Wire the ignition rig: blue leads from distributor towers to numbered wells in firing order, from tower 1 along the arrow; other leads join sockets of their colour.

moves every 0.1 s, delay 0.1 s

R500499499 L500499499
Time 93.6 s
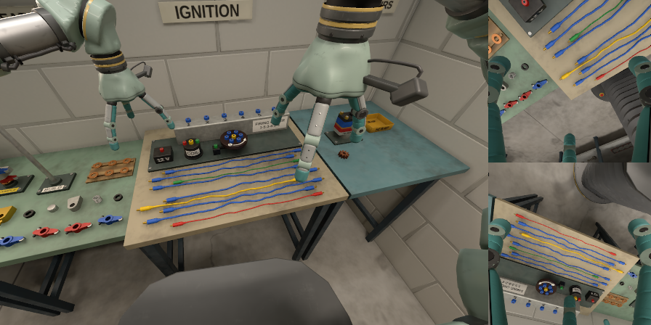C545 R532554313500600500401500486142t500418647i571541647m429541647e597521313 L433579357500600500599500514142t500582647i571459647m429459647e401527294

B504498503
B513492510
B525484519
L502501503 B535478526
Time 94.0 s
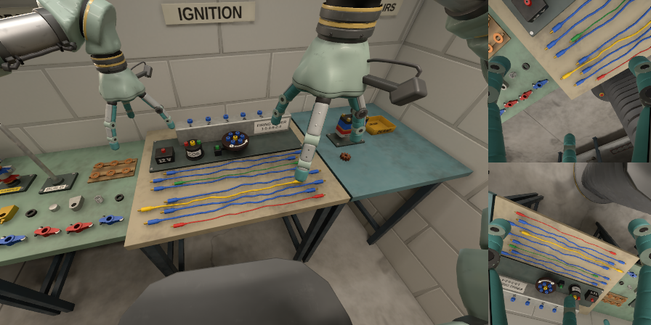C545 R532554314500600501401500486142t500418647i571541647m429541647e598521313 L433578358500600501599500514142t500582647i571459647m429459647e402527296

B540476529
B540477528
B533480524
B522487516
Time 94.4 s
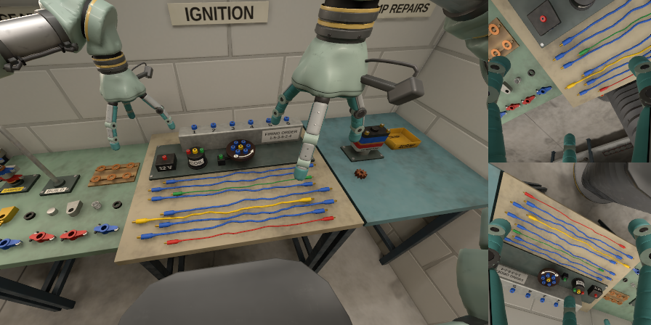C545 R532555314500600499401499486142t500418647i571541647m429541647e596521309 L433579357500600499599500514142t500582647i571459647m429459647e400527292

hold
hold
hold
hold
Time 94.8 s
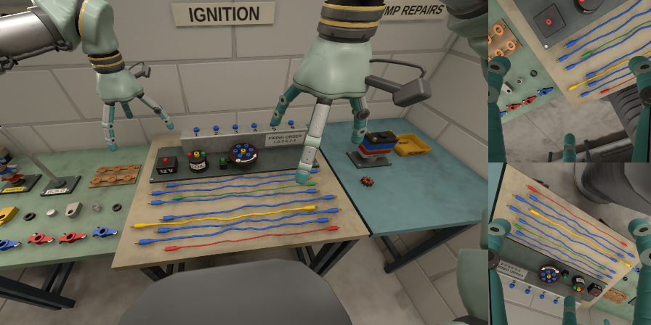C545 R532554312500600500401500486142t500418647i571541647m429541647e597520313 L433578356500600500599500514142t500582647i571459647m429459647e400527293

hold
hold
R501500501
hold
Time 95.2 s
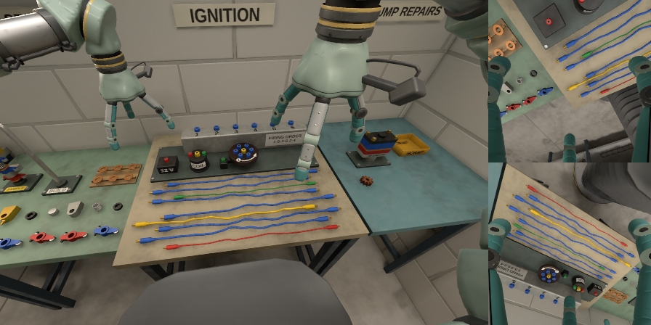C545 R532555314500600500401500486142t500418647i571541647m429541647e597521313 L433579357500600500599500514142t500582647i571459647m429459647e401527294

hold
hold
hold
hold
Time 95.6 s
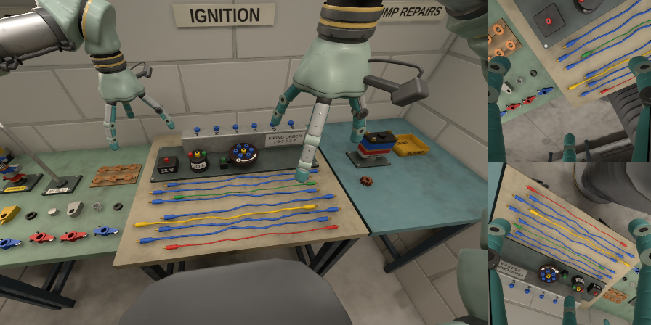C545 R532554313500600500401500486142t500418647i571541647m429541647e597521313 L433578357500600500599500514142t500582647i571459647m429459647e401527295

Rt500506500i495497500m505497500
Rt500513503i486492503m514492503
Rt500534507i471483506m529483506
Rt500535505i471484504m529484504
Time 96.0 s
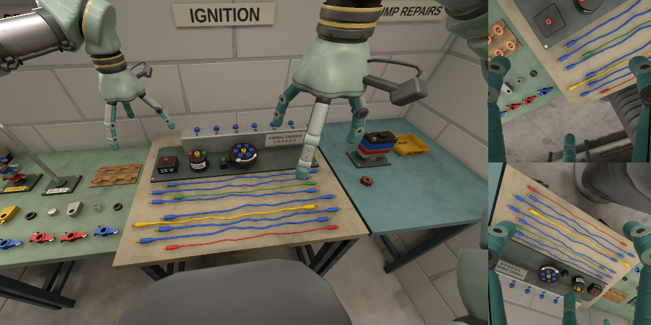C545 R532554313500600500401500486129t500427648i563536648m437536648e597521313 L433579357500600500599500514142t500582647i571459647m429459647e401527294

Rt500528502i473485502m527485502 L500498498
Rt500516498i475486499m525486499
Rt500511497i478487498m522487498
Rt500512495i480488497m520488497
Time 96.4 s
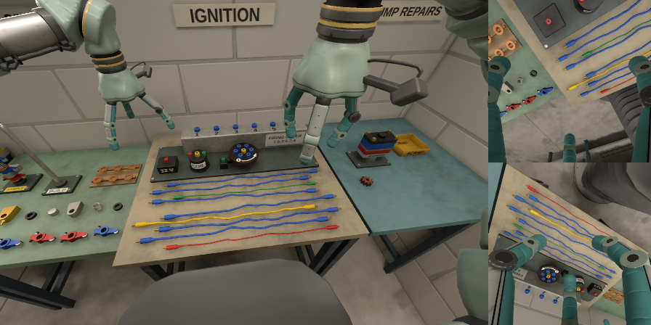C545 R532554313500600500401500486057t500461652i530518652m470518652e597521313 L433579357500600500599500514142t500582647i571459647m429459647e401527294

Ri480488495m520488495
Rt500506497
hold
hold
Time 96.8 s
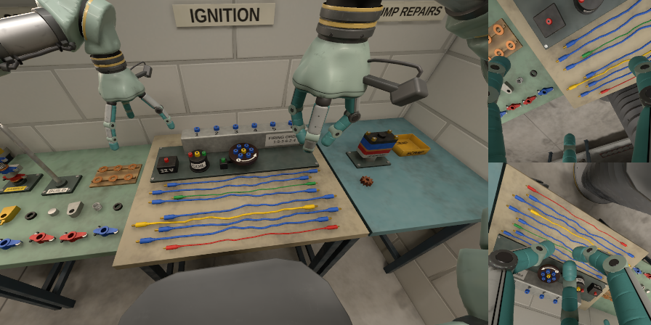C545 R532554313500600500401500486017t500471647i509505647m491505647e597521313 L433579357500600500599500514142t500582647i571459647m429459647e401527294

hold
hold
hold
R500498498
R500498497
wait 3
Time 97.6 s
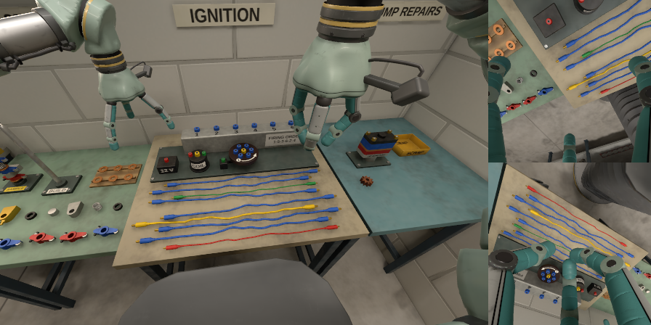C545 R532554313500600500401500486014t500472647i508504647m492504647e597521313 L433579357500600500599500514142t500582647i571459647m429459647e401527294

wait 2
R500499498500498501500
R499500497499496501500
R499501496498494502500
R498502495497491502500e502502500
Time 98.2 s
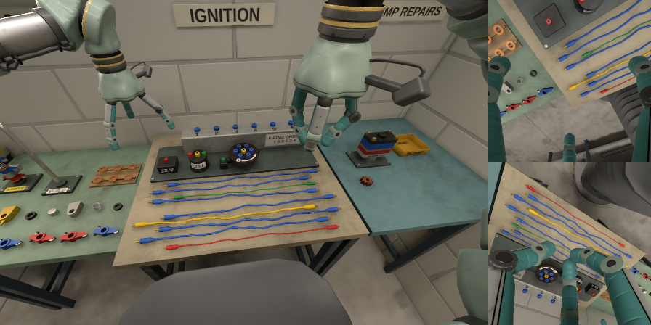C545 R532554312499600499401499483014t500472647i508504647m492504647e597521313 L433579357500600500599500514142t500582647i571459647m429459647e401527294

R497503494496489504500e504502499
R495504493496487505500e504503499
R494504491495485506500e505505500
R494505490495483507500e505507500
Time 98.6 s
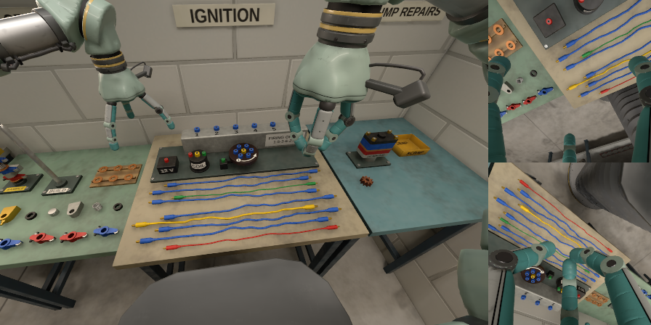C545 R530556311495600494405493470014t500472647i508504647m492504647e598522313 L433579357500600500599500514142t500582647i571459647m429459647e401527294

R493504489494481509500e506508500
R491504487494479511500e507509500
R490503485493478513500e507508499
R488502483492477515500e508508499
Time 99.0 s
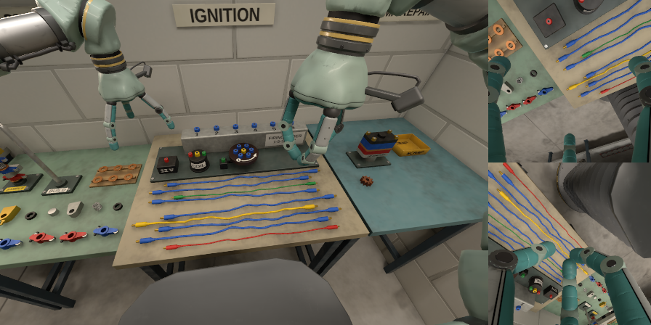C545 R527557307487598485416481450014t500472647i508504647m492504647e600524313 L433579357500600500599500514142t500582647i571459647m429459647e401527294

R487501482492477517500e508509499
R485499480492476519500e509510499
R484497479492476522500e509510498
R482493478492477525500e509511498
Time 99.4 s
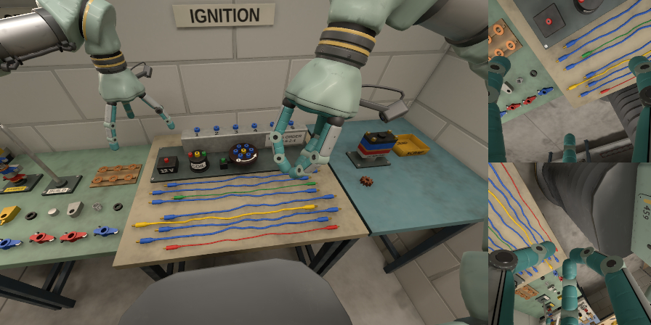C545 R522558300474592470439460432014t500472647i508504647m492504647e603527312 L433579357500600500599500514142t500582647i571459647m429459647e401527294

R481489478492479528500e511512497
R480485478493481530500e511512497
R479481480493483533500e512514497
R479477483494486535500e513514496
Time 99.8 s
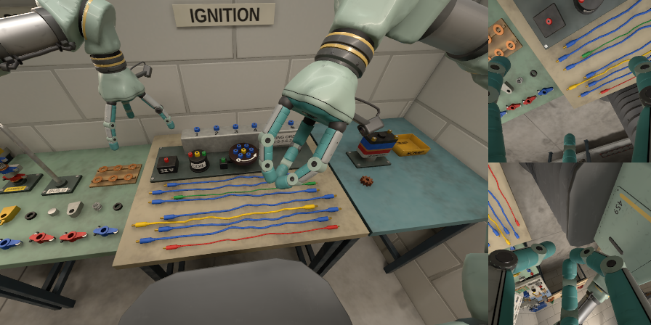C545 R515554292455576453475439425014t500472647i508504647m492504647e607530311 L433579357500600500599500514142t500582647i571459647m429459647e401527294

R478473487494490537500e512514496
R479469493495494538500e512514495
R479465499496498539500e513515495
R481463507497504539500e512515494
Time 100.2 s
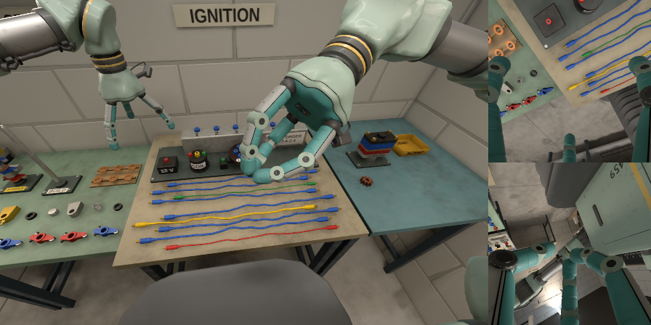C545 R507544288434548442513431429014t500472647i508504647m492504647e611534309 L433579357500600500599500514142t500582647i571459647m429459647e401527294

R482462515498509538500e513516494
R485463525499514536500e513515493
R488466534500519533500e514514492
R492472544500525529500e512515492
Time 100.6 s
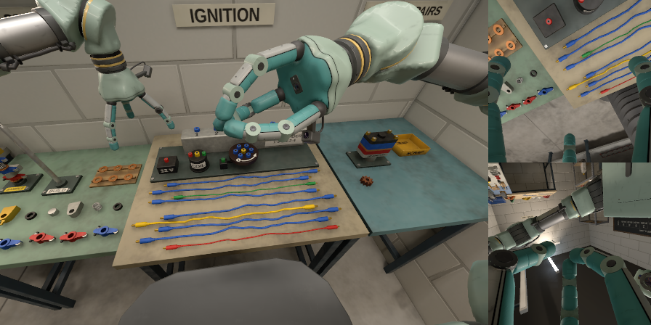C545 R500530294415512449535441427014t500472647i508504647m492504647e616538307 L433578357500600500599500514142t500582647i571459647m429459647e401527294

R496479553501529524500e514515491
R501489560501533519500e513516491
R506500565501535512500e514515490
R511513567501537505500e512514490
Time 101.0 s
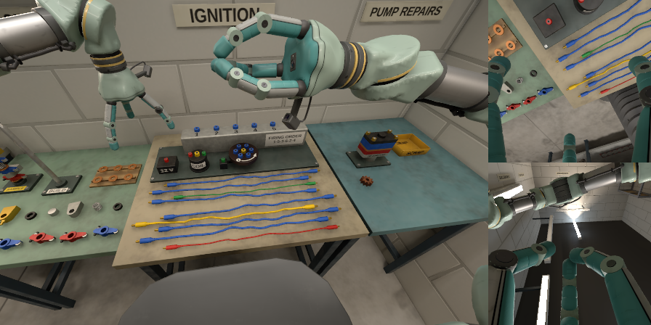C545 R498523314403486481523451416014t500472647i508504647m492504647e621543303 L433579357500600500599500514142t500582647i571459647m429459647e401527294

R514526567500537498500e510511491
R515539563498535491500
R513550556495531485500
R510558548493527480500e497506504
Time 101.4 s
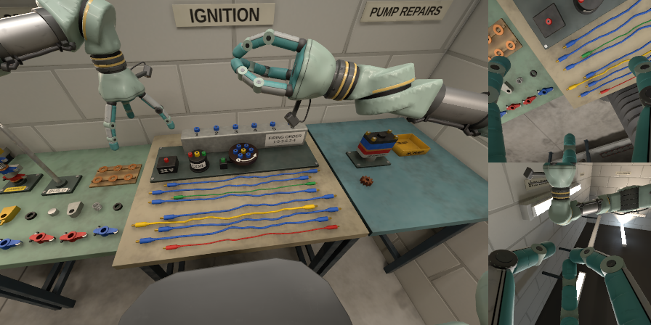C545 R503533339403489524485450415014t500472647i508504647m492504647e625547300 L433579357500600500599500514142t500582647i571459647m429459647e401527294

R506563538491522476500e493504509
R504568527489518472500e489502513
R504572517488514470500e486499515
R506573507488510468500e485501516
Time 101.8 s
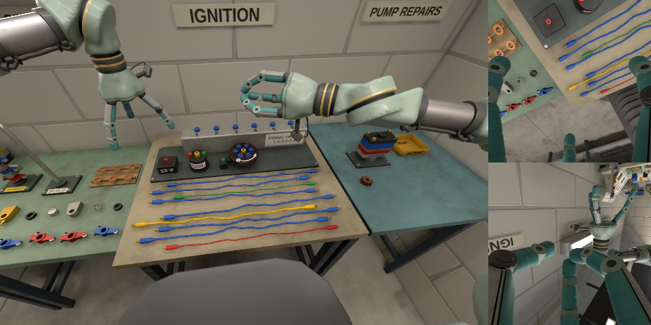C545 R506556353414519547450452428014t500472647i508504647m492504647e623549302 L433579357500600500599500514142t500582647i571459647m429459647e401527294

R510572499488507467500e484500516
R515570491488503465500e482500516
R520567485488500464500e483499515
R524563479488497463500e483500515
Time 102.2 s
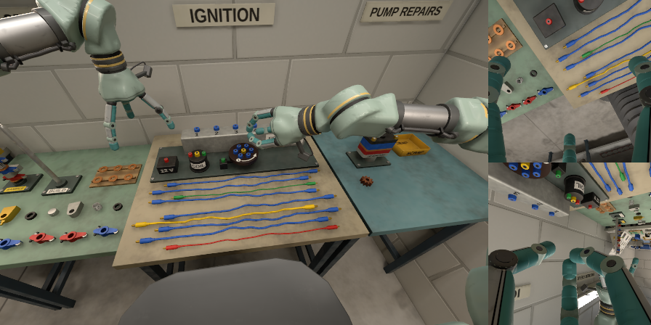C545 R510583353433557548428467439014t500472647i508504647m492504647e618549306 L433579357500600500599500514142t500582647i571459647m429459647e401527294

R527557475489494464500e483500514
R530551472489492464500e483500514
R533544471489490465500e484501513
R535537471489488466500e482502513
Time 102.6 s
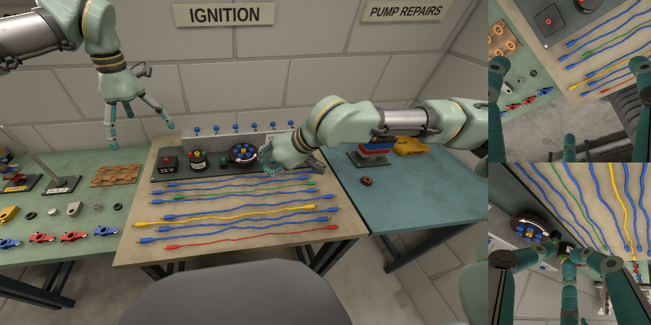C545 R521604345461586535424491436014t500472647i508504647m492504647e613549311 L433578357500600500599500514142t500582647i571459647m429459647e401527294

R536531472489486468500e485502511
R535524474490485470500e484503511
R535519476490484471500e486502510
R533513478490483472500e486501510
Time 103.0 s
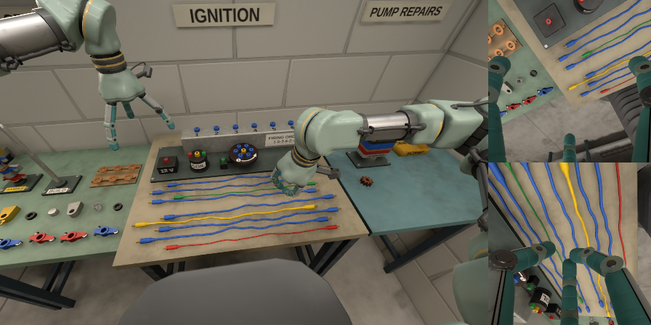C545 R534616335492598519436510424014t500472647i508504647m492504647e609550314 L433579357500600500599500514142t500582647i571459647m429459647e401527294

R532510481490483474500e487502509
R530505484491482476500e488502508
R527502486491482478500e488503508
R525501487491482480500e489504507
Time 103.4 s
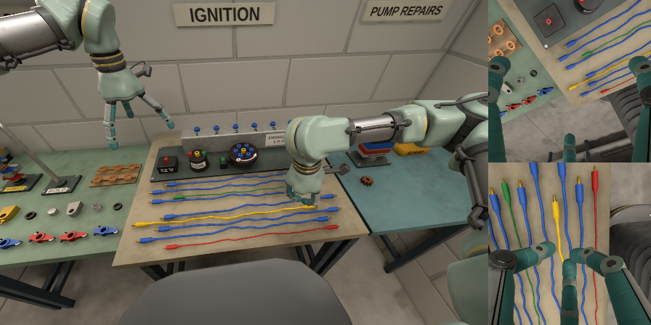C545 R546619328520598509458517411014t500472647i508504647m492504647e604550317 L433578357500600500599500514142t500582647i571459647m429459647e401527294

R522499490491483482500e487503507
R519497492491483483500e488503507
R517496494492484485500e488502506
R514496495492485486500e489503506
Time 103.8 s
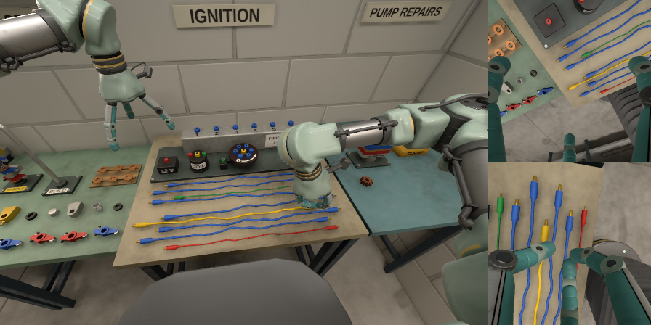C545 R555620325539592505481514403014t500472647i508504647m492504647e601552319 L433579357500600500599500514142t500582647i571459647m429459647e401528294

R513497497493486488500e493505504
R510496498493487490500e491503504
R509496499494488491500e494504503
R507495499495489492500
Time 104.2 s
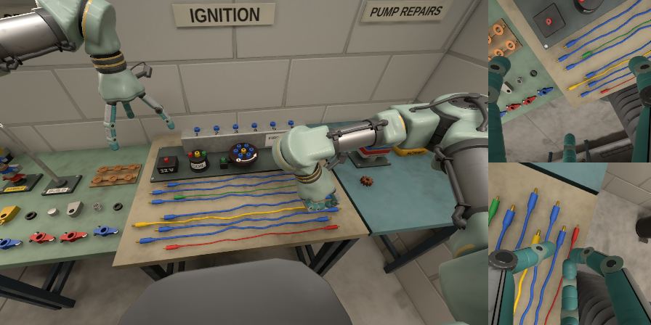C545 R559618324551586505499506400014t500472647i508504647m492504647e598552321 L433579357500600500599500514142t500582647i571459647m429459647e401527294

R506497499495491494500
R504497499496492495500
R503497500497494496500e497504502
R502498500498495497500
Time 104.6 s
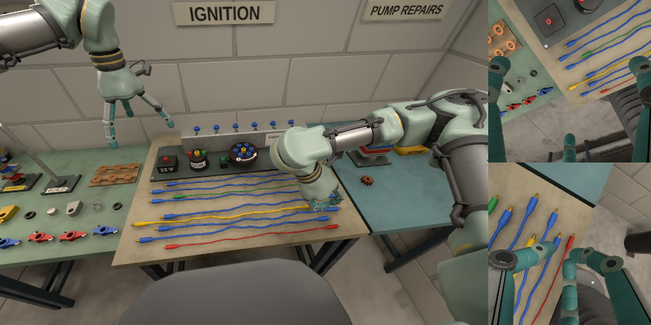C545 R562616325557582506511500401014t500472647i508504647m492504647e596551321 L433577357500600500599500514142t500582647i571459647m429459647e401526294

R501498500499497498500
hold
hold
hold
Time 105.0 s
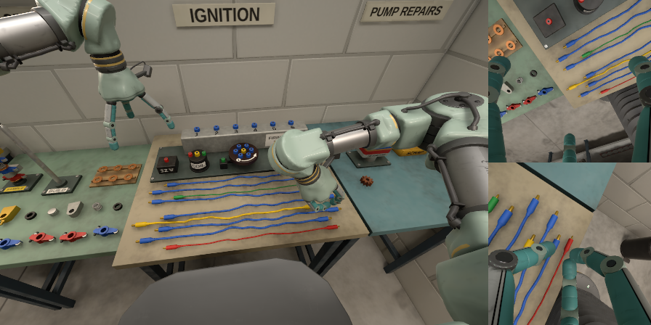C545 R562617325558581507514498401014t500472647i508504647m492504647e596552322 L433578357500600500599500514142t500582647i571459647m429459647e401527294

Lt500494500i495503500m505503500
Lt500485504i484509504m516509504
Lt500466507i471517506m529517506
Lt500466505i472516504m528516504
Lt500473502i473516502m527516502
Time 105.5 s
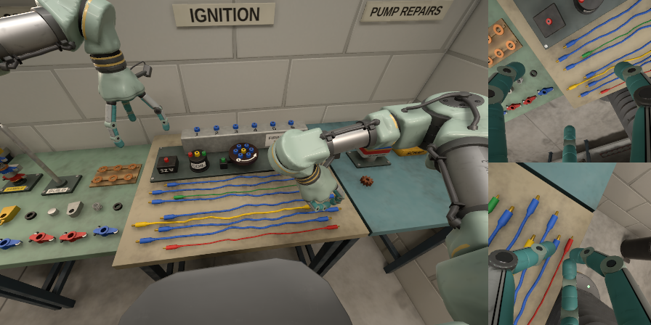C545 R562617325558581507514499401014t500472647i508504647m492504647e596552322 L433578357500600500599500514105t500560652i553470651m447470651e401527294

Lt500485499i475514499m525514499
Lt500489497i478513498m522513498
Lt500489495i479512497m521512497
Lt500490495i480512495m520512495
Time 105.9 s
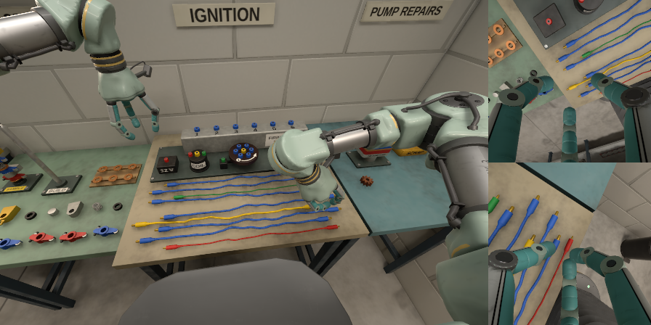C545 R562617325558581507514499401014t500472647i508504647m492504647e596552322 L433578357500600500599500514045t500537651i524486651m476486651e401527294

Li486508496m514508496
hold
hold
hold
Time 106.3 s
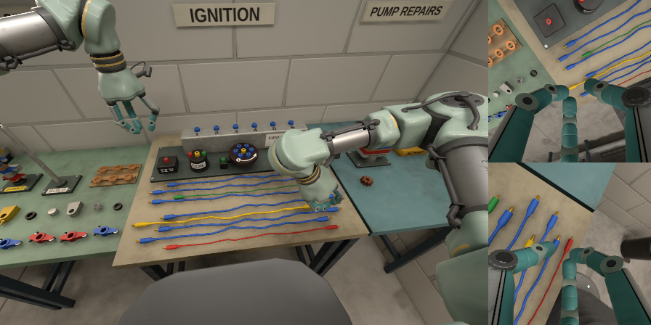C545 R562617325558581507514499401014t500472647i508504647m492504647e596552322 L433578357500600500599500514015t500528647i508496647m492496647e401527294

hold
hold
L500498497
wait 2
L500498498
hold
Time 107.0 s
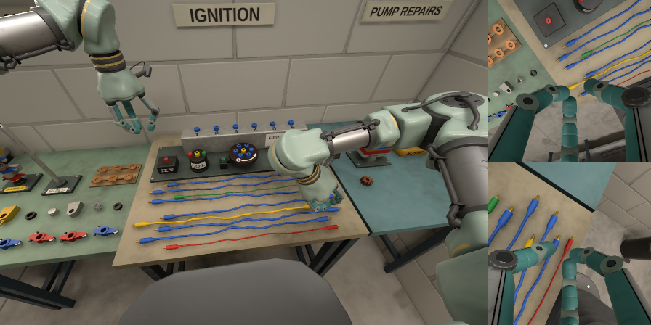C545 R562617325558581507514499401014t500472647i508504647m492504647e596552322 L433578357500600500599500514014t500528647i508496647m492496647e401527294

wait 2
L501499499500500499500
L503501499500501498500
L506503498500502497500
L508505498500503495500
L511507498500503493500e499506502
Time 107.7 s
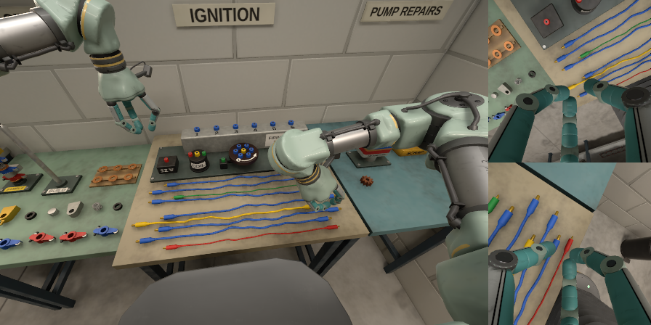C545 R562617325558581507514499401014t500472647i508504647m492504647e596552322 L434579357502600500599498513014t500528647i508496647m492496647e400527294

L513508498500503491500e498507501
L517509497501504489500e497508502
L520510496501504487500e495512501
L522509496501505485500e495514502
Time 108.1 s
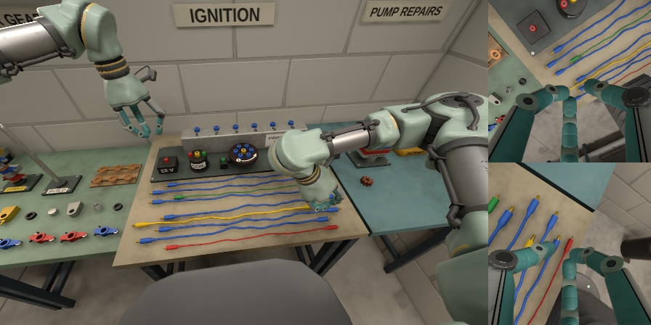C545 R562617325558581507514499401014t500472647i508504647m492504647e596552322 L439582356511599500599489510014t500528647i508496647m492496647e399530294

L524509496501504484500e494516501
L527508496501504482500e494517501
L530507495501503480500e492519499
L531504495501502478500e492520499
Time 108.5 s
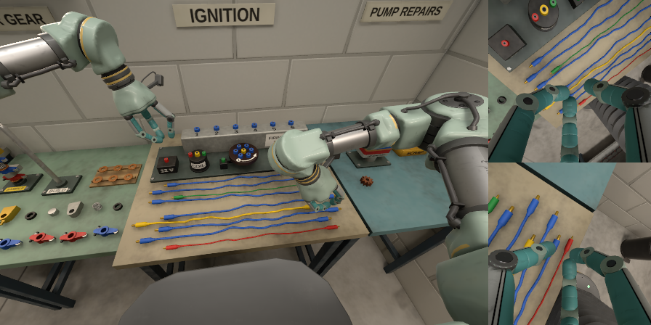C545 R562617325558581507514499401014t500472647i508504647m492504647e596552322 L448585356530596500595470504014t500528647i508496647m492496647e396534294

L532501495501501476500e491521498
L533498495501499474500e490522497
L533493496501497473500e489521495
L531490497501495471500e489525496
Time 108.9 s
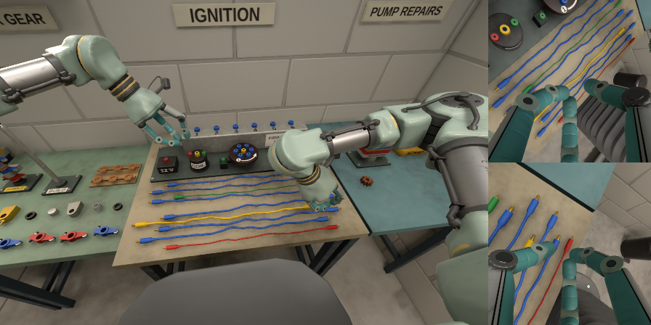C545 R562617325558581507514499401014t500472647i508504647m492504647e596552322 L460586354555584500584445502014t500528647i508496647m492496647e393541293

L529485499500493470500e488525493
L525481501500491469500e488526493
L521477503498489469500e488525491
L516475507497486469500e488525490
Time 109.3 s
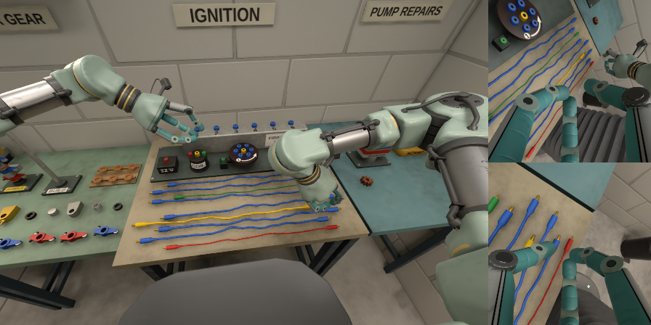C545 R562617325558581507514498401014t500472647i508504647m492504647e596552322 L471581355580560506559420507014t500528647i508496647m492496647e388549290

L511474510495484469500e489525491
L505472514494481470500e489524489
L499473518492479470500e492522492
L495475522489478472500e494520493
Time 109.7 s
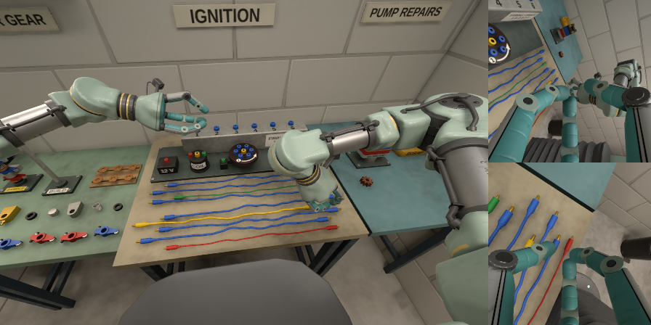C545 R562617325558581507514499401014t500472647i508504647m492504647e596552322 L476572359594528520524405519014t500528647i508496647m492496647e384557286

L492479525487477473500e496516495
L491485527484476476500e497515495
L491493528482475478500e500512499
L492498528480476481500
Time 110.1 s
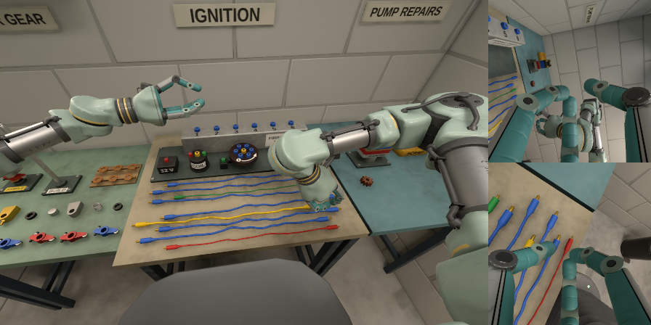C545 R562617325558581507514499401014t500472647i508504647m492504647e596552322 L473564368590502543486407534014t500528647i508496647m492496647e381562283

L493508527477476484500
L496516524475478487500
L499524520474478491500e509499510
L501531514473480494500e511497512
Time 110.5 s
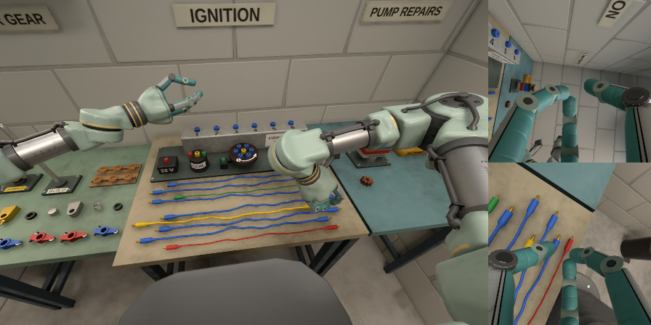C545 R562617325558581507514499401014t500472647i508504647m492504647e596552322 L470566379574500567456425549014t500528647i508496647m492496647e382564284

L502538507471481498500e511496512
L502544500470482501500e511494512
L502550492469483504500e514494514
L502553483469485506500e513492513
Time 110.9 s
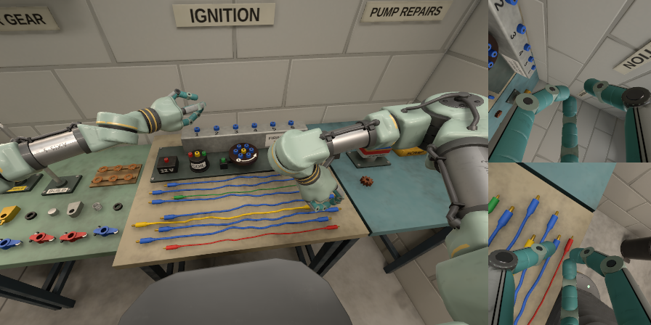C545 R562617325558581507514499401014t500472647i508504647m492504647e596552322 L470579383557522579440446558014t500528647i508496647m492496647e385563287

L500554475469486509500e512492512
L498554467469488512500e514493513
L496551460469490514500e513492512
L494547455470492516500e512492511
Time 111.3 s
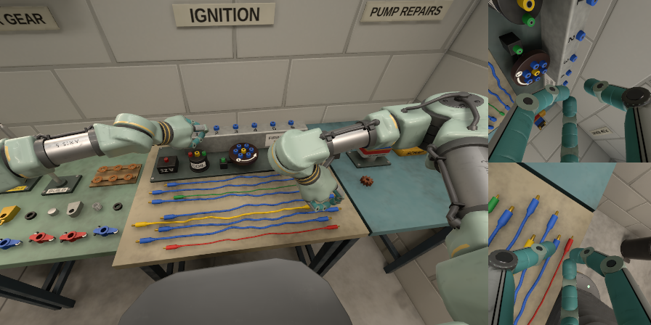C545 R562617325558581507514498401014t500472647i508504647m492504647e596552322 L469599376540555573433463564014t500528647i508496647m492496647e389561291

L491544449471495518500e513494511
L488538446472497520500e513494511
L486531444473499521500e514494511
L484525444475500521500e514494511
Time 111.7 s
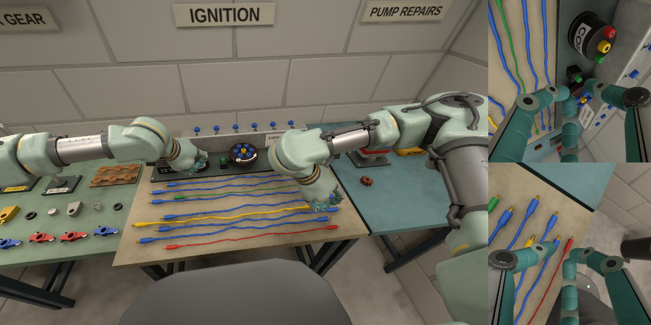C545 R562617325558581507514499401014t500472647i508504647m492504647e596552322 L466616358521583551434474570014t500528647i508496647m492496647e392559294

L482518445477502521500e512494510
L480513447478504521500e512495509
Re501502500 L479507450480506521500e512495508
L479502454481507521500e511494508
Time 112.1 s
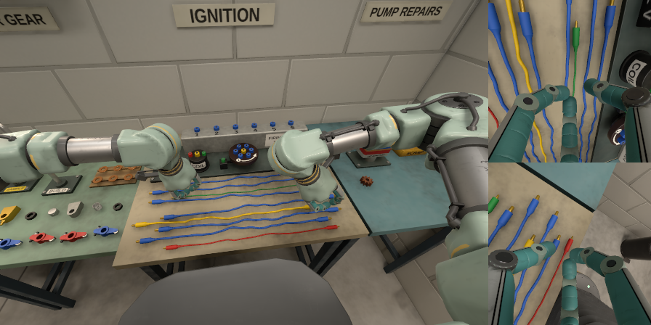C545 R562617325558581507514498401014t500472647i508504647m492504647e596552322 L459625339499597525441479578014t500528647i508496647m492496647e396557297

L479499458483508520500e511497507
L479495463484509519500e511496507
L480494467485509518500e511498507
L482491471486510516500e509495506
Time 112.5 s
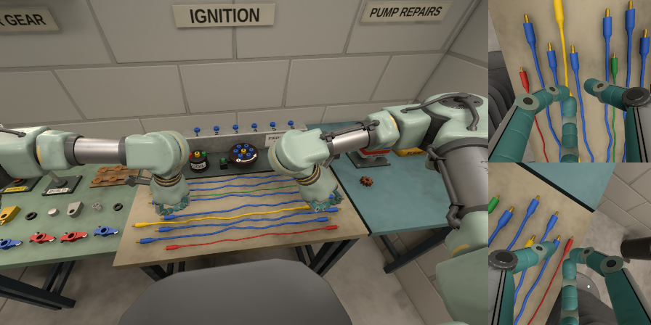C545 R562617325558581507514499401014t500472647i508504647m492504647e596552322 L451625323477597506453484587014t500528647i508496647m492496647e399555299

L483489475488510515500e510495506
L485490479489510513500e509497505
L486491482490510512500e506498504
L487491485491509510500e505499503
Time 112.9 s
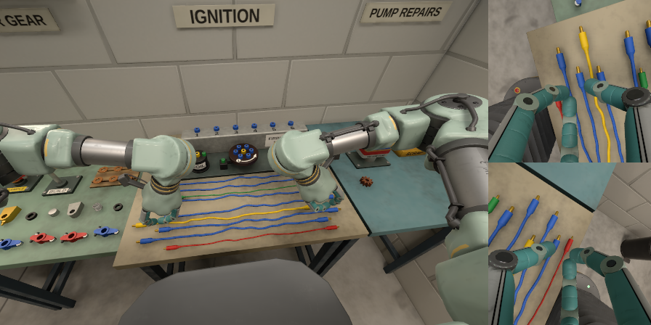C545 R562617325558581507514499401014t500472647i508504647m492504647e596553322 L445623314459591495467490594014t500528647i508496647m492496647e402553301

L489490487492509509500e505498503
L491491490494508508500e505499503
L493493491494507507500e505501503
L494492494495506506500e503499502
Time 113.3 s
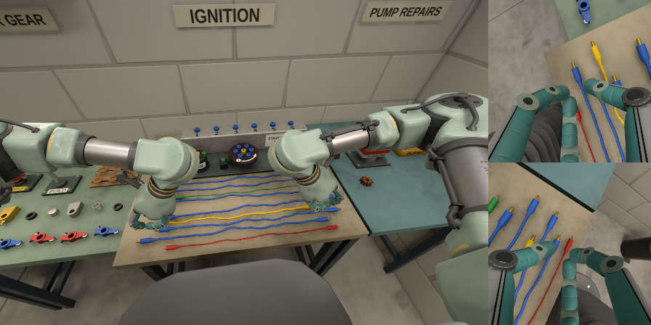C545 R562617325558581507514499401014t500472647i508504647m492504647e596552322 L440619309449585491478497598014t500528647i508496647m492496647e404552302

L495494495496505505500e503499502
L496495496497504504500e503498502
L497496496e502500501
L498498497499502501500
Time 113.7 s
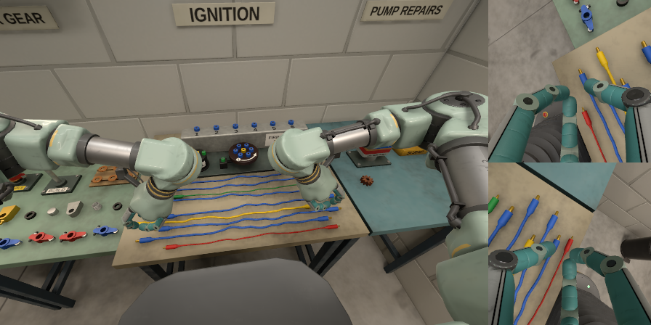C545 R562616325558581507514498401014t500472647i508504647m492504647e596552322 L438617308443581490485501599014t500528647i508496647m492496647e405550303

L499499498
hold
hold
hold
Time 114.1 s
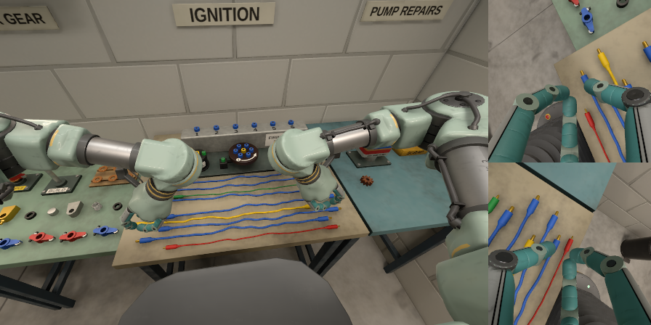C545 R562616325558581507514499401014t500472647i508504647m492504647e596552322 L438616307442581491486502599014t500528647i508496647m492496647e405550303

R500503498 L500503499
R500508498e499506501 L500508499
R500515498e498509502 L500515499e504510502
R500520499e496510502 L500520499e505509503
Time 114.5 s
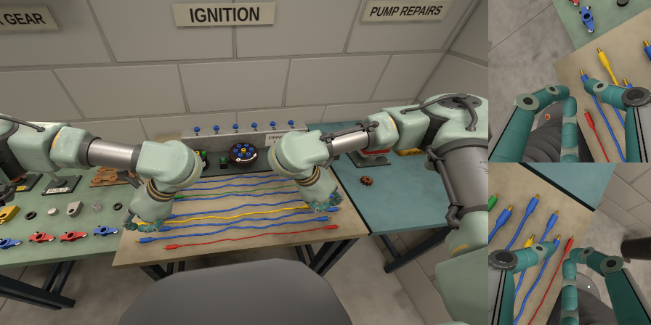C545 R562618325558581507514499401014t500472647i508504647m492504647e595553322 L438618307442581490486502599014t500528647i508496647m492496647e405552303

R500526499e496516502 L500526498e505514503
R500529499 L500530498e504518503
R500530499e496521501 L500531499e503522502
R500528499e496520501 L500529499e503520501
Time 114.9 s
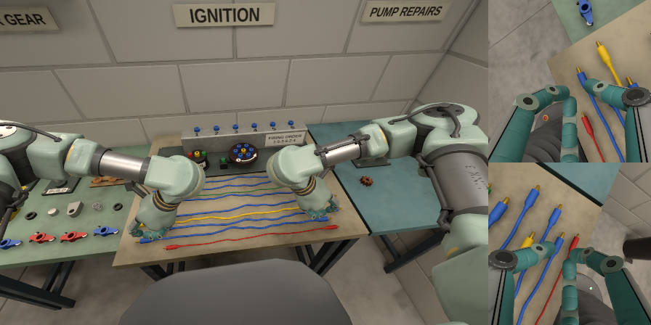C545 R562628325558581507514498401014t500472647i508504647m492504647e594557323 L438628307442581490486502599014t500528647i508496647m492496647e407555304

R500522499 L500523499e501519500
R499518498 L500517499e500518499
L500509499
R499503499
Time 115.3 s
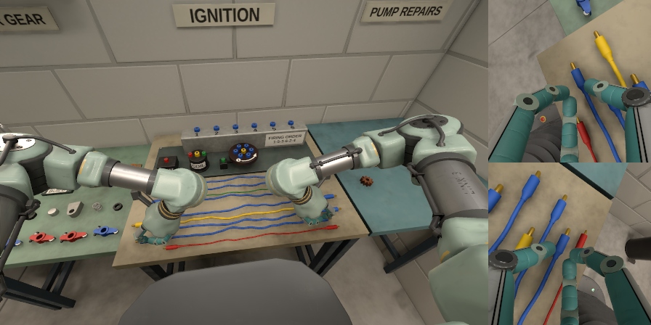C545 R562636325558581507514498401014t500472647i508504647m492504647e593564323 L438636307442581490486502599014t500528647i508496647m492496647e408562304

hold
R500499499
hold
L499500499
R502502499 L497503499
R503506498 L494507499
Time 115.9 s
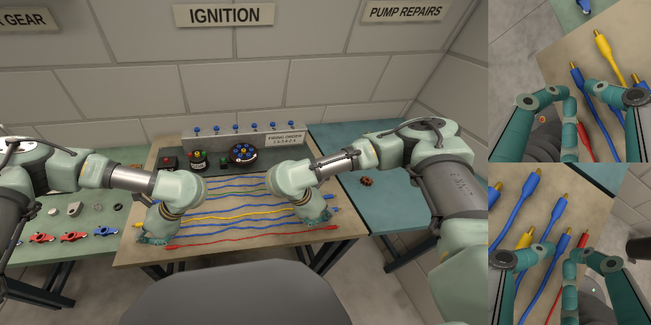C545 R562637325558581507514499401014t500472647i508504647m492504647e593565323 L438637307442581491486502599014t500528647i508496647m492496647e407564304

R505509498500501500500 L493509499500501500500
R505509498 L493509500
R505510499 L493510499
R506511499 L493511499
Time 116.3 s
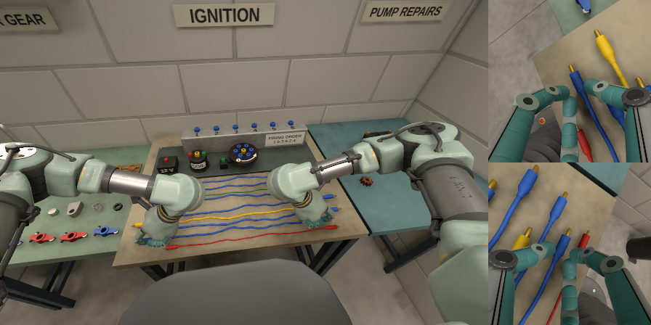C545 R563640325558581507514498401014t500472647i508504647m492504647e595567322 L436640307442581491487502599014t500528647i508496647m492496647e406567303

R505511501 L494512498
R505510503 L495510499
R502509503 L497509499
R501508501 L498508499
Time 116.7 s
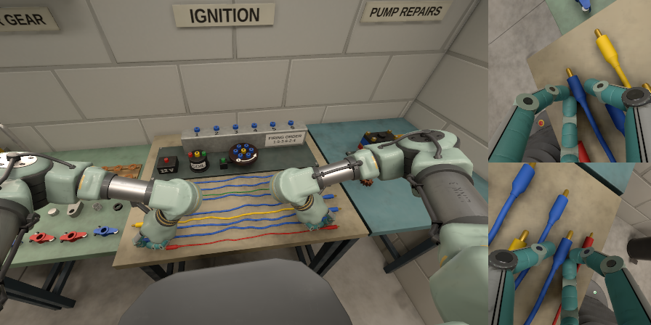C545 R565644325558581506513498401014t500472647i508504647m492504647e596571320 L434644307442581491487502599014t500528647i508496647m492496647e404570301

R500506500i499500500m499500501 L499506499
Rm496499503 Lt500500499m496500503
Rt500500499m494499504 Lt500499499m493500504
Rm490499505 Lt500498499m491500505
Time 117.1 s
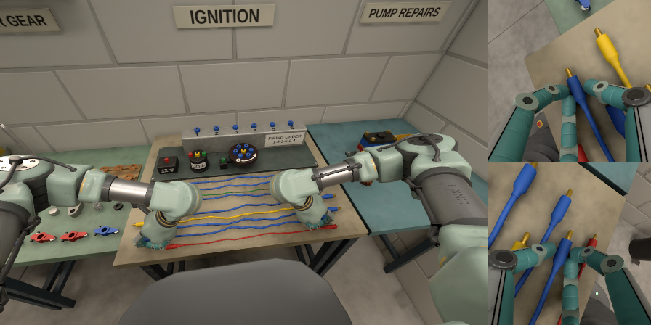C545 R565645327558581508513500401012t500473646i509504647m496504645e596573321 L433645308442581492487501599013t500528646i509496647m496496645e404572302

Rt500499500m487500506 Lt500497500m487499506
Rt500498501m482501506 Lm483499506
Rt500501501i494498499m501498501 Lt500499501i494502499m500502501
Rt500502501i493498499m502497501 Lt500497501
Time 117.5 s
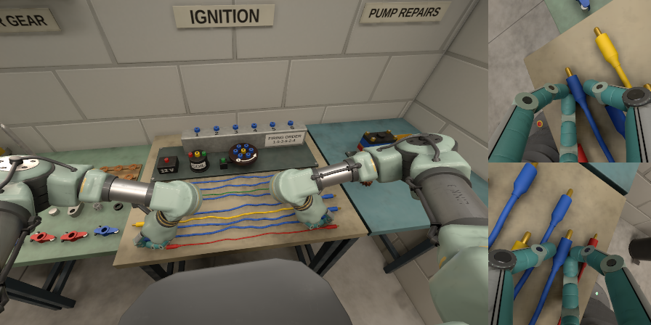C545 R565645327558581507513499401011t500473645i510504648m497503646e596573321 L434645308442581492487501599012t500527646i510496648m497496646e404572302

Ri492498499 Lt500497501
Rt500498501i491497498m502497500 Lt500496500m499501500
Rt500506498i485494491m508494494 Lt500495498i487506493m507506495
Rt500521491i467484474m525484478 Lt500480491i470515477m523516480
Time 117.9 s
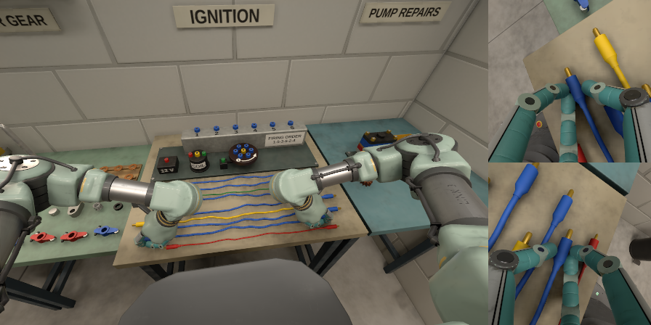C545 R565645327558581508513500401010t500474646i510503650m499503647e596573321 L434645309442581492487500599010t500525646i510496649m497496646e404572302

Rt500533482i456478454m536478458 Lt500468481i459522457m535522461
Rt500536478i454478448m539477451 Lt500465478i457522450m538522454
Rt500534479i455479449m538477452 Li457521451m537522455
hold
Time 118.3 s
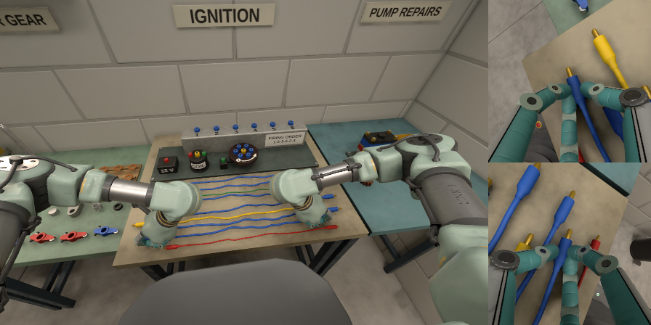C545 R565645327558581508513500401005t500477645i509500648m500501645e596573320 L433645308442581492487500599005t500522645i508499647m499499645e404572301

Lt500468480m536522456
hold
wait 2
R501502496
R501499496 L499499496
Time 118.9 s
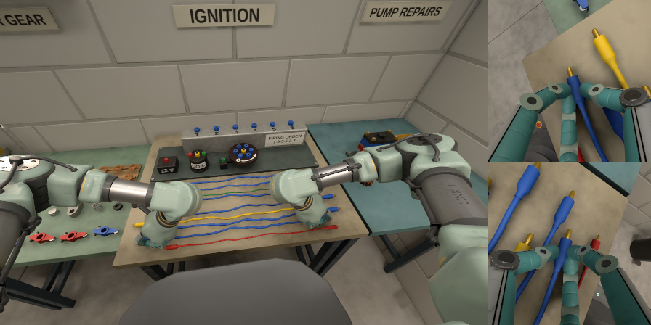C545 R565646327558581508513500401005t500478644i509500648m500501645e596573320 L433646308442581492487500599005t500522644i508500647m499498645e404572301

R501494496 L499494496
R500488496 L499489496
R500483498t500531482i456480453m536478457 L500483498t500470482i458520455m534522459
R500482498t500526487i460483463m532480467 L500482498t500475488i462517465m530519469
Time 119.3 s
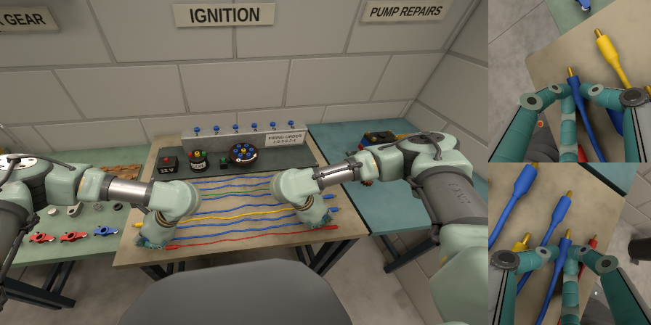C545 R566644326558581507513499401005t500478644i509500648m500501645e597571320 L433644307442581491487502599005t500522644i508500647m500498645e403570301

R500483499t500523488i462484467m529482470 L500483499t500478489i465516469m528518473
R500488499 L500488499
Rm530481470 Lm528518472
hold
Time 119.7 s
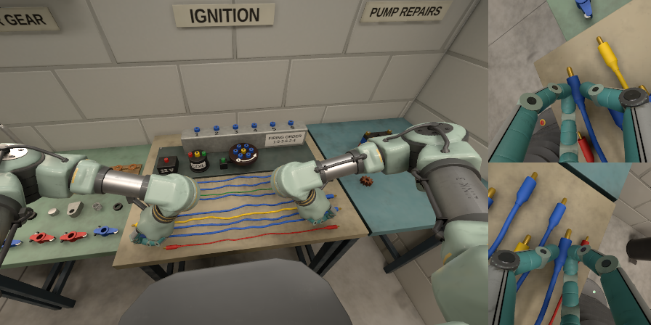C545 R565639326558581507513499401006t500477644i509500648m500502646e597566321 L433639307442581491487502599006t500522644i508499647m499498645e403565302

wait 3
L499499499
L499500500
hold
hold
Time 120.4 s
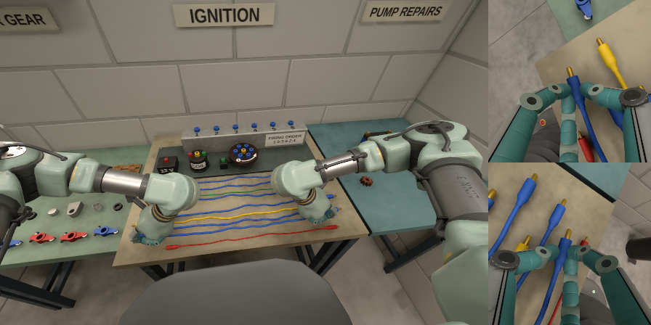C545 R565638326558581507513498401006t500477644i509500648m500501646e597566321 L433639307442581491487502599006t500522644i508499647m499498645e403565302

hold
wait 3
R500496504500501504500 L499495503502499496500
R499493510501502508500e518507490 L499491509504498491500e478507486
R499489518502503514500 L498486516506496484500e467508477
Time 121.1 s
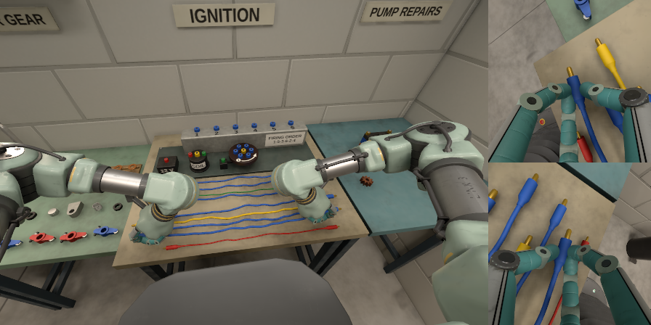C545 R565638327556582506513499401006t500477644i509500648m500501646e597566321 L433638308444582491487501599006t500522644i508499647m499498645e403565301

R499487523503504519500 L497482521508495480500e462511471
R499483528503505523500 L497479526510494476500e461511467
R500481531503505525500 L497477528511494473500
R500480534504505526500 L498476531512494472500
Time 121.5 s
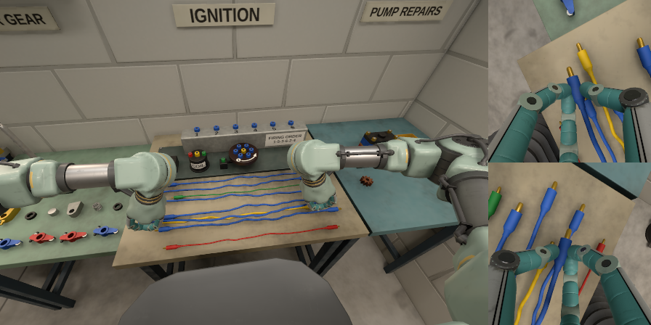C545 R564634335537593506507503400006t500477644i509500648m500501646e608569314 L433633316466594497480496598006t500522644i508499647m499498645e391567292

R500480535504506527500 L498475532512494471500
R500480536504506527500 L500475533512494471500
R501479537504506527500 L501475534512493471500
R502478538504506527500t500525487i461483464m531480467 L504474535512492471500
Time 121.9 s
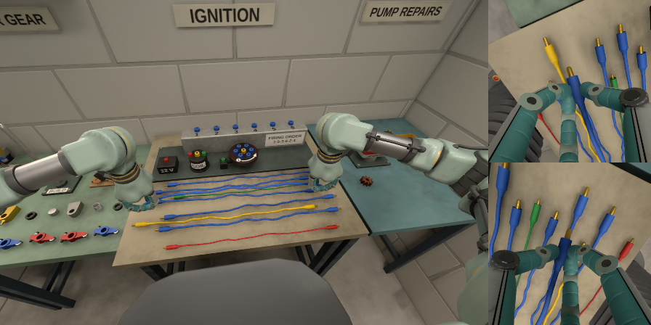C545 R563628348506600508498508400006t500477644i509500648m500501646e618572306 L434625328500600509471491595006t500522644i508500647m499498645e380572280

R504477539505507527500t500529484i458481458m534479461 L506474536512491472500t500474486i462518463m531520467
R505476541505508527500t500532481i456480452m537477455 L512473538512490473500t500471483i459519457m534521461
R506475542505510526500t500533480i455479449m538477453 L519474540511488474500t500468480i457521451m536522455
R503473544504512525500 L530475540510486477500
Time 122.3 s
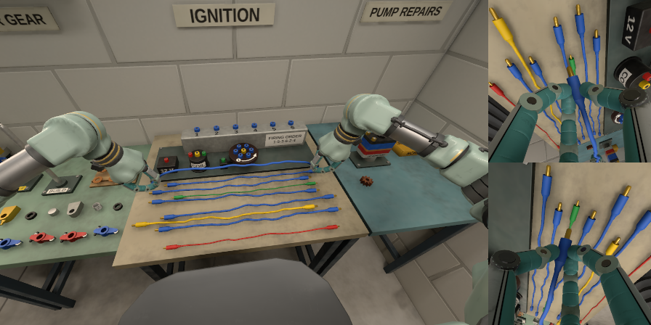C545 R563620362475596514487510401006t500478644i509500648m500502646e623574301 L438616342530592525457490590005t500522644i508500647m499498645e377577274

R499470545504514523500 L540478539508485481500
R495469545503517521500t500530482i456480453m535477457 L548480537506484485500m535523456
R494468544503520519500t500525487i459483463m530480467 L552483535504483487500t500470482i458520455m534522460e534512533
R494469543502522517500t500523489i462485467m528481471 L554485533503482489500t500476487i462517465m529519469e538511535
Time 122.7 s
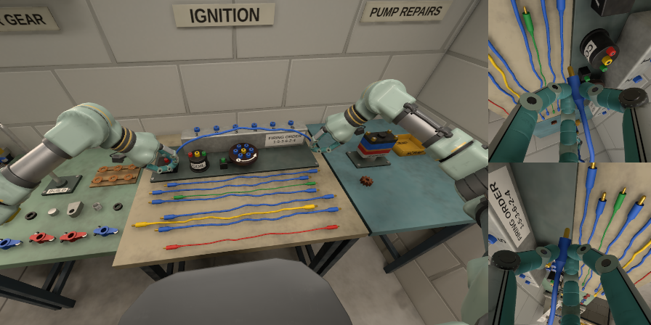C545 R562610378453585523467508406007t500478644i510499648m502502645e621575302 L451608356544581539440494579005t500521644i509500647m500498644e382582279

R494470542501523515500 L555487531503482489500t500478489i464516469m527518473e541511534
R494473541501524514500t500523488 L556489531503481489500e543511532
R495476539500524514500 L556491531503480488500e547512530
R496480538501524514500 L556493531504480487500e550516527
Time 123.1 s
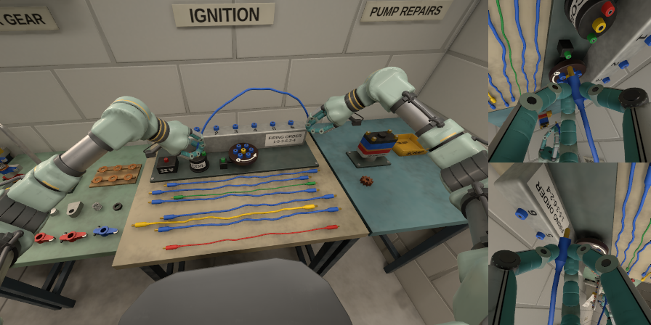C545 R560600394447576538442500419007t500478645i510499648m501502645e616574307 L471604368544574551423501564006t500522644i509500647m500498645e395585291

R497484538501524515500 L556496531505480486500t500474486i461518463m530520467
R496489538502524515500t500525487i460484464m530480468 L555499532505480486500t500471483i459519457m533521461
R494493540502523515500t500529484i457482458m533479462 L553503534505481486500t500468480i456520451m535523456
R489503542502520514500t500525487i460484464m530480468 L549510537505483488500
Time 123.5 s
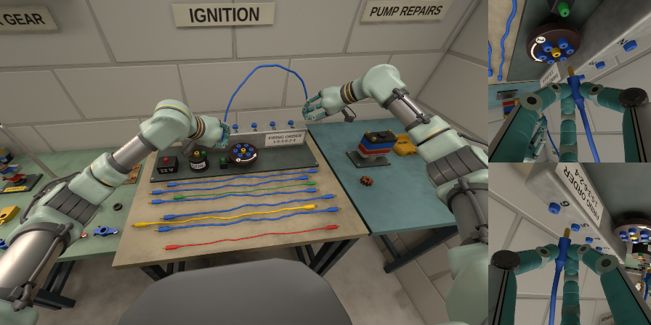C545 R559595408447566554422488439007t500478645i510499648m501502645e611574310 L490603381541564565411512544005t500522644i509500647m500498645e413590300

R484512542502516512500t500528484i457482458m533479462 L544517538504487490500
R481521536501510507500t500531480i455480451m535477456 L532525536503492494500
R482525526t500533479i454480448m536476453 L521529530m535523456
R486524515 L510528520
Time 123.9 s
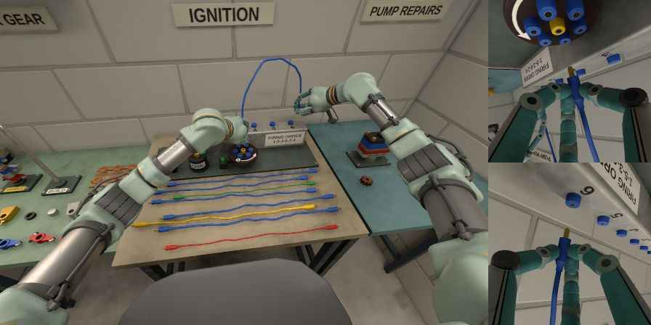C545 R554600423449558564415477453007t500478644i510499648m502502645e600577316 L505609394538557573407520532005t500521644i509500647m500498644e432596304

R491520506501500499500t500530482i455481453m534477458 L504523511
R496511501t500525486i459483462m530480467 L501514503t500471483i458520455m533522460
R498504498t500523488i461485466m527481471 Lt500476487i462517464m529519469
Lt500478489i464516469m527518473
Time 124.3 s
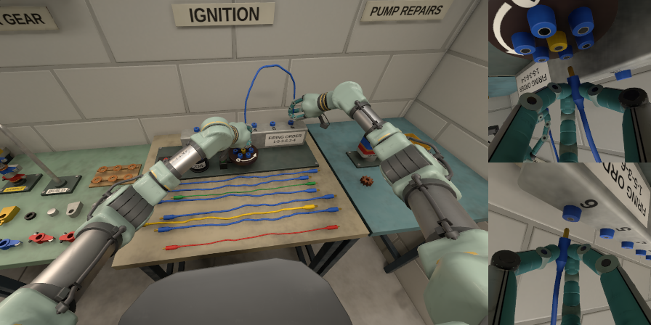C545 R551606426450558564415478453007t500478644i510499648m502502645e594580319 L507617398537557573407520532005t500521644i509500647m500498644e438598304

hold
hold
hold
R499498498
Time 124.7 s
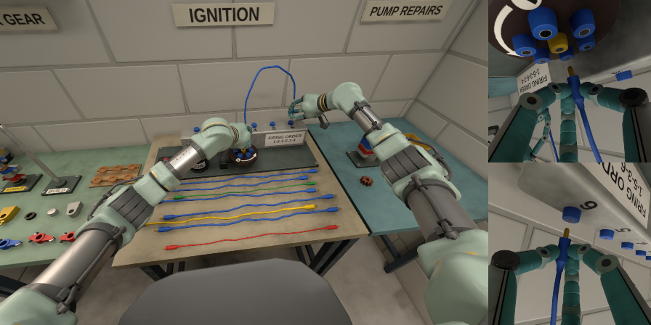C545 R551607426450558564415478453007t500478644i510499648m502502645e594581319 L507617399537557574407520532006t500522644i509500648m500498645e438598304

hold
R498497498 L498497498
hold
hold
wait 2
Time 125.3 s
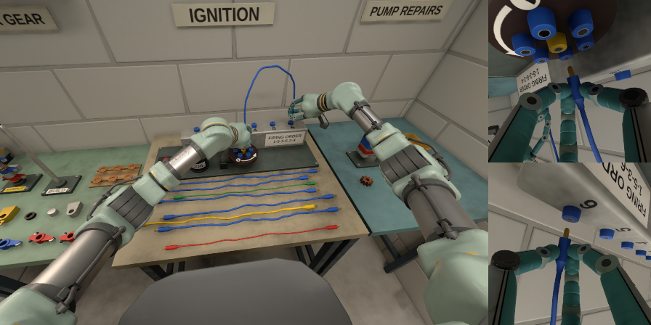C545 R551607426450558564415478453007t500478644i510499648m502502645e594580319 L507617398537557574407520532006t500522644i509500648m500498645e438598304

R500500496497502501500 L500501498500501501500
R502502496494504502500 L500504497500501502500
R502503496494504502500 L500506497
R501503497 L500505498
R499503497 L500504498
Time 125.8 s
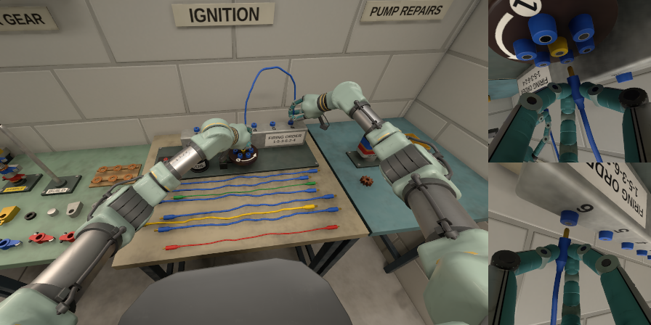C545 R552608426451560563413474457007t500478644i510499648m502502645e594580319 L507618398537557573407519532006t500522644i509500648m500498645e438598304

R499502498 L500503498
R499502498 L499503498
R499502498 L499502498
R499503498 L499503498
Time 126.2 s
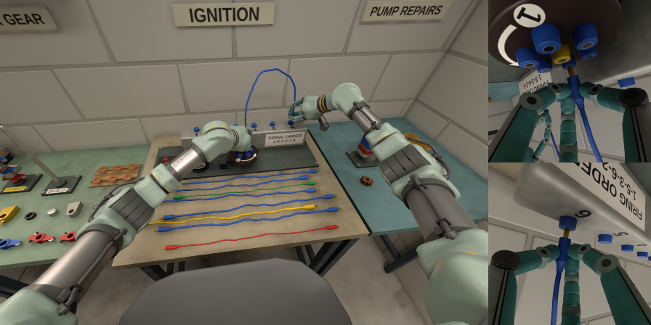C545 R552609426451561562413474458007t500478644i510499648m502502645e593580319 L507620398537557573407518532006t500522644i509500648m500498645e438599303

R499503498 L499504498
hold
R499502498t500526485i458483460m531479465 Lt500476487i463517466m529519470
Rt500529482i455481454m533477459 Lt500472485i460519460m532521465
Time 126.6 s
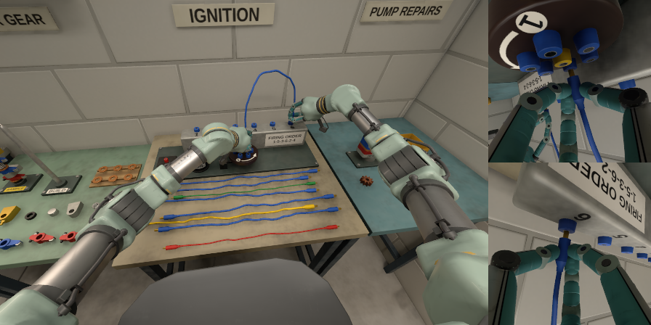C545 R552610426451561563413474458007t500478644i510499648m502502645e593581319 L507621398537557573407518532006t500522644i509500647m500498645e438600303

Rt500532479i453480448m536476453 Lt500469482i457520454m534522459
Rt500532480 Lt500468480i456521451m535523456
hold
Rm535476454
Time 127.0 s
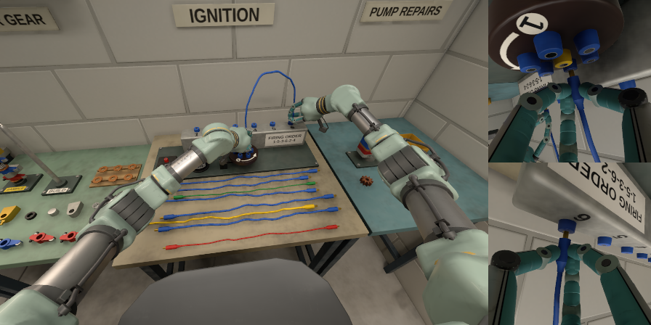C545 R552610426451561563413474458007t500479644i510499648m503503645e593581319 L507621398537557573407518533005t500521644i509500647m500497645e438600303

hold
hold
R500505499498502502500 L499505500498499499500
R500509499497503503500 L498509500497498498500
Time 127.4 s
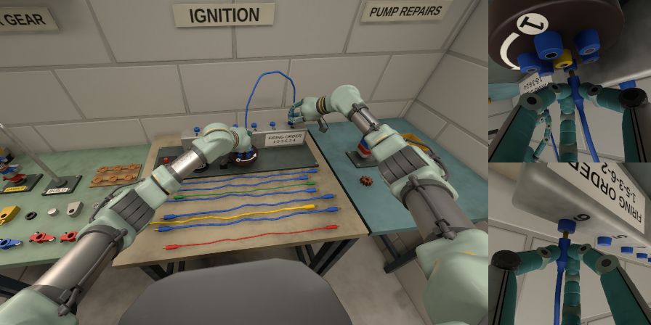C545 R552610426451561563413474458007t500479644i510499648m503503645e593581319 L507621398537557573407518532005t500521644i509499647m500497644e438600303

R500513499497503503500 L498513500
R500516499 L498515499
R499517499 L498517500
R498518500 L499518501t500470481
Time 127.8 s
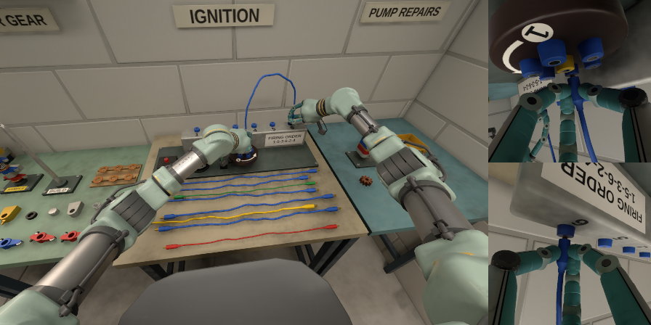C545 R552612427451560563413470461007t500480643i510499648m503503645e593582320 L507623399537557573407521531005t500520644i508499647m500497645e439601304

R497517500 L500517500t500470481
R498517499 L500514499
Rt500529482
R499515498 L499514498
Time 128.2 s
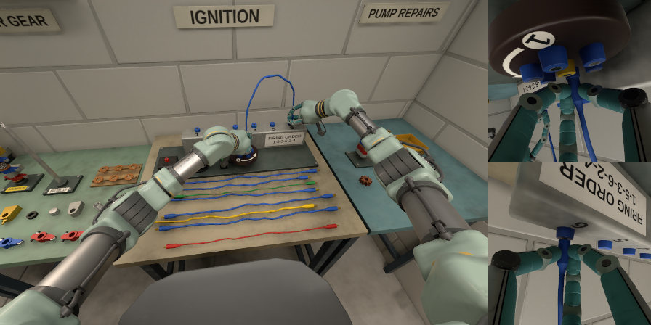C545 R552613428451559564413470461007t500480643i510500648m503504645e592583321 L507624400537557574407521531005t500520643i508499647m500497645e440601305

L498514499i457521451
R500512499 L498513499
R499508499 L498508499
R499502499 L498503499
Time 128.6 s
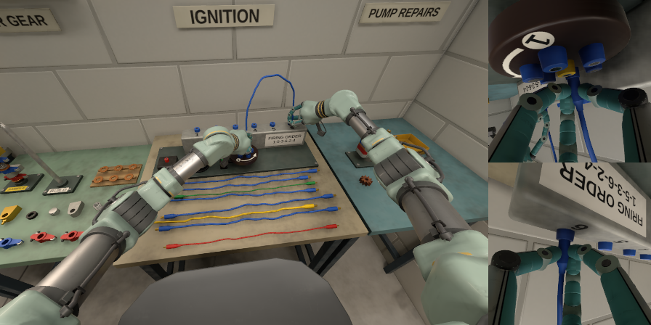C545 R552613427451559564413470461007t500481643i510500648m503504645e592583321 L507624400537557574407521531005t500520643i508499647m500497645e440601304

R499499498 L498500499
R499497498 L498497499
R499496498
hold
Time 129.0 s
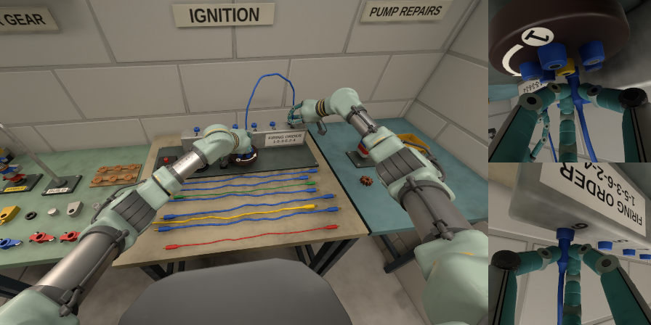C545 R552613426451561562413470461007t500480643i510500648m503504645e592582319 L507623399537558573407521531005t500520643i509499648m501497644e439600303

hold
Lt500483491i465516469m526519473
Lt500508500i498497499m492499502
Lt500511500
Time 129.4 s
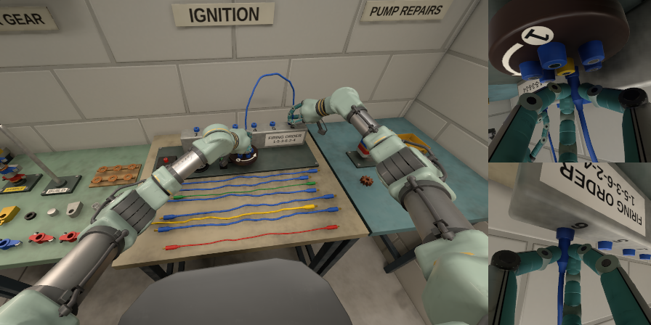C545 R552613426451561562413470461007t500480643i510499649m504503644e592582319 L507623398537558572407521530006t500521643i509499648m500497645e439600303

Lt500511500
Lt500506501
L499497499500500500500t500497501m496503501
Lt500494500m495505501
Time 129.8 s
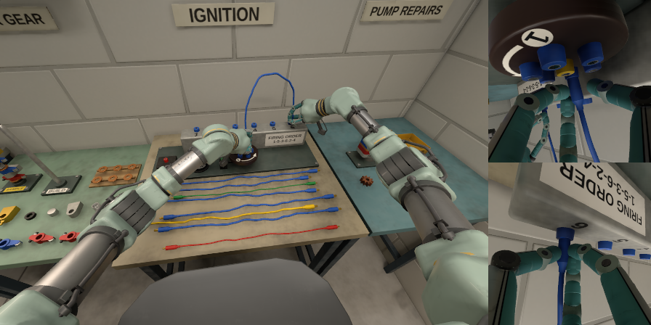C545 R552613426451561562413470461007t500480643i510499649m504503644e593582319 L507624398537558572407521530017t500532644i508496647m494494646e439600303

Lt500494500m494508501
Lm495509500
Lt500498500m498509499
Lm503507497
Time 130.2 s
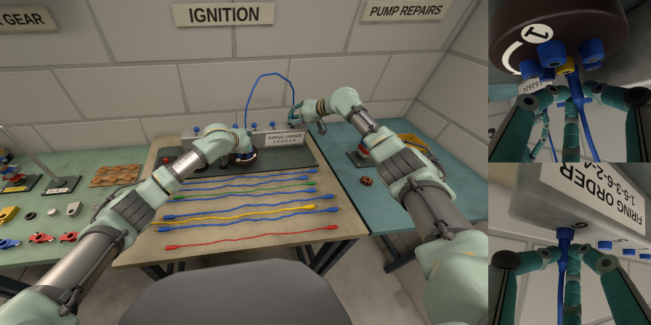C545 R552613426451561562413469461007t500480643i511499649m504503644e593582319 L507623398537558572407521530014t500525644i507496647m488498648e439600303

Lm508504495
Lm513502494
Rt500513493i463486469m523481474 Lm516500492
Rt500492500i496505498m489501502 Lm517499491
Rt500489500 Lm517499491
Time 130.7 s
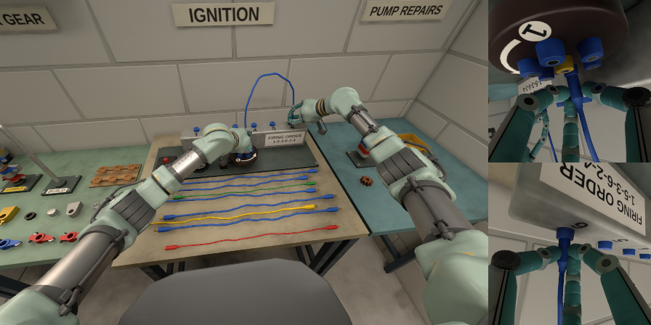C545 R552613426451561562413469461008t500480643i511499649m504503644e593582319 L507623398537558572407521530011t500524644i507496647m492496647e439600303

Rt500490499i496505498 Lm510502494
Rt500496500 Lt500502501m498502501
Rt500501502 Lt500503502m493503503
Rt500504503m500498500 Lt500503502m492502504
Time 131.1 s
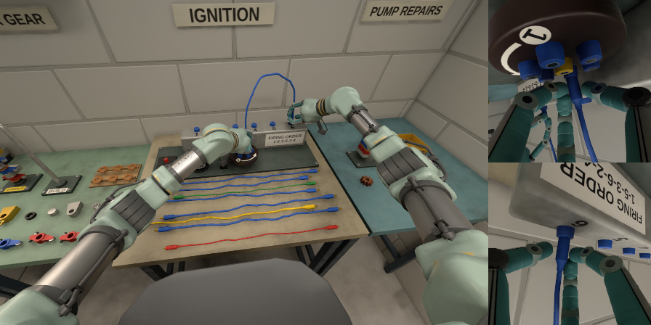C545 R552612426451561562413470461016t500469643i508503647m493505647e593582319 L507623398537558572407521530013t500525644i512496648m501494643e439600303

Rm500497500
Rm501496500 Lt500501501m491503504
Rt500501500m501495499 Lm490505504
Rt500501500m502495499 Lm489506503
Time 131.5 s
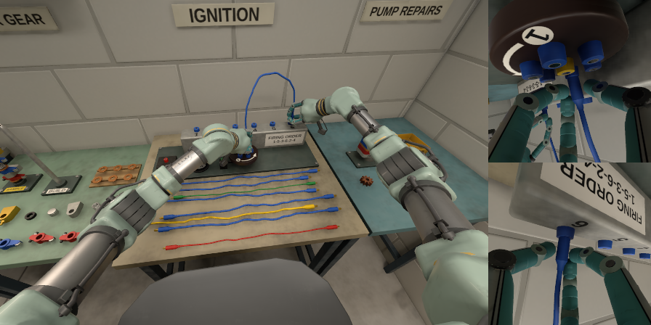C545 R552612426451561562413470461013t500472646i507504647m493505647e593582319 L507623398537559572407521530014t500528646i509496647m494494646e439600303

Rm502495498 Lm492507501
Rm502496497 Lm500505498
Lm508502495
R500498497m502497497 L499498497
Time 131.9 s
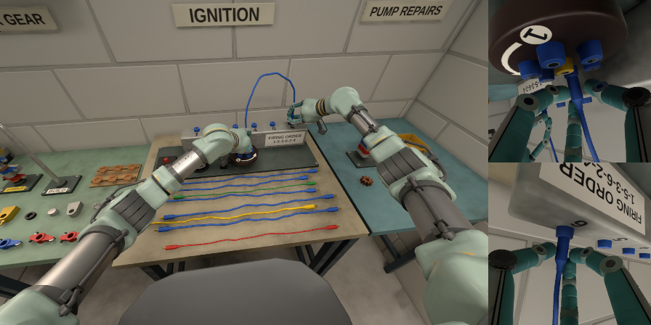C545 R552612426451561562413470461012t500473646i507504647m493503647e593582319 L507623398537558572407521530019t500528647i507496647m484499650e439600303

R502494493m502498497 L498494493
R505489488m503498498 L496490488
R510481482500501501500 L493483480
R515476476m503499500e529492487 L488478474
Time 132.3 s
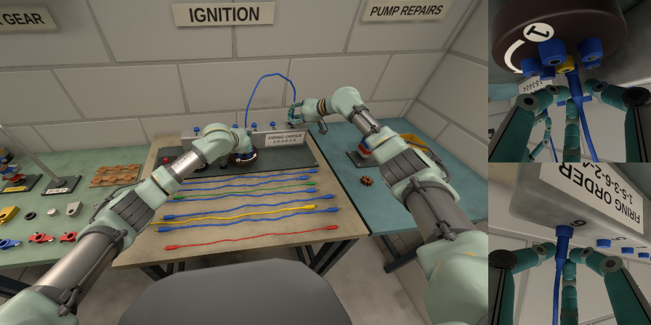C545 R553611424451561562413470461012t500473646i507504647m493503645e595582317 L507622397537559572407521530016t500528647i507496647m488497647e438600302

R519474468500499499500t500499500m500501501e535491482 L483474467
R522475462498496495500t500499501e536487480 L479474462498502503500
R520481455496490489500m499501501 L474479458494507509500
R517489452493485482500t500499501 L470485456490511515500
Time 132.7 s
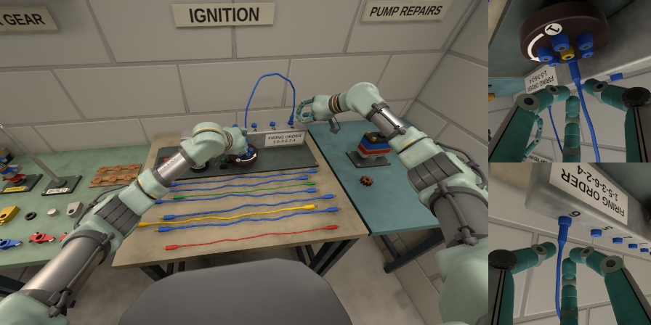C545 R559603415451562562413471461012t500473646i508504647m494503646e608579311 L501615387536559572407520530013t500528647i507496647m492500645e429601300

R510498453492482478500 L469492458487515519500
R505503456491480476500 L470497461485516521500
R502508459491480476500 L472501465484517521500
R501509461490480476500 L474503467484517522500
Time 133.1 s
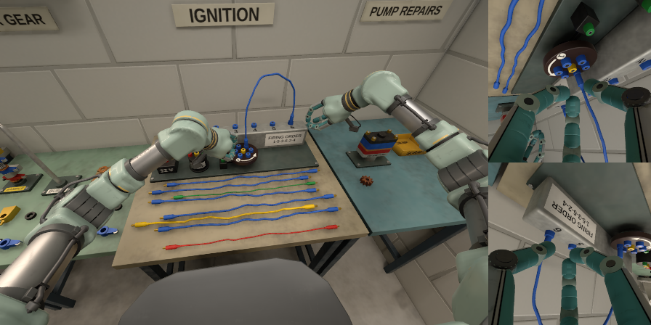C545 R564602399457577548417487446014t500472647i508504647m493503647e615573307 L491611373533574558410507542013t500528647i507496647m492500645e417592301

R500511462490480476500 L475505468485517522500
R499511462490480476500 L475505469485517522500
R499512462491480476500 L475506469485517521500
R499511462491480476500 L474506468485516522500
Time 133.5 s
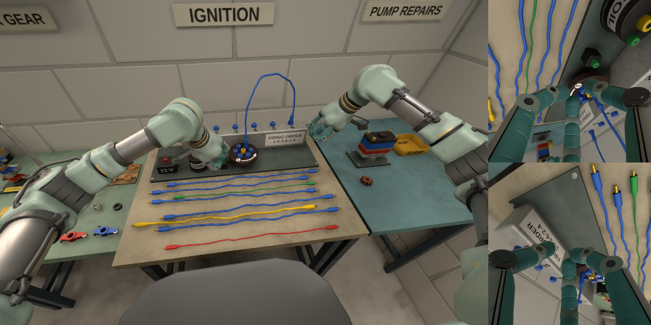C545 R565607385473592529430502428014t500472647i508504647m493503647e616569308 L482614361521590538420494560013t500528647i507496647m492500645e412581303

R500512461491481476500 L474506467485516522500
R500512460491481476500 L474506466485516522500
R501512459491481476500 L474506466485516521500
R502513458491480476500 L474507465485516521500
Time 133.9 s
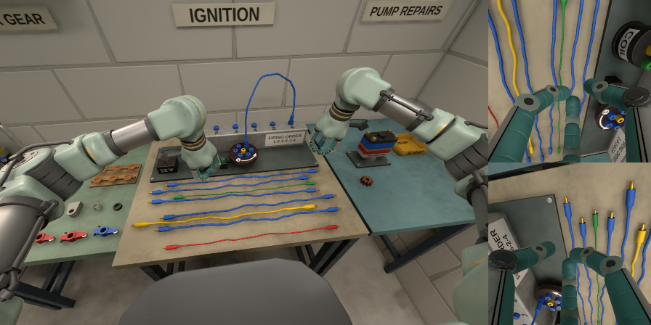C545 R566612372495599516451512414014t500472647i508504647m493503647e615565309 L473617349502598518436487576013t500528647i507496647m492500645e411570305

R503513457491480476500 L474507464485516522500
R503514456490481476500 L473508463485517522500e508483505
R503515456490481476500 L473509462485517522500e507486504
R504516455491481476500 L472512461485516521500
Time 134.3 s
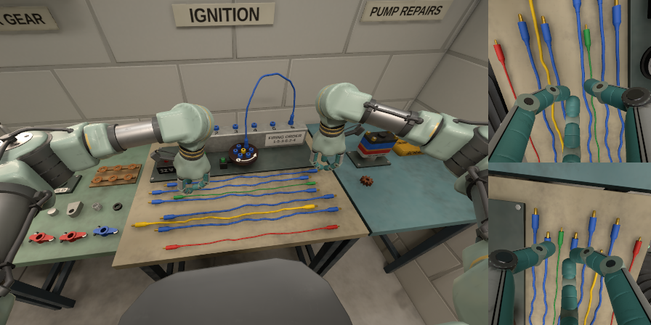C545 R568617357521597507477513404014t500472647i508504647m493503647e613562311 L464620337478597503456487589013t500528647i507496647m492500645e412562306

R504520454491481476500 L472515460485516521500
R505524454491481477500 L472519461486515521500
R504529460492484480500 L476525466488513518500e515498506
R504532469494488485500 L481529473491510514500e511508504
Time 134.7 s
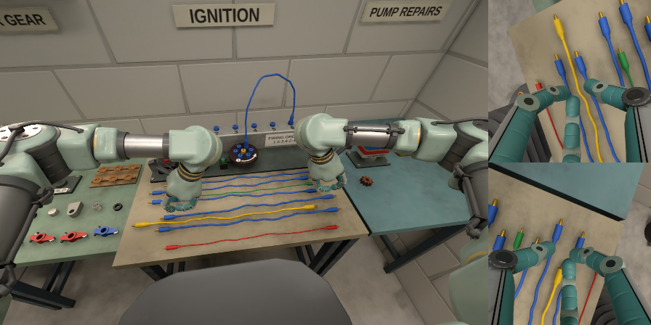C545 R571624341547588506503505400014t500472647i508504647m493503647e608560315 L453625323453588493477496597013t500528647i507496647m492500645e415559308

R502531482496493491500 L489528484494506508500
R501525492 L495524492
R500516497 L499515498
L500507499
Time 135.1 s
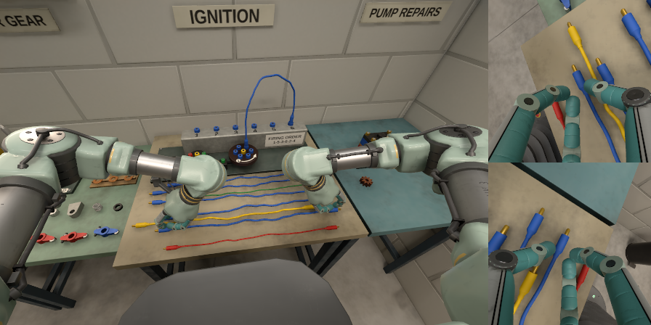C545 R572635334558581507514498401014t500472647i508504647m493503647e604566317 L448635316442581490486502599013t500528647i507496647m492500645e418563309

hold
hold
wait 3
R499498500 L500499499
hold
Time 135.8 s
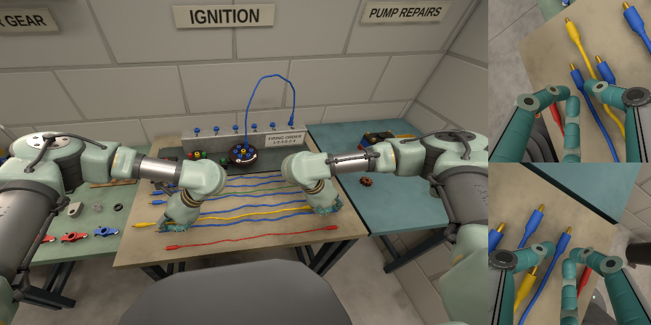C545 R573638334558581507514498401014t500472647i508504647m493503647e604568317 L448637316442581490486502599013t500528647i507496647m492500645e418565309

hold
hold
R502503499 L497503499
R504506498500501500500 L495507499500501500500
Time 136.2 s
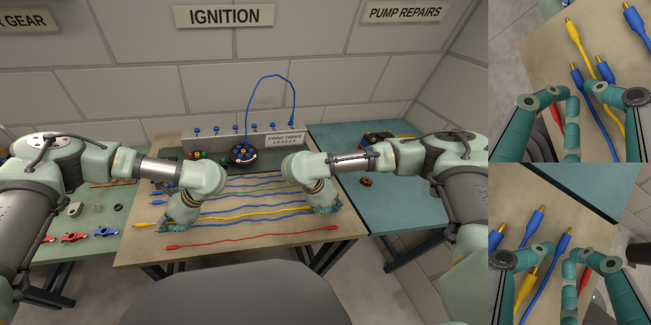C545 R572637334558581507514498401014t500472647i508504647m493503647e604568317 L448637316442581490486502599013t500528647i507496647m492500645e418565309

R505509497 L493510499
R504508498 L493510500
R505510498 L493511499
R506511499 L493512498
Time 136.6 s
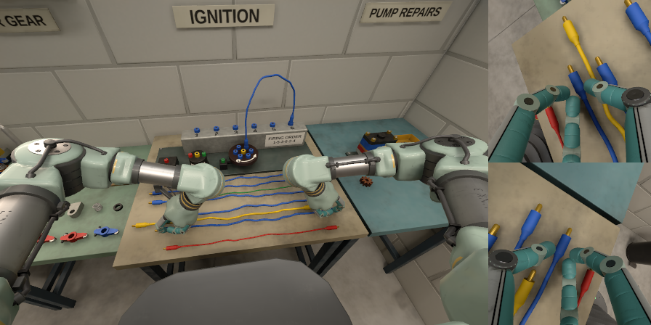C545 R574641334558581506513498401014t500472647i508504647m493503647e605570316 L446641316442581490487502599013t500528647i507496647m492500645e417568308

R506511499 L493511497
R505510500 L495510497
R502508500 L497509497
R500508499 L498508498m500501500
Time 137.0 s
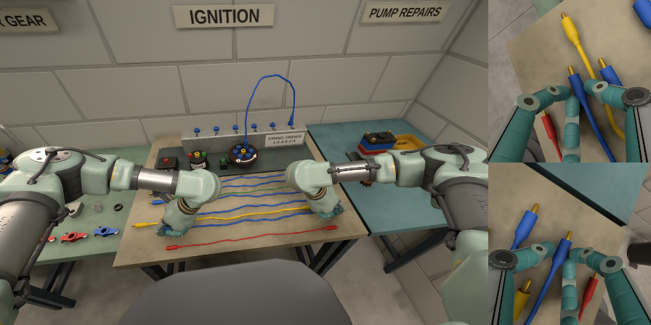C545 R576645334558581506513498401013t500472647i508504647m493503646e606574314 L445645316442581491487502599013t500528647i507496647m493500645e415572307

Rm499501501 L498507498
Rm496502502
Rm494502503
R500504499499500500500m492503504
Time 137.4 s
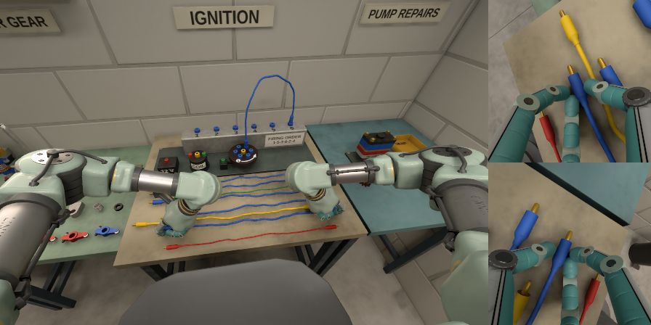C545 R576646335558581507513499401012t500472646i509504647m496503645e606576315 L444646317441581492487500599012t500528646i507496647m494500644e415573308

Rt500499499m489503505 Lt500500501
Rt500504500i495498499m501498501 Lt500501501i496502500m497495503
R500504498 Li495503500
Rt500503501
Rt500504501 Li493504499
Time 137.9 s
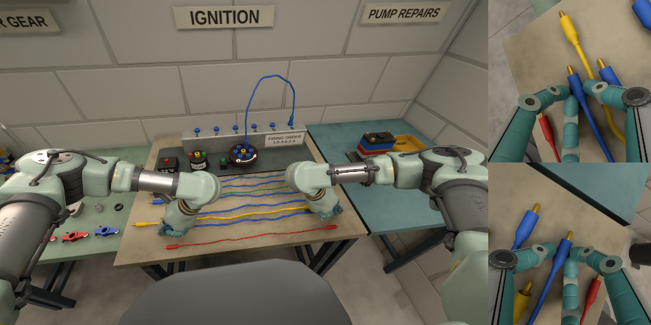C545 R576646335558581507513499401011t500474646i509504648m497504646e606576315 L444646317441581493487500599011t500527646i507496648m495499644e415573308

Rt500501500i495499498m499499500 Lt500487495i480511485m514506491
Rt500514494i478489485m516489488 Lt500473487i465519467m528515476
Rt500527485i464481467m530481470 Lt500463478i458523448m537520459
Rt500536477i457477451m538477454 Lt500465479i459521450m536519461
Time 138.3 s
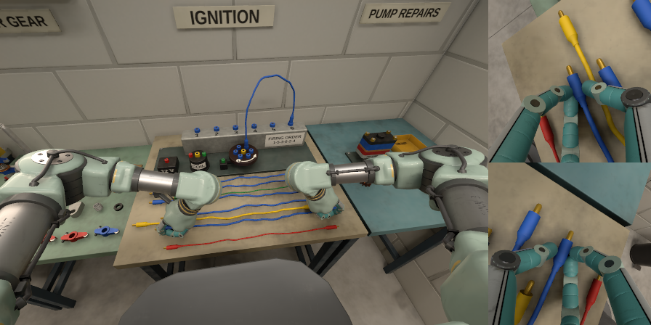C545 R576646335558581508513500401009t500475646i508503648m497503646e606576315 L444646317441581492487500599006t500525645i505500647m495499643e415573307

L499503496
R500499496m537478456 L499499496i459521451
R500494497t500533480 L499495496
R500488497t500532480 L499489496
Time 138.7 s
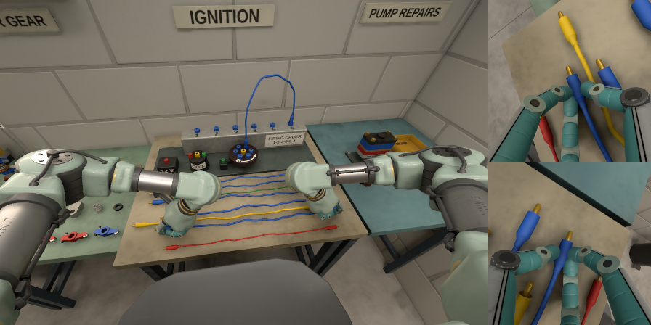C545 R576646335558581507513499401005t500479644i507501647m499502645e606576314 L444646317441581492487501599005t500523644i504500647m496499643e415573307

R499483498t500530483i459480456m535478460e501491502 L499484497t500469482i461520455m534518465e497491501
R499481498t500524487i463482465m530481469e501490502 L499482498t500474486i465518464m529515473
R500483498t500522489i466483469m528482472 L500483498t500477488i467517468m527514477
R500487499
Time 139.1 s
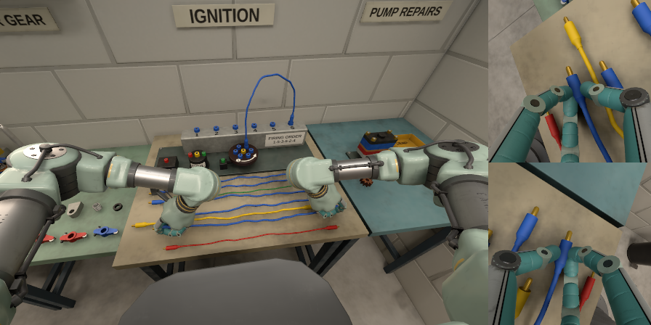C545 R576641334558581506513498401005t500479644i508501647m499503645e607572314 L444641315442581491487502599005t500523644i504500647m496499643e414569307

L500493500
L499498499
hold
hold
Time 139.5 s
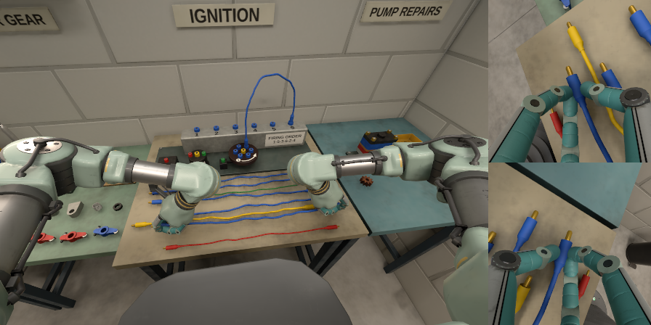C545 R576639334558581506513498401005t500478644i508501647m498503645e607570314 L444639316442581491487502599005t500523644i505499647m496499643e414566307

R499498499
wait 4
R500498500501501501500 L499499499501500499500
R500495503502502504500 L499496503502500496500
R499492507504504509500 L499492507503499493500
R498488511506506515500 L499487513505498488500
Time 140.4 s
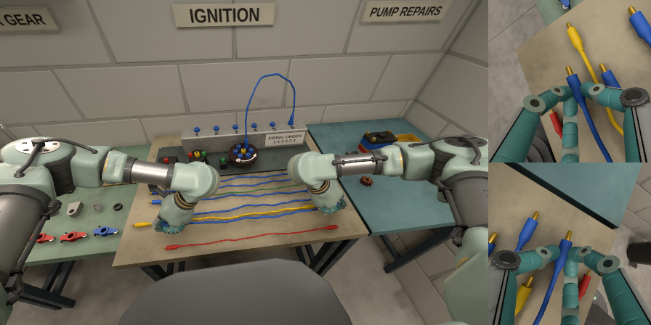C545 R576638334557582506512499401005t500478644i508501647m498503645e608569314 L444638316443582491487501599005t500523644i505499647m496499643e413566307

R498484515508507520500 L499483517507497484500
R498481519510509524500 L498480521508496480500
R497479522511509526500 L498478523509496478500
R496478523512510528500 L498477525509496477500
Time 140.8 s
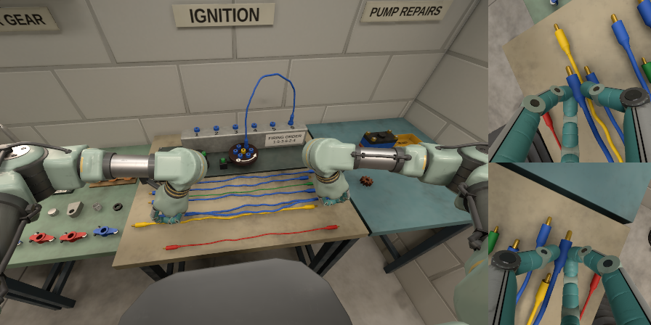C545 R575634339539592509503509400005t500478644i508501647m499503645e616570307 L445634322458591496484497599005t500523644i505499647m496499643e404567302

R495478524512510529500 L498477526510496477500e472518477
R494478524513510529500 L498477528510496477500
R493478525513509529500 L499478528510495477500
R491477525513509529500t500525487i464483467m530481470 L500478529510495477500
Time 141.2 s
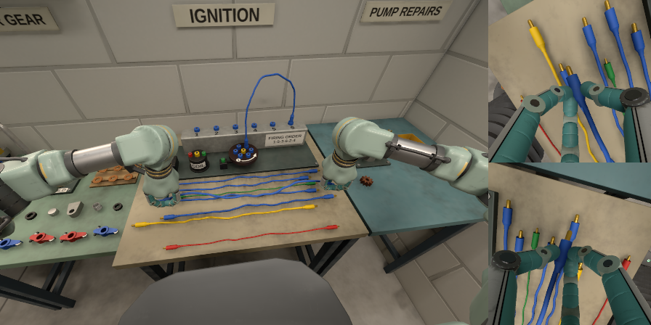C545 R573627348508598520486521403005t500478644i508501647m499503645e626571297 L445626331484599505477492597005t500523644i505499647m496499643e393571294

R488477525512510529500 L501479529510495477500
R484477525512512529500 L502480531510494478500
R479477526512514528500t500528484i461481461m533479464 L504481533510493478500
R473477526512517526500t500524487i464483467m530481470 L506483536510491478500
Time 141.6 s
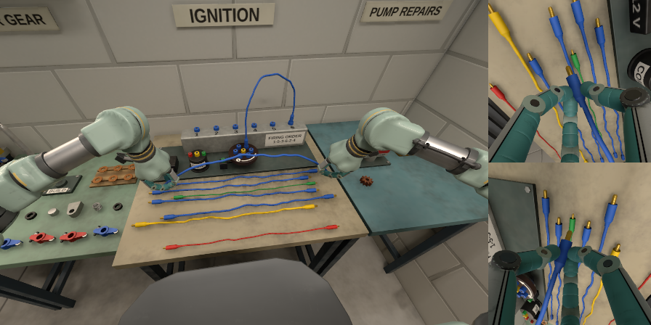C545 R568620358478591534466526410005t500479644i508501647m499503645e632572289 L446619343511598516468488594005t500523644i505499647m496499643e388577288

R467477526511519524500m529481470 L508484538510490479500
R459478524509523521500t500523488i466484469m528482472 L512486541509488480500t500475487i465518465m529515474
R452479523507526518500 L515488543508486482500t500471484i463519459m532517469e519521508
R447482520505528515500 L518490544507483483500t500475487i465518465m529515474
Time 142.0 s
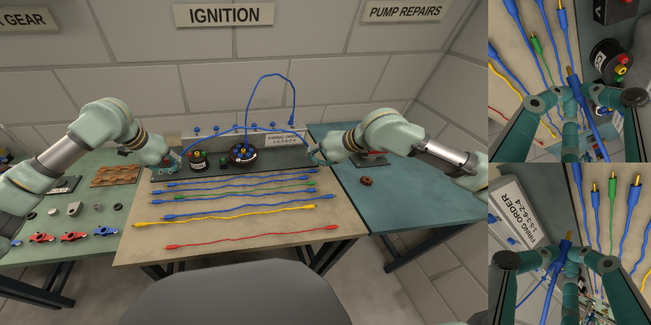C545 R557612368463577552440523424005t500479644i508501647m499503645e631576290 L449614357532590529454487588005t500523644i505499647m496499643e389583287

R444484519504530513500e451524545 L520491545506482485500t500472484i463519459m532517469
R443486516504531511500 L521489544505481486500t500469481i460521453m534519463
R442487514503531511500 L522487543505480487500t500467480i459521451m535519461
R441489512503531511500 L521483542505479487500
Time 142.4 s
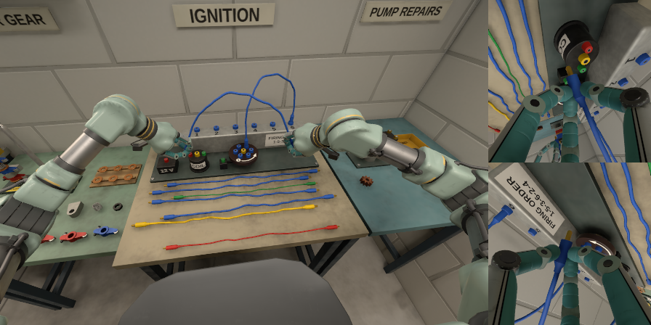C545 R539606375472568567414514450005t500478644i508501647m499503645e616583304 L456610373541581543435492576005t500523644i504500647m496499643e398588291

R441490511504531512500 L521479541505479487500
R441493510504531512500 L520476540505480486500
R443495510504531513500 L519474539506481486500
R444498511505531513500 L519476539506481486500
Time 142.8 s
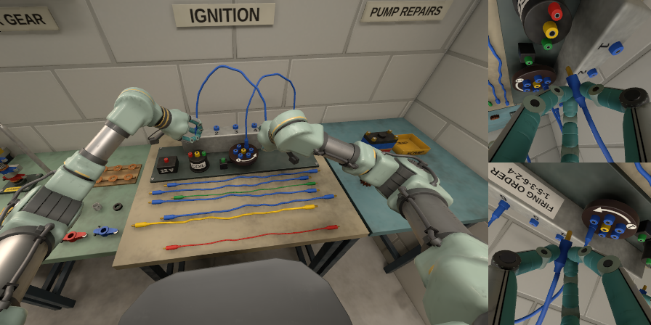C545 R519603380490563577401503485005t500478644i508501647m499503645e590588318 L464604388541571557418501557004t500522644i504499647m496499643e408589298

R445502514505530513500 L520479540506482487500
R449510522505528512500t500525487i464483467m530481470 L521489541505485489500
R458518529505525511500t500528484i461481461m533479464 L521501540504490492500
R476525533504517508500t500531481i459480455m535478459 L518515533
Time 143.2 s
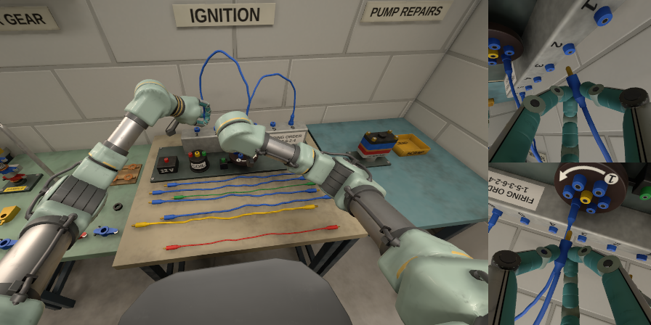C545 R501604386509559580403487521005t500479644i508501647m499503645e560593323 L471597403538561570409512539004t500522644i504499647m496499643e419587304

R493528532t500532480i458479452m536477456 L514522524501498499500
R505527524 L509523514
R507523514 L506519506
R505514505 L502512501t500472484i463520459m531517469
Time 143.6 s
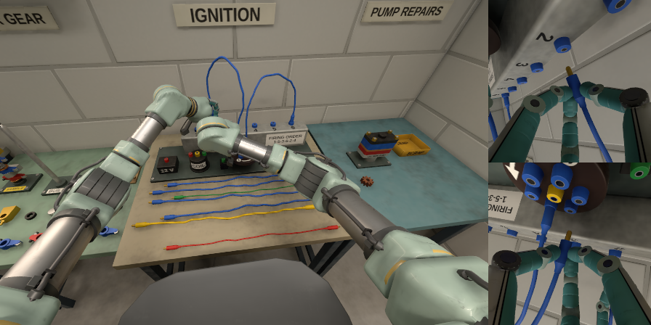C545 R495614397518557580408480535005t500479644i508501647m499503645e548592322 L476603414537558572408515535004t500522644i504499647m496499643e430587307

R502506501500499500500t500527485i461481461m532479465 Lt500477489i467517469m527514477
Rt500522489i466484470m528482473 Li467517468
hold
Ri466484469 Lt500476488
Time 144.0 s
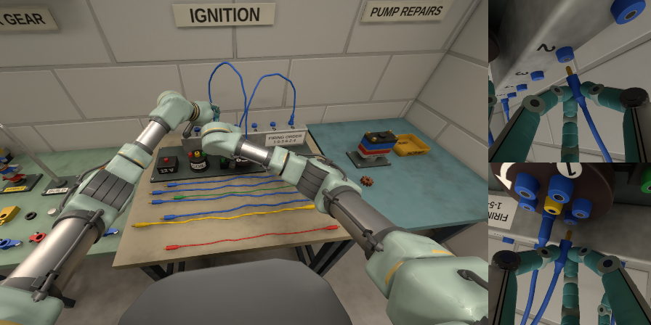C545 R496618398517557580408480534005t500479644i508501647m499503645e549593322 L476607414537558572408514535005t500523645i505499647m496499643e431588307

L501498498
hold
R501498498t500523488 L502497497
hold
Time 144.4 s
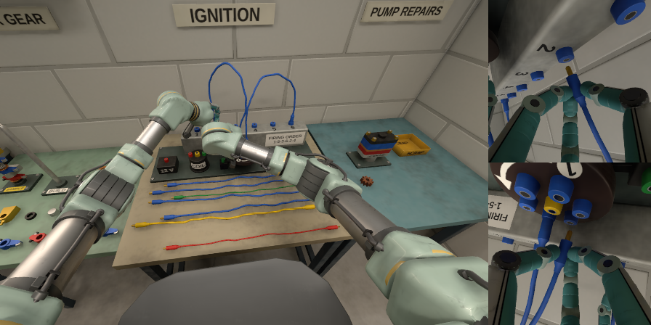C545 R496618398517557580408480534005t500478645i508501647m499503645e549593322 L476607414537558572408514535005t500523645i505499647m496499643e431588307

hold
R501499498
hold
hold
hold
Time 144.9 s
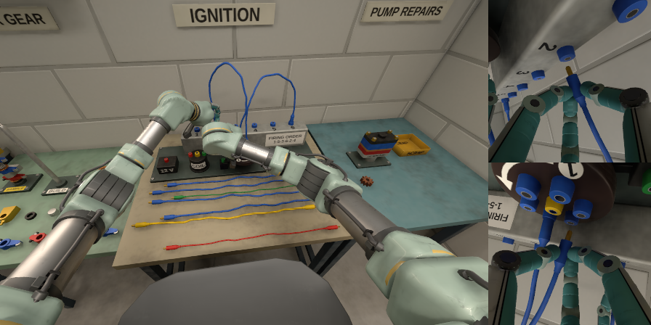C545 R496618398517557580408480534005t500479645i508501647m499503645e550593322 L476607414537558572408514535005t500523645i505499647m496499643e431588307

R500501498499497497500 L501501499501503504500
R500503499498495494500 L500503499502505507500
R500505499498496494500 L501505499502505507500
R501504499 L500504498
R500503498 L500504498
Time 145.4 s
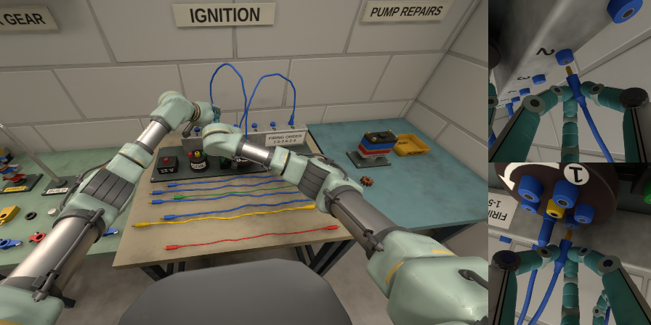C545 R496619398517558580406485530005t500479645i508501647m499503645e550593322 L476608414536559572408508539005t500523645i505499647m496499643e431588307

R500502498 L500503498
R500502498 L500502498
R500503498 L501502498
R501504498 L501503498
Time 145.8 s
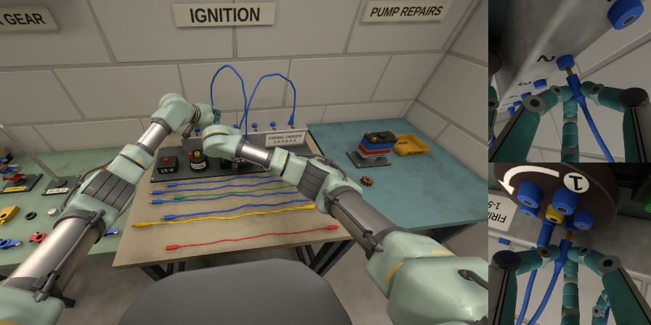C545 R496621398517558580406486530005t500479645i508501647m499503645e550593322 L476610414536560572409507540005t500523645i505499647m496499643e431588307

R501504499 L501504498
Rm528482472
R501502499t500526486i463482464m531480467 Lt500473485i464519463m530516472
Rt500529483i460480458m534479461 Lt500470482i461520456m533518466
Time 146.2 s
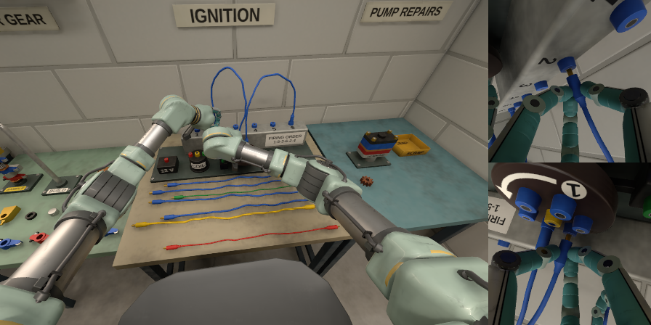C545 R496622399517558580406486530005t500479644i508501647m498503645e550594322 L476611415536559572409507540005t500523645i505500647m496499643e431589307

Rt500532480i458479452m536477456 Lt500467479i459521451m536519461
hold
hold
Lt500468480
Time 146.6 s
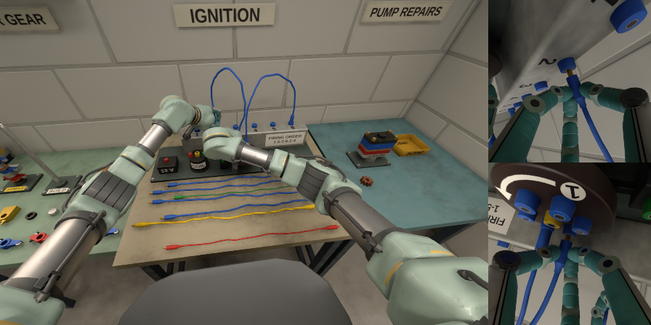C545 R496622399517558580406486530005t500479644i507501647m499503645e550594322 L476611415536559572409507540004t500522644i504499647m496499643e431589307

R501501499
R501504499500500501500 L500506499
R501508498499501502500e500500500 L500510498500500499500
R502512498 L499515498
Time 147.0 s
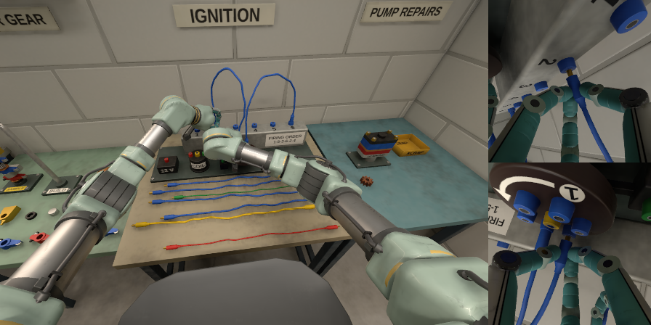C545 R496623399517558580406485530005t500479644i507501647m499503645e550594322 L476611415536559572409507540004t500522644i504499647m496499643e431589307

R502514499 L499516499
R502516500 L500517500
R501517500 L501519500
R500515500 Li460522451
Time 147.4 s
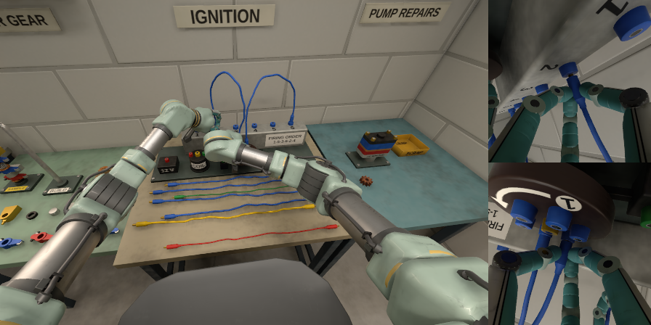C545 R496625400517557580406484531004t500480644i507502647m498504645e550594323 L476613416537557573409507540004t500522644i504499647m496499643e431591308

R500514499 L502518499
L501515499
R501513498 L500514498
L499514499
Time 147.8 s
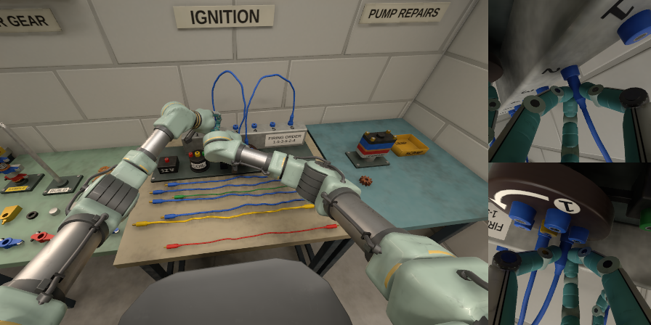C545 R496625400517557580406485531004t500480644i506502647m498503645e549594324 L476614416537557573409507540004t500522644i504499647m496499643e432591308

R502512498 L499513499
R502507499m537476455 L499508499
R501502499 L500503499
R501499499 L500499499
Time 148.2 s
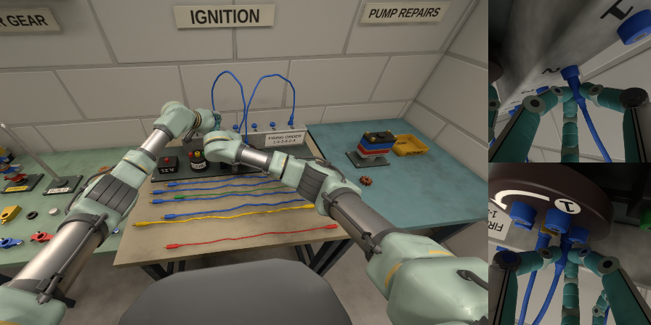C545 R496625400517557580406484531004t500481643i506502647m498504645e549594323 L476614416537558573409507540004t500522644i504499647m496498643e432591308

R501497499 L500497499
R501496498
L500497498
R501497498t500528483i460479456m535477459 Lm535520461
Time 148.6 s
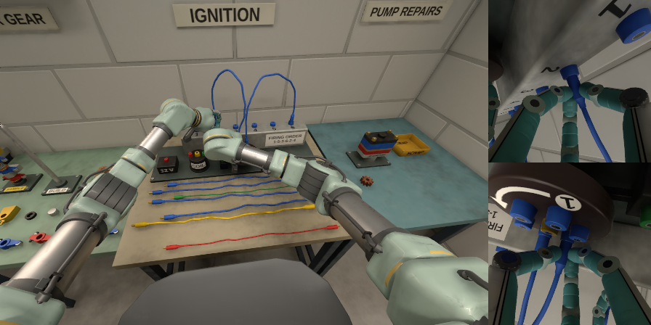C545 R496624398517559579406485531004t500480643i507502647m498504645e550594322 L476613415537559572409508540004t500522644i504499647m496498643e432590306

Rt500523487i464482465m531480468
Rt500526485i462480461m533478464 Lt500471483i461521455m534519465
Rt500529482i459479455m535477458 Lt500476487i465518464m529516473
Rt500530481i458478452m537476455 Lt500478489i467517468m527515476
Lt500513505i501498499m497498504
Lt500519506i502497499m497498503
Lt500524506
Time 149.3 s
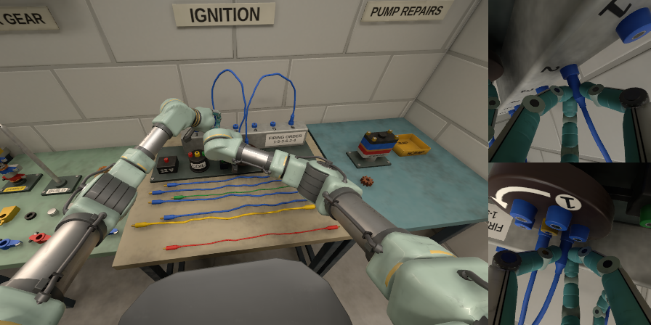C545 R496624398516559579406484531004t500480644i507502647m499504645e550594322 L476613414537559572409508540006t500523645i505499648m496498644e431590306

Lt500511502
Lt500494498
Lt500487497
Lt500488497m499501501
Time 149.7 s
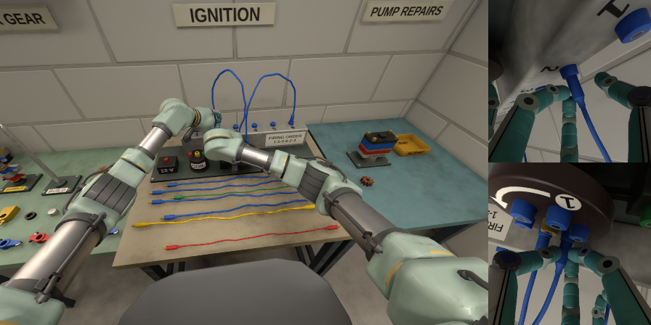C545 R496624398516559579406484531004t500480644i507502647m499504645e550594322 L476613414537559572409508540022t500541650i508496647m493495646e431590306

Lm499502501
hold
Lm501503499
Lm502503498
Lm503503497
Lm503502497
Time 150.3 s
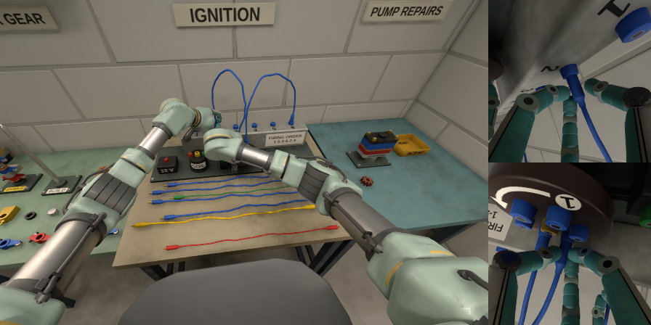C545 R496624398516559579406484531004t500480644i507502647m499504645e550594322 L476613414537559572409508540014t500529647i507496647m493497647e431590306

Lm504502497
Lm504501497
Rt500513493i469485474m524483477
Rt500492500i500502499m494500501 Lm504500499
Rt500489500
Rt500489499m495501501 Lm502501501
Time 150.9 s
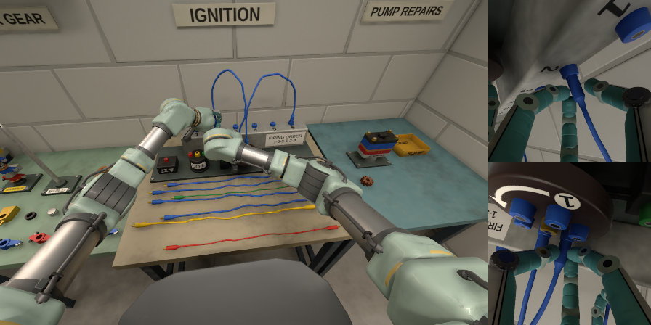C545 R496624398516559579406484531008t500476644i508502647m497504645e550594322 L476613414537559572409508540014t500529647i508496647m494496646e431590306

Rt500496500 Li499500500m500501501
Rt500504500m497498501
Rt500507501m497496502 Lm499500500
Rm496495501 Lm500501499
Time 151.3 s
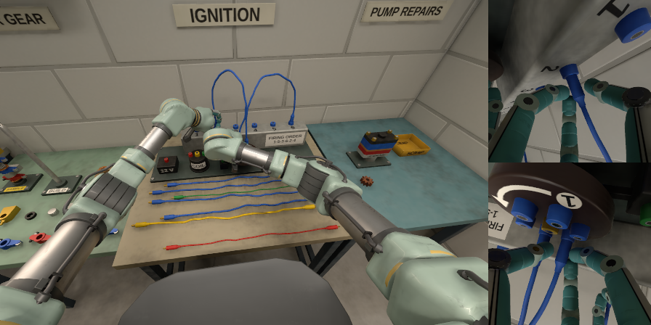C545 R496624398517559579406484531014t500472643i508503646m493506647e550594322 L476613414537559572409508540014t500529647i508496647m493496647e431590306

Rt500503500m497494501
Rm499494499 Lm500502498
Rm500494498 Lm500502498
Rm502494496 Lm500503498
Rt500501500m503495496 Lm501503499
Rt500503499m503495495
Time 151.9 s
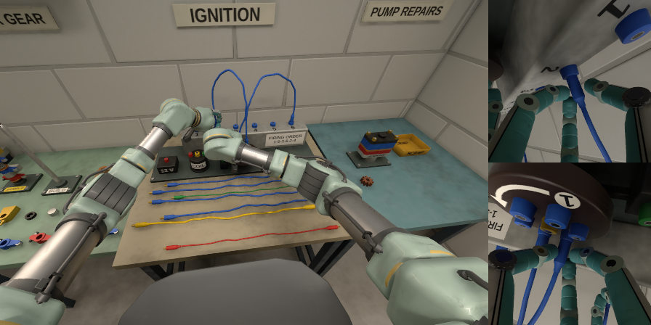C545 R496624398516559579406484531011t500476644i508504646m492504647e550594322 L476613414537559572409508540014t500529647i507496647m492496646e431590306

R502498497t500504499m504496496 Lm502503501
R500494493t500505498m505496496 L499495494m503503501
R497489488t500506497m505495497 L497491489m503502501
R493482480m505493498 L495485483
R492477472t500501499m504493500 L492481478m501500499
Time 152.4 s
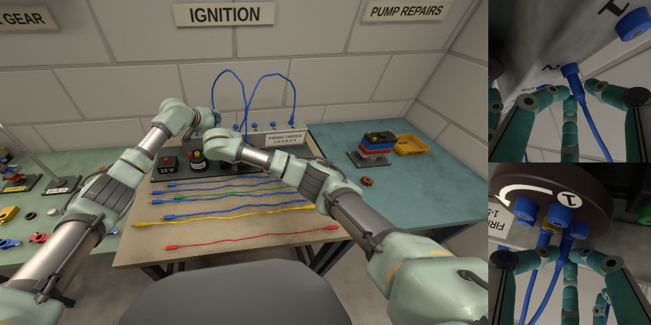C545 R496623397517559579406484531008t500480642i508504646m494504645e550594321 L476612413537559572409508540013t500529647i508496647m493497648e430591305

R493474463499499499500t500494503m500500502e497506497 L489477473m500499499
R498474457497496497500t500491505m498504502 L485477469499500501500
R508478456492490492500t500492505 L481479463496503504500m500499499
R518484461487484487500t500495503 L479484458493506509500
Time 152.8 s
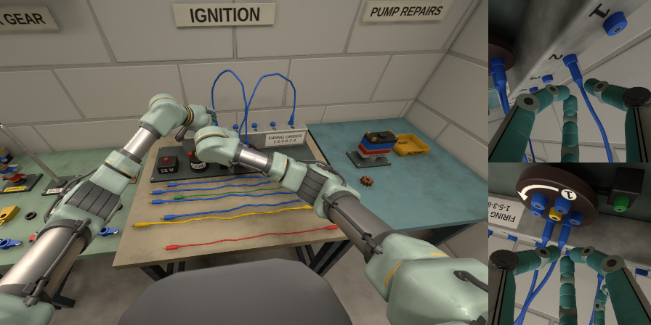C545 R493615386516560579406486530009t500477644i508504647m495500646e549597320 L472605405536559572409507540014t500529647i508496647m493497647e421592302

R526492468484480484500t500497501 L479491457490509513500
R529497475483479483500i499500500m500501500e529495503 L480498458489511516500m500499500
R530501479482479483500t500499500e535482508 L482503461487512518500
R530502482482479483500e539468513 L483506462487513519500
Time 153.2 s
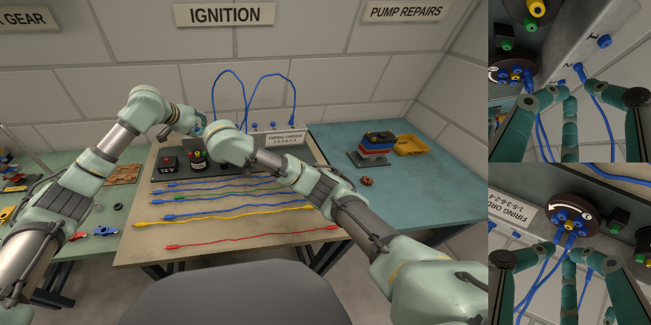C545 R500611374510570571401505510014t500472646i508504647m493503647e557599320 L465602391534570563412500547014t500529647i508496647m493497647e410588299

R529503484482479484500e541461513 L484507464486513519500
R530504484482479484500e538462510 L484508465486513519500
R530505484482479484500e530469506 L485509466486512519500
R529505484482479484500e526474503 L485509466487512519500
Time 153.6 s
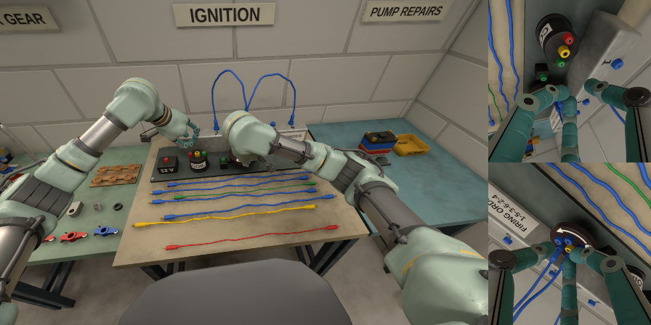C545 R510613368509581558405524481014t500472646i508504647m493504647e571587324 L458605378524585546421490561014t500529647i508496647m493496647e404581298

R528505484482479484500e522477502 L484510466487512518500
R528505484482478484500 L484510466487512518500
R528505483482478483500 L484511465487512518500
R527505483482479483500e515481500 L484511464487512519500
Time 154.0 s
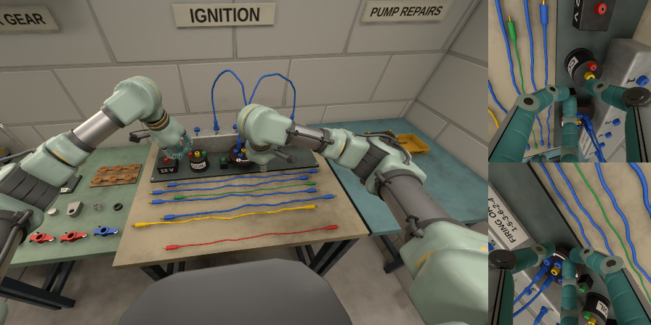C545 R520616363513590542420535452014t500472646i508504647m493504647e580578325 L452610366510595529434484573014t500529647i508496647m493496647e401575299

R527504482483479483500e510480501 L484511463487512519500
R527504481483479484500e510482500 L483510463487512519500
R527505479482479484500e509483500 L483511462486512518500
R527505479482479484500e508482500 L483512462486512518500
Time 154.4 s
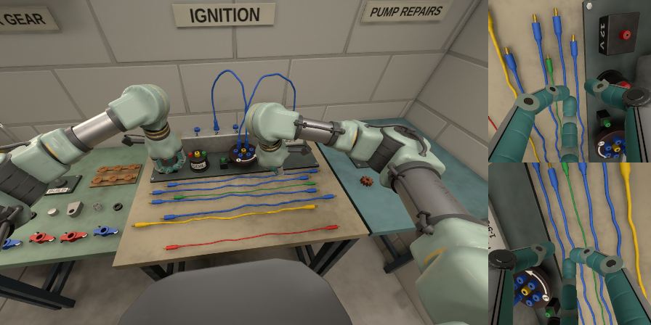C545 R530618356523593528443536426014t500472646i508504647m493504647e584571325 L446614353491598515449483585014t500529647i508496647m493496647e400569298

R526506478482479483500e505480501 L482513461487512518500
R526506478483479484500e502482501 L482513461487512519500
R526507477483479484500e501482501 L482515460487512519500
R526509476483479484500e500484501 L482517459487512519500
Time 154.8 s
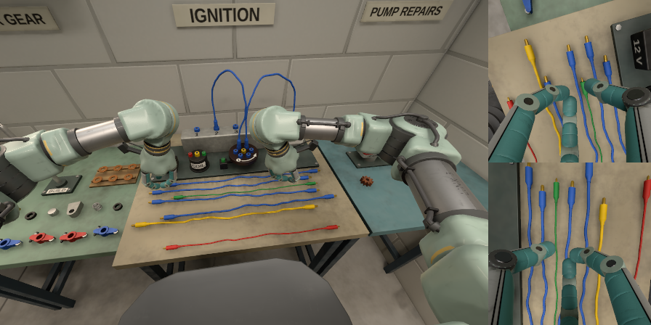C545 R540621349536592515471527408014t500472646i508504647m493504647e587564325 L439619339470595502466488593014t500529647i508496647m493496647e398564298

R526512475482479483500e496487502 L482520459487512518500e505490504
R524516475483479484500e495493502 L482524461487511517500
R521523478485482486500e494503502 L485527468490509514500
R517528482489486489500e495515501 L490529477493506510500
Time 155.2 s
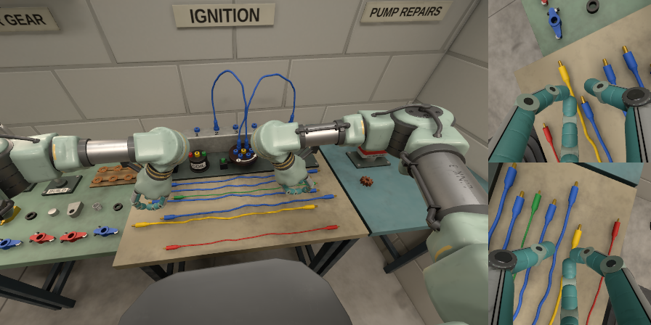C545 R549625341551586508500509400014t500472646i508504647m493504647e587559325 L432626325450586494482497598014t500529647i508496647m493496647e400560300

R510530489493492493500e494522501 L495527487
R504525494 L499521495
R501515498 L500512499
hold
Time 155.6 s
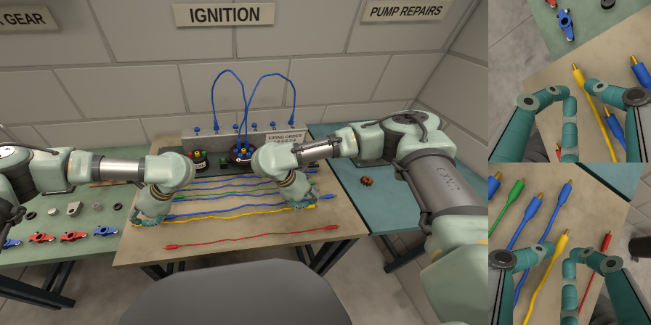C545 R554634336559581506513498401014t500472646i508504647m493504647e585564326 L429635319442581491487502599014t500529647i508496647m493496647e401565300

hold
hold
hold
hold
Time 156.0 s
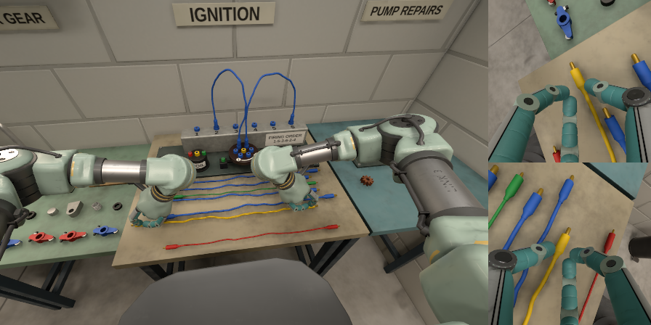C545 R554636336559581506513498401014t500472646i508504647m493504647e585565326 L429636320442581491487502599014t500529647i508496647m493496647e402566300

R499499500
R499499500 L499499500
R499499500
hold
hold
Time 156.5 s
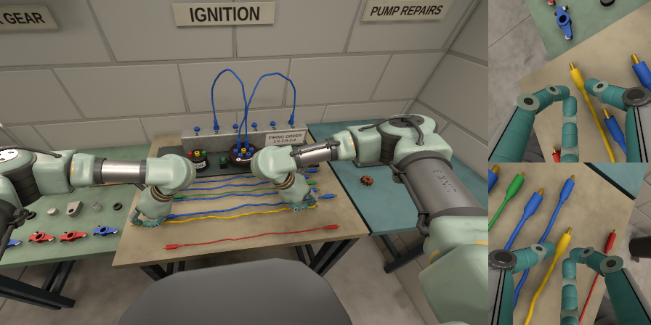C545 R554636336559581506513498401014t500472646i508504647m493504647e585565326 L429636320442581491487502599014t500529647i508496647m493496647e401566300

R502503499 L498503499
R504506498 L496507499500501500500
R505509497 L494509499
R505509497 L494509499
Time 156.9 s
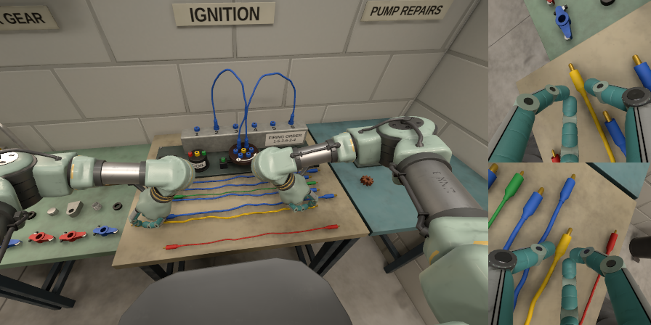C545 R554638336559581506513498401014t500472646i508504647m493504647e585566325 L428638320442581491488502599014t500529647i508496647m493496647e401568300

R505510498 L493510499500501500500
R506511499 L493512498
R506511500 L494511498
R505510500 L496510498
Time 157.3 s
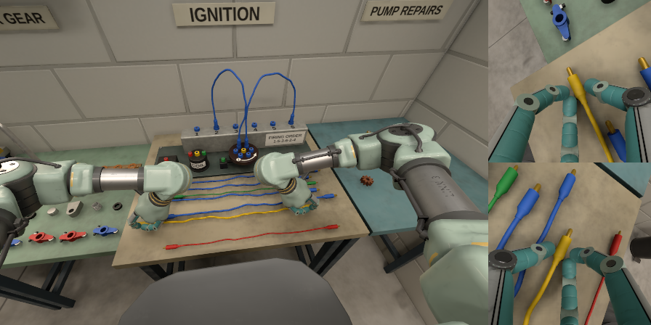C545 R556642336559581506513498401014t500472646i508504647m493504647e587570324 L426642320442581492488502599014t500529647i508496647m493496647e399571298

R503509499 L498508499
R502508499 L499508499
R501506499m498501501
R501505499m495502502 L499506499m495499502
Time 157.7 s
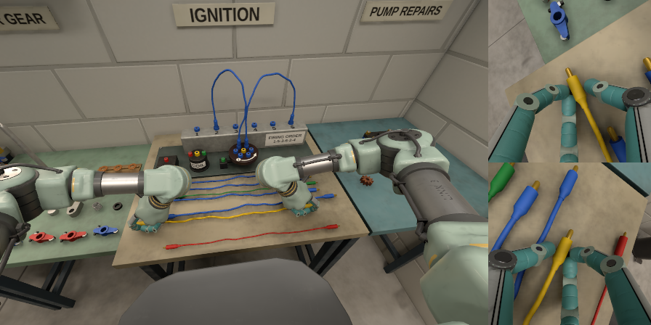C545 R557644337559581507513499401012t500472646i509504647m496503645e588573324 L425644321442581492489501599013t500528646i509496647m496496645e399574298

Rt500500501m492503503 Lt500499500m493499503
Rm489504504 Lm490499504
Rt500500501m487504505 Lt500499500m487499505
Rt500503501i495498500m500498502 Lt500497500i494502499m500502501
Rt500504501 Lt500496500
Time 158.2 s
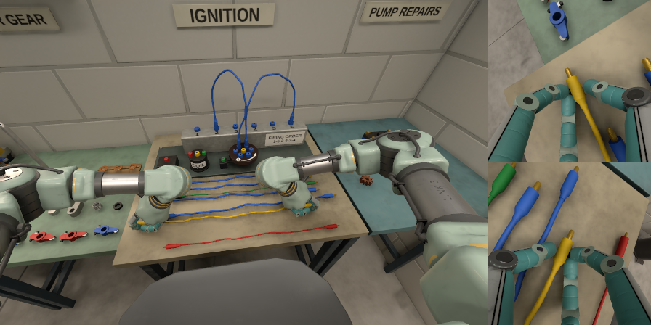C545 R557644338559581508513500401012t500473646i509504647m496504645e588573325 L425644321442581493489501599013t500528646i509496648m496496645e399575298

Ri494498499m501498502
Rt500506500 Lt500496500i495502498m500502501
R502505497498501500500t500506499
Rt500509496i485493491m508493494 Lt500496501
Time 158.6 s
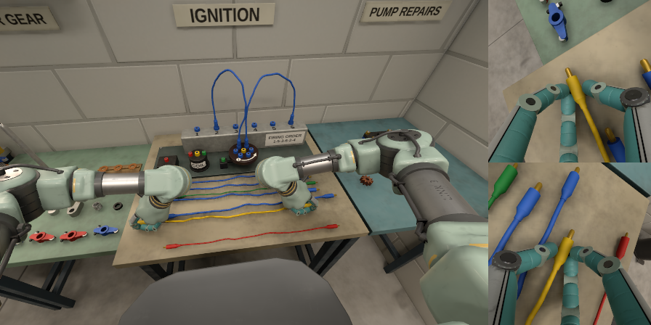C545 R557644338559581508513500401010t500475647i509504649m497504647e588573325 L425644321442581493489500599010t500526646i509496649m497496646e399575298

Rt500523488i468483474m525484478
Rt500534478i457477454m536477458 Lt500494498i486506493m506506496
Rt500536476i456477449m538477453 L499505495t500480490i470516476m523515480
R501500496t500535478m537477455 L499501495t500468480i458522456m535522461
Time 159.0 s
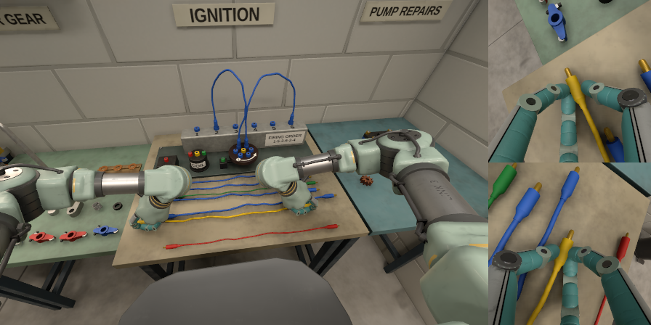C545 R557645338559581507513500401005t500478645i507501648m498502645e588573324 L425644321441581494489500599008t500524647i508497648m497497646e399575298

R501495496 L500496495t500464477i456522449m538522454
R501489497 L500490496
R500483498 L500484498t500467479m537522456
R500481498t500529483i460480459m533479464 L500481498t500472484i460520459m533521464
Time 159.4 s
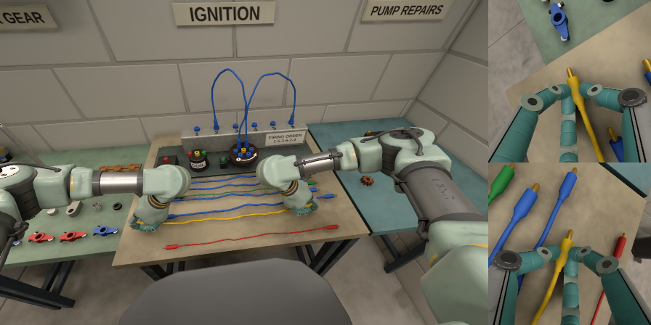C545 R557643336559581506512498401005t500479645i507501648m499503645e588571323 L425643320442581492489501599005t500521645i507499648m499497645e399573297

R500483498t500524487i464482467m528482472 L500483499t500477488i464518468m528518472
R500488499 L500488499
hold
hold
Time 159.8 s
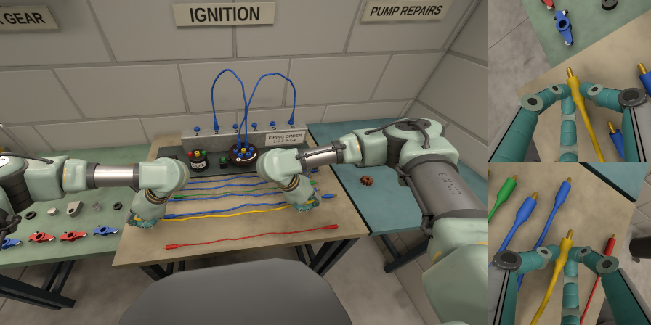C545 R557638336559581506512498401005t500479645i508501648m498503645e588566324 L425638320442581492489502599005t500521645i508499648m498497645e398568298

hold
R500495502501501504500 L500495502502499496500
R499491506501502510500e518507492 L500491506504498491500e487508488
R498487510502503516500 L500487510506497484500
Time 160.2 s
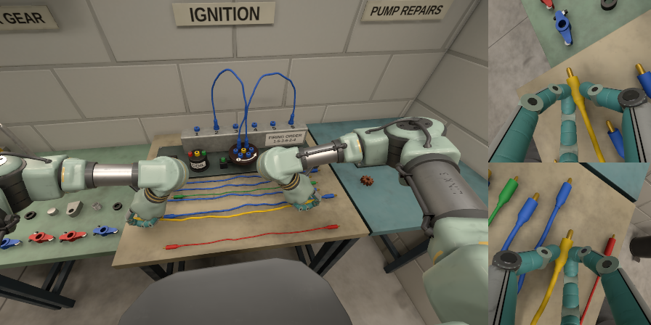C545 R557637337557582506512499401005t500479645i508501648m498503645e589566324 L425637320444582492488501599005t500522645i508499648m498497645e398568297

R497484513503504521500 L500484513507496480500
R496480517504504525500 L500480517509495476500
R495478520504505528500 L500478519510494473500
R494476522504505530500 L500476521511494472500
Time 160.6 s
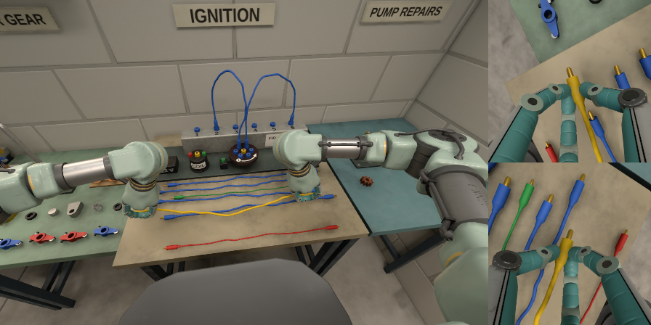C545 R555633342534594506507504400005t500479645i508501648m498503645e600569319 L426633326466594498483496598005t500522645i508499648m499497645e389572290

R494476522504505531500 L500476522511494471500
R492475523504506531500 L502475523512494471500
R491475523504506530500 L503475523512493471500
R488474524504507530500 L506474524512492472500
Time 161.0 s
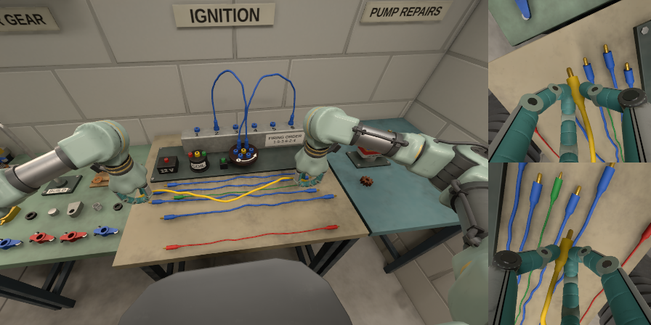C545 R551625350499600509498509400005t500479645i508501648m499503645e612573311 L427625334500600510473491596005t500522645i508499648m499497645e380576279

R485474525505509529500 L507474526511491472500
R481473526505512529500e505515492 L511472529511488473500e500516492
R476472527505514527500 L515471530511485475500
R469471527504517525500t500526486i462481464m530481469 L520471532510482477500
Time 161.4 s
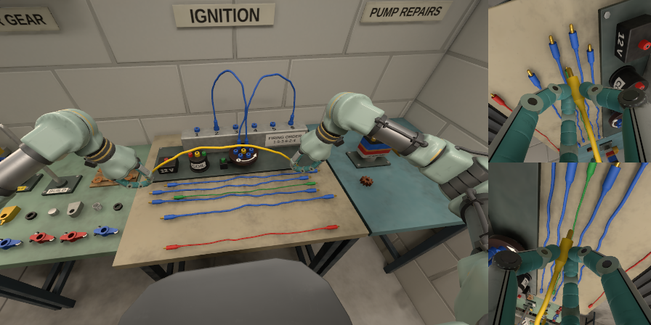C545 R545616360466593516482511402005t500479645i508501648m499503645e617577306 L431616344530592525458490590005t500522645i508499648m499497645e377580273

R464472527503520523500t500525487i464482467m529482471 L525471533508479479500
R460475525502523520500 L528473533506476481500
R460479524501525519500m529481472 L529477531505474483500
R460484522501526518500 L528482528505474483500
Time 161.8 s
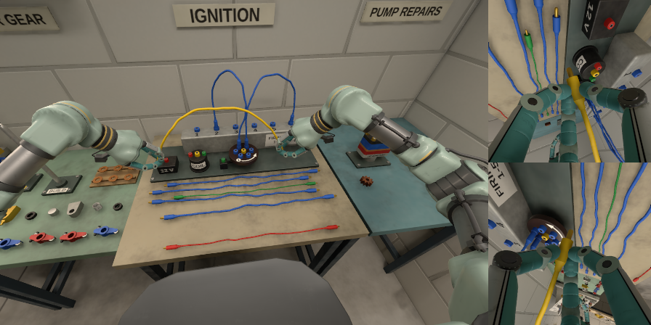C545 R532607370449581530457506410005t500479645i508501648m499503645e614580307 L440606357542580542434495575005t500522645i508499648m499497645e380584275

R462489520501525518500 L527487526505474483500
R463495519501525518500 L526493525506474483500
R463500520501524519500 L527498526506475483500
R461509524502523518500 L528507530506477483500
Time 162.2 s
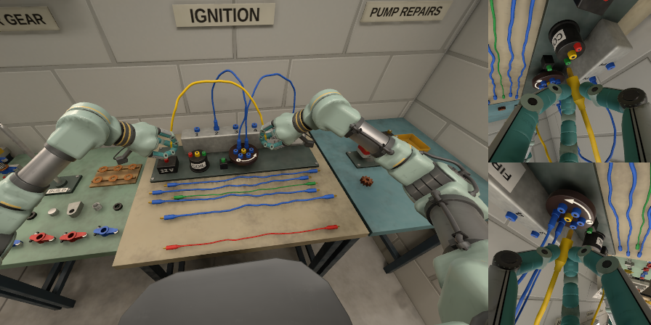C545 R518603378444569546432494427005t500479645i508501648m498503645e606585311 L449602367541569560414507551005t500522645i508499648m499497645e385588279

R460517527502519516500t500528484i461481461m532480466 L528516535506480485500t500475486i463518464m530519469
R465525527502512510500t500531481i458479455m535478460 L524525535504487490500
R473528524t500534478i456478449m537477454 L519528530t500472484i460520459m533521464
R484527517i456478450m537477455 L511527520t500469481i457521453m535522459
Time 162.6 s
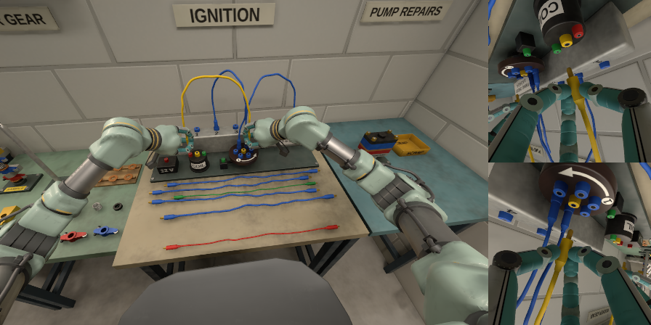C545 R505609387444558559420482442005t500479645i508501648m499503645e594596313 L458608380537558572407519533005t500521645i508499648m499497645e396599284

R491523509 L507522511t500467479i456522450m536523456
R497514502t500531481i457478454m535477459 L503513503t500472484i460520459m533521464
Rt500526486i462481463m530480468 Lt500477488i464517468m528518473
Rt500524488i464482468m528481472 L500500499
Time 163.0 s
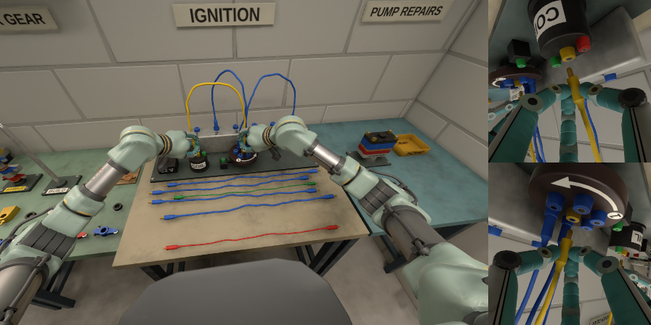C545 R502617391444558559420482442005t500479645i508501648m499503645e588601313 L460616384537558572407519532005t500521645i508499648m499497645e402603285

L500499499m528518472
Ri464482467
Rt500525487
hold
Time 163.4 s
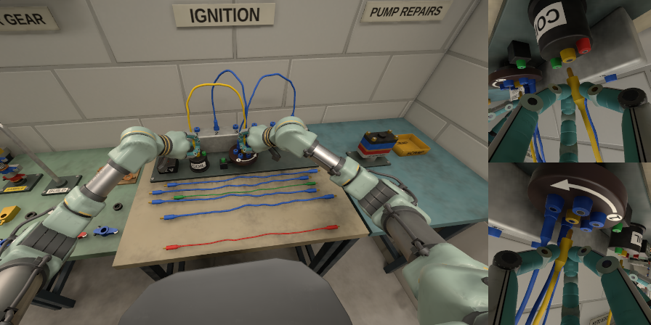C545 R502617391444558560420482442005t500478645i508501648m499503645e588601313 L460616384537558572407519532005t500521645i508499648m499497645e402604285

R500498499
hold
hold
hold
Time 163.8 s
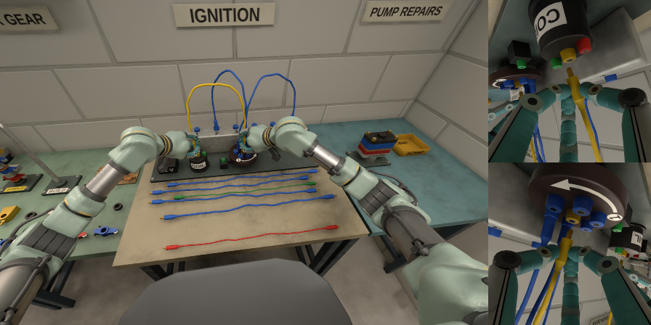C545 R502617391444558560420482442005t500479645i508501648m499503645e588601313 L460616384537558572407519532005t500521645i508499648m499497645e402604285

hold
R500501498501498497500 L499500500500502503500
R501504498503496495500 L498502500501504506500
R501505498 L498504500
R501505499e496505499 L500505499
R500504498 L500504499500500501500
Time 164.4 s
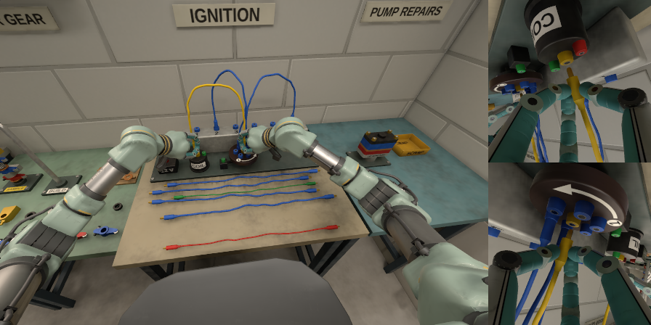C545 R502619391445559559421487440005t500479645i508501648m499503645e588601313 L460617384537559572408514535005t500521645i508499648m499497645e401603285

R500503498 L501503498
R500502499 L500502499
R500502499 L501502498
R500503499 L500503499
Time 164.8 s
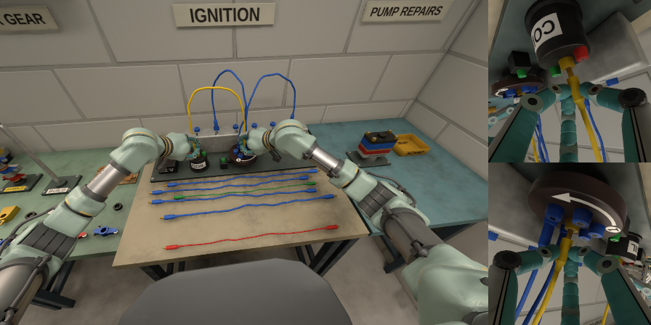C545 R502620391445559559422487439005t500479645i508501648m499503645e588602312 L460619384536560572407514535005t500521645i508499648m499497645e402604285

R500504498 L500503499
L500503499
Rt500528484i461481461m532480466 Lt500475487i463518465m530519470
Rt500531481i458479456m534478461 Lt500472484i460520459m533521464
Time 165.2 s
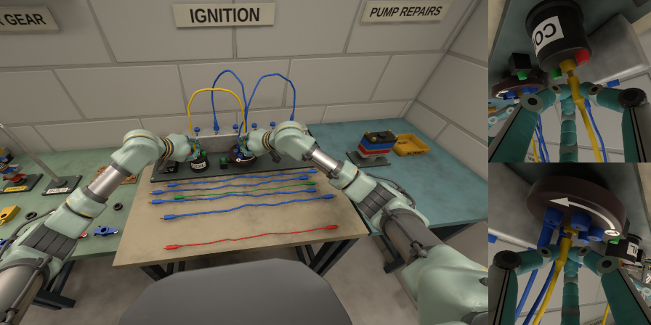C545 R502621391445558559422487439005t500479645i508501648m499503645e587603312 L460619384536559572407513535005t500521645i508499648m499497645e402604285

Rt500534478i456478450m536477455 Lt500469481i457521453m535522459
Lt500467479i456522450m536523455
R500501499m536477455
R500504499 L500504499m536523456
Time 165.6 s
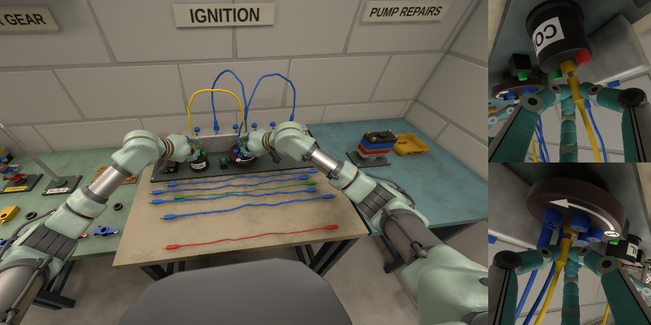C545 R502622391445558559422487439005t500479645i508501648m499503645e587603312 L460620384536559572407513535005t500521645i507499648m499497645e402604285

R500509499499501501500 L499508499500500499500e505508497
R501512500 L499513499e505510496
R501515500 L499515499t500468480
R500516500 L500516500
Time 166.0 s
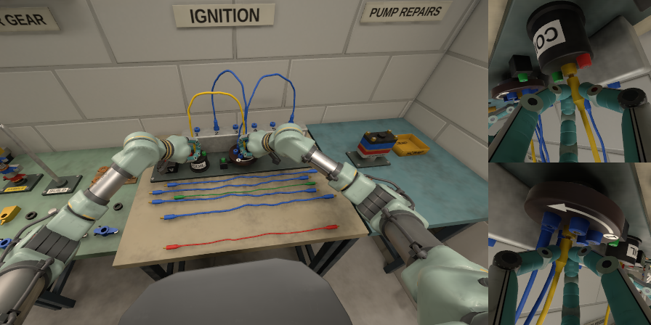C545 R502623391444558560421486440005t500480644i508501648m499503645e587604312 L460621385537559572408514536005t500521644i507499648m499497645e402606285

R499516501 L500516501
R499514500 L500514500
R499514499 L500514499
R500514498
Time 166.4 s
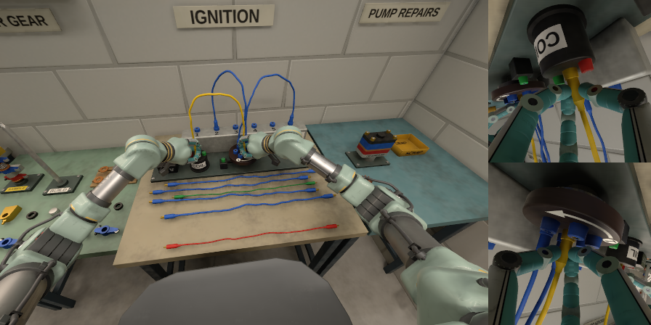C545 R502624393444557560421486440005t500480644i507501648m499503645e586605313 L460622386537558573408514536004t500521644i507499648m499497645e403607285

L499513498
R501514499 L499513499
R501513500 L498512500
R500508500 L499508500
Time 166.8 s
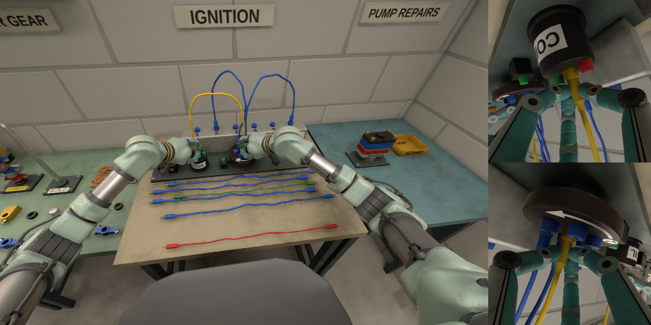C545 R502624392444557560421486440004t500480644i507501648m499503645e587605312 L460622386537557573408514536004t500521644i507499647m498497645e403607285

R500503499 L499502499
R500499499 L499499499t500468480
R500497499 L499497499
L499497499
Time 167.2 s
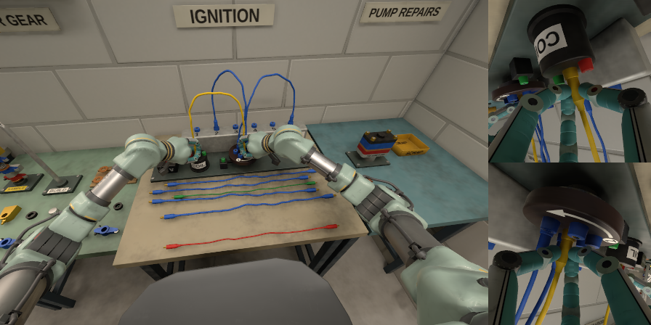C545 R502624392444558560421486440005t500480644i507501648m499503645e587605312 L460622385537559572408514536005t500521644i507499648m499497645e403606285

hold
hold
Rt500528484i460480459m532479465 Lt500505500i484506489m507507494
Rt500524488i464482467m528481472 Lt500510500i499497499m494499502
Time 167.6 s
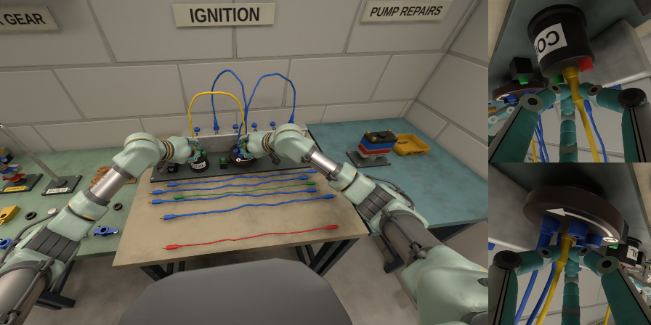C545 R502624391445559559421486440005t500480644i508501648m499503645e587604311 L460622384537559572408514535005t500521644i507499648m499497645e403606284

Lt500512500i499497499
Lt500509499
Lt500501501
Lt500495501m497502500
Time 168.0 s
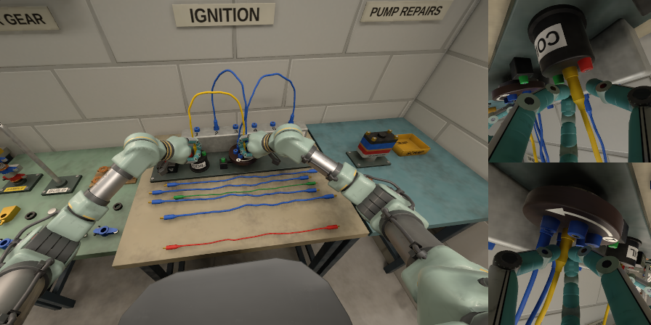C545 R502623391445559559421486440005t500479645i508501648m499503645e587604311 L460622384537559572408514535016t500532644i508496648m494495647e402606284

Lt500493501i499500499m496504500
L500498499m496506499
Lm497507499
Lm499507499
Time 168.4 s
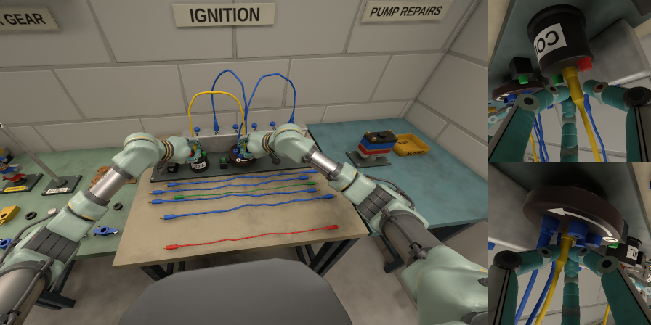C545 R502623391445559559421486440005t500479645i508501648m499503645e587604311 L460622384537559572408514535013t500526645i507496647m492495647e402606284

Lm501507498
Lm503507498
Lm504506498
Rt500506497i479491485m513490489 Lm505505498
Rt500492500i499503499m494501502 Lm505504498
Rt500489500 Lm505503497
Rt500489499
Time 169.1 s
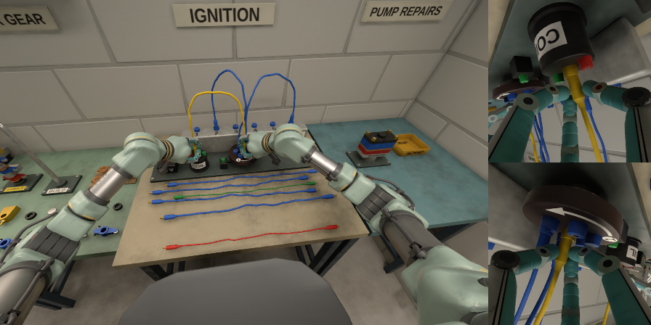C545 R502623391444559559421486440010t500475645i509502648m497504646e587604311 L460621384537559572408514536012t500526645i508496647m493497647e402606284

Rt500495500 Lm504503496
Rt500503501m498498500 Lm503503496
R500498499t500506501i499500499m497496499 Lm503503496
Rm497495498 Lm502503496
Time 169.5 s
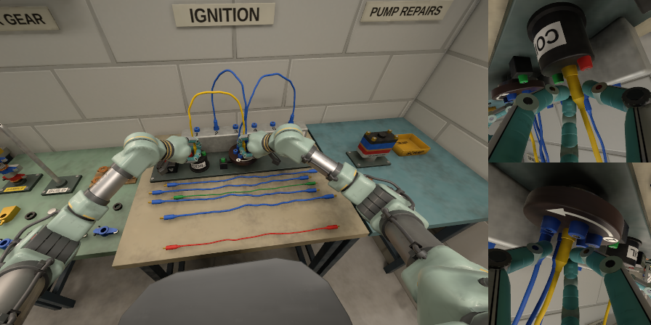C545 R502623391445559559421486440016t500470645i508504647m493506647e587604311 L460621384537559572408514536012t500526645i508496647m494496646e402606284

Rt500503500m498494497 Lm502503497
Rm499493498 Lm502504498
Rm501493498 Lm502505500
Rm503494499 Lm502506501
Rm506495500 Lm503507501
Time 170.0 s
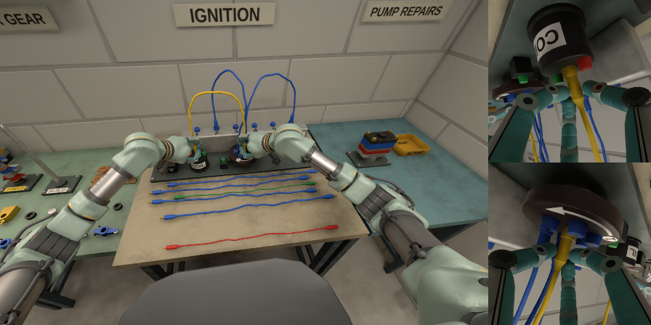C545 R502623391444559559421486440013t500474646i507504646m491503646e587604311 L460621384537559572408514536012t500526645i508496647m493495646e403606284

Rm507497500 Lm502507501
R502499499m508498499 L499499498
R504496495m507500498 L498496495m502506498
R506491490m506500496 L496491490m500504496
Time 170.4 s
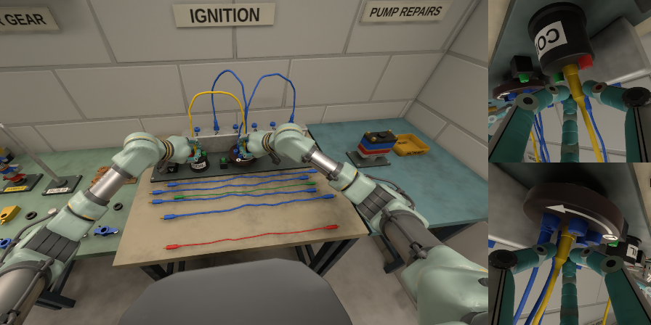C545 R502623391444558559421486440012t500474646i508504647m494504649e587604312 L460621384537559572408514536012t500526645i508496647m493497649e402606284

R511484483500500501500m503501496 L492484482m495500498
R517477477m500500497 L488477474m492496499
R525473471500499499500t500499501m498500499 L484474465499501502500m496495499
R531473468499497495500t500498501 L483473460497503505500t500501501m502498500
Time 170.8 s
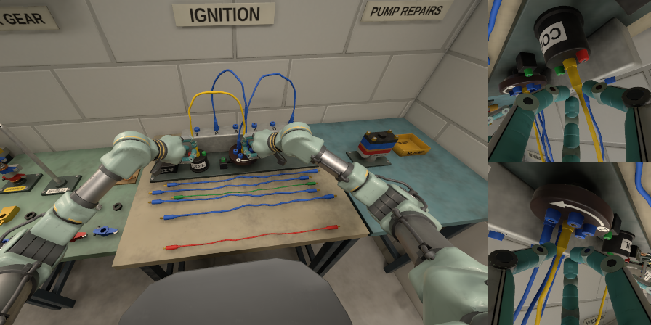C545 R507618385444558559421485440012t500474646i509504647m495504646e593603309 L457616378537559572408514535015t500526645i507496647m489497647e398604281

R537478469496492487500m499500501 L486479460493508511500t500502501
R540486472493488480500 L490487464488512517500t500502501m504501500
R539494477491484475500 L495496470485515521500m503501500
R535500481491483474500 L498501475483516522500
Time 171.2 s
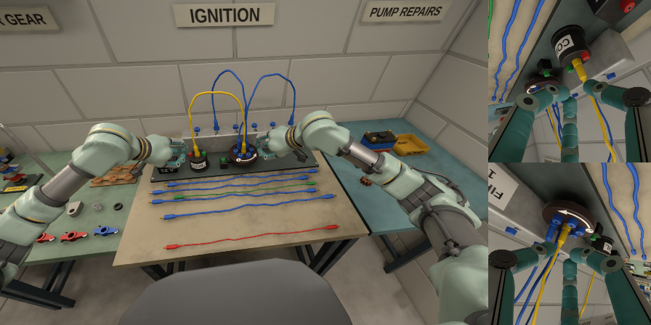C545 R520611375449569552425495434014t500472646i508504647m493505647e605593308 L452610365534570563410505543014t500527646i507496647m492496647e388595279

R532503484491483473500 L501505478483516522500
R530505485491483473500 L502505480483516522500
R530505485490484473500 L502506480484516523500
R530506485490484473500 L502507480484516523500
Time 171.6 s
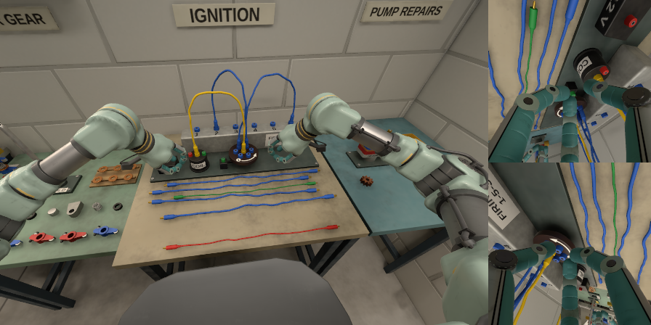C545 R531614369466588534441509419014t500472646i508504647m493505647e609580311 L452612356522588541420492560014t500528646i507496647m492496647e388583286

R529506485491484473500 L503508480484516523500
R530507484491483473500 L502508480484516523500
R530507483491483473500 L501508479484516523500
R531507482491484473500 L501509477484516523500
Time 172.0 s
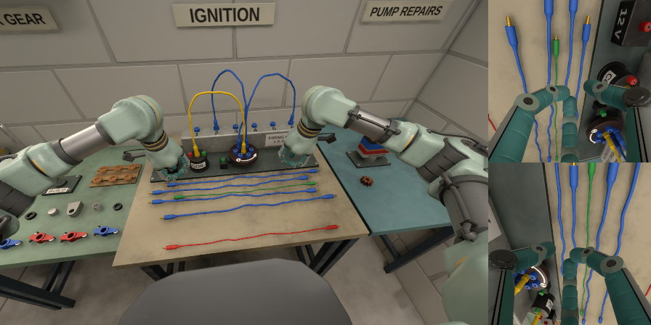C545 R543617363491598520463515409014t500472646i508504647m493505647e607572314 L452616349502598520437486576014t500528646i507496647m493496647e395573294

R532508482491484473500 L500509476484516522500
R533509481491484473500 L500510475484516522500e529482520
R533510480491484473500 L499511474484515522500e531486519
R534511479491484474500 L499513473484515523500
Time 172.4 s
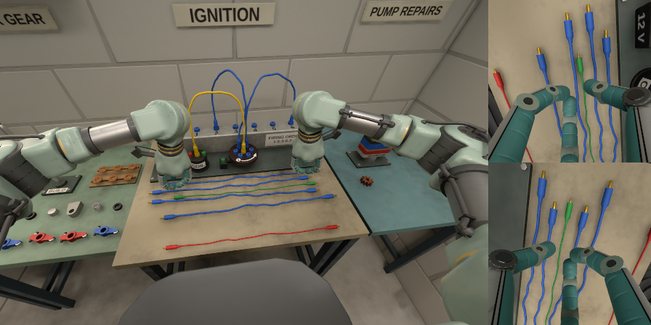C545 R555620357520597510486513402014t500472646i508504647m493505647e605566316 L451620340478598503457487589014t500528646i507496647m493496647e403564301

R534514478491484474500 L499516472484515523500
R534518478491484474500 L498519472484515522500
R530525480493486477500 L498525475487513519500e534497514
R523529483494489482500 L498530480490511515500e528508510
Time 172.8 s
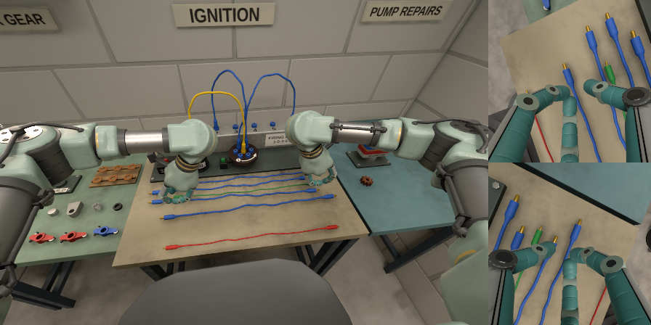C545 R568626350548588507508504400014t500472646i508504647m493505647e604563317 L450626331452587491476497597014t500528646i507496647m493496647e414560307

R514530489497494489500e495517501 L498530487494507509500
R505525495 L499525493
R500515498 L499516497
R498506498500500500500
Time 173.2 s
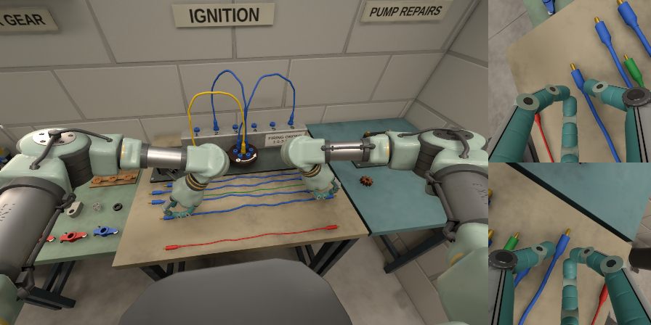C545 R573636347558581508516498401014t500472646i508504647m493505647e602568318 L449636327442581489484502599014t500528646i507496647m493496647e421564310

R499500499
hold
hold
R502502498 L497503499
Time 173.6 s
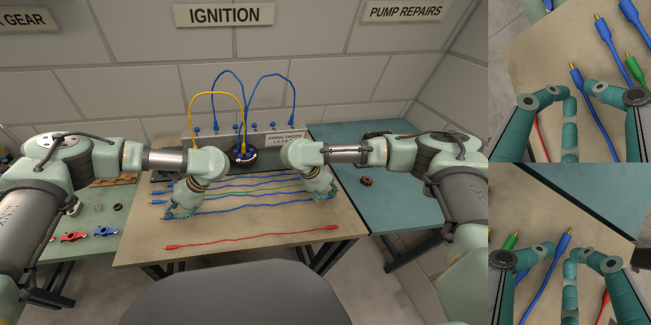C545 R573637347558581508516498401014t500472646i508504647m493505647e602569318 L450637327442581490484502599014t500528646i507496647m493496647e421565310

R504506498 L494507499
R505508497 L492509499500501500500
R505508498500501500500 L493509498
R505509498 L493510498
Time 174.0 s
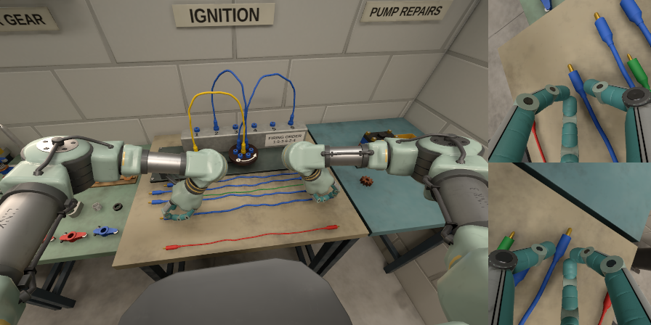C545 R574639347558581508516498401014t500472646i508504647m493505647e603571317 L448639327442581490485502599014t500528646i507496647m493496647e420567309

R506511499 L493511498
R505511499 L493511498
R504509500 L494510498
R502508499 L496509498
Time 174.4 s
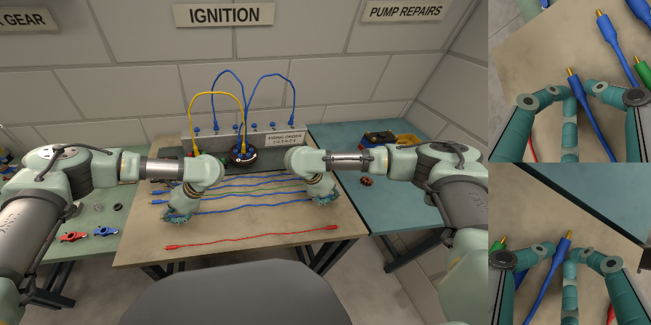C545 R577644347558581507515498401014t500472646i508504647m493505647e604574315 L446644326442581490485502599014t500528646i507496647m493496647e419571308

R501508499 L498508499
Rm499499500 L499506499
Rm496500502 L499505499t500501501m495499502
Rm493500503 Lm492498503
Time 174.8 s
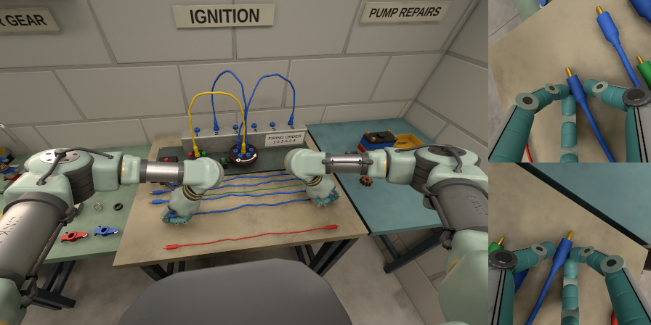C545 R577645348558581508515499401013t500472646i509504647m496504645e604576316 L445645327442581491485501599012t500527646i509496647m496497645e418573308

Rm491500504 Lm490497504
Rm488500505 Lm487497505
Rt500504500i495498499m501498501 Lt500497501i495502500m500502502
Lt500496501
Rt500505500 Li494502499
Rt500505500 Lt500495500
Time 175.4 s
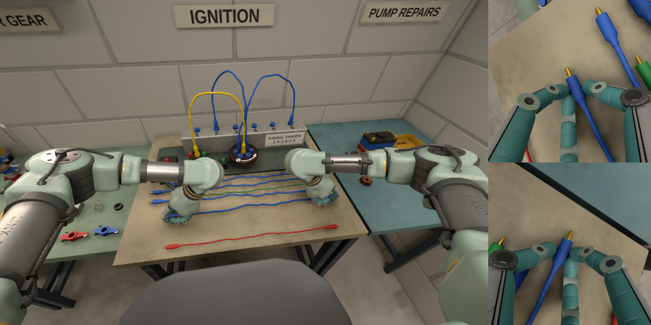C545 R577645348558581509515500401011t500473646i509503648m497503646e604576316 L445645328442581491485500599011t500526647i509496649m497496646e418573309

Rt500505500 Lt500492497i486507492m507506495
Rt500507497i488495493m507494495 Lt500478489i469516475m524516479
Rt500521490i471485478m523485480 Lt500466479i458523455m535522459
Rt500533480i460479458m535478461 Lt500464477i456522450m538523454
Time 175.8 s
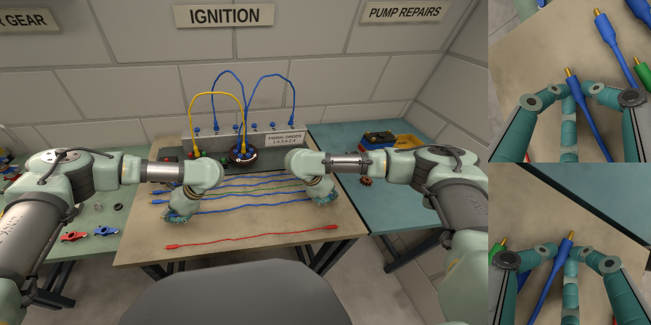C545 R577645348558581509515500401010t500475647i509503648m497503646e604576316 L445645328442581492486500599007t500523646i508498648m497498646e419573308

R500503496t500535477i457478452m538477454 L499503496i457522450
R500499496t500534478m537478455 L499499496t500466478m536522456
R500494497m536478456 L499495496
R500488497 L500489497
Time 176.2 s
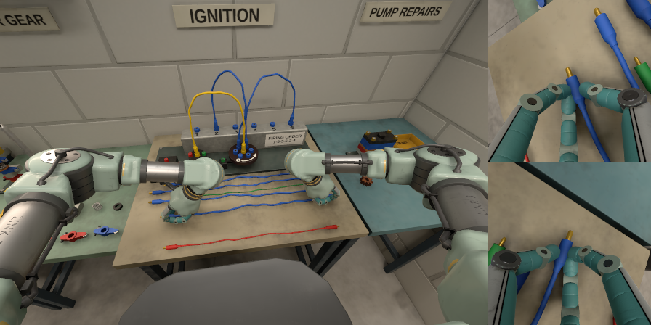C545 R577645347558581508515499401005t500479644i508501647m499502645e604576315 L445645327442581491485500599005t500521645i508499648m499498645e418573308

R500483498t500530482i459480456m534478460 L500484498t500469481i458521454m534522460
R499481498t500525487i463482465m530480469 L500481498t500474486i462519464m530520469
R499482499t500522489i465484470m527482473 L499483498t500477488i464517468m527518473
R499488499 L499488499
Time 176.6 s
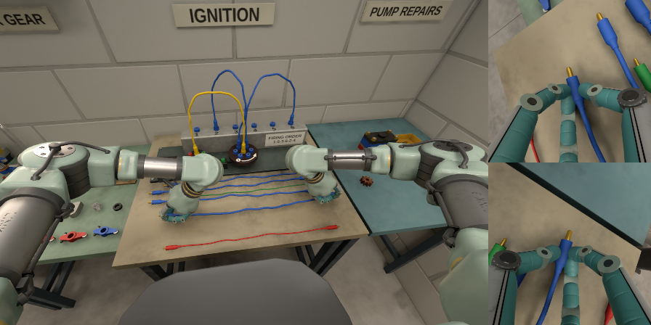C545 R577641347558581508515498401005t500479644i508501647m499503645e605573315 L445641326442581490485502599005t500521645i508499648m499497645e418569308

R500493499
Ri465484469
hold
hold
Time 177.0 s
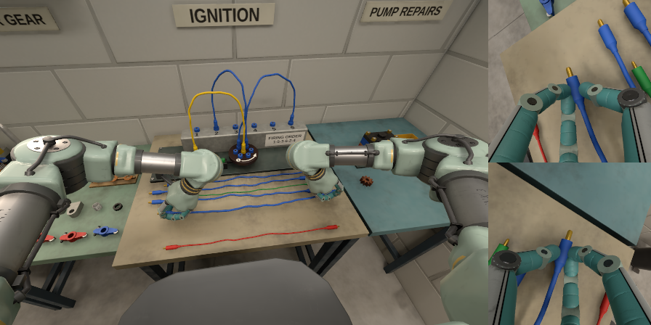C545 R577638347558581507515498401005t500479644i508501647m499503645e605570315 L445639326442581490485502599005t500521645i508499648m499497645e418566308

R499495502501501504500 L498495504502499495500
R498491505501502509500 L497491509504498490500e480508491
R498487509502503515500 L496487515506497484500
R498484511502503520500t500523488 L495485519508496479500
R498481514502504524500 L494481523510495475500
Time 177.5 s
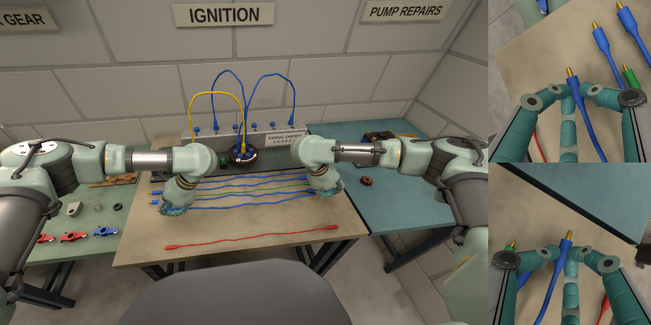C545 R576636348551586507513500401005t500479644i508501647m499503645e608570313 L445636329450586492483500599005t500521645i508499648m499497645e412568306

R498478516502505527500 L494478526511495472500
R497477517502505529500 L496476528512495471500
R496477517503505529500 L497476529513494470500
R495477517503505529500 L499475529513493470500t500474486i463518465m529519470
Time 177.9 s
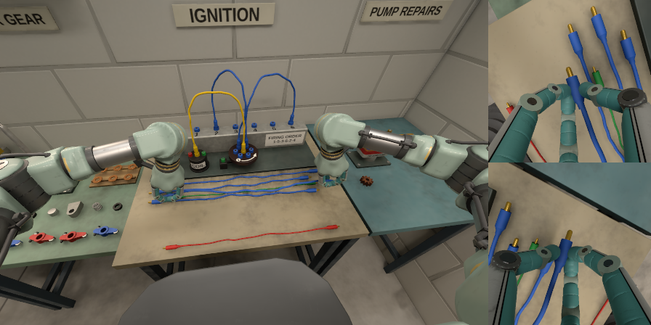C545 R575630354523597507507505400005t500479644i508501647m499503645e617570306 L445630339480598501477494597005t500521645i508499648m499497645e399573297

R493477518503506529500 L502474528513493471500e483524479
R490476518503507529500 L507473528512492471500t500476488i464517468m528518473
R487476519504508528500 L512472528512490472500t500475486i463518465m529519470
R482475519504509528500 L521469527512487473500t500476488i464517468m528518473
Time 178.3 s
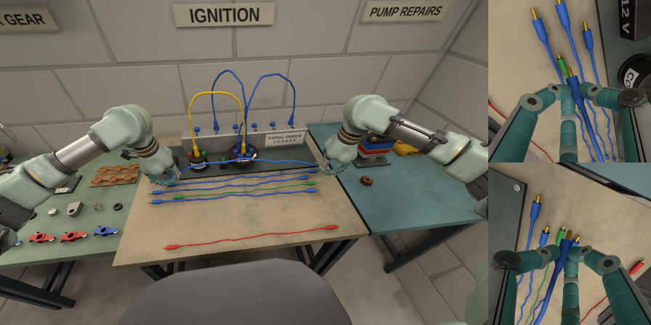C545 R572623361489599509497509400005t500479644i508501647m499503645e623571301 L446622349514598516465490593005t500521645i508499648m499497645e391580289

R477474520503511527500 L529466526512484474500
R470473520503514525500 L538464525510480477500
R462473520502517523500 L545464525508478480500m528518472
R454475518502520521500 L549466527506476482500t500476487
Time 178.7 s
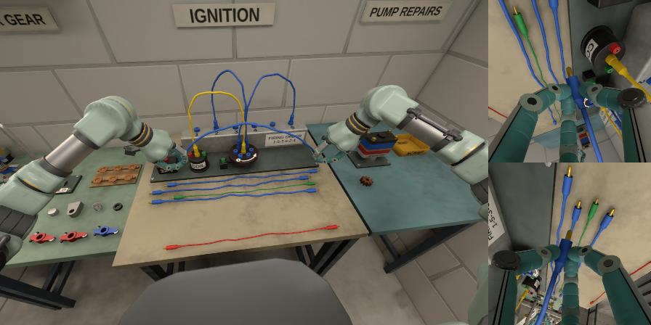C545 R564614368459590516481509402005t500479644i508501647m499503645e624573299 L456611360539586534446491584005t500521645i508499648m499497645e392585288

R450477517501523519500 L549468531505476484500
R448480516501524517500 L545473538505476485500
R448484514500525516500 L540477544505477485500
R449489512500524516500 L535482550505479485500t500474486i463518465m529519470e549507524
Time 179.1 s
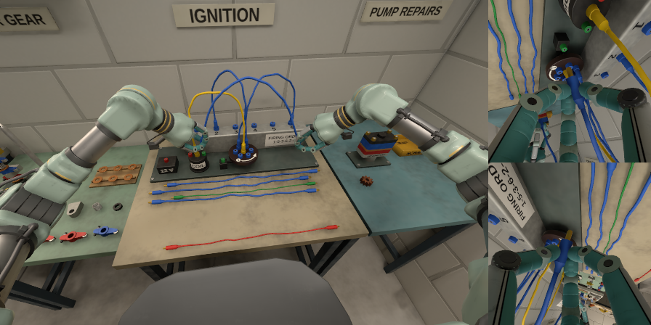C545 R547606375445578530455503411005t500479644i508501647m499503645e621575302 L473599372542575551424500564005t500521645i508499648m499497645e402585296

R450494511500524517500 L531486555505481486500t500471483i460520459m532521464
R451499511501524517500 L527492558505482487500t500468480i457521453m535522459
R451503512501523518500 L525497559505484489500t500467478i456522450m536523456
R452510516501521516500 L523505559505486490500
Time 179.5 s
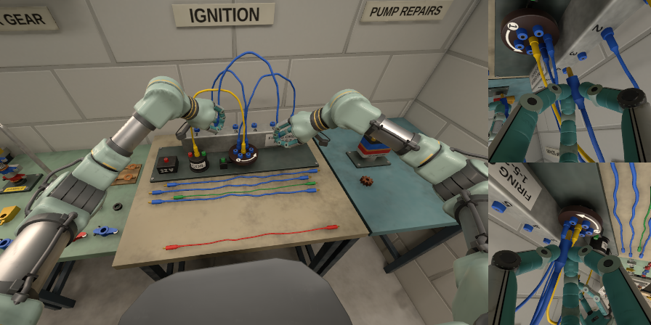C545 R530603380442567547432492428005t500479644i508501647m499503645e614580306 L484594391541565564411511545005t500521645i508499648m499497645e419586304

R453517521501517514500e457538514 L522513557504489492500t500467479
R461524523501511508500t500525487i464483467m529481470 L518522548
R472527522t500528484i461481461m532479464 L515528536
R484526515t500531481i458480455m535478459 L509528522
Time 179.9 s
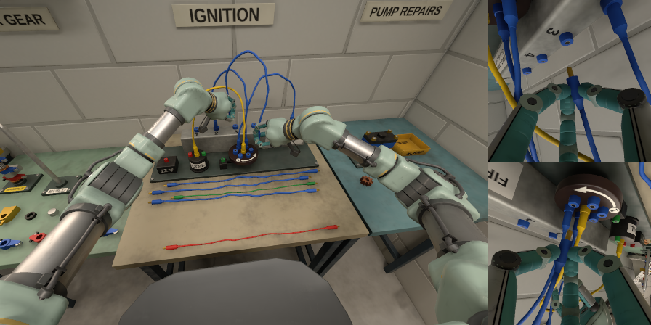C545 R513609387443557559420479443005t500479644i508501647m499503645e601591311 L493598411538558572408520533005t500520644i508499648m499497645e437584310

R492521508t500526486i462482464m531480467 L505524511
R496513501t500523488i465484469m527482472 L501515503
Lt500472484i460520459m532521465
Lt500477488i464517468m527519473
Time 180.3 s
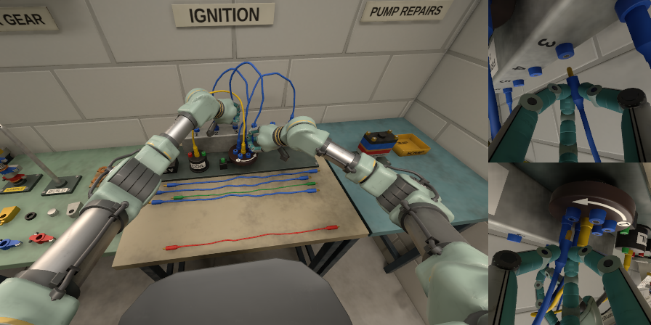C545 R509617392444557560419479445005t500479644i508501647m499503645e596596311 L495607418537557573407519532005t500520644i508499648m500497645e445583310

R499499499
hold
hold
hold
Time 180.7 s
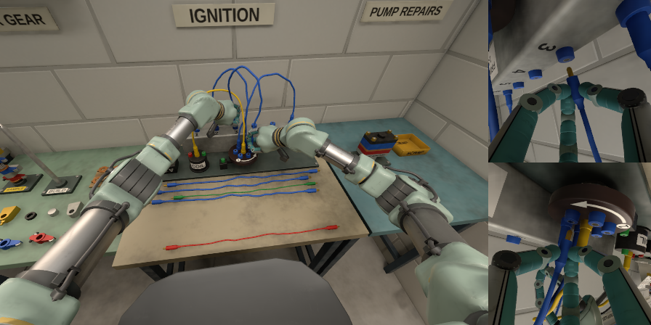C545 R509618392444556560419479444005t500479644i508501647m499503645e596596311 L495607418537557573407519532005t500521645i508499648m499497645e445584310

R499498498 L499497497
L499497496
hold
R499498498
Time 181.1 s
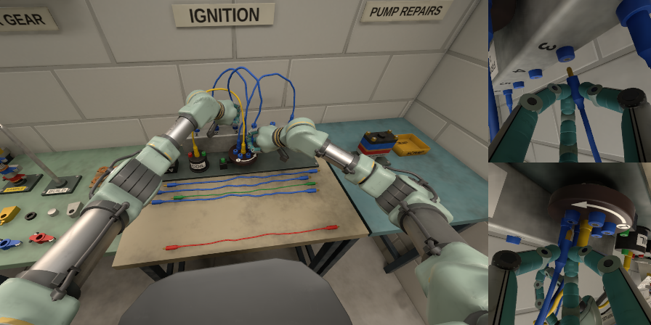C545 R509618392444556560420479444005t500479644i508501647m499503645e596596311 L495607418537557573407519532005t500521645i508499648m499497645e445584310

hold
hold
R499501498501497497500 L499500497499501503500
R499503498502496494500 L499502497499503505500
R500505499502496494500 L499504497499503505500
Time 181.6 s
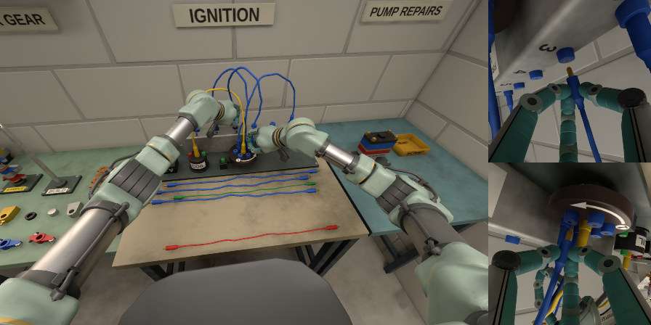C545 R509618392444557560420481443005t500479644i508501647m499503645e596596311 L495608418537558572407518533005t500521645i508499648m499497645e445584310

R500504499 L499504498
R499503499 L499504498
R499503498 L499503498
R499503498 L499503497
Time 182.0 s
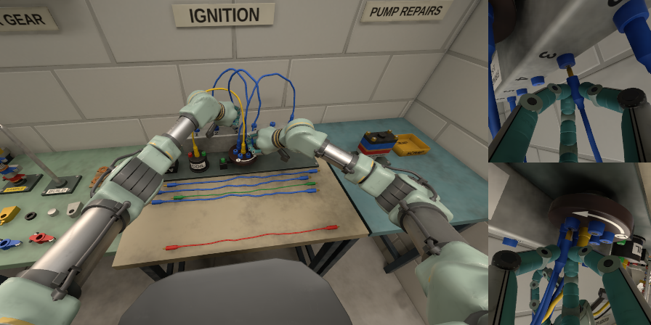C545 R509620392445559559421485441005t500479644i508501647m499503645e595596312 L495609418536560571407515535005t500521645i508499648m499497645e446583311

R499503498 L499502497
R499503499 L499503497
R499503499 L499503497
R499503499 L499503498
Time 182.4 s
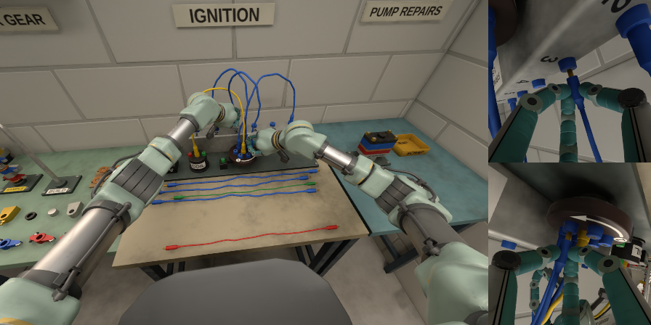C545 R509621392444558559421485441005t500479644i508501647m499503645e595597312 L495611418536560571407515535005t500521645i508499648m499497645e446584311

Rt500526486i462482464m531480467 Lt500473485i461519462m531520467
Rt500529483i460480458m534478461 Lt500470482i459521456m534522461
Rt500532480i457479452m536477456 Lt500467479i456522450m536523456
hold
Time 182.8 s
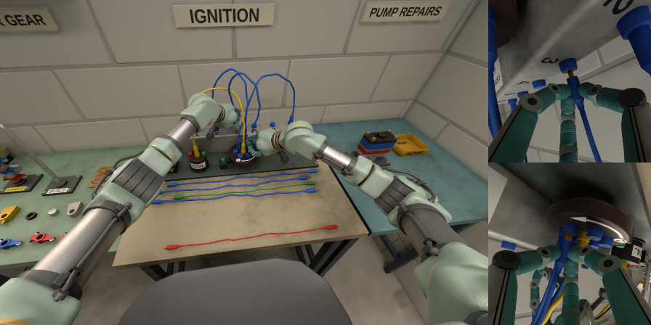C545 R509622392444558559421485441005t500479644i508501647m499503645e595597312 L495611418536560571407515535005t500521645i508499648m499497645e446584311

R499502499 L498502498
R499506499500501501500 L498506498499499499500
R500510498500501502500 L498510498
R500514498500501502500 L498514498
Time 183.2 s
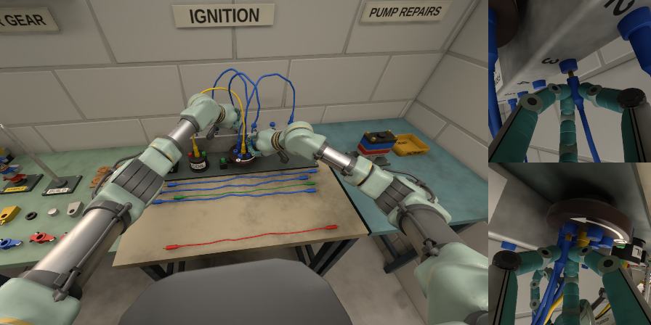C545 R509622392444558560421485441005t500480644i508501647m499503645e595597312 L495611418536560572407515534005t500520644i508499648m499497645e446584311

R500515499 L498515499
R499517500 L498517499
R498518501 L499518500
R497517500 L499518500
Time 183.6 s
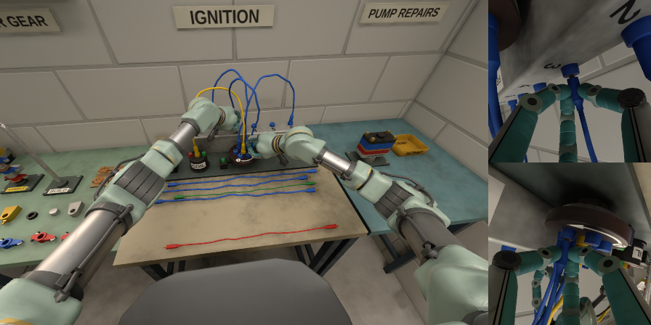C545 R509624393444555561421484441005t500480643i507501647m499504645e595600312 L495613419537558572407515534005t500520644i508499648m499496645e447585312

R498514499 L499517499
R499513498 L499513498
L498513497
L498513498
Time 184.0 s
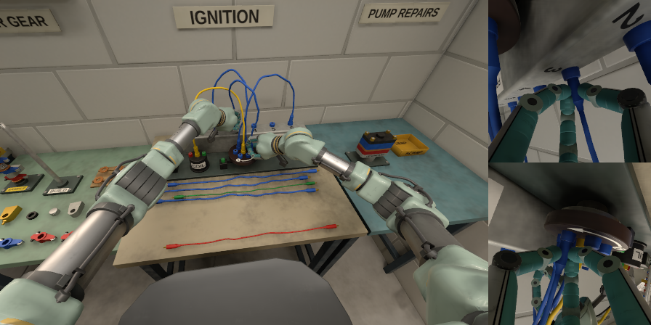C545 R509625393444555561421484441004t500480643i507501647m499504645e595600312 L495614419536559572407515534004t500520644i507499648m499497645e448585312

R499512499 L497512499
R499507499 L498508499
R499502499 L498502498
R499499499 L498499498
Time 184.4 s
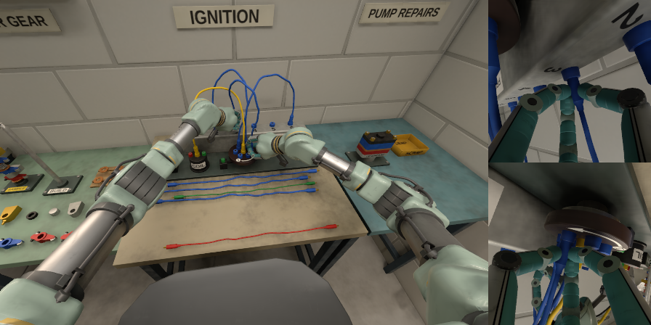C545 R509625393444556561421484441004t500480643i508501647m499504645e595600312 L495614419536559572407515534004t500520644i507498648m499496645e447585312

R499497499 L498497498
R499497498 L498497498
R499497498
hold
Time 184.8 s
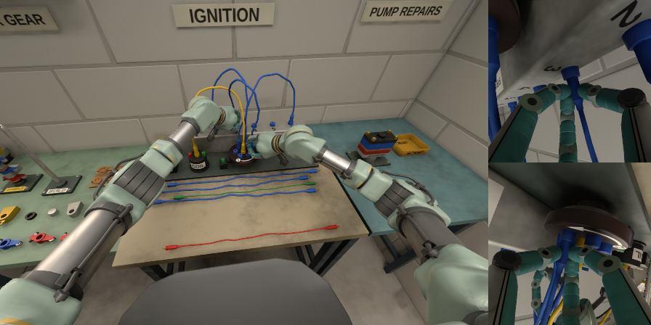C545 R509624392444557560421483442005t500480644i508501647m499504645e595599310 L495613418536560571407516534005t500520644i508498648m500496645e447585310

Rt500526485i461481460m532478464
Rt500521489i465483469m527481472
Rt500525486i462482463m530479467
Rt500522489i465483469m527481472
R499497498
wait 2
Rt500527484i461481460m532479464 Lt500504500i484506489m506507494
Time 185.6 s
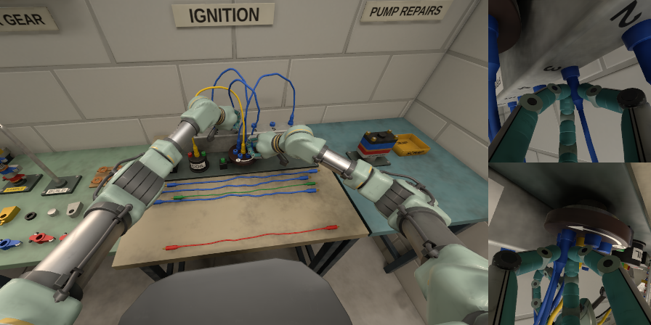C545 R509624391444557560421483442005t500479644i508501647m499503645e595599310 L495613417536560571407516534005t500519644i508498648m500496645e446585310

Rt500530481i458480455m534477459 Lt500510500i499498499m493500502
Rt500532480i457479452m535476456 Lt500512500
Lt500509499
Lt500501501m496501501
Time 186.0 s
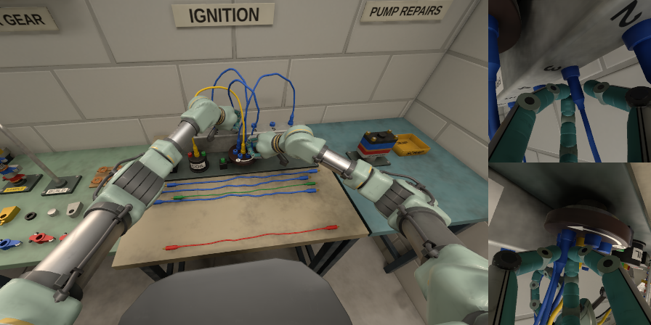C545 R509624391444557560421483442005t500480644i508501647m500503645e595599310 L495613417536560571407516534014t500529644i509497648m495495646e446585310

Lt500495501m496503501
Lt500493501m495505501
Lm494507500
Lm495508500
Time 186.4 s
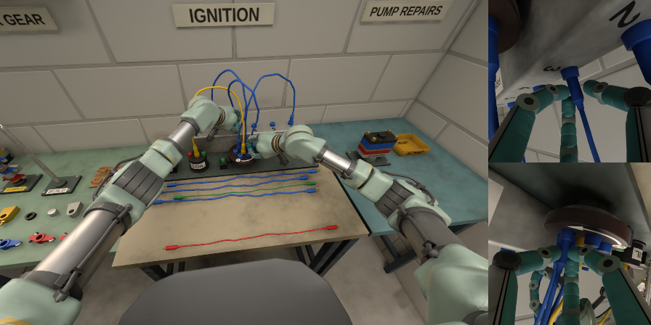C545 R509624391444557560421483442005t500480644i508501647m500503645e595599310 L495613417536560571407516534013t500526645i508496647m493495647e446585310

Li499500499m496508499
Lm500508498
Lm504506497
Lm507505496
Rt500514493i469486474m523483477 Lt500499499m510504495
Rt500492500i499503499m493501502 Lt500498499m512504494
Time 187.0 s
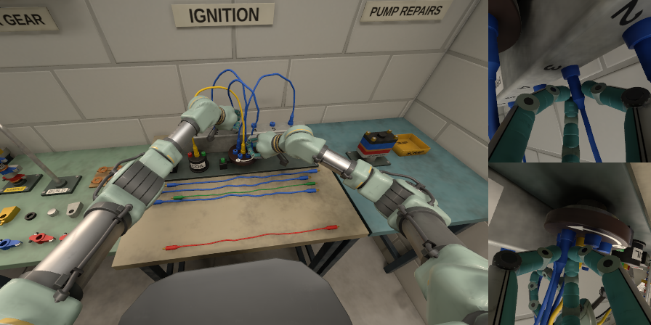C545 R509624391444557560421483442005t500480644i508501647m500503645e595599310 L495613417536560571407516534012t500525645i507496646m490497647e446585310

Rt500489500 Lt500499499m512503493
Rt500489499 Lt500499500m512504493
Rt500495500m497500501 Lt500499500
Rt500501501 L498499497m507506495
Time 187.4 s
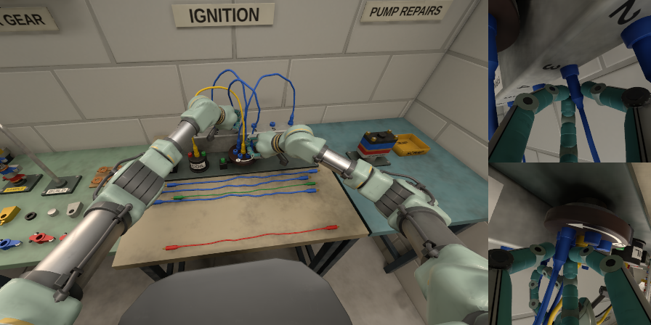C545 R509623391444557560421483442015t500470644i508503647m494505647e595599310 L495613418536560571407516534010t500524644i509496647m496495645e446585310

R499499499t500504502 Lt500500501m503507497
Rt500504502i499500500 Lm500508498
Rm501498499 Lt500499500m497509500
Rm501497499 Lt500499498m494509500
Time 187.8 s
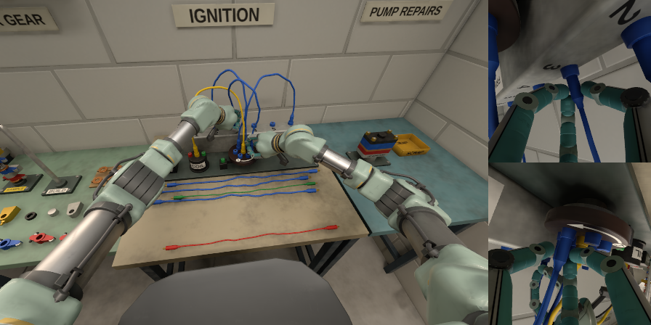C545 R509624392444557560421483442014t500472645i508504646m493505647e595599310 L495613418536560571407516534010t500524645i509496647m496495645e446585310

Lt500498497m492509501
Rm501496499 Lt500497496m492509501
Lt500496497m492508501
Rm502497498 Lt500495498m492506501
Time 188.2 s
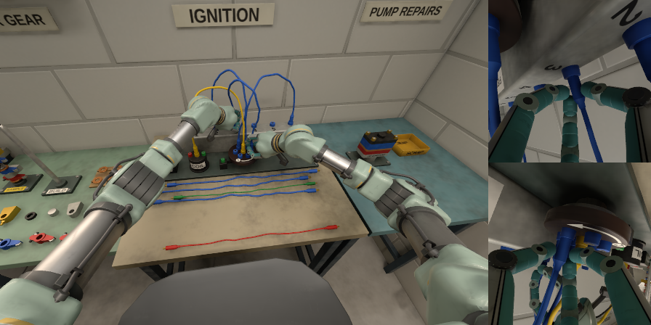C545 R509624392444557560421483441013t500473646i508504647m493504647e595599311 L495613417536560571407516534010t500523642i508496647m493497647e446585310

R500498498 L497497498t500496500
R502494495m502498498 L496493494
R506489490m502499499 L495488488
R511483483m502500499 L492482480500499499500t500504503m507499498
R516477477m501501500 L488476472m515496494
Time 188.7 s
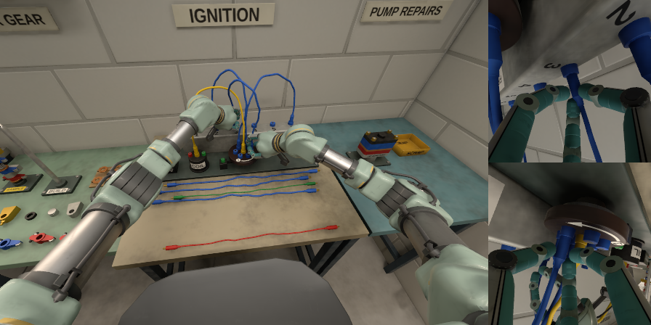C545 R510622390444557560421483442013t500473646i508504647m493503646e597598310 L495612416536560571407516534012t500520642i507496646m485498649e444586310

R523473471500499498500m500501501 L482473463499501501500m519495492
R529473468498496495500t500499501 L478475455497503504500t500503501
R532479470495492487500 L474483448494507509500t500503501
R530486474492488480500 L472490443490511515500
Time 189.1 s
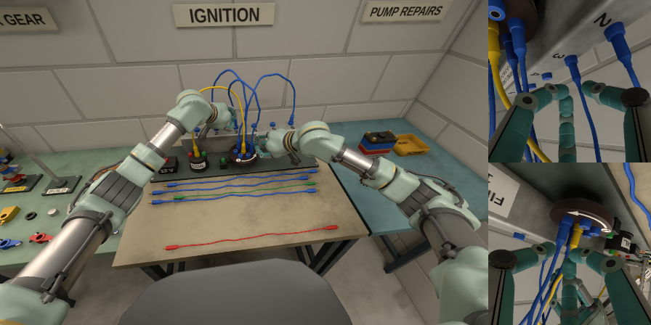C545 R518614382444558559421485441013t500473646i508504647m493504647e607593306 L490604405536561570407515534013t500525645i510496647m498493644e432589307

R525493480491485475500 L471499442487515519500t500502501
R521499484490484474500 L471504443485517522500i496500499
R518502487490483474500 L472509447484518523500
R517504488490483473500 L472511450483519524500t500501500m504501498
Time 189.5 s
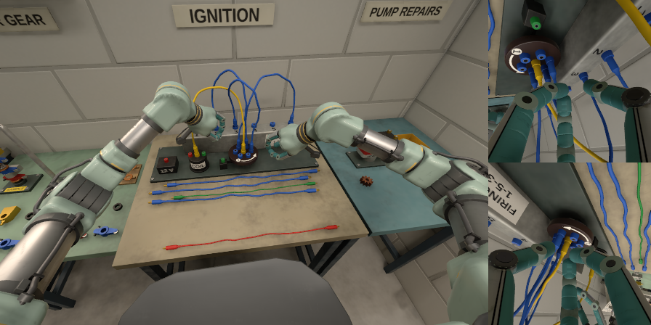C545 R528612374454577545429498430014t500472647i508504647m493504647e612580308 L480603386531576557411502546015t500527646i511496648m500492643e418586304

R516505489490484473500 L473512454483519524500
R516506489490484473500 L472513457483519524500
R516506488491484473500 L473513460483518524500
R517506488491484473500 L471514463483518524500
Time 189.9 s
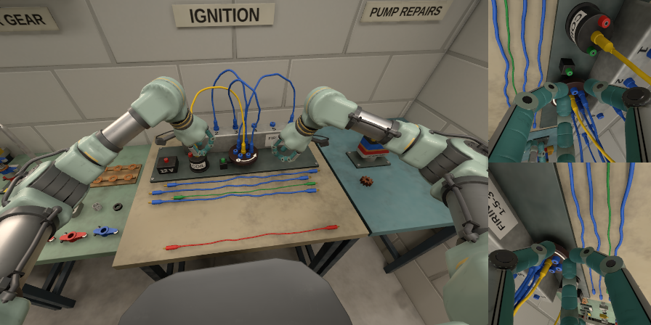C545 R535615370474593528446510417014t500472647i508504647m493504647e607571314 L470608369517592535425489565016t500528646i511496648m500492643e411578303

R518507487491484473500 L471514466483518524500
R519507486490484474500 L470514469484518524500
R519508484490484474500 L469514471484518524500
R519508484490485474500 L468515473484517524500
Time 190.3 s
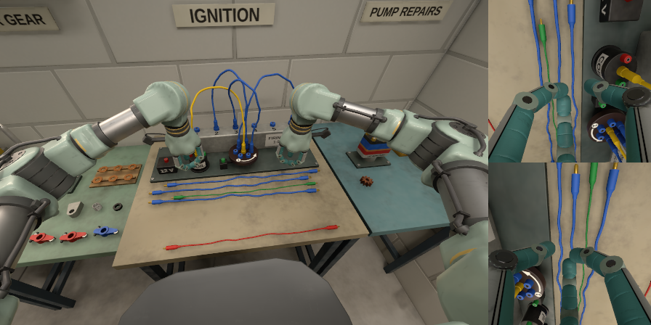C545 R542618365501599514467514407014t500472647i508504647m493504647e601564319 L460614356495599515445485582016t500528646i511496648m500492643e409570304

R520509483491484473500 L467516475484517524500
R521511483491484473500 L467518476484517524500
R522515481491484473500 L466521478484518524500
R522518481491485474500 L466524480485517523500e509495505
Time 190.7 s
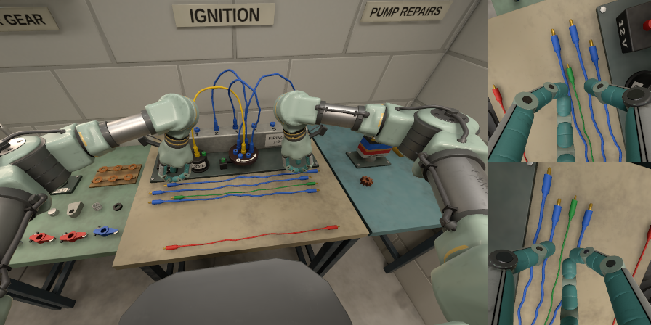C545 R550622360530595506490510401014t500472647i508504647m493504647e594560322 L448620347468595500468489594016t500528646i511496648m500492643e410564305

R519525483492487477500 L470530484487515520500e509501504
R516529486493490482500 L476533487490511516500
R510529491496494489500 L486532492494507509500
R504525495 L493527496497503504500
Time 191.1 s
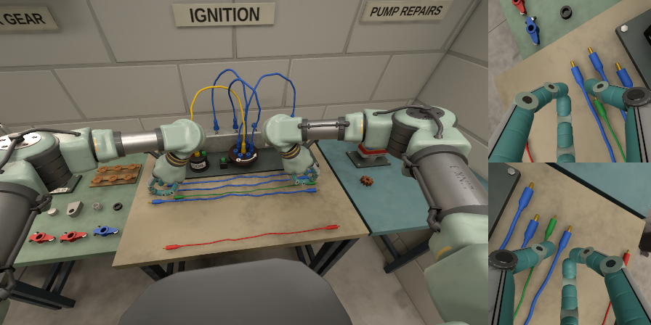C545 R558629354555583505508500400014t500472647i508504647m493504647e588561325 L436629341445583493487499599016t500528646i511496648m500492643e412564306

R500516498 L498516498
hold
hold
hold
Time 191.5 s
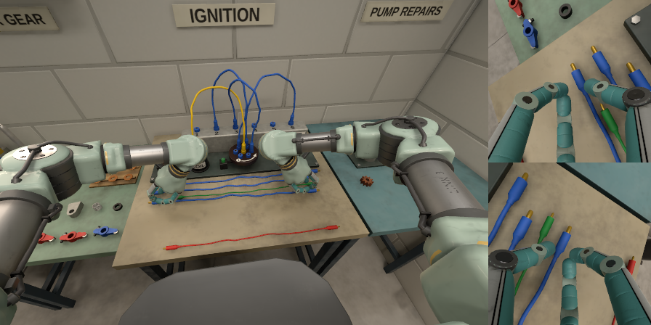C545 R559637353559581505510498401014t500472647i508504647m493504647e586566325 L434637340442581492490502599016t500528646i511496648m500492643e413569306

L500499499
hold
R501499499
R501499500
hold
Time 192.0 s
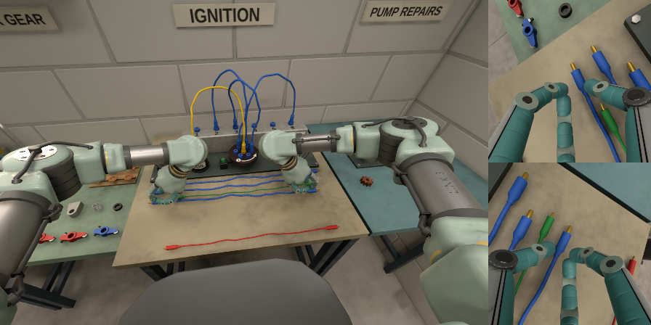C545 R559637353559581505510498401014t500472647i508504647m493504647e586566325 L434637340442581493490502599016t500528646i511496648m500492643e413570306

hold
hold
R502503498 L498502499
R504506497 L496506500500501500500
R506509497 L494509500
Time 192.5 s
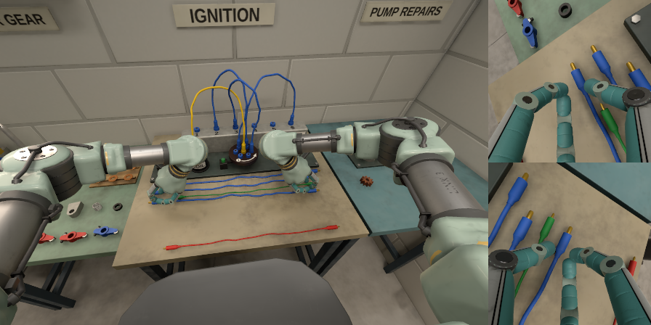C545 R559637354559581505510499401014t500472647i508504647m493504647e586567325 L434637340442581493490502599016t500528646i511496648m500492643e413570306

R506509498500501500500e503514497 L494509500
R506510499 L494510499
R507512499 L494511499
R506511499 L494511499
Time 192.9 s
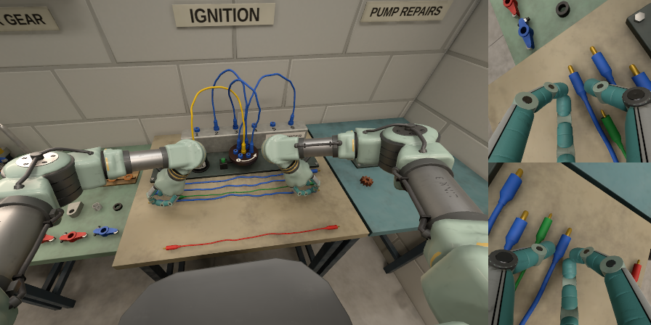C545 R561641353559581504509498400014t500472647i508504647m493504647e588570324 L432641341442581493491502600016t500528646i511496648m500492643e412573305

R505510499 L495510498
R502508499 L497509498
R501507499 L499508499
R501506499m498501501 L500505499
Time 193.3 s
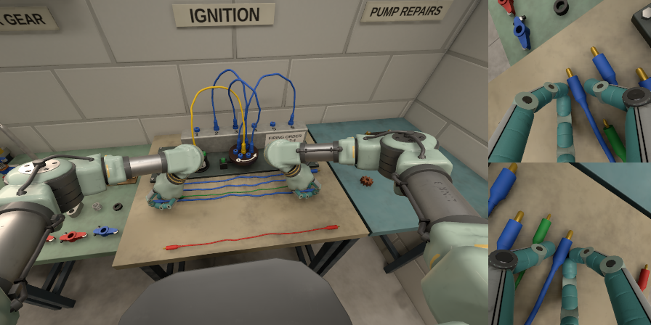C545 R563645353559581504509498400013t500472647i508504647m494504646e589573323 L431645341442581493491502600016t500528646i511496648m500492643e411577304

Rm495501501
Rt500500499m493501502 L500504498t500501501
Rm490501503 Lt500501502
Rm488501504 Lt500501502
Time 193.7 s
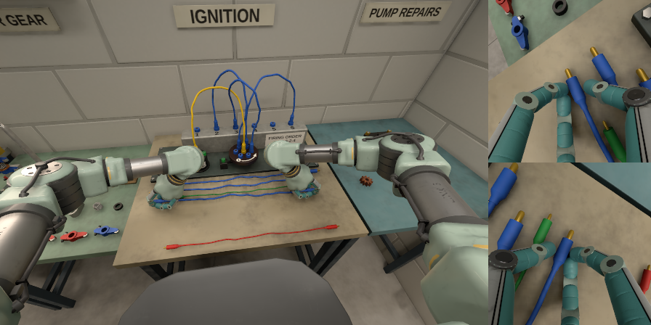C545 R563645354559581505509499400013t500472646i509504647m496504645e589574324 L431645342442581494491501600015t500527646i511496648m500492643e411578304

Rt500503501i495498500m500499502 Lt500498501i492502498m495506503
Lt500496500m496506503
Ri495498499m500498502 Lt500495500
Rt500505500m500498501 L500504497498500500500i496500498
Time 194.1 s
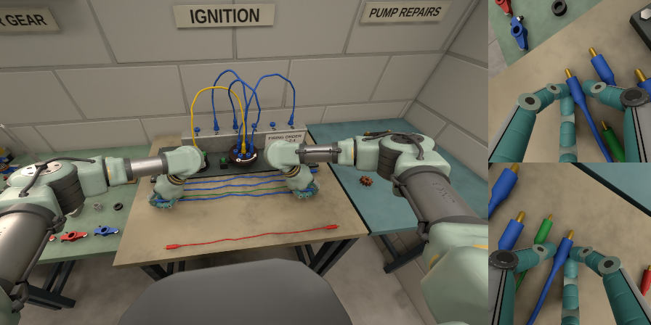C545 R563645355559581505509500400011t500474647i509504649m496504646e589574324 L431645342441581495491500600011t500526647i509497648m497495646e411578304

Rt500505500 Lt500495500i496500498
Rt500505500 Lt500494500
Rt500502499i494498497 Lt500493498i488505494m506506496
R501505496t500515493i476488484m516489487 Lt500479489i471514478m523516480
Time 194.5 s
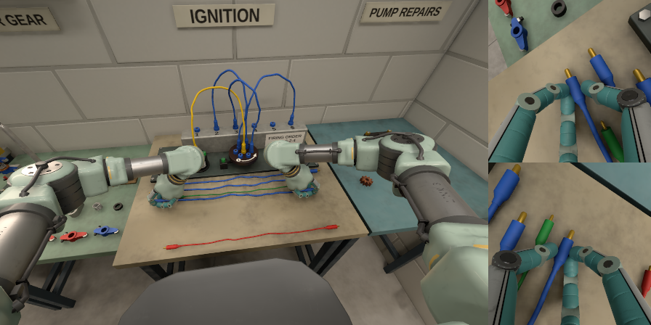C545 R563645355559581506510500400010t500475647i509503649m497504646e589574323 L431645342441581495491500600010t500524647i509497648m497495647e412578304

R501504496t500529484i462480465m531481469 L500504496t500467479i459521459m535523461
R501500496t500537476i456477449m538477454 L500500496t500464476i457522451m538524454
R501495496 L501495496
R500489497t500534478m536478456 L501489497t500467478
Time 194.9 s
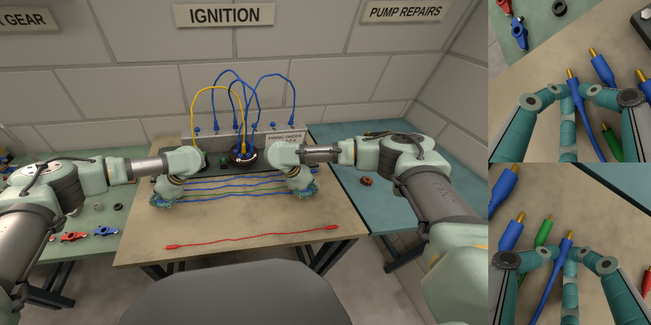C545 R563645354559581505509499400005t500478645i507501648m499502645e589574323 L430645341441581494491501600005t500520645i508498647m499496645e412578304

R500483498t500531481i458479454m534479461 L500483498t500470481i458521455m534523459
R500481498t500526486i462481463m529481469 L500481498t500475486i462519464m529521468
R500482498t500523488i464483467m527482473 L499482498t500477488i465517468m527520472
R500488499 L500488498
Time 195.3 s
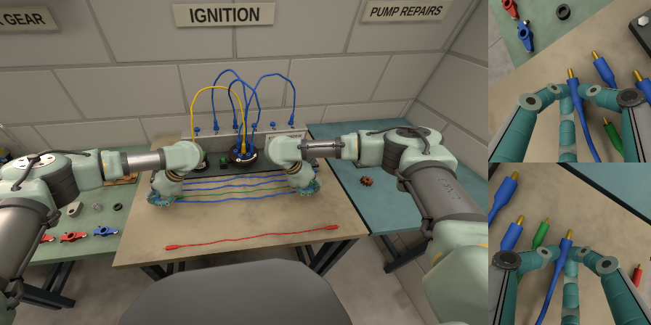C545 R563640353559581504509499400005t500479645i508501648m499503645e590570323 L431640341441581493491502600005t500520644i508498647m500496645e411573304

R500493499t500524488
hold
hold
hold
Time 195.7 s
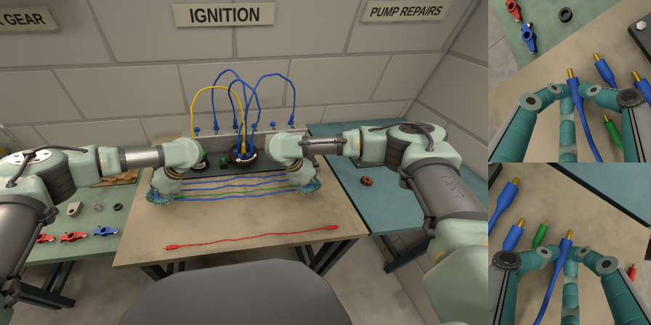C545 R563638353559581504509498400005t500478645i508501648m499502645e590568323 L431638341441581493491502600006t500520645i508498647m499496645e410571304

L499498499
L499498500
L499498501
hold
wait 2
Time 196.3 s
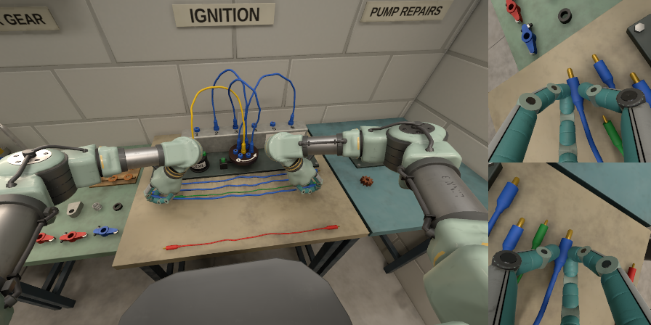C545 R563638353559581504509498400005t500478645i508501648m499502645e590568323 L430638341441581493491502600006t500520645i508498647m499496645e411571304

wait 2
R499495500501501504500 L499495500502499495500
R497492502501501509500 L498491502504498490500
R495488503502503515500 L497486504506496484500e475508485
R493486504503503520500 L496483505507495479500e470508481
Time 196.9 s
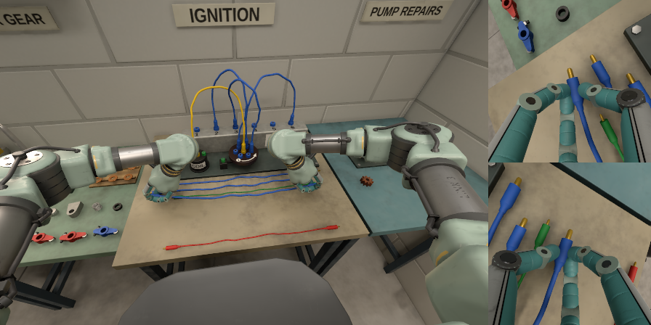C545 R563637354554584504508500400005t500478645i508501648m499502645e592568323 L430637342447585494489500599006t500520645i508498647m499496645e408571303

R493483505504504524500 L496479507508494475500e466508477
R493480507504504526500 L496477508509494472500e465508474
R492479508504505527500 L497475509510494470500e467510473
R491478509504505528500 L498475509510493470500e471513473
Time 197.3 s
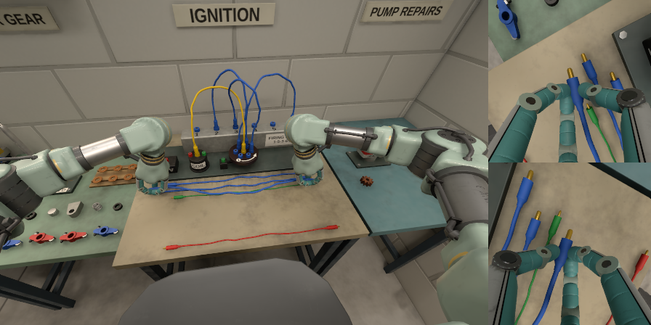C545 R559632356528596506503505400005t500478645i508501648m499502645e602569318 L430631345475597501482495598006t500520645i508498647m499496645e397573296

R491478510504505528500 L500475511510493470500e475513474
R491478512504505528500 L504475511510492470500
R491477514504506528500 L508474513510492470500
R490475517504507528500 L514474514510490471500
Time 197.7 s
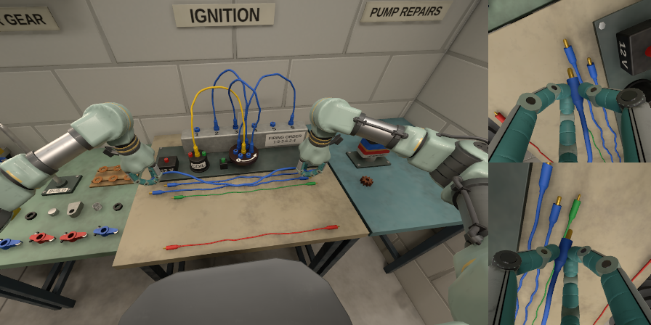C545 R555625360495599509494509401005t500478645i508501648m499502645e612571311 L432622349510599512470492595006t500520645i508498647m499496645e387577286

R490473520505509528500 L522473516510488472500
R489471525505511527500 L531473518510485473500
R488469531504513525500 L543474519509483476500
R488466537503516523500 L552476519507481480500
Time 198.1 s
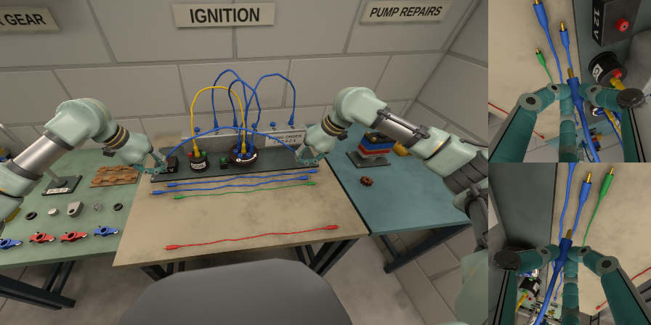C545 R551616368465592517480510403005t500478645i508501648m499502645e617573306 L440613356539588527454493588006t500520645i508498647m499496645e384581281

R488466541503518520500 L559479519505479484500
R488467544502520518500 L561482518503478486500
R489469546502522516500 L563485516503477487500
R490471547501523516500 L564488515503477487500e539516525
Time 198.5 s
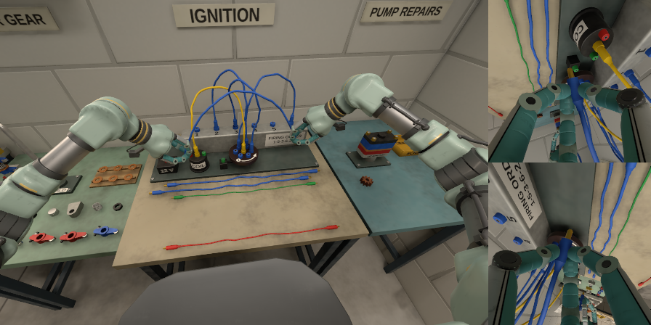C545 R546605383449581528457504410005t500478645i508501648m499502645e614573308 L461606364546578543432500574006t500520645i508498647m499496645e390585286

R491475546501524516500t500526486i463482465m529481471 L565491513503476486500
R491480544502523517500t500529483i460480459m532480465 L566495512503476484500
R491486544502523517500t500532480i457479453m535478459 L565498513504475483500
R490492544502522517500t500534479i456479450m536478457 L564502515505476483500
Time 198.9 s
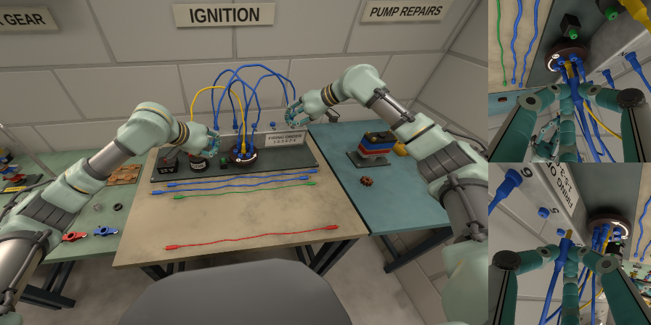C545 R543596400444570544434494425005t500478645i508501648m499502644e608573313 L483603369544568559415510552006t500520645i508498647m499496645e404590295

R486501545502520516500 L560509520505478485500t500475486i463518466m529520470
R481511544502517513500 L553517525504482488500t500472483i460520460m532522464
R478520536502511508500m535477457 L539524528503488492500t500469480i458521454m534524458
R478525526 L524528528t500467478i457522451m535524455
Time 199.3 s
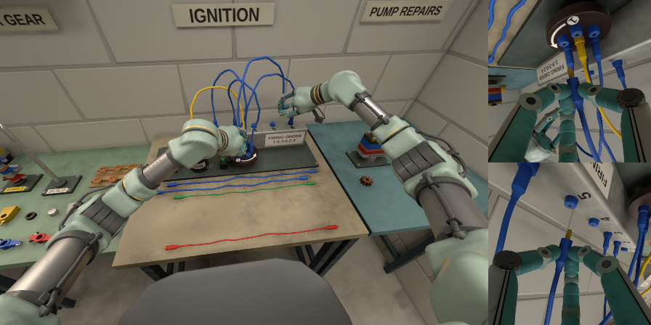C545 R537597417443559558421482442005t500479645i508501648m500503644e598577318 L504607378538558572408524530005t500520645i508499647m500496645e424600300

R483525514501501500500 L511527521t500468479
R489521506 L504523512m535524456
R495512501t500528483i459480458m531479465 L501514504
Rt500523488i464483468m526482474 L500506500t500473484i460520460m531522465
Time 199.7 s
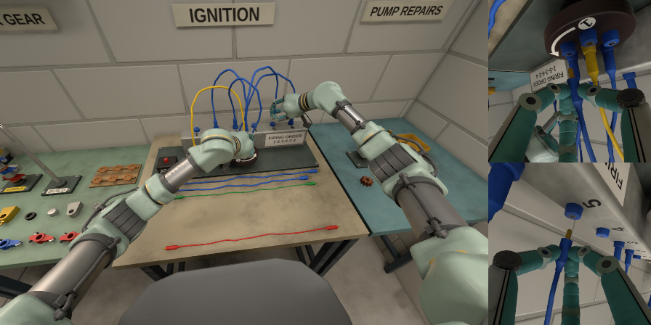C545 R532606423444558560420481443005t500479645i508501648m500503644e589581321 L509617385537556574407525527005t500519644i509499647m500496645e434604299

Lt500478489i464517469m526520473
Ri464483467m527482473 Lt500477488
hold
hold
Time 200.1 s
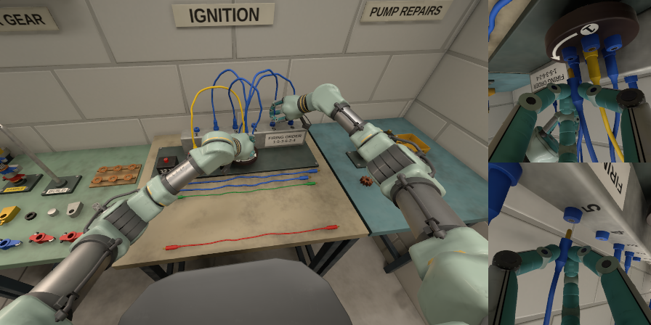C545 R532607423444557560420481443005t500479645i508501648m499503644e588582321 L509618385537556574407525528006t500520645i509499648m500496645e434605299

hold
hold
R499497497
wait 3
R500501498500499498500 L498501499499502503500
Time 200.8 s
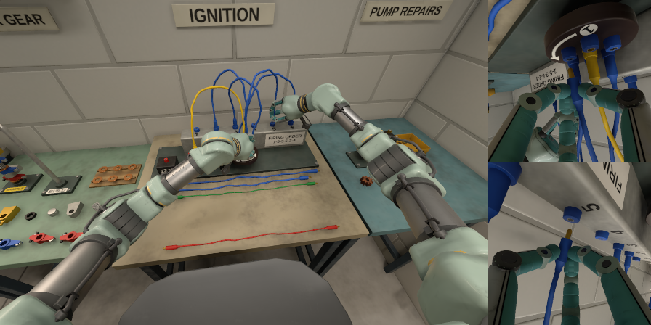C545 R532607423444558560420481443005t500479645i508501648m499503644e588582321 L509618385537556574407525527006t500520645i509499648m500496645e434605299

R501504498499499497500 L497504499498503505500
R501505498499499497500 L497505499
R500505498 L498505498
R499503498 L499504498
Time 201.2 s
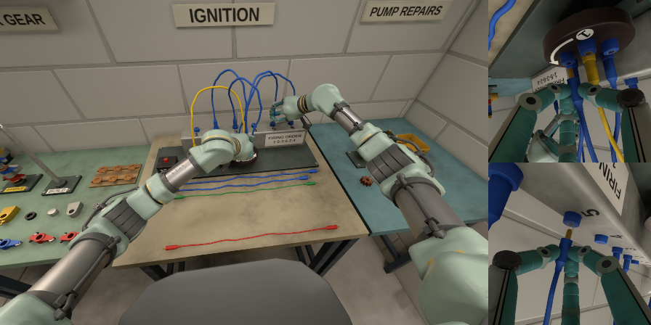C545 R533608423445559559420483442005t500479645i508501648m499503644e588581321 L508619385537559572407522529006t500520645i509499648m500496645e434604300

R499503498 L500503498
R499502498 L500502498
R499502498 L500502498
R499503498 L499503499
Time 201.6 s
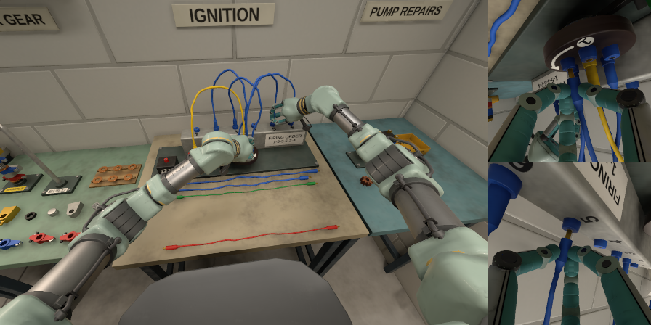C545 R533610423445560558420483442005t500479645i508501648m499503644e587582321 L508621385536559572407522529006t500520645i509499648m500496645e434604300

R499503498 L499504499
R499503498
Rt500527485i461481462m530480468 Lt500475486i463518465m529521469
Rt500530482i458480456m533479463 Lt500472483i460520460m531522464
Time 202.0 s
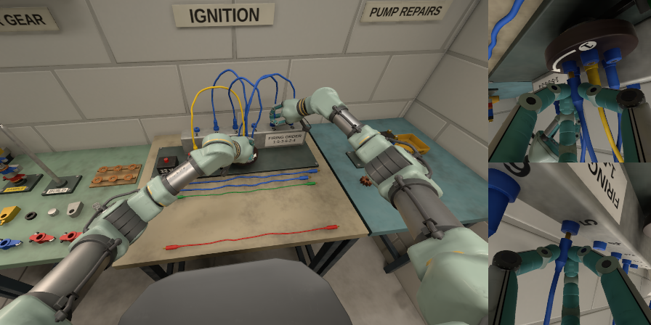C545 R533611423445559559420483442005t500479645i508501648m499503644e587583321 L508622385537559572407522530006t500520645i508499648m500496645e434605300

Rt500533479i456478450m535477457 Lt500469480i458521454m534524458
Lt500468479i456522451m535524456
R499502498 L499501499
R499505498 L499504499
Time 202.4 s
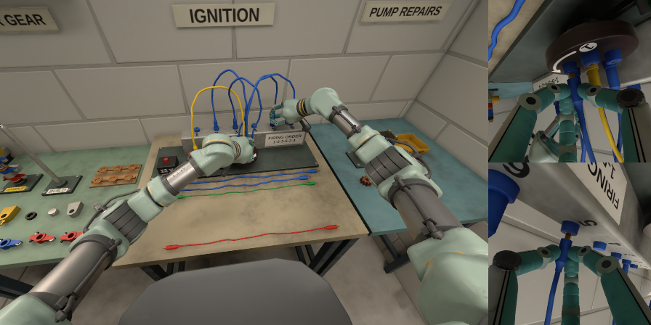C545 R533611423445559559420483442005t500479645i508501648m500503644e587583321 L508622385537559572407522530005t500519644i508498647m500496645e434605300

R499509498499501500500 L499508499499499499500
R500512499 L498512499
R500515499 L498514499
R499517500499500500500 L498516500
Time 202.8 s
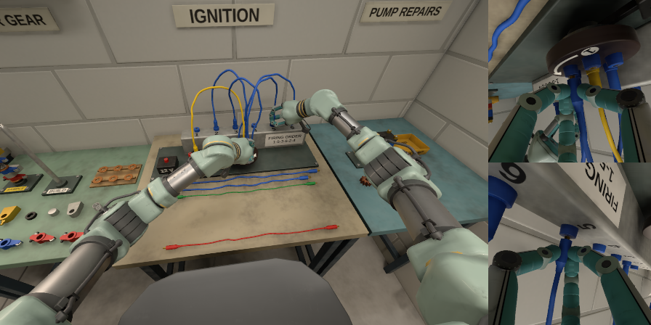C545 R533612423445559559420483443005t500479644i508501648m500503644e587584321 L508623385537559572407523529005t500519644i508498647m500495645e434606299

R498518500 L499517501i457522451
R498515499 L500516500t500470481
R498514498
R499514497 L500513499
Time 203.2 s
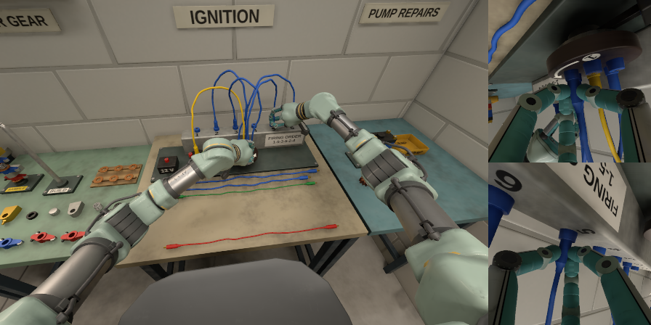C545 R533614424445558560420483443004t500480644i508501648m500503644e586585323 L508625387537558573407523529005t500518643i508498647m500495645e434607300

R500514498 L499513498
L498513499
R500513499
R500508499 L498507499
R499503498 L499502499
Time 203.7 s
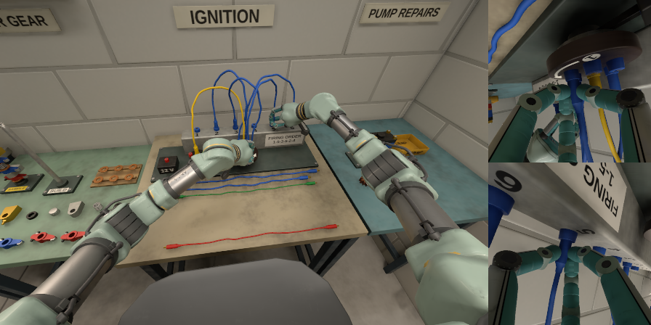C545 R533614424445558560420483443004t500480644i507501648m500503644e586585322 L508625387537558573407523529004t500518643i508498647m500495645e434607300

R499500498 L499499499
R500498498 L499497499
R500497498 L499497499
hold
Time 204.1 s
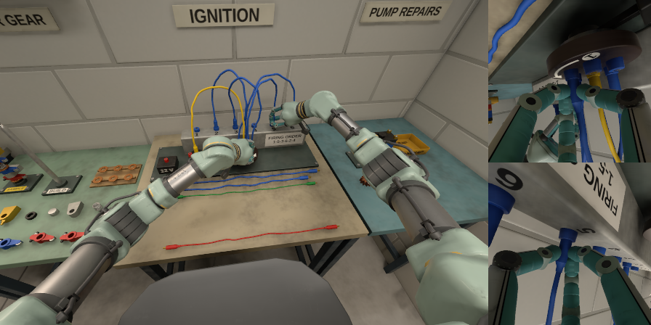C545 R533613423445559559420482443005t500480644i508501648m500503644e587584321 L508624385537559572407523529005t500518643i508498648m500495645e434606299

hold
Rt500530482i458479455m533478462 Lt500486492i468516473m523518477
Rt500525487i462482464m528481471 Lt500512500i499498499m493501502
Rt500523488i464483467m526482474 Lt500516499
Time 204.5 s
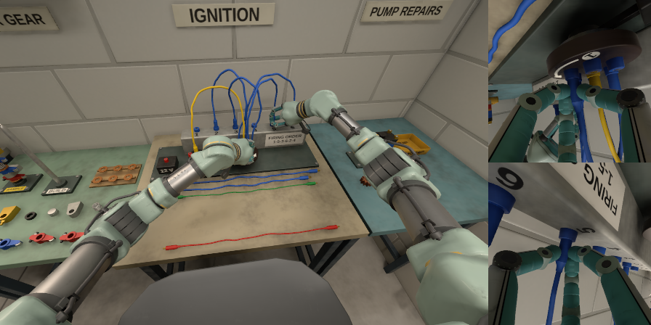C545 R533613423445560559420482443005t500480644i508501648m500503644e587584321 L508624385537559572407523529006t500519644i508499648m500495645e434606299

L498498499t500517499
Rt500527485i461481461m530480468 Lt500508501
Rt500526485i461481462m529480469 Lt500496501m495504500
Rt500523487i464483467m526482473 Lt500490501m493506500
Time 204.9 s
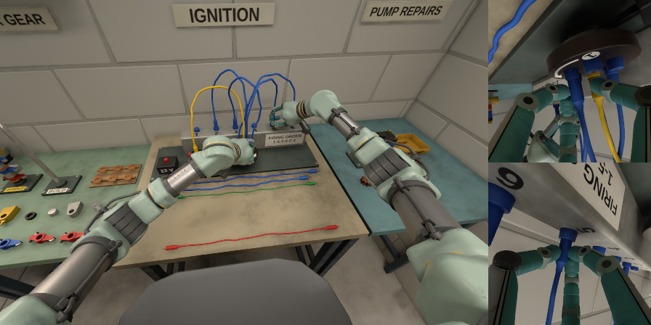C545 R533613423445560559420482443005t500479645i508501648m500503644e587584321 L508624385537559572407523529019t500535643i509496647m495493647e434606299

Lt500491501m492509500
Rt500527485i461481461m530480468 Lm492511500
Rt500530482i458480455m532478462 Lm493512500
Rt500533479i456478449m535477457 Li499500500m495511500
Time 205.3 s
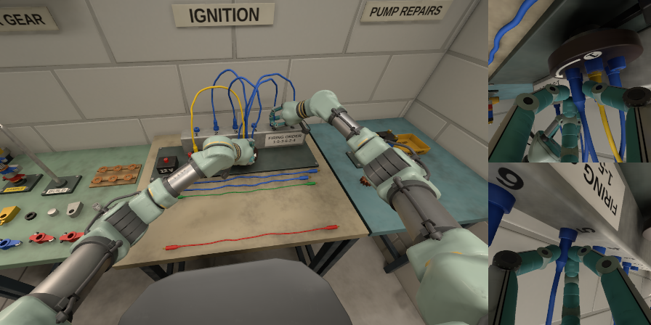C545 R533613423445560559420482443005t500479645i508501648m500503644e587584321 L509624385537560571407523529013t500525644i508496647m492496647e434606299

Lm496510500
Lt500498499m498509499
Rt500515492i467485471m522484478 Lt500496498m499508498
Rt500492500i499503498m493501502 Lt500494497m500506498
Rt500489500i499503499 Lt500494497m501505497
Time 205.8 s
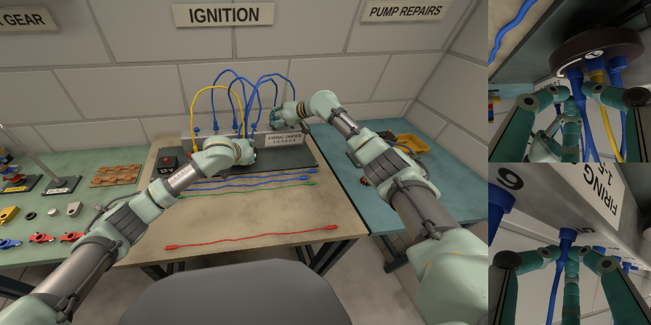C545 R533613423445560558420482443006t500479645i508501648m500503644e587584321 L509624385537559571407523529011t500524644i507496647m492497647e434606299

Rt500488499 Lt500494497m501504497
Rt500494501 Lm501505496
Rt500503501i498501499m495497502 Lt500496499
Rt500507501m494495502
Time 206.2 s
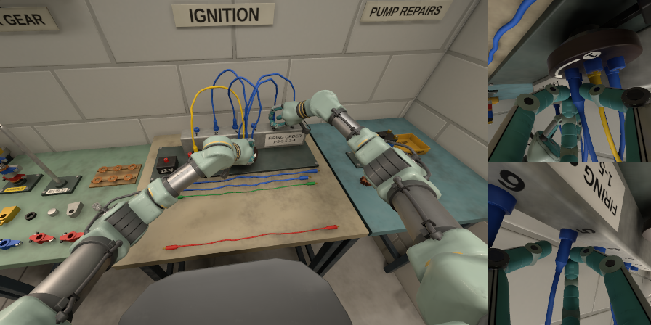C545 R533613422445560558420482443017t500468644i509504648m495506646e587584321 L508624385537560571407523529010t500521642i507496647m493495646e434606299

Rm493493502
Rt500504500m495492501
Rm498493499
Rm504495497
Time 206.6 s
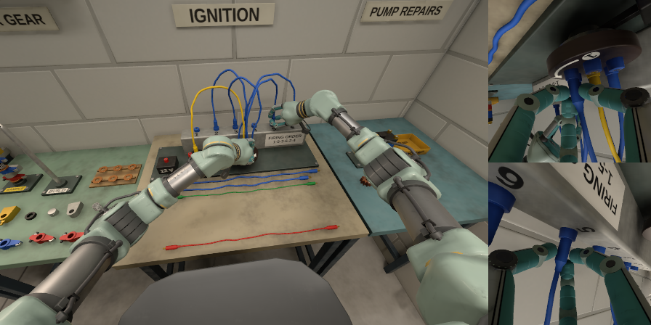C545 R533613422445560559420482443014t500475645i507504647m487502649e587584321 L508624385537560571407523529010t500521643i507496647m493494646e434606299

Rm510498494
Rm513501493
Rt500501499m514503492
Rm515502491
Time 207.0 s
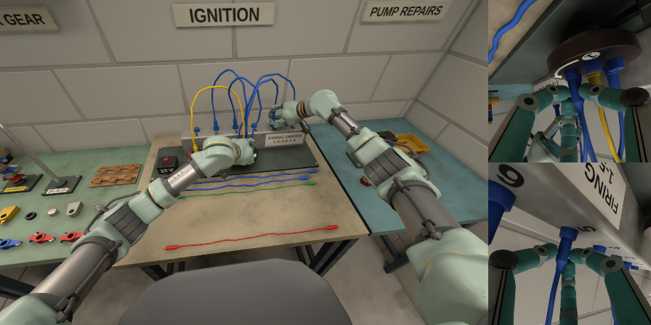C545 R533613423445559559420482443011t500475645i507504647m493504646e587584321 L508624385537560571407523529009t500521643i507496647m493494646e434606299

R500499497t500500499m512500494 L498496498
R501494493t500499501m500498501 L497492494
R503489489t500497502m495497504 L495487488
R509482483t500497502m493498504 L492480480
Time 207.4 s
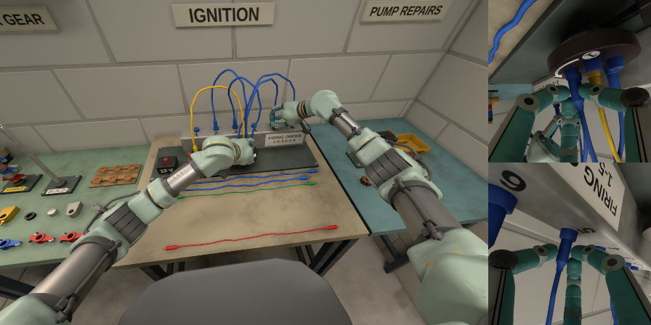C545 R533613422445560559420482443012t500475645i511504648m499506643e587584320 L508623384537560571407523529009t500521643i507496647m493495645e434606298

R515477478t500497501m496499502 L488477472t500505502m501500502
R522474471500499499500 L481475466499501502500t500507503m501497503e479499495
R526475467499496496500 L474474464497504505500t500508504
R524481465496491489500 L464479468492509511500
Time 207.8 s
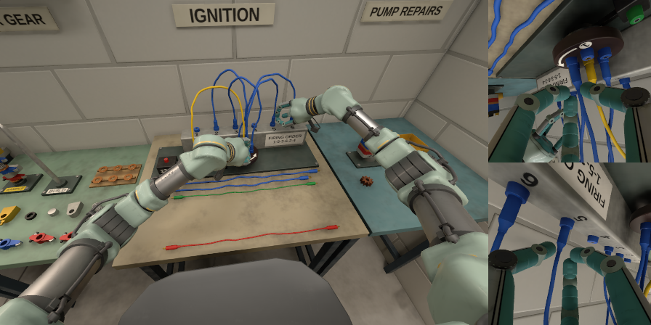C545 R539605414445560559420483443014t500472646i508504647m493504646e597583317 L503616375536560571407522529011t500524644i507496647m493497647e428606297

R518490466494487482500 L458486475488514517500t500503502
R510499470492483477500 L456494483485517522500m500500499
R506505474492482476500 L458500489484518523500
R503508478492482476500 L460503492484518523500
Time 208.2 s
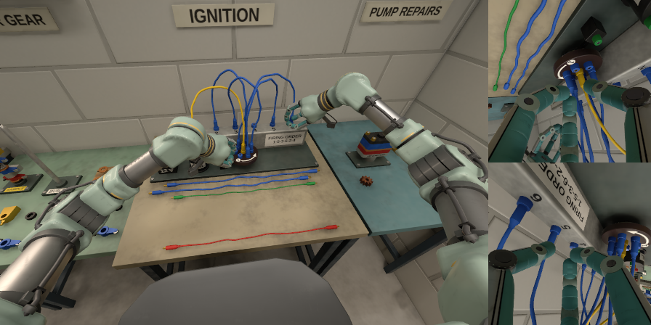C545 R546603403452574546427495432014t500472646i508504647m493504646e605576314 L490612367533576557409508542014t500528647i507496647m493496647e416596299

R502510479492482476500 L462504494484518523500
R501511479492482476500 L463504494484519523500
R501511478492482475500 L463505494484518523500m501500500
R501512478492483475500 L462506493484518523500
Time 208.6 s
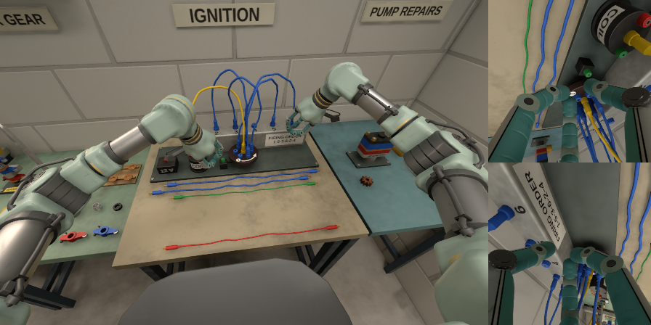C545 R548608396467590529444506417014t500472646i508504647m493504646e602570317 L476615364519592535421494561014t500528647i507496647m492496647e411582302

R501512478492483475500 L462507493484518523500e510478510
R501513477492483476500 L462506492484518523500e511481509
R503514476492482476500 L462507491484518523500
R503514475492482476500 L462507490485518523500
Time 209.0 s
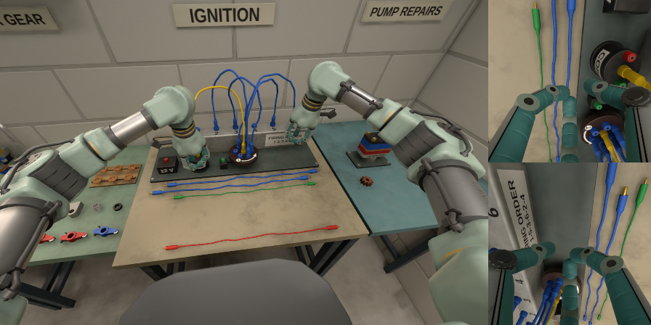C545 R549613388491598516465512407014t500472646i508504647m493504646e596566321 L463618361498599514439488578014t500528647i507496647m493496647e413573305

R505515474492482475500 L461508488485518523500
R505515473492483475500 L461509487485518523500
R506517473492483476500 L459511486484518523500
R506521472492483476500 L459514486484518523500
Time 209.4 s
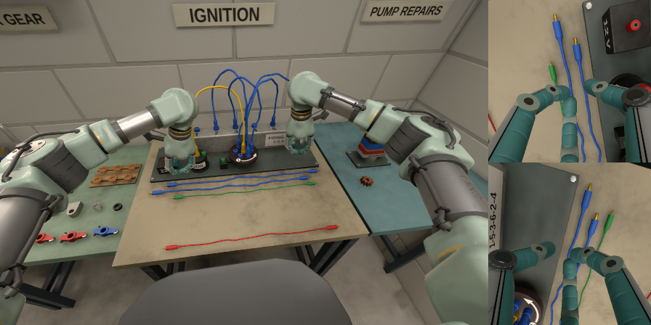C545 R552619379518598508489510401014t500472646i508504647m493504646e591565323 L448621357472596499461490591014t500528647i507496647m493496647e415568307

R506525472492483477500 L460518486485517523500e506500502
R506530475493485479500 L466525486487515520500e507504502
R505532480495489484500 L473529488490512516500e505510500
R503530488497494491500 L484529492494507509500e505517499
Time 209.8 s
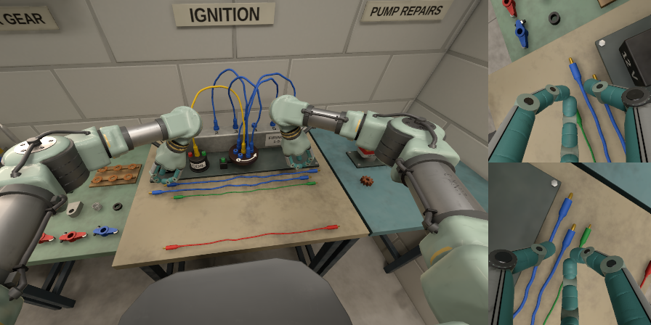C545 R555628370542591505511501401014t500472646i508504647m493504646e587566325 L434628352447584491481499598014t500528647i507496647m493496647e416567308

R501525494 L492526496
R500515498 L498516498
hold
hold
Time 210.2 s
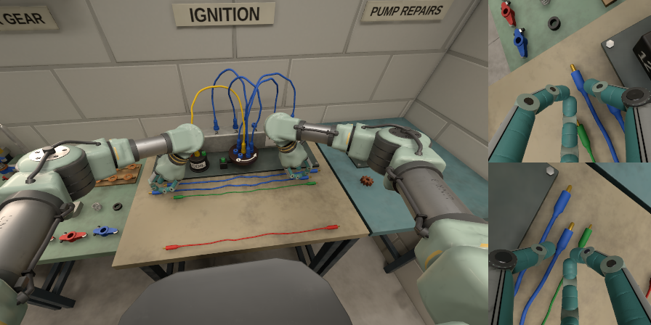C545 R556636368547588505514498401014t500472646i508504647m493504646e585572324 L431636351442581490486502599014t500528647i507496647m493496647e417571307

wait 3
R500499499 L500499499
L501499499
hold
hold
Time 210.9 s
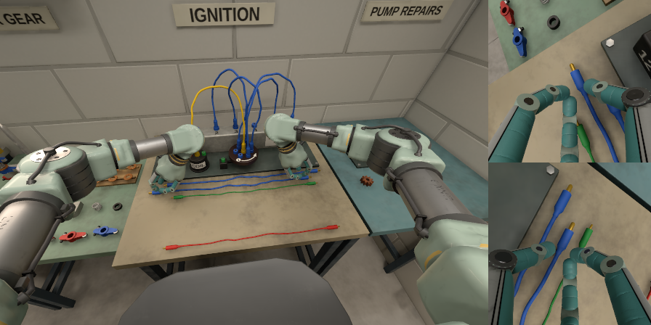C545 R556637368547588505514498401014t500472646i508504647m493504646e585573324 L431637351442581490485502599014t500528647i507496647m493496647e418572307

R500498499
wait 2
R502502499 L497502498500501500500
R504506498 L495506498
R506508498 L494509498500501500500
R506508498 L494509499500501500500
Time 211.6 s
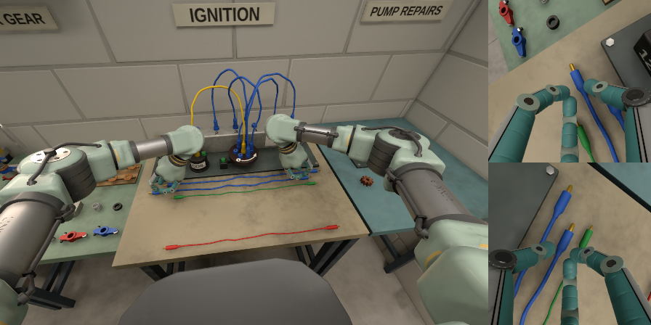C545 R556638368547588505514498401014t500472646i508504647m493504646e585573324 L431638351442581490486502599014t500528647i507496647m493496647e417573307

R506509499 L494510498
R507511499500501500500 L493512498
R506511500 L494511498
R505510501 L495510498
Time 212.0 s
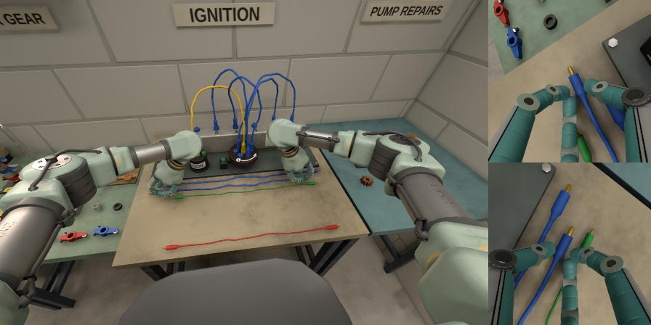C545 R558641368547588505514498401014t500472646i508504647m493504646e586576323 L429642351442581491487502599014t500528647i507496647m493496647e416576306

R502509500 L497508498
R501507500 L499507498
R500505499m499500501 L499506498
Rm497499502 Lm496499502
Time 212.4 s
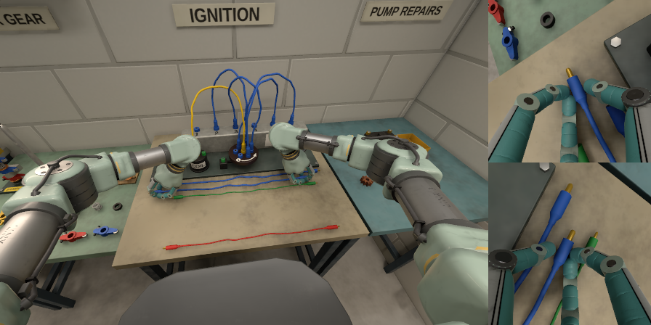C545 R560645369547588505513499401013t500472646i508504647m495504646e586579323 L428645351442581491487502599013t500528647i508496647m495496646e416579305

R500504499t500499501m495499503 L499505498500500500500m494499503
Rm493499503 Lm492499504
Rm491499504 Lm490499504
Rt500503501i495498500m502498501 Lt500496500i495502499m501502501
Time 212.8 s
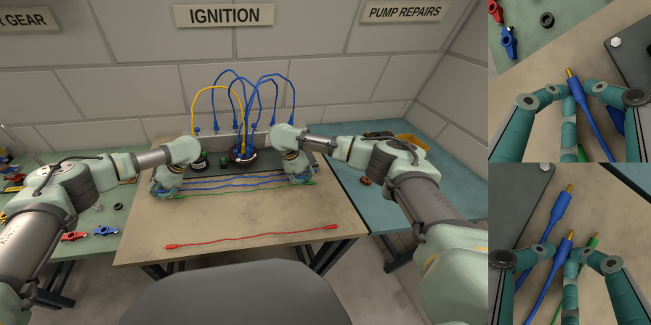C545 R560645370547588505513499401013t500473646i509504647m495504646e586579324 L427645352442581492487501599013t500528646i509496647m496496645e416580306

Rt500504501m503497501 Lt500495500
Rt500505500i494497499
Rt500506500i491496498m504497500 Lt500494500
Rt500508497i485493492m509493494 Lt500494500
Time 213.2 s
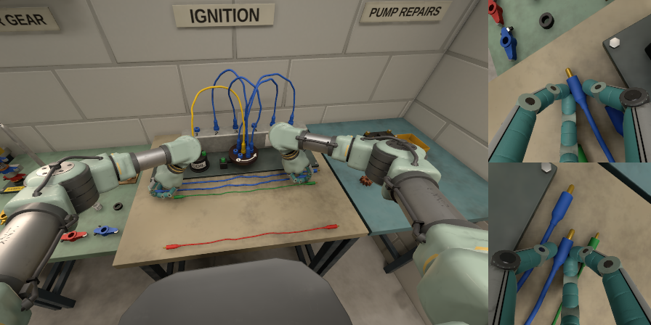C545 R559645370547588506513500401010t500475647i509503649m497503647e586579324 L428645352442581492487500599011t500526647i509497648m497497646e416580306

Rt500523489i469484475m525484477 Lt500493497i488505493m507505495
Rt500534478i457478453m536478457 Lt500479489i471515477m524515480
Rt500536476i456478448m539477451 Lt500467479i459522458m536522461
R500503496t500536476 L500503496t500464477i457522451m538523454
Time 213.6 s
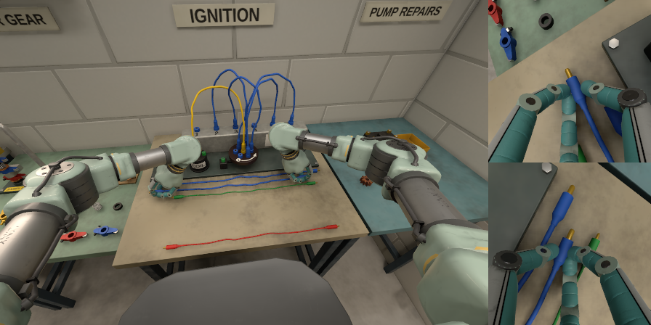C545 R560645370547588506513500401006t500477646i507501648m498502646e586579323 L427645352442581492487500599007t500523646i508498647m497498646e416580306

R500499496t500535477i456478449m538477453 L500499496
R500494497 L500494497t500466478m537522455
R500489497 L500489497t500467479
R500483498 L500483498t500469481i458521455m535522459
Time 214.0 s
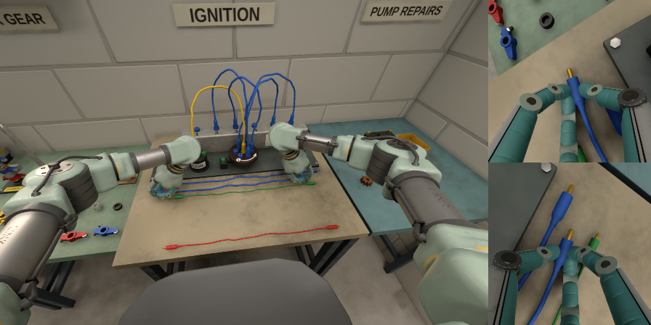C545 R560645369547588505513499401005t500478645i508500648m499502646e586579323 L427645351442581491487501599005t500521645i508499647m499497645e416579305

R500481498t500530483i459480458m534479462 L500481498t500475486i463519465m530520468
R500482498t500525487i464483467m530481471 L499482498t500477488i465517469m528519472
R500488498 L499488498
R500493499m530481470
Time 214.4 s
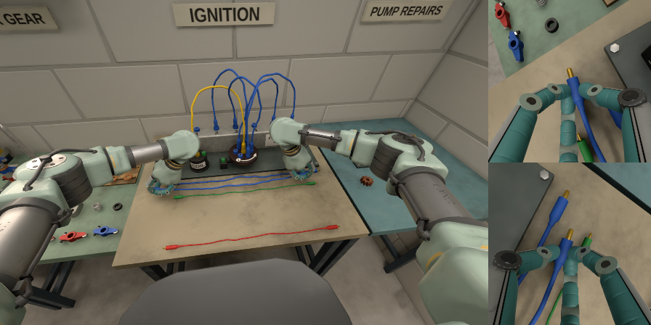C545 R560639369547588505513498401005t500478645i508501648m499502646e587575323 L428639351442581491487502599005t500521645i508499647m499497645e415575306

L500497499
hold
hold
hold
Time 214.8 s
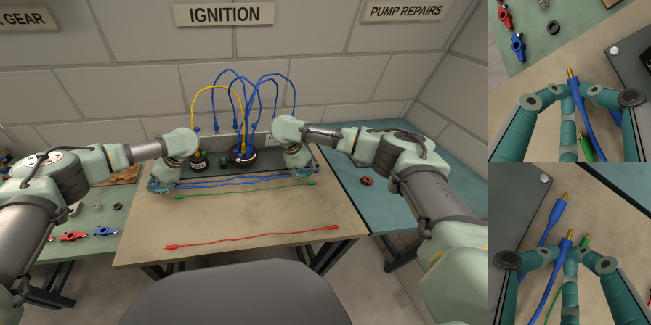C545 R560638369547588505513498401005t500478646i508501648m498502646e587574323 L427638351442581491487502599005t500521645i508499647m499497645e414573306

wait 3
R500494498501501505500 L499495498502499495500
R499489496502502510500 L499491498504498490500
R499483494502503517500 L498485497506497484500
R498479492503504521500 L498482497508496479500
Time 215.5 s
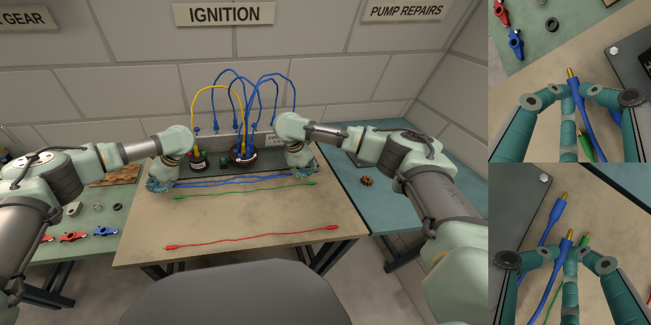C545 R559636368540591505512500401005t500478646i508501648m498502646e590573322 L427637350448585492486500599005t500521645i508499647m499497645e412573304

R498476491503505526500 L498478497509495475500
R497474492504505529500 L498476497511494472500
R496473493504505531500 L500475498511494470500
R495473494504505531500t500529484i460481461m533480464 L501475499512493469500
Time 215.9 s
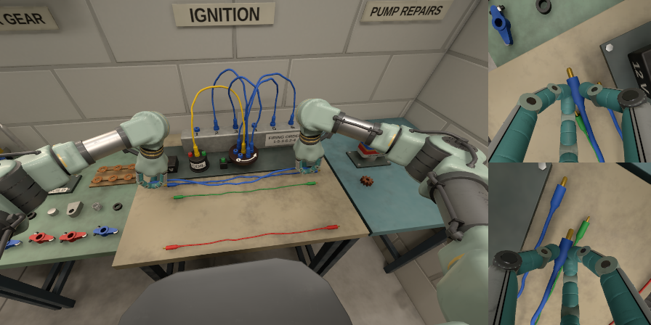C545 R558629366511599507505507400005t500478646i508501648m498502646e603572316 L428630350475597501479494598005t500521645i508499647m499497645e398572297

R494473496504506531500i461481462m533480465 L503474501511493469500
R493474499504507531500t500527485i462482464m532480467 L506474502512492470500
R491476503504508530500i462482465m531481468 L511473504512492471500e481515476
R488478507504510530500t500526487i464483467m530481470 L517473507512490471500e487518480
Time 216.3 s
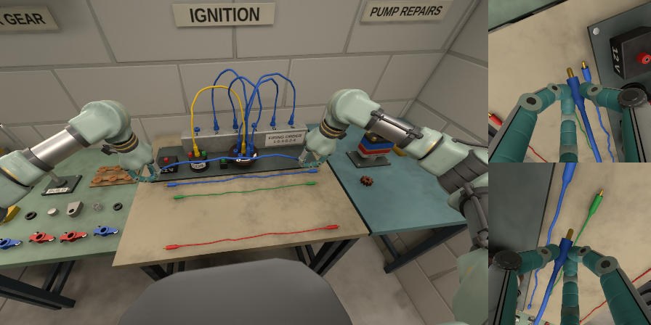C545 R555620366475596512494511401005t500478645i508500648m499502646e615574308 L430622351511598514467490594005t500521645i508499647m499497645e386575286

R484480514504512529500 L526471512511487472500
R479482522504515527500 L535472517510484474500
R474486532504519525500t500526486 L545473522509481477500
R469488540503522522500 L552475525507479480500
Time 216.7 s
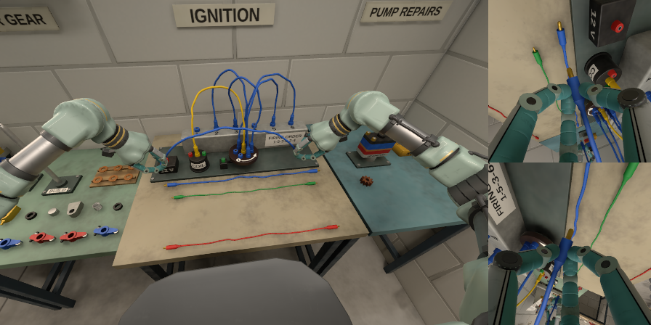C545 R548613372447582523475511404005t500478646i508500648m499502646e620578302 L441612357538587531450491586005t500521645i508499647m499497645e383580281

R466488546502525520500t500528485i462482464m532480467 L557479526505478483500
R464485548502526518500t500531482i459480458m535479461 L560482526504477485500
R465481546501526517500t500534479i457479452m537477456 L562487525505475485500
R466476544501526517500t500535477i456478449m538477453 L562490523505474484500
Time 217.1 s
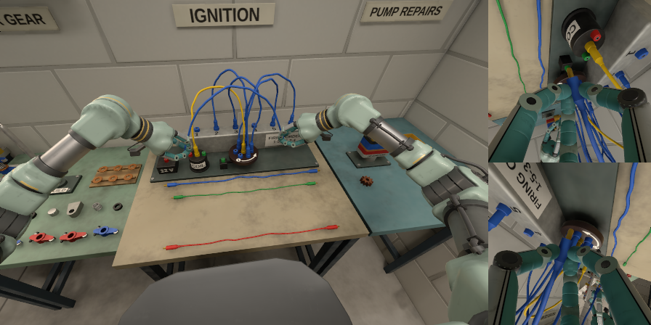C545 R536609388438567541447503415005t500478646i508500648m499502646e613584306 L460605367544576547428499569005t500521645i508499647m499497645e390583287

R468471542502526518500 L562496522506473482500t500475486i463518466m530519469e548529522
R467471542502526518500 L562501523506474481500t500471483i460520460m533521463e554534519
R465477544502524517500 L559509526506477482500t500475486i463518466m530519469e561538516
R464487544502520515500 L553516530505480485500t500472484i460520460m533521464
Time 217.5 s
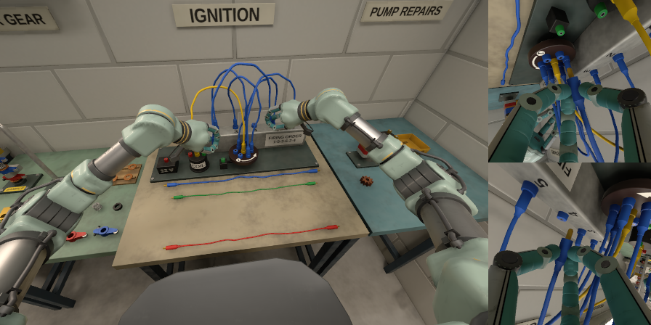C545 R525600404441553561424490436005t500479645i508500648m499502646e602586313 L482604376541564565411513544005t500521645i508499647m499497645e405591295

R468505538502513510500 L539524532504487491500t500469480i458521454m535523458
R475518530 L525529530t500467479i457522451m536523455
R484525518 L512528521
R490523509 L505524512
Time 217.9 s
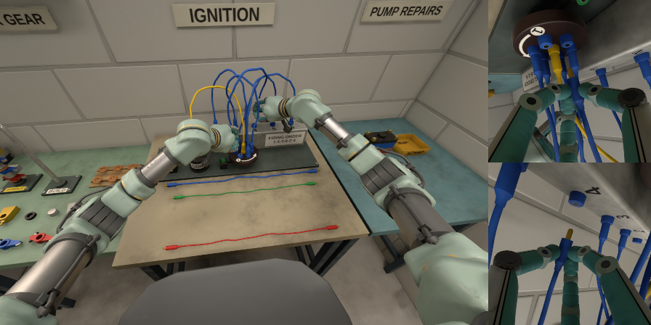C545 R514602418445546570417481447005t500479645i508500648m499502646e587589319 L496612387537557573407521531005t500521644i508499647m499497645e423601299

R495514502500500499500t500532480i457479453m536477457 L501515504
Rt500527484i461482462m532480466 Lt500472484i460520460m532521464
Rt500525487i463483467m529481470 Lt500477488i465517468m528519472
hold
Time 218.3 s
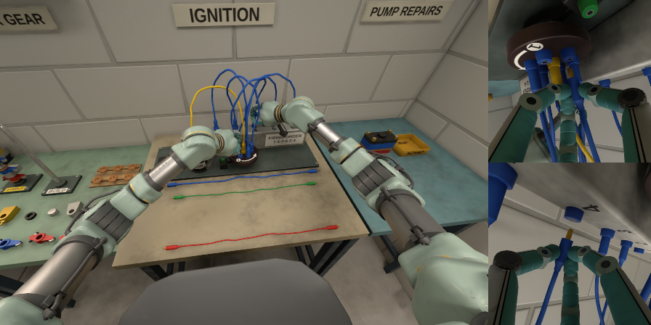C545 R513607419445546570417482447005t500479645i508501648m499502646e583592319 L497618390537556574407521531005t500521644i508499647m499497645e427603298

Rm530481470 Li465517469m528519472
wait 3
R499498498
hold
hold
R499501498500499497500 L499500499499502503500
R500503498499498494500 L499503500499503505500
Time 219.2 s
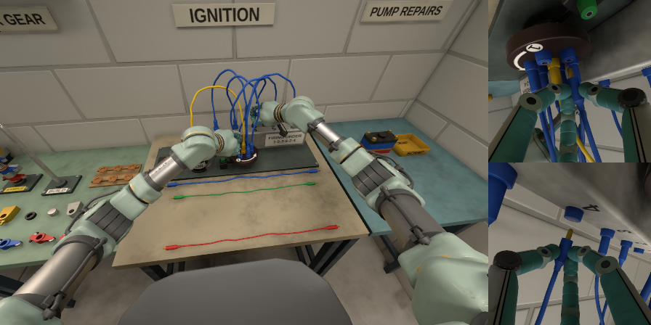C545 R513607420445546570417482447005t500478646i508501648m499502646e582592319 L496618390537557574407521531005t500521645i508499647m499497645e426604298

R500504499499498494500 L499504500
R500504499 L500504499500502502500
R499505498 L500503499
R499503498 L499503499
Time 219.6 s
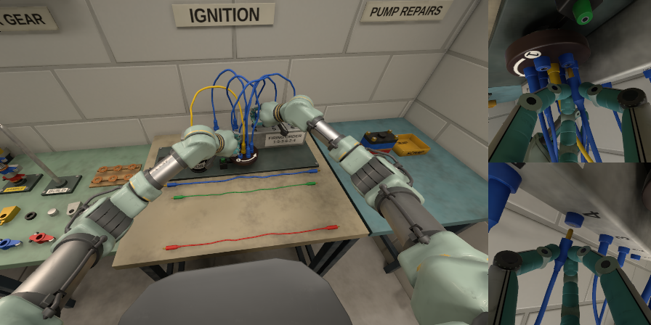C545 R513609420447550568417486445005t500478646i508501648m499502646e582590320 L496619390537559572407517533005t500521645i508499647m499497645e427602299

R499503498 L499503499
R499502498 L499503498
R499503498 L500503498
R500503498 L500503498
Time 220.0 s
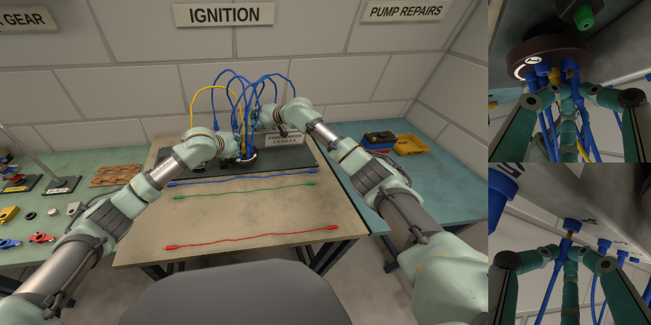C545 R513610420447550568417486445005t500478646i508501648m499502646e582591320 L496621390537559572407516534005t500521645i508499647m499497645e427603298

hold
Rt500529483i460481460m533479464 Lt500473485i462519463m531521467
R499502499t500532480i458479454m536478458 L500502499t500470482i459520457m534522461
Rt500535477i456478448m538476452 Lt500467479i457522451m536523455
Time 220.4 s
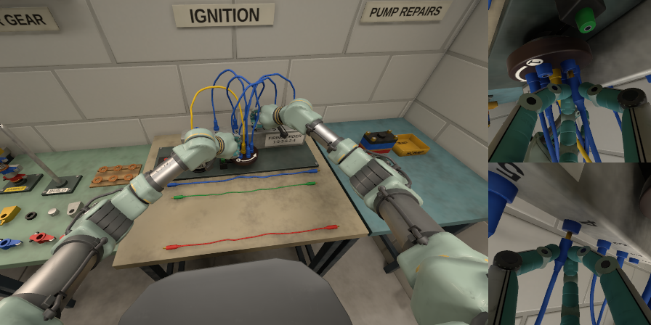C545 R513611420447550568417486445005t500478646i508501648m499502646e582592320 L496621390537559572407516534005t500521645i508499647m499497645e427603299

hold
Rm538476453
Rt500534478
R500502499 L499502499t500468480
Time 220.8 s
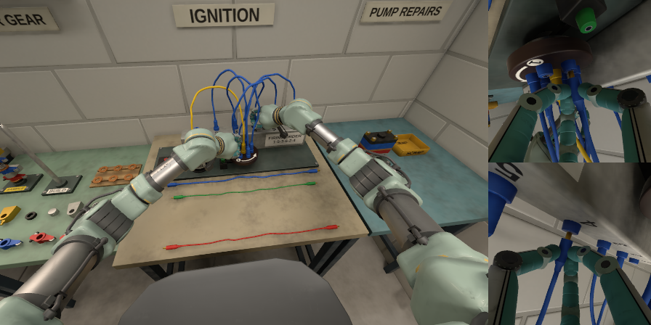C545 R513611420447550568417486445005t500479645i508500648m499502646e581592320 L496622390537559572407516534005t500520644i508499647m499496645e427603299

R500506499499501501500 L499506499499498499500
R500510499498501502500 L498510499498497497500
R500514499498501502500 L498514499
R500515499 L498515500
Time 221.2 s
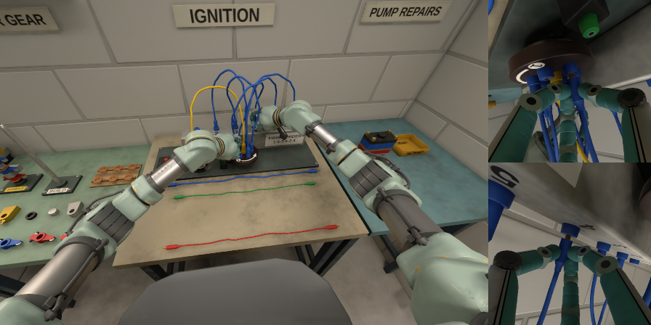C545 R513612420446549569417485446005t500479645i508500648m499502646e581592320 L496623390537558573407519532005t500520644i508499647m499496645e427604298

R499517499i456478449 L499517500
R499518500 L500518501
R498518500 L501518501t500469480
R499514498 L501516500
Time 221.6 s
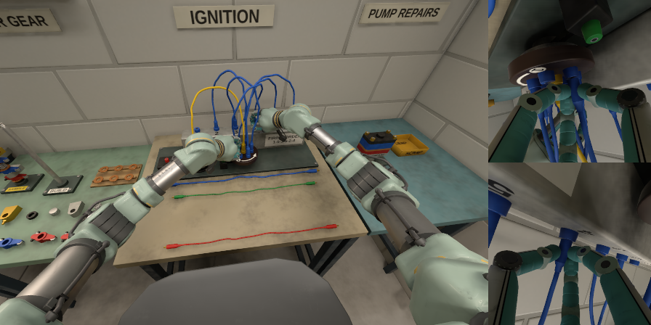C545 R513614421446548569417484446005t500479645i508501648m499503646e580594321 L496625392537557573407519532004t500519644i507498647m499496645e427606299

L500513498
R500514498 L499513498
hold
R500513499 L498512499
R500508499 L499508499
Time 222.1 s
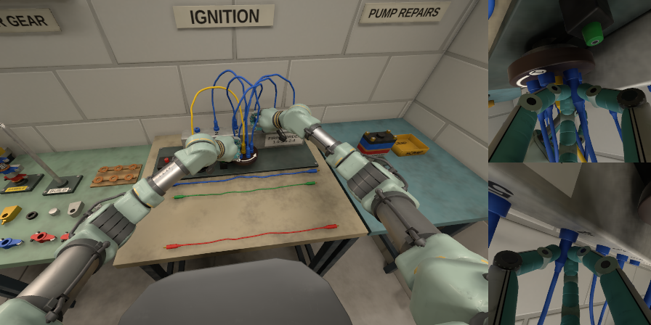C545 R513614421446548569417484446004t500479645i507501648m499503646e580594321 L496625392537557573407519532004t500519644i507498647m499496645e427606299

R500503498 L499502499
R500499498 L499499499
R500497498 L499497499
L499497499
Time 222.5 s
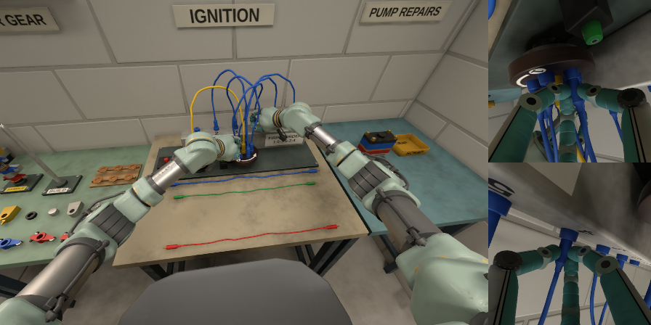C545 R513613420446549568417484446005t500479645i508501648m499503646e581593320 L496624391537558572407519532005t500519644i508498647m499496645e427605298

Rm537476453
Rt500532480i457479453m536477457
Rt500527485i461482462m531479466 L499497498t500471482i458521455m534524459
Rt500525487i463483466m529481470 Li458521454
Lt500469480i457522451m535524456
hold
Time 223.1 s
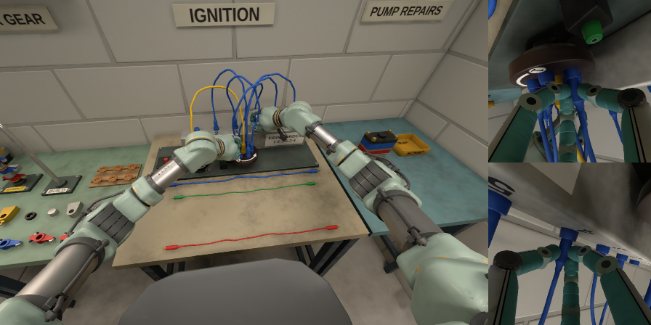C545 R513613419446550568417484446005t500479645i508501648m499503646e581593319 L496624390537559572407520531005t500519644i508498647m500496645e427605297

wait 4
Lt500505500i485506490m507508494
Lt500510500i499498499m493500502
Lt500512499
Rt500528483i460481460m532479464
Rt500531481i457479455m535477459 Lt500500501
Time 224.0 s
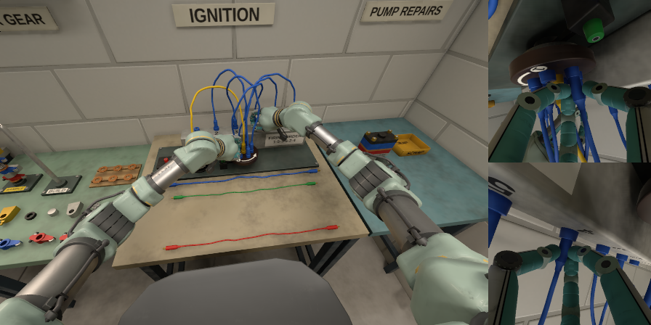C545 R513613420446550568417484446005t500479645i508501648m499503646e581593319 L496624390537559572407520531013t500527644i509498647m495495646e427605297

Rt500534477i455478448m537476452 Lt500495502m497503500
Rt500532480i457479453m536477457 Lt500494501m496505499
Rt500527484i461481462m531479466 Lt500495500m496507499
Rt500529483i459480458m533478462 Lm496508499
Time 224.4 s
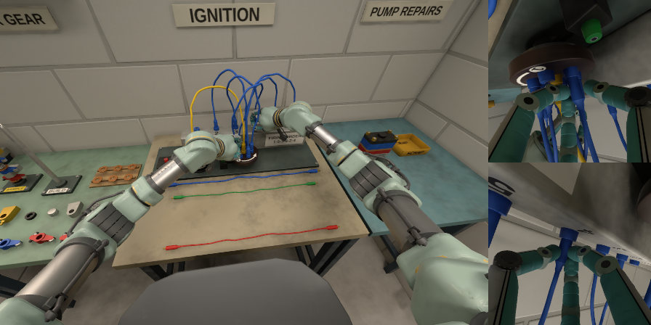C545 R513613420446550568417484446005t500479645i508501648m500503646e581593319 L496624390537559572407519531013t500526645i508497647m493494647e427605297

Rt500532479i456479451m536477456 Lm497509499
Rt500534478i455478448m537476453 Lm498509499
Lt500498500m499509500
Lt500497499m500508500
Rt500517491i466484470m526482474 Lt500495498
Rt500488500i499503498m493501501 Lt500494497m501506499
Rt500483499 L498499500t500493496m501505497
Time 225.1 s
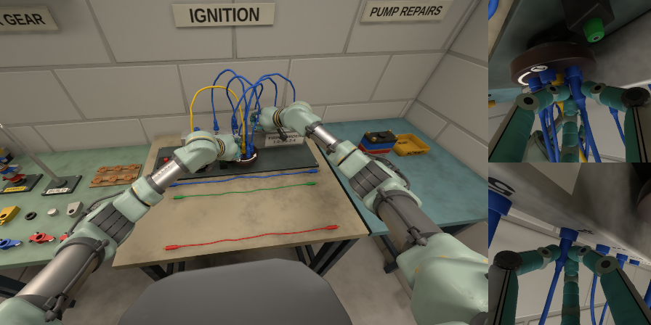C545 R513613420446550568417484446005t500479645i508501648m500503646e581593319 L497624390537559572407520532011t500524644i508496647m493497648e427605298

R501498498t500482498 Lt500493496m501505496
Rt500492500
Rt500505501m498499500
Rt500510502i499501500m497497500
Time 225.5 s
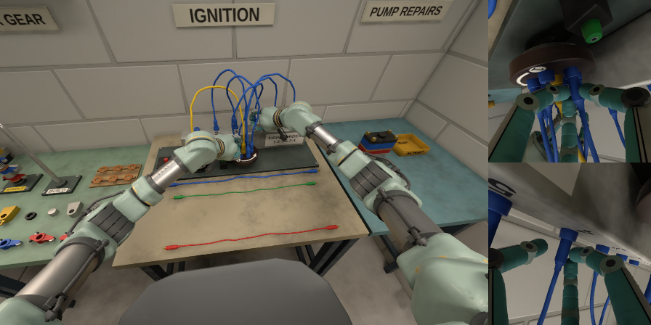C545 R513613419446550568417484446021t500462644i508503647m494505647e581593319 L496624390537559572407519531009t500521642i508496647m493495646e427605298

Rt500509501m497496500
Rm497495500
Rt500503500m498494499
Rm499494499
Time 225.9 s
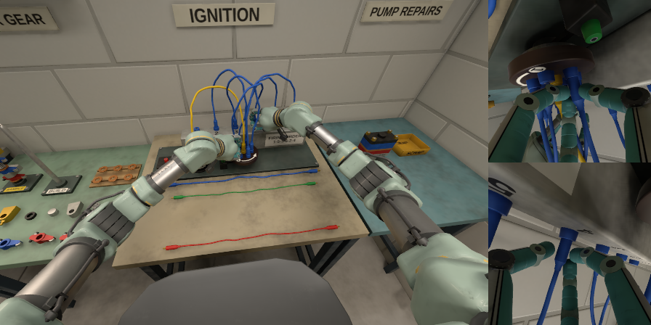C545 R513613419446550568417484446014t500472645i508504647m492505647e582593319 L496624390537559572407519531009t500521642i508496647m493495646e427605298

Rm500494499
Rm501494499
Rm502495499
R501498498m503496499 L499497498
R503494494m503496498 L498494494
R505490489m503497498 L496489489
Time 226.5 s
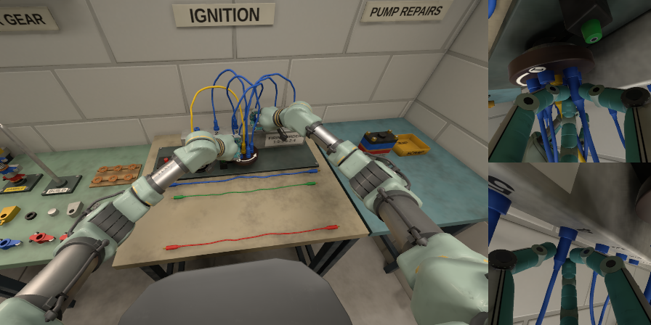C545 R513613419446550568417484446012t500473645i508504647m493503647e582593319 L496624390537559572407519531009t500521642i508496647m493495646e427605298

R510483482500501501500m503498497 L493483482501500499500
R514478476m502500497 L489478475t500506504m501500501
R521474470500499499500t500499501m500502500 L484475468500500500500m501495502
R526474467498497495500m499503501 L479474465498502503500t500508505m500495502
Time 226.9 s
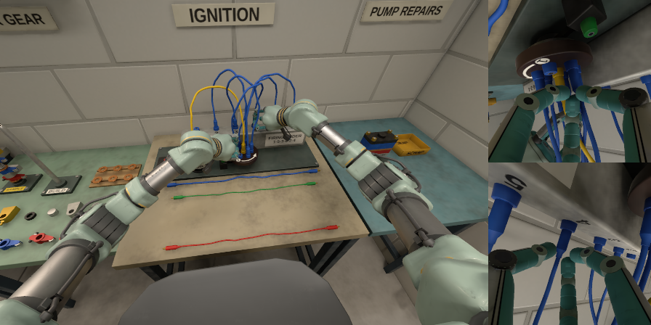C545 R516609415446549568417483447011t500473645i508504647m495501645e588593317 L494619385537558572407520531006t500518641i508496647m493500645e423605296

R530480468496492488500t500499501 L474479468493507509500t500505502m500498500
R529488471493488481500 L471484475489512515500
R527498477491485476500 L471492483486515520500t500502501
R523503482490484474500 L473497489485516521500
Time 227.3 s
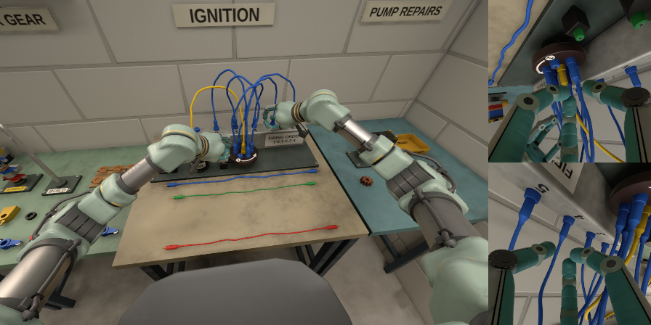C545 R526602404448558563419491442013t500472646i508505647m493503646e600586314 L486612375536565567408514536013t500527646i508496647m493495647e412599296

R520507486489484474500 L475501493485516521500t500501501
R519508488490485474500 L476503496485516521500t500501500
R518509488490485474500 L478504497486516521500
R518510488490485474500 L479505497486517521500
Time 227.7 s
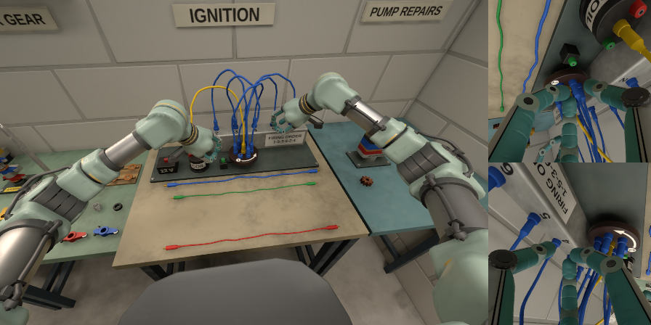C545 R534605398459579546431506428014t500472647i508505647m493504646e600576317 L477613371528584547415499552014t500528647i508496647m492495647e409584300

R517511488490484474500 L479505496486516521500
R517511488490484474500 L478506496485516521500
R517511488490485474500 L478506495485516521500
R518511487490485474500 L477506495485516522500
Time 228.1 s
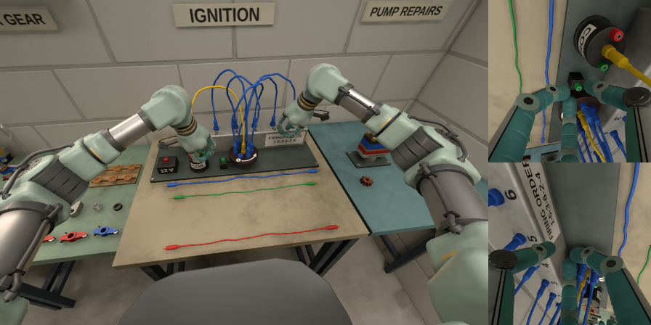C545 R541610394479593530450516415014t500472647i508505647m493504646e595569321 L469616370512595527428489569014t500528646i508496647m492495647e413575305

R519512486490485474500 L477506493486516522500
R520512484490485474500 L477506493486516521500
R520512483490485474500 L476507491486516521500
R521512483491485474500 L476508491486516521500
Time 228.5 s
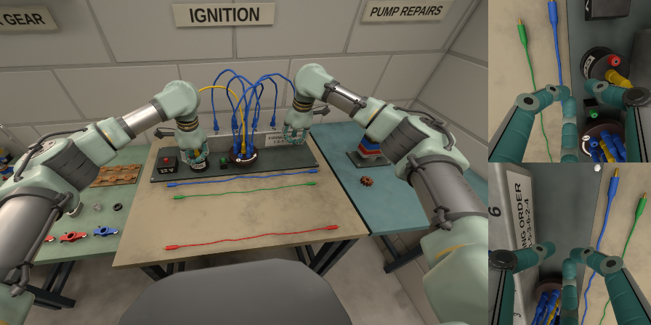C545 R549615389505598516472517406014t500472647i508505647m493504646e589565324 L461619367491599509447487583014t500528646i508496647m492495647e420568309

R521514482490484475500 L476509490486516521500
R522516481490484475500 L476511489486515521500
R522520481490485475500 L475514488486515521500
R522523481491485475500 L475518488487515521500
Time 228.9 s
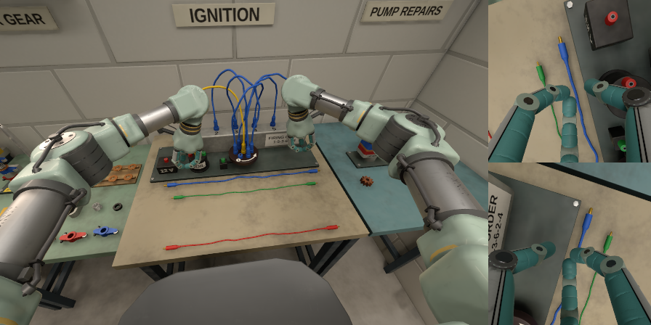C545 R558620384533594509495511401014t500472647i508505647m493504646e585565325 L452622364467594497467492594014t500528646i508496647m492495647e427566311

R519529483492487478500 L478524489488514518500
R515532485494490483500 L483529490491511514500e514520500
R509531490496494490500 L490529493495506508500
R503525495 L495524496
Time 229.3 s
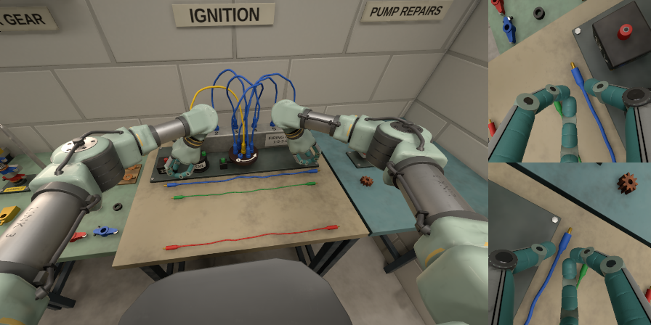C545 R565630378555583507513500401014t500472647i508505647m493504646e583570325 L443630361446583490484501599014t500528646i508496647m492495647e431570312

R500515498 L499515497
L500506498
L500500498
hold
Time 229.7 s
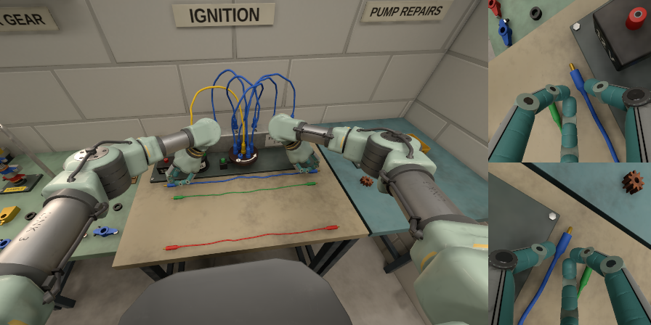C545 R566637377559581507515498401014t500472647i508505647m493504646e582575325 L442637360443581490486502599014t500528646i508496647m492495647e433575311

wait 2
R502502498500501500500 L497502498500501500500
R504505497 L495505498
R506508497 L494508498500501501500
R506507497501501500500 L494508498500501501500
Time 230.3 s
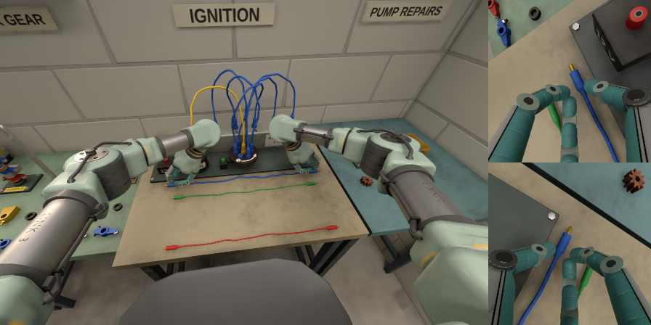C545 R567638377558581507514498401014t500472647i508505647m493504646e582576324 L442638360443581491486502599014t500528646i508496647m492495647e432576311

R506509498 L494510498
R506510499 L494511497
R505511499 L494511497
R504509499 L494510496
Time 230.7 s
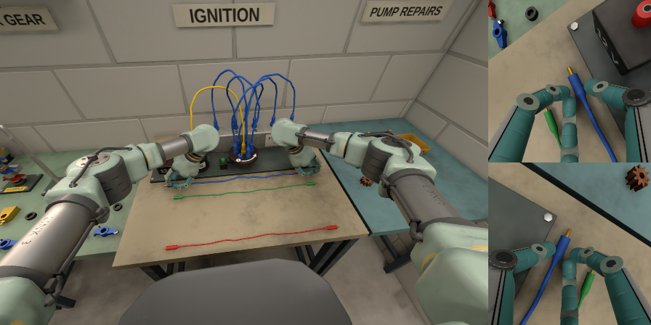C545 R569642377558581507513499401014t500472647i508505647m493504646e583578324 L440642360442581491487502599014t500528646i508496647m492495647e432579310

R503508499 L496509496
R501508499 L498508497
Rt500498501 Lt500502501m500500501
Rt500496501m497501503 Lt500503501m498500502
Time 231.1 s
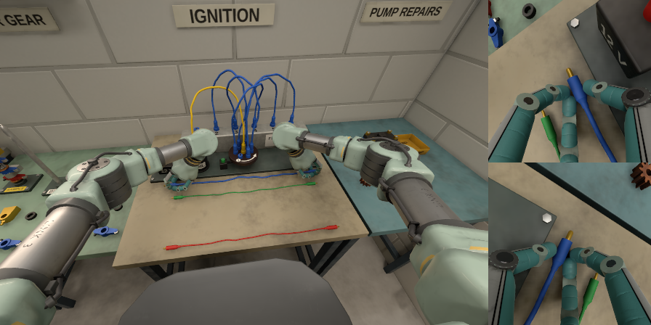C545 R571645377558581507513499401012t500474646i508504647m495503645e583580323 L438645360442581491487501599012t500527646i508496647m494496645e431581310

R500504499499500500500t500495501m494502504 Lm495499504
Rt500493501m492503505 Lt500504502m493498505
Rt500492501m489505506 Lt500505502m490497506
Rt500491501m486506506 Lt500506502m487496506
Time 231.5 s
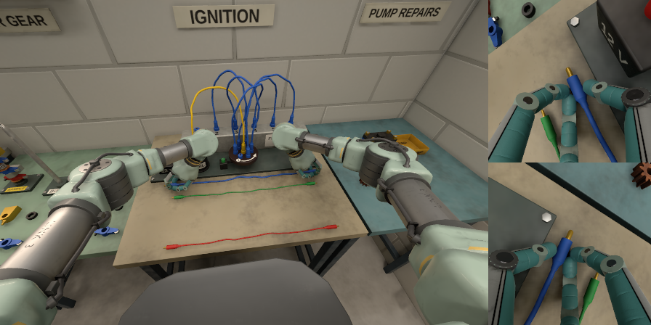C545 R570645378558581507513499401011t500473646i509504647m496503645e583581324 L439645360442581492487501599012t500527646i509497647m496497646e432582310

Rt500491502m483508507 Lm484495505
Rt500498501i496499499m495503503 Lt500497500i496501499m494499502
Rt500508498i485492491m511494493 Lt500495500i494502499m501501500
Rt500522490i469483474m526485477 Lt500495500
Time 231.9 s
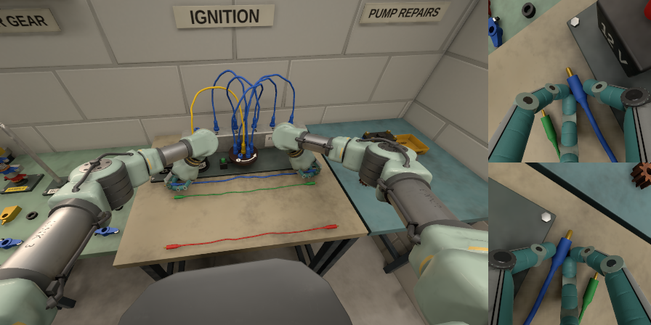C545 R570645378558581507513499401012t500473645i509504648m496502646e583581324 L439645361442581492488501599012t500527647i509496647m496497646e432582311

Rt500533481i459478455m536479458 Lt500489496i485507491m511508492
Rt500532480i460480454m536479457 Lt500476487i469516473m526517475
Rt500531481i459480455m536479458 L499504496t500466477i459522453m537523456
Rt500530482 Lt500466477i459521453m537522455
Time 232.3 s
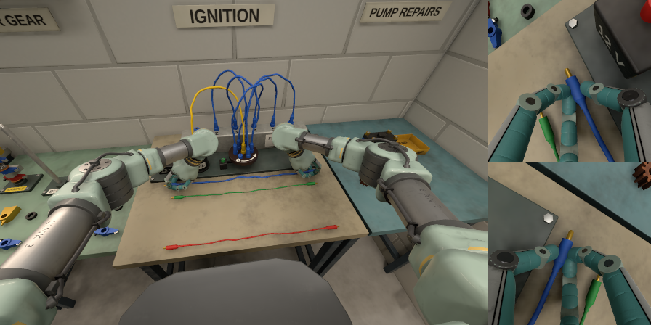C545 R571646378559581507513499401005t500478644i507501646m498501644e583581323 L438645360442581492488501599007t500523646i508498647m497497645e432582310

hold
Lt500468480m536523456
R500498497 L500499496
R500494497 L500494496
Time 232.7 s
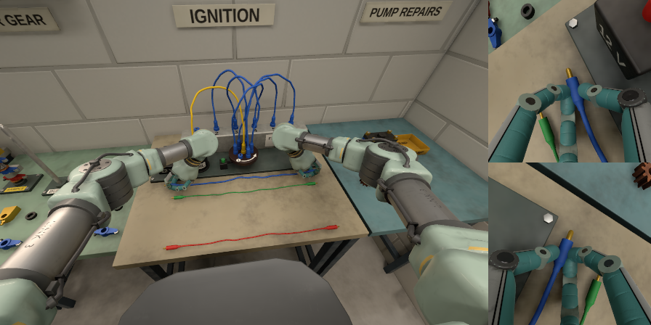C545 R571646378559581507513499401005t500478643i507501646m498501644e583581323 L438646360441581492487501599005t500520644i507498647m498496645e432582310

R500488498 L500489497
R499483498t500529483i460480456m535479460 L499483498t500470481i459521455m535523458
R499480498t500524488i464483466m530482469 L500481498t500475486i464519464m531521467
R499481498t500520491i468485472m527484475 L499482497t500478489i467517470m528519473
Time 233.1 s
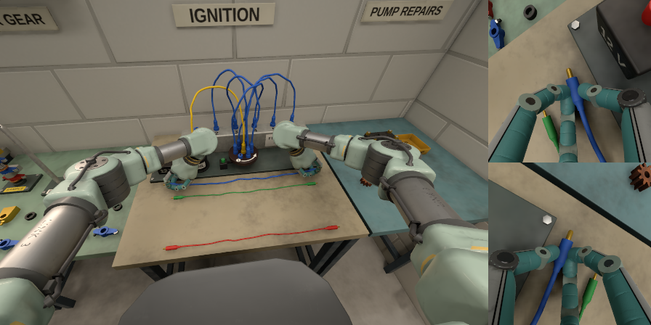C545 R571643377558581507513499401005t500478643i507501646m498502644e584579323 L438643359442581491487502599005t500520644i507498647m498496645e430579309

R500485499 L500487498
Rt500521490 L499492499
Rm528484474
L499498498
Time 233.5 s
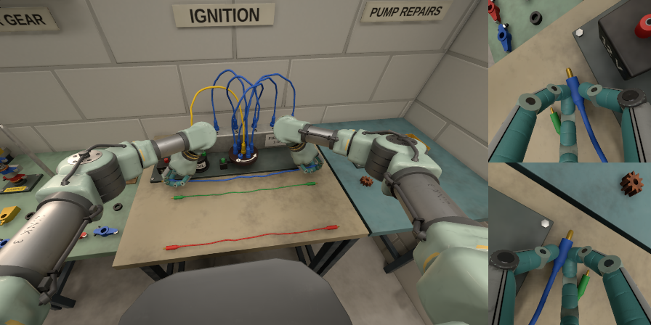C545 R571638377558581507513499401006t500477644i507501646m498501644e585576324 L438639359442581491487502599005t500521645i507498647m498496645e429576310

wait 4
R499498499 L499498498
hold
hold
hold
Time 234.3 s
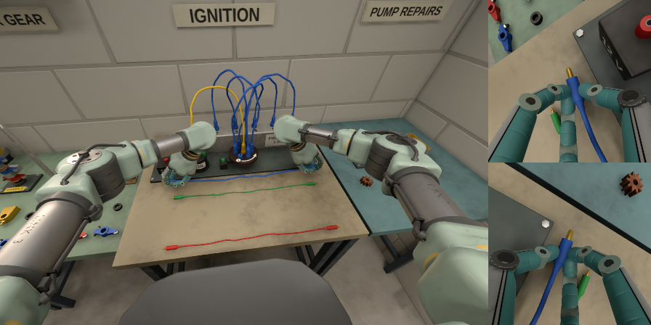C545 R571638377558581507513498401006t500477644i507501646m498502644e585576324 L438638359442581491487502599005t500521645i507498647m498496645e429576310

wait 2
R500495497502502504500 L500496496501499496500
R500492496504503509500 L502493494503498492500
R501487495507505515500 L503489492505497487500
R501484494509507519500 L505487490507497484500m528519472
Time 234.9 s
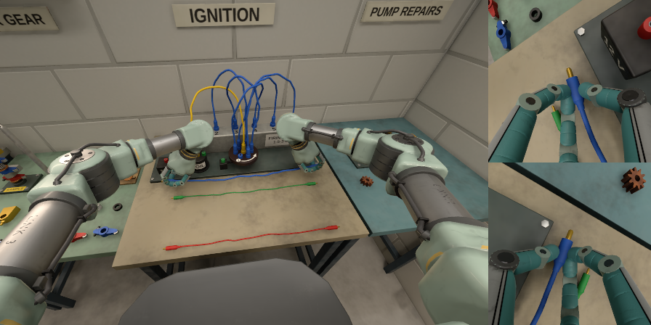C545 R570637377553584507511502401006t500477644i507501646m498502644e587575323 L439638358446584492486501599005t500521645i507498647m498496645e427575309

R502481493510508523500 L506484488508496480500
R501479492511509526500 L507482488508496478500t500475486i465518467m530520469
R501478492512509528500t500523488i466484468m529483471 L507481488508495477500
R500478492512509529500 L506482489508495476500t500472484i462519462m533522464
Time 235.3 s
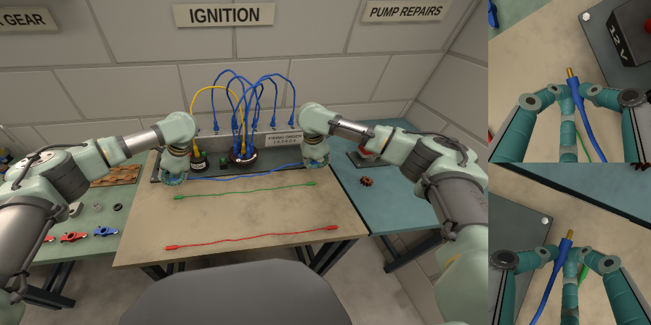C545 R570632375529594514499515401006t500477644i507501646m498502644e601573317 L442633355468595498481495598005t500521645i508498647m498496645e414573305

R499478492512509529500i466484469m529483472 L506482490509495476500t500469481i459521456m535523459
R497478493512509528500 L506481491509495476500t500472484i462519462m532521465
R495478493512510528500t500522489 L506480493509495477500t500473484
R492478494512510528500t500521489i467485471m527484474 L506480495509495477500t500477488i466516470m527519473
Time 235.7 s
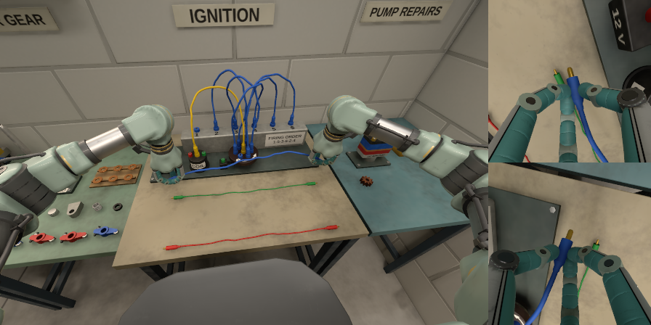C545 R569625373498596527481526405005t500477644i507501646m498502644e616573307 L445627352495600508473491596005t500520644i508499647m499496645e400575298

R489477495512511528500 L506479499509494477500
R484477496512512527500 L506478502509493477500
R478477497512515525500 L505476507508491477500e486515483
R471478499511518523500 L505475512508490478500t500477488e491515487
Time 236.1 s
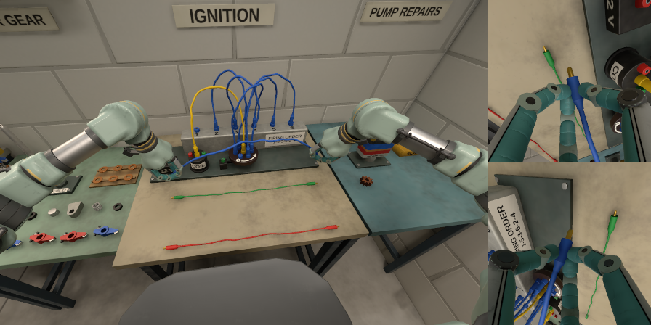C545 R564617373473586542459529414005t500477644i507501646m498502644e626575296 L448620353521596519463489592005t500520645i508498647m499496645e391579290

R463479501510522521500 L504473520508487479500
R456480503508524518500 L504471527507485481500
R450481503506527515500 L503470535506482483500
R446482504504528513500t500521490 L503471539505481485500
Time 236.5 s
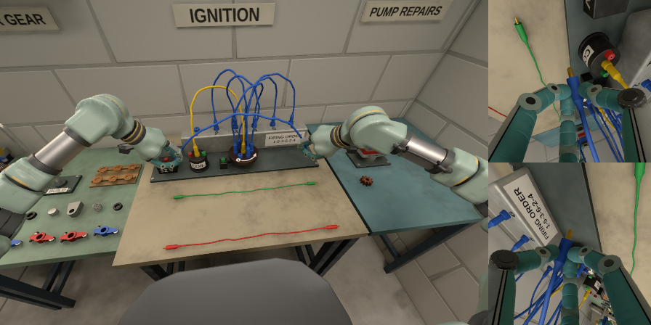C545 R551610374467573560432525431005t500478644i507501646m498502644e627578295 L450610361540586533447492584005t500520645i508499647m499496645e389582287

R444485503503530512500 L501473542505480486500
R443487501503531512500 L500475543504479487500
R442489499504531512500 L500477542504479487500t500476487i465517467m529520470
R442490497504530512500 L499480541504479487500
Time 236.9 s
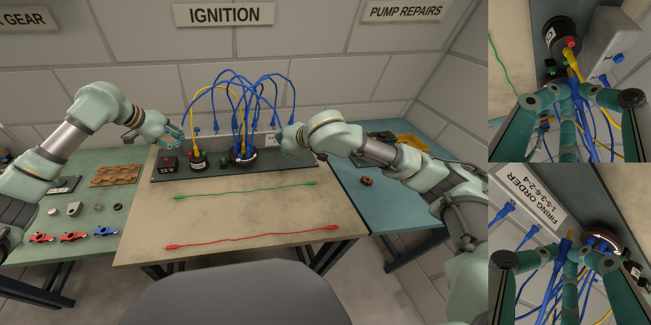C545 R533605375480567572409515461006t500478644i507501646m498502644e611583308 L451601376544577547427499569005t500520645i508499647m499496645e393581290

R443492496504530512500 L499484538505479487500
R444495495504530513500m527483474e415518526 L499488537505479486500t500472484i462519462m532522465
R445498496505530513500 L500492538505479486500t500469481i459520456m534523459
R447502499506529513500 L502497539505480486500t500468479i458521452m535524456
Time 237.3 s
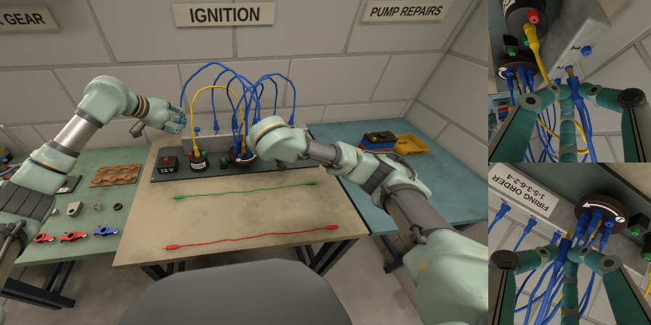C545 R513603374498562579400502496006t500477644i508501646m498502644e584588321 L451596391542567561413509549005t500520644i508499647m499496645e399582294

R452510507506528512500 L507505541505483488500
R460518516506525511500 L511514540504487491500i458521453
R477525524504516508500 L514522534502492495500t500469480
R494528527t500524487i464483466m530482469 L513525526
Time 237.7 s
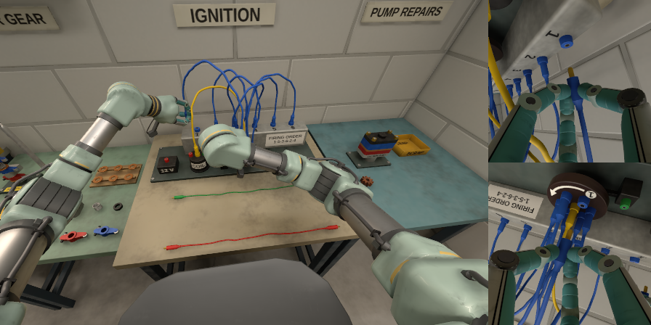C545 R497607378515558580405488527006t500477644i508501646m498502644e557595322 L453598406538558572408520532005t500520644i508499647m500496645e408585299

R505526522t500528484i461481460m533480463 L510523515
R507522513t500531481i459480454m535479458 L507519507t500471482i459520456m533523460
R504513505 L503511501t500476487i464518466m529521469
Rt500525486i462482463m531480467 Lt500478489i466516470m527519473
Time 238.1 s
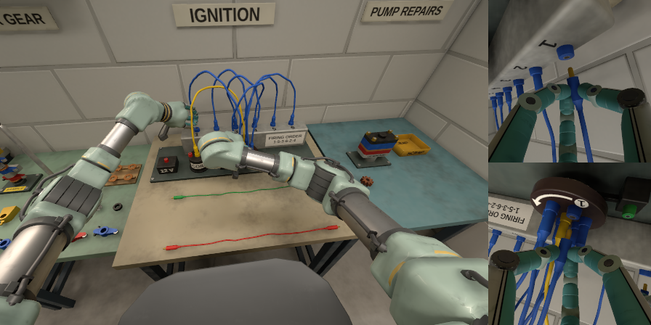C545 R497617385517557580406485530005t500478644i508501646m499502644e554594322 L455606412537558573407521530005t500520644i508499647m500496645e415587302

Rt500520490i467485471m526483475
hold
hold
Lt500477488
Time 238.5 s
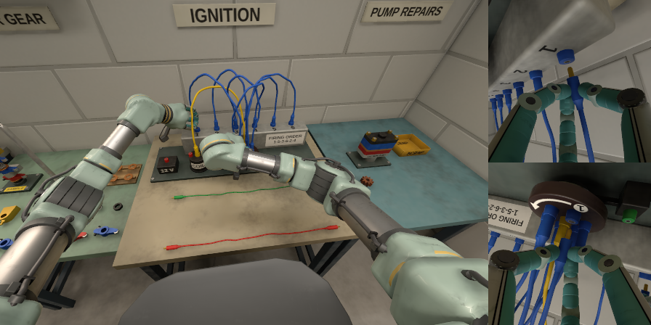C545 R497618385517557580406485530006t500478644i508501646m499502644e555595322 L455607412537558573407521530006t500520645i508499647m499496645e416588302

hold
R501498498 L502498498
R502499498 L503498498
hold
L502498499
hold
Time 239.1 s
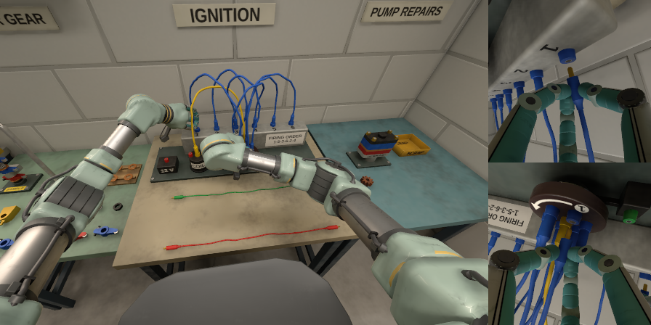C545 R498618385516557580406485530006t500478644i508501646m499502644e556595322 L456607412537558573407521530006t500520645i508499647m499496645e416588302

hold
hold
R500500499499501501500 L501500499
R500503500e498496502 L501502500
R500504500499501502500 L501504500499500500500
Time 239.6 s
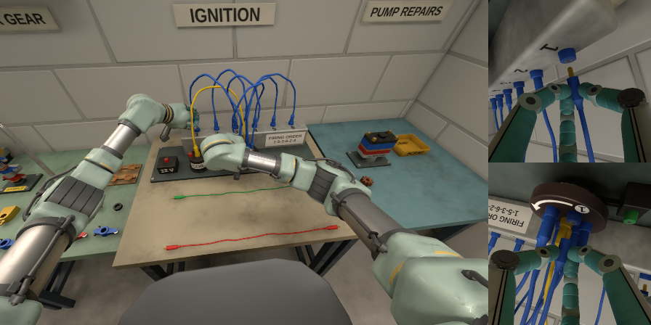C545 R498618385517557580406485530006t500478644i508501646m499502644e556595322 L456607412537558573407521530006t500520645i508499647m499496645e416588302

R501504499 L501504500
R501503499 L501503499
R501503498 L501502498
R501502499 L500502498
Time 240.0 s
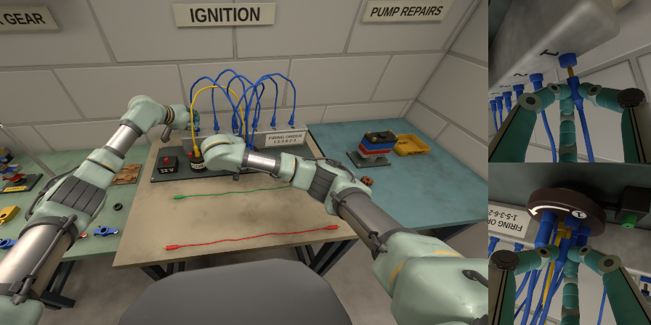C545 R498620386516558580406484531006t500478644i508501646m499502644e556595322 L456609413537558572407521530006t500520645i508499647m499496645e417588302

R501502499 L500502498
R501503499 L500503498
R501504498 L501503498
hold
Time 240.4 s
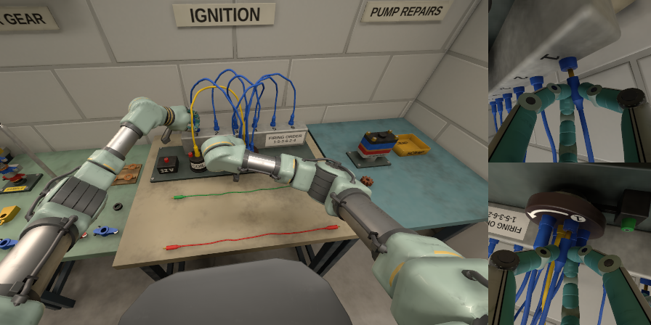C545 R498621386516558580406484531005t500478644i508501646m499502644e556595322 L456610413537558572407521530006t500520645i508499647m499496645e417589302

Rt500524487i464483466m530481469 Lt500476487i464517467m529520470
Rt500527485i461481460m533479464 L501502499t500472484i461519462m532522465
Rt500530482i459480454m535478458 Lt500469481i459520456m534523459
Lt500468479i458521452m535524456
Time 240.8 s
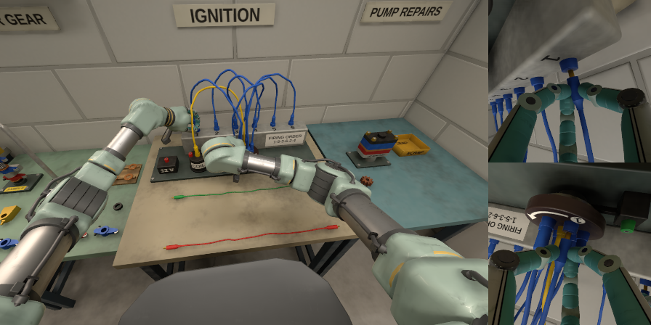C545 R498621386516558580406483531005t500478644i508501646m499502644e556595322 L456611413537558573407521530005t500520645i508499647m499496645e417589303

R501503499
R501506499 L501505498t500469480
R501510499 L500509498500499499500
R501515498 L500514498
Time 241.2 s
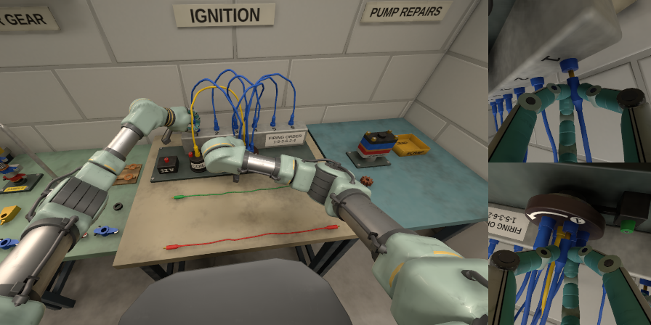C545 R498621386516558580406483531005t500479643i508501646m499503644e556595322 L456611413537558573407521531005t500519644i508498647m500495645e418589303

R502516499 L499517499
R502517499 L500516500i458521453
R501518501 L501517501
R500518501 L502517500
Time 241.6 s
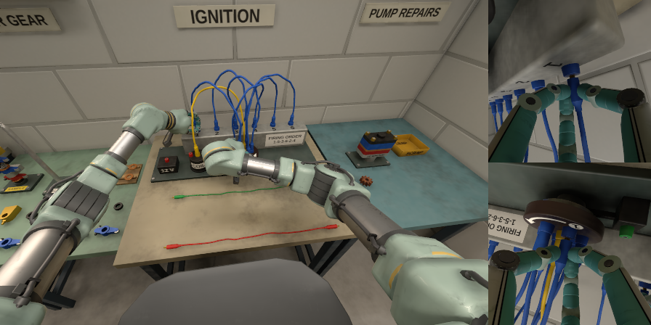C545 R498623387516556581406483531005t500479643i507501646m499503644e556597323 L456613414537556574407522530005t500519644i508498647m500495645e418591303

hold
R500514499 L501516499
L500516499
R501514498
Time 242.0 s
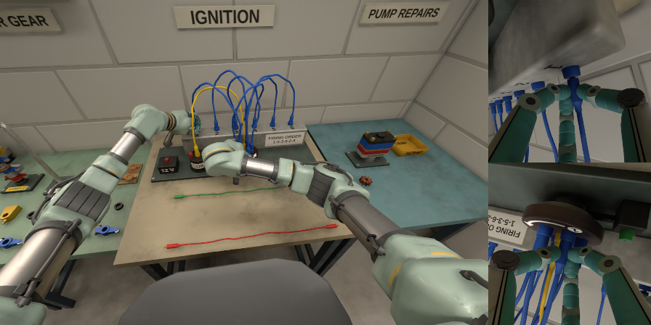C545 R497624388517556581406483531005t500480643i507501646m499503644e555597323 L456614414537556574407522530005t500518643i508498647m500495645e418592304

R502513499 L500512499
R501508499 L500507499
R501503499t500528483 L500501499
R501499499 L500498499
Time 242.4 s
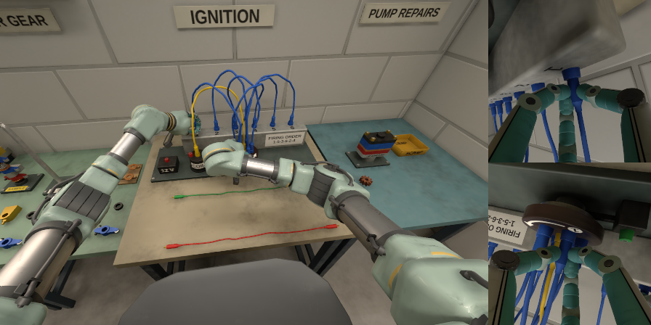C545 R497624387517557581406483531005t500480643i507501646m499503644e555597323 L456614414537556574407522530005t500518643i508498647m500495645e418591303

R501497499 L500496499
L500496498499500500500
R501497498 L500496498
hold
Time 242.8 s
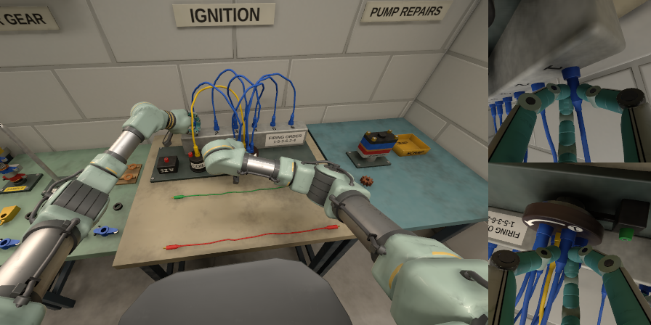C545 R498624386516558579406484531005t500479643i508501646m499503644e556596321 L456613413537558573407522530005t500518643i508498647m500495645e418591302

Rt500526485i460481458m533478462
Rt500527484i460480457m533478461
Rt500528483i459480454m534477458 Lt500486492i469515474m522518477
Lt500512500i499498499m493501502
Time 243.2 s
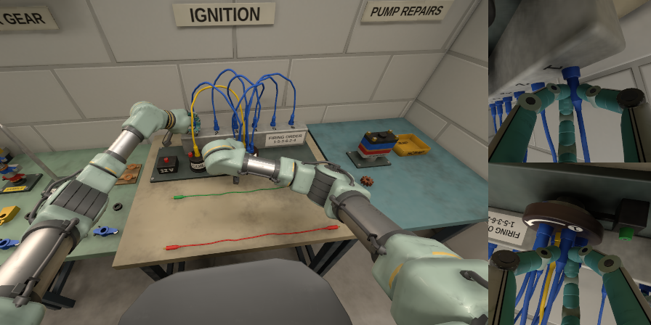C545 R498624385516558580406484531005t500479643i508501646m499503644e556597321 L456613412537558572407522530005t500518643i508498647m500495645e417590301

Lt500516499
L500497498t500517499
Lt500507500
Lt500495502m495504501
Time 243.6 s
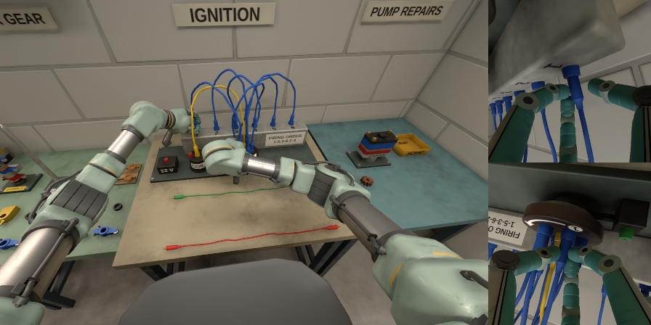C545 R498624385516558580406483531005t500479643i508501646m499503644e556597321 L456613412537558572407522530019t500535643i509497647m495494646e417590301

Lt500490502m494506501
Lt500491501m494508500
Li499500500m495509499
Lm499508498
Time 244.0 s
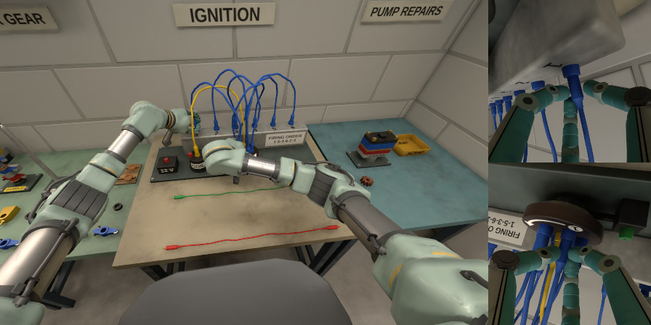C545 R498624385516558580406483531005t500479643i508501646m500503644e556597321 L456613412537558573407522530014t500526644i508496646m489496648e417590301

Lm504507497
Lm509504496
Lm513502494
Lm516500493
Lm516500492
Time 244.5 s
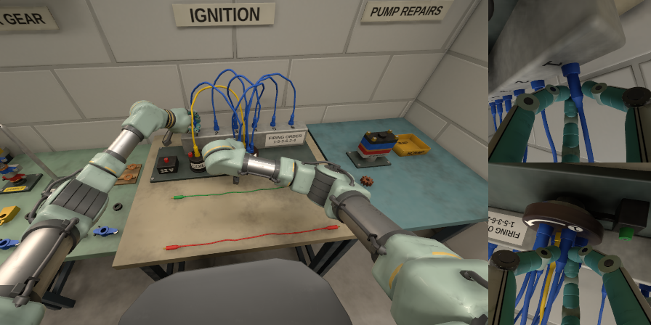C545 R498624385516558580406483531005t500479643i508501646m500503644e556597321 L456612412537558573407522530012t500525644i507496647m492497647e417590301

Lm515501493
Rt500507498i471487476m522484479 Lm508502496
Rt500481507i499503500m494501503 Lt500502502m498503501
Rt500477507m494501503 Lm494502502
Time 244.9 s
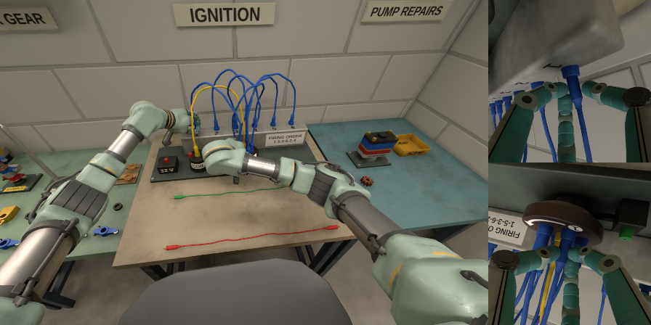C545 R498624385516558580406483531006t500478644i508500646m499503644e556597321 L456613412537558573407522530013t500525644i512496648m500494644e417590301

Rt500476506 Lt500503502m494502502
Rt500490502 Lm492503502
Rt500496500 Lm489506503
Rt500502498 Lm486508503
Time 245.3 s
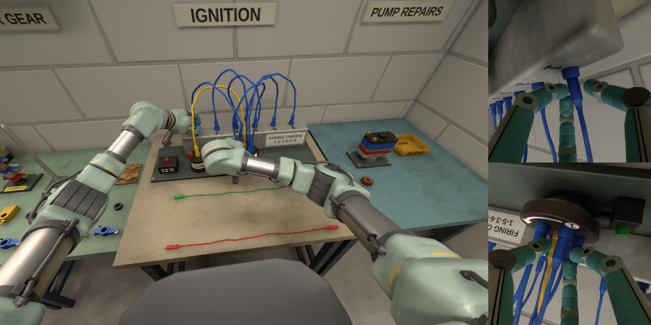C545 R497623385516558580406483531018t500466649i508504647m493504647e556597321 L456613412537558572407522530014t500528646i510496648m496493646e418590302

Rt500507496 Lm484511502
Rt500511494 Lm486512501
Rt500512494 Lm496509499
Rt500503499m499498499 Lm507502497
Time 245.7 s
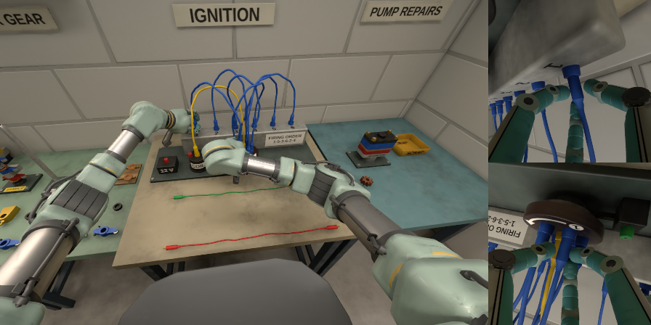C545 R497623385516558580406483531012t500475644i508504647m493505647e556597321 L456613412537558572407522530021t500528646i508496647m481502649e417590302

Rt500496504m499497499 Lm508502497
Rt500491506m499496498
Rt500492505m500495498
R500498498t500497501m501494498 L500498497
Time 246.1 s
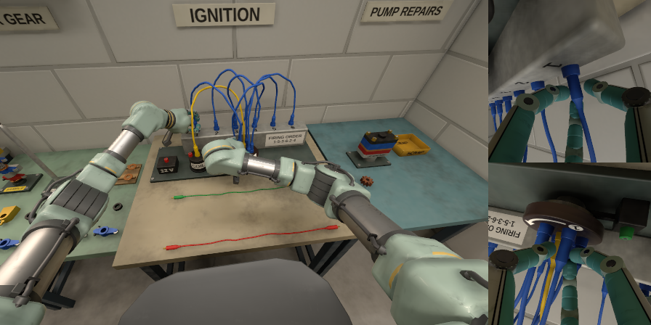C545 R498623385516558580406484531015t500471647i508504647m492504646e556597321 L456613412537558573407522530019t500528647i507496647m484501648e417590302

R499494494t500500499 L499495494
R497489489t500502497m503495499 L498492490
R494482479501501500500t500502498m504496499e493502499 L495486484m505503498
R493477471m505498500 L491480478
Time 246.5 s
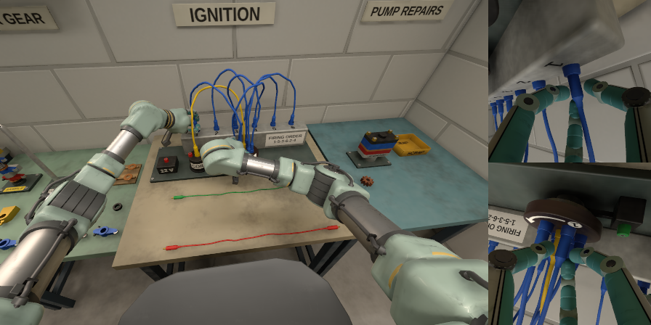C545 R497622383516558580406484531014t500471646i507504647m492501646e555597320 L456612411537558572407522530019t500528647i507496647m483500649e416590300

R495472462499498499500t500500501m503502500 L486475471
R500471458496494497500m500503501 L483474467500500500500
R511476465493486493500m499503500 L486477463497505504500
R523483476490480489500 L490482462494510509500
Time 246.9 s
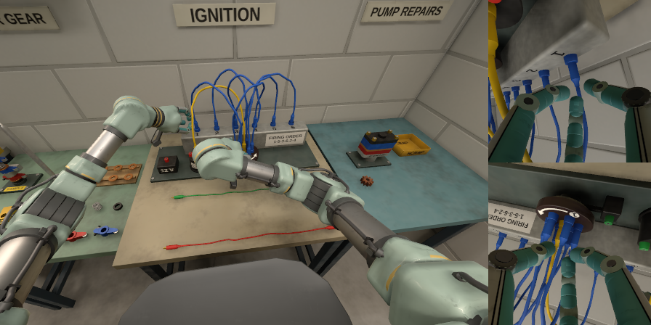C545 R496613371514560579405486528013t500472647i508504647m494502647e553601319 L451604402537558573407522530016t500528647i507496647m488504647e408591297

R533491488487476486500m499502500 L495489465492514513500
R536495494486475485500 L500496469491516515500
R536498498486474486500 L502500473490517515500
R536499500486474486500 L502502476490517516500
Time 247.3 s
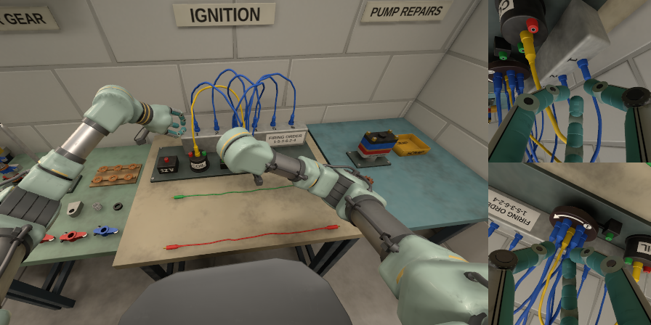C545 R505610367503569572400504501014t500472647i508504647m493504647e565599320 L449601390538570561410511543016t500528646i507496647m489504646e399585294

R535500501486474486500 L503504477490517516500
R535500502486474486500 L504505478490517516500
R535501502486474486500 L505506479490517516500
R535501503486474486500 L504506479490517516500
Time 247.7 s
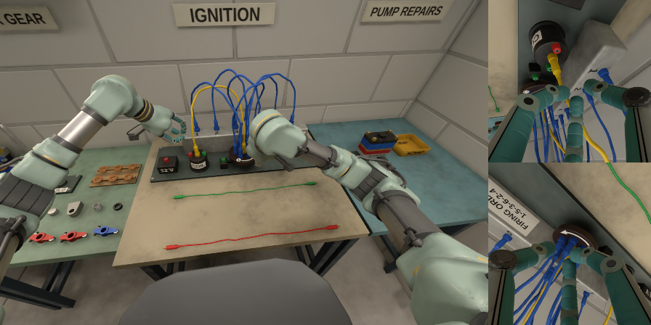C545 R517611368495581559407518468014t500472647i508504647m493504647e581593319 L450604382534583544420501559016t500528646i507496647m489504646e399578296

R534501502486474486500 L504507478490517516500
R534502501486474486500e518491496 L504506477490516516500
R533502500486474486500e514491497 L504507477490516516500
R533501499486474486500e511490499 L503507476490516516500
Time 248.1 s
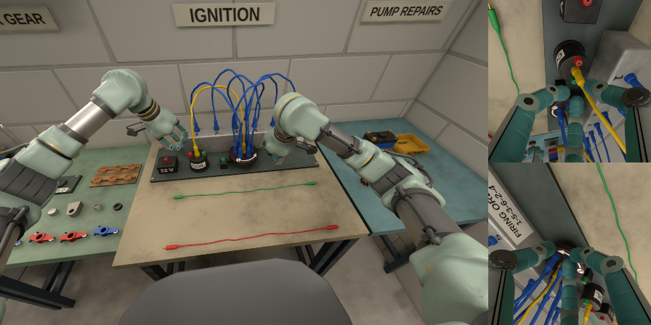C545 R529613368494590542426524438014t500472647i508504647m493504647e591588318 L451607374524593527433495575016t500528646i507496647m489504646e402573299

R533501499486474486500 L503508475490517515500
R532501497486474486500 L503508474490517515500
R532501497486474486500 L502508474490517516500
R531502496486474486500 L502509473490517516500
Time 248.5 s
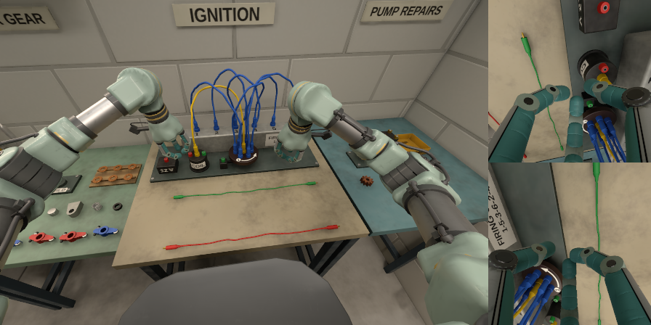C545 R541614367499597525453522414014t500472647i508504647m493504647e595584317 L451610365510599512451494587016t500528646i507496647m489504646e405569302

R532503495486474486500e506482502 L501511473490516516500
R532505494487474485500e506481502 L501513472490516516500
R531508493487474485500e506479502 L501516472490516516500
R530512492487475486500e505485501 L501520471490516515500
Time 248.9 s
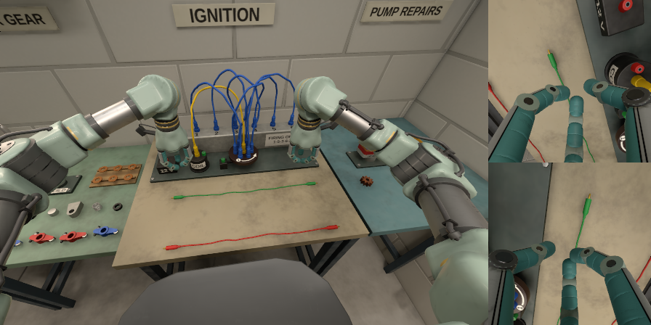C545 R552616366511599510486512402014t500472647i508504647m493504647e598578317 L451615356492600500470497595016t500528646i507496647m489504646e408565304

R526519493488478488500e503493500 L500525476492514512500
R520526494490482491500e501502499 L499527482494510509500
R512528496494489494500 L500526490
R505524497 L500521495
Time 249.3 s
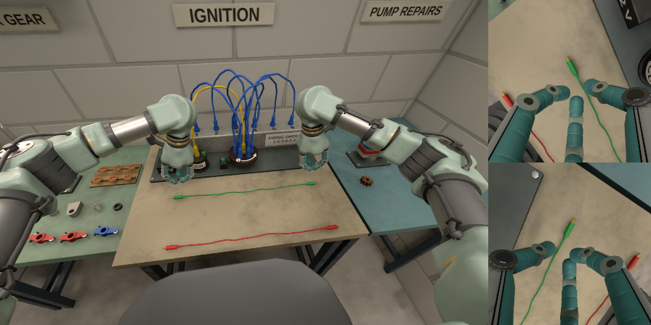C545 R561623364523597501512498401014t500472647i508504647m493504647e601574317 L451624348477597493485503599016t500528646i507496647m489504646e411567305

R500515498 L499512498
L499505498
hold
hold
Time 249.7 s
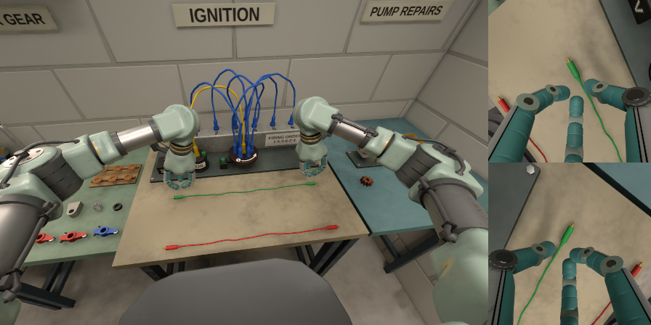C545 R562629363524597500514497401014t500472647i508504647m493504647e600577317 L451628347476597493486504599016t500528646i507496647m489504646e412571305

hold
hold
R499499499 L499499500
R498499499 L498499500
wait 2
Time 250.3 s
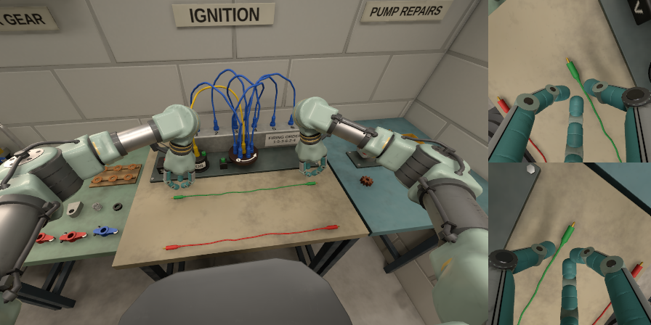C545 R562629363524597500514497401014t500472647i508504647m493504647e600578317 L451629348477597493486504599016t500528646i507496647m489504646e412571305

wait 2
Lt500503501i503498501m497498501
Lt500516504i518489506m483487506
Lt500533505i540477507m467475508
Lt500545500i555468500m456466503
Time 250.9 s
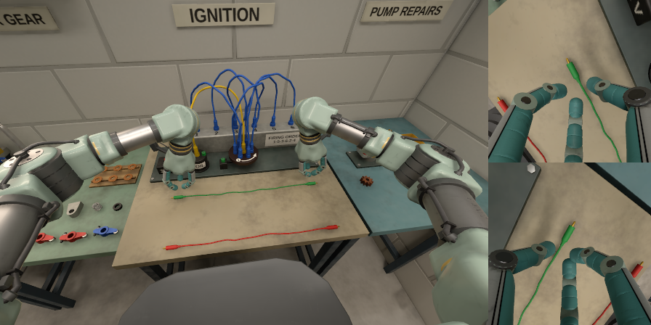C545 R562629363524597500514497401014t500472647i508504647m493504647e600578317 L451629348477597493486504599033t500536649i515491650m481498650e412571305

Lt500537497i544475497m455466496
Li529483494
Lt500510497i515491494m481487493
Lt500505498
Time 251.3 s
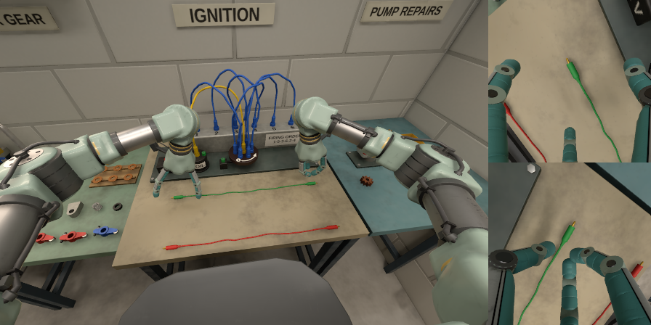C545 R562629363524597500514497401014t500472647i508504647m493504647e600578317 L451629348477597493486504599137t500578648i565462650m434462649e412571305

hold
Lt500503499i502499499m498499499
Lt500501500
Rt500497501i502502501m497502501
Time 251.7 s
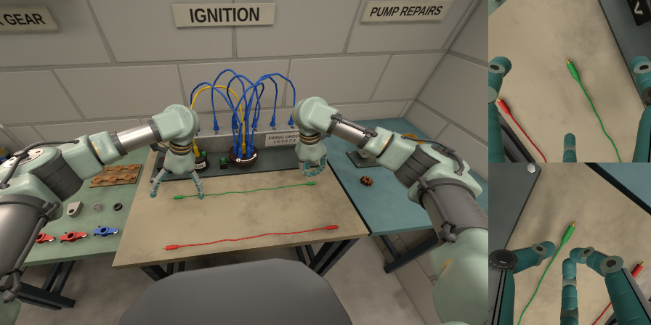C545 R562629363524597500514497401014t500472647i508504647m493504647e600578317 L451629348477597493486504599142t500583646i570459646m429459646e412571305

Rt500484504i518510506m482511506
Rt500466504i541524506m464521507 Lt500499500
Rt500455500i556532500m448530501
Rt500463497i544525497m452528495
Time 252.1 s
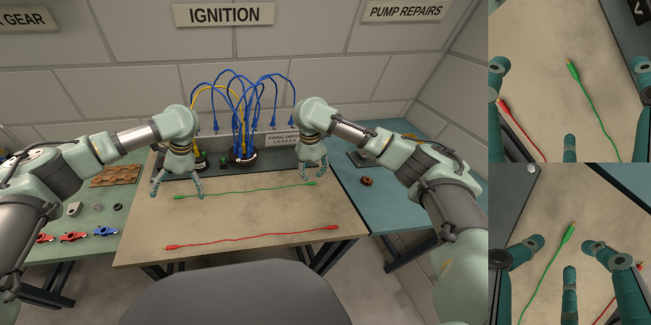C545 R562629363524597500514497401063t500449651i531518654m471517654e600578317 L451629348477597493486504599142t500582646i571459646m429459646e412571305

Ri529517494m467519493
Rt500490497i515509495m483510494
Rt500495498m493504497
Rt500496499
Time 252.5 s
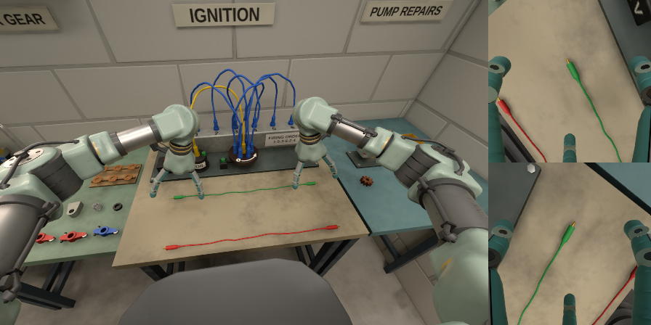C545 R562629363524597500514497401142t500420647i569540648m431540648e600578317 L451629348477597493486504599142t500582646i571459646m429459646e412571305

hold
Rt500499500
R499499499t500511500i493496500m507496500 L499500498t500491500i492505500m508504500
R499501499t500514500i490494500m510494500 L499502498t500487500i489506500m511506500
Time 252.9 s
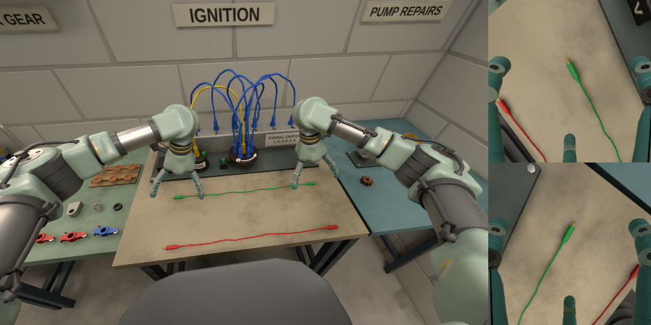C545 R562629363524597500514497401142t500417647i571541647m430541647e600578317 L451629348477597493486504599142t500582646i571459646m429459646e412571305

R499505499m510495499 L500506499t500488500i490506500m511506500
R500509499t500508499i492495499m509495499 L500509499t500491500i490506500m510506500
R500512499t500506499i492495499m509495499 L500513499t500494500i490506500m510506500
R500515499t500505500i491495499m510494500 L500515499t500495500i490506500m510506500
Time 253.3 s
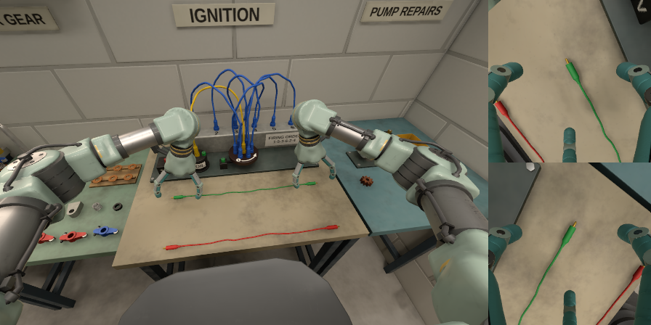C545 R562631364524597500514497401119t500432647i559534647m442534646e600579316 L451631348477597493486504599117t500567647i557467647m443467647e412573305

R499516498t500506500i490495500m511494500 L500516499t500495500i490506500m510506500
R499516498t500507500i489494500m511493500 L499516498t500493500i490506500m510506500e505519498
R499514498t500508500i489494500m511494500 L499514498t500492500i490506500m510506500
R500510499t500508500i490494500m511494498 L499511498t500492500i490506498m510506498
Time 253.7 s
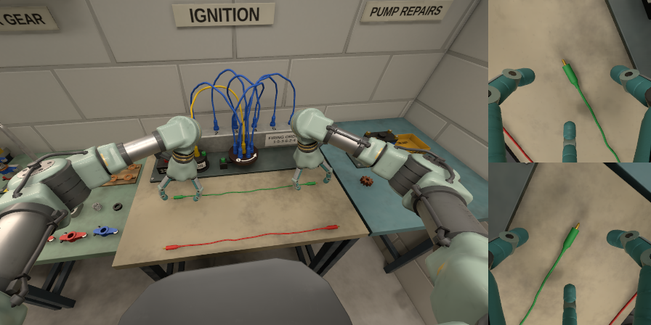C545 R561637363524597500514497401096t500440646i547528647m455526646e599583315 L451637348477597493486504599094t500560647i545474647m454474647e413577304

R500506499t500508500i490494496m511494494 L500506499t500491500i490506494m510506494
Rt500508500i490494492m510494490 L500503499t500491500i490506490m510506490
Rt500508500i489494489m511493488 Lt500491500i489506488m512507488
Rt500511497i489494490m510494492 Lt500489494i490506491m510506491
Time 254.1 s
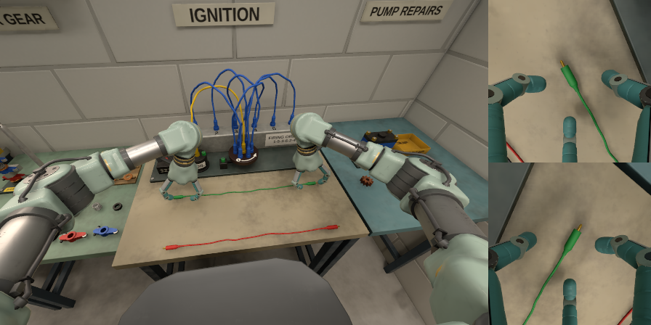C545 R562640363524597500514497401069t500449646i534520641m468519639e599586315 L451640348477597493486504599067t500549647i532482640m467481639e413581303

Rt500512493i490494493m510494495 Lt500488491i490505495m510505495
Rt500512490i491494496m509495498 Lt500488488i491505498m509505498
Rt500512489i492495498m505497499 Lt500487490i495503499m505503499
Rt500511492m505497500 Li496503500m504503500
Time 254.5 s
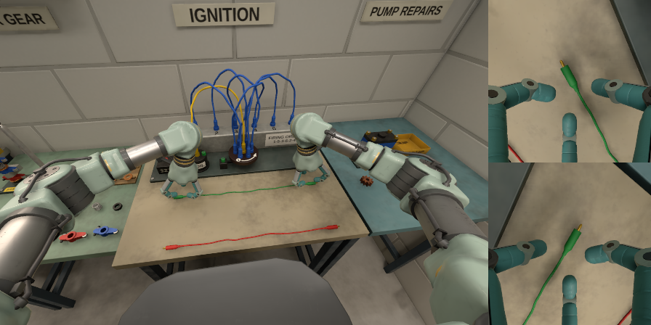C545 R562640363524597500514497401042t500464639i523513633m479512633e599586315 L451640348477597493486504599040t500535637i521488633m479488633e413581303

Rt500508496i496498500 Lt500493497i497502500m503502500
Rt500506499 Lt500495499
Rt500505500i498499500 Lt500495500
Rt500505500 Lt500495500
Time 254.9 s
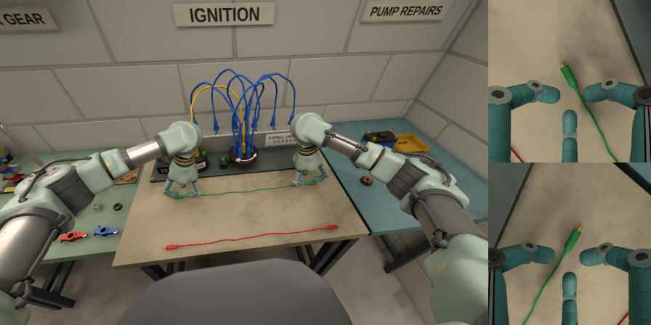C545 R562640363524597500514497401029t500474633i518511633m483510633e599586315 L451640348477597493486504599028t500525632i518490632m482490632e413581303

Rt500503499m501499499 Lt500497500i498501499m502501499
R500500499t500503500m499500500 L498500499i499500500m501500500
R502503498t500503499i496498498m504498498 L496504499t500498499i495502498m505502498
R504507498t500502500i500500501m500501500 L494507498t500493496i490505494m510505494
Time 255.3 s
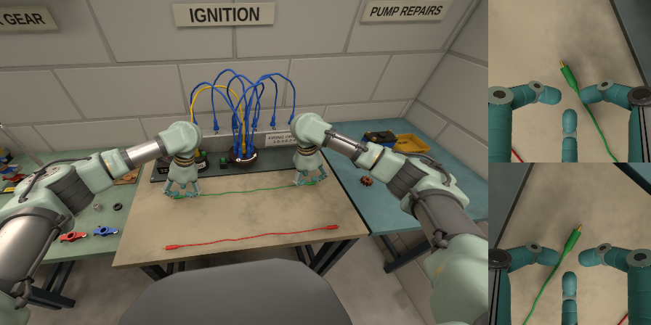C545 R562640363524597500514497401024t500478633i517510632m483509632e599586315 L451640348477597493486504599024t500522632i517490632m483490632e413581303

R505508497500501500500i501500500 L494509498500501500500t500499501i501499501m499499501
R506509498i502501501m498501501 L494510498i504498502m496498502
R506510499 L494511498
R506511499 L493511498
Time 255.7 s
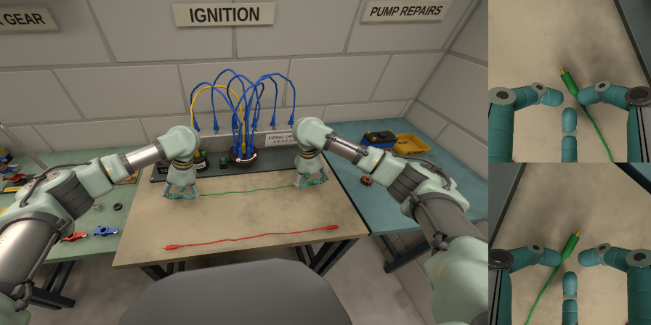C545 R564644363524597500513497401023t500480632i517510632m483510632e600588314 L449644348476597493487504599020t500520632i515491632m485491632e412583302

R505510499 L494510498
R503508499 L495509498
R501506499 L497506499
R500503499 L499504499
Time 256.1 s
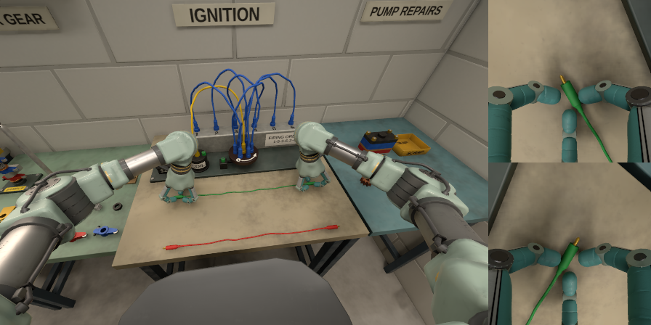C545 R565648363524597500513497401023t500480632i517510633m483510632e600591312 L447647347477597493487504599024t500520633i517490632m483490632e411586301

hold
hold
hold
Rt500505500i496498500m503498501 L499501499t500494500i496503500m502502502
hold
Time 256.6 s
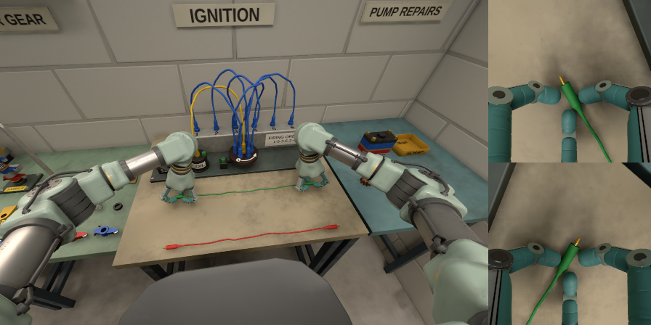C545 R565648364524597500513497401023t500480632i517510633m484510631e600591312 L447648348477597493487504599023t500520633i517490632m484490631e412587301

Rt500505500i496498500 Lt500494500m502502502
Rt500499500i496497500m502498501 Lt500500499i498501500m503502502
Ri496497500m502498502 Li500500499m503502501
Ri495497499m503498501 Li501500500m503503501
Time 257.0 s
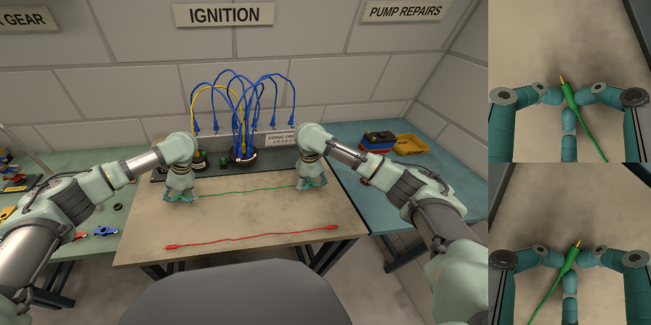C545 R565648364524597500513497401015t500484632i513508633m488507631e600591312 L447648348477597493487504599015t500516633i514492633m488492632e412587301

Ri495497499 Li499501500m499500501
Ri495497499m499501501 Lt500491495i489507492m508506493
Ri500499500m499500501 Lt500483488i478512481m518511483
Rt500509495i491494492m509495494 Lt500477482i473516471m525515472
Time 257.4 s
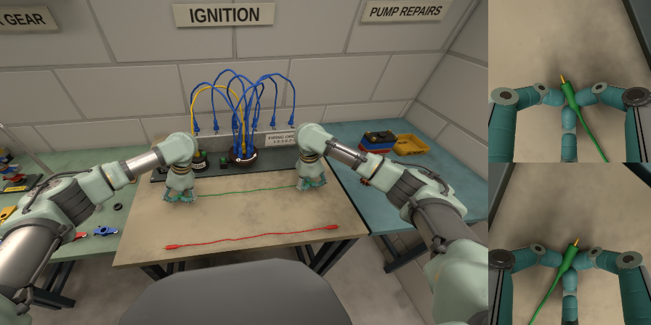C545 R565648364524597500513497401011t500482633i509506633m490506631e600591312 L447648348477597493487504599011t500515632i511493631m490493631e412587301

Rt500517488i481488480m519489483 Lt500479484i480515477m522515476
Rt500523482i474484469m525485472 Lt500484490i488514486m517513483
R500498499t500520485i479484475m522485476 L499498498t500483489i487516484m518514481
R500495499t500521486i479484476m522484476 L499496498
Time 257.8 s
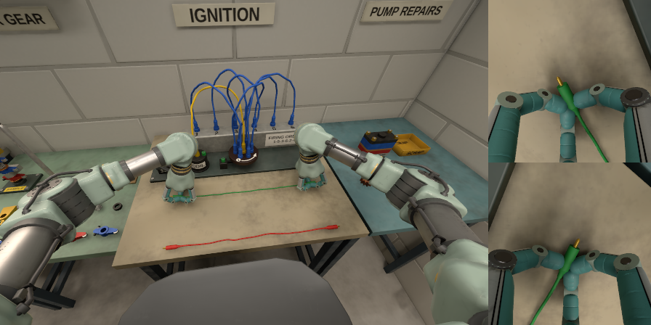C545 R565648363524597500513496401005t500485630i505506630m493506630e600591312 L447648348477597493487504599006t500513630i505492629m493493630e412587301

R500491499t500520486i478484474 L499492499t500486491i491514488m515513485
R500486499t500517489i482486480m519486481 L499487499i491515488
R500483499t500515490i484487482m517487483 L499483499
R500482498 L499482499
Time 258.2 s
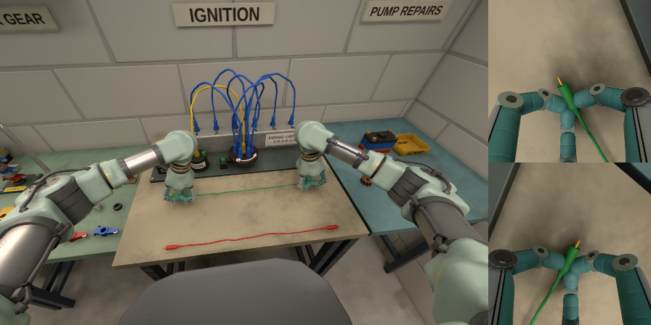C545 R565646363524597500514497401005t500485631i504506631m493506631e600590312 L447646347477597493487504599006t500513630i505492630m493493630e411586301

R500485498i484487481 L499484499
R500490499t500516489i483486479m518486481
R500495499 Lt500485490i492516488m514513484
Rt500515491i484487481m517487483
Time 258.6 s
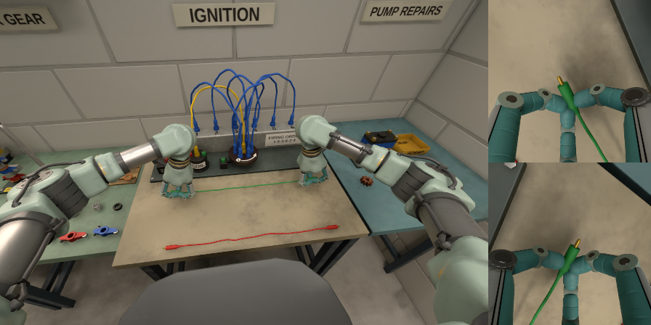C545 R565642363524597500513497401005t500485631i504506631m493506631e601587313 L447641347476597493487504599006t500513630i505492630m493493630e410582302

hold
Rt500517489i481486477m519485480 Lt500483488i490517485m517515481
Rt500519486i479485473m521484476 Lt500481485i488519482m519516477
Rt500521485i478484470m523483473 Lt500479483i486520479m521517474
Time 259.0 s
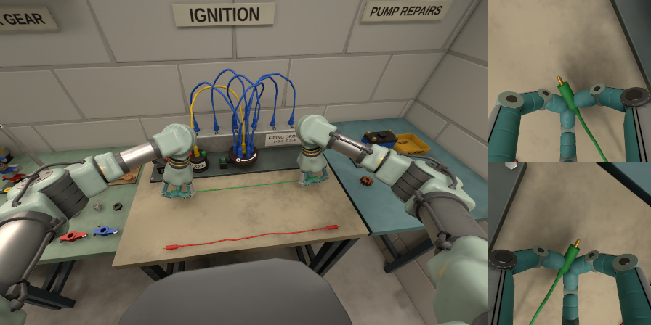C545 R565641363524597500513497401005t500485631i504506631m493506631e601586313 L447641347476597493487504599006t500513630i505492630m493493630e410582302

hold
Lt499480485i486520480
Li487520480
hold
R500498499501500501500 L500498499501500499500
R500495500501501506500 L501497499502500496500
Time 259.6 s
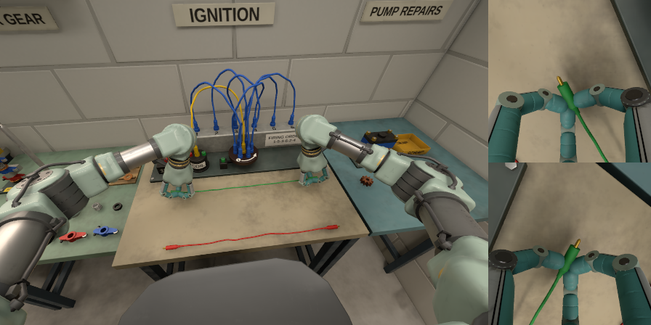C545 R566641363524597500513497401005t500485631i504506631m493506631e601586313 L447641347476597493487504599005t500513630i505492630m493493630e410582302

R501491501502502511500e508507492 L502495499504499492500t499481485i488521481m520517474
R501487503503503518500t500519486i479484471m521484475e514508487 L503493500505498487500t499484489i492519486m517515480
R501485504504504523500t500518488i480485474m520484478 L504491500507498484500t499486491i496518490m514514484
R501483505505505527500t500514491i483487479m516486483 L505489501509498481500t499486491
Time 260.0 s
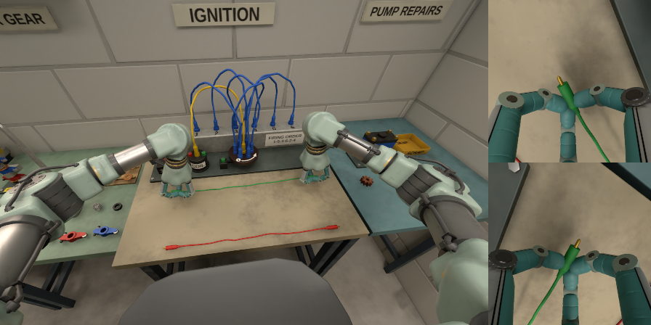C545 R565640364513599501512500401005t500485631i504506631m493506631e604588310 L448641348484599496486501599005t500514630i505492630m493493630e407583299

R500481506506505530500 L505489500510498479500t499483488i496518490
R500480507506505531500 L505488501510498478500e480523476
R498479507506505532500 L504488501510498478500
R495479507506505531500 L504488501510498478500i497518490
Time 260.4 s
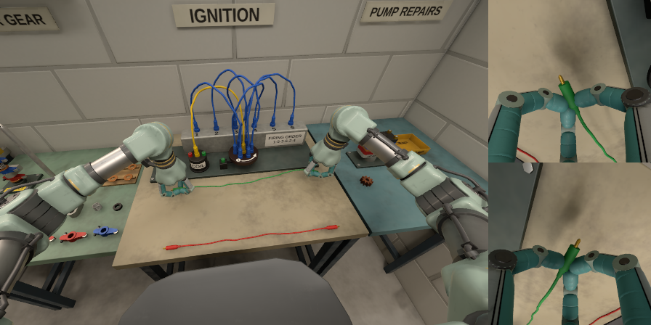C545 R565634367480598507504509400005t500485631i504506631m493505631e613591303 L450638349508599507483494598005t500514631i505493630m493494630e399589292

R490478507506506532500 L503488501510497478500
R483477507506506531500 L504487501510497478500
R474476507506506531500 L504486501510496478500
R460476507505506528500 L505485501510495478500t499483488i498518491
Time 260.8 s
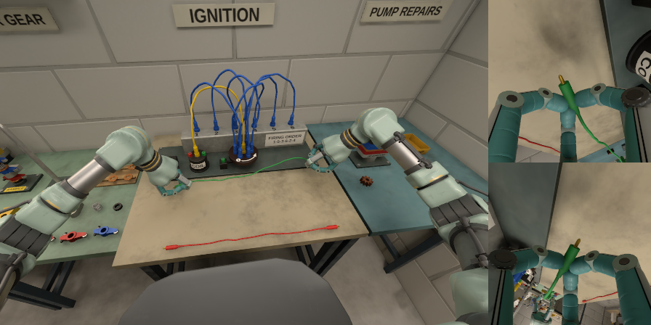C545 R561626370446582516493515401005t500485631i504506631m493505631e617595296 L452633350533592519478488597005t500514631i505493630m493494630e393596283

R449476506504507524500 L505484501511495478500
R440477504503507518500t500515492i483487478m516485484 L505483501511494479500
R436480502502507513500 L505480501510493479500
R434482502502507510500 L506478501510491480500t499483488m512514483
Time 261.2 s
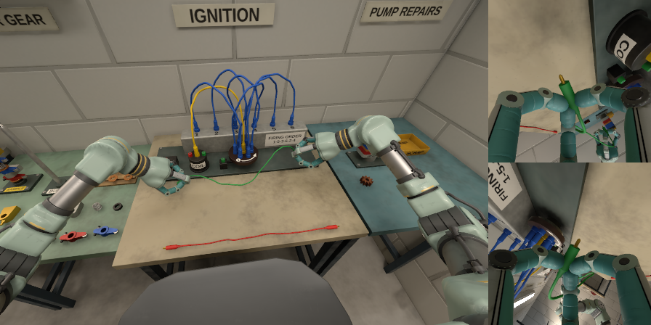C545 R545618373425562525481516403005t500485631i504506631m493505631e613603295 L455628351554578533468482593005t500514631i506493630m493494630e389604274

R434484501501508508500e463519515 L506475501509489480500
R434484502501509507500 L507473501509487481500
R434485501500510507500 L506470501508485482500e507521483
R434486502500511508500 L506469501507483484500
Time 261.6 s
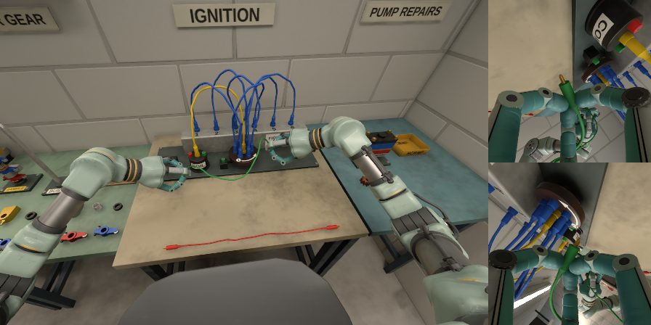C545 R522612374422553533470514406005t500484632i504506631m493505631e602609299 L458619352565559548453482586005t500514631i506493630m493494630e389610266

R434487502501512510500i482487477m515485484 L506469501506482485500
R434488503501513512500e442525505 L507472501506481486500t499483488i499517492m512515482
R435489504502515514500t500516491i482487476m516485483e434529498 L507475501506481486500
R435490507502517517500t500515491m515485484e426532491 L507480501506481486500
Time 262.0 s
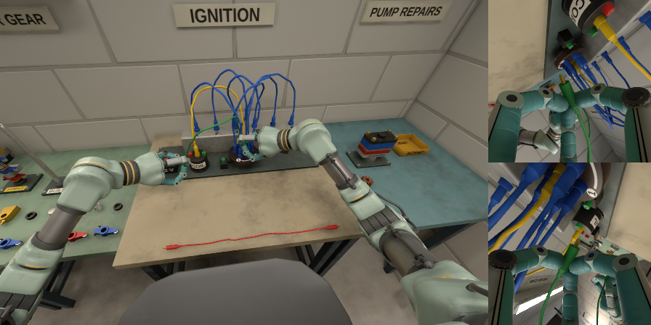C545 R499608375422544544456511411005t500484632i504506631m493505631e586615303 L460609354562542566433486573005t500514631i506493630m493494630e392617261

R436494510502517518500t500517490i481486474m517484482e421531484 L508485501506482486500
R438503515502516517500t500519488i479485470m519483478 L508490501506482485500t499482487m513516481
R444512519502514514500t500523482i478484471m525485472 L508494501506482485500t499483488m512516482
R456522522502509509500i477484471 L507497501506484487500t499483489i499517493e553535485
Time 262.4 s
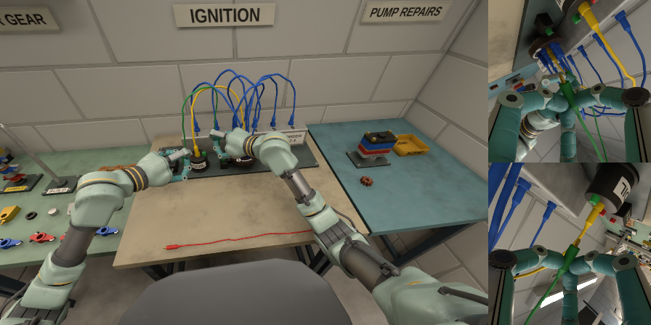C545 R476605379424528559439501421005t500484632i504506631m493505631e560626299 L462603355552527581417495555005t500514631i506493630m493494630e403628258

R470527520 L506499501505486489500t499483488i499517492m513516481
R484528515 L505499501504490491500t499483488i500517493m512516482
R493523509 L504499501503492494500t499483488
R498514503500500499500t500520485i479484474m523485475 L503499500502496497500t499483488
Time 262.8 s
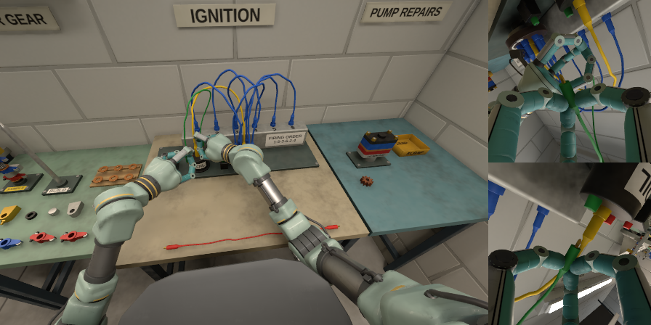C545 R463614387427521565433497426005t500486631i504506631m493506631e546627296 L463602356540515590408505540005t500514631i506493630m493494630e420638253

Rt500517488i482486479m520487480 Lt499483488m512516481
R501500499t500516489i483486481m519487482
hold
hold
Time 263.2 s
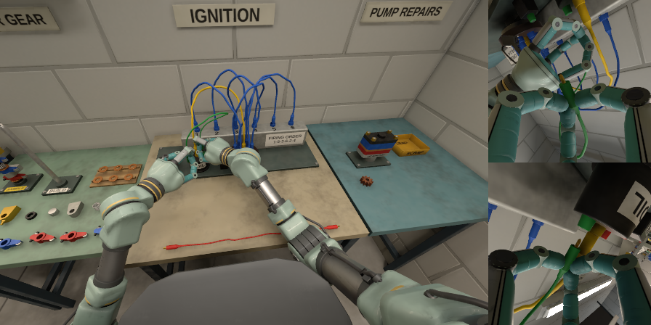C545 R462618388427521565433497426005t500486631i504506631m493506631e546627296 L464602356537513592407507537005t500514631i506493630m493494630e424640252

hold
hold
R502498499 L502498499
hold
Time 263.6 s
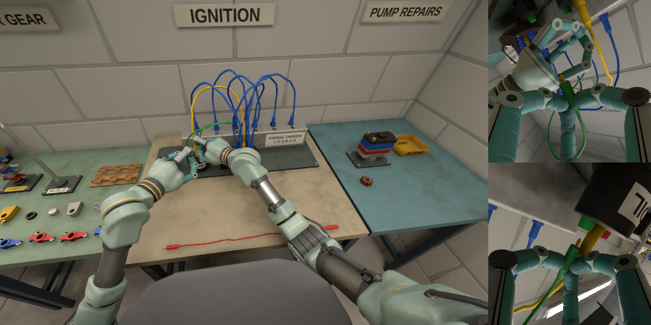C545 R462618388427522565433497426005t500485632i504506632m493506631e546627296 L464602356537513592407507537005t500514631i506493630m493494630e424640251

R502498499
hold
hold
hold
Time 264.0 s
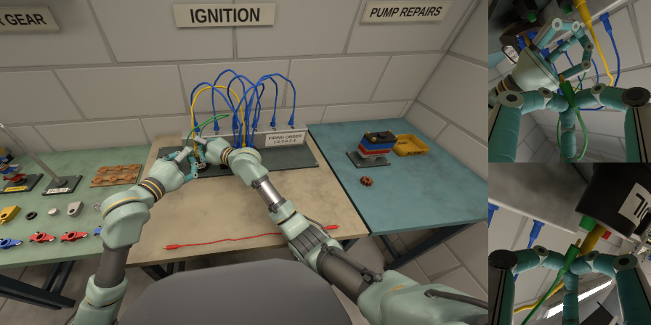C545 R463618388427522565433497426005t500485632i504506632m493506631e547627296 L464602356537513592407507537005t500514631i506493630m493494630e424640252

hold
hold
hold
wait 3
R502501499501500501500
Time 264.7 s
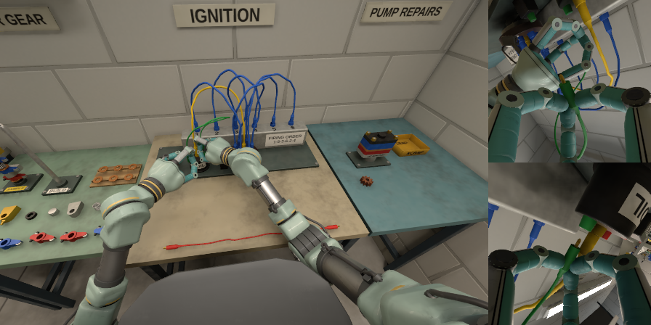C545 R463618388427522565433497426005t500485632i504506632m493506631e547627296 L464602356537513592407507537005t500514631i506493630m493494630e424640252

R502504500
R502506500 Lt499483488i501516494m513516481
R501505499
R501504499i483487481m518486481 Lt499483488
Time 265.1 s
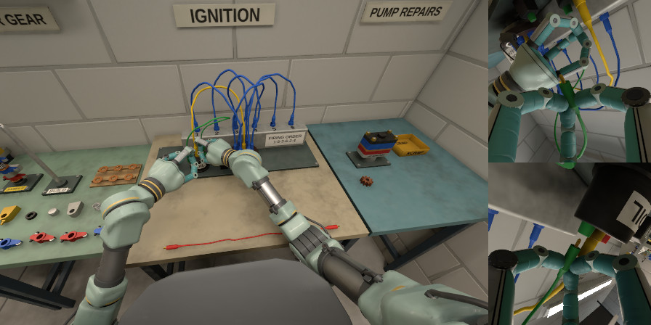C545 R463619388427521565433497426005t500485632i504506632m493506631e547628296 L464602356537513592407507537005t500514631i506493630m494494630e424640252

R501502499 Lt499483488
R501502499 Lt499483488
R501502499 Lt499483488
R500504499 Lt499483488
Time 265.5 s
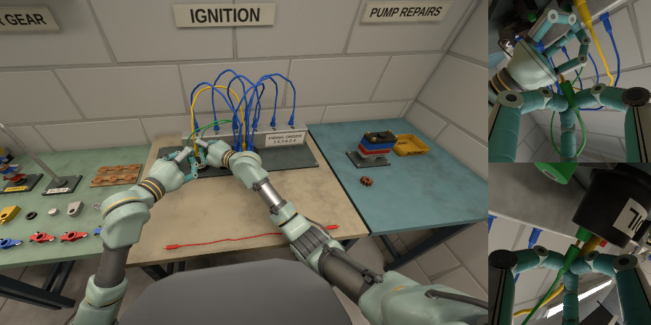C545 R463621388427520565433497426005t500485632i504506631m493506631e548628296 L464602356537513592407507537005t500514631i506493630m494494630e424640252

R500504499 Lt499483488
R501504499t500518487i481486478m521485477 Lt499483488
Rt500520485i479484474m523484474 Lt499483488
Rt500522483i477483471m525483470 Lt499483488
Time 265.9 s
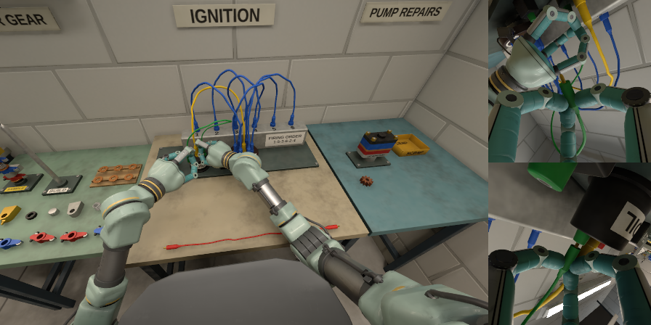C545 R463621388427520565433497426005t500485631i504506631m493506631e548628296 L464602356537513592407507537005t500514631i506493630m494494630e424640252

Lt499483488
Lt499483488
Lt499483488
R501504499500500499500 Lt499483488
R501507499501500499500 Lt499483488
R501510499 Lt499483488
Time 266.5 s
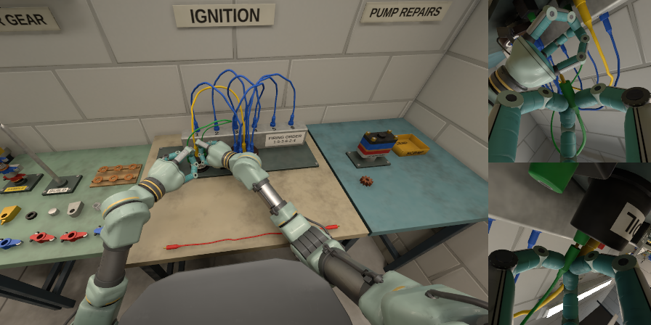C545 R463621388427520565433497426004t500485632i504506632m493506631e548628296 L464602357537513592407507537005t500514631i506493630m494494630e424640252

R501513499 Lt499483488
R501514499 Lt499483488
R500512499e498501498 Lt499483488
Re498502498 Lt499483488
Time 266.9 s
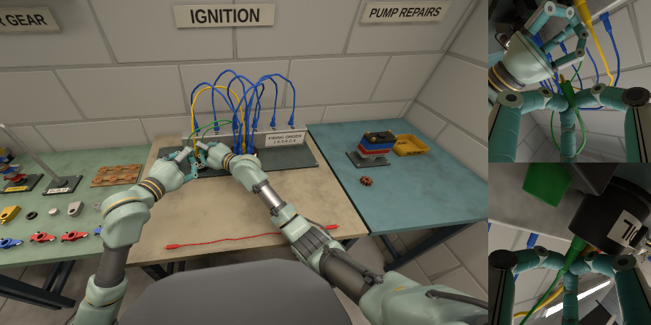C545 R463623389427519566433499426004t500485631i503506632m492506631e548628296 L464602357537513592407507537005t500514631i506493630m494494630e424640252

Lt499483488
R501512498 Lt499483488
Lt499483488
R501512499 Lt499483488
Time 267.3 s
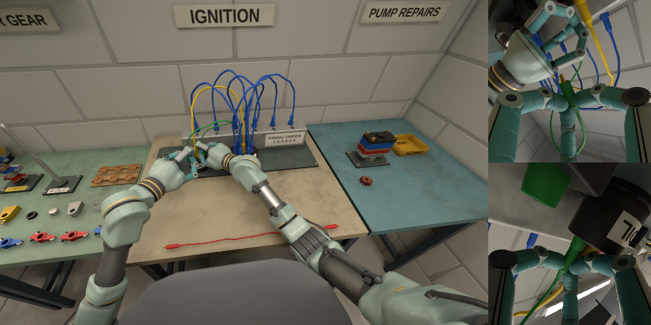C545 R463623389427518566433499426004t500485632i503506632m492506631e548628296 L464602357537513592407507537005t500514631i506493630m494494630e424640253

R501511499 Lt499483488
R501507499 Lt499483488
R501502499 Lt499483488
R501500499 Lt499483488
R501498499 Lt499483488
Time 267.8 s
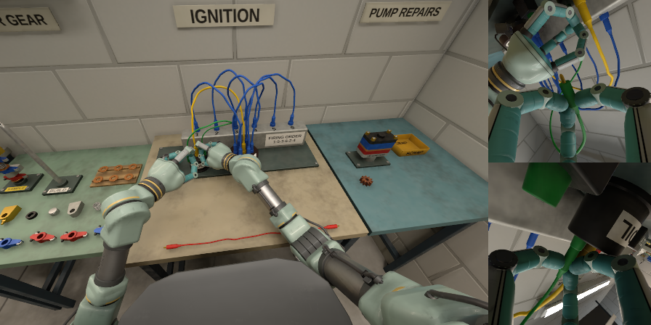C545 R463623388427520566433499426004t500485632i503506632m492506631e548628296 L464602357537513592407507537005t500514631i506493630m494494630e424640253

R501497499 Lt499483488
Lt499483488
Rt500521484i479484472m524485473 Lt499483488
Rt500518487i482486478m521487479 Lt499483488
Rt500516489i484487481m519488482 Lt499483488
Lt499483488
Rm519487481 Lt499483488
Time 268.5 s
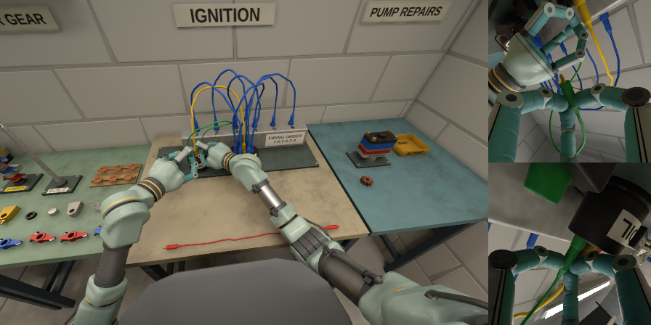C545 R463623388427520565433499426005t500485632i504506632m493506632e548628295 L464602356537513592407507537005t500514631i506493630m494494630e424640252

R502496497t500509495i491492491m510493492 Lt499483488
R506491494t500501500i499500500m501500500 Lt499483488
R512486489t500499500i501501500m499501500 Lt499483488
R519479483t500498499i502501499m497501499 Lt499483488
R526477476t500496499i502501498m497502499e518509489 L504501501t499483488
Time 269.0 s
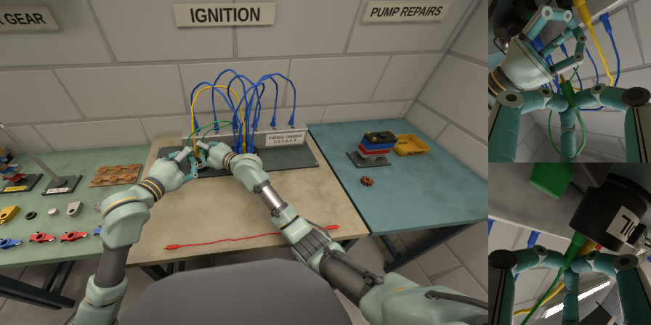C545 R465621386427520565433498426007t500484633i505508634m492506632e549629294 L464602356537513592407507537005t500514631i506493630m494494630e425640251

R532475471500499498500t500494500i510504499m492504500e524508490 L508506508t499483488
R540477468498496493500t500497501i510503501m493503501e536502497 L514513517t499483488
R548482466496493486500i509502501m494502501e551492508 L520518525t499483488
R554490465493490479500e562481517 L527519532t499483488
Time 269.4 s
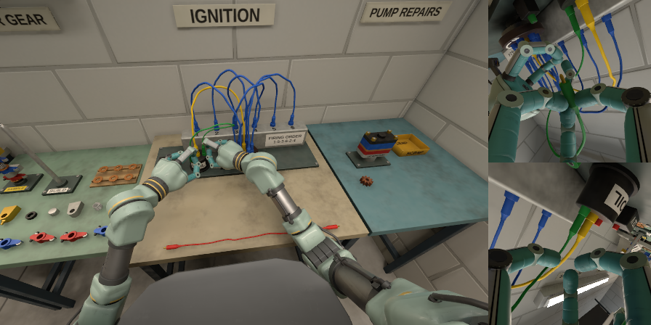C545 R475613378427522565434500425019t500479632i512510632m486509632e557632291 L466604359537513592407507537005t500514631i506493630m494494630e427640253

R557497465492489475500 L533516538t499483488
R557502465491487472500 L536514542t499483488
R556506466491487471500i501500500m499500500 L535514545t499481486i498518492m515517478
R555507467490486470500 L529518541t499479484i495519489m517518475
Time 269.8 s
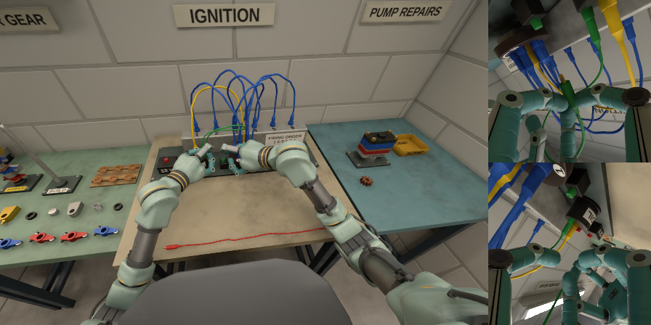C545 R493612365429547553444510417023t500480633i516510633m483510632e579625297 L476611372537513592407507537005t500514631i506493630m494494630e436640260

R554509468490487470500 L520523535t499478482i493520486m519519471
R553509468490486470500e544451515 L511526524t499479484e512495512
R553510467490487471500e538454511 L505524514t499479484e507498506
R554510466490487471500e534455508 L502517506t499481486i495520489m517519474e504500502
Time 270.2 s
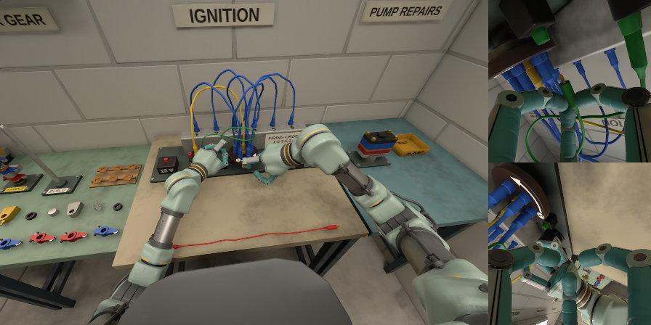C545 R512616354444574537463517409024t500480633i517510633m483510632e598608303 L484619385537513592407506537005t500514631i506493630m494494630e442636268

R555510466490487471500e531455505 L500509501t499484489i500518493m514517479e500500501
R555509466490487471500e527458503 Lt499485490i501516494m512516481e500499501
R554510466489487471500 Lt499485490
R554511465490487472500 Lt499483488
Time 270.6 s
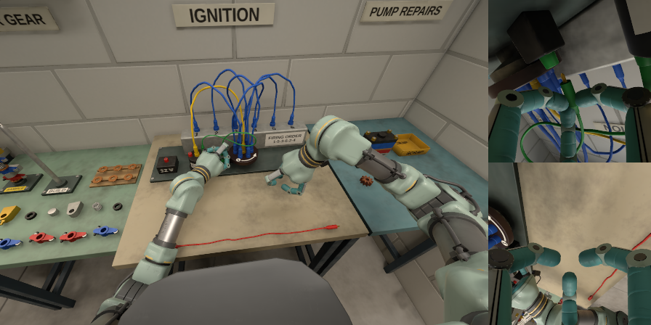C545 R532620342468592521483516403024t500480633i517510633m483510632e610593304 L485623387537513592407506537005t500515631i507494630m494494630e444637268

R554513465490488472500 Lt499482488
R553515465491488473500 Lt499482488
R552518465491489473500 Lt499482488
R546523469492490476500 Lt499482488
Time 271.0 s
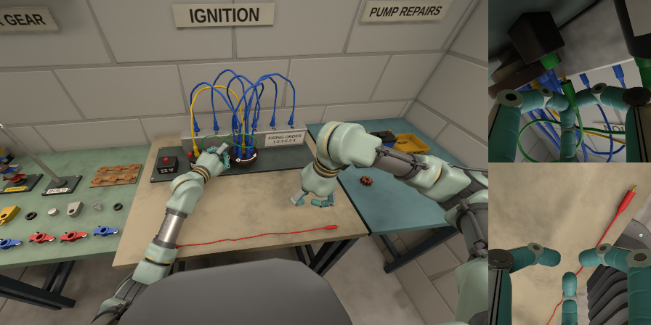C545 R552626330498600508502508400024t500480633i517510633m483510632e617582303 L485624387537513592407506537005t500515631i507494630m494494630e444637268

R538527474493492481500 Lt499482488
R525529483495494487500 Lt499482488
R512527491 Lt499482488
R503520496e497519495 Lt499482488
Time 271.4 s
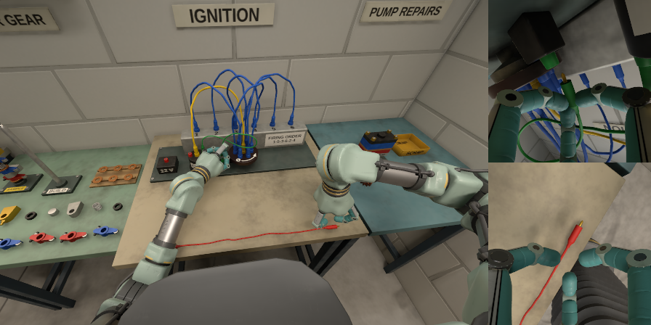C545 R567635321522598501513498401024t500480633i517510633m483510632e621580300 L485623387537513592407506537005t500515631i507494630m494494630e444637268

Lt499482488
R499503499 Lt499482488
Lt499482488
Lt499482488
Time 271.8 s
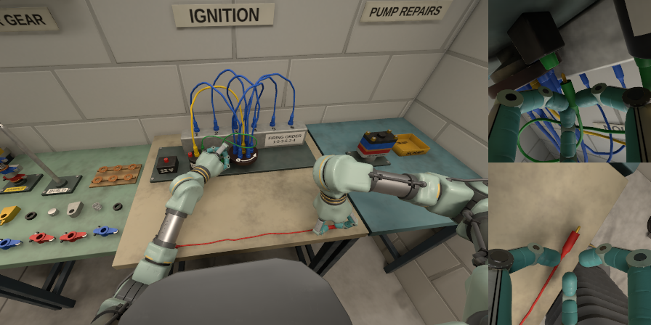C545 R568640320524597500514496401024t500480633i517510633m483510632e620585299 L485623387537513592407506537005t500515631i507494630m494494630e443637268

Lt499482488
Lt499482488
Lt499482488
R497498499 L498499499t499482488
Lt499482488
Lt499482488
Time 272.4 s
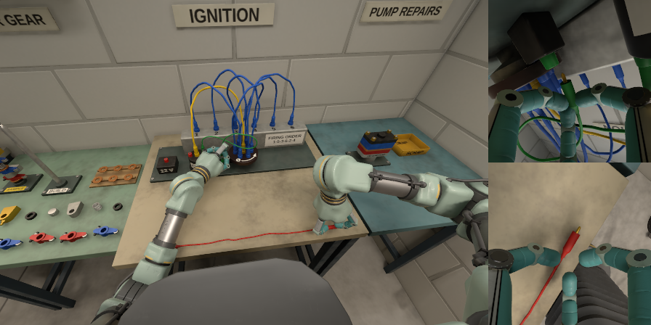C545 R568640320524597500514496401024t500480633i517510633m483510632e620585299 L484623387537513592407506537005t500515631i507494630m494494630e443637268

L499498499t499482488
Lt499482488i500515495
Lt499482488
L500498498500500499500t499482488
L500500498497499493500t499482488
L501502498494498488500t499482488
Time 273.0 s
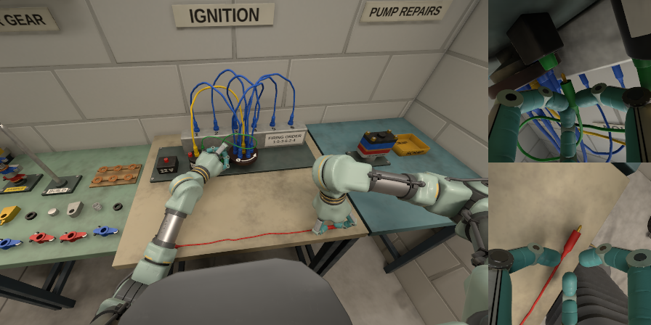C545 R568640320524597500514496401024t500480633i517510633m483510632e620585299 L484623387537513592407507537005t500515631i507494630m494494630e443637268

L501503499495498489500t499482488
L500503499497499494500t499482488
L500503499t499482488
L499503499t499482488
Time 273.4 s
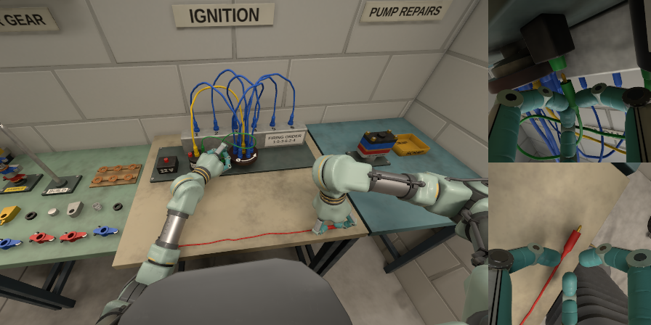C545 R568640320524597500514496401024t500480633i517510633m483510632e620585299 L485625387537514592408519534005t500515631i507494630m494494630e446637267

L499503499t499482488
L499502499t499482488
L500503499t499483489
L499504499t499483489
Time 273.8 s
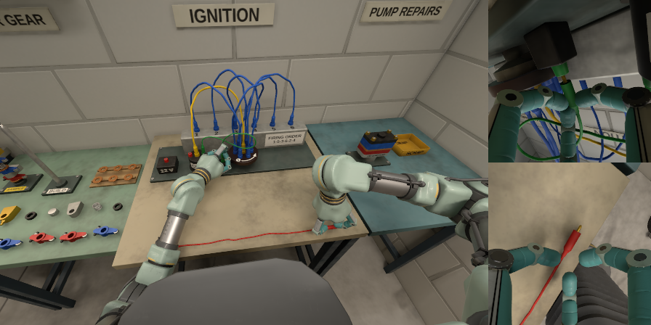C545 R568640320524597500514496401024t500480633i517510633m483510632e620585299 L485626387537514592408519534005t500515631i507494630m494494630e446637267

Lt499482488i498516493m513516480
R499499499 L499503498t499480486i495517491m515517477
Lt499479484i493518488m517518473
Lt499478483i491519487m518519472
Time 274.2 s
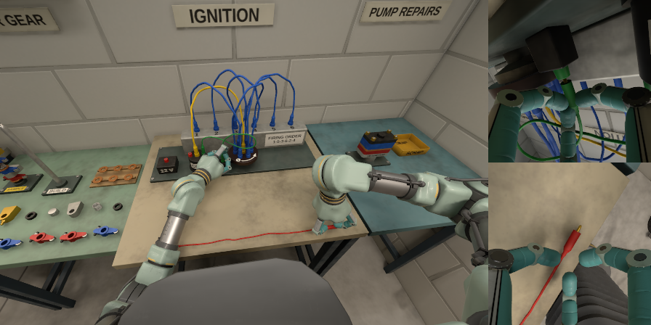C545 R568640320524597500514496401024t500480633i517510633m483510632e620585299 L485627387537513592408519534005t500515631i507494630m494494630e445637267

Lt499479484i492519487
Lt499479484
L499502499499500500500t499479484
L498503498495500501500t499479484
L498506497491499502500t499479484
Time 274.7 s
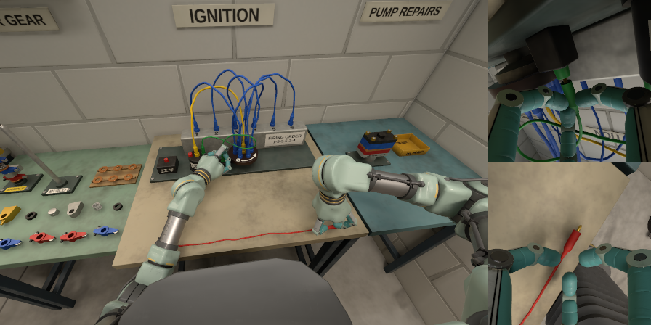C545 R568640320524597500514496401024t500480633i517510633m483510632e620585299 L485627387537514592408519534005t500515630i507494630m494494630e445637267

L498509496t499479484
L498512497495499501500t499479484
L498514497497500500500t500477483i477515474m522515474
L498512498
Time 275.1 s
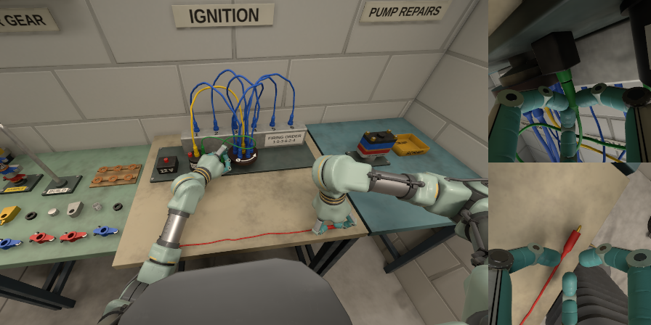C545 R567640320524597500514496401024t500480633i517510633m483510632e620585299 L484628387536520591408520532005t500515631i507494630m494495630e447637268

L499511497
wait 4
L499510497
L500506497
L500501497
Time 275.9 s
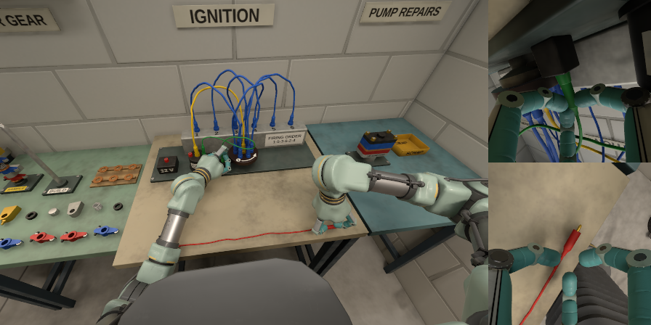C545 R568640320524597500514496401024t500480633i517510633m483510632e620585300 L484629387536520591408520533005t500514631i506493630m494493630e446637268

L500498497
L500496497
hold
hold
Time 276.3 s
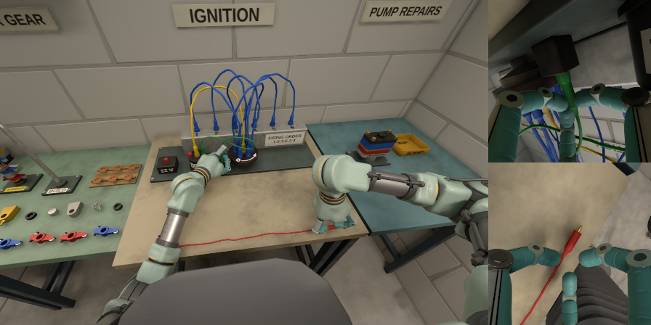C545 R568640320524597500514496401024t500480633i517510633m483510632e620585299 L484629387536522591408520532005t500514631i506493630m494493631e446637268

hold
L498492493t500488492i487509488m513509488
L496487488t500500499i500501500m501500500
L492481479t500501500i501499500m499499500
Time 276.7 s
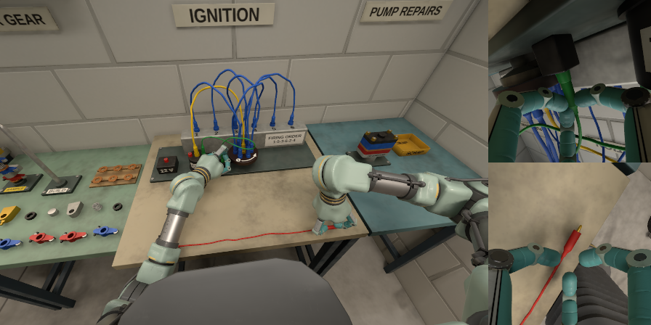C545 R568640320524597500514496401024t500480633i517510633m483510632e620585299 L484628386536522591408520532005t500514632i506493631m495493631e446637267

L488474469t500502499i503499500m497499500e496508484
L484472460499501501500t500503499i504498499m496498499e491508482
L482472457497503504500t500505500i508497500m491497500e482505486
L481477455493508511500t500503501i508498501m491497501e465498497
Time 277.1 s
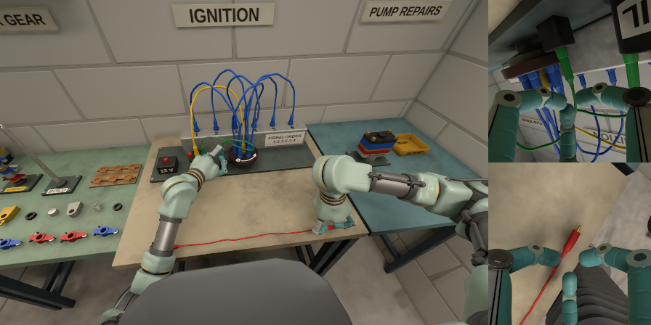C545 R568640320524597500514496401024t500480633i517510633m483510632e620585299 L481621377537522590408521532010t500517632i508492631m492492631e445640263

L482484454488513517500e451489507
L484492456485517522500i504500502m496499501e444480517
L485497460484518524500i502500501e444473523
L487501463484518524500e448469527
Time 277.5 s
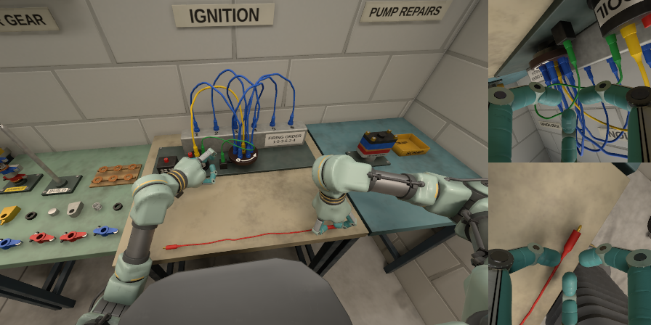C545 R568640320524597500514496401024t500480633i517510633m483510632e620585299 L475616362542539582410510542022t500520632i516490632m484490632e431638263

L488503466484518524500e452464529
L488504467483518524500e456460530
L488505467483518524500
L488506466483518524500
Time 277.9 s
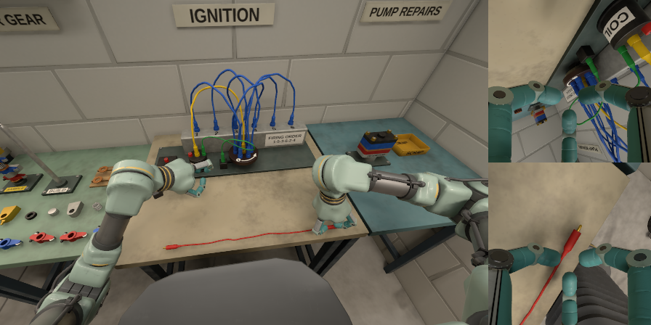C545 R568640320524597500514496401024t500480633i517510633m483510632e620585299 L472618349543565563420495560023t500520633i517490632m483490632e414626271

L489506466483518524500
L488506465483518524500
L488505464483518524500
L488506463483518524500
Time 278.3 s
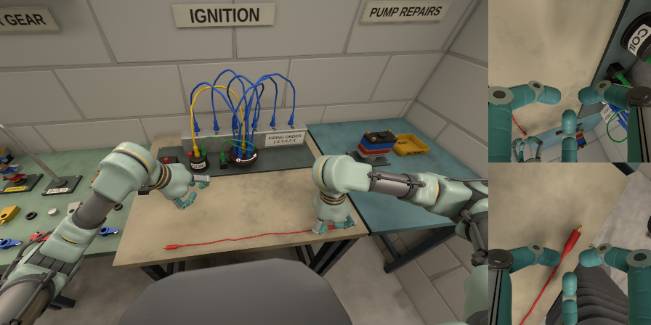C545 R568640320524597500514496401024t500480633i517510633m483510632e620585299 L468621337532586540437488577023t500520633i517490632m483490632e402610280

L488506462483518523500
L488508461483518523500
L488509460483517523500e501461522
L488512459483517524500e507465522
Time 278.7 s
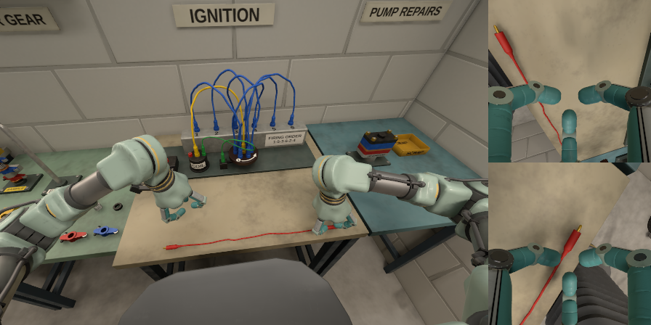C545 R568640320524597500514496401024t500480633i517510633m483510632e620585299 L463624323511598517459489591023t500520633i517490632m483490632e397593289

L488516459484517523500e512469521
L489523464486515520500e513477517
L491528470489512516500e512493511
L494529481493507510500e510510503
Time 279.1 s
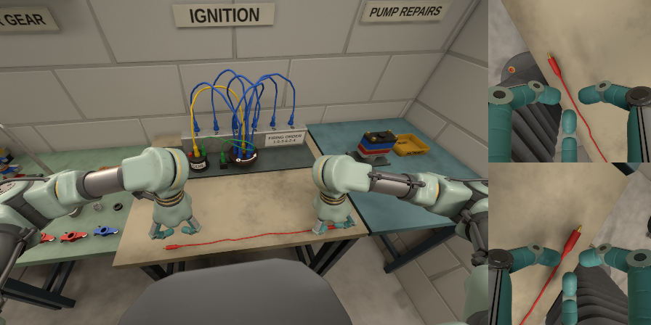C545 R568640320524597500514496401024t500480633i517510633m483510632e620585299 L458630309485599498480499598023t500520633i517490632m483490632e399581296

L497526490
L499516497
hold
hold
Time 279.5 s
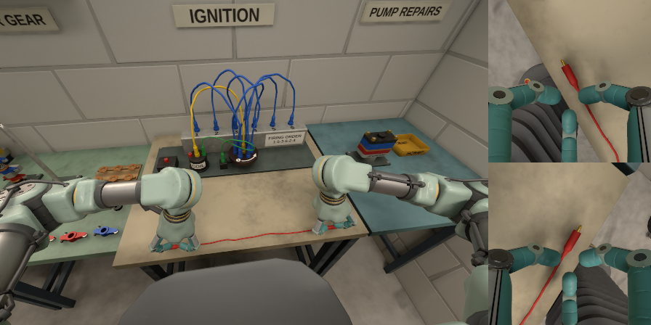C545 R568640320524597500514496401024t500480633i517510633m483510632e620585299 L457639304476597493486504599023t500520633i517490632m483490632e402585296

L500499499
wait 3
R501502498 L497504499
R503506498 L494508499500501499500
R505508497500501500500 L493511499
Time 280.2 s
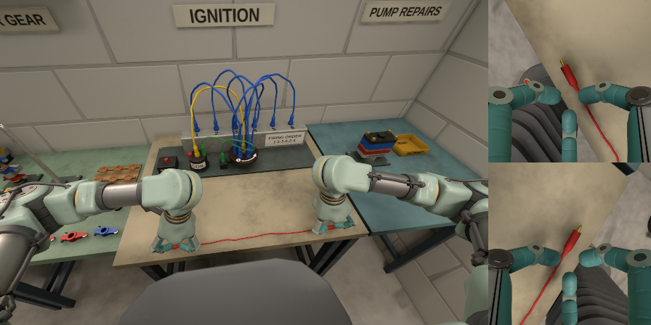C545 R568641320524597500515496401024t500480633i517510633m483510632e620585299 L457640304476597493486504599023t500520633i517490632m483490632e402586296

R505508498 L493510498
R505509498 L493511498
R505511499 L493512498
R505511499 L493512498
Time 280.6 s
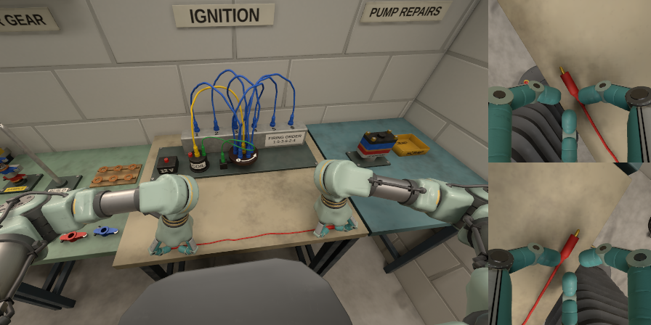C545 R570644320524597500514496401024t500480633i517510633m483510632e621588296 L454644304477597493487504599023t500520633i517490632m483490632e400590292

R505510500 L495510498
R503507500501500500500 L496507499
R501505499 L498505499
Lm499500501
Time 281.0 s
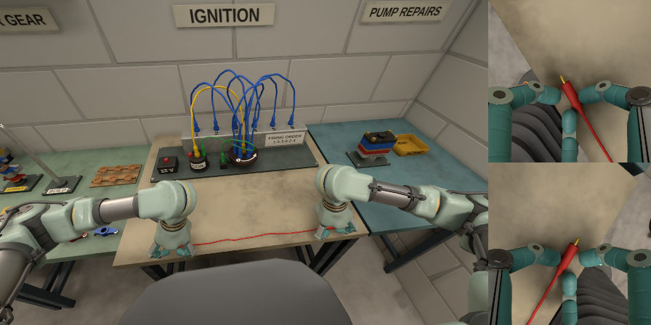C545 R571648320524597500514496401024t500480633i517510633m483510632e622590294 L453648304477597493487504599023t500520633i517490632m483490632e399594290

hold
Rm499501502 Lm498500503
Rm499501503
Rm498501503
Rt500504500i496497500m501500503 Lt500496500i497502500m500501503
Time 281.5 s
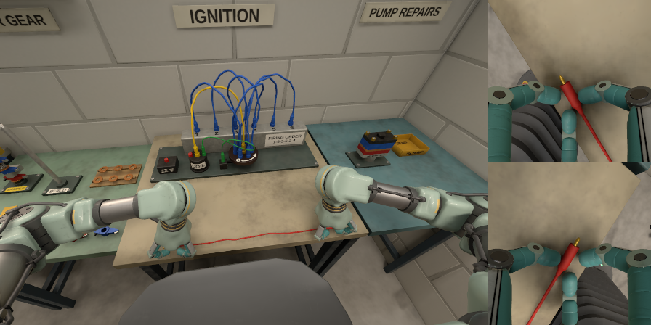C545 R571648320524597500514497401023t500480633i517510633m484509631e622591294 L453648304478597493487504599023t500520633i517490632m484490631e398595290

Rt500505500m502499502 Lt500495500i496502500m502502502
Rt500505500i496497500m503499502 Lt500495500i496502500
Rt500499500i495497500m503498502 Lt500501500i496502500m502502502
Rt500498500 Lt500502500i496503500m502502502
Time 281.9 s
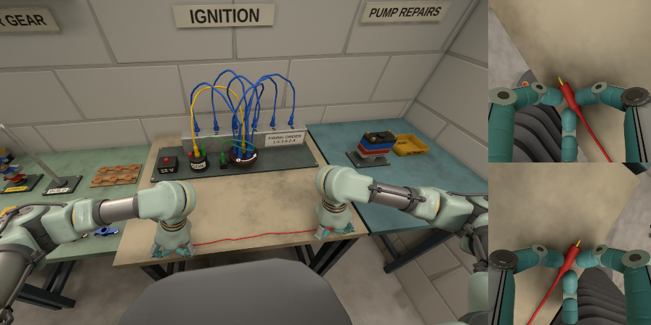C545 R571648320524597500514497401015t500484633i514508633m487508631e622591294 L453648304478597493487504599015t500515633i514491633m487492631e398595290

Ri495497499m503498501 Li496503500m502502502
Ri495497499m503498501 L499501499i496503500m502502502
Ri500499499m503498501 Li500500499m500501501
Rt500501500i499499499m499500501 Lt500491495i489507491m508505494
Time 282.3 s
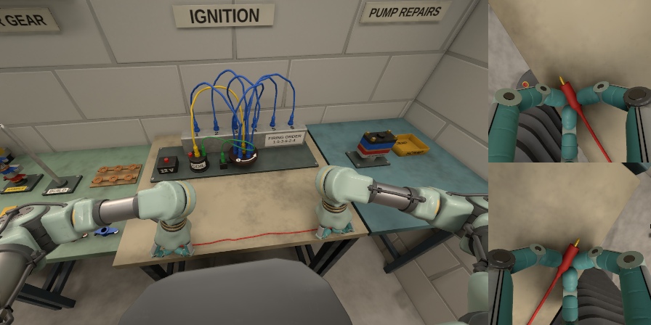C545 R571649320524597500514497401011t500482633i509506633m491506631e622591294 L453649304477597493487504599012t500518633i510493633m490494631e398595290

Rt500510495i489493491m509494493 Lt500482488i480513479m518511483
Rt500518487i478487479m518489481 Lt500477482i474516471m524514473
Rt500523482i474484470m524485472 Lt500479484i478516475m522515475
Rt500520486i480485477m521486477 Lt500479484i479517475m522516475
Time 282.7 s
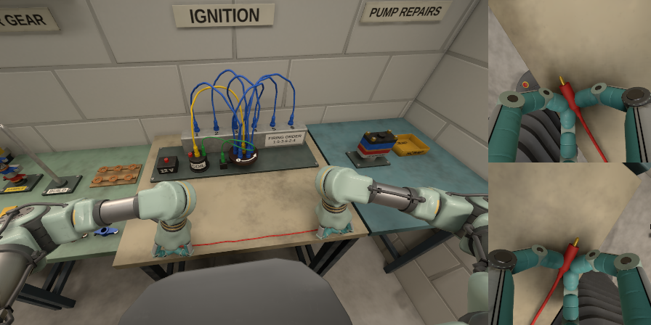C545 R571649320524597500514497401005t500484631i505506631m493506630e622591294 L453649304477597493487504599005t500515630i505493630m493494630e399595289

R500496499t500521485i479484474m523485474 L499498498t500479485
R500494499i479483474 L499495498
R500489499t500519486i480484476m522485475 L499490499
R500485499t500516489i484485482m518487481 L500485499t500482487i483516480m520515478
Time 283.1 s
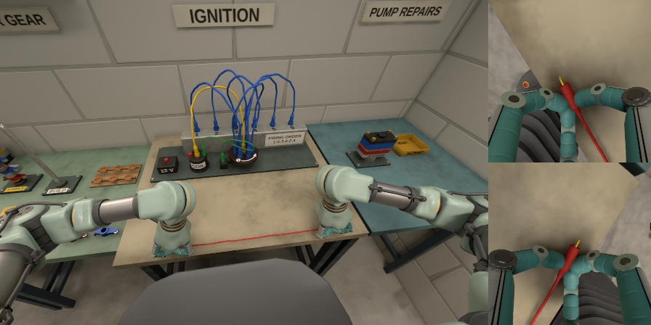C545 R571648320524597500514497401005t500485631i505506631m493506631e622590294 L452648304477597493487504599005t500514631i504493631m493494630e398594289

R500482499t500514490i486486484m517487483 L500482499t500485490i487514485m516513483
R499483499 L500483498e500488506
R499488499 L499488499i487515485m516514483e500493503
Le500499501
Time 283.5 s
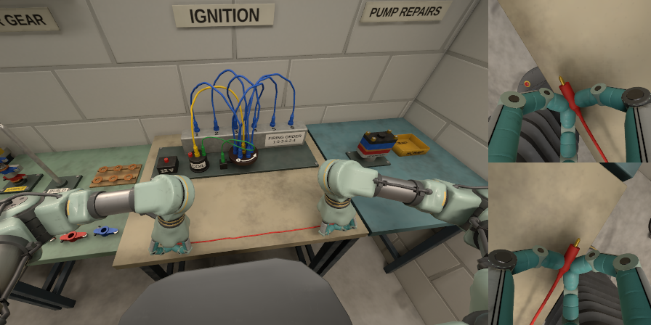C545 R571642320524597500514497401005t500485631i505506631m493506631e623586295 L453643304477597493487504599005t500515631i505494631m493494630e398589292

hold
hold
R500498499
R500498500500500501500 L500498500
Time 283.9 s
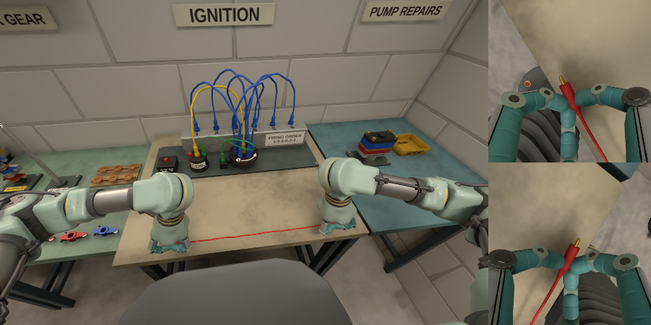C545 R571641320524597500514497401005t500485631i505506631m493506631e623585296 L453642304477597493487504599005t500515631i505494631m493494630e398588292

R499496503501501505500 L500497503502500496500
R499493507501502510500i487485484m516487482 L500495508503499492500
R499489512502503517500 L500492513505498487500t500484489i488515486m516514482
R498486517503503522500 L501490517506498483500
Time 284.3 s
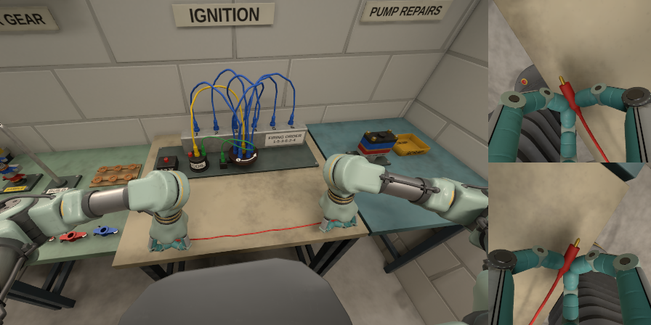C545 R571640321517599500513498401005t500485631i505506631m493506631e625585294 L453641306482598495486503599005t500515631i505494631m493494630e397590290

R498483521505504527500 L501488522508498479500
R497481524505504530500 L501487524509497477500e488533466
R496480525506505532500t500516489i486485483m517486480e518500469 L499485526510497476500e492534466
R494480526506505532500t500518487i484483480m520485477e514502472 L498485527510497476500t500482488i488516485m517515480
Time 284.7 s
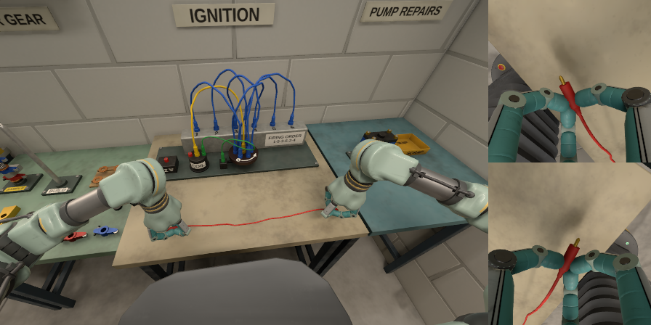C545 R569635329485599505507506400005t500484631i505506631m493505631e632585284 L454637314507600504483497599005t500515631i505494631m493494630e391598281

R492479526506506532500t500520485i482482477m521484473e510504477 L497485528510497476500
R488477526506506532500e505507483 L497484529510496475500t500481486i487517483m518516478
R481476526506507532500t500517488i486484483m518486479 L497483529510496475500t500482487i488516485m517515479
R472474525506508532500t500515490i488485486m516487482 L498481531510495476500t500480485i486517482m519516476
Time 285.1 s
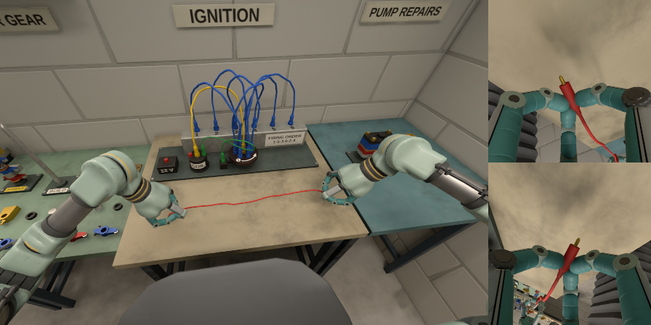C545 R565628339450585513496513401005t500485631i505506631m493505630e636586275 L454632325535592516478492597005t500515631i505494631m493494630e391609271

R461473523505510529500m516487481 L498480532510494476500t500483488i490516487m516515481
R451471520504511526500t500516489i487484484m517486480 L498478534510493476500t500482487i489516486m517515480
R442472516503511521500 L497475536510491477500e522521498
R438473513503511516500i488485486m516487481 L497472538510489478500i489516487m516515480e524517505
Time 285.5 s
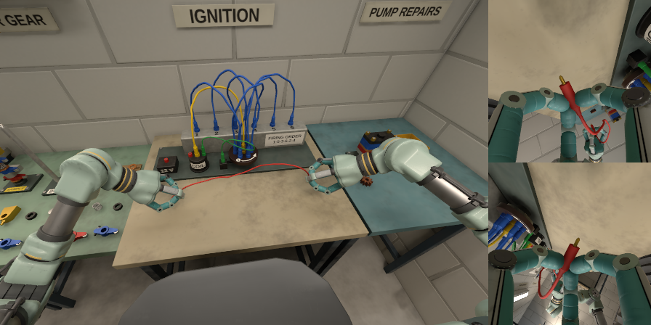C545 R551618347426563524480514403005t500484631i505506631m493505631e633593274 L454625337558576529468489594005t500515631i505494631m493494630e394617265

R436475509502511512500 L496469539509487480500t500481486i488517485m518516478e525514510
R436477507501511510500 L495468540507485481500t500479483i485518481m520517474e524510513
R435479506500511509500 L494469540506483482500t500481487i489516487m517515479e525508514
R434481506500511508500 L493471541506482483500t500482487i490516487e527508514
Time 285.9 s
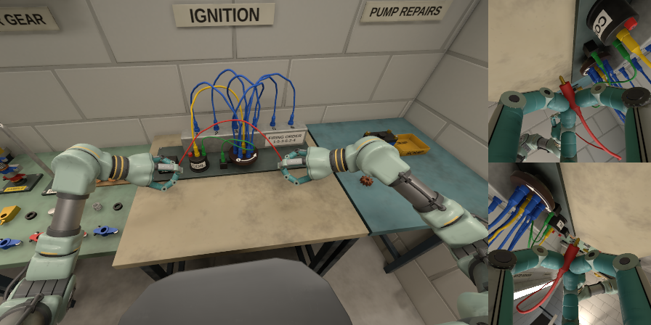C545 R529610351422551535466512407005t500484631i505506631m493505631e624603282 L453614351569557546451490587005t500515631i505494631m493494630e402622268

R433484506500511508500 L491477539506481483500e531511511
R433487506501512509500i489485486e435535526 L490482539506481483500t499479484i487518484m519517476
R433490507501512510500e428538520 L491489538507481482500t499477482i485519481m521517472
R432492508501512511500t500517488i488484485m517486479e422539512 L493495539507482482500i484520479m521518470
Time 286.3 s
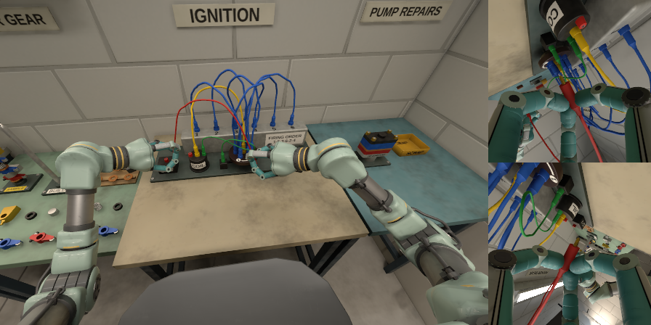C545 R506605354422543546452508412005t500484631i505506631m493505631e606613293 L450606366566539564432497573005t500515631i505494631m493494630e412625272

R432494509501512512500t500516489i490484487m516487481e418537505 L499506540506484484500t499479483
R434496510502512512500t500517488i488484485m517486479e416534496 L506515540505487487500
R440498509502511512500t500519486i486482482m519485475 L513523534
R448499508502510511500t500521484i484481479m521484472 L515526524
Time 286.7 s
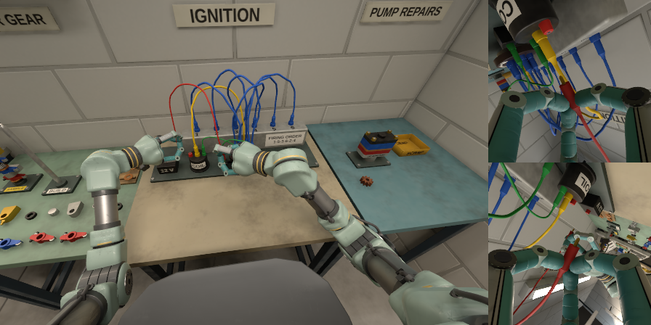C545 R482603358424532557440501420005t500484631i505506631m493505631e578626296 L450608381559522577420506560005t500515631i505494631m493494630e427629275

R460499506501508509500t500522483i483481477m522484470 L512523514i485520480
R470500503501506506500 L508519507t499480485i487519482m520517472
R483499502501504503500t499518487i486482482m519485475 L504512502t499483488i491517488m517516477
R493499500t500514490i491484487m516486480 Lt499485490i494516490m515515480
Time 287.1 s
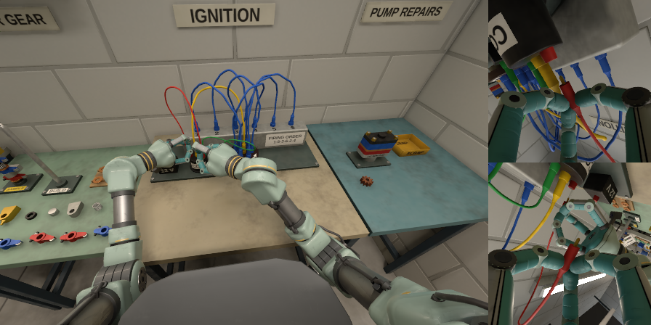C545 R468603360427523564433495426005t500485631i505506631m493505630e558632291 L454617386559521578419507559005t500515631i505494631m493494630e435630276

Rt499515490 Lt499484489
Rt499516489i491484488 Lt499482487
Lt499481487i494516491
hold
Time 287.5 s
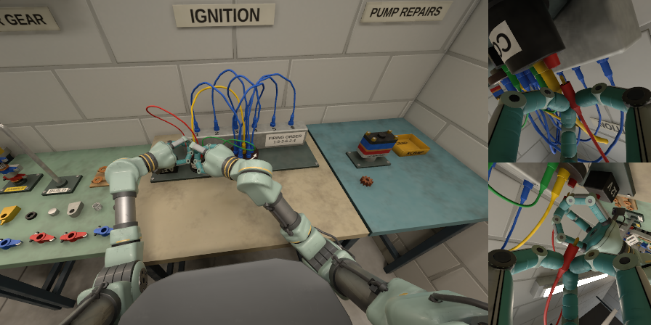C545 R467603361428523565432495426005t500484631i505505631m493505630e555633290 L454618386558521578419506558005t500515631i505494631m493494630e435630276

hold
L501498499
R502499499 L502498499
Lt499482487i495517491m515516479
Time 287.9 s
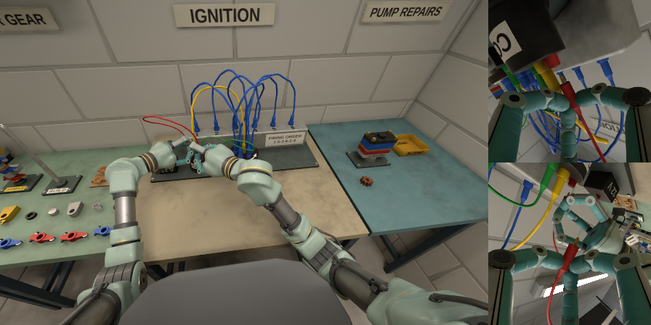C545 R467603361428523565432495426005t500484631i505505631m493505630e555633290 L454618386558521578419506558005t500515631i505494631m493494630e435630276

hold
R501498499t499517488i492484488
hold
Lt499482487i496517492
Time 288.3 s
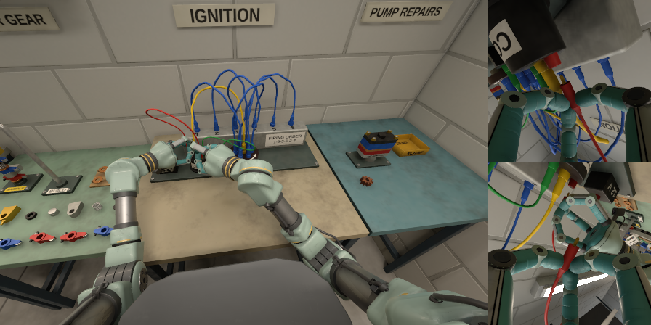C545 R468603361428523565432495426005t500484631i505505631m493505630e556633290 L454618386558521578419506558005t500515631i505494631m493495630e435630276

hold
hold
L501500499499500500500
Rt499518488i493484489m516486479 L501503500498500500500
L501505500
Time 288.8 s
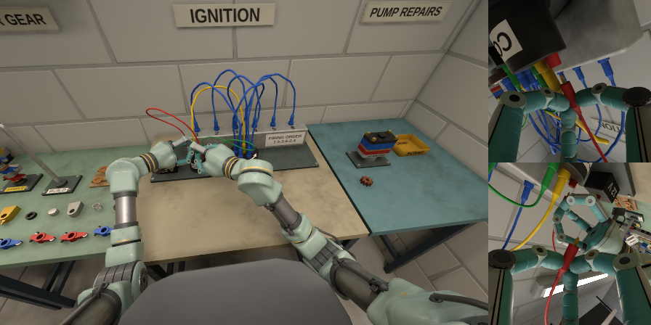C545 R468603361428523565432495426005t500484631i505505631m493505630e556633290 L454618386558521578419507558005t500515631i505495631m493495630e435630276

L501504499
L500503499
L501502499t499482488i497516493
L500502499
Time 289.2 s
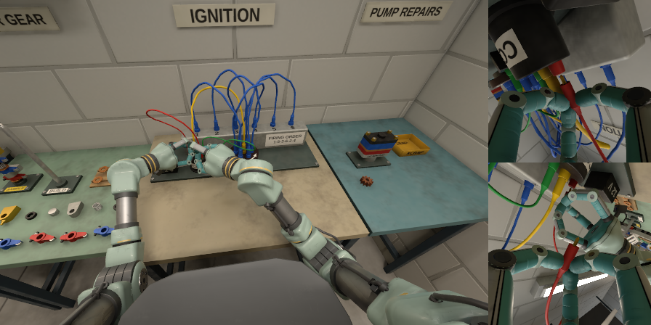C545 R468603361428523565432495426005t500484631i505505631m493505630e556633290 L454620386558522578419507558005t500515631i505495631m493495630e435630276

L501503499t499481486m515516478
Rt499518488i494483490 L501504499
L501505499
Lt499479484i493517489m517517475
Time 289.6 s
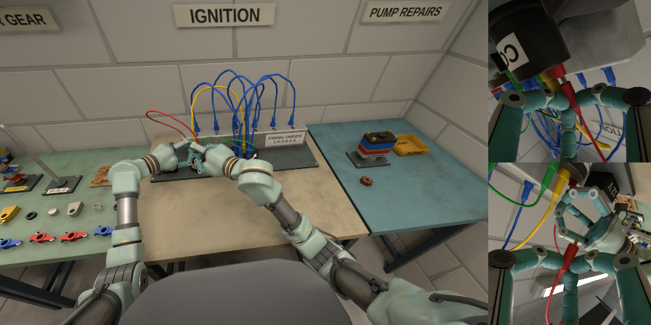C545 R468603361428523565432495426005t500484631i505505631m494505630e556633291 L454621387558522578419507558005t500515631i506495632m493494630e436631276

Lt499477482i490518486m519518471
Lt499476480i487520483m521519468
L500502499t499477482
Lt499478484i488520484
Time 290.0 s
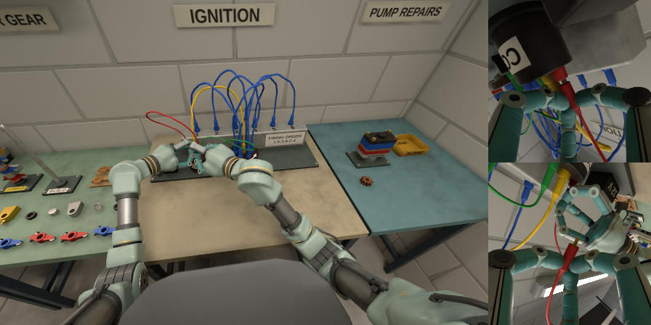C545 R468603361428523565432495426005t500484631i505505631m494505630e556633291 L454621387558522578419507558005t500515631i506495631m493495630e436631276

Lt499478484
hold
hold
Rt499518487i495483491m516486478
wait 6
L500503499499500500500
L500505499
L500509499
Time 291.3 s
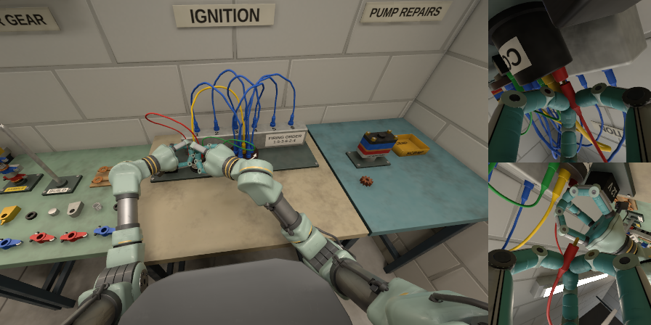C545 R468603361428523565432495426005t500484631i505505631m494505630e556633291 L454622387558522578419508558005t500515631i505495631m493495630e436631276

L500512499
L500514499t499478484i489520485
L501513499
L501511499
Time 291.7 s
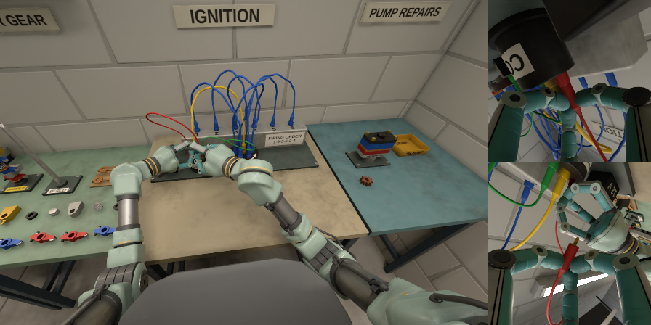C545 R468603361427523565433495426005t500484631i505505631m494505630e555633291 L454623387559521578419508558005t500515631i505495631m493495630e436631276

hold
L500511498t500478483i478515471m523514473
Rt499518488i496483492m516485477
L500511499
hold
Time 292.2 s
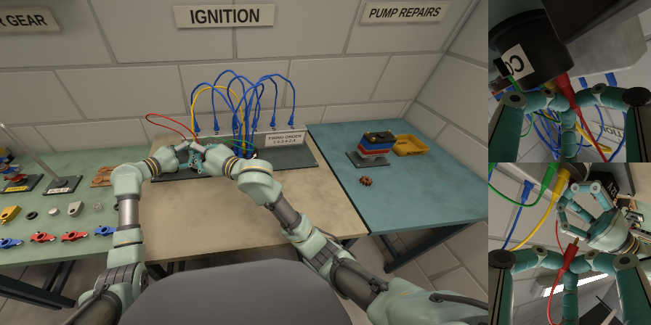C545 R468603361427523565433495426005t500484631i505505631m494505630e555633291 L454623387558521578419507558005t500515631i504494631m493494630e436631276

Rt499517489i496484492 L500506498
L501501498
L501499498e502499502
Rt499518488 L501497498e503499503
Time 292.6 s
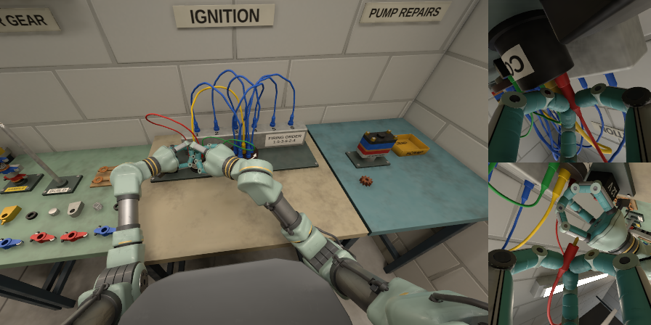C545 R468603361428523565432495426005t500484631i505505631m494505630e555633291 L454623387558522578419507558005t500515631i504494631m493494630e435631276

L501496498
hold
Lt500480485i479515474m521514476
Lt500483488i482513479m518512481
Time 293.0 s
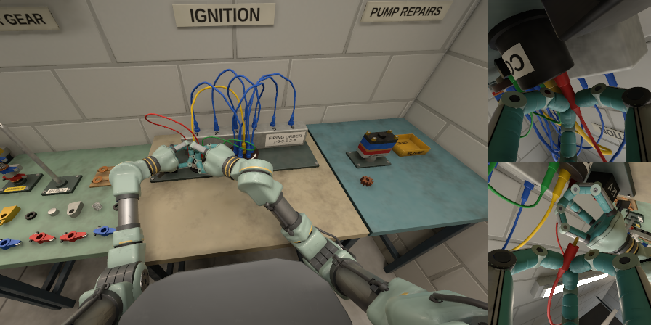C545 R468603360428523565432495426005t500484631i505505631m494505630e556633290 L454623386558523578419508558005t500515631i505494631m493494630e436631275

Lt500481487i481514477m520513479
L500496498t500485489i484512482m517511483
L498493495t500495497i493505495m506504495
L495488491t500501500i500499500m499500500
L489483484t500502500i501499500m498499500
L484479477501500499500t500503499i502499499m497499500
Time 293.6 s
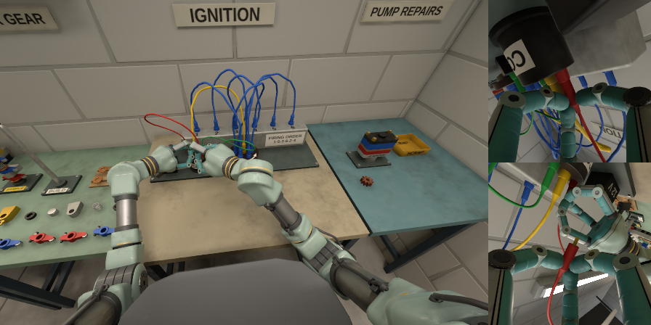C545 R468603360428523565432495426005t500484631i505505631m494505630e556633290 L454621385559522578419508558007t500516632i506493633m493494631e436631274

L479478471500500501500t500505500i505498499m494496500
R499499500 L477473468499501502500t500504501i510496500m493496501
R493500504 L476467464495504509500t500501501i509497501m493497501e456490493
R484501508 L477464461491506515500i507498501e443478499
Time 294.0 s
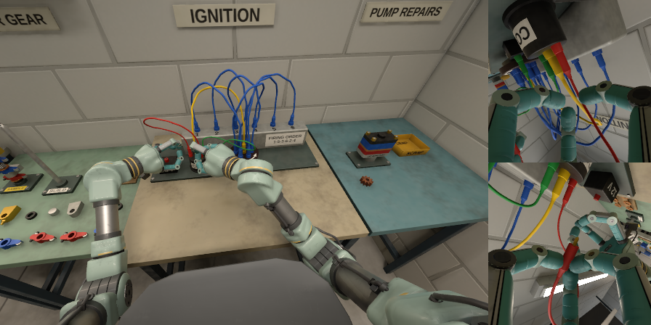C545 R467603361428523565432495426005t500484631i505505631m494505630e556633290 L446613376558523578419507558018t500521632i512491631m487491631e428632270

R473502512 L478464460488508521500m497500501e433465504
R464503516 L479469460487509523500e430455505
R457505519 L479474460486510525500e432448505
R453507521 L479479459486510525500e438444503
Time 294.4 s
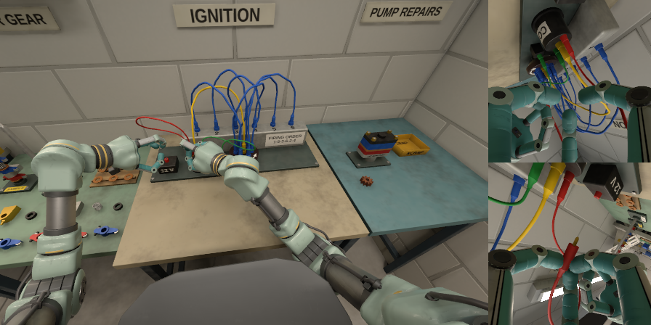C545 R458604366427523565433495426005t500484631i505505631m494505630e549631292 L439602362556547568424497565023t500520632i517490632m483490632e407623269

R451510521t499520486i493483490m518484473 L478484457485510525500e443443499
R451512522t499522484i491481487m519483470 L478490457486510524500
R453516522t499523482i488480483m521482466 L479500461487509521500
R457521524t499521484i488480484 L483510468490507517500
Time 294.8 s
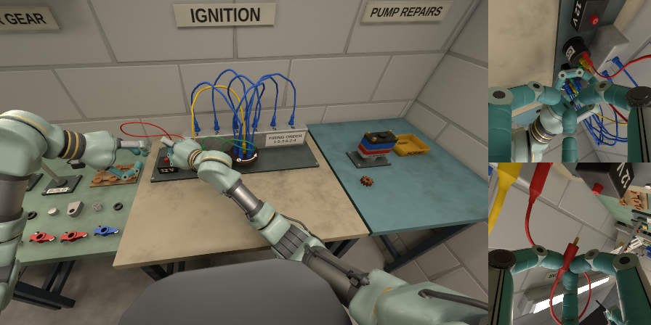C545 R440608373427523565433495426005t500484631i505505631m494505630e536625296 L431598347545573552435488575023t500520632i517490632m483490632e386604268

R466526522t499521485 L491517480493504510500
R476527520t499521485 L497519491
R487525513 L501514498499501501500
R494520508
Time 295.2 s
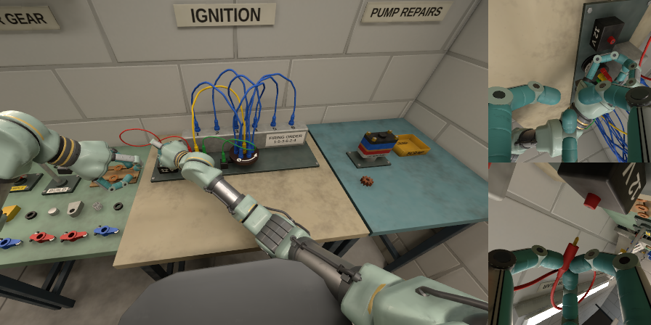C545 R428617381427523565433495426004t500484631i505505631m494505630e526618299 L427604340539581544440487579023t500520632i517490632m483490632e380598265

R498513502t499520486i490481486m520483468
Rt499516490i495483492m517484474
Rt499515491i497484493m516485477
Rt499515491
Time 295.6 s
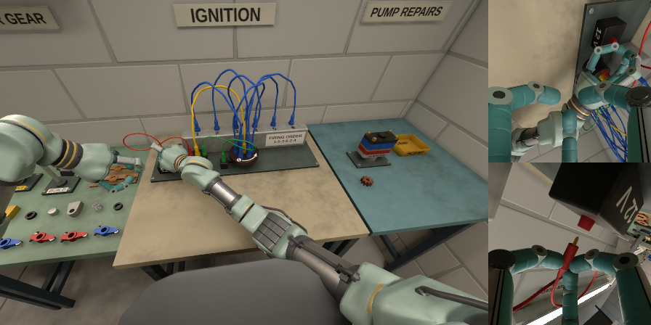C545 R427622383427523565433496426005t500484631i506505631m494505630e524617299 L427605340539581544440486579023t500520632i517490632m483490632e381599264

Rt499518488
Rt499520487
hold
hold
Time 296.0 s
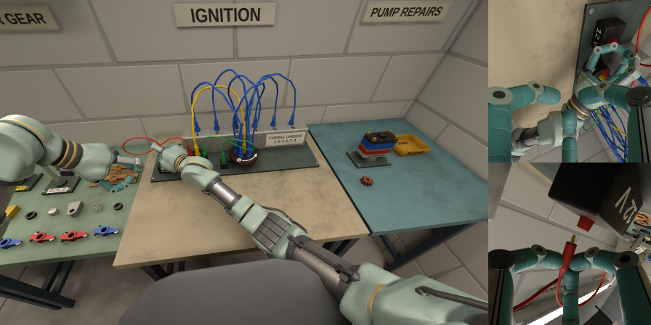C545 R427622383428523565433495426005t500484631i508503632m495505630e524617299 L427605340539581544440486579023t500520632i517490632m483490632e381599264

Rt499519487i493486492m513484478 L502498499
hold
hold
hold
hold
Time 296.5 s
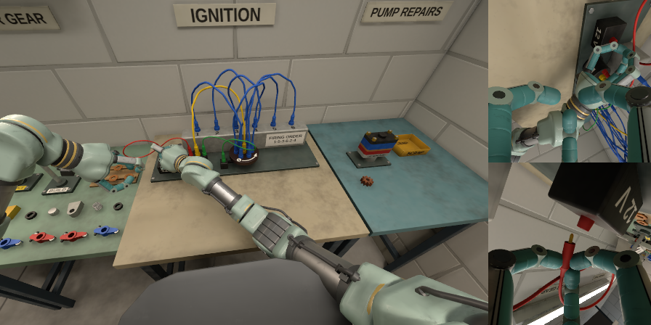C545 R427622383428523565433495426005t500483632i509503632m496505630e524617299 L428605340539581544440486579023t500520632i517490632m483490632e381599264

hold
Rt499520486i492487491m512483479
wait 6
Rt499519487i491488491m511483480
hold
hold
Rt499520486i491488490
hold
hold
hold
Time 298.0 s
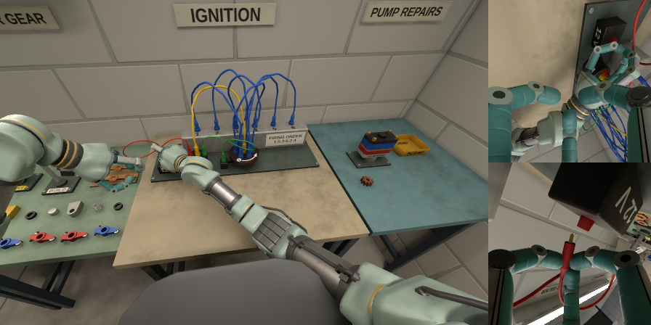C545 R427622383428523565433495426005t500484632i509503632m496506630e524617299 L428605340539581544440486579023t500520632i517490632m483490632e381599264

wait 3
Rt500519486i490488490m510482481
hold
hold
Rt500518487
R501498499500500501500
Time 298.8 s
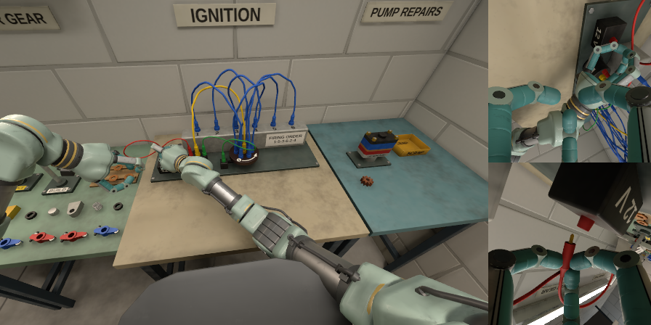C545 R427622383428523565433495426005t500484631i508503632m496505630e524617299 L428605340539581544440486579023t500520632i517490632m483490632e381599264

R501498499498501502500
R501498499496501504500
R501498499493502505500i489489489m510482482
R501498500491503507500
R501498500490503507500
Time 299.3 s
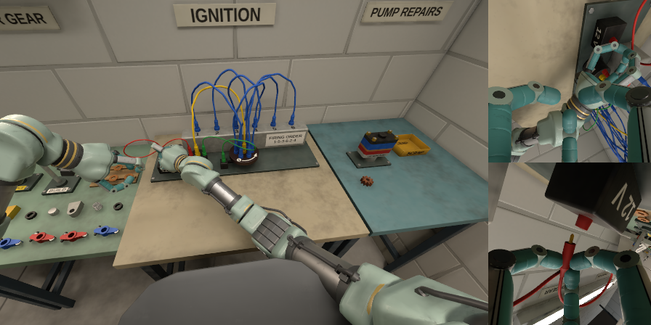C545 R427622383427523565432490427005t500484631i508503632m496505630e523617299 L428605340539581544440486579023t500520632i517490632m483490632e381599264

R501498500490503507500
R501498500492502506500
R501498499494502505500
hold
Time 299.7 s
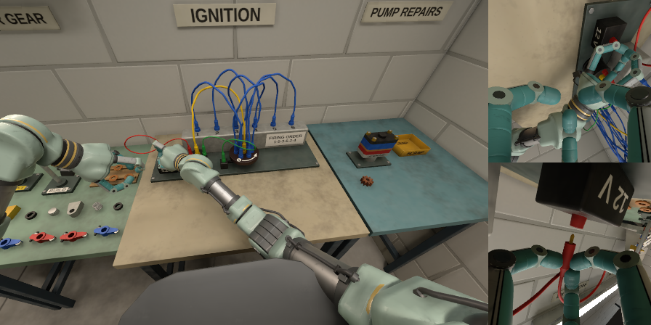C545 R427622383428525565431476432005t500484631i508503632m496505630e522617298 L428605340539581544440486579023t500520632i517490632m483490632e381599264

R502497499498501502500
R502497499
hold
hold
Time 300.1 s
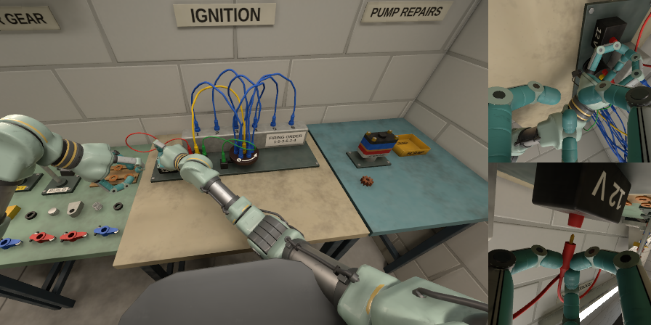C545 R427622383428525565431472434005t500484631i508503632m496505630e521617297 L428605340539581544440486579023t500520632i517490632m483490632e381599264

hold
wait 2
Ri488489489m509482483
hold
hold
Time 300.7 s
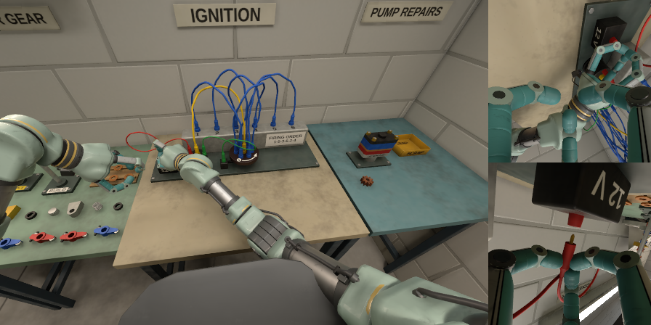C545 R427622383428525565431472434005t500484631i508503632m496505630e521617297 L428605340539581544440486579023t500520632i517490632m483490632e381599264

hold
hold
hold
hold
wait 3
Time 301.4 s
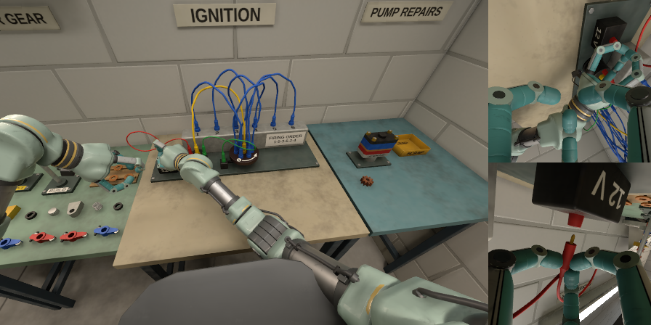C545 R427622383428525565431472434005t500484631i508503632m496505630e521617297 L428605340539581544440486579023t500520632i517490632m483490632e381599264

hold
hold
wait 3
R501501499504499499500t500519487i488489488
R501503499507498499500
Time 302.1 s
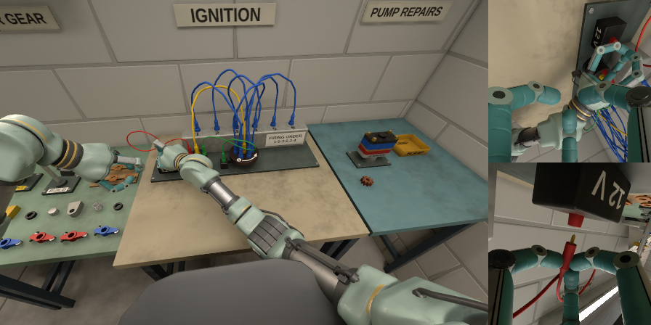C545 R427622383428525565431472434005t500484631i508504632m495505630e521617297 L428605340539581544440486579023t500520632i517490632m483490632e381599264

R501504499
R501502499
R501501498
R501501498
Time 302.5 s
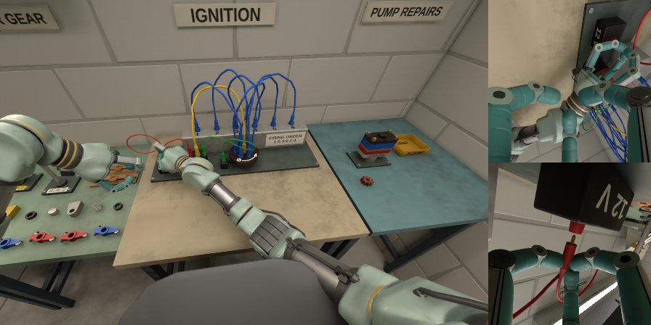C545 R427623383427521565432477431005t500484631i508504632m495505630e522617297 L428605340539581544440486579023t500520632i517490632m483490632e381599264

R501502498
R501502499
R501503499
R501504499t500520485i486488486m511481481
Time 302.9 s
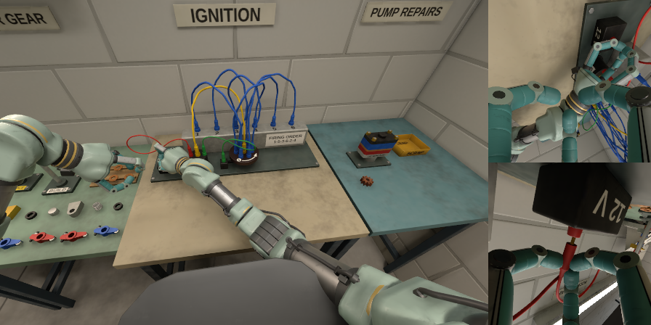C545 R427624383427521565432477431005t500484631i507504632m495505630e522618297 L428605340539581544440486579023t500520632i517490632m483490632e381599264

R501504499t500522483i484487483m513480478 L501499500
Rt500523482i481486480m516479475
Rt500522483i481485479m517479473
R501503498t500521484
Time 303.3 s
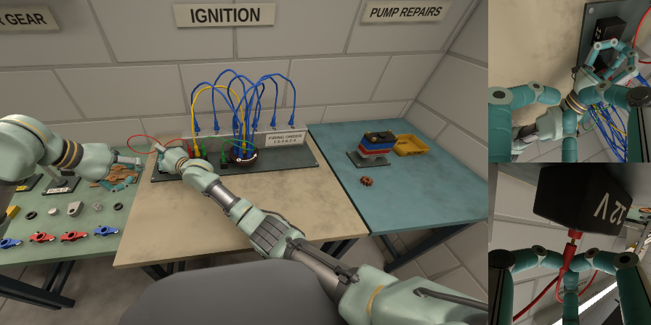C545 R427625384427521565432477431005t500484631i507504631m495505630e522617298 L427605341539581544440486579023t500520632i517490632m483490632e380599264

hold
hold
hold
hold
hold
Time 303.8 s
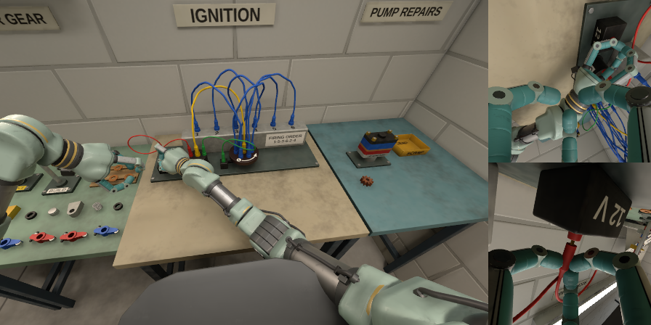C545 R427625383427521565432477431004t500484631i507504631m495505630e522617298 L427605341539581544440486579023t500520632i517490632m483490632e381599264

hold
R501504498501500499500
R501507498503499498500
R501510498
R502513499501500498500
R501515499
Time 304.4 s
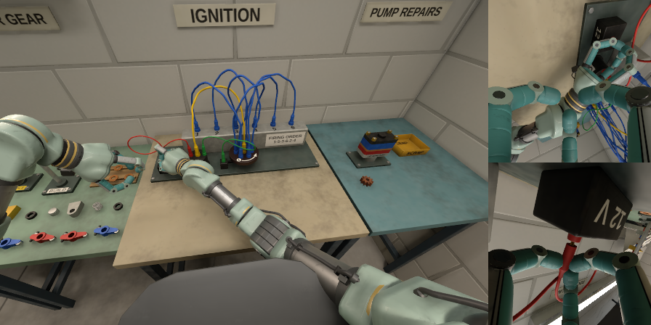C545 R426625383427520565432480429004t500484631i506504631m494505630e522617298 L427605341539581544440486579023t500520632i517490632m483490632e380599264

R501516499
R501515498i477486472m522486474
hold
hold
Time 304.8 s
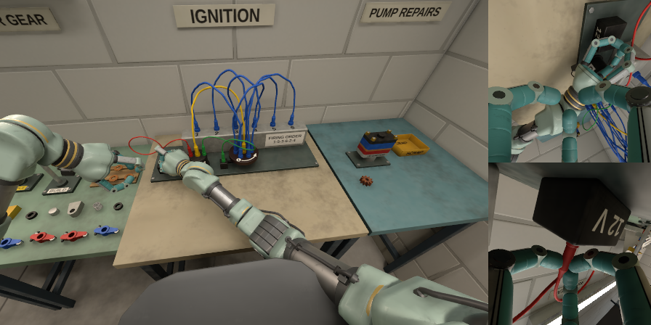C545 R426627384427520565432481430004t500484631i506504631m494505630e521617298 L427605341539581544440486579023t500520632i517490632m483490632e380600265

R502511497
R502511498
hold
R502507498
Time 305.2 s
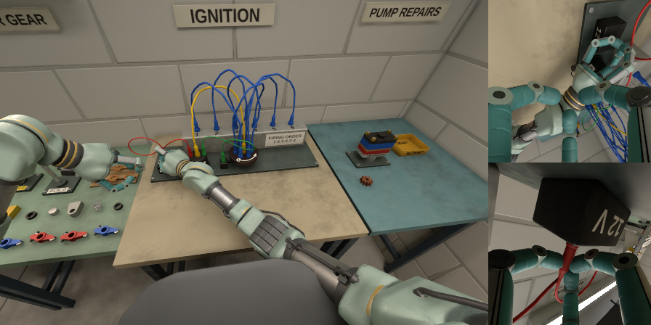C545 R426627384427520565432481430004t500484631i506504631m494506630e522617298 L427605341539581544440486579023t500520632i517490632m483490632e380600265

R502502498
R501499498
R501497498
hold
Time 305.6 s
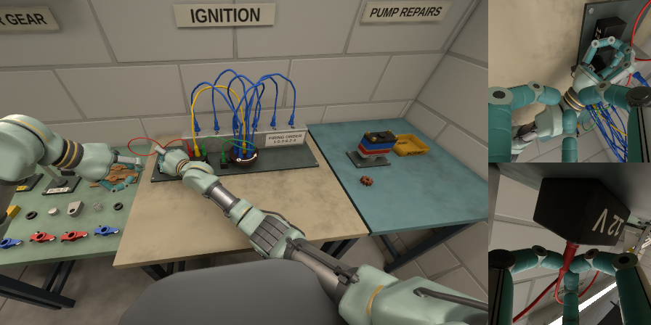C545 R427627384427521565431481430004t500484631i506504631m494506630e522618298 L427605341539581544440486579023t500520632i517490632m483490632e381600264

hold
hold
R504493495t500511493i486492487m513491488
R509488491t500500499i499500500m501500500e504507495
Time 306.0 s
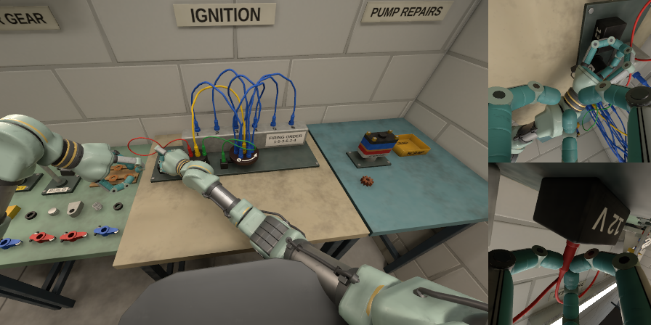C545 R427627383427521565431481430004t500484631i506504631m495506630e522618297 L428605340539581544440486579023t500520632i517490632m483490632e381599264

R516482484t500499500i501500500m499501500e510514489
R523476478t500498499i502501499m497501499e516519486
R532472473t500497499i502501498m496502499e522522486
R538471473500499499500t500495501i509505500m491504501e526519490
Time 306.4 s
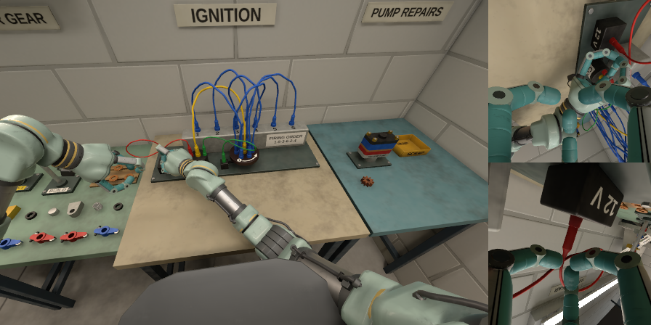C545 R432622378427521565431480430008t500482631i508505632m493506630e526623294 L428606340539581544440486579023t500520632i517490632m483490632e381600264

R547471478499498496500t500499501m491503502
R554473482499497493500
R561477487498496491500t500501501m496501501
R565479490497495489500
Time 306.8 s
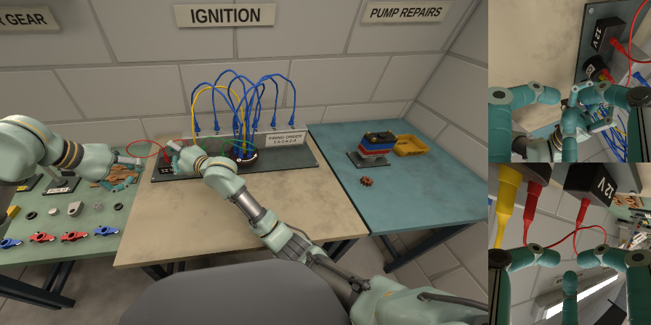C545 R448613371427526564432483429022t500480632i516509632m485510632e537629292 L427606341539581544440487579023t500520632i517490632m483490632e381600264

R567481493497494488500
R567484495497494488500e559484524
R568486496497494488500e559480522
R567487496496494487500i501500500e560476520
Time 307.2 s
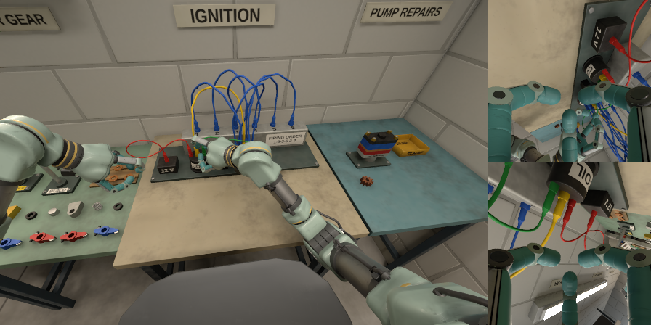C545 R471607368428538558435490425023t500480633i517510632m483510632e557626299 L427606341539581544440486579023t500520632i517490632m483490632e380600264

R568486497497494487500e562470518
R568486496497494487500m499500500e562467514
R568487496497495487500e562465509
R567487495496495488500e560464505
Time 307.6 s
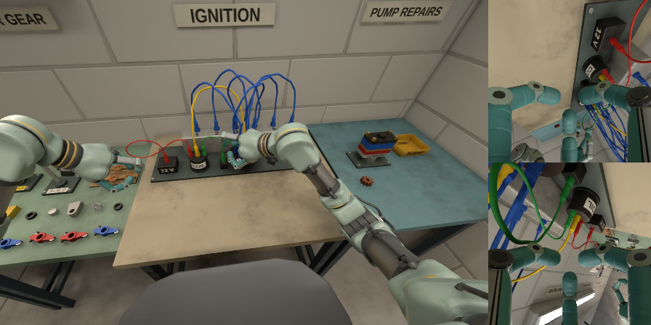C545 R494604367431551551439497421024t500480633i517510632m483510632e578618304 L427606340539581544440486579023t500520632i517490632m483490632e380600264

R567487494496495488500e557463501
R567487493496494488500e555464496
R567487492497494488500e552464492
R566488492497494488500e549465488
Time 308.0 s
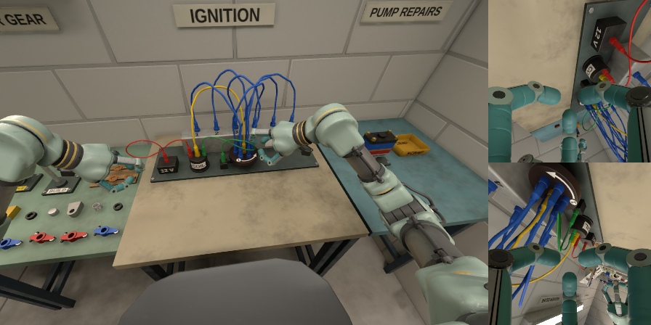C545 R517600365436563545444502417024t500480633i517510632m483510632e599605305 L427606340539581544440486579023t500520632i517490632m483490632e380600264

R566490491497495488500e545466485
R566491491497495488500e541468482
R566495491497495488500e538472479
R564499491497495489500e533476478
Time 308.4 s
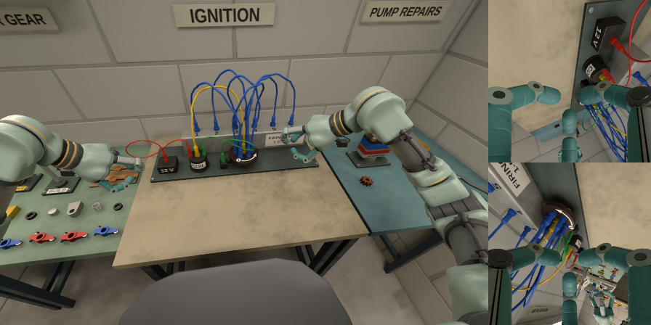C545 R541597362444573539450507414024t500480633i517510632m483510632e616593300 L427606340539581544440486579023t500520632i517490632m483490632e380600264

R555508491497496491500e526485478
R543516492497497493500
R526522495498498495500
R511522498
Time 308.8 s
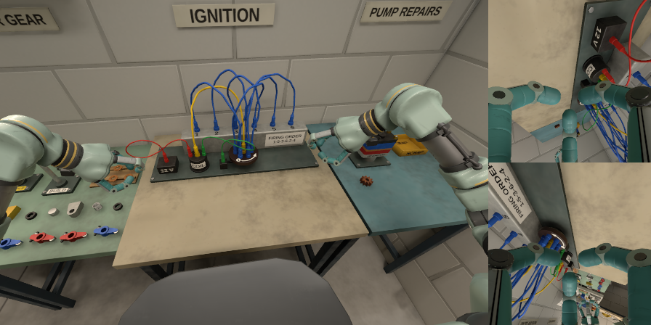C545 R559601359450579534455509411024t500480633i517510632m483510632e626587291 L427605341539581544440486579023t500520632i517490632m483490632e380600264

R502515499
hold
hold
hold
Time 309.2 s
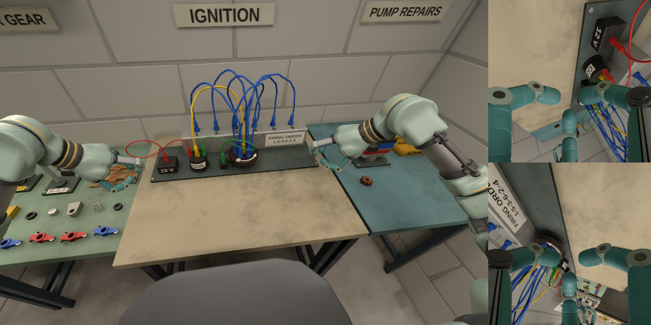C545 R561606359451580533456509411024t500480633i517510632m483510632e627589288 L427606341539581544440486579023t500520632i517490632m483490632e380600264

hold
hold
R499498499
hold
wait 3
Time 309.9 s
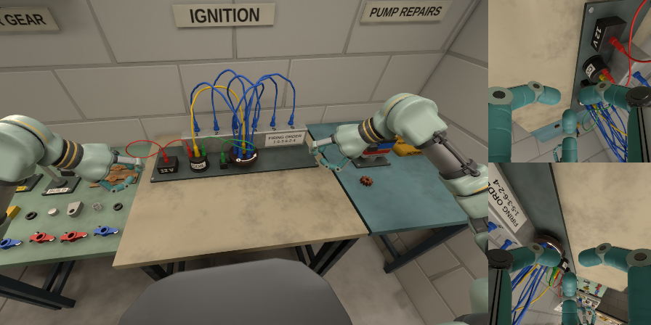C545 R560606359451581533455510411024t500480633i517510632m483510632e627589289 L427606341539581544440486579023t500520632i517490632m483490632e380600264

hold
hold
hold
hold
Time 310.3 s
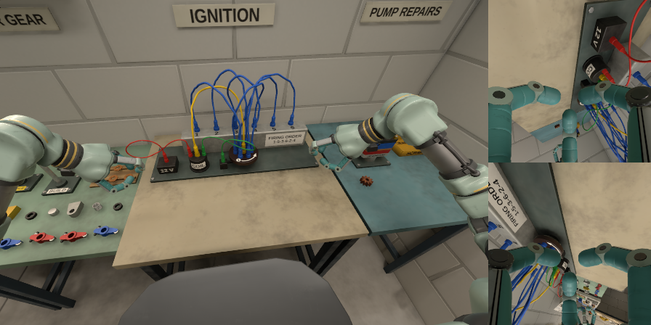C545 R560606359451581533455510411024t500480633i517510632m483510632e627589289 L427606341539581544440486579023t500520632i517490632m483490632e380600264

hold
hold
hold
hold
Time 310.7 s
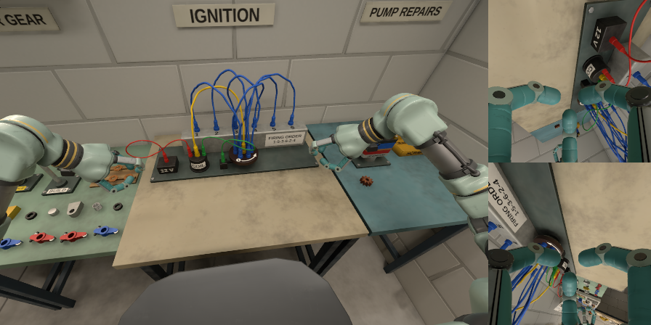C545 R560606359451581533455510411024t500480633i517510632m483510632e627589289 L427606341539581544440486579023t500520632i517490632m483490632e380600264

done
